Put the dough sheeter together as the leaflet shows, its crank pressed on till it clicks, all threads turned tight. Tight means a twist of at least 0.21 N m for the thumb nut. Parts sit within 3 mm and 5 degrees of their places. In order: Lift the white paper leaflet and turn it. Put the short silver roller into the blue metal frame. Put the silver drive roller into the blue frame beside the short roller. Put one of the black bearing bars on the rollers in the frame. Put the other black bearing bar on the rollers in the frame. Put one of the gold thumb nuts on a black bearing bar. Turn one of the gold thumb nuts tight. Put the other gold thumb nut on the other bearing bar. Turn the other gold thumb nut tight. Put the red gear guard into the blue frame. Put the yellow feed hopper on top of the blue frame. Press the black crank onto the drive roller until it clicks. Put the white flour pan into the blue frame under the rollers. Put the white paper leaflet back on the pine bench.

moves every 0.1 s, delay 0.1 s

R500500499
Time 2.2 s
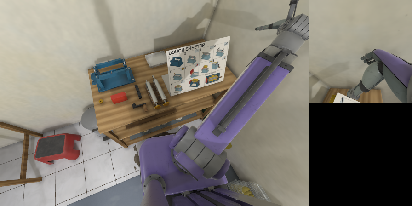C562 R631590392487559580599502515093t515490622i521603619m504605623r487605619l472601598e595573327 E491562

R500498498
R500492498e500493506
R500483498e500484506
R500475499e500476507
R500471499e500473507
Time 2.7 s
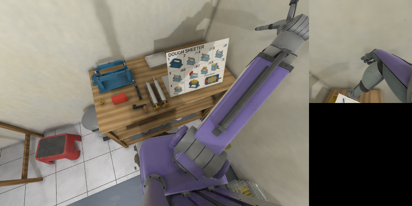C563 R634589396486559579599502516093t515490622i521603619m504605623r487605619l472601598e599573330 E491562

R500468499e500470507
R500471498e500473507
R500473498e500475507
R500475499e500477507
R501477499e500478507
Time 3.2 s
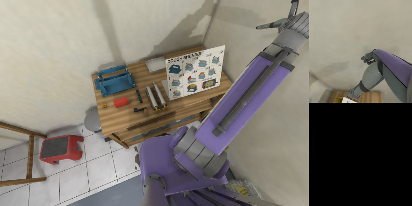C563 R636582398485559579598502517093t515490622i521603619m504605623r487605619l472601598e602567333 E491562

R500481499e500482507
R500488498e499489507
hold
hold
hold
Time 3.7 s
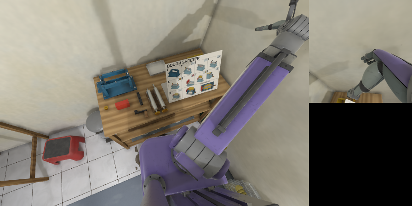C563 R635587388487559579599502515093t515490622i521603619m504605623r487605619l472601598e600570323 E491562

hold
hold
E505500
E520500
E544500
E573500
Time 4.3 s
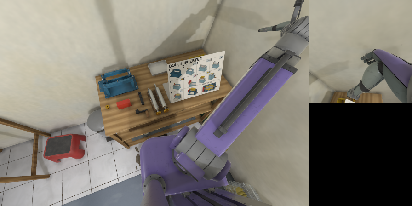C563 R638586386488559580599502513093t515490622i521603619m504605623r487605619l472601598e602570321 E493562

E601500
E627500
E647499
E663499
E674499
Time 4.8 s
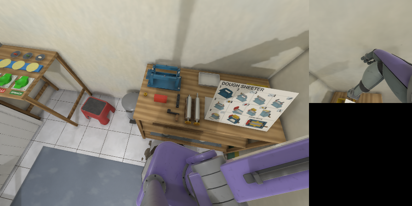C562 R700591298529559575593502463093t515490622i521603619m504605623r487605619l472601598e637575260 E527562

E679500
E678500
E670500
E656499
E637499
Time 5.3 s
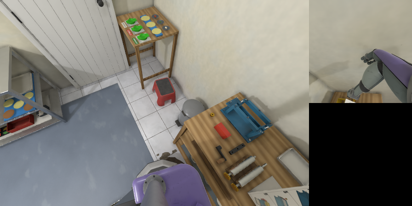C562 R674589120577559523528502404093t515490622i521603619m504605623r487605619l472601598e605573147 E579562

E614499
E586500
E556500
hold
hold
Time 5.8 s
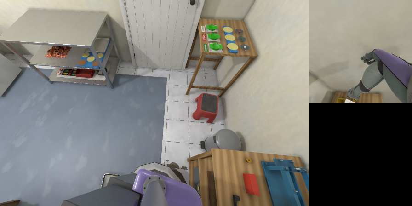C562 R583588043577559478471502404093t515490622i521603619m504605623r487605619l472601598e540571103 E609562

hold
hold
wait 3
E493500
E474498
E447496
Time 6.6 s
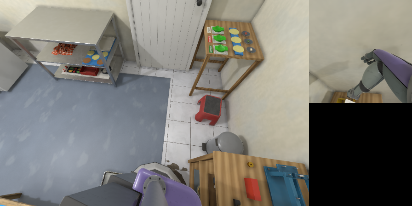C562 R576588040577559475467502405093t515490622i521603619m504605623r487605619l472601598e535571101 E609562

E416494
E387492
E362490
E343489
E331488
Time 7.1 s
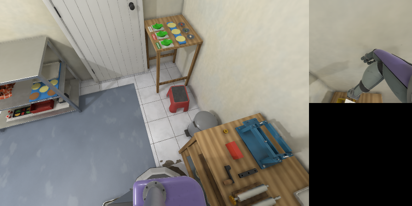C560 R647589086580559508509502400093t515490622i521603619m504605623r487605619l472601598e584572126 E581560

E327488
E331488
R499500499 E344489
E365491
E391492
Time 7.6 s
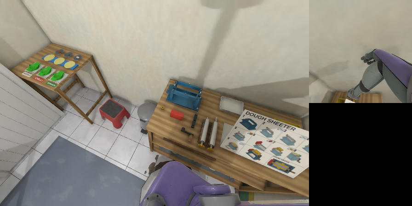C556 R706584253545559567582502443093t515490622i521603619m504605623r487605619l472601598e635567230 E531556

E422495
E454497
hold
hold
hold
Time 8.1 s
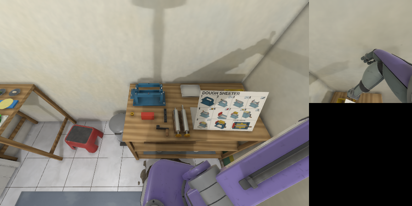C555 R683591334514559579598502481093t515490622i521603619m504605623r487605619l472601598e628574284 E511555

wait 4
Rr500498501
Ri501500500m501500500r500479503l500492504
Ri502500500m502500500r500454495l502470507
Ri502500500r503437471l507443492
Rr504452462l509444472
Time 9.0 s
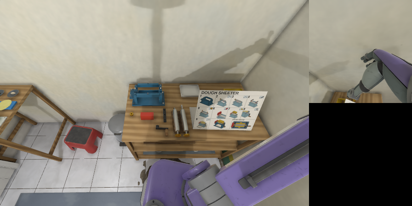C556 R678590334514559579598502481093t515490622i522603619m505605623r487581622l472590604e622574285 E511555

Rr503477470
Rr501492482l504488479
hold
R499500500500499500500r500499495l501499496
R496500506498497499500r500499498l501499498
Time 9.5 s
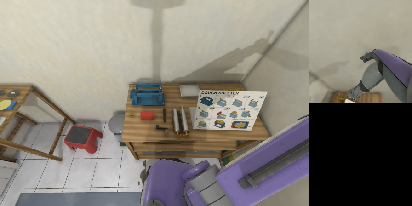C556 R678590334514559579598502481093t515490622i523603619m506605623r491532581l481533573e622574285 E511555

R493501514495493497500t500502500i500498501m500498500r500500498l501500498
R490502522492489495500t500506500i500495502m500494500
R488503527490486494500t500509500i500493502m500491500
R487502528489484494500t500510500i500491502m500490500
R487501528489484494500t500510500i500490502m500490500
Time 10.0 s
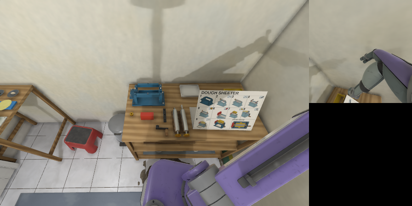C555 R678592343507566575600495495088t515496622i523599621m506599623r491532578l481532570e627573291 E511555

R487501526489484495500t500511500m500490500
R487501526488484495500t500511500i500492501m501489500
R487501526488483494500t500508500i500492501m501490500
R487500527489483494500t500506500i500493500m500495500
R487500526489483494500t500504500m500496500
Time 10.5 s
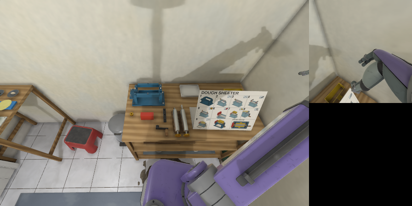C556 R668593355496580560596487523057t515512622i523585623m507583623r491532578l481533570e625569301 E511555

R487500526489484494500t500498500i500498500m500498500
R488500525489484494500t500499500i500498500
R488500524489483494500t499500500i500499500
R489500523490483493500t500509499i500494500m500494499r500499498l501500499
R489500522490483493500t500501500i500499500m499500500r500499500l501500500
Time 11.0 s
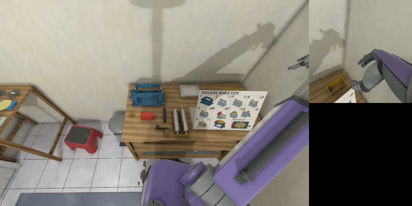C556 R662593368490591541585485551051t515514622i523580623m507579623r491532578l481533570e627564313 E511555

R490501521490484493500t500505499i500497500m500498499r500500499
R490500520490484493500t500498500i500502500m500503500r500500501
R490501519490484493500
R490501517489484493500
R490501517489483493500r500500499
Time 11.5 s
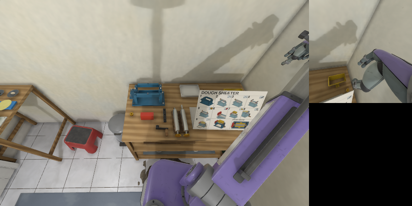C556 R657594378493597522565488575046t515517622i523578623m506578622r491531579l482532570e628560325 E511555

R490501515489483493500r500500499
R491502513490484494500
R491502512490486494500
R493502509492489495500
R494501505495492497500
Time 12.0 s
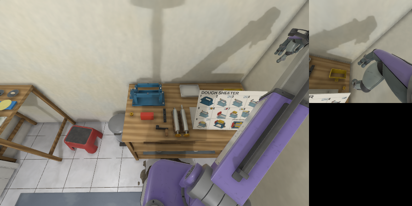C556 R653595385501600503542497591048t515516622i523579623m506579623r491531578l482532570e629556337 E511555

R497500502497495499500
hold
R500500499500500500500
hold
hold
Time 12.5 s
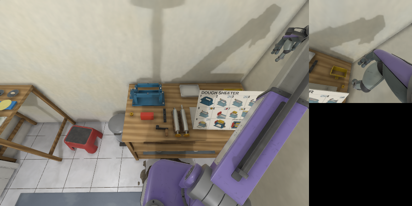C556 R651595387504600497534501594048t515516622i523579623m506579623r491531578l482532570e628555341 E511555

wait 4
R500499498
R500499497
hold
hold
hold
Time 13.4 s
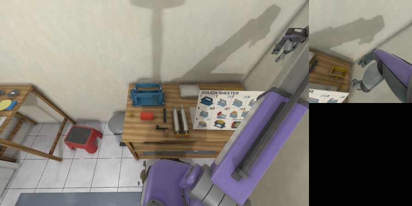C556 R652595386504600498535501594048t515516622i523579623m506579623r491531578l482532570e628555340 E511555

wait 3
B499503500
B498512500
B496525500
B493538500
B491549500
B489557500
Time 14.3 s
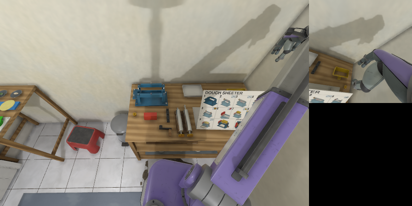C556 R651597386503600498535501594048t515516622i523579623m506579623r491531578l482532570e626556340 E511555

B488562500
B488565500
B488565500
B489561500
B490554500
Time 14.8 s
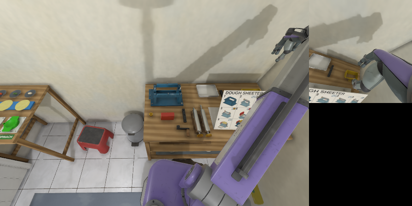C555 R651593391504600498534501594048t515516622i523579623m506579623r491531578l482532570e628553345 E511555

B491545500
B493535500
B496522500
B499510500
hold
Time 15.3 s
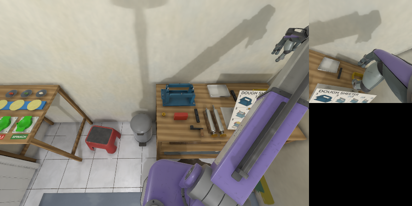C555 R654595389504600498534501594048t515516622i523579623m506579623r491531578l482532570e632555343 E511555

hold
hold
hold
hold
hold
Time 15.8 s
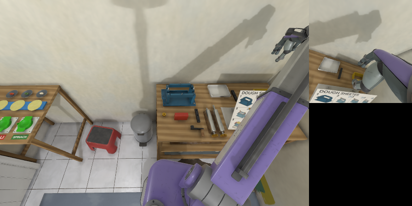C555 R654595389504600498533501594048t515516622i523579623m506579623r491531578l482532570e631555343 E511555

R500501498
R504509497497498498500
R508519495494495496500t500501500i500498500m500499500
R514529494491493493500t500504500i500495500m500496500
R519535493489491492500
R522538493487489491500t500503500i500495500m500496500
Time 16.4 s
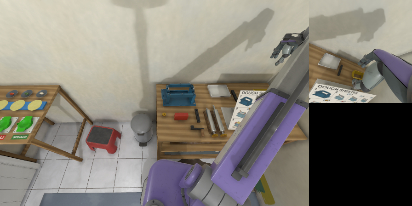C555 R657602388509599491529506596045t515517622i523577623m506578623r491531578l482532570e633559345 E511555

R524540494486489490500t500503500i500495500m500496500
R524541494486489489500t500503500m500496500
R523542494487489489500t500504500m500497500
R522544493487488489500i500498500m500499500
R521545493487489489500t501515496i500492498m500493498r500499497l501500498
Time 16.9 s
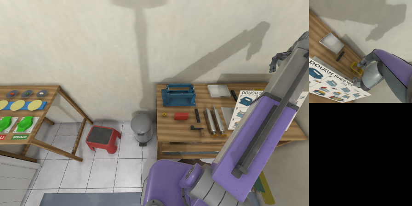C555 R669621385528592473513524596033t515522622i523570623m506571623r491531578l482532570e639574351 E511555

R519543493488489489500t500502500i500501500m500499500r500500499l500500501
R517539491489490490500
R514531490492493493500t499494502
R511522491495496496500
R506512494
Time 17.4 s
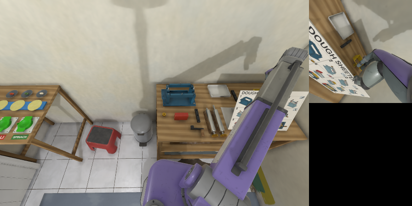C555 R679641381547580463503541591029t515526622i523570623m506569622r491531578l481532570e641591354 E511555

hold
hold
hold
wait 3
R505506496
R510512493501501499500
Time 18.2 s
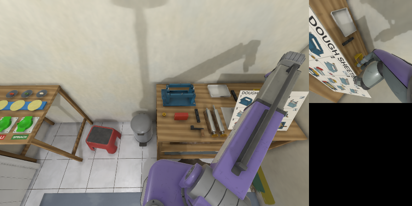C555 R681644380549578462502543590030t515525622i523570623m506570622r491531578l481532570e642594354 E511555

R512516492
R511515492
R509514492
R508513492
R504508495
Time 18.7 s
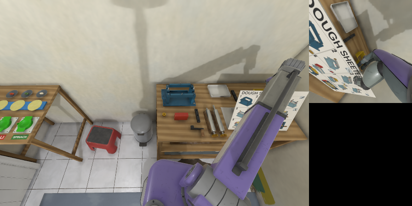C555 R686651376549578462503542591030t515525622i523570623m506570622r491531578l481532570e646600351 E511555

hold
hold
Rt500505500i500496500m500498501
Rt500507500i500495500m500496501
R500500498i500494500m500495500
Rt500505500i500494500m500494500
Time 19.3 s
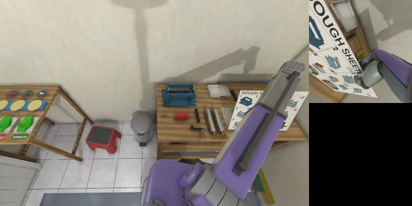C555 R687653376549578462503542591024t515529622i523567623m506568623r491531578l481532570e647602350 E511555

Rt500505500i500494499m500494500
Rt500505500i500495499m500494500
Rt500504500m500494500
Rt500505500m500494500
Rt500505500m500494500
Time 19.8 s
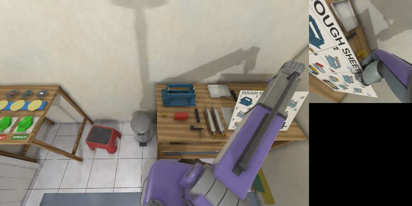C555 R687653375549578462503542591007t515537622i523559622m506558623r491531578l481532570e647602350 E511555

Rt500505500
Rt500501500m500499499
Rt500500499
Rt501507497i500502500m500494497l501500500
Rt502515494i499498499m499490496r500499496l501500497
Rt502521490i499494498m499486494l502499496
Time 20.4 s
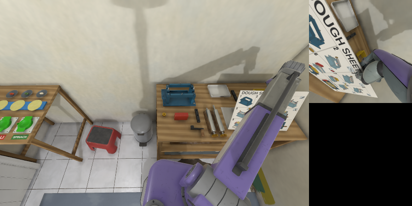C555 R687653375549578462503542591002t515541622i523559622m507555623r491531578l482532570e647602350 E511555

Rt502521490i499493498r500499496
Rm498486493r500499496l502500496
Ri499497500m496485493r500499496l502500496
Rr500499496l501500496
Rr500499496l501499496
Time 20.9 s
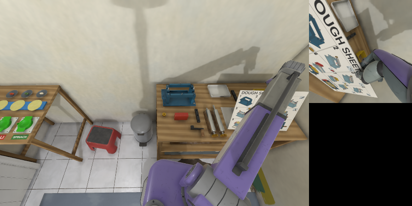C555 R687653375549578462503542591000t516542622i522556621m509555624r492530572l483531563e647602350 E511555

hold
Rr500499496l500500497
hold
R500499497501500500500m496485492r500500496l500500498
R499495488504500500500
R499489477508500500500t503520491i500497499r500500497l501500499
R499485466512500500500
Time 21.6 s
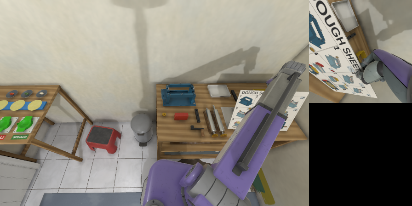C555 R687652374549579464503541591000t514542622i522555621m504555624r492528566l483530557e647601348 E511555

R499484462514500500500m502486493r500500497
R498485458515501499500
R498485460514500499500
R498481470509498500500t502519491m497485492
R499477483504495500500
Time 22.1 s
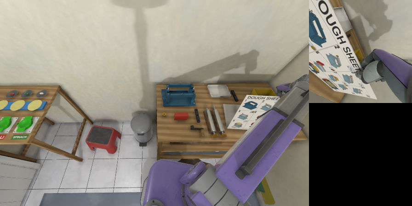C555 R686645357550585482503519598000t517543622i523556621m509555624r492528564l483531556e644599322 E511555

R501482492501489500500
R503491492500484500500t500518491i499493498m499487493r500501498
R504498492500481500500m500489494
R504499492500480500500
R504499493500480500500
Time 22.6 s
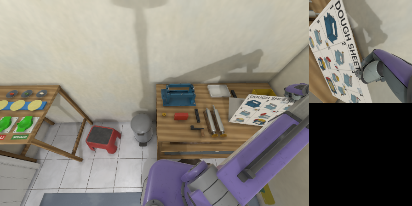C555 R688639352552585495483516597000t517543622i523558622m505553623r492529564l483531556e648594313 E511555

R504499493500481500500
R504500494500481500500t498517491
R505500493500480500500
R505499494500480500500
R504499494500480500500
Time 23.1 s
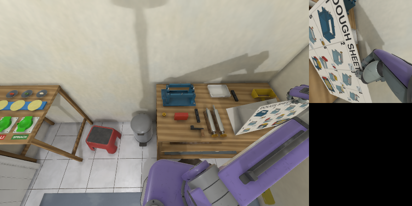C555 R690639350551585512452516586000t517543622i523558622m507553623r492529564l483531556e658594308 E511555

R503499495500481500500
R504499495500481500500
R504499496500480501500t497517492
R503499497500481501500
R503502497500483500500
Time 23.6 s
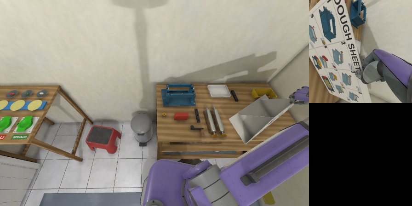C555 R692639349544585528426516566000t517543622i523558622m507553623r492529564l483531556e669594306 E511555

R502505497501486500500
R501510497500492500500
R498514499
R489514504498500497500
R480512510496500493500
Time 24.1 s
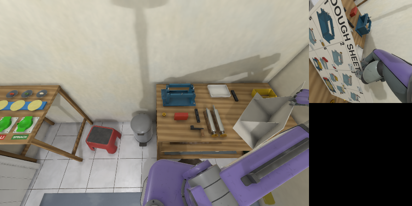C555 R692643348537585536415516550000t517543622i523557622m507553623r492529564l483531556e676597307 E511555

R473511514494500491500
R470513515494500490500
R472514514494500490500
R474514512495500491500
R477513511495500492500
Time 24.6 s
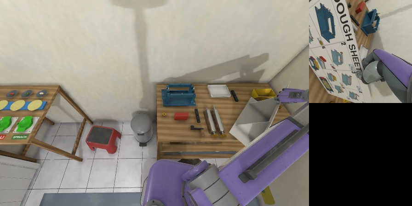C555 R682648355549582530418532548000t515543621i523557622m507554623r492529564l483531556e660599315 E511555

R480512509496500493500
R488507506497500495500
Rt499516493i499493498m498488494
R499500499
hold
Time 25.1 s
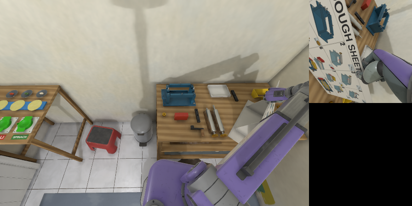C555 R674652359557578525422543545000t515543621i523557622m507554624r492529564l483531556e648602320 E511555

hold
R500500499t500508497i500497499m500494497r500500499
Rt501500500i500501500m501500500r500500499l500500499
Rt500499500m500501500r499500500l499500500
Rr499500500l500500501
Rt499499499i500501500m499500499r500500501l501500501
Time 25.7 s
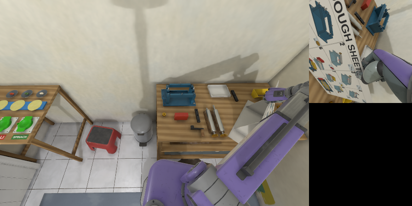C555 R674653359557578525422542546002t515541622i523558622m507556624r492529564l483531556e648602320 E511555

Rm500501499r501500500l501500500
Rt500495500i500505501m500505499l501500501
Rt500491501i500508501m500510499r500500503l500500502
Rt500488501i501511501m499511499r499501510l499500509
Rt500490500m500508500l499500507
Rm500503500r499502508l499502510
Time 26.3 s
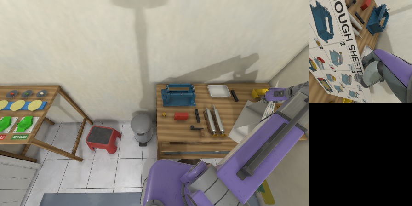C555 R674653359557578525422542546023t515530622i523569623m506568623r492529571l483530562e648602320 E511555

Ri500501500l500502507
Ri500499500r500501503
Ri500498500
R496495497l500500502
R490487495
R479479492501499500500
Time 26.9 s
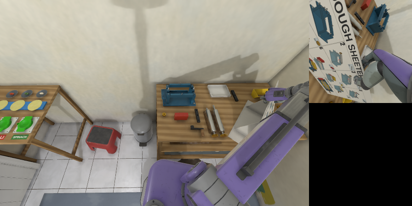C555 R674652359557578525422542546028t515526622i524570623m506569623r492531578l482532570e648602320 E511555

R467475491502498499500
R456484492503496499500t500496500i500503500m500503500l500501500
R449503497503494498500t500493500i500507500m500507500
R447520500502493499500t500491500i500509500m500509500
R450530501500492501500
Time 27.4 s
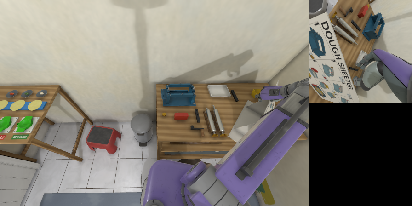C555 R657645356557576530420542543035t515523622i524573623m506572623r492531578l482532570e632597315 E511555

R452534501497491505500
R455537501493491509500
R457537501489491512500
R461537500487491514500
R462536499486491514500t500499500
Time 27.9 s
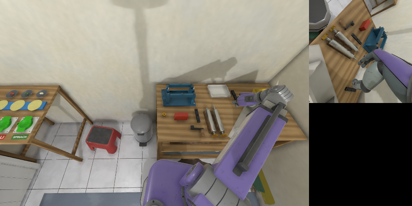C555 R634662357546583531412538529047t515517622i524579623m506579623r492531578l482533570e618609317 E511555

R462535498486492514500
R462534497486492514500
R462534496485492514500
R465535496486493514500
R468537496486494513500
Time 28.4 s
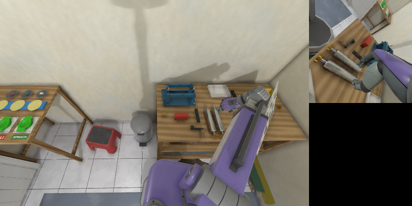C555 R614679356522596515403521508048t515516622i524579623m506579623r492531578l482533570e614623329 E511555

R477536497489495510500
R487532498493496506500
R495522499497498503500
R499511499
hold
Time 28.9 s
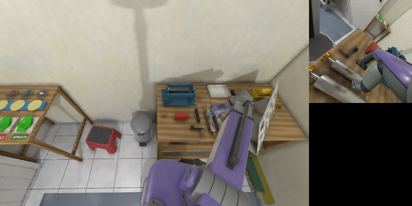C555 R604695354508600500400508498048t515516622i524579623m506579623r492531578l482533570e613638337 E511555

hold
hold
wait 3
R500509498
R500517498
R500522498
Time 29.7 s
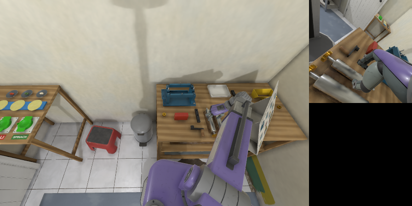C555 R604698354507600500400507498048t515516622i524579623m506579623r492531578l482533570e613639337 E511555

R500519498
R500518498
R500515499
R500510499
R500504499500500500500
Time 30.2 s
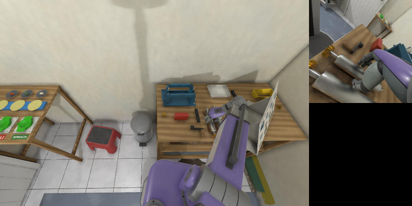C555 R604707354507600500400507498048t515516622i524579623m506579623r492531578l482533570e613647337 E511555

hold
Rt500501500i500499500m500498500
Rt500505500i500496500m500495500
hold
Ri500495500m500495500
Rt500503500i500493500m500495500
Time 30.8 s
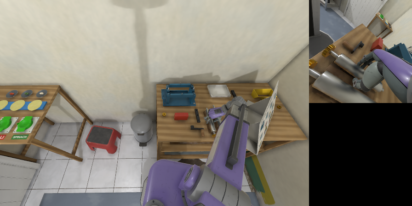C555 R604708354507600500400507498040t515520622i524575623m506574623r492531578l482533570e613648337 E511555

Rt500503500i500493500m500495500
Rt500503500i500493500m500495500
Rt500501500i500497500m500499500
Rt501512497i499492498m500495498r500500498l501499499
Rt502523493i498487497m499489496r500499496l501499496
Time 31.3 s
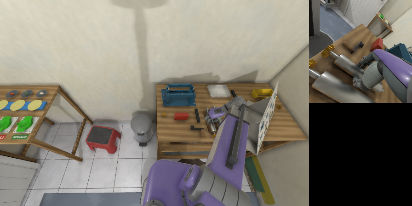C555 R604707354507600500400507498034t515521622i524570624m506570623r492531578l482533570e613648337 E511555

Rt503530489i498483495m499485494r500499496l502499496
Rt503528490i498483496r500499496l502499496
Rt504529489i498482495m500485494r500499496l502500496
Ri498482496r500499496l501499496
Rr500499496l501499496
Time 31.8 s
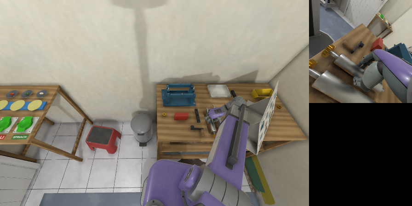C555 R604708354507600500400507498030t515524621i524569623m507569622r492530572l484531564e613648337 E511555

Rr500499496l500499496
Rt503529489r500499496
Rr500499496
R500494499r500500496l500501499
R500484499
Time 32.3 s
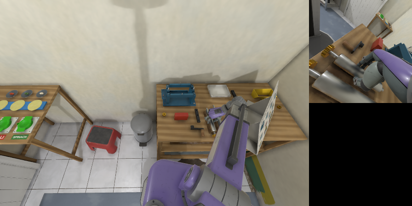C555 R604707354507600500400507498030t515524622i524569623m507569622r492528567l483530559e613648337 E511555

R498473502501503501500
R494466506503508502500r500500497l501500499
R489463512505513503500
R483465518506517504500
R479469524507518504500
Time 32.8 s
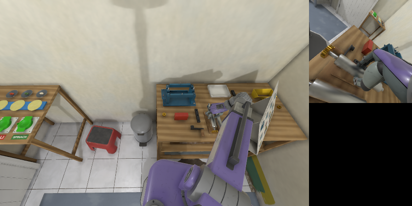C555 R601694357505600503401505510030t515523622i524568623m507569622r493528564l483531556e612638335 E511555

R476472528507519505500
R475475529506519505500
R474476530505520506500
R473478530505520507500
R473479530504519507500
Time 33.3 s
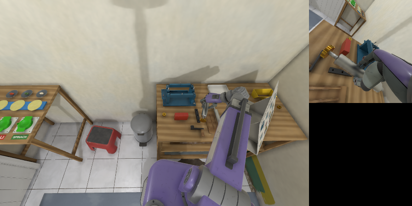C555 R589682372499599511409495541030t515523622i524568623m507569622r493528564l483531556e604630335 E511555

R473479530503520506500
R474480529501520506500
R474482528501520506500t505530489
R474483528502520505500
R474484527503520505500
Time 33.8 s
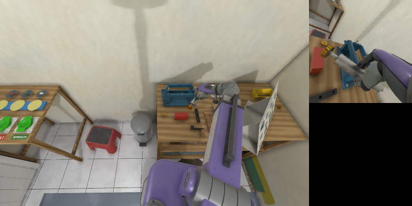C555 R576673386494599515429485568030t515523622i524568623m507569622r493528564l483531556e592625338 E511555

R473486527503520504500
R473488527504520504500
R473490527505520503500
R474492526507520503500
R475495524508519503500
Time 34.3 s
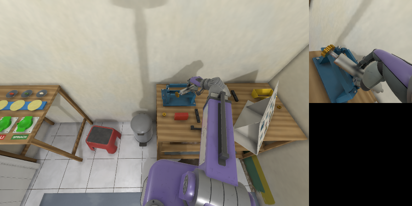C555 R563667400494597522456477587030t516523622i524568623m507568622r493528564l483531556e576623340 E511555

R476498522508519503500
R478502521508520504500
R481507518508519504500
R485513514508518504500
R489517509507514503500t503531488m499487495
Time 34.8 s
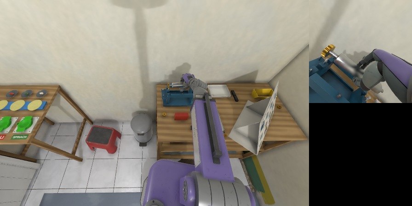C555 R552669412497594535487465593030t516523622i524568623m507568622r493528564l483531556e560627342 E511555

R494519504505509501500
R498516500502504500500
R500509499501502500500
hold
R501498498500500500500
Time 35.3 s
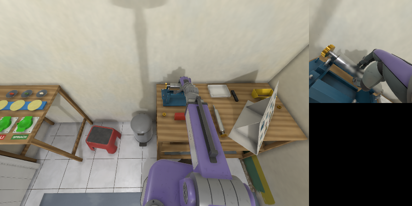C555 R550676414499591541499459591030t516523622i524568623m507568622r493528564l483531556e553636342 E511555

hold
hold
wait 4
R501497499
hold
hold
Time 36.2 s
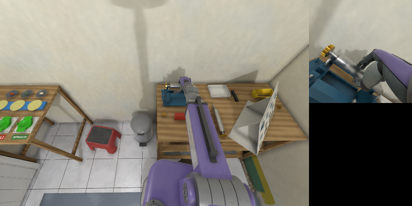C555 R550676414499592540499460592030t516523622i524568623m507568622r493528564l483531556e553636342 E511555

hold
Rt502531488m499487496
R501499499500499500500
R501500498
R501501498500499499500
R501502498501499499500
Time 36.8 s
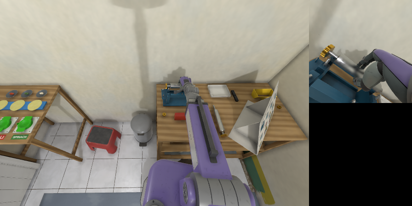C555 R550677414499592540498460592030t515523622i524568623m507568623r493528564l483531556e553636342 E511555

R500503499
R501503499
R500503499
R501504498
R501504498
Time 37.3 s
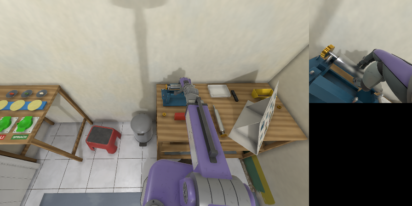C555 R550679414499591541497459591030t515523622i524568623m507568623r493528564l483531556e553638342 E511555

R501504498
R500503499
R500503499
R501503499
R501504498
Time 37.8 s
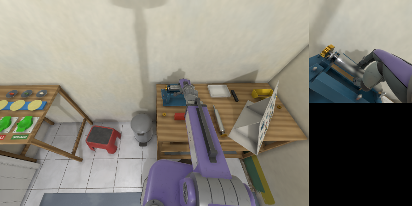C555 R550682414499591541497459591030t515523622i524568623m507568623r493528564l483531556e553641342 E511555

R501504498
R500504498
R501504499
hold
R501501499
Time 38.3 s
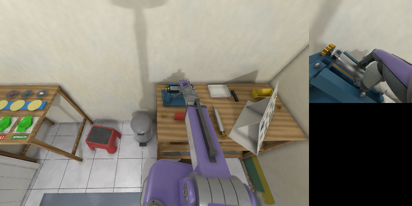C555 R550684414499591541497459591030t515523622i524568623m507568623r493528564l483531556e553643342 E511555

hold
hold
R501498499
hold
hold
hold
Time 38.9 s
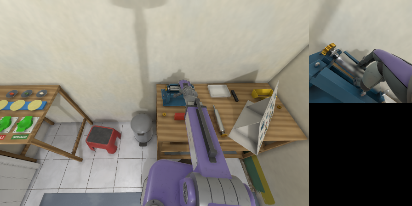C555 R551685414499591540497460591030t516523622i524568623m507568623r493528564l483531556e554643342 E511555

R501498498500500500500
hold
hold
hold
R500500499t502522493i498488497m499491496
Rt500507498i500497499m500497499r500500499
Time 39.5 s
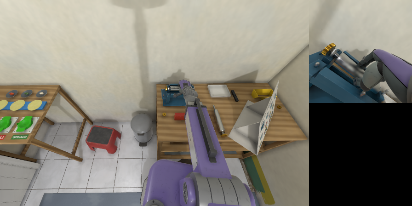C555 R551685414500592540497460592030t516523622i524568623m507568623r493528564l483531556e554643342 E511555

Rt500499500i500501500m500501500r500500501
Rr499500500
Ri500501500m500502500r500500499
Rt500500499i500502500r500500499
Rt500497499i500504500m500505500
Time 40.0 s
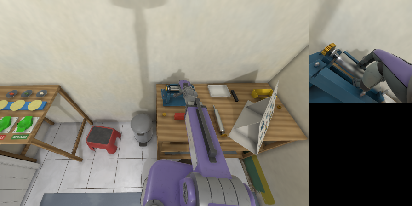C555 R551685414500592540497460592033t516521622i524569623m507568623r493528565l484531556e554643342 E511555

Rt500496499i500505500m500506500
R501497499t500496500i500506500m501507501
R500488499t499496500i500507500m501508501
R500477500501499500500t499503500i500503500m500503501r499503513l499502514
R501467499500496499500t500508499i500499500m499497500
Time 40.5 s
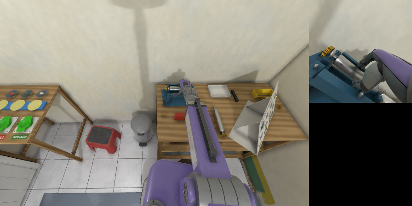C555 R551682414500592540497460592042t516517622i524573623m507574623r493528565l484530557e554641342 E511555

R505465496498493498500t501518496i499490499m499489497r499502506l499501508
R513475490495488497500t499500500i500501500m500501500r499501503l499501504
R520489484493484496500t499493502i500506501m500507501
R527499478492481496500t499487502i501511500m500512501l500501502
R532504473492480496500i500507500
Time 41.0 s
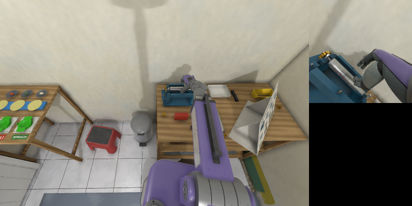C555 R556671410498594533479467592037t515522622i523573623m506574623r491531578l481532570e560630342 E511555

R536507471492481496500i500504500m500504500
R538509469492481496500
R539510469493480496500
R540511468494480496500
R540512468495480496500
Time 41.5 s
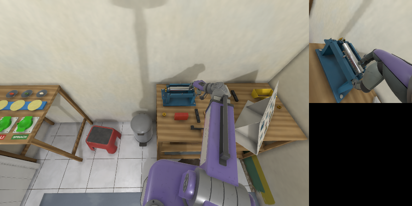C555 R573675395495598521448480583048t515516622i524579623m506579623r491531579l482532570e581628339 E511555

R538513469495480495500
R537513470496480494500
R536512470496480494500
R535512470496480494500
R535512471496480493500
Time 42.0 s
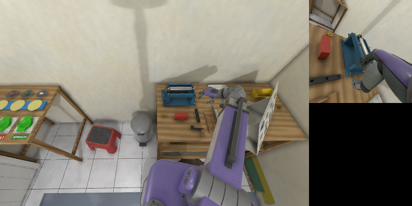C555 R590680381498599514422489561048t515516622i524579623m506579623r491531579l482532570e601630336 E511555

R534512471495480493500
R533512471495481493500
R532512471494481493500
R532512472494481493500
R531512473493480493500
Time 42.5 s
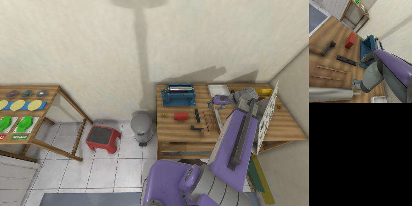C555 R606686367505600509406502533048t515516622i524579623m506579623r491531579l482532570e615631335 E511555

R529513473493480493500
R525515476493481494500
R521517480493484494500
R513519488494488496500
R506519494497493497500
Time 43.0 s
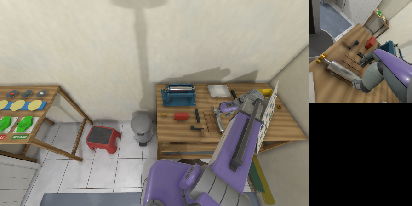C555 R619692356512599502401512502048t515516622i524579623m506579623r491531579l482532570e623634337 E511555

R501513498
hold
hold
hold
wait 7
R498508499499500500500
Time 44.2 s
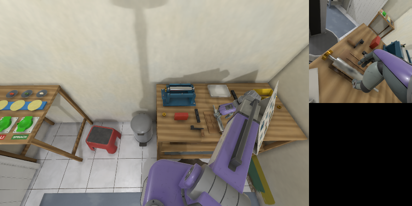C555 R619697355514599500401514498048t515516622i524579623m506579623r491531579l482532570e624638338 E511555

R498516499
R498521499
R499519498
R499517498
R500515499
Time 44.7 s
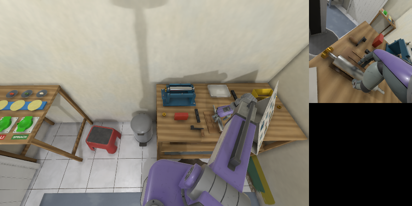C555 R619704355514599499401514498048t515516622i524579623m506579623r491531579l482532570e623644339 E511555

R500510499
hold
hold
Rt500503500i500499500m500499500
Rt500506500i500496500m500495500
Ri500496500
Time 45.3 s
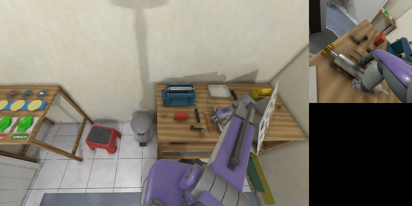C555 R619707355514599500401514498047t515517622i524579623m506579623r491531579l482532570e623647339 E511555

Ri500495500m500495500
Rt500503500i500494500m500495500
Ri500494500m500496500
Rt500503500i500494500m500495500
Rt500504499i500497499m500498499r500500499
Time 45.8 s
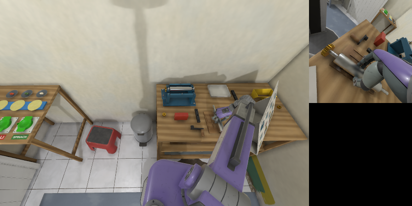C555 R619707355514599500401514498034t515522622i524571623m506572623r491531579l482532570e623647339 E511555

Rt501516496i499492499m500494498r500499496l501499498
Rt503527491i498487497m499489496l502499496
Rt503529489i498484496m499486495r500499496
Rt503529489i498482496m499484495r500499496l502500496
Rr500499496l501499496
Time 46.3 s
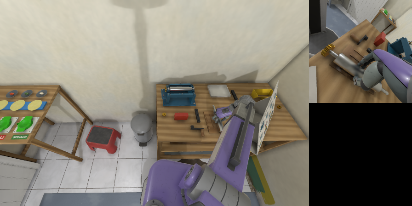C555 R619707355514599499401514498031t515525622i523570623m506570622r491530575l483531566e623647339 E511555

Rr500499496l501499496
Rr500499496l501499496
Rr500499496l501500497
R500500499500501499500r500499496l500500497
Rr500499496
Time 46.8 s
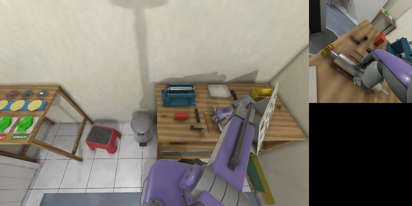C555 R619707355514599500401514498030t515524622i523569623m506569623r491529570l484530560e623647339 E511555

Rt503530488r500500496l500501498
hold
R500494499
R500483500r500500497
R496474503500503501500
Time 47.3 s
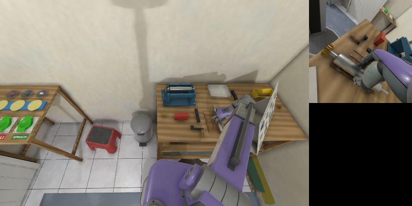C555 R619706355515599499401515498030t515525622i523570623m506570623r492528566l483531557e623647339 E511555

R487470508501509502500
R477470514501515502500
R469473520501520502500
R465476524501521502500
R462479525501522503500
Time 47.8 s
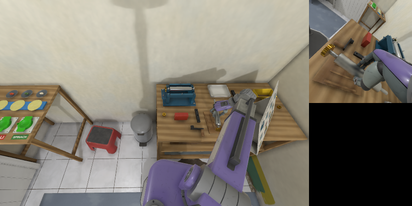C555 R609694361512599497403512519030t514525622i523570623m506570623r492528565l483531556e617636339 E511555

R461479525502521503500
R462479524503521502500
R462478524503521501500
R462478523503521502500
R461478523504522502500
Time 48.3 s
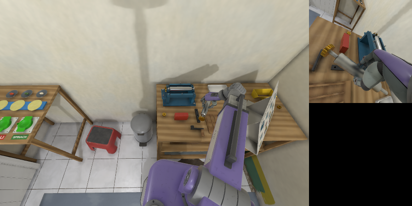C555 R591684374508600496415509553030t514525622i523570623m506570623r492528565l483531556e602629340 E511555

R462479523504522502500
R463480524504521502500
R464481526504521502500
R465483526504521502500
R465484528504521502500
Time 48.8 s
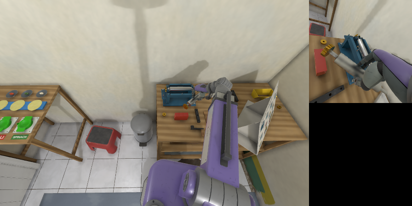C555 R573675386504600499439503579030t514525622i523569623m506570623r492528565l483531556e584622341 E511555

R466487529504521502500
R467490530503522502500
R470493529503522502500
R474496527503521502500
R478499524503520502500
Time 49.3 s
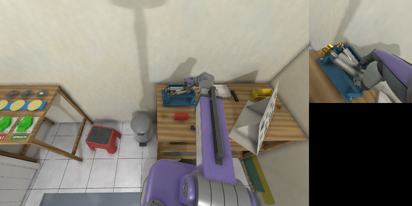C555 R557670400501600502471498596030t514524622i523569623m506570623r492528565l483531556e565619346 E511555

R483503519503520502500
R489508512503517502500
R495513505502511501500
R499512500501506500500
R501506499500502500500
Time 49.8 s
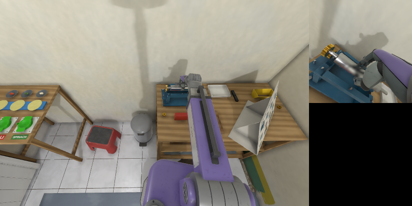C555 R550675408499600506498494600030t514524622i523569623m506570623r492528565l483531556e554623350 E511555

Rt505529489m500485494r500501498
hold
hold
hold
hold
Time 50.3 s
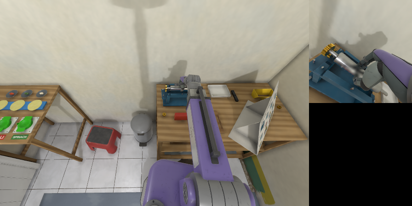C555 R550676408499600506499494600030t516524622i523569623m506569623r492529564l483531556e553625350 E511555

hold
Rt502530488
hold
R501497498
hold
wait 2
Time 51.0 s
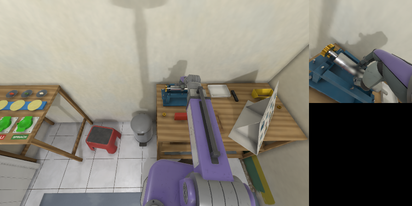C555 R551676407499600506499494600030t515524622i523569623m506569623r492529564l483531556e553625350 E511555

hold
R501499498
R502500498501499500500
R502502498
R501503498
R500503499
R500503499
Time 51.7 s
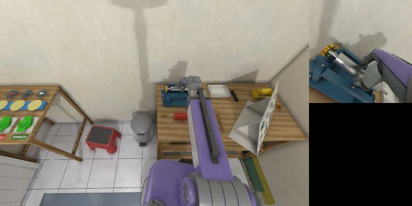C555 R551677407499600506498493600030t515524622i523569623m506569623r492529564l483531556e554626349 E511555

R500503499
R501504498
R501504499
R501504499
R500503499
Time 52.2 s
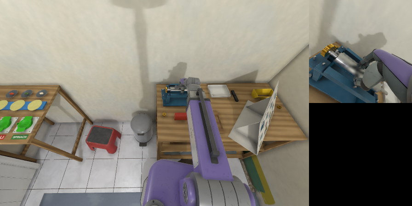C555 R551680407499600506498494600030t515524622i523569623m506569623r492529564l483531556e554628349 E511555

R500503498
R501503498
R501505499
R501498499
hold
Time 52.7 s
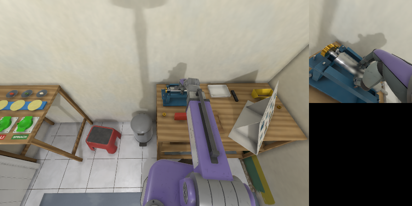C555 R551681408499600507498493600030t515524622i523569623m506569623r492529564l483531556e554630350 E511555

hold
hold
hold
hold
R500500498t502517495i499491498m500492497r500500499
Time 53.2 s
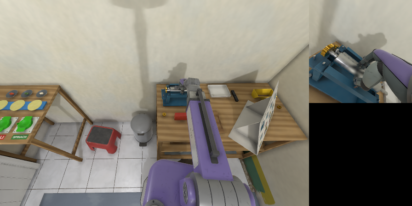C555 R551681407499600506498494600030t515524622i523569623m506569623r492529564l483531556e554629349 E511555

Rt500502500i500499500m500499500r500500499l500500501
Rt500499500i500501500m500501500r499500500l499500500
Rr499500500l501500500
R501500499t500498500i500502500m500502500r500500499l501500500
Ri500502500m500502500r501500500
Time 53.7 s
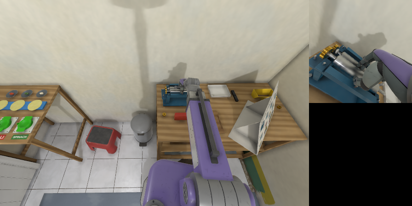C555 R551681407499600506498494600031t515524622i523570623m506570623r491529564l483531556e554629350 E511555

Rt500495500i500503500m500503500
Rt499495500m500501500
R501497499t499494500
R501491498t499494500
R501482498t499494500
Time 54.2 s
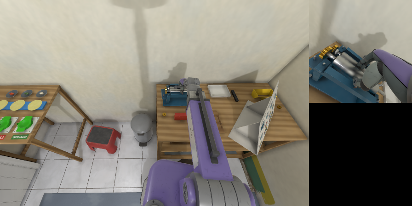C555 R551680407499600506498494600037t516521622i524573623m507572623r493529565l483531556e554629350 E511555

R501475499t499495500
R501474499t500501500r499500503l500500505
R500478499t500504500
R500485499t500505500i500499500r499501509l499500509
R500493499l500499507
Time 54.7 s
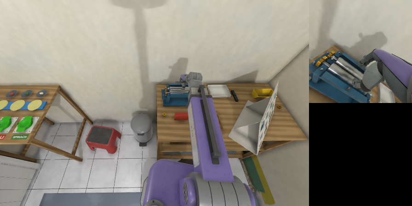C555 R551670407499600506498494600039t515519622i524573623m507572623r492529568l483531560e554621349 E511555

Rt500502500r500502506l500501507
R501499499r500501503l500502506
Rt500501500r500501503l500502504
Rl500500502
Rt500498501i500504500m500498499
Rt500489502i498514500m499486493
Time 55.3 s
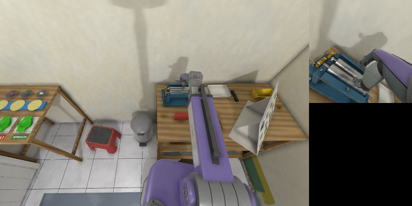C555 R551669407499600506498494600035t515522622i523573623m507572623r492531578l482532570e554619349 E511555

Rt500477502i496524498m498477483
Rt500475500i494525496m499474474l500501501
Rt500479498i494517496m501480478
Rm501490487
Rm501494492
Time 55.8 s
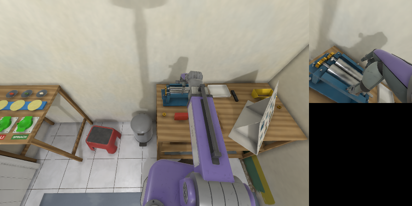C555 R551669407499600506498494600062t515495623i517601620m505542597r492531578l482532570e554619349 E511555

Rm501497493
R501500498500499500500
R504498496501496499500
R508497493502493497500
R511497491504488496500
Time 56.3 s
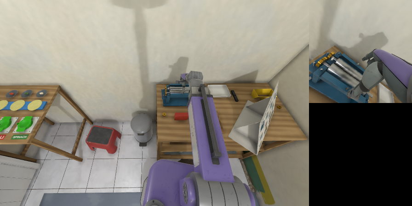C555 R551669407500600507496493600066t515490622i516603619m507536587r492531578l482532570e554619349 E511555

R512498489505484494500t500502500i500499500
R513499488505482494500t500505500i500496501
R513501488505481493500t500508500i500493502
R513502488505480494500t500510500i499491503
R512503488505480494500t500511500
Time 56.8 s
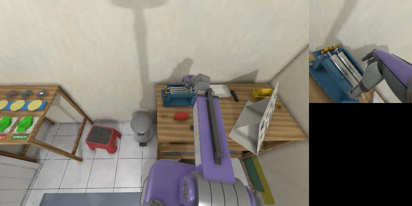C555 R557668403506599515470488595058t515495622i516599620m507536587r492531578l482532570e562620343 E511555

R512503488505481494500t500511500i500494501
R513504488505481493500t500511500i500494501
R514504488504480493500t500509500i500492501
R514505488503480494500t500507500i500492501
R516505487502480494500t500505500i500491501
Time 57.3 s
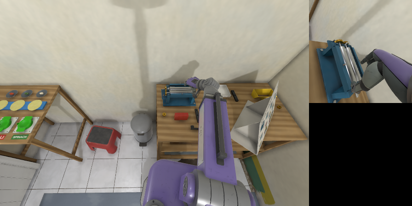C555 R563670398511596526439486578036t515511622i515588622m507536587r492531578l482532570e571622339 E511555

R518507486501480495500t500504500i500491501
R520509484501479495500t500504500
R522512482500479496500t500505500i500494500
R523515479501479496500t500506500
R523519476502480496500t500497499i500493499
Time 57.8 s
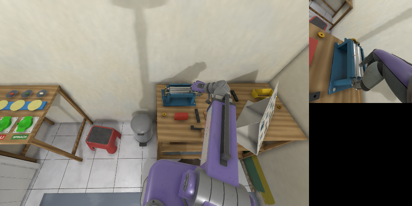C555 R571673391509594532415490552022t515519622i515576623m507536587r492531578l482532570e583625338 E511555

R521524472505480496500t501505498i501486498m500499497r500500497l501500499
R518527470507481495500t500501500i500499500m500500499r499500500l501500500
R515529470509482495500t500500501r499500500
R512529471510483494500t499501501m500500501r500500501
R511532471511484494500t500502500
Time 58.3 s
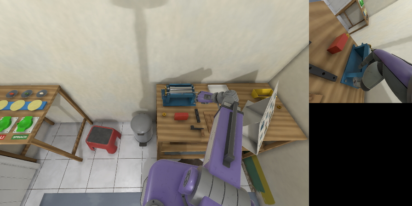C555 R581685379503590543402493521016t515522622i515569623m507536586r491531578l482532570e595635331 E511555

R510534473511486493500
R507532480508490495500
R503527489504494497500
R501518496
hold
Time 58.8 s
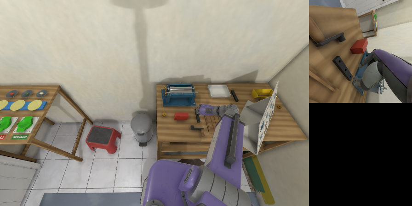C555 R584700369500582557400500500015t515523622i515571623m507536587r491531578l482532570e599648322 E511555

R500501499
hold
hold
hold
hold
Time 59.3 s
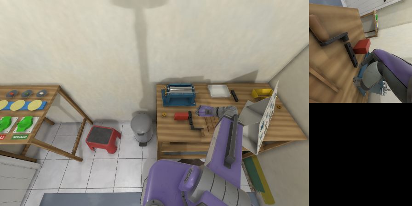C555 R584702368500582557400500500015t515523622i515571623m507536587r491531578l482532570e599649322 E511555

R497499501496501500500
R494499503492501500500
R490499505487502500500
R488500506483502500500
R487500506481502501500
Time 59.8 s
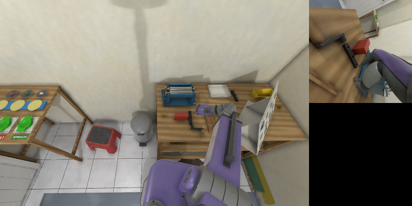C555 R582702369501587549400501501015t515523622i515571623m507536587r491531578l482532570e597648326 E511555

R486499507480502501500
R486499507480502501500
R486500508480502501500
R486501507481502501500
R487503506482502501500
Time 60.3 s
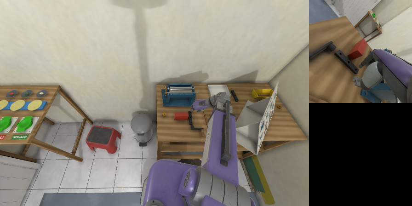C555 R576702372501598517400501504015t515523622i515571623m507536587r491531578l482532570e592645342 E511555

R492512503488501501500
R497521502
R500524500
R500519499500501500500
R500511499
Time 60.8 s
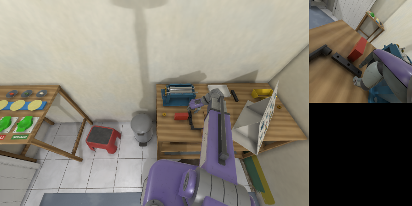C555 R572709373500600500400500506015t515523622i515571623m507536587r491531578l482532570e590651352 E511555

R500505499
hold
Rt500502500i500498500
Rt500505500i500494500
Rt500505500
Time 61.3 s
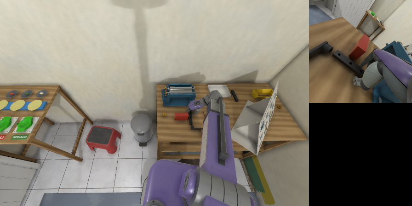C555 R572712373501600499400501507015t515524622i515571623m507536587r491531578l482532570e590653351 E511555

Rt500505500i501494499
Rt500504500i501495499
Rt500504500i500498500
Rt500502499i499502500r500500499
Rt501509497i501494499m500499497r500499497l501500498
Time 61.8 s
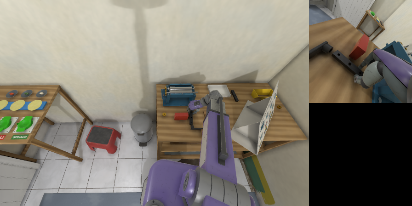C555 R572712373501600500400501507005t515530622i516564622m507536587r491531578l482532570e590653351 E511555

Rt501514495i502486497m500498496r500499496l501499496
Rt501515495i502483496m500498496r500499496l502499496
Rt502517495i503482495m500498496r500499496l502499496
Rt502518494i503482495m500498496r500499496l501500496
Rm500499496r500499496l501499496
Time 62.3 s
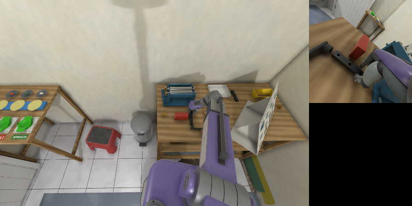C555 R572712373501600500400501507001t515532622i516562622m507534582r492530574l483531565e590653351 E511555

Rm500499496r500499496l501499496
Rm500499496r500499496l501500496
Rm500499496r500499496
Rm500499496r500499496
Rm500500497r500500496l500501499
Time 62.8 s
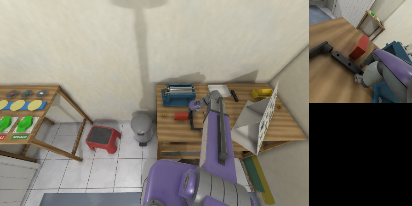C555 R572712373501600500400501507000t515532622i516563622m507532575r492528569l484530559e590653351 E511555

R506499500
R515499503m500501498r500500497l500500499
R522499505
R524500506m500501498r500500497
R519500504
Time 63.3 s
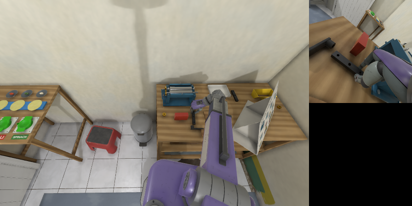C555 R578712375500600500400500507000t515532622i516563622m507532571r492528565l483531556e594653353 E511555

hold
Rt501509497i501491498r500500499
Rt501500500i500501500m500500501r500500501
Rt500499500
hold
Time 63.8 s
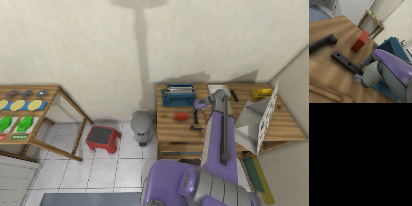C555 R581712376501600500400501507003t515531622i516565623m507533571r492528565l483531556e599653354 E511555

Rt500499500i499500500
Rt500499500i500501500r500500499
Rt500495500i500504501m500500501r499500500
Rt500493500i500507501m500502505r500500503l499500505
Rm500501509r499502509l500499507
Rm500501506l499501509
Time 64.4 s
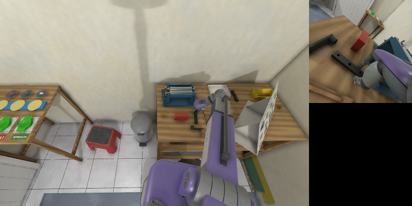C555 R581712376501600500400501507013t515525622i516570623m507534574r492528568l483530559e599653354 E511555

Rm500500507r500501505l500501505
Rm499502507r500501503
Rm500501505r500501503l500501502
Rm500502504l500501505
Rm500501502r500501502
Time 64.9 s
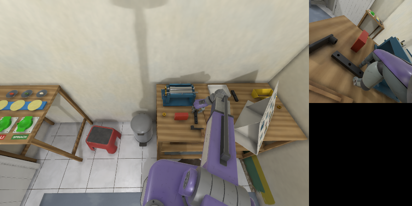C555 R581712376501600500400501507016t515523622i515572623m506535585r491531577l482532566e599653354 E511555

hold
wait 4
R501499497502500500500
R500499494505500500500
R499499490509500499500
R499499488511499499500
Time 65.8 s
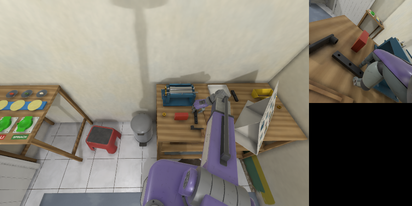C555 R581711375501600502400501507017t515523622i515572623m506536586r491531578l482532570e598653352 E511555

R499498487511500499500
R500498488511500499500
R499499487512500499500
R499499487512500499500
R499499488511500500500
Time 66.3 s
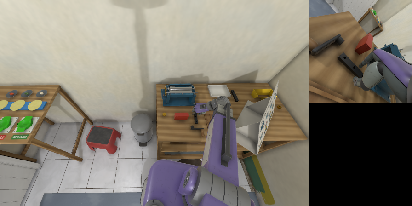C555 R581711370502598521400501507017t515523622i515572623m506536586r491531578l482532570e596652339 E511555

R499499490509500500500
R500500493506500500500
R500500496503500499500
hold
hold
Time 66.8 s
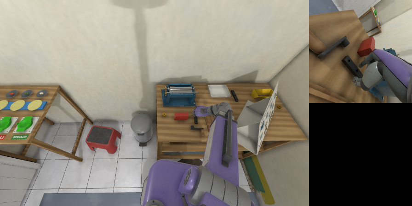C555 R581710367503594534400501507017t515523622i515572623m506536586r491531578l482532570e595653330 E511555

R500500499
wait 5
R500501499
hold
hold
hold
R500500498501502501500
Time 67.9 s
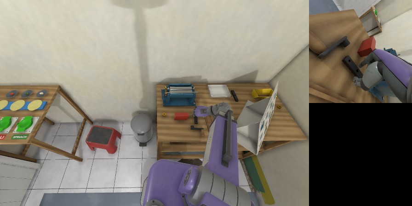C555 R581711367503594534400501507017t515523622i515572623m506536586r491531578l482532570e595653330 E511555

R500500497501504501500
R500503497500504501500
R500505497500503501500
R500505498
hold
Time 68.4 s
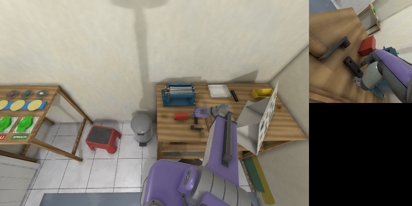C555 R580712366504594534401500512017t515523622i515572623m506536586r491531578l482532570e595654328 E511555

hold
Rt500502500i500494499
Rt500505500i500491499
Rt500505500i500493499
Rt500505500i500498500
Rt500504500
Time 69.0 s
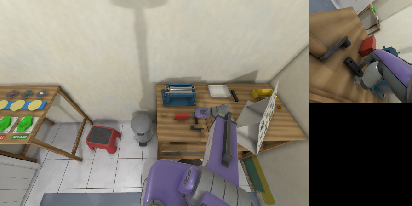C555 R580712366504594534401500512009t515527622i515565622m506536587r491531578l482532570e595654327 E511555

Rt500504500i500499500
Rt500505500i501497500
Rt500502500i501495499
Rt500505498r500500499
Rt501511496i501489498m500499497r500499496l500500498
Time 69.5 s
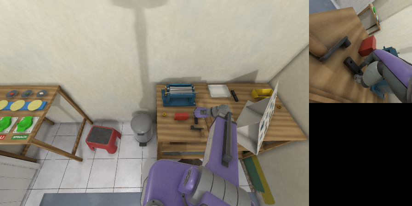C555 R580712366504594534401500512004t515531623i516564623m506536587r491531578l482532570e595654327 E511555

Rt502518493i502483496m500498496l501499496
Rt502518493i502482495m500498496r500499496
Rt502519493i503482495m500498496r500499496l502500496
Rm500498496r500499496l501500496
Rm500499496r500499496l501499496
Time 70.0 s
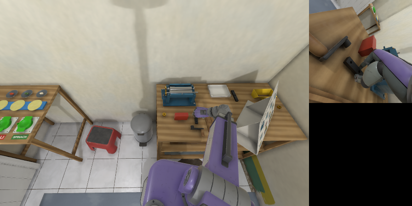C555 R580712366504594534401500512001t515532622i516562622m506534581r492530573l483531564e595654327 E511555

Rm500499496r500499496l500499496
Rm501499496r500499496l500500496
Rm501499496r500499496
Rm500499496r500499496l500501498
Rt503519493m500500496r500500496
R501494499
R501484499
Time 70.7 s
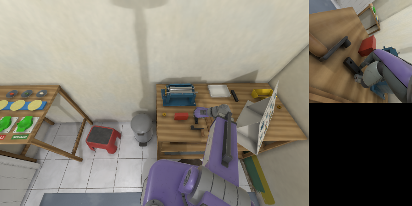C555 R580712366504594534401500512000t515532622i516562622m507532572r492528566l483531557e595654327 E511555

R498472500m500501498r500500497
R494462502499500500500
R488456505497500501500
R481452509495500501500
R475451513496499501500
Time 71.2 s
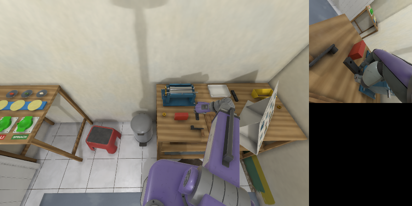C555 R577696367503595531401500512001t515532622i516562622m507533570r492528564l483531557e593643328 E511555

R470452516497499501500
R467456519
R464461522503500500500
R462468527508499499500
R461477531514498499500
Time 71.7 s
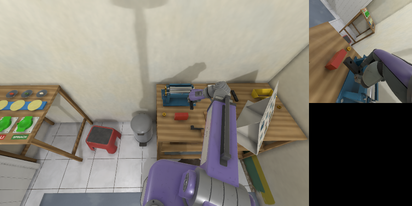C555 R562675376503595530401500511001t515532622i516562622m507533570r492528564l483531557e581625336 E511555

R460486536515498500500
R459492538514497501500
R459495540508496501500
R459495540501495501500
R459496540495494501500
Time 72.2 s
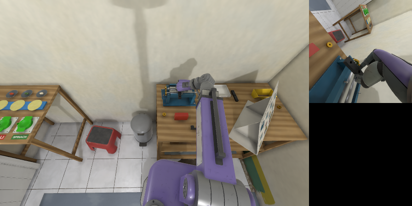C555 R543668395502589546400499506001t515532622i516562622m507533570r492528564l483531557e566621345 E511555

R460500538491494500500
R468506531491495500500
R480513518494497500500
R493515506
hold
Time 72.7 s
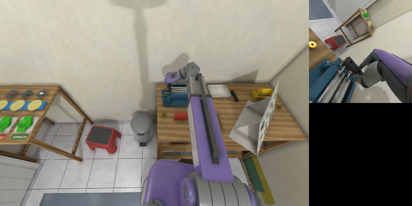C555 R527671409499594535400500498001t515532622i516562622m507533570r492528564l483531557e554620368 E511555

R501503499500500501500
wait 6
R501499499
hold
R502498499
hold
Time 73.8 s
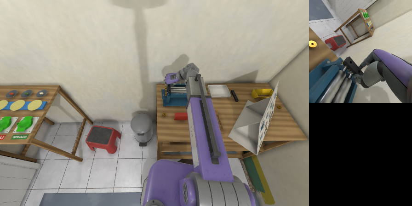C555 R527673409499594535400499498001t515532622i516562622m507533570r492528564l483531557e554623369 E511555

hold
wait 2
R500500499
R499501500500501500500
R499503500
R500504500500501501500
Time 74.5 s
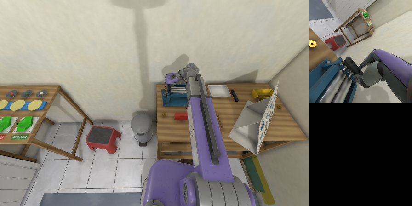C555 R527673409499594534400499499001t515532622i516562622m507533570r492528564l483531557e554623369 E511555

R501505499
R501505499
R500505499t504520493
R500505499
R501506499
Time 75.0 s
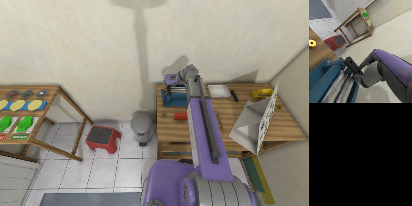C555 R527676410498594534400498500001t516532622i516562622m507533570r492528564l483531557e554625369 E511555

R501506499
R501506499
R500505499
R500505499t501519493
R500505499
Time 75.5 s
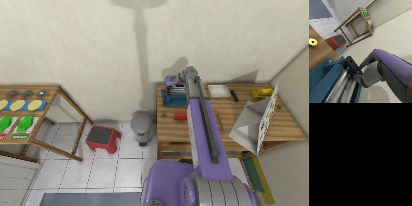C555 R527679410498594534400498500001t517532622i516562622m507533570r492528564l483531557e554627369 E511555

R501505499
R501506499
R501506499
R501506498
R501505498
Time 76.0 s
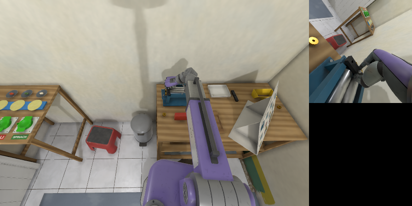C555 R527681410498594534400498500001t516532622i516562622m507533570r492528564l483531557e554630369 E511555

R501499499
hold
hold
R500500499
hold
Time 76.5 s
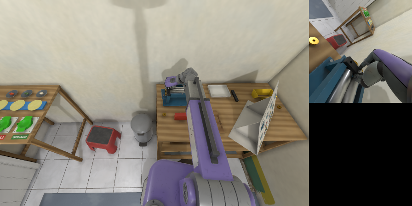C555 R527681410498594534400498500001t516532622i516562622m507533570r492528564l483531557e554630369 E511555

hold
Rt502517494i502485496
Rt501507498i501494499r500500499
Rt500499500i500501500r500500501
Rr499500500
Ri500501500r500500499
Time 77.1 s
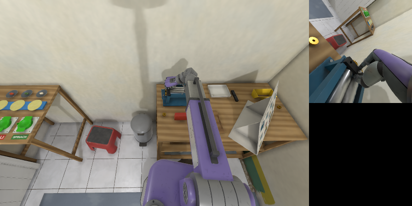C555 R527681410498594534400498500003t516531622i516563622m507533570r492528565l483531557e554630369 E511555

Rt500500499i500501500r500500499
Rt500498499i499502500
Rt500495500i499505501m500500503r500500502l500500502
Rm500500506r500500503l500500504
Rt500498500i500502500m499502511r499502509l500500509
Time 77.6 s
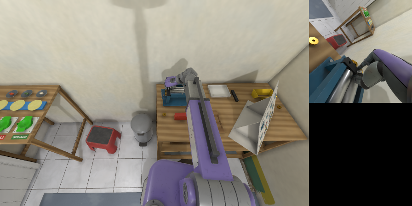C555 R527681410498594534400498500007t516528622i515566623m507533571r492528565l483531557e554630369 E511555

R501499498m499502507l500500505
R501490498t500501500m500501503r500501504l500501507
R501478499m500501503r500501503l500501506
R501471499500505502500t499501500m500501503r500501503
R502471499500511506500m500501503r500501503
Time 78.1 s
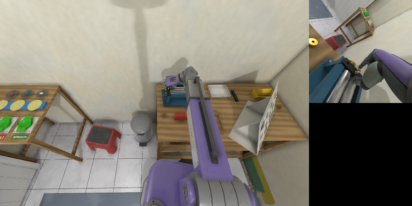C555 R527678410498594534400498500010t516526622i515568623m507535581r492530575l482532567e554627369 E511555

R504478499500518510500m500501503l500501502
R507487499500524513500
R511493499500527515500m500501502
R516495499500528516500m500500502l500500501
R523495500500528516500
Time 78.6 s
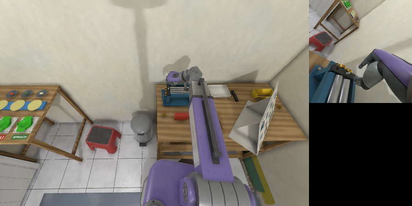C555 R529668410494593535406482530011t515527622i515568623m507536585r492531578l482532570e557623360 E511555

R528496500499528515500t500498500i499502500
R538496500498528515500t500497500i499503500
R545496500498527515500i500503500
R553498500498527514500
R559499501498526513500
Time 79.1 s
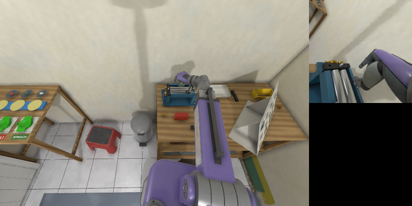C555 R544666411486592537438462569014t515524622i515571623m507536587r492531578l482532571e567627349 E511555

R562501501497526512500
R563501501496525512500
R563503500496525512500
R563504500496526513500
R562507500496527513500
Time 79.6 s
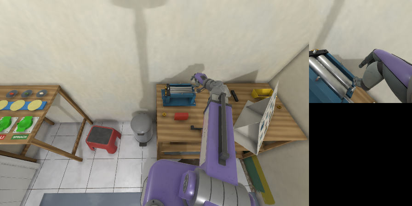C555 R573666411482590539482458589015t515524622i515571623m507536587r492531578l482532571e582630343 E511555

R562508500495528513500
R561510500495528512500
R561511500496529512500
R561512501497529512500
R561513501498529512500
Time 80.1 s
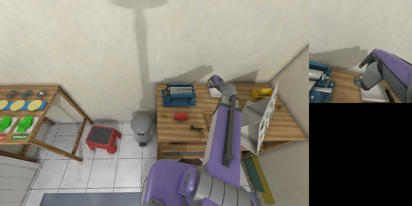C555 R603670412480589542533466588015t515524622i515571623m507536587r492531578l482532571e596632342 E511555

R560515501498528511500
R560517501499528511500
R560518502500527510500
R558519502501526509500
R558520502501525508500
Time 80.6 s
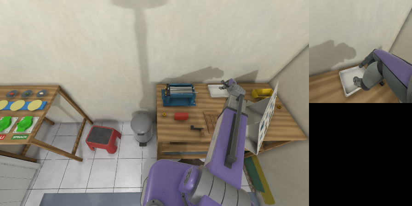C555 R632678413482585549575479563015t515524622i515571623m507536587r492531578l482532571e609637346 E511555

R558521502502525508500
R558523503502525508500
R557525503503525508500
R552528503503524508500
R547531503503523508500
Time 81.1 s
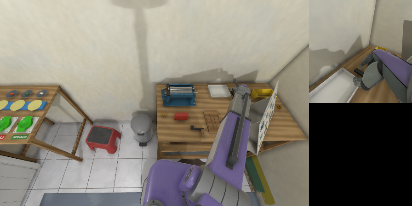C555 R660688415492581558596491526015t515524622i515571623m507536587r492531578l482532571e624646354 E511555

R533532502502517506500
R518529501501511504500
R505519500
hold
hold
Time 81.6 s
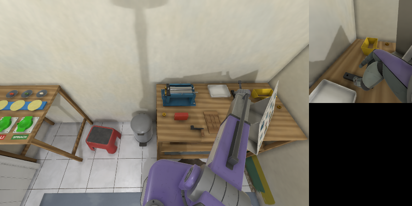C555 R675702416499578562600500501015t515524622i515571623m507536587r492531578l482532571e633657361 E511555

hold
R500500499
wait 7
R499499499
hold
hold
hold
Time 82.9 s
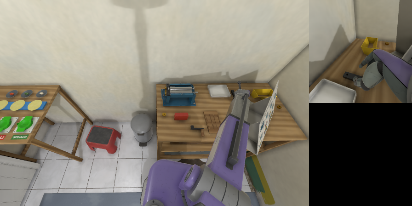C555 R674702416499578562600500501015t515524622i515571623m507536587r492531578l482532571e632657361 E511555

R498508501
R496515502
R496520502
R498519500
R499518499
R499515499
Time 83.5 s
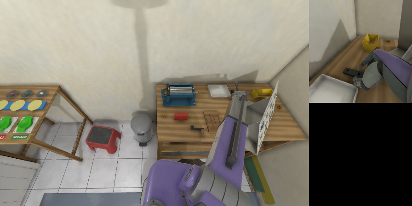C555 R673708417499578562600500501015t515524622i515571623m507536587r492531578l482532571e631663362 E511555

R499510499
R500504499
hold
Rt500502500
Rt500505500i500497500
hold
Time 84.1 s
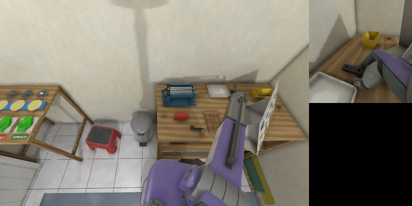C555 R673713417499578562600500501015t516524622i515571623m507536587r492531578l482532571e632667362 E511555

Rt499505500
Rt499504500i500497500
Rt499504500i500497500
Rt499504500i500496500
Rt499504500i500496499
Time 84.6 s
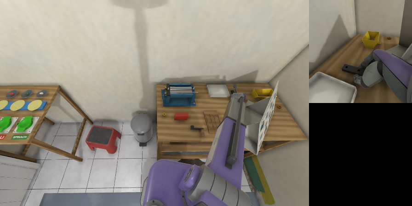C555 R673713417499578562600500501006t516531622i515567623m507536587r492531578l482532571e632667362 E511555

Rt499504500i500499500
Rt500506498i501494499m500500499r500500499l501500499
Rt500512495i502486497m500499496r500499496l501499497
Rt501514494i503483496m500498496l502499496
Rt500508497i501490498m500498496r500499496l502499496
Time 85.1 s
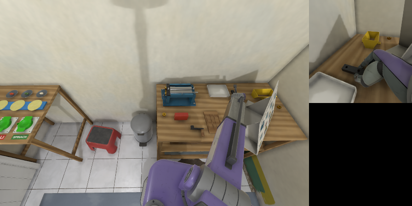C555 R673713417499578562600500501002t516533622i515565623m507536585r492531577l482532569e632667362 E511555

Rt500506498i501493499m500498496r500499496l502499496
Rm500498496r500499496l501499496
Rm500499496r500499496l501499496
Rt500507498m500499496r500499496
Rm500499496r500499496l500500498
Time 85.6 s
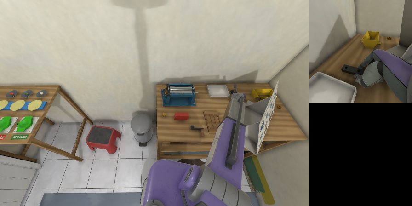C555 R673713417499578562600500501001t516532622i516564623m507533577r492529571l484530561e632667362 E511555

Rm500499496r500499496
hold
R500494499m500500497r500500497l500501499
R500483499
R492473499501500499500
R479469497503500497500m500501499r499500497l501500500
R463471496506500496500
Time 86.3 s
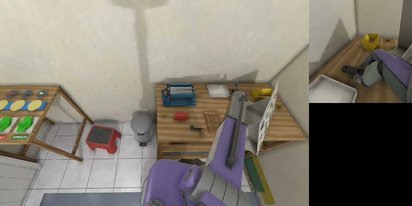C555 R673707417499578562600500501001t515532622i516564622m507532572r492528567l483531558e631662361 E511555

R452475495508500495500t502510496i501492498m500500499l501500500
R444478495510500495500t502512496i501490498m500500499
R442480494509500495500t502513495i502487497r500501497l500500499
R442481494509499497500t501514495i502485496m500500499
R443481494508499498500t502515494i503483495
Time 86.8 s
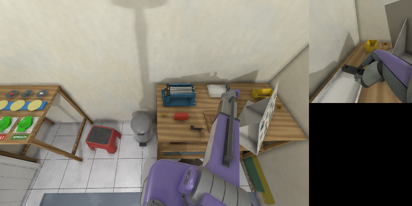C555 R650695415506570571600492500000t516533621i515564623m507533571r492528565l483531557e608656354 E511555

R443481494507499499500t502516494i503483496m500500499
R443481494505500499500
R443481495503500501500
R444480495
R443479495499499503500
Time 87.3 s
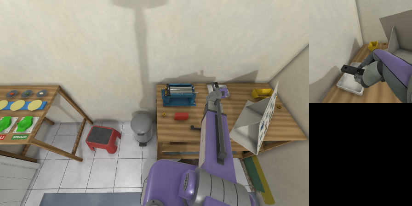C555 R622685413507562578599489500000t516533622i517563622m507533570r492529564l483530556e583651347 E511555

R444478495496499504500
R444478496493499505500
R444477497491499505500
R444479497489499505500
R445482498487500504500
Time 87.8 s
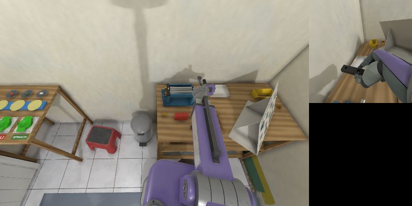C555 R595675411503568573600495501000t516532622i517563622m507533570r492529564l483530556e562639345 E511555

R455492498489500504500
R472506499492499503500
R488512499
R497509500
Rt502512496i500490498
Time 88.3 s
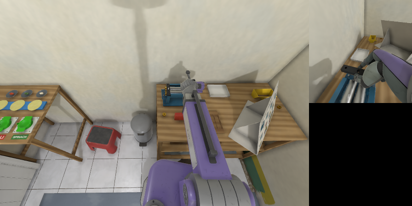C555 R576673410499578562600500501000t516532622i517563622m507533570r492529564l483530556e548632349 E511555

Rt502507498i499495499
Rt502508498
Rm500500501l501500501
Rt500509497
hold
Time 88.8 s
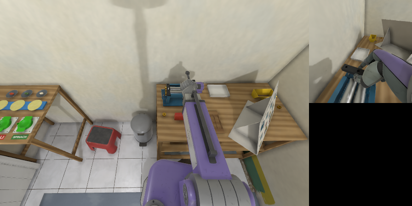C555 R576674410499578562600500502001t517532622i516563622m507533570r492529564l483530556e548632349 E511555

hold
hold
hold
R501500498
hold
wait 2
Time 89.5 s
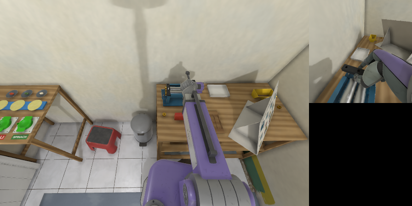C555 R576674410499578562600500502001t517532622i516564622m507533571r492529564l483530557e548633349 E511555

R501500499
R501500499499500499500
R501500498499499499500
R501500498498499499500
R501501498
R501502498499499499500
R500504498
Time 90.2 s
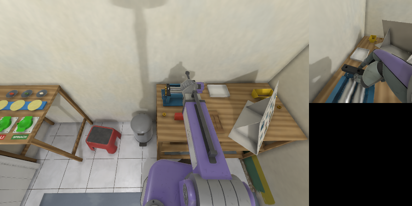C555 R576674410499580560600499503001t517532622i516564622m507533571r492529564l483530557e549632349 E511555

R501505498
R501505499
R501505499
R500505499
R500506499
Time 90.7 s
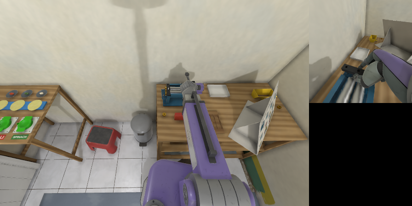C555 R576677409499580560600498503001t517532622i515564622m507533571r492529564l483530557e549634349 E511555

R500506499
R501506499
R501505499
R501505498
R500506498
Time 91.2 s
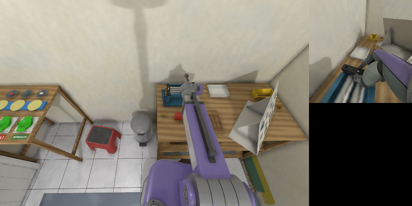C555 R576680409499580560600498504001t517532622i515564622m507533571r492529564l483530557e549637349 E511555

R500506499
R500506499t499508498l501500502
R501505499
R501504499
hold
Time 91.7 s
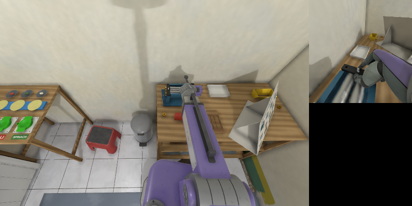C555 R576683409499580560600498503001t516532622i515564622m507533571r492529564l483530557e548639349 E511555

Rt500509497i501492499r500500499
Rt500508497i501493499
hold
Rt500510497i501491499l501501500
Rt500506498i500495499
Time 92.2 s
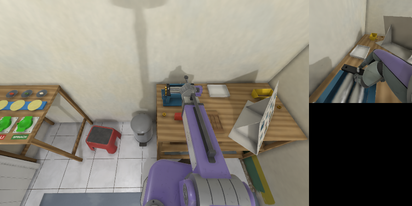C555 R576683409499580560600498504001t516532622i516564622m507533571r492529564l483531557e549640349 E511555

Rt500502500i500499500r500500499l500500501
Rt500499500i500501500r500500501l500499501
Rr500500501
Rt500499500i500501500r500500499
Rt500498500r500500499
Rt500496500i500503500
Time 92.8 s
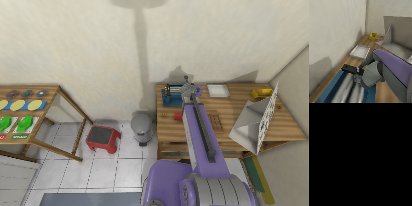C555 R576683409499580560600498504003t516531622i515565623m507533571r493529565l483530558e549640349 E511555

Rt499495500i499504500
R500500499t500495500i500503500
Ri500501500
R500498499t500497500
R501488499
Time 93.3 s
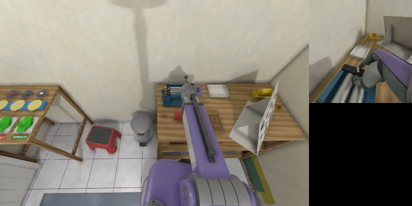C555 R576683409499580560600498503009t516526621i515569623m507533571r493529565l483530557e548640349 E511555

R499476498499500500500t499500500m500500502r500500501l500500501
R493466493496499500500m500501507r499501507l501500504
R484465487493498499500t499498500i500503500m500502507r499501506l500501508
R471476477489497499500t500495500i500506500m500501505l500501506
R460492470487496498500t500495500m500500507r500501503l499502506
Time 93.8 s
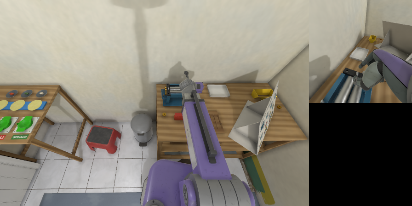C555 R573672407499583556600498505012t516525621i515570623m507534577r492530570l483530562e546629348 E511555

R454507466485495498500m499501506r500501503l500502506
R453514466483495499500m499502507r500501503l500501506
R454520468482496499500m500501503r499501503
R454524470481496499500m500501503r499500502l500501502
R455528472481496499500m500501501r500500502
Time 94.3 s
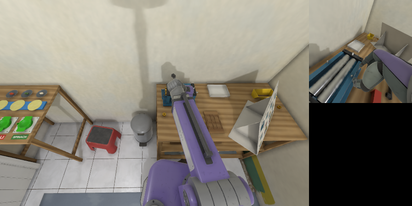C555 R553674391499594534599497512020t515520621i515575623m506535586r492531576l482532570e530626341 E511555

R455530473483497499500r500500501
R455530473485497499500
R455531473488497500500
R457532474490497500500
R462533477492497500500
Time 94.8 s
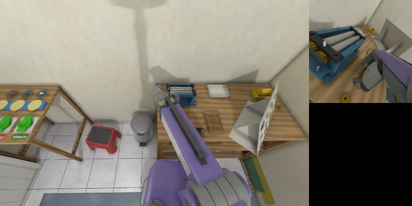C555 R531688378500600509598498518020t516520621i515575623m506536586r491532578l481533570e513634339 E511555

R476531485494498500500
R488527492
R497516497
hold
R501501499
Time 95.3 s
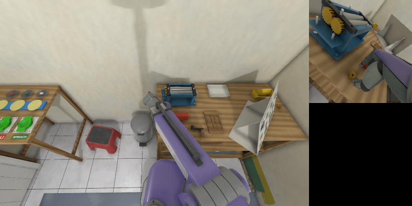C555 R520701371501600501598499521020t516520621i515575623m506536586r491532578l481533570e503644337 E511555

hold
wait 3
R500507499
R500514498500500501500
R500519498
R501518498
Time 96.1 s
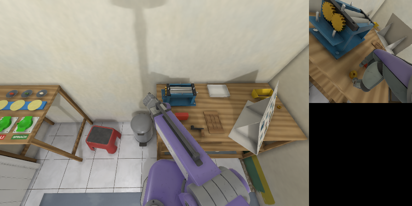C555 R520704371500600500598500521020t516520621i515575623m506536586r491532578l481533570e504646338 E511555

R500516499
R500514499
R500509499
hold
R501500499
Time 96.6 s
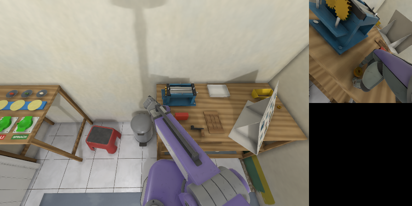C555 R520712371499600500598500521020t516520621i515575623m506536586r491532578l481533570e503653338 E511555

Rt500503500i500497500
Rt500506501i500494500
Rt500509501i500491500
Rt499510500i500490499
Rt500504499i500495500r500500499l501500500
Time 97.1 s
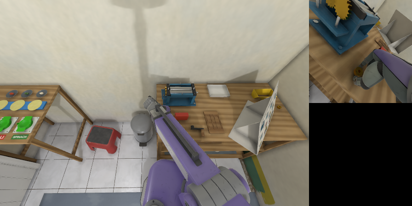C555 R520712371499600500598500521010t516527622i515568623m506536587r491532578l481533570e504653338 E511555

Rt500507497i501491499m500499496r500499496l501499497
Rt501513495i502486497m500498496l502499496
Ri502486497m500498496r500499496
Rt501516495i502484496m500498496r500499496l502500496
Rm500498496r500499496l502500496
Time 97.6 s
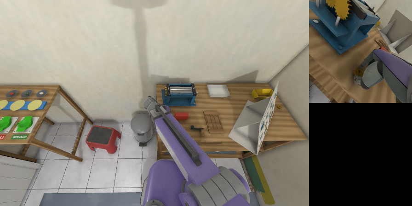C555 R520712371499600500598501521007t515528621i515566623m506534582r492531574l483531566e504653338 E511555

Rm500499496r500499496l501499496
Ri502485497m500499496r500499496l501499496
Rm501499496r500499496l500499496
Rm501499496r500499496
Rt502515495m500499496r500499496l500500498
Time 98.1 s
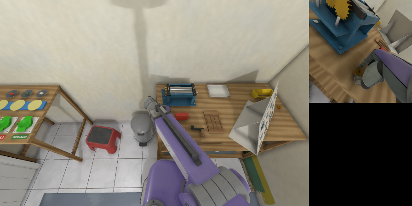C555 R520712371499600500598501521005t515528622i515565623m507532576r492529569l483530559e504653338 E511555

R501497499
R501488499m500500497r500500497l501501499
R501478499500499500500
R501472500500494500500
R501469502499488500500t501516495i502487497m500501498r500501497
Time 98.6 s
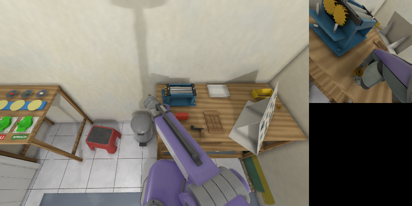C555 R520706371499600500598501522006t516528622i515564622m507532571r492528565l483531557e504649338 E511555

R501466505499483500500
R502464509499481500500
R503464514499480500500
R503465518499479500500
R504466521498479500500
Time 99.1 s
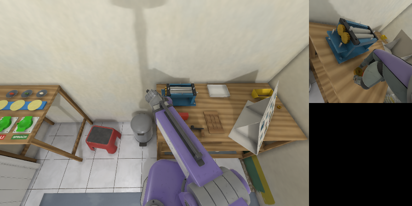C555 R520690375500600497587502549006t516528622i515565623m507533570r492529564l483531556e507636335 E511555

R504468524498479500500
R505471528498480501500
R505474530499480501500
R506479531499480501500
R506483531500479501500
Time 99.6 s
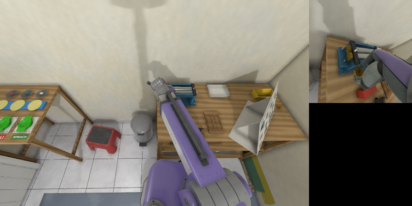C555 R522675389500600494565505576006t516528622i515565623m507533570r492529564l483531556e514623342 E511555

R508486530501479502500
R509488528502479502500
R508490525503480502500
R508492522504480502500
R508496519504480501500
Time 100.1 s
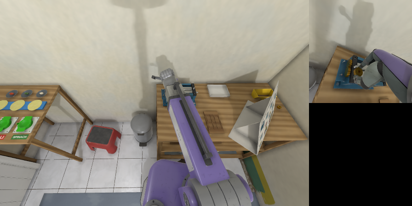C555 R525669403500600495535505594006t516528622i515565623m507533570r492529564l483531556e523617351 E511555

R507499516503480501500
R505502511502480501500
R504505507502482501500
R502510502501487501500
R501514500501493500500
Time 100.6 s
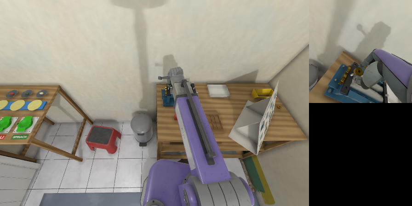C555 R528670410500600499503501600006t516528622i515565623m507533570r492529564l483531556e533618355 E511555

R500510499500497500500
hold
R501500499
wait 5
R501500498501499500500
R501500498501498500500
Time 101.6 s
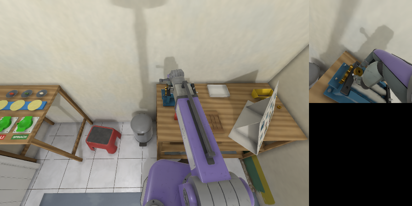C555 R528674410500600499499501600006t516528622i515565623m507533570r492529564l483531556e535621356 E511555

hold
R500499499500498500500
R500500499500498500500t500516495i502485496
R500500499500498500500
R501500499500498500500
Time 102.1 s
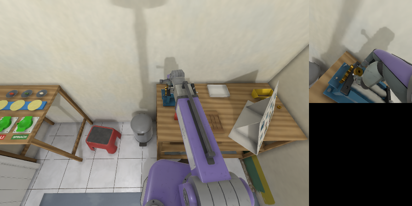C555 R528674410500600499495501600006t515528622i515565623m507533570r492529564l483531556e535622356 E511555

R501501499
R501503499
R500505499
R500505499
R501505499
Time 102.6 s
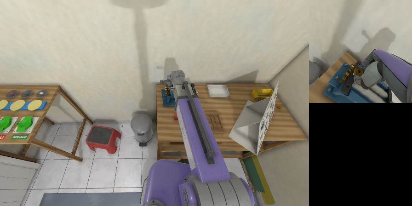C555 R527675410500600499494501600006t515528622i515565622m507533570r492529564l483531556e536623356 E511555

R501505499
R501505499
R500505498
R501504498
R501502499
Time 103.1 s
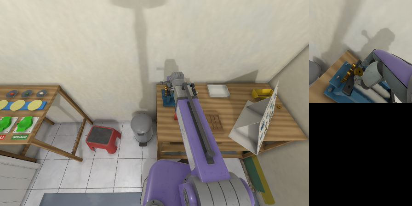C555 R527678410500600499494501600006t515528622i515565622m507533570r492529564l483531556e535625356 E511555

R501499499
hold
hold
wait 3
R501500499501519500500t503519493i503481495m500500501r499500499
R501500498501539500500t504530487i505469489l500500502
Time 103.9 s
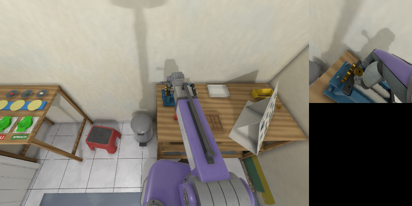C555 R528678410500600499495501600006t515529622i515565622m507533570r492529564l483531556e536625356 E511555

R501500498501552500500t505535483i507464485
R500499499500554500500i506463484l500500501
R500499499500554500500m500500499
R500500499500554499500
R501500499500555499500
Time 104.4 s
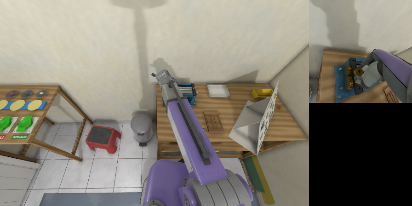C555 R528678410499600501572500570005t515529622i516565623m507533570r492529564l483531557e519625360 E511555

R500500499499554500500
R500500499499553500500
R500500499499553500500t504527488i504472490l501500500
R500500499499554500500t501510497i501490498r500500499
R500500500499547501500t500499500i499500500r500500501l500500501
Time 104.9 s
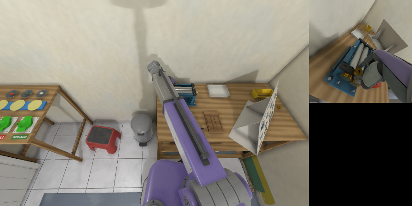C555 R528678410500600502599500487005t514529622i518565623m507533570r492529564l483531557e507625380 E511555

R501500500499511501500t501499500i499500500r500500501l500500501
R501500499499472500500t501499500i499500500r500500499
R501500498499446500500r500500499
R500499498499440500500t501498500i500502500
R501499498500439500500t500494500i500506500m500500504r500500503l500500503
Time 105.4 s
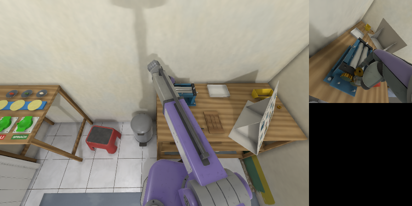C555 R528678410500600500600500504009t515527622i515568623m507533570r492529565l482531557e507625381 E511555

R501500498501439500500t500494500i500508500m500501505r500501507l500500504
R501500499501439500500t500497500i499505500m499502511r500501505l500501509
R500500499501439500500t500501500i499501500m499501506r499502508
R501499499501439500500i500498500r499502507
R501499499501439501500i500497500m500501506r500501503
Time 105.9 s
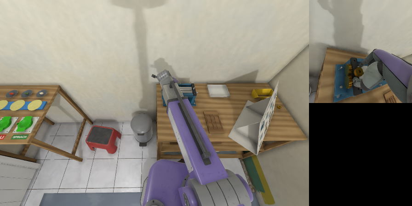C555 R528678410500600499549501587017t515522622i515574623m506534579r491530574l482532566e520625359 E511555

R501499499501439501500r500501502l500501504
R502499499501439501500i500499500l500501504
R502498500502439501500m500501503l500501502
R501498501501439502500m500501502l500500501
R500498501501439502500m500501501l500500501
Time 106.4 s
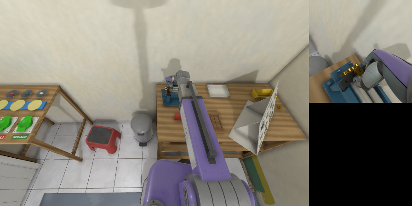C555 R528678410501600500453501588016t515523622i515572623m506535586r491532578l482533569e542625359 E511555

R500499500500439502500
R500499500500439501500
R501499500500438501500
R501499500500438501500
R501499499499439501500t500502500i500494499
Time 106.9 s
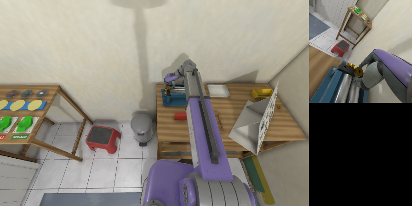C555 R527678410501600501400501506016t515523622i515572623m506536587r491532578l482532570e553625382 E511555

R500499499499440501500t500505500i500491499
R500498500499443500500i500494499
R500498500499461500500t500505500i500502500
R500498500499482500500t500504500
Rt500506498i501495499
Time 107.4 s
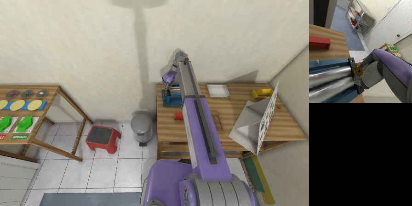C555 R527678410500600501428501430010t515528622i515568623m506536587r491532578l482532570e545625404 E511555

Rt502519493i503480496m500499496r500499496l501499498
Rt503525489i504474492m500498496l501499496
Rm500498496r500499496l502499496
R501499499500504501500t502526489i504474492m500498496r500499496l502500496
R501499499500522500500t502527489i505473492m500498496r500499496l502500496
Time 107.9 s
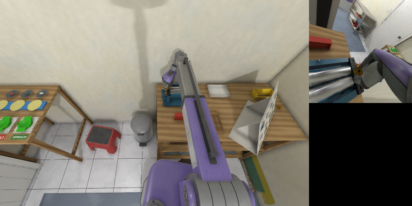C555 R527678410500600500429500429006t516530621i515566622m507534582r491531574l483531566e545625405 E511555

R501500499500543500500t502527488i505473491m500499496r500499496l501499496
R502500498500557500500t504529487i501470489m500499496r500499496l500499496
R503499497501560501500t512531485i491471487m500499496r500499496l500500497
R502499498501561501500t518532484i494468485m500499496r500499496l500500497
R500500500501560500500t517533483i502465485m500499496r500499496
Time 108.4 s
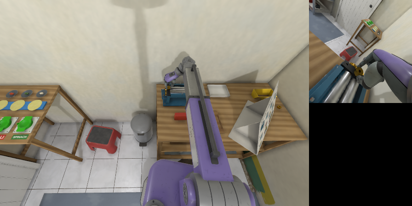C555 R527678410500600500400500499002t509531621i519565623m507532576r492529569l483531559e553625390 E511555

R501500499501560500500i504466486m500500496r500500496l500500498
R501500498501560500500r500500496
R500500497501560500500t504534482i506467487m500501498
R499500497501559500500
R499500497501560500500t502533483m500500498
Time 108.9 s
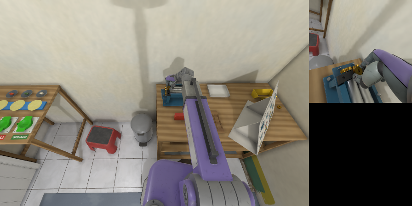C555 R528678410500600499446500584004t520530622i515565623m507532571r492528565l483531556e548625364 E511555

R499500498501560500500
R499500499500560500500t503533483i507465486
R499500499500561499500
R499500499500561499500
R499500500500561498500
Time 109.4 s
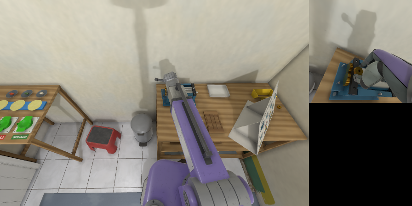C555 R528678410498600500542501591004t518530622i515566623m507532570r492528565l483531556e527625356 E511555

R499500500499561499500
R500500500499562499500
R500500500499561499500
R500500500499561499500t503526488i504473491
R500500500498561499500t501509497i501491498r500500499
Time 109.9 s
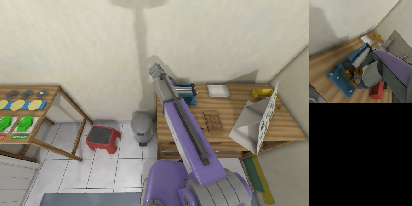C555 R528678410499600502599501512004t517530622i515566623m507532570r492528565l483531556e509625373 E511555

R500499500498553500500t501500500i499500500r500500501
R501499500498516500500t503499500i497501500r499500500
R501499499499474500500i499500500r500500499
R501500497499447499500t502499500i499500500r500500499
R501499498500440499500t501497500i500502500
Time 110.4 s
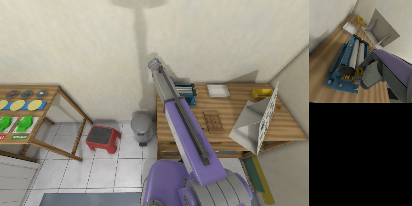C555 R528678410499600501599501485007t517528622i515568623m507532569r492528565l483531556e507625386 E511555

R501500499500440499500t499493500i500506500m500500504r500500503l500500503
R501499498500439499500t498493500i500506500m500502511r500501506l500500508
R501500498500438499500t498497500i500503500m500501508l500500506
R501500498501439500500t499500500m500500507l500501509
R501500499501439500500t499502500i500498500m500501506r500501503
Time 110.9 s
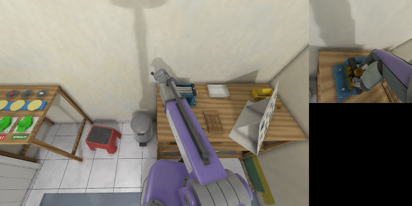C555 R527678410500600499565501576018t516521622i515574623m507533578r492529571l483530563e516625362 E511555

R501499499501440501500r500501503
R501499499501439501500r499501503l500502504
R502499500501439501500m499501502r499501503l500501502
R502499500501439500500m499501502l500501502
R501499500501439501500m500501502r500500501l500501502
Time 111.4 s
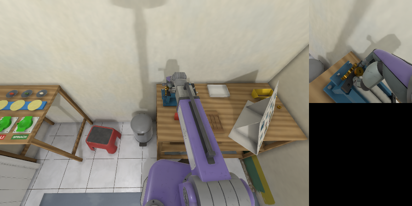C555 R527678410500600500471501596016t515523622i515572623m506534584r491531577l482532569e538625357 E511555

R501499500501438501500m500502502
R500499500500439501500
R500499500500439501500
R500499499499439501500
R501499499499439501500
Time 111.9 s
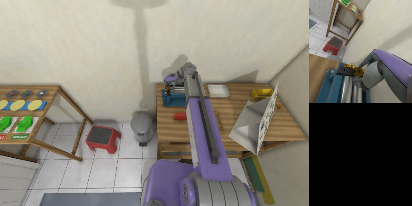C555 R527678410501600502404500527017t515523622i515572623m506537587r491531578l481533570e553625376 E511555

R501500499499438500500t500501500i500494499
R500500500499438500500t500505500i501490499
R500499499499442500500t500508500i500493499
R500498499498462500500t500501500i500501500
R501498499498482500500t500508497i501491498m500499498r500500498l501500499
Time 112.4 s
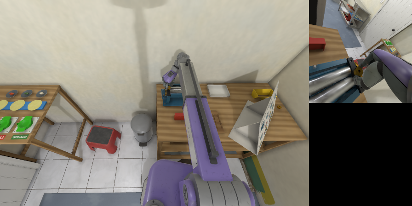C555 R527678410500600502424501435010t515527622i515567623m506537587r491531578l481533570e547625401 E511555

Rt502522491i504477493m500498496r500499496l501499497
Rt503533484i506465486m500498496r500499496l502499496
R501499499t503531485m500498496r500499496l502499496
R501499499500512500500t504532485i506465486m500498496r500499496l502500496
R501499499500534500500m501499496r500499496l501500496
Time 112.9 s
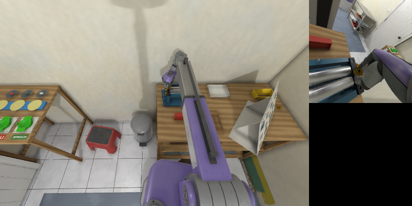C555 R527678410500600500429500430006t514529621i517565622m506534582r492530574l483531565e545626405 E511555

R501499499500552500500m501499496r500499496l501499496
R501499499501560500500m500499496r500499496l501499496
R501500499501560500500t506532485m500499496r500499496l501500496
R501500499501561501500m500499496r500499496
R501500499501560501500m500499496r500500496l500500498
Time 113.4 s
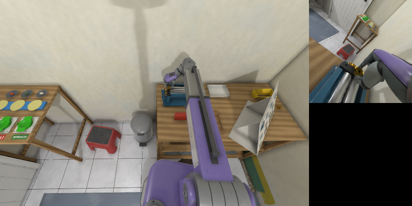C555 R527678410500600500400500509005t514529621i515564622m507533576r492528568l484531559e553626387 E511555

R501500498501560500500
R501500498501560500500m500500497r500500497
R501500498501561500500
R501500498501560500500
R500500498500560499500
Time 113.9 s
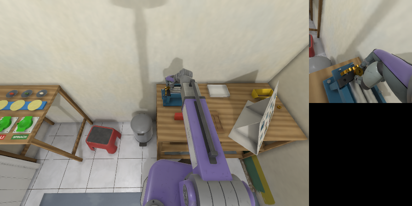C555 R528678410499600499456500590005t514529621i515565622m507532571r492528565l483531557e546626362 E511555

R500500498500559499500
R500500498500560499500
R500500498500560499500t508532485m500500499r500501498
R500500498500561498500
R500500499500561498500
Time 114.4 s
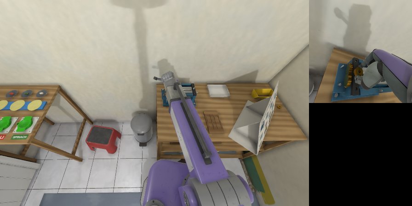C555 R528678410498600500551501586005t514529621i515565622m507532571r492529565l483531557e525625356 E511555

R500500499499561499500
R499500499499560499500
R499500499498561499500
R499500499498561499500t504517494i503482495r500500499
R499500499498561500500t500499500i500499500r500499500
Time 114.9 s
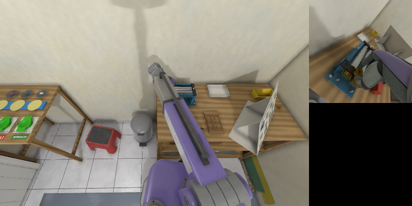C555 R528679410499600502600501502005t514529621i515565622m507532570r492529564l483531557e508626376 E511555

R499499500499536500500i500501500r499500500
R500499500499493500500t500499500r500501500
R500500498499457500500i500499500
R500500498499442499500t500499500i500499500r500500499
R501500498500440499500t500496500i500502500
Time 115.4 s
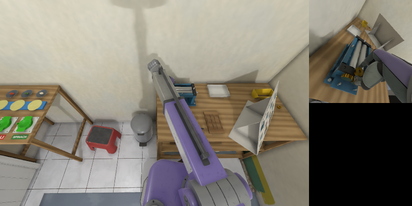C555 R527679410499600501600501494008t514527621i515568623m507532570r493529565l483530557e507626384 E511555

R501500499500439499500t500496500i501502500
R501499499501439500500i501502499
R501499499501439500500t501498500i500502500m500500503r500500503l500500505
R501499498501439500500m500502511
R501500498501439500500m500502508r499501508l499501509
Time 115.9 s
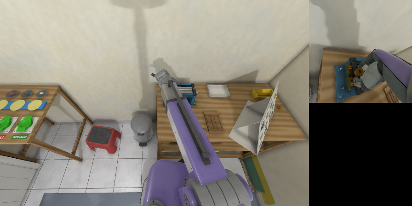C555 R527679410499600499558501581014t514523621i516571623m507532572r492529567l483530559e518626361 E511555

R501499499501439500500t500500501r499501507l500501506
R502499500501439500500m499501503
R502499500501439501500m499501503r500501503l500501502
R502499500501438501500m500501503r500501503l500501502
R501499500501439501500m500501503l500501502
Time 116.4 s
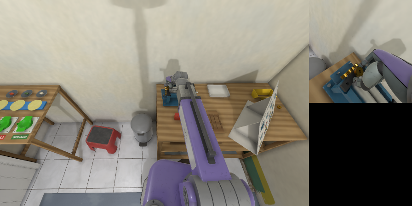C555 R528679410501600499462501593016t515522622i515571623m506535581r492530575l482531566e540626358 E511555

R500499500501438501500m500501503r500501502l500501504
R500499500500438501500m500501503
R500499500500438501500m500501503l500500502
R500499499499439501500l500500501
R501500499499439501500i500501500
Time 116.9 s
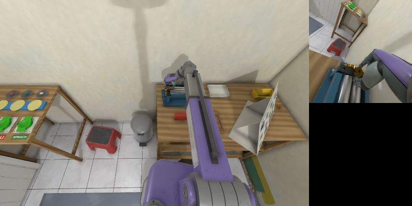C555 R527679410501600501401500516016t515523622i515571623m507536586r492531578l482532570e553626379 E511555

R501500499499439500500t501504500i500496500
R500499499499438500500t501506500i500494500
R500499499499451500500t500506500
R500499500499472500500t500505500i500495500
Rt500507498i501493499
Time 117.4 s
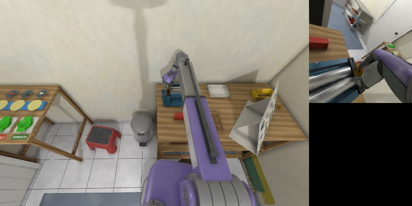C555 R527679410500600501427501432010t516527623i515567623m506536586r492531578l482532570e546626403 E511555

R501499499499498500500t501520492i503479495m500499497r500499496l501500498
Rt503532485i506466488m500498496l501499496
Rt503535483i507463485m500498496r500499496l502499496
R501499499500504500500t503536482i507462484m500498496r500499496l502499496
R501499499500523500500m500498496r500499496l501500496
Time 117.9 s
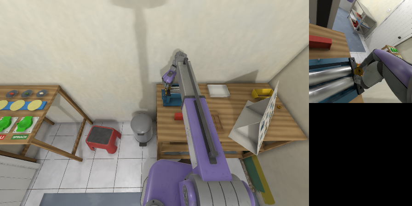C555 R527679410500600500429500429005t516529622i515565623m507534582r492530575l483531566e545626405 E511555

R501499499500543500500m500499496r500499496l501499496
R501499499500557501500t505534483i506463485m500499496r500499496l501499496
R501499499501560501500t506531485i505466487m500499496r500499496l501500496
R501499499501560500500t506528488i504470490m500499496r500499496
R501499499501561500500t506525490i503474492m500499496r500499496l500500498
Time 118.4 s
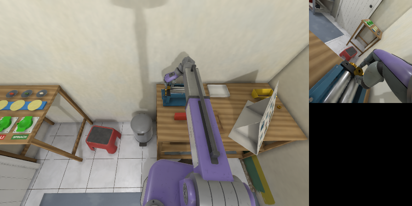C555 R527679410500600500400500498004t513529622i517564623m507532576r492529569l484530559e553626390 E511555

R501500499500561500500t506522492i502478494m500500496r500500496l500500498
R502500498501560500500t506519493i501483495
R501500498501560500500t505517495i501487497m500500497r500500497
R501500497501559500500t504518494i502485496m500500498r500500497
R500499497501559500500t505526490i504477493
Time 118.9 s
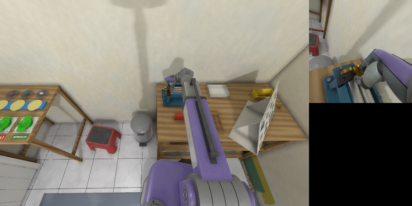C555 R528679410499600499447500585005t514528622i515564622m507532571r492528565l483531556e548626364 E511555

R500499498501558499500t506534484i506467487r499501498
R500500498500558499500t507535483i507463485
R500500499500559499500t508535482i507462484
R500499499500560499500
R500499499500560498500
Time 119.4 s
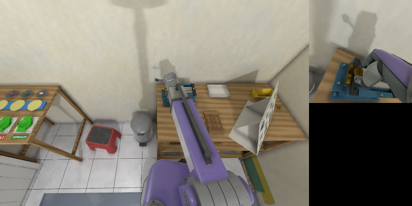C555 R528679410498600500540501592004t515530622i515565623m507532570r492529564l483531556e528626355 E511555

R499499499499561499500t507534483i507463485
R499499499499561499500t506532484i506466486
R500499500499561499500t506530486i506468488
R499499500498560499500t505523490i504475492r500500499l500500501
R500499500498560500500t502509497i501490498
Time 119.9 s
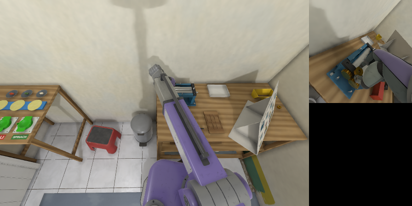C555 R527679410499600502599501514004t515530622i515565623m507532570r492529564l483531556e509626372 E511555

R500499500498555500500t501500500i499500500r499500500l501500500
R500499500498521499500t501499500i499500500r499500500l501500500
R500499499498477499500i500501500r500500499
R500499497499448500500t500499500r501500500
R501499498500441500500t500497500i500501500
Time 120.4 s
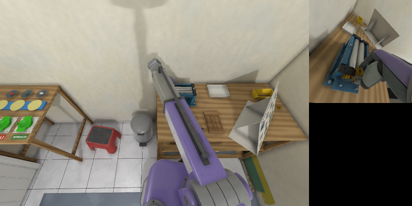C555 R527679410499600501599501483007t515528622i515569623m507532570r492529564l483531556e507626387 E511555

R501500499500440499500t499493500i500505500m500500503r500500503l500500502
R501500499500439499500t500493500i501506500m500499507r499501505l500500505
R501500499501439499500t500497500i500504500m500502510r499501505l499501510
R501499498501439500500i500500499m500502506l500501507
R501499498501439500500t500502500i499498500m500501504r500501503
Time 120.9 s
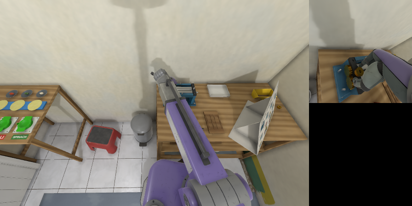C555 R527679410500600500567501574017t515521622i515574623m507533578r492530571l482531563e516626363 E511555

R501499499501439500500m500501503r500501503l500501502
R502499500501441500500i500499500m500501503r500501503l500501502
R502499500501441501500m500501503r500501503l500501502
R502499500501442501500m500501503r500501503l500501502
R501499500501440501500m499501503r500500503l500500505
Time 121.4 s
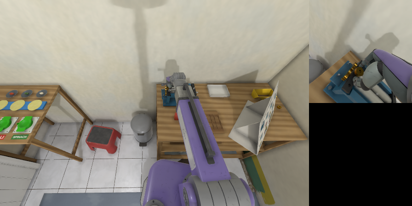C555 R527679410500600499475501597015t515523622i515572623m507534583r492531575l482532566e537626356 E511555

R500499500501439501500m499501503l500500504
R500499500500439501500m500501502
R500499500500439501500m500501501
R501499500499439501500
R501499500499438500500
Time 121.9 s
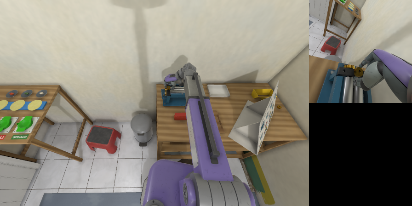C555 R527679410501600501405500531016t515523622i515572623m506536587r492531578l482532570e552626375 E511555

R501499500499438500500t500501500
R500500499499439500500t500504500i500496500
R500499499499441500500t500505500i500493500
R500499499498457500500t500505500i500495500
R500498499498478500500t500504500i500495499
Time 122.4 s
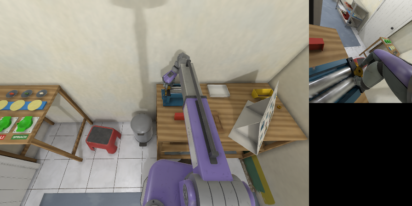C555 R527679410500600502422501437010t515527622i515567623m506536587r492531578l482532570e548626400 E511555

R501499499t500510497i501490498m500500499r500500499
Rt502524491i504476494m500498496r500499496l501500497
Rt504535483i507465486l501499496
R501499499500508500500t504535483i507464485m500498496r500499496l502499496
R501499499500529500500t504536482i507462484m501498496r500499496l502499496
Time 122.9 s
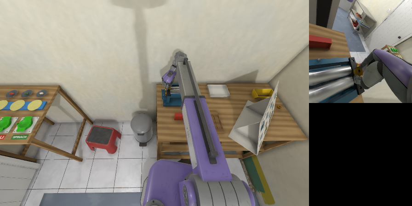C555 R527679410500600500429500430006t516529622i515565623m506534583r492530575l483531567e544626405 E511555

R501499499500549500500i507463484m501499496r500499496l501500496
R501500499500558501500m500499496r500499496l501499496
R501500499501560501500m500499496r500499496l501499496
R501500499501561500500t507535483i506464485m500499496r500499496
R501500498501560500500t507533484i506466486m500499496r500499496l500500498
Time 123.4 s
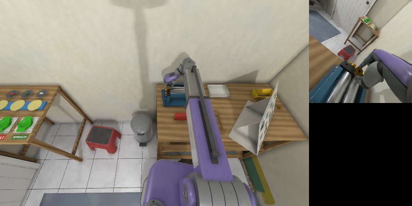C555 R527679410500600500400500505004t513529622i516564623m507533577r492529570l484530560e553626388 E511555

R501500498501561500500t507532485i505467487m500499496r500499496
R501500498501560500500t507531486i505469488m500500496r500500496l500501499
R500500498501560500500t507530487i505470489l500501499
R500500498501559500500t508529487m500501498l500501499
R500500498501558500500m500500498r500500497
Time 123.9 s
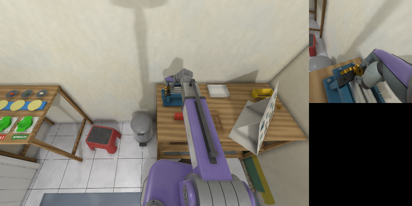C555 R527679410499600499452500588004t512529622i516565623m507532571r492528566l483531557e547626363 E511555

R500500498500557499500
R499500498500559499500t508531486i506468488m500500499r499501498
R499500498500560499500t508532485i506467487
R499500498500560499500i506466487
R499499499500560498500t508533484
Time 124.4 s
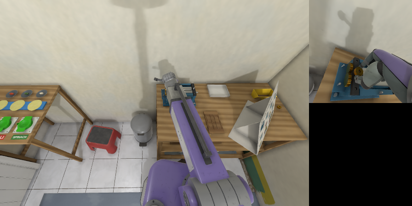C555 R527679410498600500546501589004t514529622i515565623m507532570r492529564l483531556e526626356 E511555

R499499499499561498500
R499500499499561499500t508532485i505467487
R499500499499560499500t508530486i505468488
R499499500499560500500t506520492i503479494r500500499
R499500500498560500500t501505499i500495499r500500499
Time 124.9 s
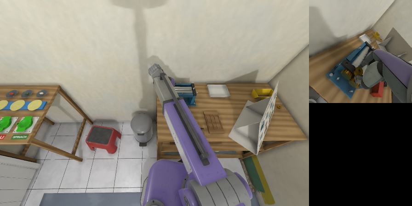C555 R527679410499600502600501508004t514530622i516565623m507532570r492529564l483531556e508626374 E511555

R499499500498547500500t500499500i499500500r499500500
R500499500498507499500i499500500r499500500
R500500499499467500500t500499500r500500499
R501500497499444500500t500498500i500499500r500500499
R501499498499439499500t500496500i501502500
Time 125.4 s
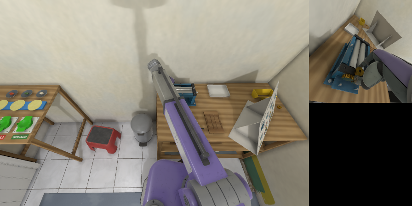C555 R527679410499600501599501488008t514528622i515569623m507532570r492529564l483531556e507626385 E511555

R501499499500438499500t501492500i501506500m500501507r500500503l500500505
R500499499501438499500t501495500i500506500m500501506r500499506
R501499498501438500500t501498500i499502500m499502511r500502509l500500506
R501499498501439500500t501501500i499499500m500502506r500502506l500501508
R502499499501440500500m500503505r499502506l500501507
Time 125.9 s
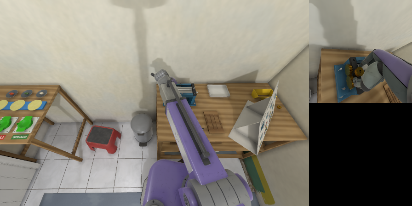C555 R527679410499600499562501578017t514522622i515574623m506534579r492529572l482531563e517626361 E511555

R501499499501439500500m500501503r499501504l500501506
R501499499501440500500t500501500i500499500m500501503r500501503
R502499500502441500500m500501505
R502499500502440500500l500501502
R501499500501439501500
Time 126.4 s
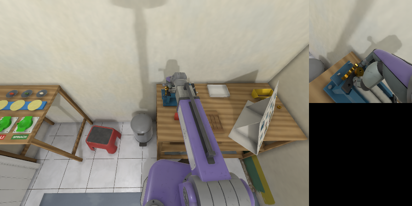C555 R527679410500600500469500595017t515523622i515572623m507536586r492531578l482532569e538626357 E511555

R501499500500438501500l500500501
R501499500500439501500
R500499500500438501500
R500499499500438501500
R500499500500439501500
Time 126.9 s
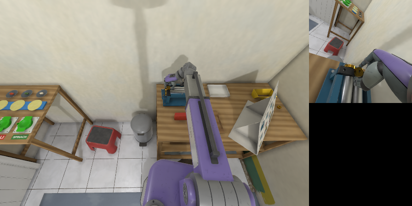C555 R527679410500600501403500525017t515523622i515572623m507537587r492531578l482532570e553626377 E511555

R501499499500438500500t500502500i500493499
R501500499499438500500t500505500i500491499
R500499499499443500500t500508500
R500499500499463500500t500504500i500502500
Rt500506498i501495499m500499499
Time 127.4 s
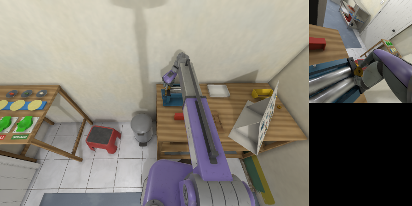C555 R527679410499600501424500434010t515527622i515566623m507537587r492531578l482532570e547626402 E511555

Rt501519493i503480495m500498496r500499496l501500497
Rt503532485i506467488l502499496
Rt503534483i506465486m500498496r500499496
R501499499500513500500t503534483m500498496r500499496l501499496
R501499499500535500500m500498496r500499496l501499496
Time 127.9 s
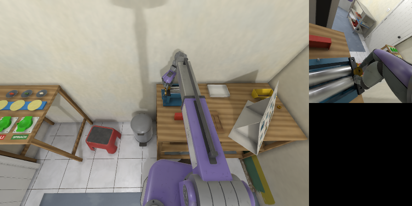C555 R527679410500600500428500430005t516529621i516564622m507534582r492530575l483531566e545626405 E511555

R501500498500553500500i506465485m500499496r500499496l501499496
R501500498500559500500t506533483m500499496r500499496l501500496
R501500499500561501500m500499496r500499496l501500497
R501500499501560501500t508534483i506466486m500499496r500499496l501500497
R501500499501560500500m500499496r500499496l500500498
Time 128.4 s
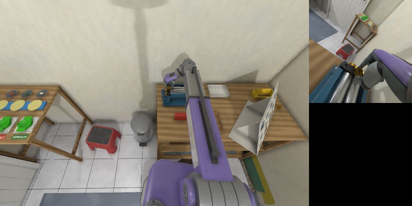C555 R527679410500600499401500511004t513529621i516564622m507532576r492529569l484530560e554626387 E511555

R501500498501560500500
R500500498501561500500t508534483m500500497r500500497l500501499
R500500498501560499500
R500500498501560499500
R500500498501558499500m500501498r499501498
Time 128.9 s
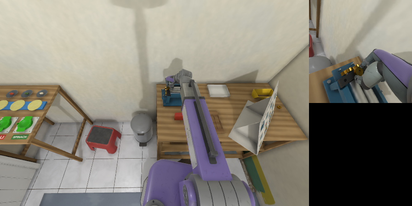C555 R527679410499600499457500590004t513529621i516564623m507532572r492528565l483531557e546626362 E511555

R499500498501558499500
R499500498500559499500
R499500498500560499500t509533484r500500498
R499499499500561499500
R499499499500561499500
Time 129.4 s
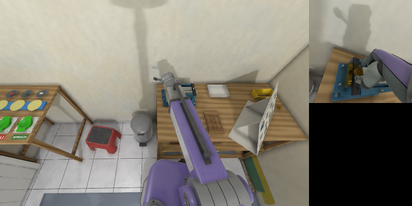C555 R528679410498600500551501586004t514530621i516565623m507533570r492529564l483531557e525626356 E511555

R499500499499561499500
R498500499499561499500
R498499500499560499500
R499499500498560499500t504518494i502481495r500500499
R499500500498560500500t500499500i500499500r500500501l500500501
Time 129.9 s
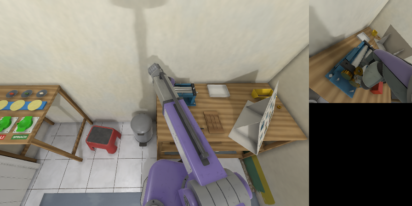C555 R527679410499600502600501502004t515530621i516565623m507533570r492529564l483531557e508626376 E511555

R499499500498537500500i501500500r499500500l499500500
R500500500499493500500t500499500i501500500r500500499l501500500
R500500499499457500500t500499500r500500499l501500500
R501500498500442500500t500498500i500499500
R501499499500439499500t500495500i500502500m500500501r500500501l500500501
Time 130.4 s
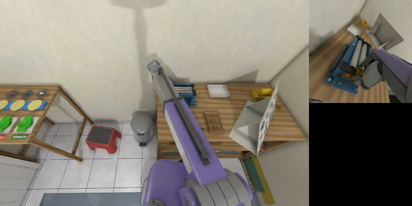C555 R527679410499600500600501494008t515528621i516569623m507533570r492529565l483531557e507626384 E511555

R501499499501439499500t500494500i500503500m500502505r500500503l500500502
R501499499501439499500t500496501i500504500m500501510r499502509l500500508
R501499498501439500500m499502512l500499508
R501499498501438500500t500501500i499500500r500501506l500501508
R501499499501439500500t500501500m500502504r500501504
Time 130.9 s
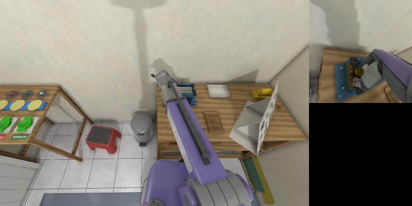C555 R527680410499600499558501582017t515522622i516573623m506534581r491530573l483530564e518626360 E511555

R502499499501440500500m500501503r500501503l500502504
R503499500501441500500i500499500m500501503r500501502
R504499500502441500500t492501500l500501502
R504499500502440500500t489499500m500501502r500500501l500500502
R502499500501439501500t493499500
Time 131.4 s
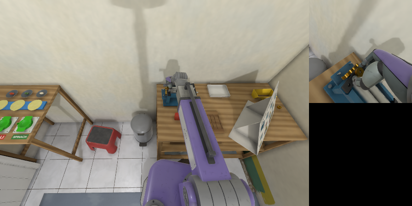C555 R528679410500600500464500593015t516524622i515572623m506536586r492531578l482532569e540626357 E511555

R500499500500438501500
R500499500500438501500t500499500
R501499500500438501500t502500500
R501499500500439501500t503500500
R501499500500439500500
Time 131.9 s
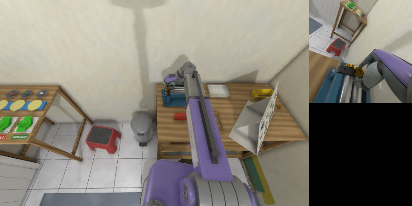C555 R527679410500600501402500519017t514523622i515572623m506537587r492531578l482532570e553626378 E511555

R500500499500439500500t501504500i500494500
R500500499499439500500t500505500i500492499
R500499499499449500500t500505500
R501499500499470500500t500499500i501496500
R501499499499489500500t501511496i502490498m500499499r500500498
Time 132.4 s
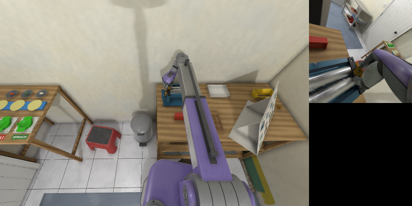C555 R527679410500600502426501433011t516526622i515566623m506537587r492531578l482532570e546626402 E511555

Rt502525490i504477493m500498496r500499496l501500497
Rt503531487i505469489l502499496
R501499499500501500500t503533485i505467487m500498496r500499496l502499496
R501499499500516500500t504535483i506464485m500498496r500499496l501499496
R501499499500533500500t505536482i506463484m500498496r500499496l501499496
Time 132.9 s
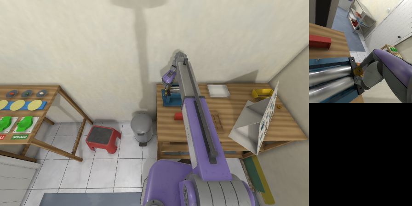C555 R527679410500600501428500431006t514529621i517564623m506534582r492530574l483531565e545626405 E511555

R501499499500545500500i506462483m500499496r500499496l501499496
R501499499500548500500t508537481i507462482m500499496r500499496l501500496
R501499499500548501500t509539478i508460480m500499496r500499496
R501499499501548501500m500499496r500499496l500500498
R501499499501548500500i508461481m500499496r500499496l500500498
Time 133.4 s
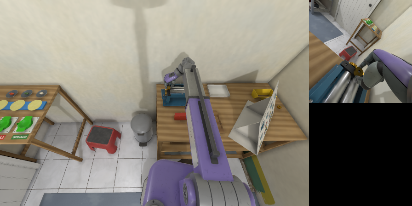C555 R527679410500600500400500498005t513528621i516563622m506532576r492529569l484530559e553627390 E511555

R501499498501547500500m500500496r500500496
R501499498501544500500t509539479i507462482l500501499
R501499498501538500500t509537480i507463483m500500497r500500497
R500499498500535500500t510536481i507464484m500500498r500500497
R500499498500534500500t509535482i506465485
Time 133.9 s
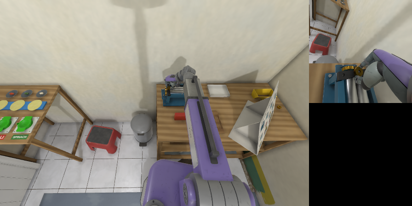C555 R527679410499600500424500566004t513529621i516563622m507532571r492528565l483531557e551627369 E511555

R500499498501534500500i506466485
R500499498501534499500t509534483i506467486
R500499498500534499500
R499499498500533499500
R499499498500526500500
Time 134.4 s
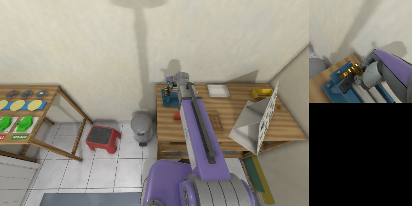C555 R528679410499600500473500596005t514529621i516564622m507532570r492528564l483531556e542627358 E511555

R499499498501518499500t508535482i507465485
R499499498500513499500
R499499498500511499500
R499499499500511500500
R499499499500511499500
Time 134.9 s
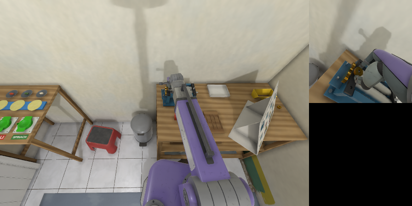C555 R528679410499600501501499600004t514529621i515564622m507532570r492528564l483531556e535627355 E511555

R499499499500511499500
R501500499500498500500
hold
hold
hold
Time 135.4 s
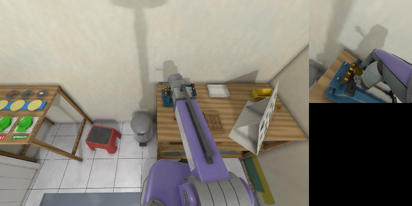C555 R528680410499600501506499600005t516529621i515564622m507532570r492528564l483531556e534627355 E511555

hold
R499499499500508500500
R499499499499516499500
R499499499499521499500
R499499499499521499500
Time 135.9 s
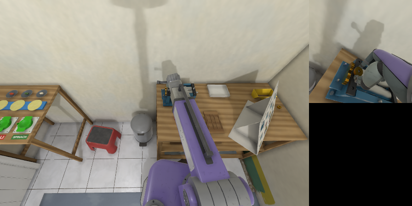C555 R528680410499600500519500598005t515529621i515564622m507532570r492528564l483531556e531627355 E511555

R499499499500514499500
R499499499500507499500
hold
hold
R500499499500508500500
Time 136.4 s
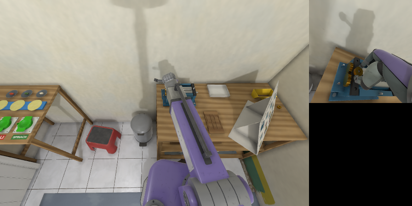C555 R528680410500600500535500594005t515529621i515564622m507532570r492528564l483531556e526627356 E511555

R500499499500516500500
R500499499500521500500
R500499499500520499500
R500499499500514499500
hold
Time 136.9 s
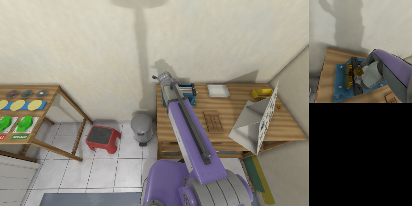C555 R528680410500600500558500581005t515529621i515564622m507532570r492528564l483531556e521627358 E511555

R500499499
hold
hold
R500499499499508500500
R500499499499516500500
R500499499500522500500
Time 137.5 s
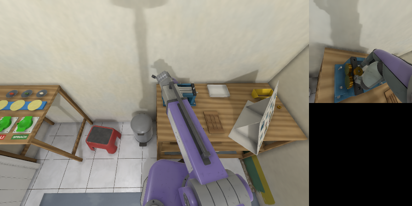C555 R528680410500600500563500578005t516529621i515564622m507532570r492528564l483531556e519627359 E511555

R500499499500521500500
R500499499500514500500
Rt507535482i507464484
hold
hold
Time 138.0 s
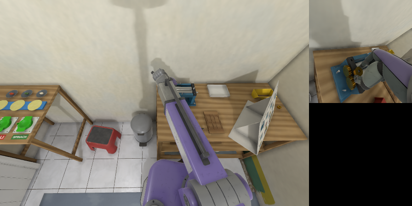C555 R528680409499600500581500559005t516529621i515564622m507532570r492528564l483531556e515627364 E511555

Rt504519493i503481494r500500499
Rt499500500i500501500r500500501l501500500
Rt500499500r499500500l500500499
Rr500500499l499500500
Rt501500500i500499500r500500499l500500501
Rt501499500i500501500l500500501
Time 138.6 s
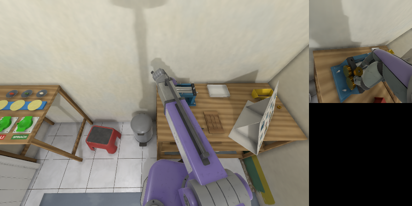C555 R528679410500600500581500559009t515526622i515567623m507532570r492528564l483531556e514627364 E511555

Rt500496499i500504500m500500501r500500501
Rt500494500i500507500m500500506r499501505l500500505
Rt500497500m500502511r499501506l500501509
Ri500503500m500501508r499503507l500500506
R501500499500489500500t500501500i500499500r500502507l500501508
R501499499500469500500m500501503r500500505
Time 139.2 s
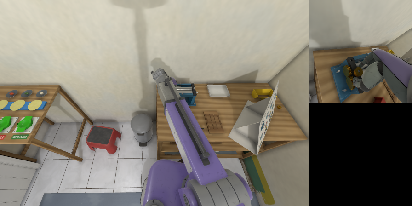C555 R528679410500600500580500559017t515522621i515574623m507533580r491530572l482531564e514626364 E511555

R501499498500451500500m500501503r500500504l500501506
R502498498500444500500m500501503l500501502
R502498499501443501500m500501503r500501501l500501502
R502498500501442501500m500501503
R501498500501443501500
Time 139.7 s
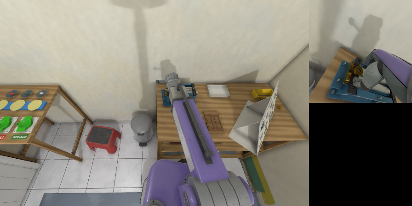C555 R528679409500600499512501599016t515522621i515572623m507534584r492531578l482532570e529626356 E511555

R501498500501442501500m499501502
R501498500501443501500m499501502
R501499500500442502500m500501501
R500499500500443502500
R500499500500442502500m500501500
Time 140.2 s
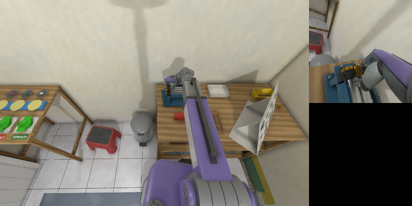C555 R528679410501600500425501566017t515522621i515572623m506536587r492532578l482532570e548626365 E511555

R501499499500442501500
R501500499499442500500
R501500499499442500500t500502500
R500499499498442500500t500506500i500496500
R500499499498454501500t499509501i500492500
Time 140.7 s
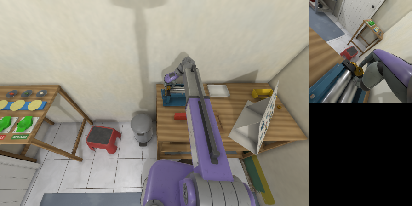C555 R528679410501600501403501476016t516524621i515572623m506536587r492532578l482532570e553626390 E511555

R500499499498475501500t499503501i500494500
R501500499499491500500t501510497i501490498m500499499r500499498l501500499
Rt503525489i504474492m500498496r500499496l501499497
Rt505537479i507461482l501499496
R501499499500503500500t505538478i508459481m500498496r500499496l502499496
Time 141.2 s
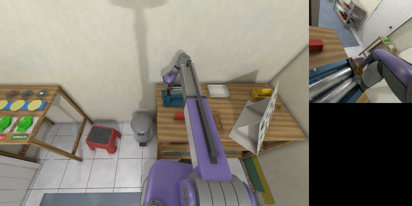C555 R528679410500600500416500446005t516531621i515566623m506535584r492531576l482532568e549626401 E511555

R501499499500514500500t505538478i508458480m500498496r500499496l502500496
R501499498500526500500m500498496r500499496l501500496
R501499498500534500500m501499496r500499496l501499496
R501499499500535500500m501499496r500499496l500499496
R501499499501536500500m500499496r500499496l500500496
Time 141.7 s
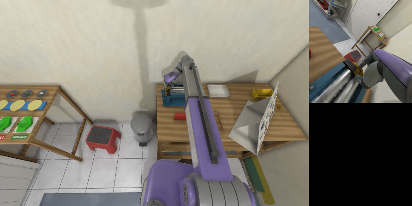C555 R528679410500600499402500478003t513531621i516566623m507533578r492529571l484531561e552626394 E511555

R501499499501535500500t509538478m500499496r500499496
R501499500501536500500m500499496r500499496l500501498
R501499500501534500500
R502499500501527500500t513538478m500500497r500500497
R502499500501519500500
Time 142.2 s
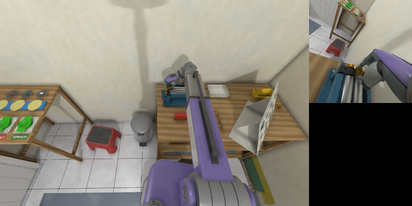C555 R528679410500600499406500535002t508532621i518565623m507531573r492528566l483531557e554626378 E511555

R502499501501514499500t516538478m500501498r500501498
R501500499500497500500
Rt517538477i505459480r500501498
hold
hold
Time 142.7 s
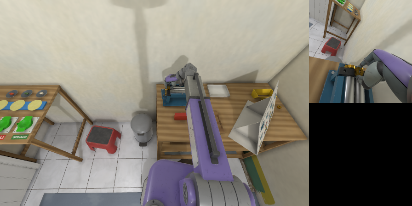C555 R528679409499600499409499541002t509532621i518565623m507532570r492529564l483532557e554626375 E511555

Rt517538477i506459481
R501500499500502500500
R502499500501509500500
R502499500501516499500
R502500500501520499500t517538477i507459481
R502500500501520499500
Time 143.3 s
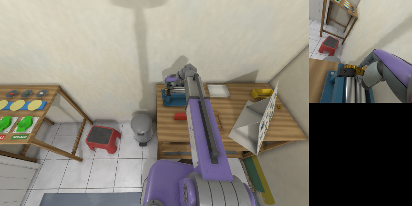C555 R528679410499600500413499549003t514532621i516567623m507532570r492529564l483532557e553626372 E511555

R501499499501513499500t509537478
hold
R501499499500501500500t507537479i509460482
hold
hold
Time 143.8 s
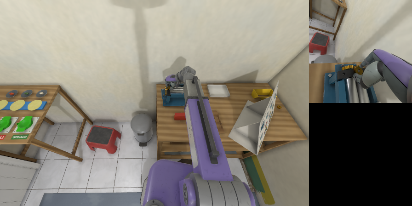C555 R528679410500600501423500564003t519532621i515566623m507532570r492529564l483532557e551626368 E511555

R501500499500504500500
R501500499500509500500
R501499498500513500500
R501499498500515500500
R501500499500512500500
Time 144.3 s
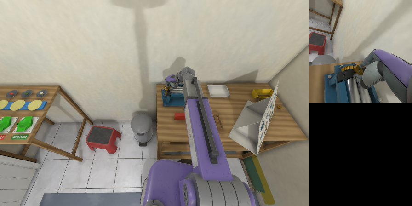C555 R528679410500600500429500571003t518532621i515566623m507532570r492529564l483532557e550626366 E511555

Rt508537478i509459481
hold
hold
R502499499500504500500
R501499499500506500500
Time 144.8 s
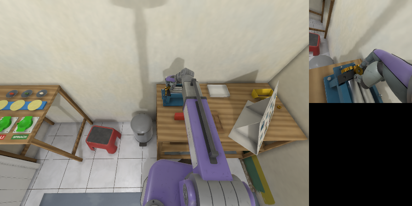C555 R528679410500600500436500577003t516531621i515566623m507532570r492529564l483532557e548626364 E511555

R501499499500508500500
R501500499500507499500
R501500499500505499500
hold
R502499499
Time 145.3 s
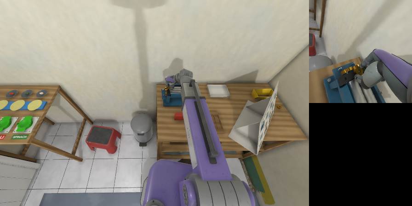C555 R528679410500600500444500583003t514531621i516566623m507532570r492529564l483532557e547626362 E511555

hold
hold
R501500499500500500500
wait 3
R501500499500500500500
hold
hold
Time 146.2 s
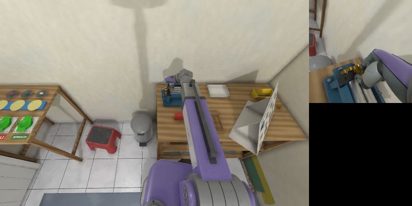C555 R528679410500600500443500582003t514531621i516566623m507532570r492529564l483532557e547626362 E511555

hold
Rt509528487i505470489
Rt503509497i501491498r500500499
Rt500499500i500501500r499500500
Rr499500500
Rt501500500r500500499
Rt501500500i499500500r501500500
Rt501497500i500503500
Rt501493500i499506500m500500503r500500503l500499504
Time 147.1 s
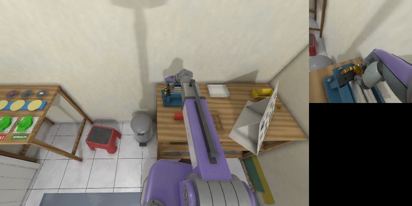C555 R528679410500600500443500582007t514528621i515569623m507532570r493529564l483531557e547626362 E511555

Rt501493500i500507500m500502507r499499505l499500505
Rt501496500i500504500m500501506r499501509l499500507
R500499499500497500500t501500500i500501500m499502510l500500507
R501499499500481500500i499498500m499502508r499503507l500501508
R502499499500462500500i500497500m499503505
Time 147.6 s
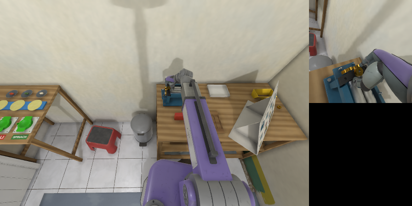C555 R528679410500600500441500580018t515522621i515576623m507534580r492530574l482531565e547626362 E511555

R502499500500450500500i500497500m500501503l500501502
R501499499500447501500m500501503r500500501l500501502
R500499499500447501500
R500500499500447501500m500501502
R500500499499447500500m500500501
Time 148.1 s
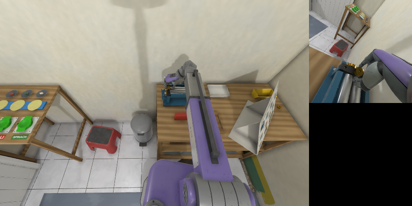C555 R528679410501600501401500512017t515523621i515572623m506536586r491531578l482532570e554626380 E511555

R501500499499447500500i500499500
R500499499499447500500t500504501i500495500
R500499499499451500500t500508501i500492500
R500499499499468500500t500509500i500495499
Rt500505500i500499500
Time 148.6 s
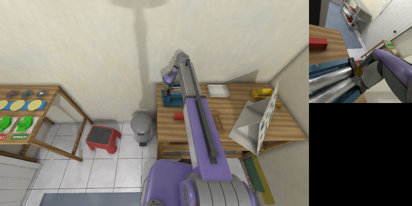C555 R528679410500600501425501434009t515528623i515567623m506536587r491531578l482532570e547626402 E511555

Rt500509496i501490498m500500499r500500499
Rt502525489i505472492m500499496r500499496l501499497
Rt505538479i508459482m500498496
R501500499500508500500t505540477i507457479m500498496r500499496l502499496
R502499498500521500500m500498496r500499496l502500496
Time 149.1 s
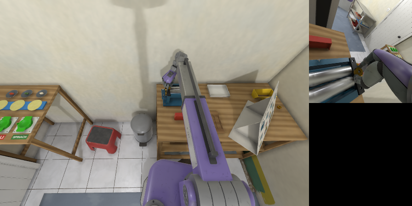C556 R528679410500600500428500430005t516530622i517565623m506535583r491530575l482531567e545626404 E511555

R501499499500531500500m500499496r500499496l502500496
R501499499500535500500t508539477i508457479m500499496r500499496l501499496
R500499500500530500500t511538479i507460481m501499496r500499496l500499496
R500499501501522500500t513535481i506462483m501499496r500499496l500499496
R500499501501515500500t516534483i505464485m500499496r500499496
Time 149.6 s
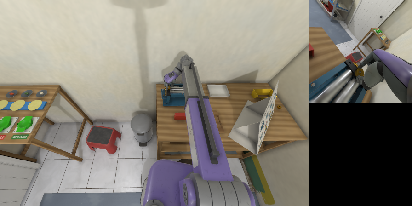C555 R528679409500600499405500470003t507531621i518564623m507533577r492529570l483530560e552626395 E511555

R501500499500499500500t517533484i504466486m500499496r500499496l501501498
Rt518533483m500500496r500500496
R500500500500496500500
hold
Rt519534482m500500498r500500497
Rt519533484i504468488
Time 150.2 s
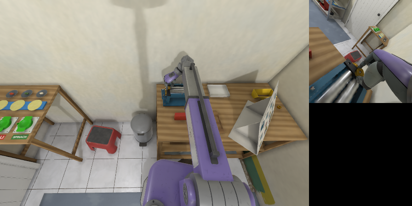C555 R528679409500600499404500472003t507530621i518564623m507532571r492528566l484531557e552626394 E511555

R501500500501506500500t520531485i504470489m500500499
R501500500501514500500t520530486i503472490
R501500501501520500500t518524490i502479494
R501500501501522500500t516520493i502483496
R502500501501517500500t514517494i501485496
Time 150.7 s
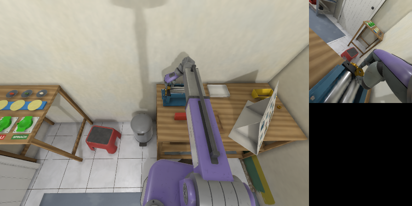C555 R528679409500600499401500489004t509530621i516565623m507532570r492528565l484531557e553626390 E511555

Ri501485497
Rt514518494r500501498
Rt515525490i504476493m500500501l500500501
Rt515535482i507465486
R502500497500503499500t516537480i508462484
R502500497500511499500i508463484
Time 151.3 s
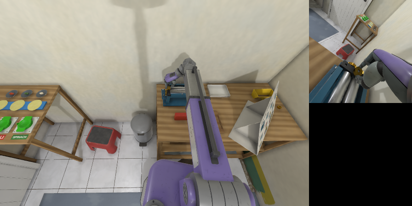C556 R528679410500600500400500500003t511531621i515565623m507532570r492529565l483531557e554626386 E511555

R501499496500518500500t516535481i508464485m500500499
R501499496500522500500t516534482i507466486
R501499496500520500500t517531484i506469489
R502499496500513500500t518530485i505471490
Rt520529486i505472491
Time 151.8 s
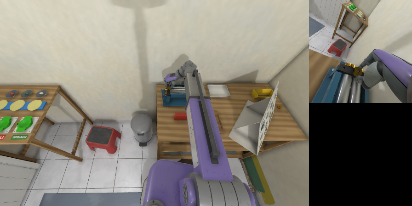C556 R528679410500600500404500527002t509531621i515564623m507532570r492529564l483531557e554626380 E511555

Rt519526488i504475492
Rt517521491i502479494
Rt515516494i501484496
R501500496500503500500t514513496i501486497
R501500497500505500500
R501500497500507499500t515517494i502483496
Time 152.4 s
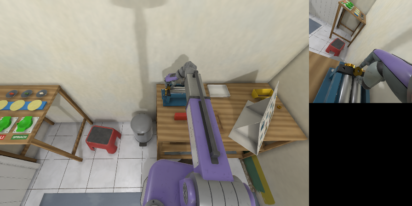C556 R528679410500600500405500531004t508530621i515565623m507532570r492529564l483531557e554626378 E511555

R501500497500507499500t517522491i503479494
R501499497500506500500t519529487i505472491
Rt515533484i506467488
Rt513539478i508461483
Rt513538479i508462484
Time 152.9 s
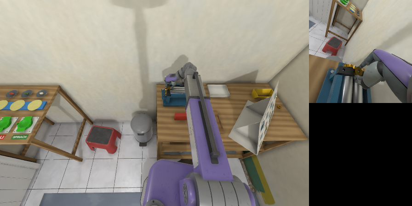C555 R528679410500600500407500538004t514530622i516565623m507532570r492529564l483531557e553626376 E511555

Rt513536481i507463485
Rt509525489i504475492
Rt502506498i500494499r500500499l501500500
Rt500499500i499500500r500500499l499500500
Ri499500500r499500500l500500501
R501500499t501500500i500501500r499500500l500500501
Rt501500500r501500500l501500500
Rt501497499i500503500r501500500
Rt502494500i500506500m500501507r500500503l500500502
Ri500506500r499501506l500500509
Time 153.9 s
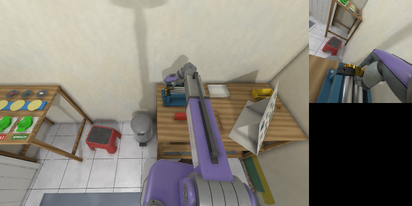C555 R528679410500600500408500538010t513526621i515569623m507532570r493529565l483531557e553626376 E511555

Rt501498501i500502500m499502511l500500506
Rm499502506l500501509
Rm500502505r499501503
R501499499500494500500m500501503r499501503l500501506
R500499499500474500500m500501503r499501503
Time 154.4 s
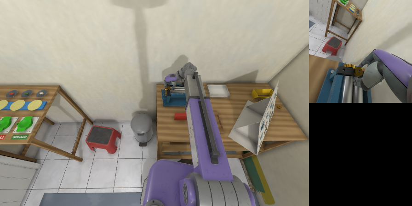C555 R528679410500600500408500538016t515523622i516572623m507535582r492531574l482531567e553626376 E511555

R500500499500455500500m500501503r500501503
R501500500500444500500m500501503r500500502l500501502
R501500499500442500500t500503500i499496500m500501503
R500499499499441499500t500506500i500493500
R500499499499448499500i500493499
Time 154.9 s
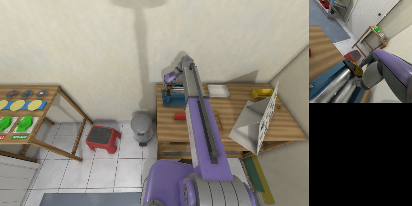C555 R528679410500600501408501462014t515524622i515570623m507536586r491531578l482532570e552626394 E511555

R500499499499467500500t500506499i501494499
Rt500505500i500499500
Rt501512496i502490498m500499499r500500499l501500500
R501499499t503527488i505473492m500498496r500499496l501499497
Rt505539478i508458482m500498496l502499496
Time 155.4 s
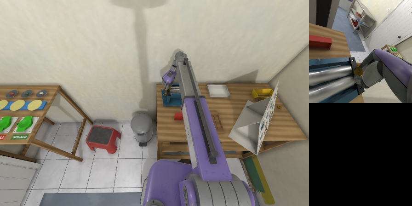C555 R527679410500600501429500430007t515529622i516567623m507536586r491531578l482532570e545626405 E511555

R501499498500509500500t505540477i507457480m500498496r500499496
R502499498500522500500i506457479m500498496r500499496l502500496
R501499498500532500500m500498496r500499496l501500496
R501499499500536500500m500499496r500499496l501499496
R500499500501536500500t510537479i507459481m500499496r500499496l501499496
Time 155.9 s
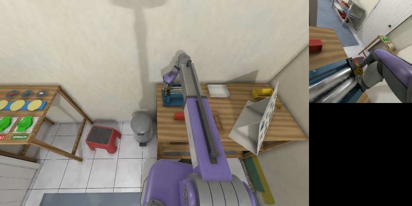C555 R527679410500600500411500454003t510531621i516565623m507533580r492530572l483531563e549626400 E511555

R501499500501536500500i506460482m500499496r500499496l501500496
R501499501501536500500t515536480i506461483m500499496r500499496
R501499501501536500500t517535481i505463484m500499496r500500496
R501499501501530500500t520534482i504465485m500500497r500500496l500501498
R502500499500488500500t523534482i504467485m500500497r500500496
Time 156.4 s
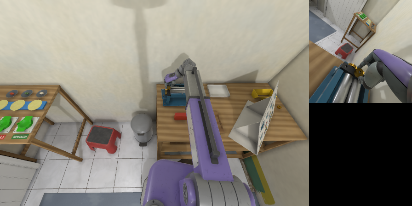C555 R527679410500600499401500511000t502532620i518563623m507531573r492529567l484531558e554626385 E511555

Rt523533482i505467486
R502499496i506467486m500501498
hold
hold
R501500494500508500500t518531484i506470489
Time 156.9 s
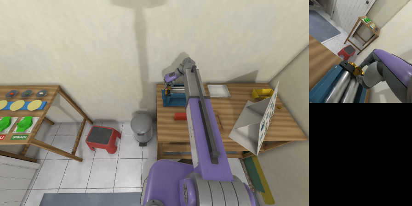C556 R527679410500600499400500496001t509532621i515564622m507533570r492529564l483531556e554626388 E511555

R502500494500516500500t518529485i505472490
R502499493500521500500t519529485i505473490
R502499493500520499500t510526488i505472490
R502499493500514499500
R502499494i505471490
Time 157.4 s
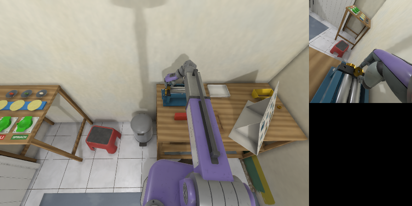C556 R527679409500600500402500522000t503534620i515564622m507533570r492529564l483531556e554626381 E511555

Rt516525489
hold
Rt517522491i504473491r500500498
R502499495500504500500t516516495i502480494m500500499
R501499496500512500500t516512497i502484496
R501499496500519499500t517510498i502488497
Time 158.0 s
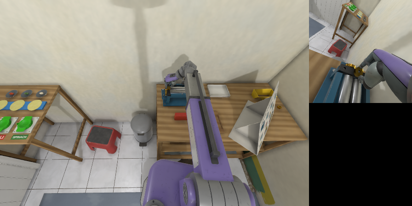C556 R527679409500600500403500526000t502534619i515564623m507533570r492528564l483531556e554626379 E511555

R501499496500522499500t517513496i502485496
R502499496501518499500t518518494i502480494
Rt519526488i504470489m500500501l500500502
Rt517530484i506464484
R502499496500501499500t518529485l501500501
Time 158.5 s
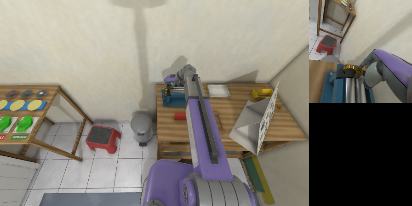C556 R527679410500600500414500551000t500536619i517564623m507533570r492528564l483531556e552626371 E511555

Rm500500499
Ri504465485
R501499496500501499500t518524489i504468487
R501499496500508499500t517522490i503471489
R501499496500516499500t517520491i503473490
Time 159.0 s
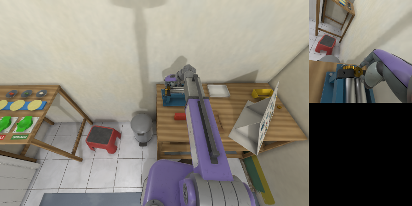C556 R527679410500600500415500553000t500537618i517564623m507533570r492528564l483531556e552626371 E511555

R501499497500521499500t518518493i503475492
R502499497500521499500t518516494i502477492
R501499496500514499500t518515495i499479493
Rt517510497i496484494
Rt517508498i501483495
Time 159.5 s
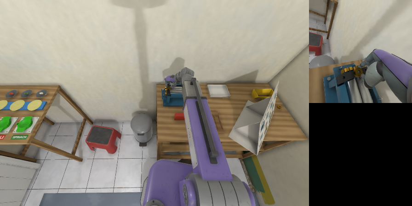C556 R527679410500600500433500574000t499541617i518563623m507533570r492528564l483531556e549626365 E511555

Ri501482495
Rt517515494i503474491
R500499499500500500500t517517492i503471489
Rt518521491i506468487
hold
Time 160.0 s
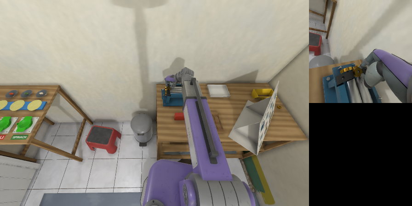C556 R527679411500600500434500575000t501542617i517561622m507533570r492528564l483531556e548626365 E511555

R500499495
Rt516520491i505471488
Rt515515494i504476491m500500503r499501501l500500502
Rt513499501i501492498m500500506r500500503l500500505
Rt511485505i499507501m500501512r499501509l500499510
Rt511481505i499511501m500502509l500500508
Rt514479505i499512501m500502507
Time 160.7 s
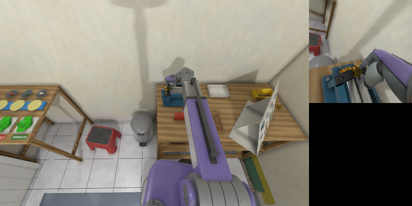C556 R528679411500600500434500575000t502537618i515564623m507533577r492529571l483530563e548626365 E511555

Rt515486502i500506500m500501503r500501503l500501502
Rt509494500m500501503r500501503l500501502
Rt501501500i500499500m499501503r500501503l500501502
Rt497504500m499501503l500501505
R501500499500499500500m500501503
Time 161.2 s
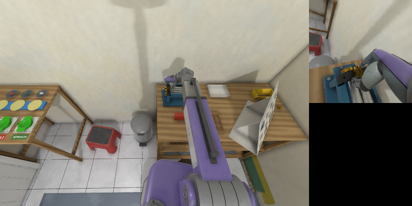C555 R527679410500600500434500575019t518520622i515572623m506535584r491531577l482532567e548626365 E511555

R500499498500484500500r500501501l500501502
R499499496500462499500l500500501
R499498497500445500500l500500501
R500499498500439500500
R501499499499438501500
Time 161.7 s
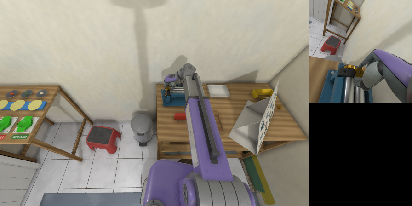C555 R527679410501600500406501533016t515523622i515572623m507536586r491532579l482532570e552626374 E511555

R501499499499438501500t500501500i500497500
R501499499499438500500t499504500i500493500
R500499499499440500500t500505500i501493499
R500499499498455500500t500505500i501494499
R500499500498477500500t501507498i501494499r500499499l501500500
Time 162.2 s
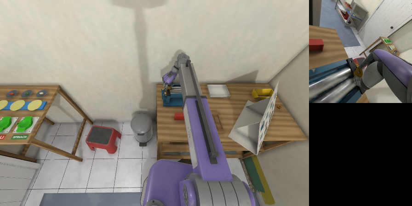C555 R527679409500600501422501437010t515525622i516565623m507536586r491532579l482532571e548626400 E511555

R500499499499494500500t501523491i503478494m500499497r500499496l501500497
Rt503537482i507463485m500498496l501499496
Rt504540478i509459480m500498496r500499496l502499496
R501500498500504500500t504541478i509458479m500498496r500499496l502499496
R501500498500515500500m500498496r500499496l502500496
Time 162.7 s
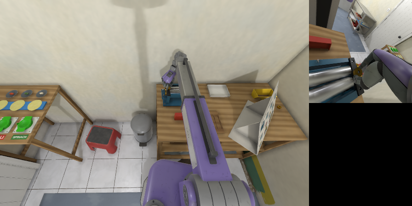C555 R527679410500600500429500430006t517528622i516563622m507534582r492531575l483531566e544626405 E511555

R501500498500527500500t503541478m500499496r500499496l501499496
R500500499500534500500t504539479i508461481m500499496r500499496l501499496
R500500499501536500500t505533484i506467486m500499496r500499496l500500497
R500500500501536500500t508527489i505473490m500499496r500499496l500500498
R500499500501536500500t510523492i502478493m500499496r500499496l500500498
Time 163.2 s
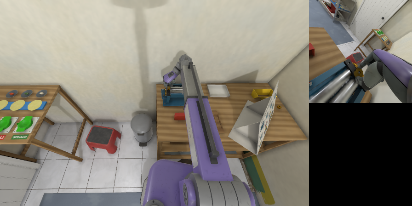C555 R527679409501600499405501470004t508528621i517562622m507532576r492529569l484530559e550626396 E511555

R501499500501536500500t513523491m500500496r500500496l500501498
R501500499500500500500t515523492i503480494r500500496
Rt517522493i503482495m500501498
Rt517522493m500501498r500500497
Rt513522492
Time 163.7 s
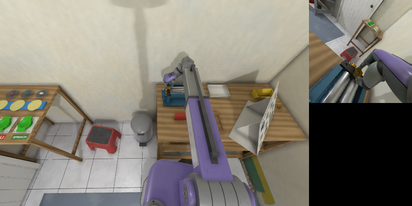C556 R527679410501600499401501487005t510528621i516562622m507532571r492528565l483531557e552626390 E511555

Rt513522492
hold
R502500496500505500500t514521493i503483495
R502500497500513500500
R502500498500519500500
R502500498500522500500t515526490i503477493
R502499498501518500500t517532485i505470488
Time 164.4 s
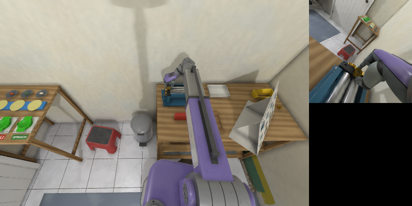C556 R527679410500600499400500500004t509528621i517562622m507533570r492528564l483531556e553626387 E511555

Rt517536481i506466485
R502499496500503500500t518531485i505472489
Rt519526489i504478492
Rt517521492i502482494
R501500495500502500500t513512496i499488497l501500500
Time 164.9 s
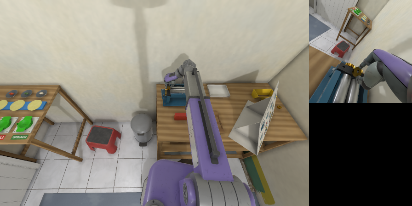C556 R527679411500600500401500516002t509530621i518562622m507533570r492528564l483531556e554626383 E511555

R501500495500510500500t514515495i500484496l501500501
R501499496500517500500t516527489i505474491m500500502r500501499l501500502
R501499497500522500500t517527488m500500501
R502500497500521500500t519523491i503480494l500500501
R502499496500514500500t518517494i502485496m500500499
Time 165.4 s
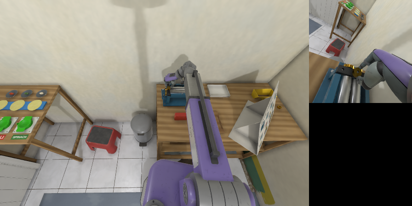C556 R527679411500600500406500533002t507530621i516562622m507533571r492529565l483531557e553626378 E511555

R501499495t509512497i502487497
Rt508507498i502491498
Rt508504499i501494499
Rt509502500i500497499m500500501l501500501
R500499495500505499500t510503500m500500503r499500500l501500503
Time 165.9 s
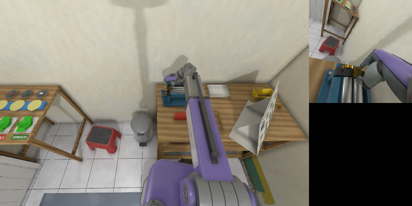C556 R527679411500600500410500544001t507531620i516562622m507533570r492529564l483531557e553626375 E511555

R500499495500513499500t510508498i501490498
R500500496500520500500t510514496i503484496m500500501l501500502
R500500496500522500500t511515495i503482495m500500499r500500498l501500500
R500499496500517500500t511517495i503481494m500500498
R500499495500509500500t512512498i502486496m500500498r500500497l500500499
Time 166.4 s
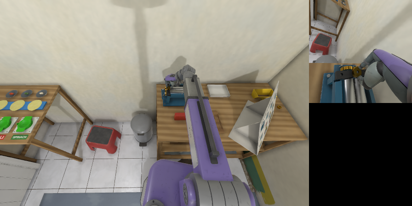C556 R527679411500600500422500563000t504533620i517560622m507533573r492529566l483531558e550626369 E511555

Rt512508499i501490497m500500498
R500499496t513505500i501492498m500500499
Rt512503501i500494499m500500502r499500500l501500502
R501499499i501493498m500500503r499500501l501500504
Rt512504500m500500503r500500502
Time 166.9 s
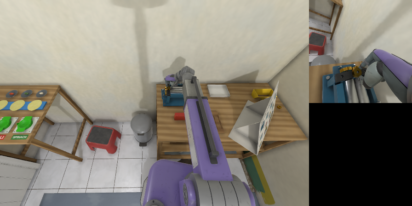C556 R527679411500600500427500568000t503533620i516561622m507533572r492529565l483531557e549626367 E511555

R500500498m500500502
Ri501494499
hold
Rt511504500i501495499m500500501l500500502
Rt511499501i499500500m500501505r499500503l500501504
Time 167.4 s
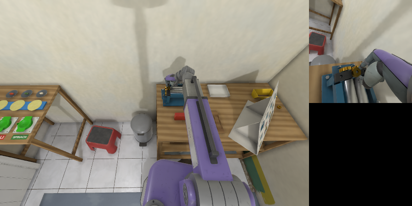C556 R527679412500600500427500569000t505533621i516560622m507533574r492529567l483531560e549626368 E511555

Rt510493501i499508501m500503509r499501506l500501505
Rt510491501i499511501m499503509l500502509
Rt510492501i499510501m499502508r500501503l500501507
Rt507496500r500501503
Ri500502500m500501502r500501503l500501503
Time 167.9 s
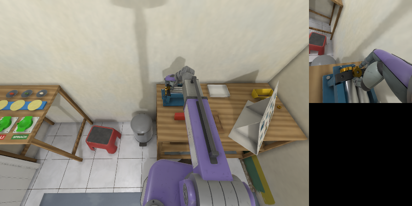C555 R527679411500600500427500568017t514522622i515571623m506536586r492530575l482532568e549626368 E511555

Rr500501503
Rt499501500
Rt498502500l501500501
R501499498500492500500t498502500
R500499497500473500500t498502500
R500499497500454500500
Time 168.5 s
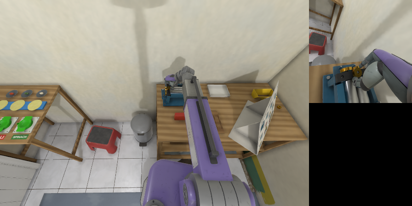C555 R527679411500600500425500566018t516522622i515572623m506537587r492532578l482532571e550626368 E511555

R500499498500444500500
R500499499499442500500
R500500499499442500500
R500500499499442500500t500503500i500495500
R500500499499442501500t500505500i500493500
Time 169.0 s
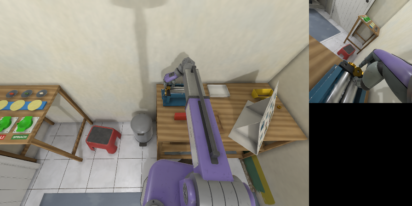C555 R527679411501600501401501487016t515523622i515572623m506537587r492532578l482532571e552626391 E511555

R500499500499450500500i500493499
R500499500499470500500t500504500i500494499
Rt500499500i500499500
R501499498499498500500t501513496i502487498m500499498r500499498l501500499
Rt503529487i505470490m500498496r500499496l501499497
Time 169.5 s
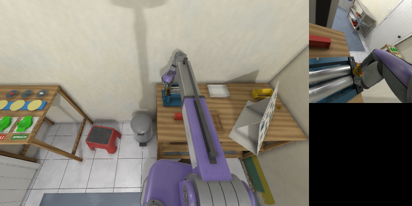C555 R527679411500600500429500430010t515527622i515567623m506537587r492532578l482532571e544626405 E511555

R501500499500501500500t506541478i509457480m500498496l502499496
R502500499500511500500t507539478m500498496r500499496l502499496
R503499498500524500500t509538479i508458479m501498496r500499496l502499496
R503499498500533500500m501499496r500499496l501499496
R502499499500536500500t513534481i508461481m500499496r500499496l501499496
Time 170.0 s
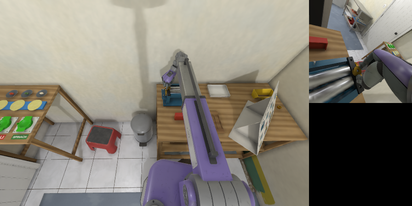C555 R527679411500600500421500439001t509533620i516563622m506534581r492530574l483531565e547626403 E511555

R502499499500536500500t515529486i506466486m500499496r500499496l501500496
R502499500501536500500t517523491i504474491m500499496r500499496
R504499497500530499500t511517494i503480493m500499496r500499496l500500498
R503499495500521500500t509509497i502487496m500499496r500499496l500500498
R503499495500515500500t510504499i501492498m500500496r500500496
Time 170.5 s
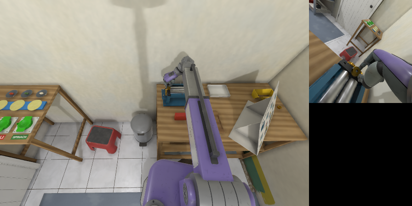C556 R527679411500600499400500492000t506537619i516560622m507532575r492529568l484530559e553626390 E511555

R503499496501513500500t511501501i501495499l500501499
R503499496501512500500
R502499496500512500500t512503500i501492498r499501498
R502499496500513500500t511500501i500495499
R502499496500513499500t512498501i500497499m500500501l501500501
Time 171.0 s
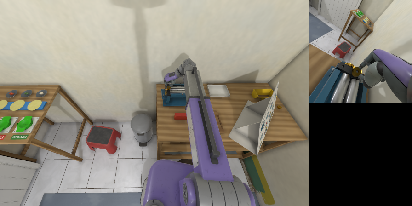C556 R527679411500600500401500513000t504537619i516562622m507532571r492529565l483531557e554626384 E511555

R502499495500513500500t512497502i500498500m500500502r500501500l501500503
R501499495500513500500t512497502i500499500m500501504r500500502l501500504
R501500497500513500500t508502500m500501505r500500503l500500505
R501500497500513500500t507509498i501492499
R501500497500519500500t508514496i502486497m500500501r500500499l501500501
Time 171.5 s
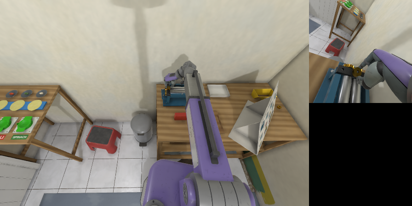C556 R527679411500600500406500533003t507530621i515564623m507533575r492529568l483531560e553626378 E511555

R500500497500528500500t509521492i504478493m500500498r500500497l501501499
R500500497500534500500t510521492i504478493m500499496r500500496l501501498
R500499496501536500500t512519494i503478493m500499496r500500496l501500498
R500499495501536500500t513517495i502480493m500500496r500500496l501500498
R499499495500537500500t514514496i502482494
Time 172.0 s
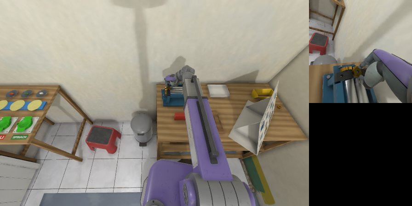C556 R527679411500600499429500570000t503536619i517561622m507532573r492529566l483531559e549626367 E511555

R499499495500536500500t514508498i502487496
R499499495500536499500t515503501i500491498m500500499
R498499495501530499500
R500499499500490500500t516508498i501484495m500500501r499500499l500500501
R499499499500479501500t516509497i502482494m500500501
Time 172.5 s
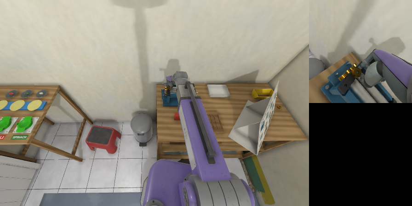C556 R528679411500600499478501598000t500541618i517561622m507533570r493529564l483531557e539626358 E511555

Rt515511497i503480493
Rt512512497m500500499l501500500
hold
R500500499500500500500t512509498i502485495
hold
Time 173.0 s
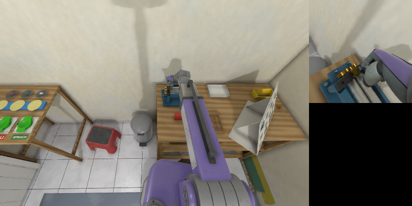C556 R528679412500600500461500592000t504541619i516559621m507533570r492529564l483531557e543626361 E511555

hold
Ri502487496
hold
R501499499500500500500t507504499i502486495
Rt507506499i502485495
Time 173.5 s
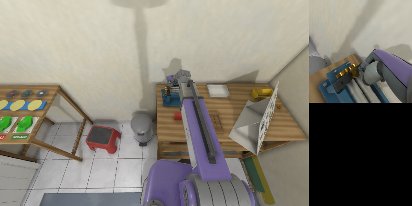C556 R529679413500600500461501592000t509547617i517555621m507533570r492529564l483531557e544626361 E511555

R500500498
Rt507508498i503486495
Rt506507498i503487495
Ri503488495
hold
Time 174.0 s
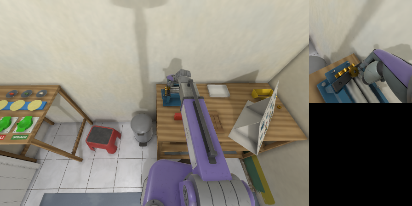C556 R530679413501600500461500592000t511548618i520553621m507533571r492529564l483531557e544626362 E511555

Rt504505497
Rt504504498l500500501
Rt503496501i498494498m500500504r500500502l501500503
Rt502483503i496508501m500502507r500501506l500500505
Rt503475504i496518503m499500512r499502512l500501512
Rt504474504i497520502m499502513
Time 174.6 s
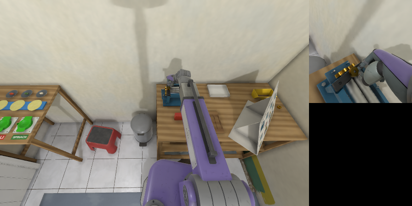C556 R529679413501600500461500592000t510545617i519558621m507534575r492530569l482531561e544626362 E511555

Rt506471505i497512501r499501507
Rt508470506i498503500m500503507
Rt509467506m500501503l500501502
Rt510465506m500501502
Rt511464506m500500501
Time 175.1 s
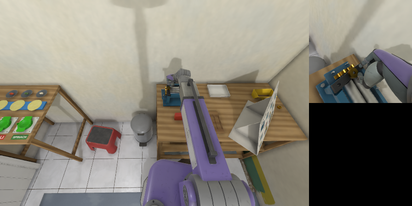C556 R529679414501600500460500592002t510538616i516573623m506536586r491531578l482532570e544626362 E511555

Rt512464505i499499499
Rt502499501i499499500
Rt496515500
Rt495518500
hold
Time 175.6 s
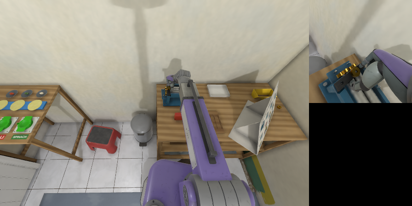C555 R529679413501600499461501592025t517515623i515572623m506536587r491531579l482532570e544626362 E511555

Rt498505499
Rt499502499
hold
R500499498500495501500t500502500
R498499496500477501500t500502500
R496499495500457501500
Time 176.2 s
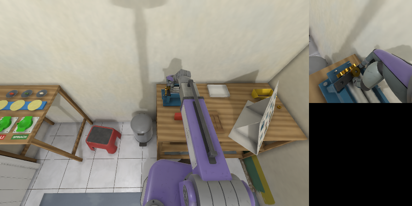C555 R529679412500600499456501590017t515522622i515572623m506536587r491531579l482532570e544626362 E511555

R496499496501445501500
R498499498501442501500
R500499499500442501500
R500499499499442501500
R500499499499441500500
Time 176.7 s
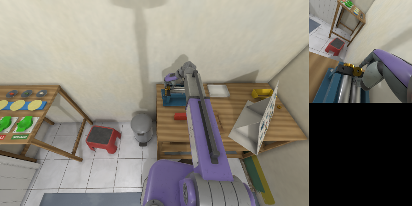C555 R527679411500600500402500521016t515523622i515572623m506536587r491531579l482532570e553626379 E511555

R500500499500442500500t500502500i500493500
R500500499500441500500t500505500i501491499
R500500499499446500500i501492499
R500499499498465500500t500505500i500499500
R501499499499485500500t500504500i500501500
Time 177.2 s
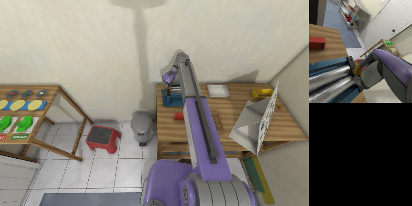C555 R527679411499600501424500435009t515528622i515567623m506536587r491531579l482532570e547626403 E511555

Rt500505500
Rt501508497i502490498m500500499r500500498
Rt502517493i503479495m500498496r501499496l501499497
R500500499499508500500t502518492i503477494l502499496
R501499499500521500500t503520492i504477494m500498496r500499496
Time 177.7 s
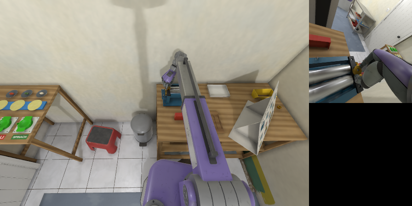C555 R527679411499600500428500430005t515531621i515566623m506535585r491531577l482531568e545626406 E511555

R501499498500532500500t504522491i504475492m500498496r500499496l502500496
R500499498500536500500t506526488i505471490m500498496r500499496l501499496
R499499499500536500500t509530485i505467487m500499496r500499496l501499496
R500499498500536500500t512534482i507466485m500499496r500499496l501499496
R501498496500536500500t511534481i507466483m500499496r500499496
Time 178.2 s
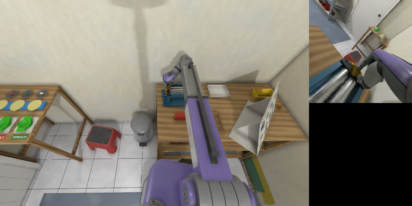C556 R526679411500600500403500475000t508536619i516559621m506533579r492529571l484530562e551626396 E511555

R501498495500536500500i507466482m500499496r500499496l500500498
R502498494500536500500t514529484i507466482m501499496r500499496
R503498495501536499500t513525487i507467481m501499496r500500496l500501499
R505498496501536500500t508512497i505475487m500499497r500500496l500501499
R505498496501536500500t507505501i503482492l500501498
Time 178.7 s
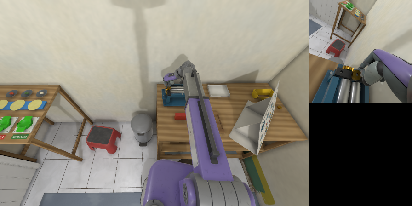C556 R525679411500600499406500535000t510554612i518553620m507535573r492528566l483530558e553626380 E511555

R505498496500535500500t506498504i502490496m500498498r500500497
R505499496500535499500t505494506i501494498
R505499496500535499500t505492507i500497499r500501498
R505499495500536499500t504489507i499499499m499498499l501500502
R505500495500536499500t504488508i498500500m499498500r500501501l501500504
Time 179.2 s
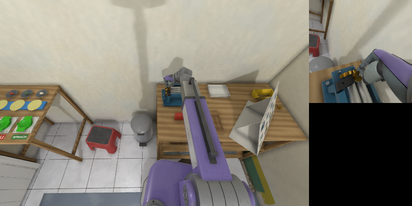C556 R525679411499600499441500581000t511554613i519553620m508535573r492528564l483531556e547626365 E511555

R505500495500536499500t504487508i498501500m499498502r499501503l501500506
R506500495500536499500t504486508i498502500m500498504r499501504l500500506
R506500494500536499500t504481508i498506501m500498505r499501504l500500506
R506500494500530499500t504483509i499505501m499500509r500501506l500501506
R504503495500522499500t504480509i498507501m499500509r500502505l500501505
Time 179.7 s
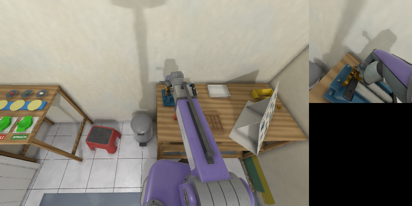C556 R526678411499600500497500600000t510553613i518556621m507535574r492530571l483531563e536625357 E511555

R503504496500513499500t505475510i498506501r500501503
Rt506471511r500501503l500500502
Rt507467512m500500508l500501502
Rt505465511l500501502
Rt503463510m500501504r500500501l500501504
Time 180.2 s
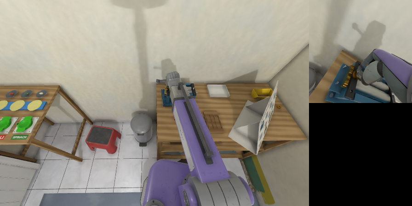C555 R526677412499600501513499599000t518548616i516562622m506535581r492532577l483532567e530625356 E511555

Rt502461509m500501503
R500500499500500500500t501460508l500500502
R500501499t500460507m500500503
Rt499464505
Rt498474503
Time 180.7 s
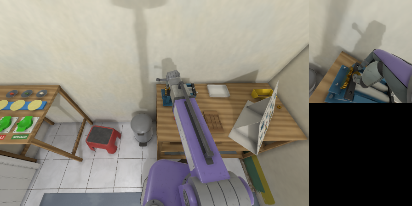C555 R526676412499600501513499599009t519526623i516562622m506536585r492532578l482532570e531624357 E511555

Rt497504500
Rt497523498
Rt498525497
hold
Rt500504498i499506501
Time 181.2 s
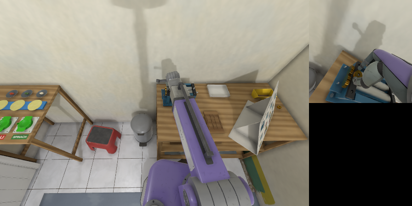C555 R526677411499600501513499599011t515524624i516562622m506536586r492532578l482532570e531625356 E511555

Rt500500497i499510501
hold
Rt500500497
hold
hold
R501500499500498500500t499500501
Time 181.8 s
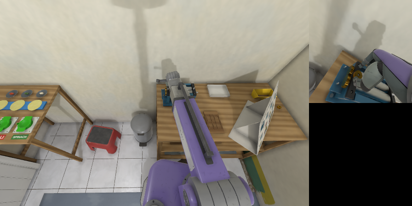C555 R526677412499600501513499599016t515523621i515572623m506536586r492532578l482532570e531625356 E511555

R501500499500482499500t500500502
R501501499499463498500
R502501499499451499500
R502501499500448500500
R501500499500447501500t498502500
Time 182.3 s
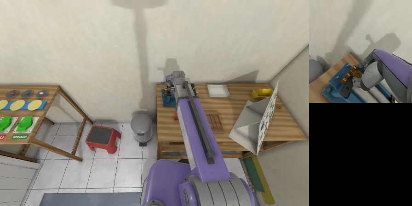C555 R526677411501600499473501596018t516521622i515572623m506536586r492532578l482532570e539625359 E511555

R501500500500447501500
R501500500500446501500t498503499
R501501500500447501500t498504499
R501501500500446501500
R501500500499446501500
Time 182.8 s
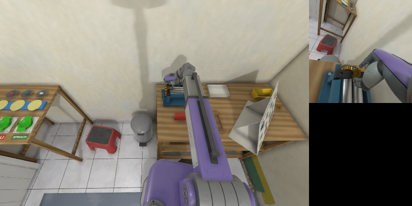C555 R526678411501600501409501541017t514522622i515572623m506536586r492532578l482532570e552625376 E511555

R501500499499446500500
R501500499499447500500t500503500i500494500
R500501499499446500500t501504500i501491499
R501500499498449500500t501504500i501492499
R501500499498465500500t501504500i499500500
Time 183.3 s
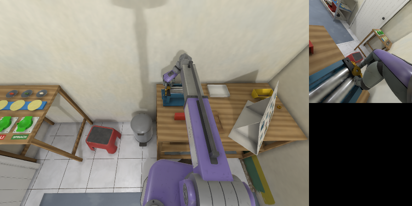C555 R527678411500600502411501455010t514526622i515567623m506536586r492532578l482532570e549625399 E511555

R501499499499484500500t501504500i500501500
Rt500504500i500501500
Rt501505498i501493499
Rt502516494i503481496m500499496r500499496l501499497
Rt503518493i504478495m500498496l501499496
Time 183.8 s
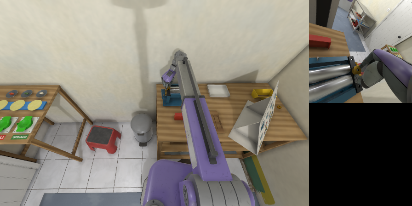C555 R526679411500600500429500429006t515531622i515567623m506536586r492532578l482532570e544626406 E511555

R501499499500501500500t502518493i503478494m500498496r500499496l502499496
R502500499500512500500t504522491i504474492m500498496r500499496l502499496
R502500499500525500500t504526488i505471490m500498496r500499496l501499496
R502500499500533500500t506530485i506467487m500499496r500499496l501499496
R502501499501536500500t508533482i506463484m500499496r500499496l501500496
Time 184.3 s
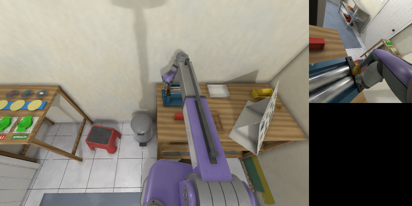C555 R527679411500600500416500445001t512533621i515565623m506533579r492530572l484530563e547626404 E511555

R502501497500536500500t511534480i508462482m500499496r500499496
R504500495500536500500t512531481i507464481m500499496r500499496l500500498
R504500495500536500500t512530483i508464481m500499496r500499496l500500498
R504500495501536500500t512529485i507465482m500499496r500500496
R504500495501536500500t512524488i506469485m501500496r500500496l500501499
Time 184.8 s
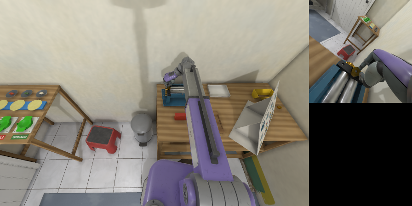C556 R526679412500600500400500502000t506545616i517557621m506533574r492528567l484530558e553626389 E511555

R506500496501536499500t508508498i504477490m500499497l500501499
R507500497501536500500t507499503i502486495r500500497
R507500497501536500500t506493505i501492497
R507501497501537500500t506490507i500496499
R507501497500537499500t506487508i500499500
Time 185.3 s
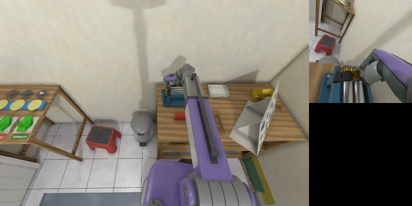C556 R526679412500600500418500557000t510554612i517555621m507534572r492529564l483531556e552626373 E511555

R507501496500536499500t505489508i500497499m500499500r499501499l501500502
R507501496500536500500t505483509i499501500m500499502r499501501l501500504
R507501495501536500500t505477511i499504501m500501510r499501510l499501511
R507501495501535499500t505471512i498504501
R506501494501524499500t506466512
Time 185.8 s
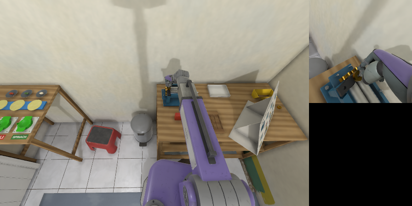C556 R527679412500600500465500594000t513555613i518561622m507535574r492529571l482531563e543626361 E511555

Rt505461513r500501503l500501504
Rt503456512r500501503
R502502492499500500500t502452512r500501503l500501502
Rt501447511l500500502
R501503491t500444510l500500502
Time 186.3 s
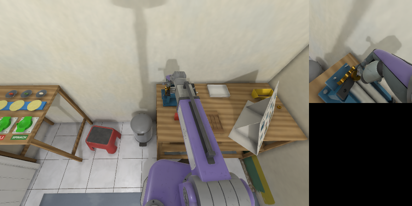C555 R524674413500600501479499598000t519553614i516564623m507535577r491531577l482532569e535621358 E511555

R501499498500500500500t500443510
Rt500444509m500501505
Rt500445508
hold
Rt501448506m500501504
R501499498500500500500
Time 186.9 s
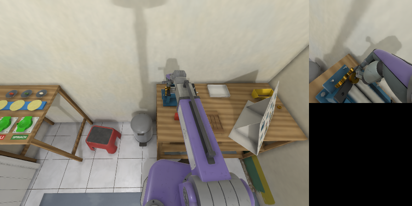C556 R527678414500600502480498598000t519547618i516562622m507536580r491531578l482532570e538625359 E511555

Rt500447506
Rt499449505
Rt498453503m500500504
Rt497454503
Rt497452502i499503500
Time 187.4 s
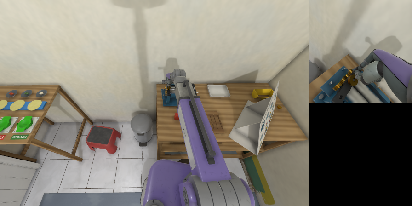C556 R527677416500600503480497598000t519541620i516562622m507536585r491531578l482532570e538625360 E511555

Rt498449502i499506501
Rt498447501i499509501
Rt497449501
Rt495451501i500504500
Rt498452501
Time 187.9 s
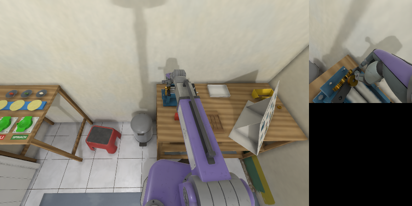C555 R524672417500600503480497598000t519540620i515571623m506537587r491531578l482532570e535620361 E511555

Rt499454501
Rt497455501
Rt491457502
Rt496460502
Rt496462503
Rt496463503
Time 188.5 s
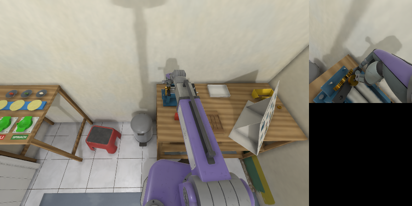C555 R524673416500600503480497598000t518540618i515572623m506537587r491531578l482532570e535620361 E511555

R502499493t494465503
Rt498466504
Rt499469504
Rt499482501
Rt504489501
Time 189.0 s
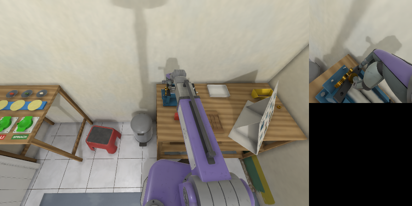C555 R527676415501600503480498598018t517521618i515572623m506536587r491531578l482532570e538625361 E511555

Rt502490501
hold
Rt501492502
Rt500493502
hold
Rt500494502
hold
Rt500495502
Rt499496502
hold
Rt499497502
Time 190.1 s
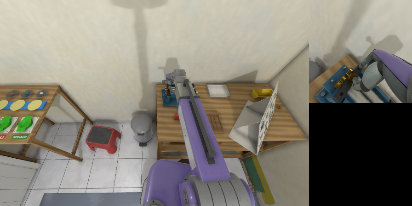C555 R527676415501600502480499598019t517520618i515572623m506536587r491531578l482532570e538624361 E511555

Rt499498502
Rt499499502
Rt499499502
Rt499500501
Rt499501501
Rt498501501
Rt498502501
Rt498502501
R501506499500493500500
R501508495499474500500t497503502
R502509493498457500500
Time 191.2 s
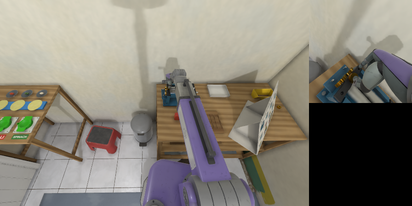C555 R527676415500600501477499597016t517524619i515572623m506536587r491531578l482532570e538624362 E511555

R502508494499448501500
R502508497500447502500t495495504
R502508499501445502500t494492504
R502508499501445501500t492489505
R502508500501445501500t490486505
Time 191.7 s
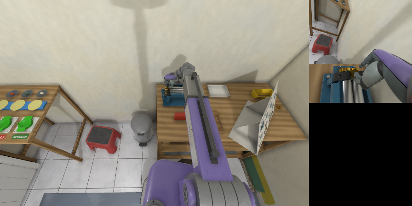C555 R527677413501600498415501552004t521535618i515572623m506536587r491531578l482532570e551624376 E511555

R502508500501447501500t489483506
R502508500500446502500t488480506
R501508500500446502500t491488505i500493499
R501508501500446501500t494492505i501491499
R500508501500453501500i501494499
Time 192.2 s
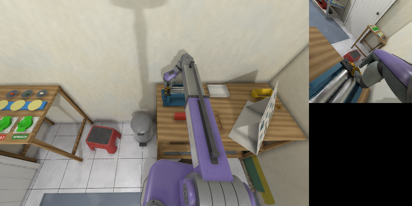C555 R527677412500600499406500466001t521537618i515570623m506536587r491531578l482532570e551625399 E511555

R500508501500471501500t494493504i500501500
Rt493493504i500501500
Ri500502500
Ri501497500
Rt493495503i501492499m500499498r500500498l501500499
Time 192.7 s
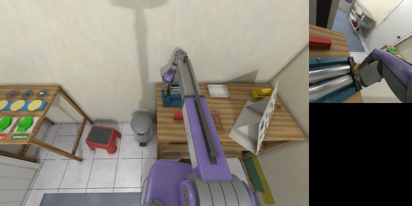C555 R527677412500600500429500430000t522541617i515570623m507536587r491531578l482532570e544625408 E511555

R499504500m500499497r500499497l501500498
R499499499500500500500i501492499m500499497
R500497494500505500500t493493503i501495500
R502498487500512500500t494488503i500502500m500500501r500500501l500500502
R503499486500518500500t498485502i500509500m500501503r500501502
R502500491500519501500t499488501
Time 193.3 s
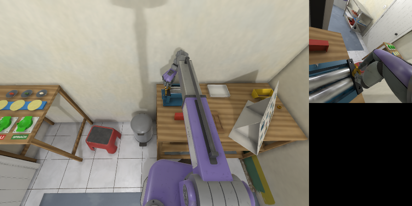C555 R528676409500600499422500437005t515531621i515567623m507535585r492531577l482532569e546624404 E511555

R501503497500514501500i500505500l500501502
R501507499
R501509499
R501509499
R501506499
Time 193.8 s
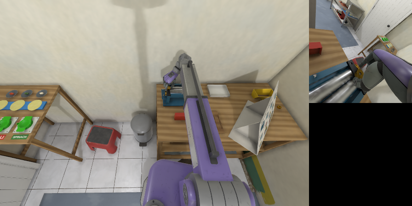C555 R528679408500600499413499450019t515522622i515574623m507536587r492532578l482533571e550626398 E511555

hold
hold
hold
R500498502501501499500
R500497505t501502500i500498500
Rt501505501i500494500
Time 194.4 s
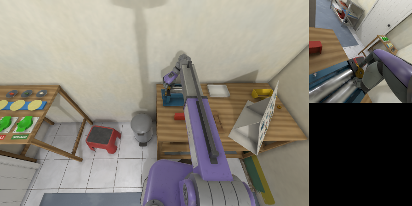C555 R528679409500600500413500450019t515522622i515574623m507536587r492532578l482533571e550627399 E511555

R500499501501500500500t500508500i500491499
Rt500510500i500494499
Rt499504500i500496500
Rt501506498i501494499m500500499r500500499l501500500
Rt503522491i504477494m500499496r500499496l501499497
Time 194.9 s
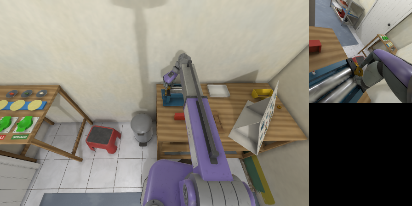C555 R528679410501600500413501451009t515528623i515567623m507536587r492532578l482533571e549626399 E511555

Rt505536481i507463484m500498496l501499496
Rt505539478i507459481m500498496r500499496l502499496
Rt505539478i507459480m500498496r500499496l502500496
Rt506539478m500498496r500499496l502500496
Rm500499496r500499496l501499496
Rm500499496r500499496l500499496
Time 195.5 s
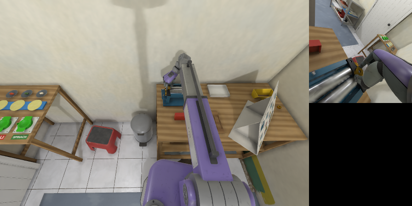C555 R527679410500600500413501451004t515530622i516565622m507533580r492530572l484531563e549626399 E511555

Rm500499496r500499496l500499496
Rm500499496r500499496
Rt506539477m500499496r500499496l500500498
R501499499500503500500m500500496r500500496
R501499499500510500500
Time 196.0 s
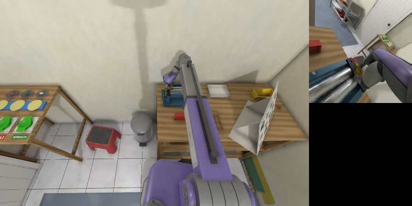C555 R527679410500600500413501451003t515530622i516565622m507532574r492528567l483530558e549626399 E511555

R501499499500515500500
R501499499501518500500m500500498r500500497l501501500
R501499499501515500500
Rt510539478
hold
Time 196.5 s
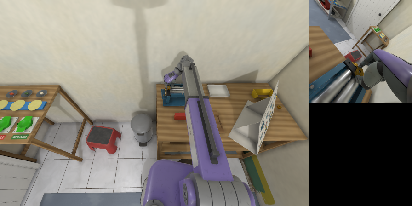C555 R528679409501600500404501472003t510531621i517565623m507532570r492528564l483531556e552626394 E511555

Rt513539477
R500499500
R500499500500501500500
R500499500500504500500
R500499500500508500500t514539477i507459480
R500499500501510500500
R500499500501510500500
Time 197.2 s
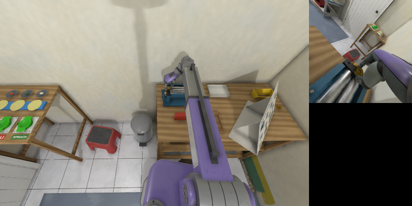C555 R528679409500600500402500479003t510531621i517565623m507532570r492528564l483531556e552626393 E511555

R501499500501507500500
Rt517540476i507460481
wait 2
R501500499500500500500
hold
Rt519540475
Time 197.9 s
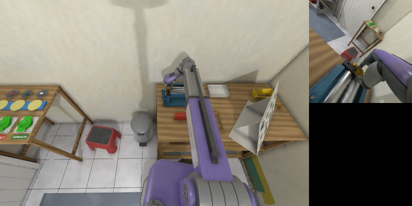C555 R528679409500600500401500485003t509531621i517565623m507532570r492528564l483531556e553626390 E511555

hold
R501500499500500500500
hold
Rt520540475
hold
Rt515530486i504470489
Rt505509497i500491498r500500499l500500501
Rt499500500i500501500r500500499l500500499
Rt500499500r499500500l501500500
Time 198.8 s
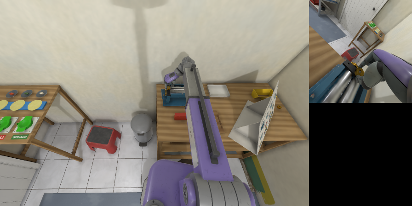C555 R528679409500600500401500483004t509530621i517566623m507532570r492528564l483531556e553626391 E511555

Ri500501500r499500500l501500500
Rt502500500r500500501l500500501
Rt502497500i500502500r501500500
Rt504492500i500508500m500501506r500500503l500500505
Rt505489500i499512500m500502509r500499505l500500505
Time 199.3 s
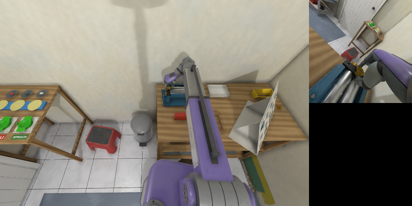C555 R528679409500600500401500484009t510527621i517570623m507532570r493528565l483531557e553626390 E511555

Rt504494501i498508500m500502509r499502509l500501509
R500496499i498502500m499503508l500500505
R500486500501502500500i499498500m499502507r499501504l500500506
R504475500502503500500t501501500i500497500r500501503l500500504
R518470501507506500500i500497500r500501503l500500504
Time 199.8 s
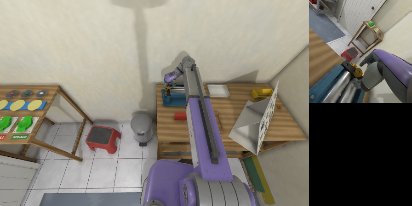C555 R528676409500600500401500486023t514519622i515578623m506536584r492530575l483531566e553625390 E511555

R535471501511508500500m500501502l500501502
R549477501515510500500l500501502
R556484501518510499500
R557489501518511498500l500501502
R556490502518511498500
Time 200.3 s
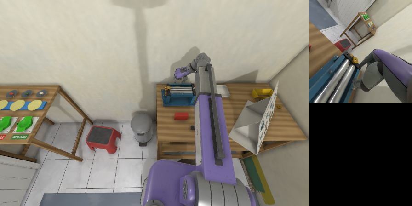C555 R547665411502598522400502500021t515520622i515575623m506536586r492531578l482532569e567614379 E511555

R555490502518512498500t500501500i500499500
R553491503518512497500
R553490503517513497500
R554490504516514497500
R556488505513515498500
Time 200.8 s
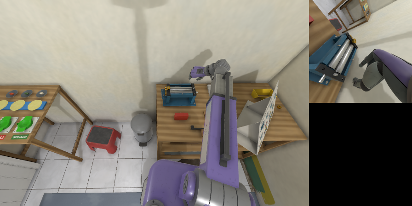C555 R574660414513587547402502522020t515521622i515575623m506536586r492531578l482532570e585613363 E511555

R557487507510515499500
R559486509504516500500
R559486510498516502500
R558486511492515504500
R557487512489514505500
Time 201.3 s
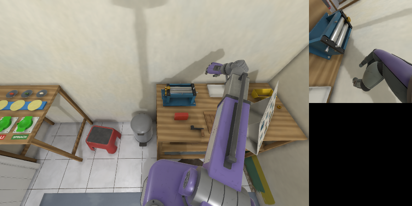C555 R602653419525584549411500546020t515521622i515575623m506537586r492531578l482532570e602611359 E511555

R556488511488514505500
R553489510490515505500
R542492507495513503500
R529495504500510501500
R515497500
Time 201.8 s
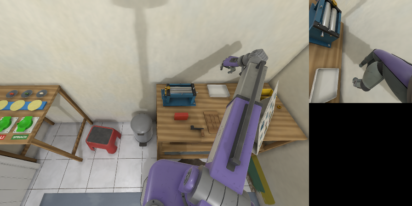C555 R626649423526592530424501565020t515521622i515575623m506537586r492531578l482532570e622602369 E511555

hold
R500500499500500499500
hold
hold
B501497500
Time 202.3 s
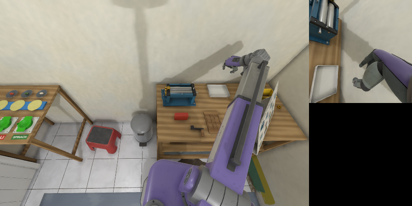C555 R629648423528591530426501567020t515521622i515575623m506537586r492531578l482532570e624602369 E511555

B502489500
B504478500
R503500498 B506467501
B509457501
B510449501
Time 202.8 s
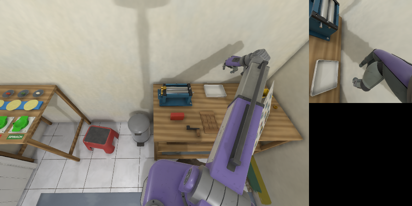C555 R626645425528591530426501567020t515521622i515575623m506537586r492531578l482532570e619600370 E511555

B512442500
B512436501
B513433501
B513431501
B514432500
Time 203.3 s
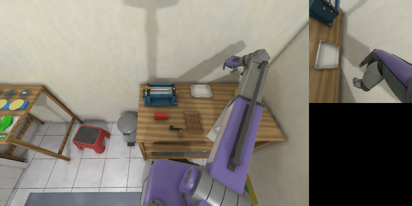C556 R629648422528591530425501566020t515521622i515575623m506537586r492531578l482532570e621602367 E511555

B513434500
B512438501
B511443501
B510451501
B508459500
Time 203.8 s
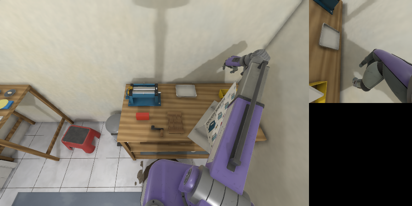C556 R629646420528591530426501567020t515521622i515575623m506537586r492531578l482532570e621600366 E511555

B506470500
B504481500
B502492500
hold
hold
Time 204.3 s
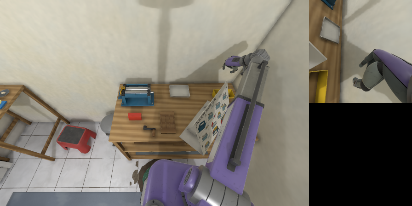C555 R628651421528591530426501567020t515521622i515575623m506537586r492531578l482532570e623605367 E511555

hold
hold
R507507494501500500500
R514515488502500499500
R523526480506501496500
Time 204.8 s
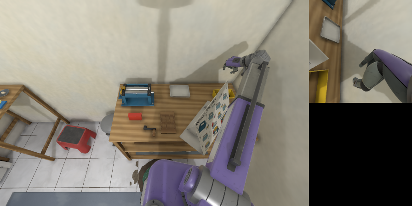C555 R631652420528591531426501567020t515521622i515575623m506537586r492531578l482532570e625605366 E511555

R528532475510502494500
R531536471513504492500
R532539469515506491500
R532540469513509491500
R532540470509511493500
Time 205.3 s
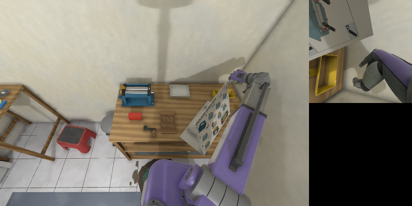C555 R645668408540580545430496571020t515521622i515575623m506537586r492531578l482532570e630623349 E511555

R531540471504512496500
R530540471501512499500
R528539469497513502500
R527538468494513504500
R523538469492512505500
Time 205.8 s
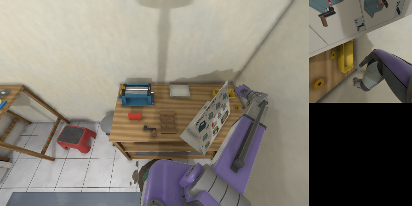C555 R660688394551577538445495583020t515521622i515574623m506537586r492531578l482532570e634642335 E511555

R520537472491510505500
R512532481494507503500
R505526490497504502500
R500515497
R499506499
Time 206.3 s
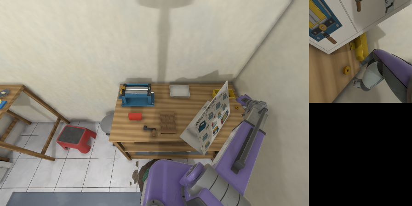C555 R667704384550583525456500590020t515521622i515574623m506537586r492531578l482532570e639652330 E511555

hold
hold
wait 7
R499507499
R499514499
R499518499
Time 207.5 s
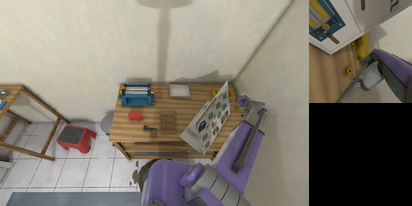C555 R667706384550583524456500590020t515521622i515574623m506537586r492531578l482532570e639654330 E511555

R500518499500500499500
R500516499
R500514499
R499508499
R500504499
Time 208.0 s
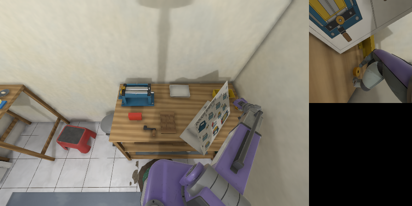C555 R667714384551583524456500590020t515521622i515574623m506537586r492531578l482532570e639661330 E511555

hold
R500500499t500501500i500498500
Rt500505500i500495500
Rt500508500i500492500
Rt500510500i500494500
Rt500504500i500494499
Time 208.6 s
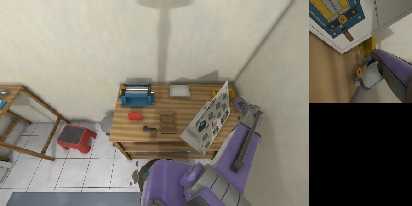C555 R666714384551583524456500590013t515525622i515570623m506537586r492531578l482532570e638662330 E511555

Rt500501499i500496499
Rt501506497i501491498m500499498r500500497l501500499
Rt502514495i502487497m500498496r500499496l501499496
Rt502516495i502487497m500498496r500499496l502499496
Rm500498496r500499496l502499496
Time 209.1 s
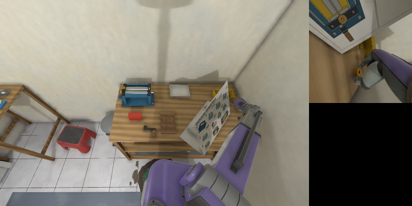C555 R667714384551583524456500590008t515527621i515565622m506536585r492531576l482532568e638662330 E511555

Rt502514496m501498496r500499496l501499496
Rm501499496r500499496l501499496
Rm500499496r500499496l501499496
Rm500499496r500499496l501500497
Rm500499496r500499496
Rm500499496r500499496l500501498
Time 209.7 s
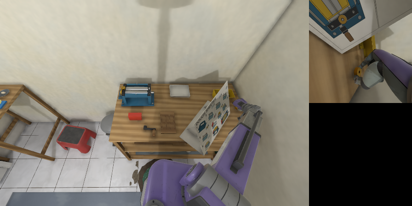C555 R667714384551583524456500590006t515528622i515565622m507533577r492529569l484530560e639662330 E511555

R500493499m500499496r500499496
R500483499
R496473502498498502500i502487497m500500497r500500497l500500499
R489468509495494505500
R481466516491490508500
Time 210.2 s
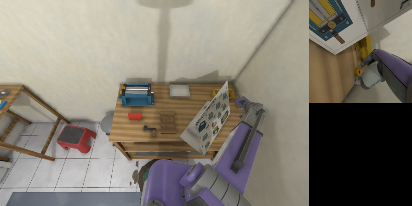C555 R666707385549584524455501589006t515528622i516565622m507532572r492528566l483531557e638657331 E511555

R474467522489488510500
R468468526487488511500
R465469528487488511500
R461469528487487511500
R457469528488487511500
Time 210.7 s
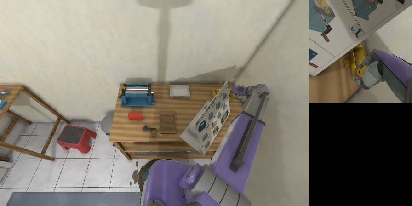C555 R651692396531594514438509578006t515528622i516565622m507532571r492528565l483531557e639639347 E511555

R455471528489487510500
R453473527491487508500
R450474525493486507500
R447475522496486506500
R445478519499486504500
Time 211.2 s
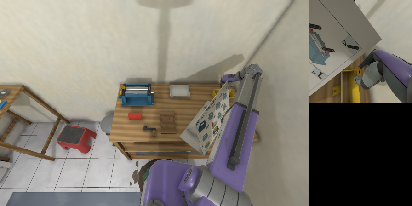C555 R628679409516599503421511560006t515528622i516565622m507532571r492528565l483531557e632625369 E511555

R444481515503486502500
R443483511507486500500
R441486507510486499500
R440489503513487498500
R442491500515487498500
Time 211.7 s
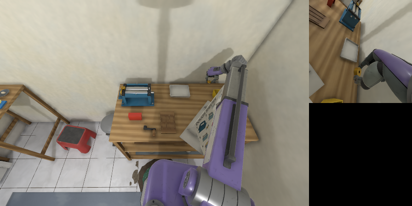C555 R600671416514598515409506541006t515528622i516565622m507532571r492528565l483531557e611618376 E511555

R443493498517488498500
R443496496518488498500
R442498494518489498500
R441499492518489498500
R441500491517490498500
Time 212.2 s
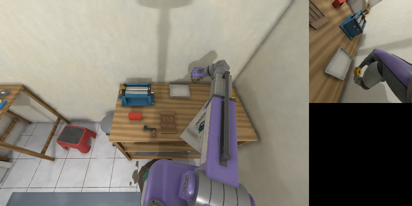C555 R572668416512589544403502523006t515528622i516565622m507532571r492528565l483531557e588620366 E511555

R441501491516491499500
R440501491514492500500
R441502491511493501500
R441503491508493501500
R440502492505494501500
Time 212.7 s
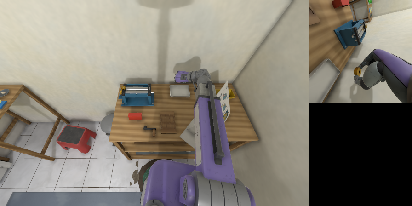C555 R542668413506576565400500509006t515528622i516565622m507532571r492528565l483531557e565625354 E511555

R440502493502495501500
R439502493499495502500
R440503493497496501500
R440503494495497501500
R442505494493498500500
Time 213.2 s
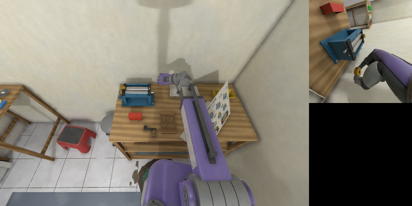C555 R512669410500576565400499502006t515528622i516565622m507532571r492528565l483531557e544627352 E511555

R444507495491498499500
R454511496492498498500
R471516497495499499500
R489516498
R499509498499500501500
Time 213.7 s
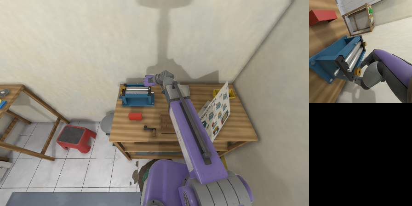C555 R491675408501583556400501500006t515528622i516565622m507532571r492528565l483531557e524628356 E511555

hold
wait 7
R501499499
hold
Rt503514495m500500499r499501498
hold
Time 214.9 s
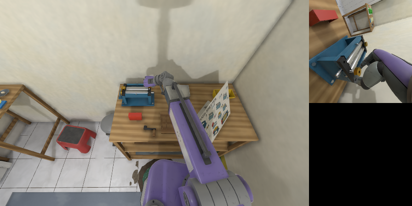C555 R491677408500583556400500499006t515528622i516565622m507532571r492528565l483531557e523630357 E511555

hold
R501500499
R502502499
R502504499
R502504499
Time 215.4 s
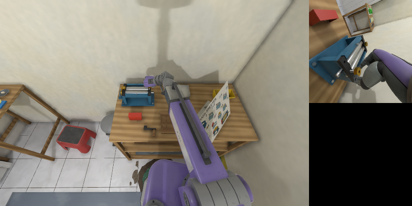C555 R491677408500583556400501499006t516528621i516565622m507532570r492529564l483531557e524630357 E511555

R501504499
R501504499
R500505499
R501504498
R501503498
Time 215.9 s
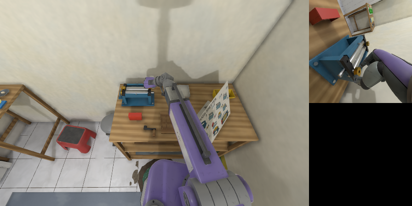C555 R491680408500583556400500499006t516528621i516565622m507532570r492529564l483531557e524632357 E511555

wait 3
Rt501507498i501493499r500500499
Rt501500500i501500500r499500500
Rt500499500i500501500r499500500
Rr500500499
R500500499t500499500r500500499
Rt500499500i500501500
Rt500497500i500503500
Rt501497500
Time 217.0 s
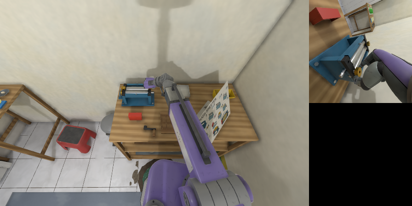C555 R491681408500583556400501499009t515526621i516568623m507532570r492528565l483531557e524633357 E511555

Ri500501500m500500502r500500501l500500502
Rt500497500i500501500m500501508r500500503l500500506
R501499499499499499500i499502500m500501506r500502509l500499507
R501499500496496499500i499503500m499502510l500501508
R501499500494493498500i500502500m499502506r500501505l500501505
R501499501493491498500m500502505r500501503
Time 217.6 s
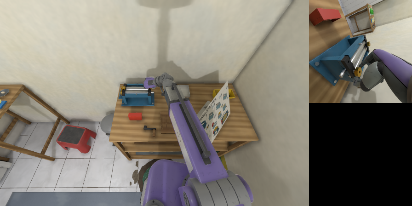C555 R491681408500584554400501497016t516522621i515572623m507533578r492530573l482530564e524632358 E511555

R501499500492491497500m500501503r500501503l500501502
R501499500492491497500m500501503r499501503l500501505
R501499500492491497500m500501503l500501504
R501498501492490497500m500501503
R501498501492490497500
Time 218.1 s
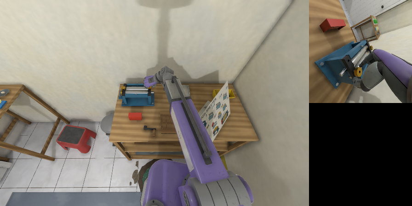C555 R491681408496590543402505482018t516522621i515574623m507535585r491531578l482532570e524630368 E511555

R501499501492490497500
R501500500492491497500
R501499500492491497500
R501499500492491497500
R500499501492490497500
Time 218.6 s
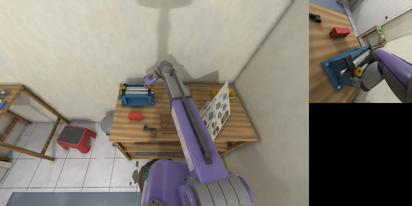C555 R491680408495595530406506466018t516522621i515574623m507536586r491531578l482532570e523627379 E511555

R500499501492491497500
R500498501492491497500
R501499500492491497500
R501499500492490497500
R500499500491490497500
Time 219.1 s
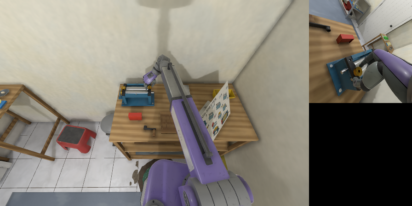C555 R491680408497599516413505450018t516522621i515574623m507536586r491531578l482532570e520626391 E511555

R500499501492491498500
R500500501492492498500
R501500500493492498500
R501499500495494498500
hold
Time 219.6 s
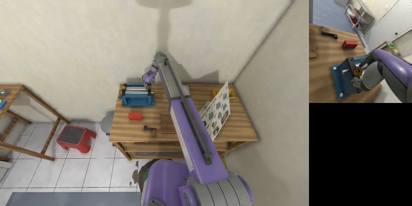C555 R491680409499600502422501437018t516522621i515574623m507536586r491531578l482532570e516627401 E511555

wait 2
Rt500502500i500499500
Rt500506500i500496500
Rt500509501i500492500
Rt499509501i500491500
Rt499503501i500496500
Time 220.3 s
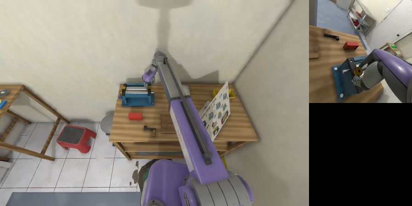C555 R491680409500600500424500435011t516527622i515569623m507536586r491531578l482532570e515627403 E511555

Rt500505498i501494499
Rt502519492i503480495m500499497r501499496l501500498
Rt504531485i506467488m500498496l502499496
Rt504534483i506463486m500498496r500499496
Ri507463485m500498496r500499496l502499496
Rm500498496r500499496l501499496
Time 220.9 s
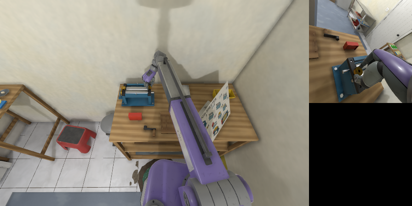C555 R491680409500600500424500435004t516531622i515566623m507534582r492530575l483531566e515628403 E511555

Rt504533483m500499496r500499496l501499496
Rm500499496r500499496l501500497
R500499499500503500500m500499496r500499496l501500497
R501500499500521500500m500499496r500499496l500500498
R501500499500541500500m500499496r500499496l500500498
R501500499501554500500
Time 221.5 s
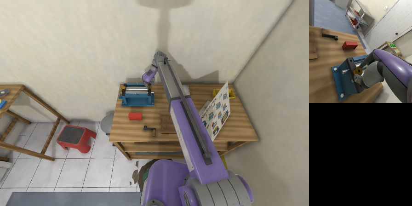C555 R491680409500600500418500442003t516531622i515566623m507532576r492528569l484530559e516628401 E511555

R501500499501557500500m500500497r500500497l500501499
R501500499501557500500
R501500499501557500500
R501500499501557500500m500501498r500500497
R501500499501557500500
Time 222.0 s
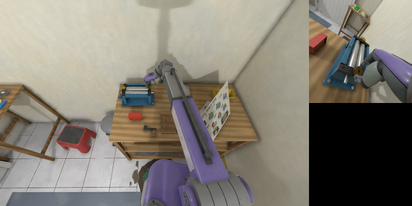C555 R491680409501600499405501531003t516531622i515566623m507532572r492528566l483531557e523628378 E511555

R501500499501557500500
R501500499502556500500
R501500499501557500500
R501500499501557499500
R501500499501557499500
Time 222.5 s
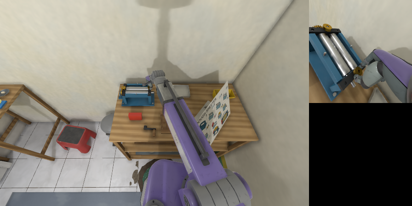C555 R492680408500600499470501596004t516530622i515566623m507533570r492528565l483531557e511628358 E511555

R501500499501557499500
R501500499501558499500
R501500500500558499500
R501500500500558499500t505535482i506465486r499501498l501500500
R501500499499558500500
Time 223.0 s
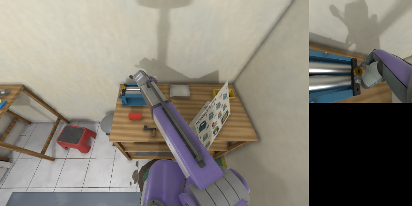C555 R492680408500600501560500580004t515530622i516565623m507533570r492528565l483531557e489628359 E511555

R501500499499558500500
R501500499499558500500t506527488i504474491r500500499
R501500499499558499500t503510497i501491498l500500501
R501500499498551500500t501500500i500501500r500499500l500500501
R501500499498515500500t501499500r499500500l501500500
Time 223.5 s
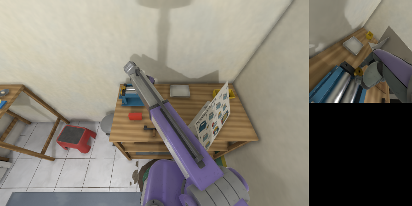C555 R491680408500600502600500496005t512529622i516565623m507533570r492528564l483531556e475628381 E511555

R501500499498476500500r500500499l501500500
R501499497499451500500t501500500i500501500r500500499
R501499498499444500500t500498500i500502500
R502499498499443500500t500494499i500506500m500500504r500500503l500499504
R501500498500443500500t501494499i500506500m500501506r500501506l500500508
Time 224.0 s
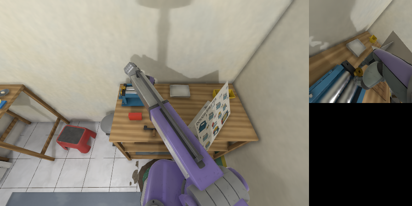C555 R492680408500600500596500526010t514526622i516568623m507533570r492528564l483531556e478628373 E511555

R501500498500442500500t501497500i499504500m500502511l500500506
R501500498500443500500t501501500i499500500m500502507r499503506l500502509
R502500499500444501500m499503505r499502506
R501499499500444501500i500498500m499501503r499502506
R501499499500444501500m500501503
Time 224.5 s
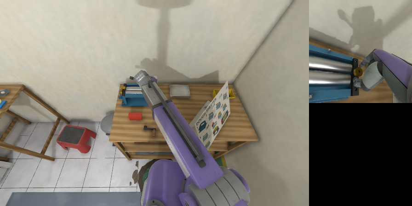C555 R491681408501600499534500594017t515522621i515573623m507535581r492531575l482531567e495628357 E511555

R501499499500443501500l500501502
R502500500500443501500t500500501m500501502l500501502
R502499500500443502500m500500502
R501499500500444502500
R500499500500443502500m500500502l500500501
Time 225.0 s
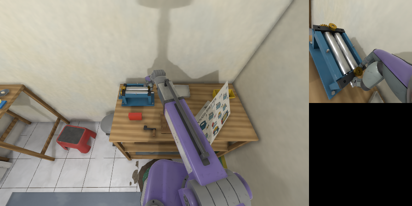C555 R492681408502600500445502584017t515523622i515572623m506536585r491532578l482532570e515628361 E511555

R500499500499443502500
R500499500499443501500
R501498500499443501500
R500498499499443501500
R500498499498442501500
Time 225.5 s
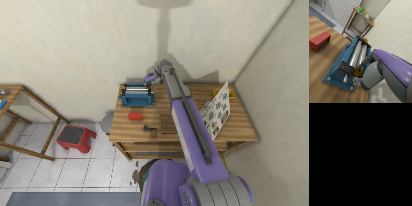C555 R491681409502600501400502505016t515523622i515572623m506536587r491532578l482532570e523628383 E511555

R500498499498443501500t500503500
R500498499498443500500t500506500i499496500
R500498499498447500500i500493500
R500498500498464500500t500505500i500495500
Rt500501499i500499500
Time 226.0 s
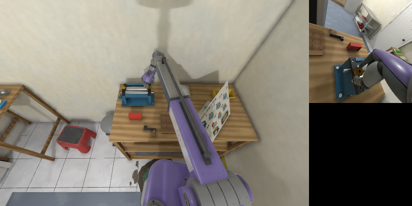C555 R491681408501600501437502422010t515527622i515568623m506536587r491532578l482532570e511628405 E511555

Rt501515495i502486497m500499498r500499498l501500499
Rt502525490i504474493m500498496r500499496l501499496
Rt501517494i503482496m500498496l502499496
R501498499500511500500m500498496r500499496l502499496
R501499499501531500500i503482496m500498496r500499496l502500496
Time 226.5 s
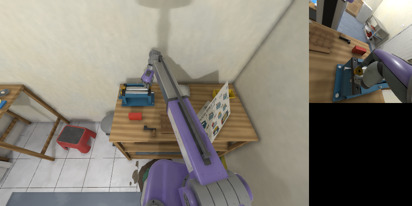C555 R491681408501600500449500414006t515529622i515567623m506535583r491531575l482531567e508628408 E511555

R502499499501547501500t502517494i503481495m500499496r500499496l501499496
R502499499501555501500t503519493i502479494m500499496r500499496l501499496
R501499499501557501500t505523491i503475493m500499496r500499496l500500496
R501499499501556501500t505526489i504472491m500499496r500499496
R501499499501556501500t505529487i505469489m500499496r500499496
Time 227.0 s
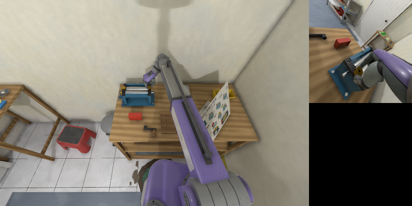C555 R491681408501600500405501470005t514530622i515566623m507533577r491529570l484530560e520628394 E511555

R501499499501556500500t506533484i506466487m500499496r500500496l500500498
R501499499501557500500t506534483i505464485m500500497r500500496
R501499499501557500500t507534483m500500497r500500496
R502499499501556500500m500501498
R502499499501556500500
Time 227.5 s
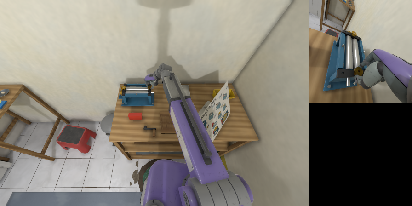C555 R491681409501600499420501560004t514530622i516565623m507532572r492529565l483531556e521628369 E511555

R501499499501556499500
R500499498501556499500
R501499499501556499500
R501499499501557500500
R501499499501558499500
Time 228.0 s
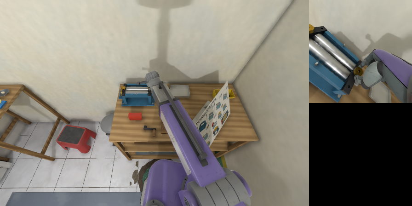C555 R492681408500600499500501600004t514530622i516565623m507533570r492529565l483531556e504628356 E511555

R501499499501557499500t508535482i506465486m500500499
R501499499500557499500
R501499499500557499500
R501499499499557499500
R501499499499557500500
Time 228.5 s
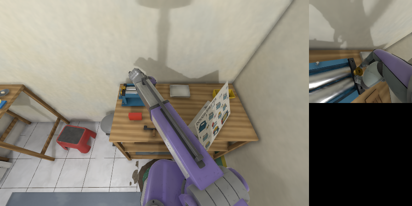C555 R492681408500600501581500559005t514529622i515565623m507533570r492529565l483531556e483628364 E511555

R501499499499557500500t504519493i503482495r500500499
R501499499499557500500t501500500i500499500r500500501
R501499500498534500500t500499500i500501500r499500500
R501499499498494500500r500500499
R501499498498461500500t501500500i500500499r500500499
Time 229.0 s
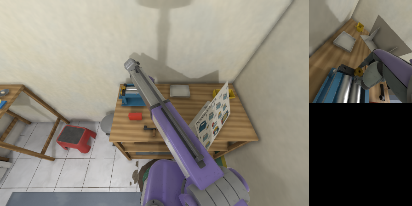C555 R492681409500600502597500476008t514527622i515567623m507533570r492528566l483531556e475628386 E511555

R501499498499446500500t501500500i500501500
R501500499500444500500t500496499i500504500m500500501r500501500
R501500498500443500500t499494499i500507500m500500503r500500503l500500505
R501500498500443500500i500505500m500502511r500500503l500499507
R501499498500443500500t500499500i500502500m500501507r500502508l499501509
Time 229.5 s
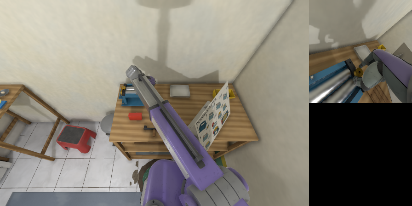C555 R492681409500600500585500552014t515523622i515571623m507533571r492529567l483530558e482628367 E511555

R502500498500443500500i500499500m500503510r500502507l500501505
R501500498500443500500t501502501m499502507r499502506l500501503
R502500499500444501500m499502507r499501504l500502506
R501499499500443501500t500501500m500501503
R502499499500444501500m500501502l500501502
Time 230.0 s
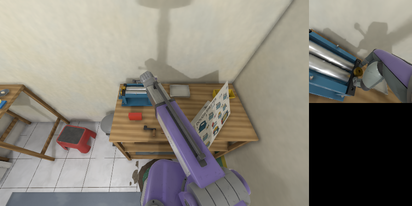C555 R491681408501600499507501600017t515522622i515572623m506536585r491531577l482531567e502628356 E511555

R501499500500443502500l500500502
R501500500500444502500
R501499500500443502500
R501499500500443502500
R500499500499443502500
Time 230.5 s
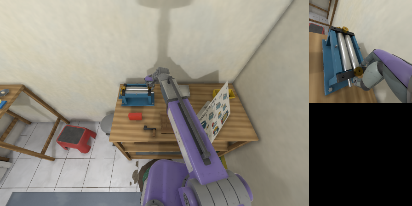C555 R491681408502600500424501565017t515523622i515572623m506536587r491531579l482532570e519628367 E511555

R500499500499442501500
R500499499499443501500
R500498499499443501500
R500498499498443501500
R500498499498443500500t500503500i500492499
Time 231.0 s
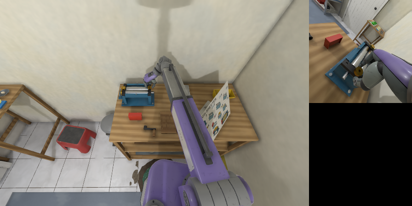C555 R491681408501600501403501476017t515523622i515572623m506536587r491531579l482532570e521628391 E511555

R500499499498443500500t500507500i501491499
R501498499498455500500t500510500
R501498500499474500500t500504500i500501500
Rt500505498i500494499
Rt502518493i503478495m500498496r501499496l501500497
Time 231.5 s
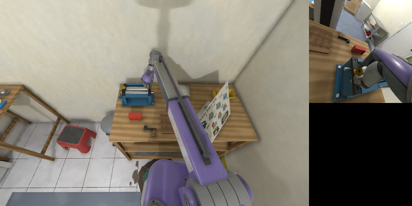C555 R491681408501600501448501415010t515528623i515568623m506537587r491531579l482532570e508628407 E511555

Rt503530486i506464487l502499496
R501499499499503500500t504532484i507462485m500498496r500499496
R501499499500521500500t504533483i507462484m500498496r500499496l501499496
R501499499500541500500m501498496r500499496l501499496
R502499499501553501500m501499496r500499496l501499496
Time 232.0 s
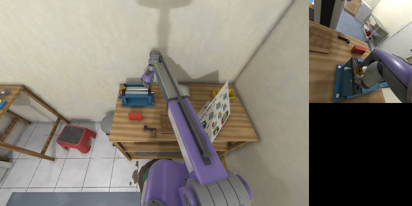C555 R491681409501600500441501419005t515531621i516566623m506534582r492530575l483531566e510628407 E511555

R501499499501556501500t506532484m500499496r500499496l501500496
R501499499501557501500m500499496r500499496
R501499499501557500500m500499496r500499496l500500498
R501499499501556500500i507463485m500499496r500499496l500500498
R501499499501557500500
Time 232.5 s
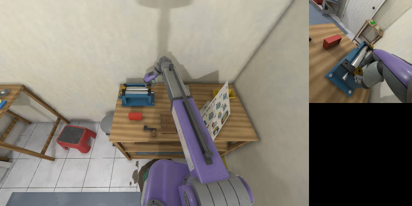C555 R491681409501600499400501497004t514530621i516566623m507532576r492529569l484530560e523628387 E511555

R501499499502557500500t506533483m500500497r500500496l500501499
R501499499502556500500
R501499499501555500500
R501499499501555500500m500500498r500501497l501500500
R501499499501556500500
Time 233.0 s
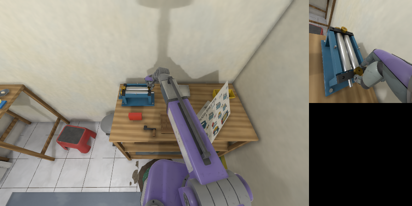C555 R492681409501600499439501579004t516530621i515565623m507532572r492528565l483531557e517628363 E511555

R501499499501557500500
R501499499501557500500
R501499499501557499500
R501499499501557499500
R501499499500557499500
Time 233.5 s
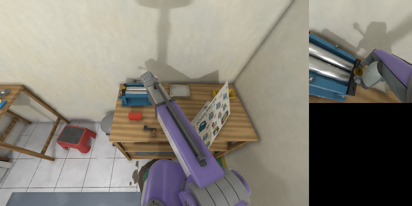C555 R492681408499600500528500596004t515529622i515565623m507532570r492529564l483531556e498628356 E511555

R501499499500556499500
R501499499499557499500
R501499499499558499500
R501499499499558500500t505527489i505473491
R501499499499557500500t502510497i502491498r500500499
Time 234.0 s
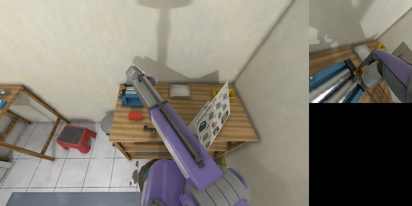C555 R492681408500600501594500533004t514529622i515564622m507532570r492529564l483531556e479628371 E511555

R501499499499550500500t501500500i500501500r500500501l501500500
R501499499498515500500t501499500r499500500l499500500
R501499499498475500500r500500499l499500500
R501499498499451500500t501500500i500501500r500500499l500500501
R501500498499444500500t500498499i500502500l501500500
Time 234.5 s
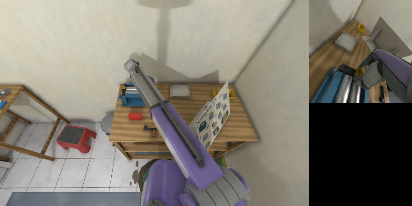C555 R492681408500600501599500489008t515527622i515567623m507532570r492529565l483531556e475628383 E511555

R501500498499443500500t499494499i500506500m500500503r500500503l500500502
R501500498500443500500m500501507l500500508
R501500499500442500500t500498500i500503500m500500509r499501509l500500506
R501500499500443500500t500501501m499503510l500501509
R502500499500444501500i500499500r499501504l500501505
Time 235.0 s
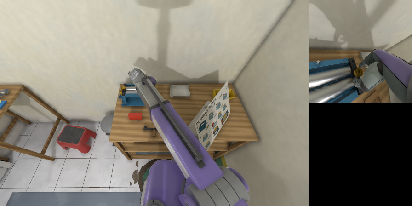C555 R491681409501600499567500575017t515521621i515573623m507532577r492529570l483530562e487628361 E511555

R501500498500444501500m500501504r500501503l500501504
R502499498500444501500m500501503r500501503
R501499499501443501500m500501503r500501503l500501502
R502499500500444502500l500501502
R501499500500444502500m500501502l500501503
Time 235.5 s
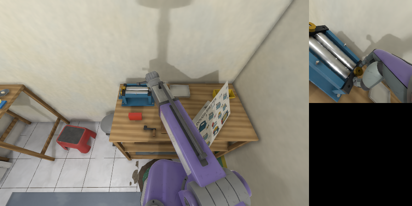C555 R492681408502600499479501598016t515523622i515572623m506535585r492531577l482532568e508628357 E511555

R501499500500443501500
R500499500500443501500m500501501
R500499500499442502500
R500499500499442502500
R501499500499443502500
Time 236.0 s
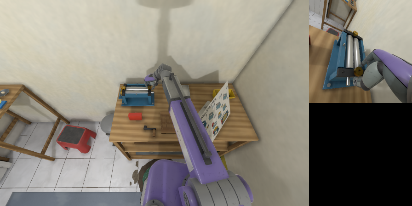C555 R491681409502600501409502541017t515523622i515572623m506536587r491531578l482532570e522628374 E511555

R500499499499443501500
R500498499498443500500
R500498499498443500500t500502500i500501500
R500498500498443500500t500506500i500497500
R500498500498446501500i500494500
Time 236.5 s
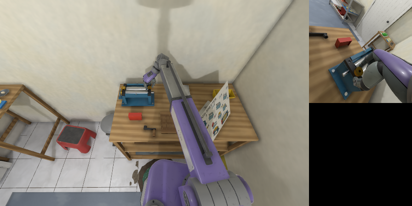C555 R491681408501600501413502450017t515523622i515572623m506536587r491531578l482532570e517628398 E511555

R501498500498464501500t500505500i500491500
Rt500505500i500501500
R502499499499496500500t501507498i501493499m500500499
R501499499t502520493i503478495m500499496r500499496l501499498
Rt504531485i506465488m500498496l501499496
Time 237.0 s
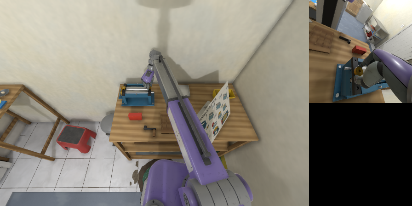C555 R491681409500600500449500414009t515529622i515569623m506536587r491531578l482532570e508628408 E511555

R500499499500511500500t505533483i507462485m500498496r500499496
R501499499501532500500t505535482i507462485m500498496r500499496l502499496
R501499499501549500500m500498496r500499496l502500496
R501499499501555500500m500499496r500499496l501500496
R501499499500556501500t504534482m500499496r500499496l501499496
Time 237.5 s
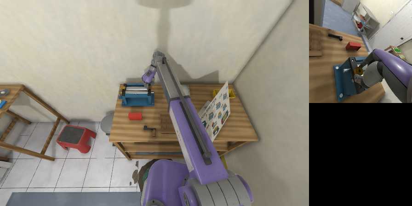C555 R491681409501600500423501436004t515531622i515567623m507534580r492530573l484531564e515628402 E511555

R501499499501556501500m500499496r500499496l500499496
R501499499501556501500m500499496r500499496l500500497
R501499499501556500500m500499496r500499496
R501499499501556500500m500499496r500500496l500501499
R501499499501556500500
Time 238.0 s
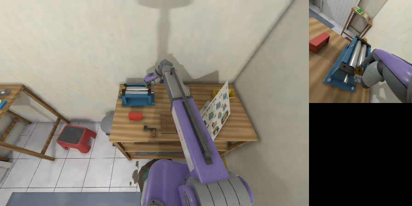C555 R491681409501600499403501526004t515531622i516566623m507532574r492528567l483531558e523628379 E511555

R501499499502556500500m500500497r500500497l500500499
R501500499502557500500
R501499499501556500500
R501499499501556500500
R501499500501557499500
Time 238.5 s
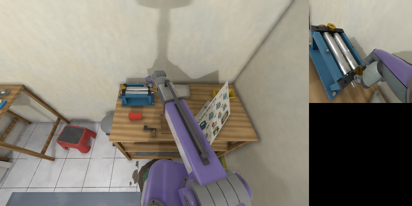C555 R492681408500600499464501593004t516531622i516566623m507532570r492528565l483531556e512628358 E511555

R501499500501557499500
R501499500501557499500
R501499499500557500500t504535483i506465486r500501498
R501499499500557499500
R502500500500557499500
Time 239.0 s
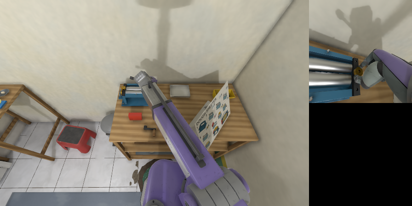C555 R491681408500600500554500584004t515530622i516565623m507532570r492528564l483531556e491629358 E511555

R501500499500557499500
R501499499499557500500
R501499499499557500500t503518493i503482495
R501500499499556500500t501500500i500499500r500500501
Rt501499500i500501500r500500501
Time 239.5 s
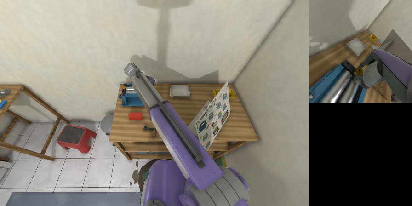C555 R491681408500600502600500505005t514529622i516565623m507532570r492529564l483531556e476629378 E511555

R502499499498494500500r500500499
R502499498498461500500t501500500r500500499
R501499498498446500500t501500500i500501500
R501500499499443500500t500496499i500504500m500500501r500500501
R501500499500443500500t500493499i499506500m500500506r499501505l500500502
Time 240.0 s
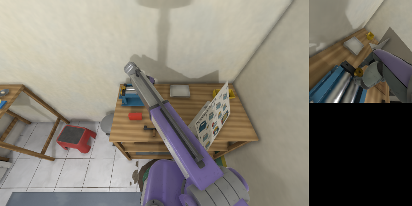C555 R492681408500600500599500517009t515526622i516567623m507532570r493529564l483531556e477629376 E511555

R502500498500443500500i499505500m500502511l500500509
R501500498500443500500t500499500m500502507
R501500498500443500500i499500500m500501504r500501508l500501509
R501500498500443501500t501502500i500499500m500501503r500502507l500501506
R502499499500444501500t500502500r500501504l500501505
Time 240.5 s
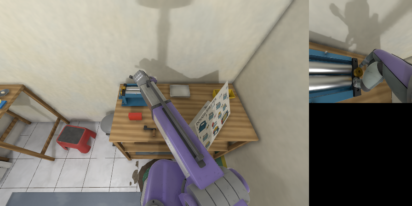C555 R491681409501600499543500590017t515521622i515573623m507533579r492530572l482531565e493629358 E511555

R502499499500444501500m500501503r499501502
R502499500500443501500m500501503l500501502
R501499500500443502500m499501503r500500501
R501499500500443502500m499501503
R501499500500443502500m500501503l500501501
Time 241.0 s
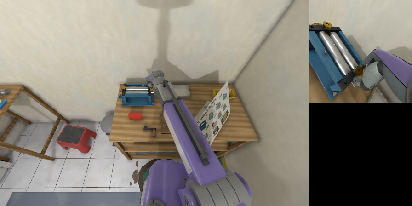C555 R492682408502600499453502588016t515523622i515572623m507535584r491531578l482532570e514628360 E511555

R500499500500443502500m500501502
R500499500499442502500m500501501
R500499499499442501500
R501498499499443501500
R500498499499443501500
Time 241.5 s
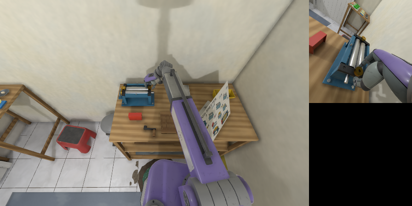C555 R491682409502600501401502514017t515523622i515572623m506536587r492531578l482533570e523628381 E511555

R500499500498443501500
R500499500498443501500t500503500i500496500
R501499500498442500500t500506501i500494500
R501498499499454500500t500509500i500494499
R500498499499475500500t500504500i500498500
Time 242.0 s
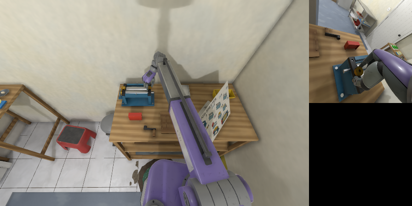C555 R491682409501600501431501427012t515526622i515569623m506536587r492531578l482533570e513629404 E511555

Rt500502500i500499500
Rt501513496i502486498m500499498r500499498l501500499
Rt503526489i505471492m500498496r500499496l501499496
R501499499500503500500t504535482i507462485m500498496r500499496l502499496
R501499499500520500500m500498496r500499496l502499496
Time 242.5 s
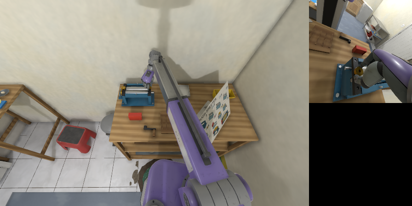C555 R491681408501600500449501414006t515530622i516567623m506535585r492531577l482532569e508629408 E511555

R501499499500540500500t505535482i505461484m500498496r500499496l501499496
R501499499500553501500i506462484m500499496r500499496l501499496
R501499500501557501500t507535481m501499496r500499496l501499496
R501499500501556501500t507534483i505464486m501499496r500499496l501500496
R501499499501556500500t507532484i505466487m500499496r500499496
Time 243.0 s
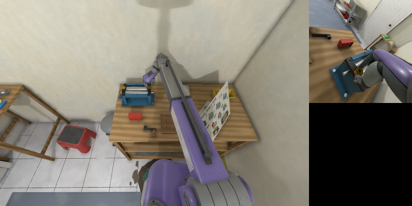C555 R491682409501600499408501461004t514531622i516566623m507533579r492529571l484530562e519629396 E511555

R501499499501556500500t506531485i505467488m500499496r500499496l500500498
R501499499501556500500t505529487i504469490m500499496r500499496l500500498
R501499499502556500500t505528487i505471490m500500497r500500496
R501499499502556500500t503527488i504473491m500500497l500501499
R501499499501556500500t502524490i504476493m500501498
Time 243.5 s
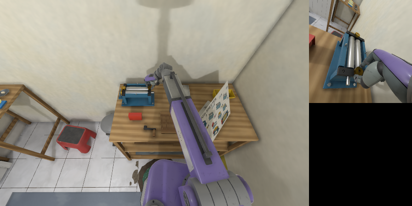C555 R491682409501600499414501551004t516530622i515566623m507532573r492528566l483530557e522629371 E511555

R501499499501556500500t502525489i504474492m500501498r500501498
R501499499501556500500t504533484i507465487r500501498
R501499499502557500500t504536482i507463486
R501499500501556499500i507463485
R501499500501556499500t504535482
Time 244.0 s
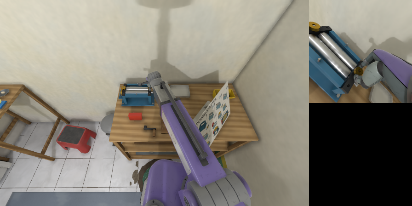C555 R492682408500600499491501600004t516530622i515566623m507533570r492529564l483531556e506629356 E511555

R501499500501557499500t504532485i506468488
R501499500501557499500t504530486i505471490
R501499499500558499500t504529487i505473491
R501499499500557500500t504528488i504474492
R502499499499557500500
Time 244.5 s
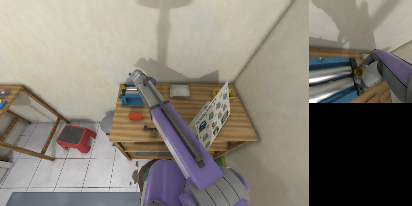C555 R491682408500600501575500566005t514529622i515565623m507533570r492529564l483531556e485629363 E511555

R502499499499557500500t504521492i503481495
R501499499499557500500t502507498i501493499
R501499499499550499500t501500500i500501500r500500501
R501499499498515499500t501500500r500500501
R501500499498476500500t501500500i500501500r500500499
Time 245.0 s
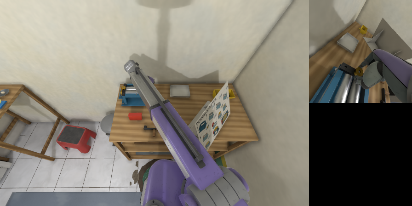C555 R492682408500600502598500480007t513528622i515566623m507533570r492529564l483531556e475629385 E511555

R501500498498451500500t501500500r500500499
R502500498499445500500t500498499i500502500
R501500498499443500500t500493499i500507500m500500504r500500503l500499504
R501499498500443500500t499495499i500507500m500501506r499501507l499500504
R501499499500442500500t500497500i500503500m499502511r499501505l499501507
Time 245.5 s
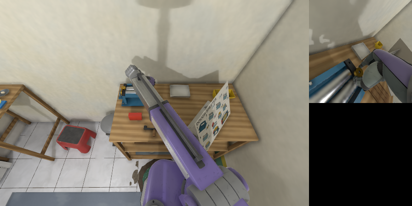C555 R492682409500600500590500543013t515524622i515570623m507533571r492529566l483531557e480629369 E511555

R501500499500443501500t500501500i500499500m500501506r499502508l500501507
R502500498500443501500t500502500m500501503r500502507l500501507
R501500498500444501500m500501503r500501504l500500503
R501500499500444501500r500500502l500501505
R502500500500443501500m500501503r500500501
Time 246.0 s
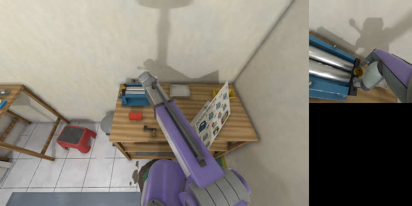C555 R491682408501600499517501599016t515522622i515572623m507535581r492531577l482532567e500629356 E511555

R502499500501443501500m500501503l500501502
R501498500500444502500m500501504l500500501
R501498500500444502500l500500501
R501499500499443502500
R500499500499443502500
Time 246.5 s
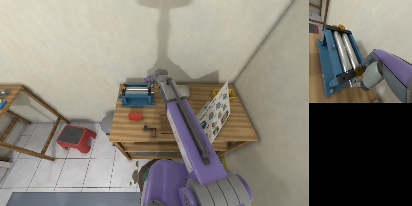C555 R492682409502600500431501572017t515522622i515572623m507536586r492531578l482532570e518629365 E511555

R500499500499443502500
R500498500499442501500
R500498499499442501500
R500498499499443501500
R501499499498443501500t500501500i500494499
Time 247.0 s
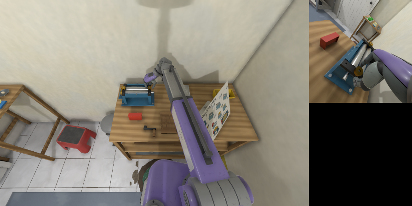C555 R491682409502600501401502485017t515522622i515572623m507536587r492531578l482532570e522629389 E511555

R501499499498442500500t500505500i500491499
R500499500498446500500t500508500i500494499
R500498500498465500500t500502500i501500500
Rt501507498i502491499m500500498r500500498l501500499
R502498499499496501500t502519493i504477494m500498496r500499496l501499497
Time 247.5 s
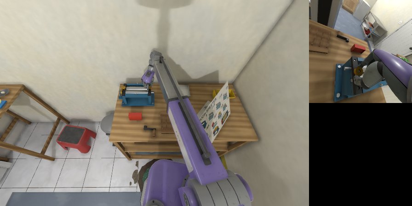C555 R491682409501600501446501416010t515527622i515568623m507536587r492531578l482532570e508629407 E511555

Rt504531485i506464486m500498496l501499496
R502499499500500500500t504531485i506464485m500498496r500499496l502499496
R502499499500512500500t506534482i507460482m500498496r500499496l502500496
R501499499501533500500t506535481i508460481m500499496r500499496l501500496
R502499500501551500500i508460481m500499496r500499496l501499496
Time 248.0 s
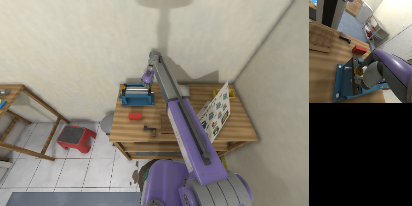C555 R491682408501600500446500416005t514530621i515566623m507534581r492530573l483531565e509629407 E511555

R502499500500558500500m500499496r500499496l501499496
R502499500500559501500m500499496r500499496
R501499500501560501500i508459481m500499496r500499496l500500498
R502499499502560501500m500499496r500499496
R502499499502560501500
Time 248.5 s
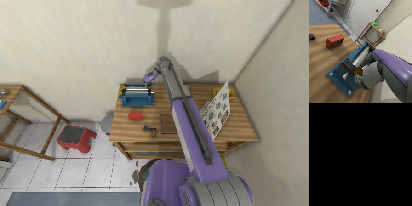C555 R491682409501600499400501491004t514530621i516566623m507532575r492528568l484530559e522629388 E511555

R502499499501560500500m500500497r500500497l500501499
R501499499501559500500
R501499499501559500500
R501499499502559500500
R501499499501559500500m500501499r500501498
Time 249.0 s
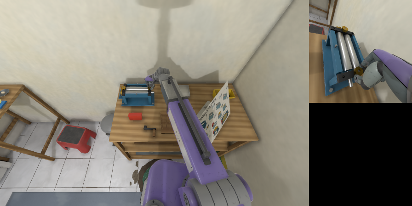C555 R492682409501600499439501579004t515530621i516565623m507532571r492528565l483531557e517629363 E511555

R501499499501559499500
R501499499501560499500
R501499499501559499500
R501499499501559499500
R501499499500560499500t507537480i507461482
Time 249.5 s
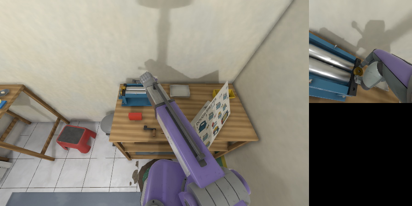C555 R492682408500600500531500595005t514529621i516564622m507533570r492529564l483531557e497629356 E511555

R501499499500551499500
R501499499500532499500
R502499499499518499500
R502499499499511500500
R501499499499510500500
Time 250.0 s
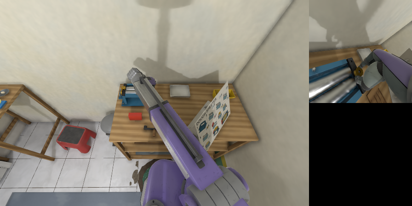C555 R492682408500600501585499553005t512529621i516564622m507533570r492529564l483531557e482629366 E511555

R501499499499510500500t511538479i507463482
R501499499499510500500
R501499499499510500500
R501499499500510500500
R501499499499510500500
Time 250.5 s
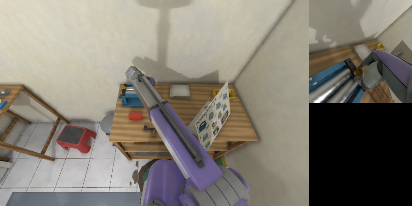C555 R492682408501600501592499538005t514529621i516564622m507533570r492529564l483531557e479629370 E511555

R501499499499510500500
R501499500499510500500
R501499499500510500500
R501499499500510500500
R501499499499510500500
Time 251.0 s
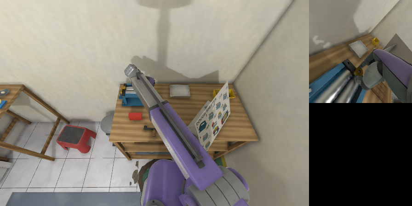C555 R492682408501600501597499523005t514529621i516564622m507533570r492529564l483531557e477629374 E511555

R501499500499510500500
R501499500499510501500
R501499499499510501500
R501499499499508500500
hold
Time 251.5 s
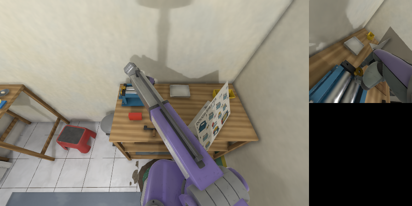C555 R492682408500600501600500506005t514529621i515564622m507533570r492529564l483531557e476629378 E511555

hold
hold
R501499499500500500500t511537479
hold
hold
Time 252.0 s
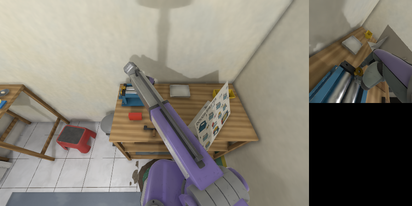C555 R492682408501600501600499503005t515529621i515564622m507533570r492529564l483531557e475630379 E511555

hold
Rt504524490i504476492
Rt500504499i501496499r500500499
Rt499499500i500501500r500500499
Rr499500500
Rt500500499r499500500
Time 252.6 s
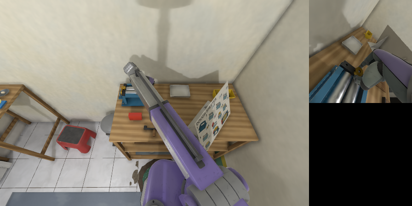C555 R492682408501600501600499503007t516527621i515566622m507533570r493529564l483531557e475630379 E511555

Rt500500499i500501500r500500499
Rt500497499i500504500r501500500
Rt500494500i500507500m500501504r500500504l500500502
Rt500496501m500501510r499501509l500500509
Rt500499501m500500510l500500506
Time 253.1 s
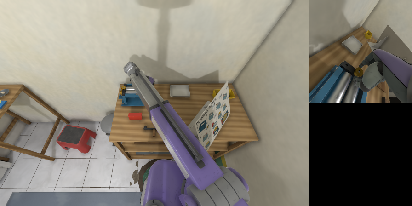C555 R492682408501600501600499503015t516522621i515572623m507533573r493529567l483531558e475629379 E511555

Rt499501501i500500501m499502509r499501505l500501508
Rm499503505r500501503l500501506
Ri500498500m499503505r500501503l500501506
R501500499500499500500r500501503l500501502
R501499499499483501500l500501502
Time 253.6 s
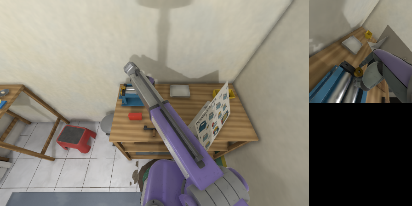C555 R492682408501600500600499503017t515522622i515572623m506536585r492531577l482532569e475629379 E511555

R501499499499462502500m500500501l500501502
R501498499500447502500
R501498499501443501500
R501498499501442500500
R501499498501442500500
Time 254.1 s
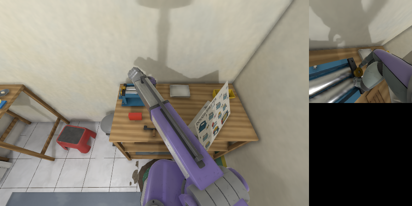C555 R492682409499600499575501566017t515522622i515571623m506537586r492531578l482532570e483629366 E511555

R501499499501443501500
R501499499501442502500
R501498499501442502500
R501498499502443501500
R501498500502442501500
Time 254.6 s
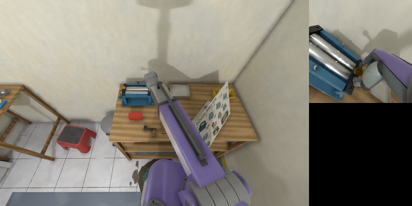C555 R491682408500600498489502599017t515522622i515572623m506537586r492531578l482532570e504628356 E511555

R501499500501442502500
R501499500500442502500
R500498500500442502500t500501500
R500498500500442502500t500504500i500497500
R500499500500444502500t500508500i500494500
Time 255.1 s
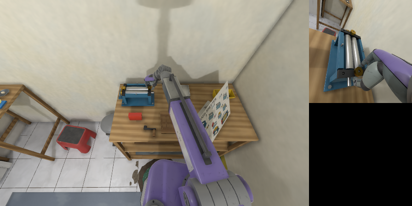C555 R491682408501600499412501548016t515523622i515571623m506537586r492531578l482532570e521629370 E511555

R501499500500460502500i500493499
R501499500500480501500t501509498i501491499m500499499r500500498l500500499
Rt502523491i503477494m500498496r500499496l501499497
R501499499t504536481i507463484l501499496
Rt504539478i508459480m501498496r500499496l502499496
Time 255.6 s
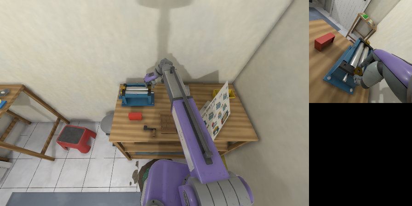C555 R491682409500600500400500504006t516530622i515566623m506535584r492531576l482532568e523629384 E511555

R501499499500505500500t505540478i509457480m501498496r500499496l502500496
R501499499500517500500m500499496r500499496l501500496
R501499498500528500500m500499496r500499496l501499496
R500499498500534500500t504538479i508458480m500499496r500499496l500499496
R500499499500535500500t504535481i508461483m500499496r500499496l500500496
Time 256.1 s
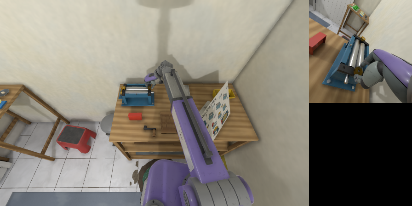C555 R491682409500600499404500529004t516531621i515566623m507533578r492529571l484531561e524629379 E511555

R500499499500535500500t504533484i507464486m500499496r500499496
R501499499500535500500t505532485i506466487m500499496r500500496l500501498
R501499499501535500500t505531485i506467488m500500496r500500496
R501499499501535500500t504528487i505470489
R501499499500535500500t503525490i504474492m500500497r500500497
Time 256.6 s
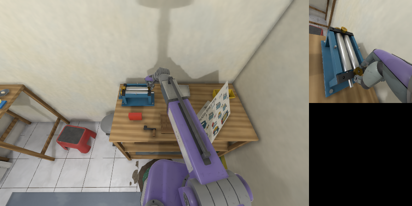C555 R491682409499600499437500577004t514530622i516565623m507532572r492528565l483531557e519629365 E511555

R500499499500535500500t504522492i503478494m500500498
R501499499500535499500t504521492i503479494
R501499499500536499500t504520493i503481495
R501499498500536499500t505522492
R501499498500536500500t506529487i505472490
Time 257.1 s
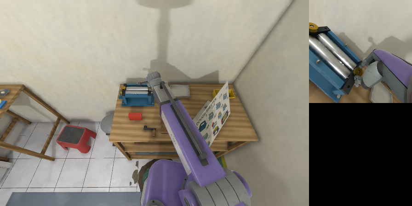C555 R491682409499600499491501600005t513529622i515565623m507532570r492528564l483531556e508629356 E511555

R501499499500535500500t507533485i506468488
R501499499500532500500t507535482i506465485
R501499499500524499500t509540478i508461482
R501499498500517499500t511541477i508460481
R501499498500513500500t513541476
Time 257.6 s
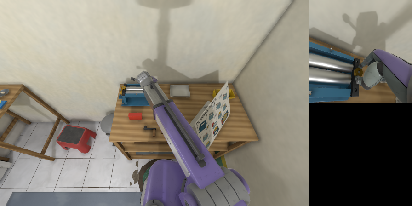C555 R492682409499600500539501592004t510529621i517564623m507532570r492528564l483531556e496629357 E511555

R501499499500497500500t514540477
hold
hold
hold
hold
R501499499500507500500t512538480i506464485
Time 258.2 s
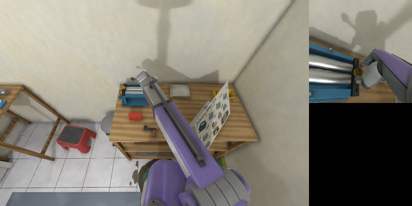C555 R491682409500600500539500592004t512529622i516564622m507532570r492528564l483531556e495629357 E511555

R501499498500513500500t513536481i506467486
R500499498500517500500t512534483i505469488
R500499498500517500500t512527488i503476492
R501499498500512500500t512524490i502480494
Rt513523491i503481495
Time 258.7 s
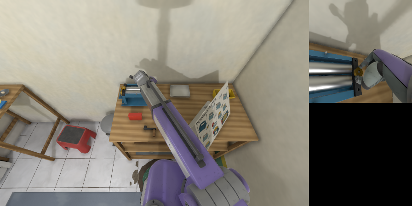C555 R491682408499600500555500583004t511529622i516565623m507532570r492528564l483531556e490629359 E511555

Rt513524490i503479494
Rt513530486i504472490
Rt513533484i505469488
R500499499500502500500t513538479i506462483
R499499500500504500500t513541476i506460481
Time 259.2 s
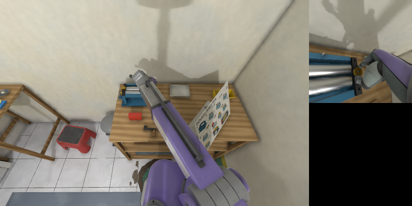C555 R492682408500600500559500581004t513530621i517565623m507532570r492528564l483531556e490629359 E511555

R500499499500506500500
R500499499500507500500t515542475
R501499499500506500500t516541476i508461482
Rt515539478i507463484
Rt516538479i507464485
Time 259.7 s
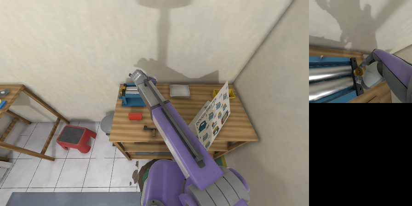C555 R491682408500600500565500576004t511530621i516564623m507532570r492528564l483531556e488629360 E511555

Ri506465486
Rt516537480i506466486
Rt513528488i504475492
Rt505510497i501491498r500500499
Rt499500500i497500500r499500500
Rt499499500i496501500r499500500
Ri499501500r500500499
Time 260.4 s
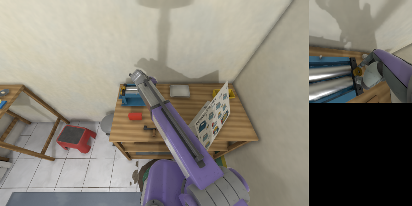C555 R491682408500600500565500576006t511528622i518565623m507532570r492528564l483531556e487629361 E511555

Rt501500500i499500500r500500499
Rt501498500i499503500m500500501r500500501l500500501
Rt503493499i499508500m500500503r500500503l500499504
Rt504490500i499511500m500502511r500501506l500500508
Rt503494500i500507500m500501507l500500505
Rt502499501i500502500m500500508r499502508l500501508
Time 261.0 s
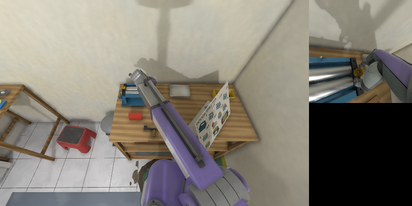C555 R491682408500600500566500575018t513521622i515574623m507533574r492529568l482531560e488629361 E511555

Rt501501500i500499500m500501506l500501505
R500498499r499502504l500502504
R500492499i500499500m499501503r500501503l500501502
R501485498m499501503l500501502
R501481498m500501502
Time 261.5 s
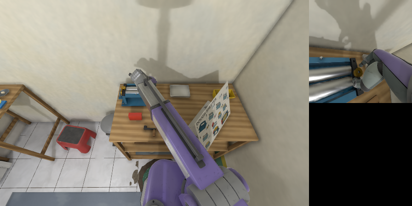C555 R491681409500600500566500575020t515520622i515576623m507534584r491531577l482532568e487628361 E511555

R501482499l500500502
R501488499m500502501
R501495499
Rl500500501
hold
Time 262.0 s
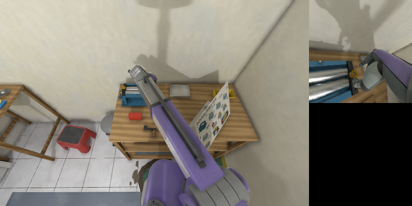C555 R492674408500600500566500575021t515520622i515576623m506536586r491531578l482532570e488623361 E511555

hold
Rt500499501i499503500m500500501
Rt499486503i500518497m499510513r499502504l500500502
Rt500465499i501538489m497538527r497522527l497509517
Rt500453487i502543481m496572522r495560536l491536531
Rt500460482i506532482m499575504r497584520l488575517
Rt499478485m501552493r500572496l490576492
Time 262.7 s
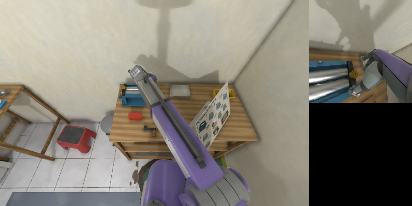C555 R492674408500600500566500575093t515486622i516612613m503575614r488555607l478544590e488623361 E511555

Rt500492492i504509492m501524492l494552475
Rt501497496m501512494r501516491l499521481
Rr500509494l500507491
R499499496500497500500m500504497
R496498492501492500500l500501498
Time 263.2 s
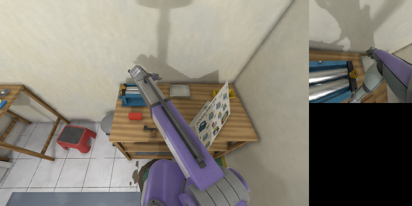C555 R491674408500600500566500575093t515463605i522631599m504631604r488630602l468623578e488623361 E511555

R492497486501484499500
R490496482501477498500
R488496479501472498500t499503502i500496504m500496504r500495504l501497504
R487497478501471498500t499507505i500493507m500492507r500491507l502494508
R487498478501470499500t500508508i500490509m500490509r500489509l503492510
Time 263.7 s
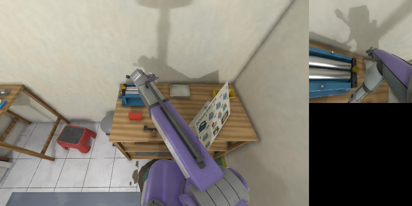C555 R487673402502600501541498591093t515464605i522630600m504631604r488631601l468623578e490622351 E511555

R487499479501470499500t500510508i500489508m500489508r500489509l502492509
R488500479501470498500t500510506i500491506m500489508r500490508l502492508
R487501478501470498500t500505503i500495504m500495504r500496503l501496504
R486502478500470498500t500502501i500497503m500496503r500497502l500497503
R485504478500470499500i500497502
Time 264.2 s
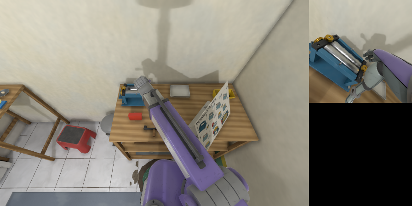C555 R481673392505600504491496600093t515477616i522616611m504616617r488616613l472612591e496622339 E511555

R485506478500470498500t500501500
R484508478499469498500t500502500
R484510477499469498500i500499500m500499500
R484511475499469499500t500511504i500494503m500496501
R486512473499470499500t500502501i500501500m500499500
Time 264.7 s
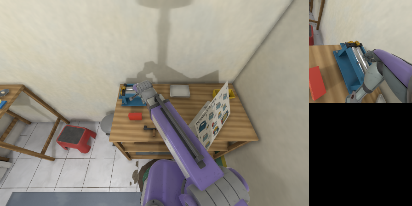C555 R473676382506600507443498582093t515480617i522613613m504614618r488615614l471610592e500624334 E511555

R487513472499469499500t500508503i500498501m500499501
R489514471499470499500t500496498i500503499m500503499
R491515470500469499500
R494514471501469499500
R496515473501469499500
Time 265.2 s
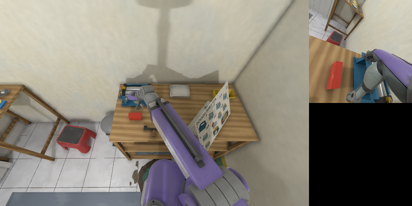C555 R467682369505599510410500544093t515483618i522612614m504614618r488615614l471610592e502629331 E511555

R498515479501470499500
R499515485500471499500
R500516491500476499500
R501517495500485499500
R501514498499493500500
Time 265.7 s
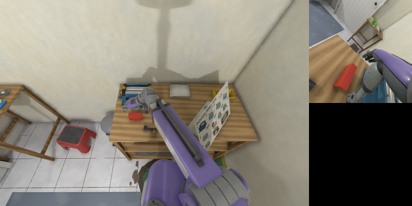C555 R465689361501599515400501497093t515481617i522613614m504614617r488614614l471610592e503635334 E511555

R501508499499497500500
hold
hold
hold
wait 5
R501508498
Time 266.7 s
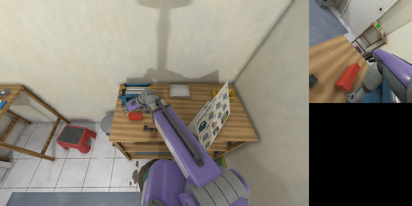C555 R465693360500599514401502490093t515481617i522613614m504614617r488614614l471610592e503638336 E511555

R501517498
R501522499
R501521499
R501518499
R501516499
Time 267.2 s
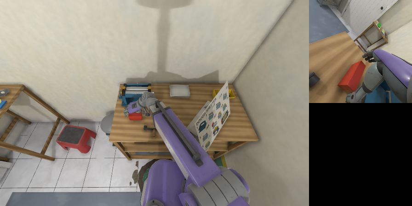C555 R465701360500599514401502490093t515481617i522613614m504614617r488614614l471610592e503643336 E511555

R500510499
hold
hold
R501499499t500501501i500497502m500498501r500498501l500498501
Rt500505503i500493504m500495503r500494503l500495504
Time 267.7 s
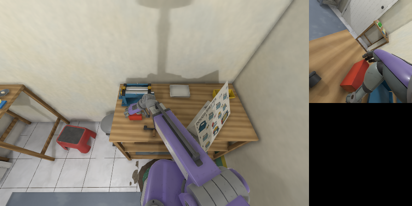C555 R465705360500599514401502490093t515481617i522613614m504614617r488614614l471610592e503647336 E511555

Rt500508505i500491505m500492505r500491505l500493505
Rt500511504i500490504m500490504r500490504l500492506
Ri500490503m500489502r500490502l501492505
Rt500506501i500501500m500489501l501492504
Rt500499499i500500501m500500501l500498501
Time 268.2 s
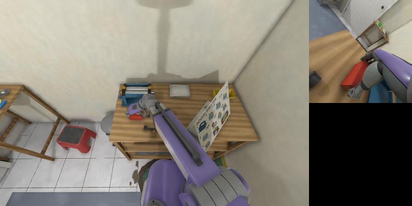C555 R465705360500599514401502490093t515492622i522599620m504601622r488601619l472599600e503647336 E511555

Rt500506500i499496501m500501501l500499500
Rt500514502i499491503m500499501
Ri500492502m500496501r500497501
Rt500516503i500492502m500490500r500495501l500499501
Rt500517502m501488500l500497502
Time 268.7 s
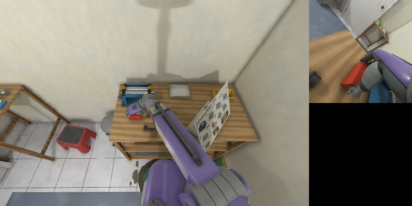C555 R465705360500599514401502490088t515495622i521594622m504602623r488600619l472596601e503647336 E511555

Rl500496502
Rt500518501i499498500
Ri499499500r501495501l500498501
Rt499518501
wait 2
R501489499
R501478499500501501500
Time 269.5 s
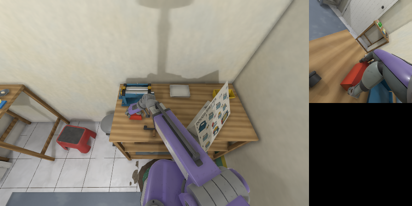C555 R465705360501599514401502490086t515495623i521591622m503601623r488599619l472592603e503647336 E511555

R500471499500507501500
R499472500500513501500
R497472502501518500500
R495469505501520501500
R492466509501521501500
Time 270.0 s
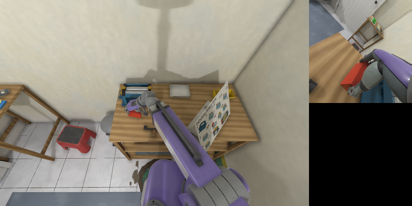C555 R465693361502599514400501504086t516495623i521591622m503601623r488599619l472592603e503637332 E511555

R489464513501521501500t497518501i499500500m501488501
R486463518502521501500
R484463522501521501500
R484467526500521501500
R483470528500521501500
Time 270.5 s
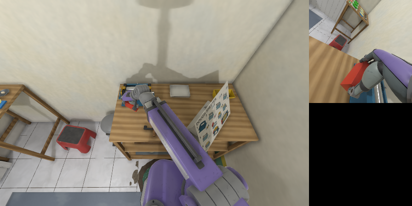C555 R459676369506599514408500539086t515495623i521591622m503601623r488599619l472592603e496624331 E511555

R483475529500521500500
R481478530500521500500
R480483531499521500500
R479486532499521500500
R479490532500521500500
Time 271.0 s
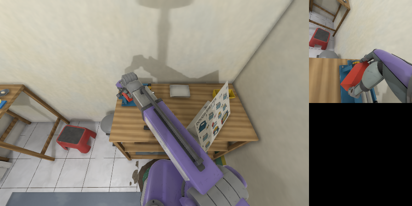C555 R450664383510599509428501569086t515495623i521592622m503601623r488599619l472592603e482614339 E511555

R478492532500521499500
R478496530500521500500
R478499529500521500500
R480502527501522500500
R481504524501521500500
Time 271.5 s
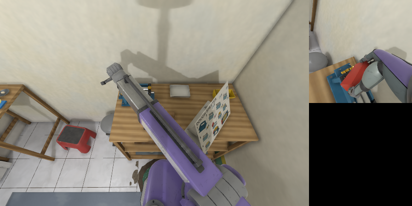C555 R440661399513599504456502590086t515495623i521592622m503601623r488599619l472592603e464611352 E511555

R486506518501520500500
R490509512500519500500
R495512506500514500500
R498514502500508500500
R501510499t497517501i499500500m502487501r501494501
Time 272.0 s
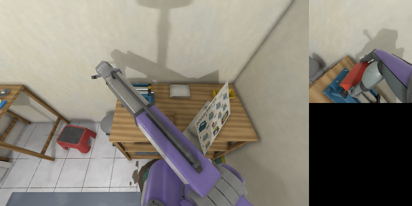C555 R433665408514599499487502599086t515495623i521592622m503601623r488599619l472592603e450614359 E511555

R501504498
hold
hold
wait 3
R499501499500498500500
R498504499500495501500
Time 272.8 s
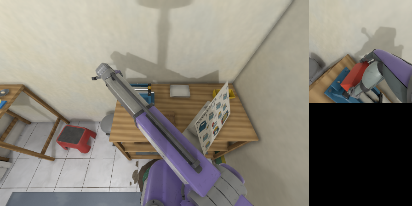C555 R433668408514599499490502599086t514495623i521592622m504601623r488599619l472592603e449617360 E511555

R498509500499495501500
R499513499499496501500
R500516499
R500517499
R501517499
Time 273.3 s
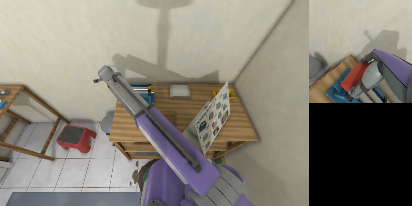C555 R432674408513599499483503599086t514495623i521592622m504601623r488599619l472592603e450621360 E511555

R501514499
R501509498
hold
hold
hold
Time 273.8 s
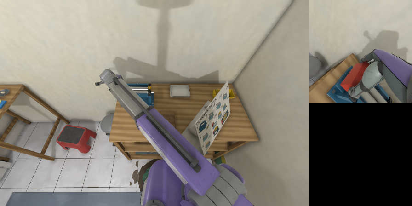C555 R432679408513599499484503599086t514495623i521592622m504601623r488599619l472592603e450626360 E511555

R501500499
R501502499
R501504499
R500505499
R500505499t499517501m501487501r501493501
R500505499
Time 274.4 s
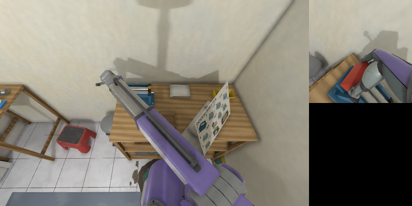C555 R432681408513599499484503599086t514495623i521592622m504601623r488599619l472592603e450627360 E511555

R501504499
R501505499
R501505499
R501505499
R501505499
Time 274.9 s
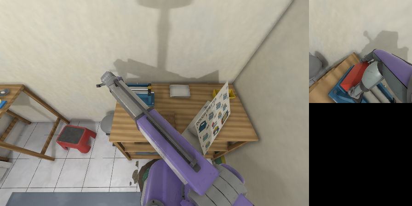C555 R432684408513599499484503599086t515495622i521591622m504600623r488598619l472592603e450630360 E511555

R501505498
R500505498
R500504499
R500503499
R501502499
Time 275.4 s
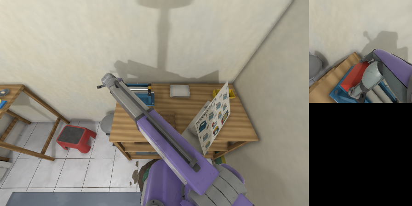C555 R432686408513599499484503599086t515494622i521591622m504600623r488598619l472592603e450632360 E511555

hold
R500499499
hold
hold
R501500499
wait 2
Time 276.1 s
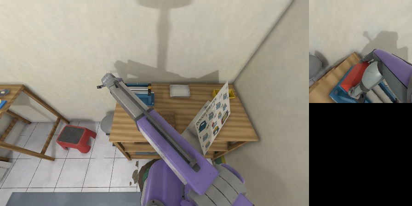C555 R432686408513599499484503599086t515494622i521591622m504600623r488598619l472592603e450632360 E511555

Rt499515502m501491501r501495501
Rt500505501m500497500r500498500
Rt500499500i500501500m500501500r500501500
Rl500501500
Ri500502500m500501500r500501500
Rt500499500r500501500l500502499
Rt500498499i500503499m500503500r500503500l500503499
Rt500493497i500507498m500506498r500503501l500506497
Rt500491496i500513496m501509497r500510498l500510495
Rt499492496i500514494m501507496r500509497l500512493
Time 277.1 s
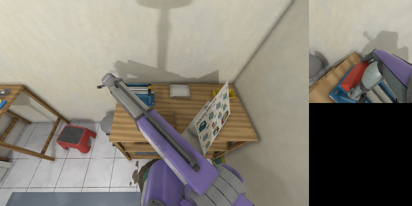C555 R432686408513599499484503599093t515490621i521595621m503605622r488602619l472596602e450632361 E511555

Rt500497498m500503498r500507497
Rt501500500
R501498499
R501488498t500501501
R502476498
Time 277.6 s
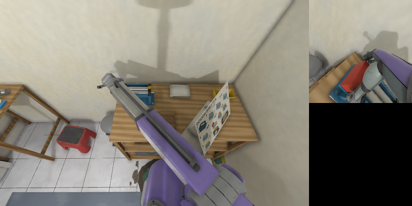C555 R432686408513599499484503599093t515483618i521609616m504611619r488612616l472607595e450632361 E511555

R510466499497500498500
R522464500493501497500
R539471500488502496500
R552482500484503495500t500501501m500500501r500498501l500498501
R560491501481503495500t500502500m500501500
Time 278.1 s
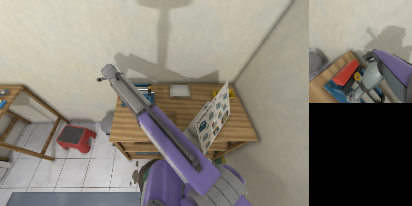C555 R440672408516598491485512598093t515484619i521609615m504611619r488612616l472607595e455619364 E511555

R563494502480503496500t500507502i500497501m500499500
R563495502481504497500t500501500i500498501m500498501
R564496502482505498500t500503501
R564498502482505499500t500509502i500497501m500496501
R564499502482505500500t501517503i500493502m500494501
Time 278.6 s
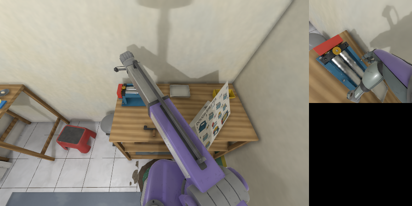C555 R469669408520590460492542590093t515488620i521607616m504610620r488610617l472605596e477612379 E511555

R563500503483505501500t500496499i500502499m500501500
R564500503484506503500t500497500i500501500m500501500
R564502503485507504500t500488498i500504500m500503500
R564502503487507505500i500501500
R565503504488507506500
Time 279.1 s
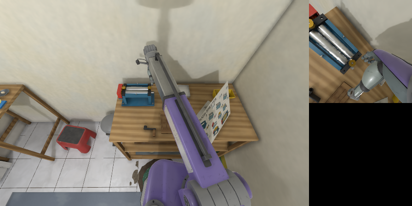C555 R499669408511575435498565576093t515491621i521607617m504608621r488610617l472605596e505612394 E511555

R564503504490507507500
R565504504492507508500
R564505503494507508500
R565505503495507508500
R564505504497508508500
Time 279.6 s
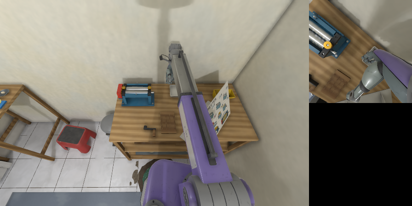C555 R530670410494564424497576564093t515486620i521607617m504609621r488610617l472605596e539616403 E511555

R564505504499507509500
R564506503501507509500
R564506502504507509500
R564506502506507508500
R563506501508506507500
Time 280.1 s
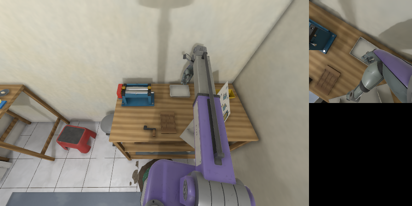C555 R560673412475561425493576564093t515486620i521607617m504609621r488610617l472605596e574621405 E511555

R563506501510505506500
R564505500512505505500
R563505500514504504500
R563505499516504503500
R562506498518503501500
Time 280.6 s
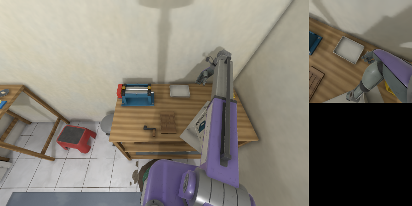C555 R590676414461569439492563577093t515486620i521607617m504609621r488610617l472605596e606623397 E511555

R561506497519503499500
R560506497520502498500
R558507497521502496500
R555509496521501494500
R552512495521501493500
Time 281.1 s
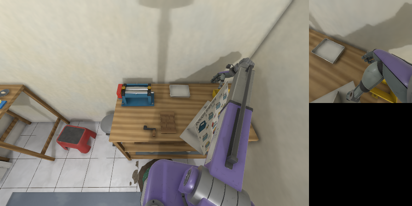C555 R620680414460585466496536593093t515486620i521607617m504609621r488610617l472605596e631626382 E511555

R549515495520500492500
R545522495518500491500
R538529496516500491500
R525531497511500494500
R511529498506500497500
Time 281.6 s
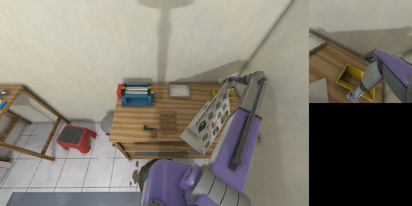C555 R643689414472596495499505600093t515486620i521607617m504609621r488610617l472605596e645637367 E511555

R502518499
R499508499
R499501499
hold
hold
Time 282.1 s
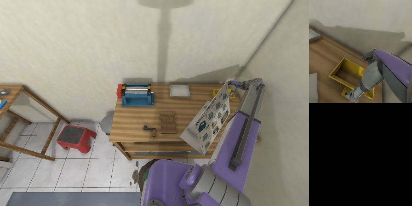C555 R646697413474597500499500600093t515486620i521607617m504609621r488610617l472605596e647645365 E511555

hold
hold
R499500499
R498500499
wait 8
R500508500
R500516501
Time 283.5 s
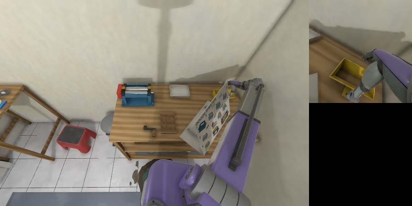C555 R646697413474597500499500600093t515486620i521607617m504609621r488610617l472605596e647645365 E511555

R500521501
R500520500
R500518499
R500516499
R500509500
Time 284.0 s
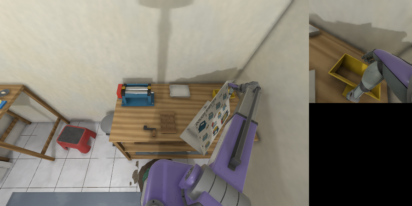C555 R646706414474597500499500600093t515486620i521607617m504609621r488610617l472605596e647653365 E511555

hold
hold
Rt500503501m500498501r500497501l500499501
Rt500506502i500496502m500494502r500494502l500496503
Rt500509502i500493504m500491502r500491502l500494504
Rt500511501i500491504m500489501r500491501l500492505
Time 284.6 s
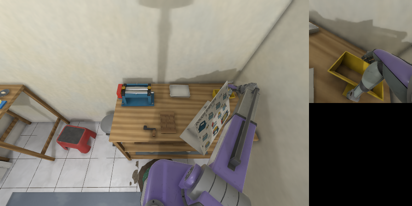C555 R646708414474597500499500600093t515488621i521606617m504607622r488607618l472604597e647655366 E511555

Ri500491503m500489500r500490500l500493504
Ri500493502m500489500r500490500l500495503
Ri500501500m500490500r500490500l501494502
Rt500501500i500499500m500499500r500496500l501500500
Rt500508501i500497501l500502499
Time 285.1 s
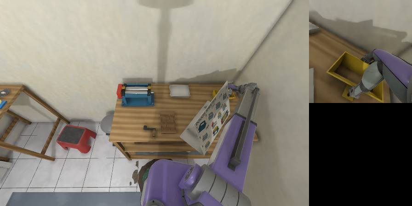C555 R646708414474597500499500600080t515498622i521596621m504589623r488591619l472594602e647655366 E511555

Rt500513501i500493502m500501500r500498500l500503499
Rt500517501i500492502m500498500r500497500
Rt500515501r500496500
Rt500516500i499490502m500497500l500499500
Rr500495501
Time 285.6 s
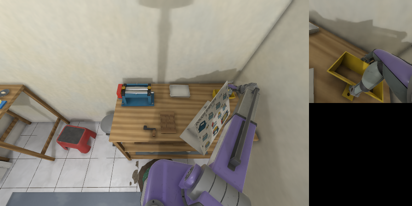C555 R646708414474597500499499600077t516501622i522596621m504590623r487591619l472596601e647655366 E511555

Rl500501500
Rl500508496
Rr501497500
Rl500501500
R500494498l499500500
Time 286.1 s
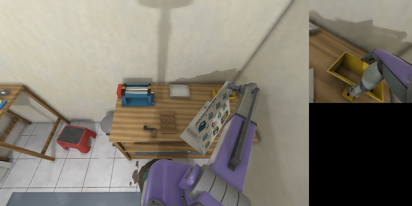C555 R646708414474597500499499600076t516501622i521595622m504589623r487590620l472602598e647655366 E511555

R500483499
R494472500497501502500t499516500r500496500l500499500
R484466504492501504500
R472468506486500507500l500501499
R464471509483499508500l500504498
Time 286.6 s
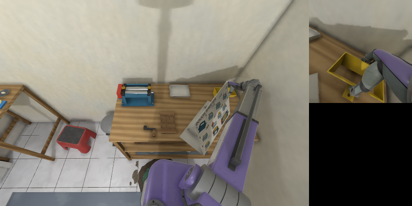C555 R643700414472596496500504600076t515501622i521594622m504589623r487590619l472600599e645646367 E511555

R458476509481499509500
R454478509480500508500
R450479509479500507500t500516500i500492501r500496500l500499501
R446480509479499506500
R443480508480499504500
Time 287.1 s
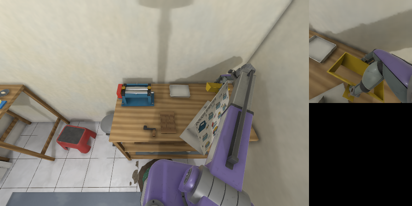C555 R623687418460586467497534594076t515501622i521594622m504589623r487590619l472603597e634633384 E511555

R442481507481499503500
R440482506483498501500
R440483505485498499500
R439483503488498497500
R439484501491498496500
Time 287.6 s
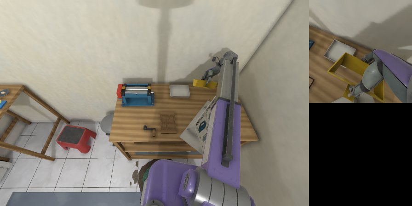C555 R594678421458570442494561579076t515501622i521595622m504589623r487590619l472602598e611625401 E511555

R437484500494497495500
R438485499497497494500
R438486497500497494500
R439487496503497494500
R439487495505497494500
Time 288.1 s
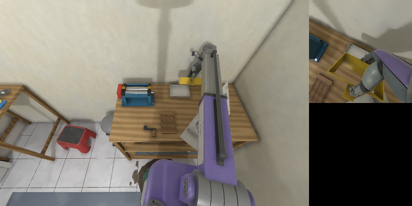C555 R564671420468568434497569573076t515501622i521595622m504589623r487590619l472602598e580617406 E511555

R438487494508498494500
R437489492510498494500r501495501l500499501
R438490491511498495500
R438491491512498496500
R439492491514499496500r500496500
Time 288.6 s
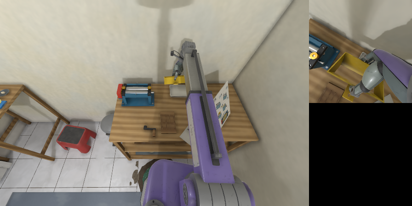C555 R534665418478579443501559581076t515501622i521594622m504589623r488590619l472601598e548610396 E511555

R438492490515499497500
R438493489516499499500
R439495488517499500500
R439497488518499501500
R439498488518500503500
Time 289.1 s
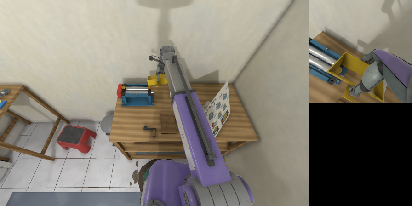C555 R504663415483592464501536593076t515501622i521594622m504589623r487590619l472601599e520608380 E511555

R439500488518500504500
R441502488517500505500
R442506488517500506500
R454512490513500506500
R473518494508500505500
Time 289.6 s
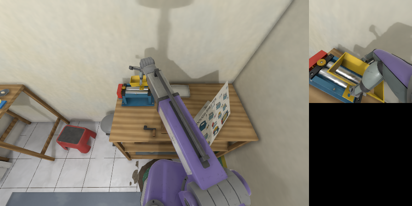C555 R474664411478597492500508600076t515501622i521594622m504589623r487590619l472601599e498614361 E511555

R489517497504500503500
R497509499
hold
R501500499
hold
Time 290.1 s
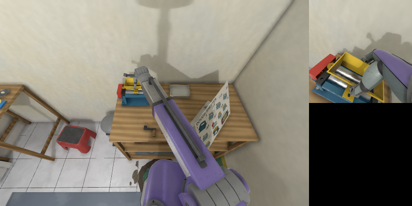C555 R466669409474597500499500600076t515501622i521594622m504589623r487590619l472601599e494621357 E511555

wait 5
R502499498
hold
R502499499
hold
R501499499
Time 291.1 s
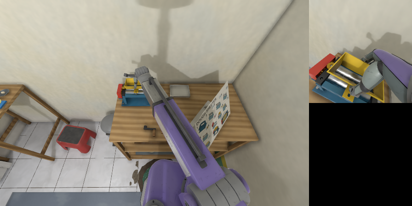C555 R467669409474597500499500600076t515501622i521594622m504589623r487590619l472601599e494621357 E511555

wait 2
R500500499501500501500
hold
R500500499502499501500
R500499499502499501500
R500500498502499502500
hold
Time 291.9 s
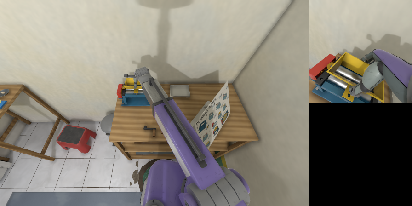C555 R466670410473596501498498600076t515501622i521594622m504589623r487590619l472601599e495622356 E511555

R501502499t501516500i500493501l500499500
R500503499
R500505499500500501500l500501499
R500505498t500516500l500503498
R501505499
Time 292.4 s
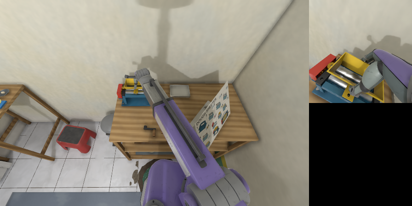C555 R466671409471596502498497600076t516501622i521595622m504589623r487590619l472601598e495623356 E511555

R501505499
R501505499
R501506499
R501506499
R501505499
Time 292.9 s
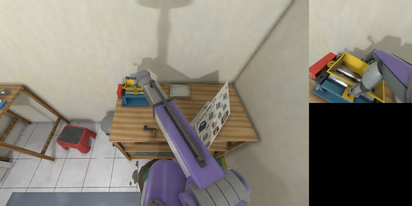C555 R466674410471596502498497600076t516501622i521595622m504589623r487590619l472603597e495626356 E511555

R501505499
R500504499
hold
R500499499
Rt499516500r501496500
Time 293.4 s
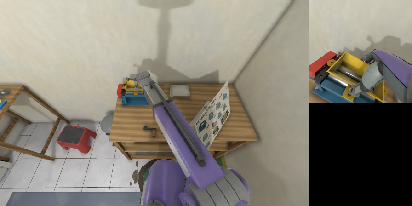C555 R466676410471596502498497600076t516501622i521595622m504589623r487589619l472603597e495628356 E511555

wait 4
Rt499508501i500497501m500499500r500498500
Rt501500500i500499500m500499500r500499500
Rt500499500i500501500m500501500r500501500l500501500
Rl500501499
Ri500501500m500502500r500501500l500502499
Rt500499500i500501500m500502500r500502500l500502498
Rt500495500i500505499m500506500r500505500l500505496
Rt499491500i500508497m500512500r500508500l500507494
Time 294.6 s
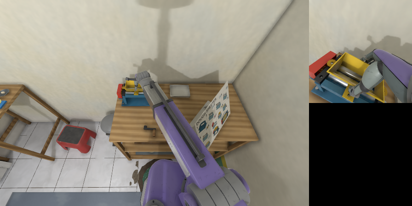C555 R466676410471596502498497600080t516498622i521597621m504590623r488591619l472605596e495627356 E511555

Rt499488499i500508497m500513500r500513500l500508494
Rt499495500i500503499l500504497
Rt500501500r500505500
Rl500499501
R501493499t500502500l500498501
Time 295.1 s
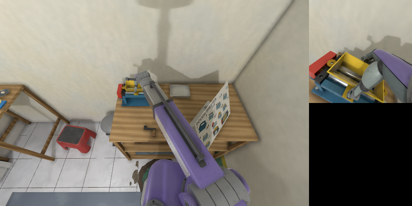C555 R466676410471596502498497600093t515489622i521604619m503605623r488606619l472613589e495627356 E511555

R501482499l500498502
R501473499l500498502
R500471499l500498502
R500478498l500497502
R500488498l500497502
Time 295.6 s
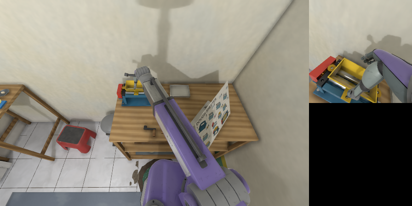C555 R466666410471596502498497600093t515490622i521604619m503605623r488605619l472610592e495620356 E511555

Rl500498502
Rl500498502
Rl500498502
R501499499l500498502
Ri499500500m500495500r500499501
Ri497500500m500474499r500484503l500493504
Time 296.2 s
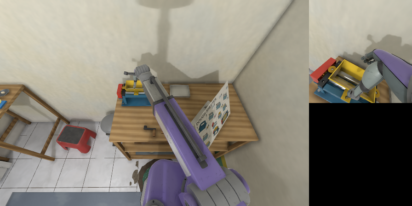C555 R466664409471596502498497600093t515490622i521604619m503605623r488605619l472606595e495618356 E511555

Ri495499500m501447484r500455497l502469509
Rm502443468r503435472l506443497
Ri497500500m503462467r504447456l509440476
Rr503474465l508462471
Rm501495491r501496486l504486479
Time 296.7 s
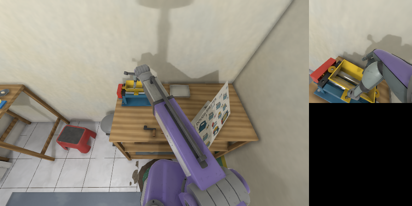C555 R466664409471596502498497600067t515490622i516603619m506541596r490538596l477548595e495618356 E511555

Rr500499495l502496492
Rr500499497l502499498
R501499495500504500500l502499498
R502499491500508500500l502499497
R503499484500513500500
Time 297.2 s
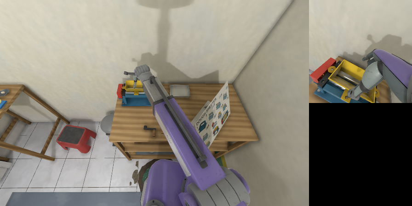C555 R466664409471596502500497600065t515490622i515604618m506536587r491532579l481533574e495618355 E511555

R505499480500517500500t500502500i500498501l501500497
R506499475500520500500t500506500i500495501
R507499473499521500500t500507500i500494502l501500499
R508501471499521500500t500508500i500493502
R509502470499521499500t500509500i500494502
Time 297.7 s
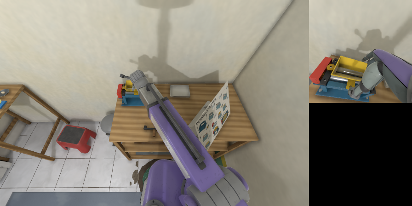C555 R468664400472596510528498596057t515496622i515599620m506536587r491532578l481532570e490618343 E511555

R509505467499521499500t500510500i500492502
R509507465499521499500t500511500i500491502
R510510464499521499500t500510500i499490501
R511512463498520499500t500507500i499490501
R511516462498520500500t500505500i500490500
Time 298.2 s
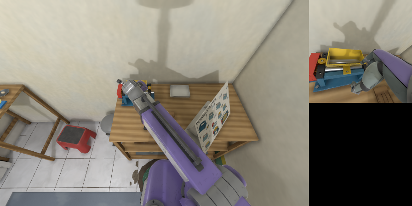C555 R473667385478596518559498580036t515511622i515586623m506536587r491532578l482532571e485620329 E511555

R511519461498521500500t500504500i500494500
R510521461499521499500t500504500
R510524461499521499500t500505500i500497500
R509525463499521499500t500499500i500494500m500500499r500499499
R509526465499521500500t500496500i500499500m499500500r500500499
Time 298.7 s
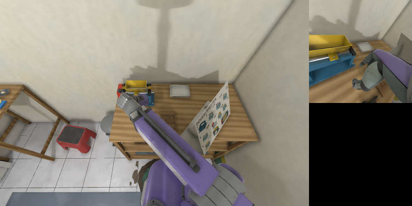C555 R478676367485596524583499556023t515518622i515576623m507536587r491532578l482532570e481627316 E511555

R508526466499521500500t500499500i499500500
R509527467499521500500t500504500i500501500m500500501
R508528468499521500500t500502500i500498500
R507529470500521501500t501507498i501492499m500499498r500499498l501500499
R506530473500520501500t500502500i500501500m500500499r500499500l501500500
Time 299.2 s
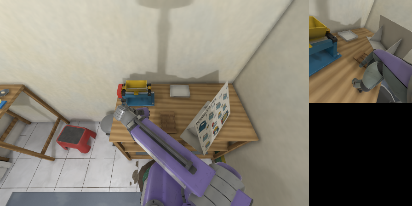C555 R482688352494596528597499523021t515519622i515574623m506536587r491532578l482532570e477637309 E511555

R506530477499519501500i500503500
R504527485498513501500m500501501
R502523492499508500500m500500501
R501515497
hold
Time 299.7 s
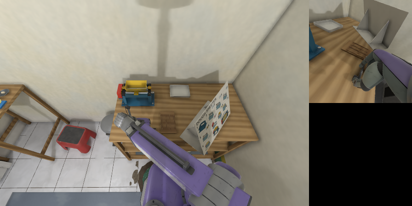C555 R485701343501596529600500497020t515521622i515574623m506537587r491531578l482532570e475647308 E511555

hold
hold
hold
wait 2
R499508498500500501500
R497516497
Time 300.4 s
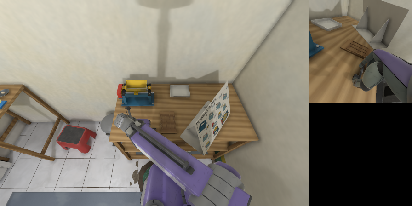C555 R485703343501596529600500496020t515521622i515574623m506536587r491531578l482532570e474649308 E511555

R497521497
R498519498
R500518499
R501515499
R501509499
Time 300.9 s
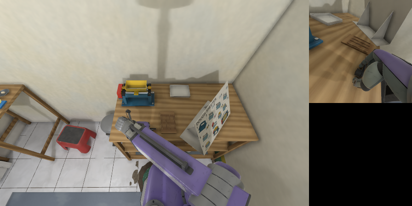C555 R483712342501596529600500496020t515521622i515574623m506536587r491531578l482532570e473656308 E511555

hold
hold
R501500499t500504500i500498500
Rt500506500i500497500
Rt500506500i500497500
Rt500505500i500497500
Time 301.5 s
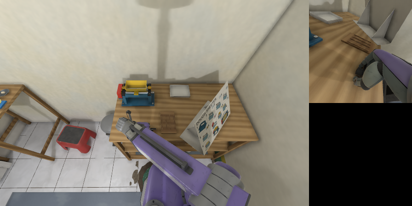C555 R484714342500596529600501496014t515525622i515572623m506536587r491531578l482532570e473658308 E511555

Rt500504500i500497500
Rt500504500i500497500
Rt500505500i500497500
Rt500505500i500496500
Rt500501500i500499500
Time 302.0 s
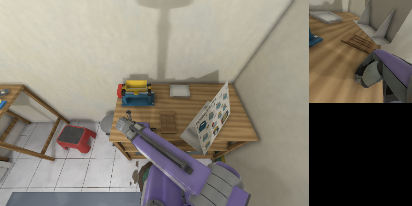C555 R484714342500596529600501496006t515531622i515568623m506536587r491531578l482532570e473658308 E511555

Rt501513495i502486497m500499498r500500497l501500499
Rt503526487i504472491m500498496r500499496l501499497
Rt504535481i506463485m500498496r500499496l502499496
Ri507465486m500498496r500499496l502499496
Rm500498496r500499496l502500496
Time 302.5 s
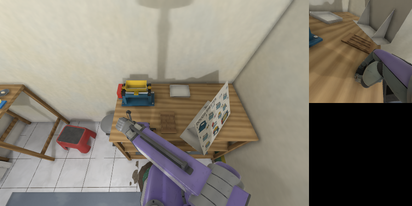C555 R484714342500596529600501496002t515533622i515565622m506534583r491530575l483531566e473658308 E511555

Rm500498496r500499496l501499496
Rm500499496r500499496l501499496
Rt505533482i507465486m501499496r500499496l501500497
Rm501499496r500499496l501500498
Rm500499496r500499496l500501498
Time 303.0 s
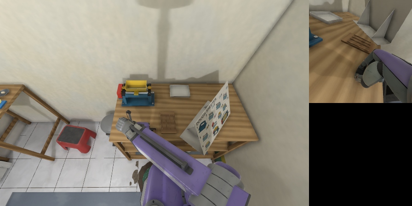C555 R484714342501596529600501496000t515534622i515565623m507532577r492529570l484530560e473658308 E511555

R500498499
R500489499m500500497r500500496l500501499
R501479500
R504474507500494499500i507464485m500500497l500500499
R507474516501488498500
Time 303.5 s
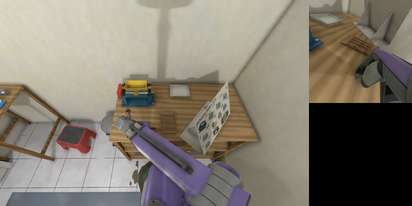C555 R484709343500596529600501497000t515534621i515565623m507532573r492528566l483531557e473654308 E511555

R512476529502483498500
R516477538502480497500m500501498r500501498
R519479544502479497500
R520481545501479496500
R520483543501479496500
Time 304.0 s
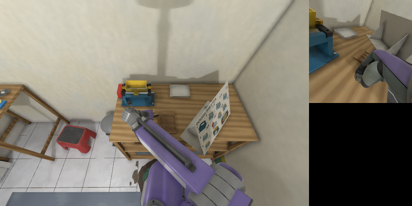C555 R490698359495596529596496527000t516534621i515565623m507533570r492529565l483531556e481646313 E511555

R519485540500479496500
R519486537499479497500
R518488534498479497500
R518490531498479497500
R517491528498479498500
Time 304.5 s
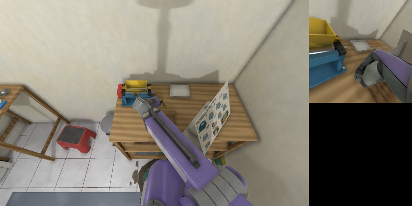C555 R499691378492597523581493558000t516534621i515565623m507533570r492529564l483531556e494640323 E511555

R516491526498479499500
R514492524498479499500
R513493523499479499500
R511493521500479500500
R510494519501479501500
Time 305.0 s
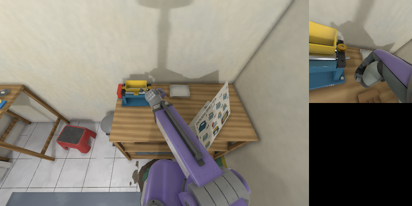C555 R505688390487598515556494583000t516534621i515565623m507533570r492529564l483531556e508636332 E511555

R508494517503479501500
R505495516505479501500
R503496514506480502500
R500497512508481502500
R499498510509481502500
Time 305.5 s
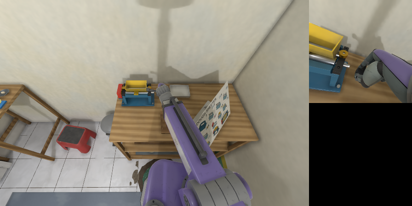C555 R507685399480597515524490597000t516534621i515565623m507533570r492529564l483531556e520635337 E511555

R497501508510482501500t504532483r500500498
R497504507510484501500
R498511504508489501500
R499517501505494501500
R500514500
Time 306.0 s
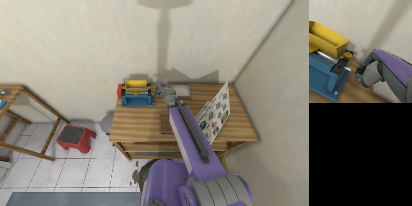C555 R506688403474594523499476597000t515534621i515565623m507533570r492529564l483531556e527641339 E511555

hold
hold
hold
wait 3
R500499498
R500499498501500499500
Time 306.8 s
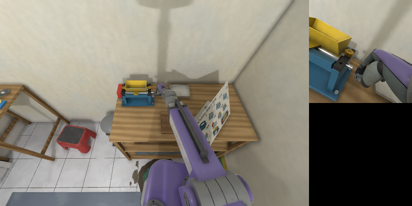C555 R506690403473593524499475597000t515534621i515565623m507533570r492529564l483531556e528645339 E511555

R499498499501500498500
R499498499501499498500
R499498499500499498500
R500498498500499498500
hold
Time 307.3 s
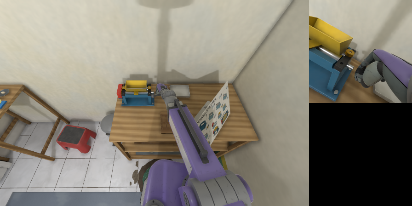C555 R505690403476594524497474597000t515534621i515565623m507533570r492529564l483531556e527644339 E511555

R499498499501499498500
R498499499
R496499499
R495499499
R495499499
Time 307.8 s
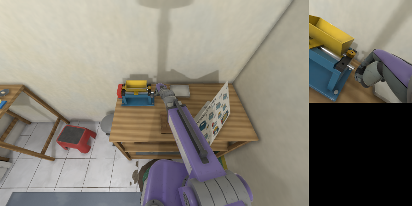C555 R504690403477594524495474596000t515534621i515565623m507533570r492529564l483531556e526644339 E511555

R495499499
R495499499
R494499499
R494500498
R494500498
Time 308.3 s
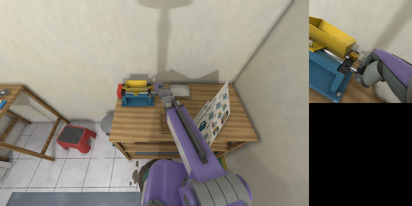C555 R501689403477594524495474596000t515534621i515565623m507533570r492529564l483531556e524644339 E511555

R494500499
R495499499
R495499499
R495499499
R494499499
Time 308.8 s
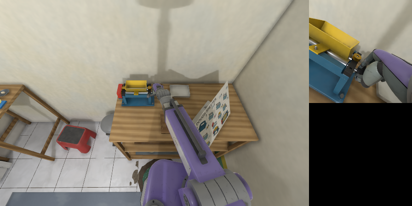C555 R498690403477594524495474596000t515534621i515565623m507533570r492529564l483531556e521644339 E511555

R495499499
R497499499500500500500t503532484
hold
R499499499
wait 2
R501500499
R502500499
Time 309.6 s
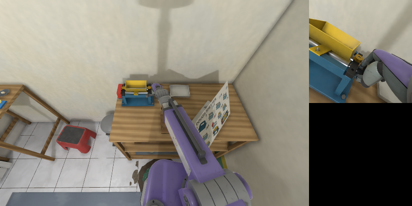C555 R497690403478594524496474597000t515533622i515565623m507533570r492529564l483531556e519644339 E511555

R503499499
R504499499
R505499499
R505499499
hold
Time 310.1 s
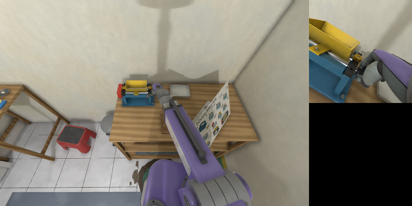C555 R498690403477594524496474597000t516533622i515565623m507533570r492529564l483531556e521644339 E511555

hold
hold
R499499498
R498500498t502525488i505472490
R498500499t500509497i501490498r500500499
R498499499t500499500i500501500r500501500
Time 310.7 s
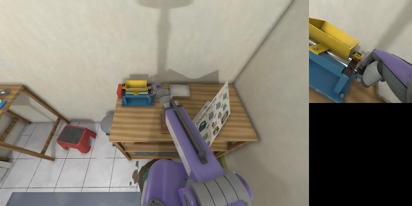C555 R499690403477594524496474597000t515533622i515565623m507533570r492529564l483531556e521644339 E511555

Rr499500500
Rt501500500r500500499
Rt501500500i500501500r500500499
Rt501498500i500502500
Rt500492499i500507500m500500504r500500503l500500503
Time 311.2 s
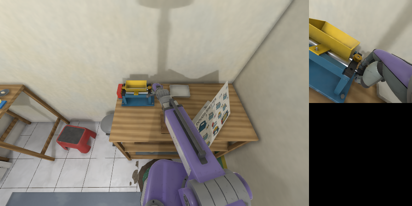C555 R498689403477594524496474596005t515531622i515568623m507533570r492529564l483531556e520644339 E511555

R501500499t500489499i500508500m500501505r499501507l500500505
Rt500493500i500505500m499502511r499501505l500501510
R502498499i500501500m500501506l500501506
R506492499i500499500m500501504r500501503
R511484499t500501500i500498500m500501503r500501503l500501502
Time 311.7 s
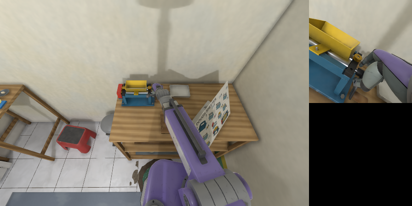C555 R498689403477594524496474596019t516521622i515575623m507534579r492530571l482531564e521644339 E511555

R516475499r500501503l500501502
R520470499m500501503r500501503l500501502
R518473500t499500500m500501503r500501503l500501502
R514479500m500501503r500500503l500500505
R507489500m499501503l500500504
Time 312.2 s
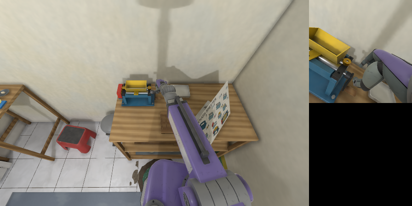C555 R505678403477594524496474596018t515522622i515573623m507535583r492531576l482532567e527635338 E511555

R503495499
Rm500501502
hold
Rm500500501
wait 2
R502505496497500502500
R503510492494501504500
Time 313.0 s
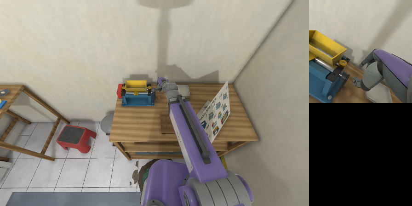C555 R507676403477594524496474596018t515522622i515573623m506536587r492531578l482532570e528632338 E511555

R504515489490501506500
R503518487488501507500
R501523489490500506500
R500526493494500503500
R498521496497500501500
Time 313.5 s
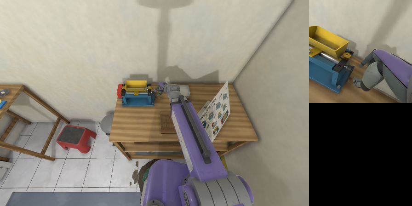C555 R508683398469595511498488599018t515522622i515573623m506536587r492531578l482532570e531636339 E511555

R497513498
R496505499
R496501499
R495500499
R495499499
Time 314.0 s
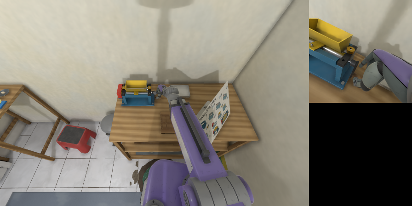C555 R506690398468594508499491600018t515522622i515573623m506536587r492531578l482532570e530640340 E511555

hold
R499499499
hold
hold
R505495500502500499500
R509488503504500498500
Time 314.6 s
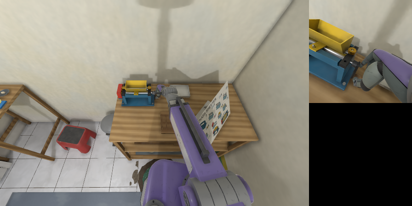C555 R504690398468595508499491600018t515522622i515573623m506536587r492531578l482532570e529640340 E511555

R509476507508499496500
R504468510511499494500
R500469509511499493500
R499476507509500495500
R500487504506500497500
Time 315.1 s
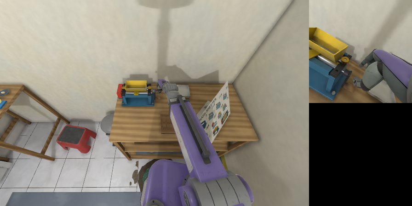C555 R507678402476595521496478597018t515522622i515573623m506536587r492531578l482532570e529634339 E511555

hold
hold
hold
hold
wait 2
R502504495496500503500
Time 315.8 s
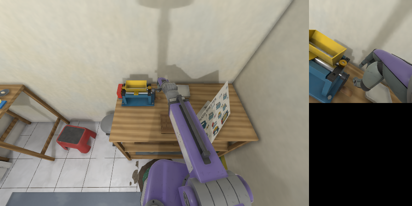C555 R507676403478594525496474596018t515522622i515573623m506536587r492531578l482532570e528632338 E511555

R503510492493500505500
R504517488489500507500
R503521487488500507500
R501525489490500506500
R499526493494500504500
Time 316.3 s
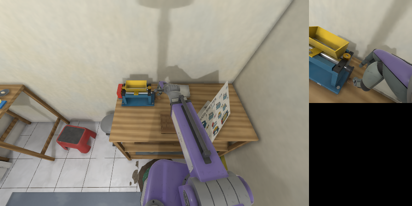C555 R508683399469595511498488599018t515522622i515573623m506536587r492531578l482532570e531635339 E511555

R497520497
R496510499
R495502499
R495500499
R495499499
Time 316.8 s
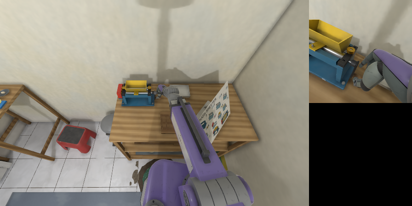C555 R505690398467594507498491600018t515522622i515573623m506536587r492531578l482532570e531640340 E511555

R495499499
R496499499
hold
hold
hold
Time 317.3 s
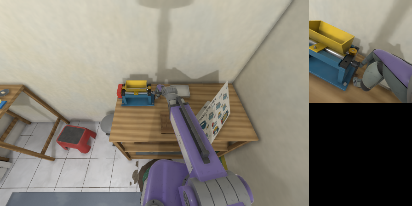C555 R504690398467594508498491600018t515522622i515573623m506536587r492531578l482532570e529640340 E511555

hold
R507495500501500499500
R512489502504500498500
R510478506508500495500
R504469510511500493500
R500468510511499493500
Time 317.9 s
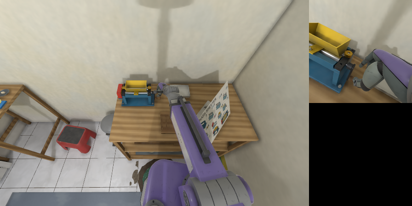C555 R507684400471595514497485599018t515522622i515573623m506536587r492531578l482532570e530638340 E511555

R500474508510499495500
R500486504
hold
hold
hold
hold
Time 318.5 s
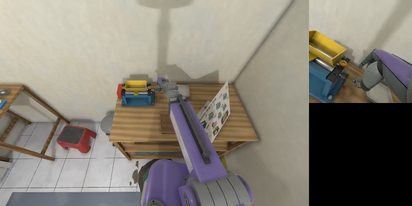C555 R507675403477594524495475597018t515522622i515573623m506536587r492531578l482532570e528632339 E511555

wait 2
Rt500499500i500502500
Rt500493502i501509501m499506511
Rt500481502i504519499m498520526
Rt500475501i507525497m498549534
Rt500476498i506520496m501558523
Ri504512497m502541509
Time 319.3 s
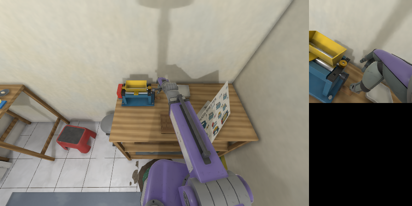C555 R507676403477594524495475597068t515500624i521596621m504570620r492531578l482532570e528632339 E511555

Rm502524500
Rm501510499
Ri501500500
R506497500
R516493502500500499500
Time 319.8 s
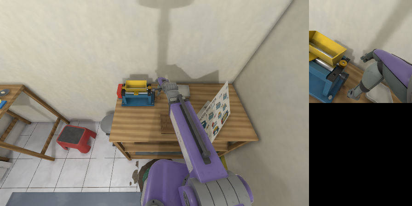C555 R507675403477594524495475597093t515490622i524604619m506605623r492531578l482532570e528632339 E511555

R529488504
R540483505500501499500
R549479505500501498500t500505500i500497501m500496500
R553477505500501498500t500509500i500494502m500493500
R552476505501501498500t500511500i500492502m500490500
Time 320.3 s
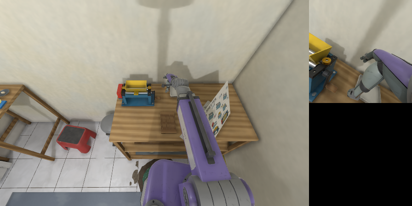C555 R524668406479595523495475597093t515493622i524602620m506603623r492531578l482532570e539627340 E511555

R552476505502502498500t500511500i500491502m500490500
R553475504502502497500t500511500i500491502m500489500
R553475503502501497500t500511500i500492501m500489500
R553476503500501497500t500509500i500491501m500489500
R553477503499501497500t500507500i500491500m500489500
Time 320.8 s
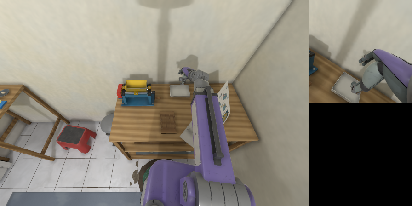C555 R549656408483595526496473596061t515510622i524588623m506586623r492531578l482532570e558618342 E511555

R554479503497502498500i500490500m500489500
R552481502496501498500t500504500i500490500m500489500
R546484501496501498500t500505500i500489500m500490500
R535489501t500507500i500489500m500493500
R522493500499501499500t500507500m500495500
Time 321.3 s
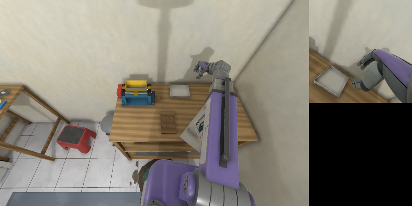C555 R573647410486597521497478598036t515519622i524571623m506569623r492531578l482532570e576608346 E511555

R510497499t500507500i500495500m500495500
Rt500508500i500496500
Rt500503499m500498499
R500500499t501514496i499491498m500492497r500499497l501500498
Rt500502500i500499500m500501500r499500500l500500501
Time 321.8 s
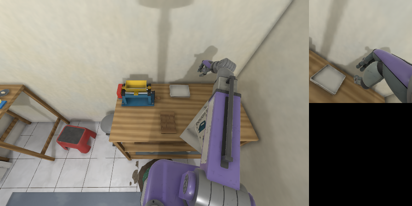C555 R577646410487597521497479598019t515529621i524563623m506563622r492531578l482532570e580606347 E511555

Rt500501500i499500500m500501500l500500501
Rt501510497i499495499m499496499r500500498l501500499 B500502500
Rt500500501i500502500m500501501r501500500l501500501 B498508500
R500500499 B497517500
Rr500500501 B495526500
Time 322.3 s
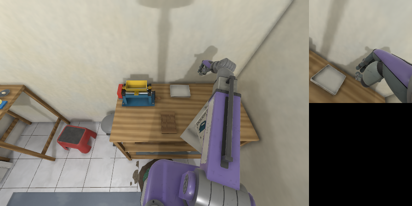C555 R576646410487597521497479598009t516536620i523560622m506560622r492531578l482532570e580606347 E511555

B494534500
Rl500501500 B492542500
Rt500499500 B490550499
B489556499
B488561500
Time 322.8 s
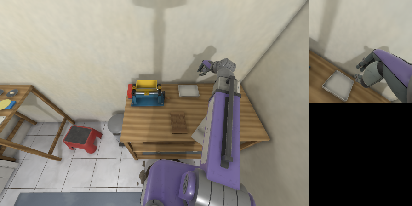C556 R571644416487597521497479598015t515532622i524563623m506563623r492531579l482532570e577604353 E511555

B487565500
B487568499
B487570499
B486571500
B486571500
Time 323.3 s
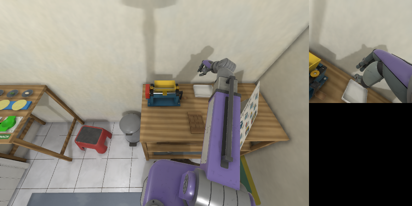C556 R575647407487597521499479598016t515532622i524563623m506563623r492531579l482533570e581606344 E511555

B487568499
B488566499
B488561500
B489555500
B490549500
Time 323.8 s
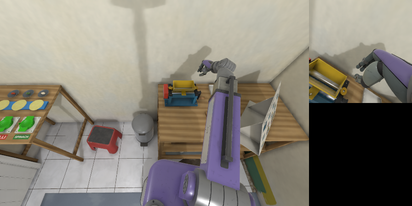C556 R573644412487597521497479598016t515532622i524563623m506563623r492531579l482533570e579604349 E511555

B492542499
B494534500
B495525500
B497517500
hold
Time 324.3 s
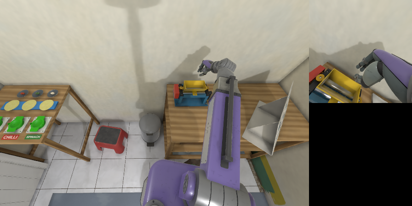C555 R575643409487597521497479598016t515532622i524563623m506563623r492531579l482533570e579603346 E511555

hold
hold
hold
hold
R510505499502500499500
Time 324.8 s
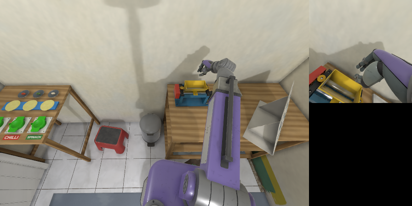C556 R576644410487597521497479598016t515532622i524563623m506563623r492531579l482533570e579604347 E511555

R521511500503501498500
R535518501506501497500
R542522501509501497500
R548526501512501496500
R549528501513501495500
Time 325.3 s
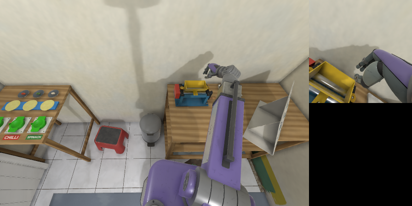C556 R590652411491595530497470595016t515532622i524563623m506563623r492531579l482533570e587611345 E511555

R550529501513501494500
R549530501513501493500
R549531500512501493500
R548531500510501493500
R549532499508501494500
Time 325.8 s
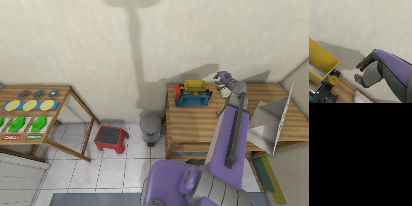C556 R614666413500587549494451587016t515532622i524563623m506563623r492531579l482533570e604630341 E511555

R548531499505501495500
R548532498503501496500
R548531498500501497500
R549530498497501499500
R549528498494501501500
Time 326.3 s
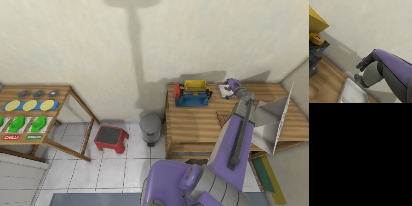C556 R638681413506584554492446584016t515532622i524563623m506563623r492531579l482533570e623646342 E511555

R551526498491501503500
R552526499489501505500
R549526499489501506500
R543527499490501506500
R528525499
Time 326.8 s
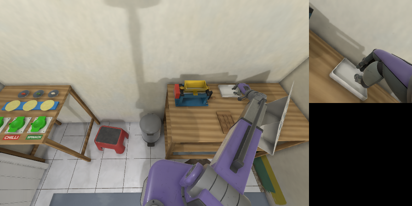C556 R662695412500591541496459591016t515532622i524563623m506563623r492531579l482533570e647653347 E511555

R513523499497501501500
R502514499
hold
R499500499
hold
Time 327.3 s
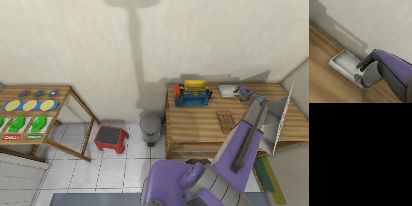C556 R667703412499593537498463593016t515532622i524563623m506563623r492531579l482533570e655659349 E511555

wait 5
R499499500
hold
hold
hold
R496506500501501500500
R494512500501503500500
R493515500
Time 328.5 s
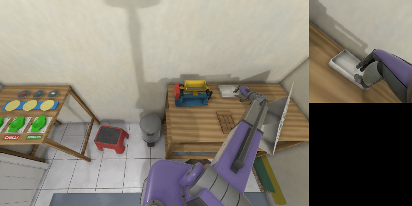C556 R667703412499593537498463593016t515532622i524563623m506563623r492531579l482533570e654659349 E511555

R495515500500502500500
R498515500
R499513500
R500508499
hold
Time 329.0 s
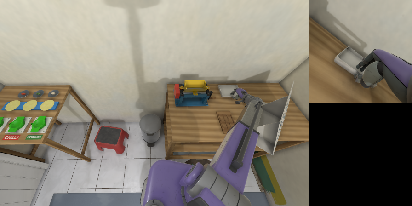C556 R665710413500593538501462593016t515532622i524563623m506563623r492531579l482533570e651666350 E511555

hold
Rt500502500i500497500m500498500
Rt500505500i500494499m500495500
Rm500495500
Rt500504500i500495499m500495500
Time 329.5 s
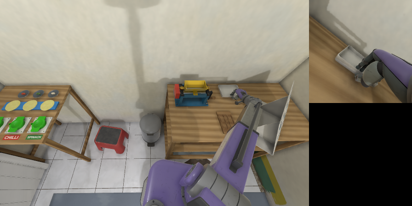C556 R665711413500593538501462593009t515535622i524559622m506559623r492531579l482533570e651667350 E511555

Rt500504500i500496499m500495500
Rt500504500i500496499m500495500
Rt500501500i500499500m500499500
Rt501508497i499496499m500497498r500500497l501500499
Rt502516493i498493498m499493496r500499496l501499496
Rt502520490i498490496m499490494r500499496
Ri498491497m499491495r500499496l501499496
Rt502519491i498490496m499490495r500499496l502500496
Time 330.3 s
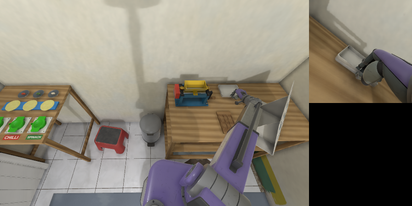C556 R665711413500593538501462593000t515540621i524554621m506554622r492530575l482532566e651667350 E511555

Rr500499496l502500496
Rr500499496l501500496
Rr500499496l500499496
Rr500499496l500499496
Rr500499496l500500497
Rr500500496
R499493499
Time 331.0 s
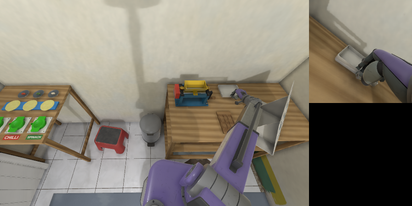C556 R665711413500593538501462593000t515540621i524554621m506554622r492528568l483531558e651667350 E511555

R499482499r500500497
R497470496502500499500
R494462491505500497500
R487458482509501495500
R480456473512501492500
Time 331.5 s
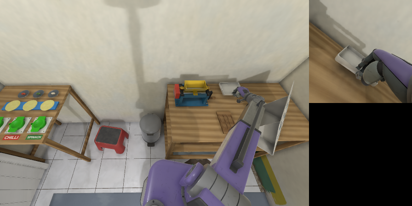C556 R664702412502592540501460592000t515540621i524554621m506554622r492528565l483531557e649659347 E511555

R475455467511501493500
R473455466507500496500
R473455468500500500500
R472454468495500504500
R472455469491501507500
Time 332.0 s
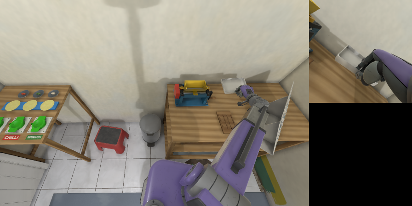C556 R653680398510586551498449586000t515540621i524554621m506554623r492528565l483531557e635645330 E511555

R474457471490501508500
R477462475491501506500
R482471480494500504500
R488481487
R495491494
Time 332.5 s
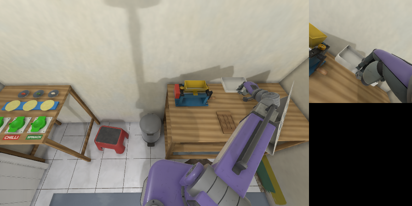C556 R641661385502592538503462592000t515540621i524554621m506554623r492528565l483531557e624623320 E511555

hold
hold
hold
hold
B498502500
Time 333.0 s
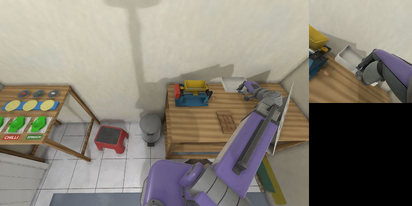C556 R640659383501593537503463593000t515540621i524554621m506554623r492528565l483531557e623621319 E511555

B491508500
B481517500
B470527499
B463534499
B455539498
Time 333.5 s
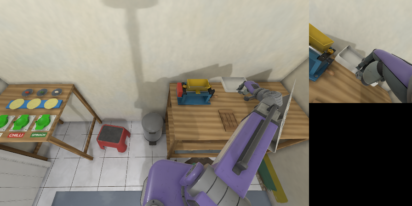C555 R638654385501593538502462593000t515540621i524554621m506554623r492528565l483531557e623617320 E511555

B451542498
B451544499
B452544500
Rt503518492i497489496r500501498 B456541500
B461536499
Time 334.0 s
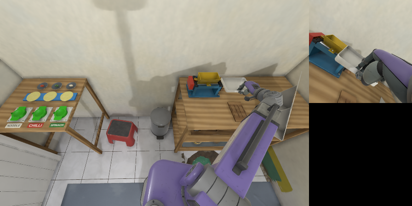C555 R639658383501593537503463593000t515540621i524554621m506554623r492528565l483531557e625621320 E511555

B467528500
B476521500
B487512500
hold
hold
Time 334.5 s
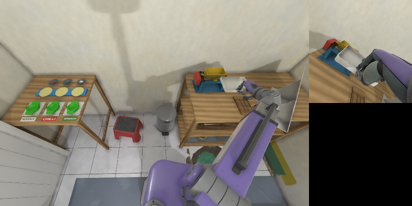C555 R640659386502593538504462593000t515540621i523554621m506553623r492529564l483531557e625623324 E511555

hold
hold
hold
R497510500501501499500
R492520502503502498500
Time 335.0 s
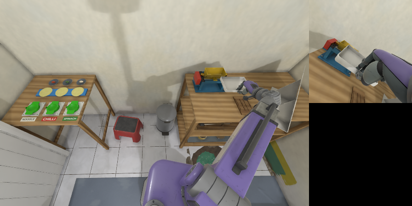C555 R641659387501593537504463593000t515540621i523554621m506553622r492529564l483531557e625623324 E511555

R485532504506503496500
R480540505509504495500
R476545507509505496500
R474547509506504497500
R474547510500504501500
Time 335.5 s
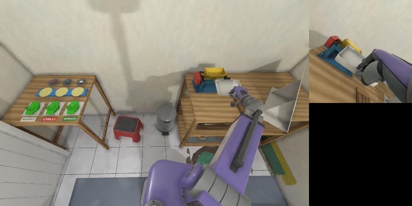C555 R634674389509588546506453588000t515540621i523554621m506553622r492529564l483531557e615638323 E511555

R476546509495504504500
R479545508492505505500
R484542506491505505500
R490535504493504503500
R496525501497502502500
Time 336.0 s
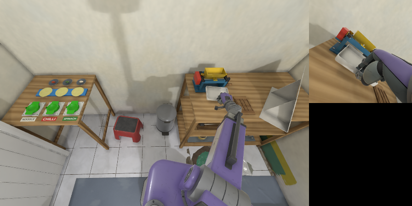C555 R623696393508592539515460590000t515540621i523554621m506553622r492529564l483531557e605654329 E511555

R499515500
hold
hold
R500500499
hold
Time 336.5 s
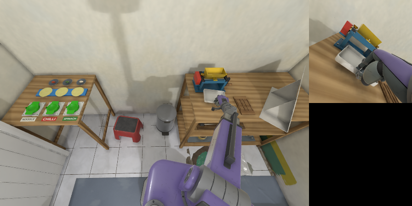C555 R622703394507593537518463591000t515540621i523554621m506553622r492529564l483531557e604658330 E511555

hold
hold
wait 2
R500501500
hold
hold
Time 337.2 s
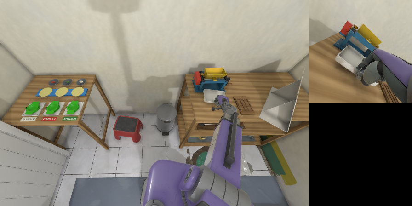C555 R622703394507593537518463591000t515540621i523554621m506553622r492529564l483531557e604658330 E511555

R500501500
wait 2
R499503510500501500500
R499505519
R499505522500499499500
R500504516500496499500
R500502509500493500500
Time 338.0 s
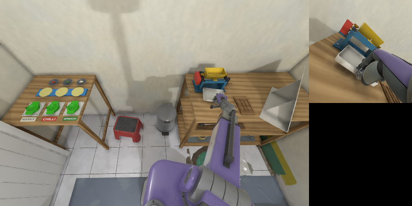C555 R622705399507593536518463591000t515540621i523554621m506553622r492529564l483531557e604660336 E511555

R500502504500491500500
R501501502501490500500
R501501503501491500500
R502502506501494500500
R502503511500496500500
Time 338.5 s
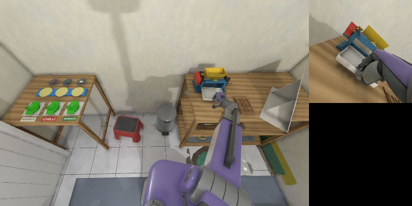C555 R622705402503593537505463593000t515540621i523554621m506553622r492529564l483531557e610661339 E511555

R503504517
R505505522
R506505526
R508505528
R506504528
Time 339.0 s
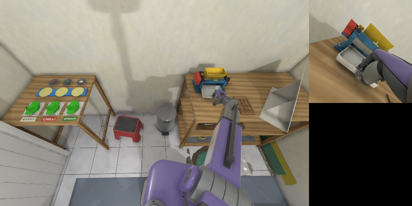C555 R624707411501593537501463593000t515540621i523554621m506553622r492529564l483531557e613663347 E511555

R504503525
R501502516
hold
hold
hold
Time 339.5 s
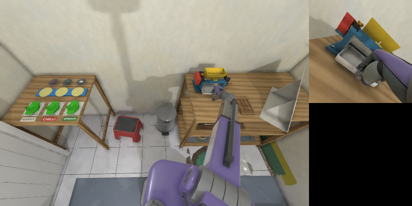C555 R625708421501593537501463593000t515540621i523554621m506553622r492529564l483531557e616664357 E511555

hold
R500501502503499500500t502517493i498490496m500492496
R500501505506499500500t501513495i498492497m500493497
R500501508508499501500t501511496i498493498m500495498
R500501508509500501500t501510497i499494498m500495498
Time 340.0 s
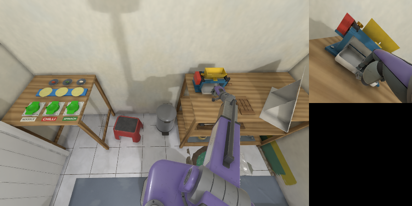C555 R625709422501591541501459591000t515539622i523554621m506554623r492529564l483531557e616665357 E511555

R501502509509499500500t501508497i499494498m499495498
R501502508509499500500i499495498m499496498
R500502508508499500500t501508497
R500502508508500500500t501507498
R500501510i499496499l501500501
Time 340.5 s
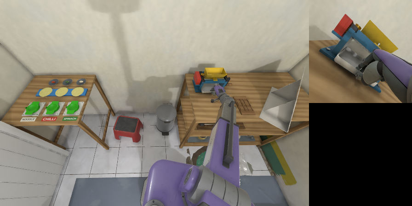C555 R626709427500585553500447585001t515538622i523554621m506554623r492529564l483531557e617672357 E511555

R500501511r499500499l501500502
R500501511501500500500
R500502509t501506498m500496498r499500500
R500502506l500500502
hold
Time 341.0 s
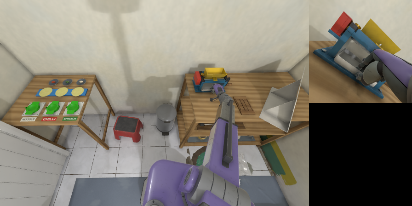C555 R626709432500583556500444583002t514538622i523555621m506554623r492529565l483531557e617674361 E511555

Rr500501500l501500502
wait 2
R500502501500501500500
R500502502
R500501502500502500500
hold
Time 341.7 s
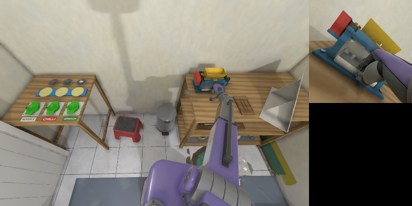C555 R626709433501583556501444583002t514538622i523555621m506554623r492530567l483531559e617674362 E511555

R500502501
hold
hold
R500501500
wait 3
R500501500
hold
Rt502507498l501500502
hold
Rt502505499i500497499m500497499l500500501
Rt500501500i500499500m500499500r500500499l500500499
Rt500499500i500501500m500501500r500500499
Rr500499500
Ri500501500m500501499r500500501
Rt500499500m500501500r500501500
Rt500496500i500503501m500503500r500501500
Rt500493500i500505501m500507500r500500503l500500502
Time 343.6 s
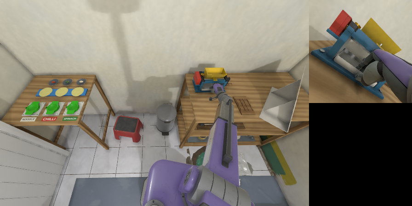C555 R626709433501583556502444583006t514536622i524557622m507557623r492530567l483531558e616674362 E511555

Rr499500503l499501505
Rt501494501r499501507l499501507
Rt501493501i500501500m500505500r499501507
Rt501492501i500501500l500501504
R500497499m499505500r500501504l500501505
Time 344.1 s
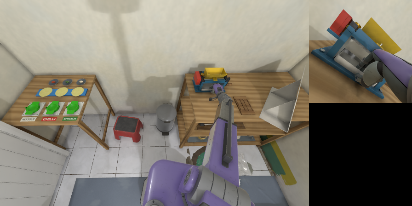C555 R626709433501583556502444583011t515535620i524562623m507560622r491531575l482532565e616674362 E511555

R500489494t501491502m499506501l500501505
R501479486t500495502m500504501
R501468473t500501501i500498500m500502501
R500460465t500509498i500496499m500501500r500499496l501499498
R500453464t499504500i500501500m501504501r500500499l500500501
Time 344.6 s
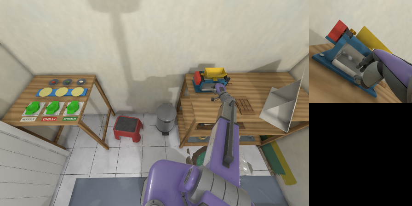C555 R626701426501582557502443582016t516530622i524561623m506561622r491532578l482533570e616669357 E511555

R500449470
R502447476499499497500m500502501r500500501
R504448480499496494500t500496500i500503500m500503500
R510453486498494490500t500493500i500506500m500506500
R516459491498492487500t500493500i500507500m500507500
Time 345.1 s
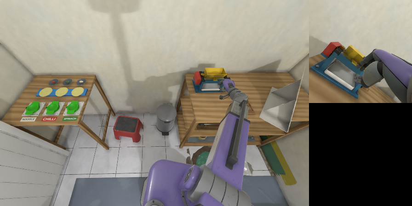C555 R627676413504583555496445583019t515531622i524564623m506564623r491531578l482532570e615646343 E511555

R517469496497493489500
R515479498497494492500m500502500
R509490499
R503497499
hold
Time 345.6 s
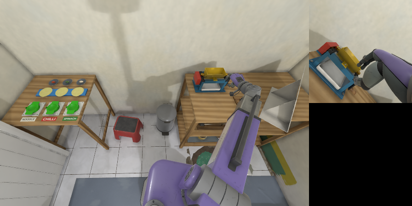C555 R634664411511585552481450585030t515525622i524570623m506570623r491531578l482532571e621632342 E511555

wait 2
B503497500
B510491500
B519482500
B529473500
B537465500
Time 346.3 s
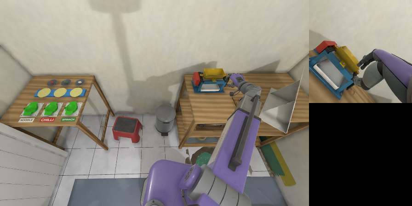C555 R631663408511584552482450585030t515525622i524570623m506570623r491531578l482532571e618632339 E511555

B543460501
B546456501
B548455501
B547455500
B545458500
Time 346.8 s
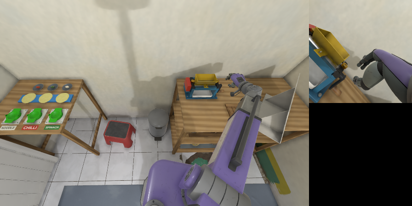C556 R638665410511584552482450585030t515525622i524570623m506570623r491531578l482532571e627633340 E511555

B540463500
B532469500
B524477500
B514486500
hold
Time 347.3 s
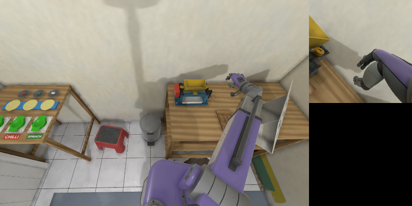C556 R634664409510585552481450585030t515525622i524570623m506570623r491531578l482532571e622631338 E511555

hold
hold
hold
hold
hold
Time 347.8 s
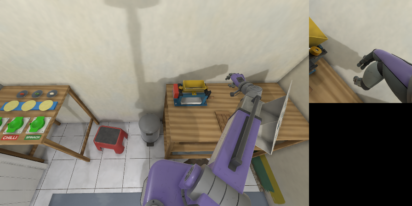C555 R631663407511584553481450584030t515525622i524570623m506570623r491531578l481532571e619630336 E511555

hold
R505497493498498497500
R512493487496496494500
R520489479494494490500
R526487473493492487500
R529485469492491485500
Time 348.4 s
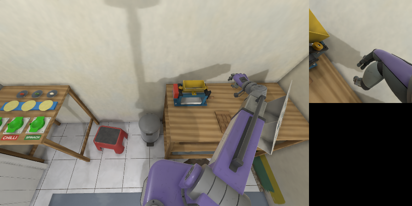C555 R635660403514586549474455585030t515525622i524570623m506570623r491531578l482532571e623626334 E511555

R531485466491491484500
R531484466490491484500
R531484465489491485500
R530484466488492486500
R530484466487492487500
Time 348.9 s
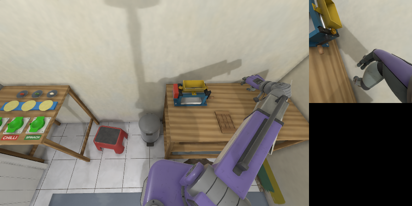C555 R651653387530587540451478585030t515525622i524570623m506570623r491531578l482532571e634614326 E511555

R530483466485492488500
R530484466485491489500
R530484466485491489500
R531485467486491488500
R532486468486491488500
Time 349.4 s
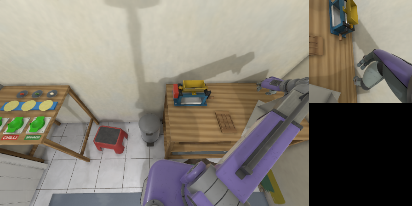C555 R666645370543587525438508578030t515525622i524570623m506570623r491531578l481532571e644600321 E511555

R533488469486491487500
R532492472487491487500
R531497476489491488500
R526505486492494491500
R519511494496497495500
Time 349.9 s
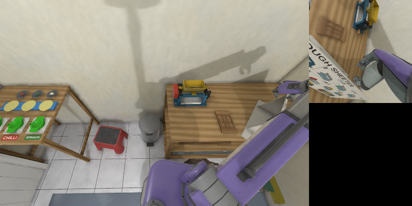C555 R682640356558580515432537563030t515525622i524570623m506570623r491531578l481532571e653592318 E511555

R510510499498499498500
hold
hold
hold
hold
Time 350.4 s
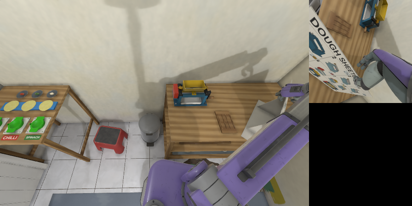C555 R688644355560578514431543559030t515525622i524570623m506570623r491531578l481532571e657594318 E511555

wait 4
R499499499
hold
hold
R499499499
hold
hold
R504506502
R509512505
R512516506
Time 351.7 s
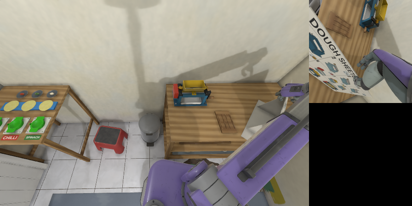C555 R688644355560578514432543559030t515525622i524570623m506570623r491531578l481532571e657594319 E511555

R512516504
R511515502
R509513501
R505508500
R502503500
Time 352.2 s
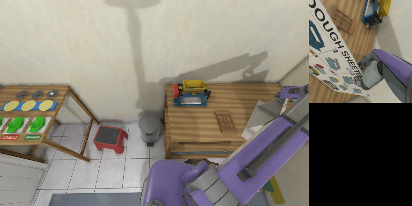C555 R693651357560579513432542559030t515525622i524570623m506570623r491531578l481532571e663601321 E511555

hold
Rt500502500m500499500
Rt500505500i500497500m500496500
Rt500505500m500496500
Rt500505500i500496500m500496500
Rt500504500i500496500m500496500
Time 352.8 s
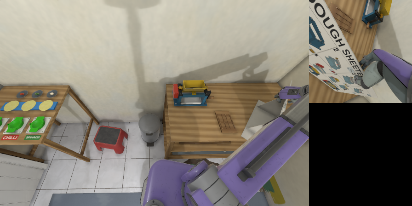C555 R694652358560578514432543559024t515529622i524568623m506567623r491531578l481532571e663601322 E511555

Rt500504500m500496500
Rt500504500i500496500m500495500
Rt500504500i500496500m500495500
Rt500504500i500496499m500495500
Rt500503500i500496499m500495500
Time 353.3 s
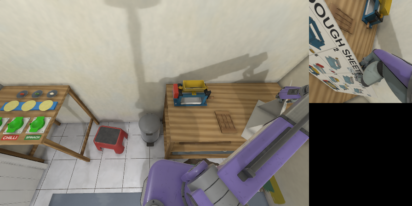C555 R694652358560578514432543559011t515535622i524562623m506560623r491531578l481532571e663601322 E511555

Rt500504500m500495500
Rt500504500i500500501m500495500
Rt500504500m500497500
Rt500499500m500500499
Ri500497499
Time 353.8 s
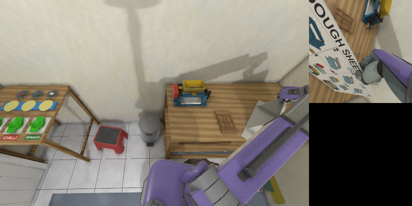C555 R694652358560578514432543559003t515539623i524560622m507555624r491531578l481532571e663601322 E511555

Ri500496499m500500499
Ri500498500
Ri500502500
Ri500501500
Ri500497499
Ri500497499
Ri500502501
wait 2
Ri500498499
Ri500496499
hold
Ri500503501
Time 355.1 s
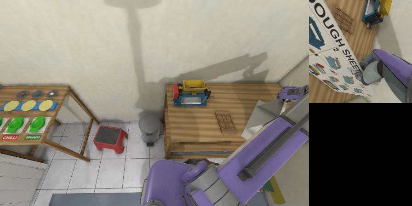C555 R694652358560578514432543559003t515538622i524556621m507556623r491531578l481532571e663601322 E511555

Ri500501500
Ri500497499
Ri500497499
Ri500503501
Rt500501499i500508502
Rt501509497i499504501m499496499r500499498l501500499
Rt502516493i499497499m499493496r500499496l501499496
Rt503521491i498492498m499490495l502499496
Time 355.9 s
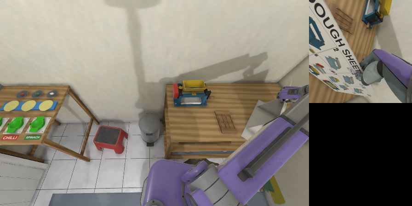C555 R694652358560578514432543559004t515539622i524561623m506555623r491531578l482532570e663601322 E511555

Rt502518491r500499496l502499496
Rt502516492m499488494r500499496l502500496
Ri500496499m499487494r500499496l501499496
Rr500499496l501499496
Rr500499496l501499496
Rt502517492r500499496
Rr500499496l500500498
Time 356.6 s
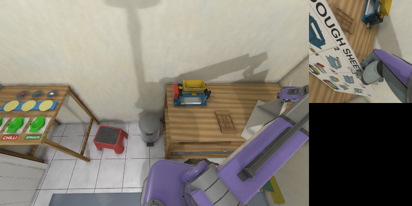C555 R694652358560578514431543559000t515542621i523555621m507555623r492529569l484530560e663601322 E511555

Rr500499496
R504497495502500501500
R512492488505500504500r500500497l500501499
R520487480507500507500
R526485475509500510500
R529486473509500511500
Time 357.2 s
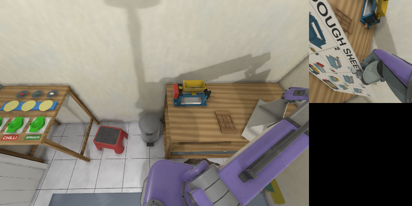C555 R698650354557580518429536561000t515542621i523555621m507555623r492528565l483531557e669600316 E511555

R531487472510500511500t502516493r500501498
R525484478508501509500
R514479488505503505500
R503479497501508502500
R497485502500514500500
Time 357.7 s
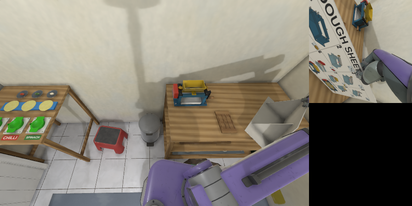C555 R710643344544585529426516565000t516542621i523556621m507554623r492529564l483531557e687596303 E511555

R496493505500518500500
R496498505500520499500
R496499506500520499500
R496498505500520499500
R496498507501520500500
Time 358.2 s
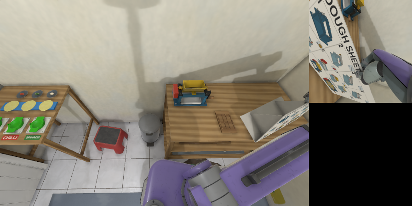C555 R709639346550585515448516584000t516542621i523557622m507554622r492529564l483531557e678593305 E511555

R497498507501520500500
R497499507500519500500
R496498508500519499500
R496498508500520499500t500516492i499495498m499490494
R496498508500520500500
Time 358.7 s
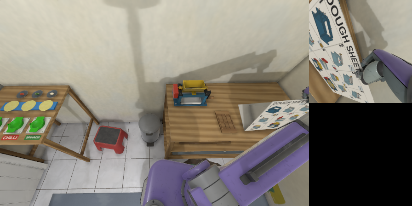C555 R708639349552586498478516596000t516542621i523557622m507554622r492529564l483531557e669593311 E511555

R497500507500518500500
R497502507500515500500t499515493
R498507504500511499500
R498512502
R499514506498501500500
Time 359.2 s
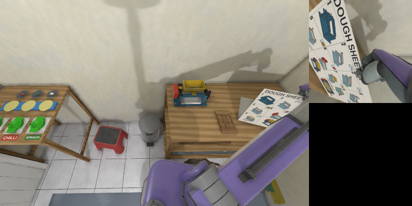C555 R707640353549586483506516599000t516543621i523558622m508554622r492529564l483531557e663594318 E511555

R500513515494500500500
R501511525491500501500
R501510531489500501500
R501512531489500501500
R501513530489500500500
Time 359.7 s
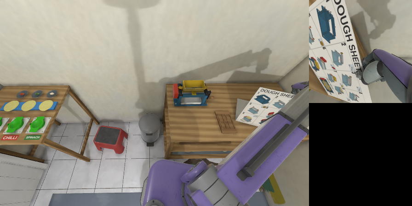C555 R708646361548584474507526596000t516543621i523557621m508554622r492529564l483531557e665598331 E511555

R501512526490500500500t499514494i499494498m497489494
R500511523491499501500
R500508517493499501500
R500503508
R499500502
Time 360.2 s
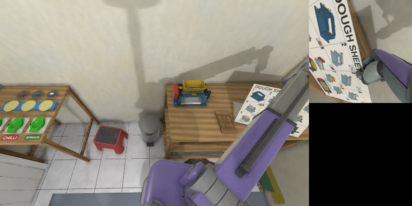C555 R709652373547579460506542591000t515543621i522557621m505555622r492529564l483531557e667601350 E511555

hold
hold
Rt500510496i500495499m501491496
Rt500503499i500498500m500497499
Rt500499500i500501500m499500500r500500499
Rm499501500r500500499
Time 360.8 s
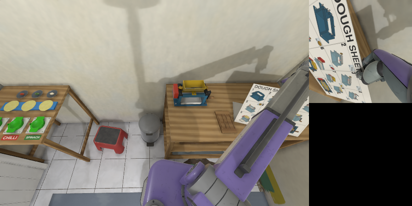C555 R709652374547579460506543590000t515542621i523558622m505555623r492529564l483531557e668601351 E511555

Rr499500500
Rt500499500i500501500m500501499r499500500
Rt500497500i500503500m500503499r500500499
Rt500490500i500509500m500509499r500500503l500500504
Rt500487501i500514501m501511500r500501507l500500505
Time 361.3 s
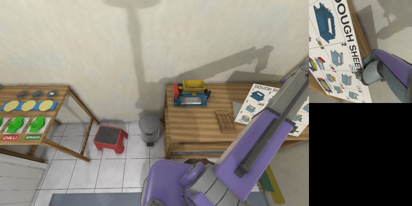C555 R709652374547578460506543590006t515539621i523561622m504559622r492529565l483531557e668601351 E511555

Rt500489501i501511501r500501505l500501509
Ri501505501m502504501r500500503l500500505
Rt500497500r499501503l500500503
R499498500t500498500i500499500r499501503l500501502
R495491503r500501503l500501502
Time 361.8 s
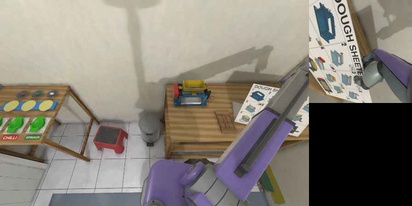C555 R709652374547578460506543590030t515527622i524573623m506569623r492530573l482531565e668601351 E511555

R490480507t500498500m500502500r500501503l500501502
R486464510t500495500i500503500m500505500r500501503l500501502
R486452510500501499500t500498500i500501500m500502500l500501504
R491447506t500496500i500504500m500504500r500500502l500500504
R495447503t500498500i500501500m500501500l500500501
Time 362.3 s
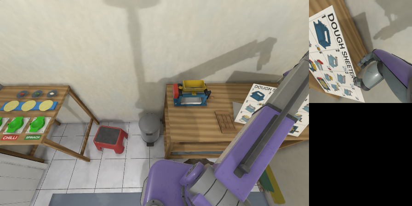C555 R704638378548578460507543590036t515523622i524574623m506573623r492531577l482533569e664590354 E511555

R499455499t500495500i500504500m500505500l500500501
R499467499t500492500i500507500m500507500
R500483499t501490500i500510500m500510500
R500494499i500507500
Ri500503500
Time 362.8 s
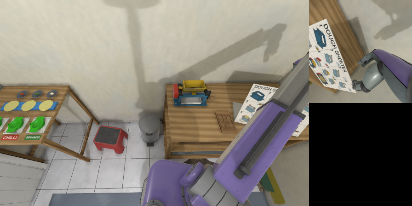C555 R703621378547578460507543590056t515513622i524584623m507583623r492531578l482532570e663574355 E511555

Rt500498500
hold
hold
R499499499
hold
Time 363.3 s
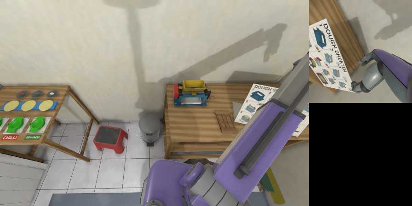C555 R704621378547578459507543590060t515510622i524586623m507585623r492531579l482532570e663574355 E511555

hold
hold
hold
hold
hold
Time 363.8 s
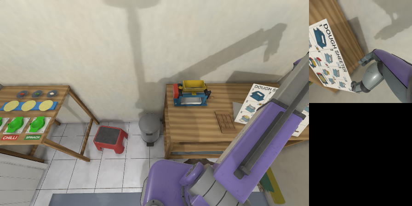C555 R703621378547578459507543590060t515510622i524586623m507585623r492531579l482532570e663574355 E511555

done
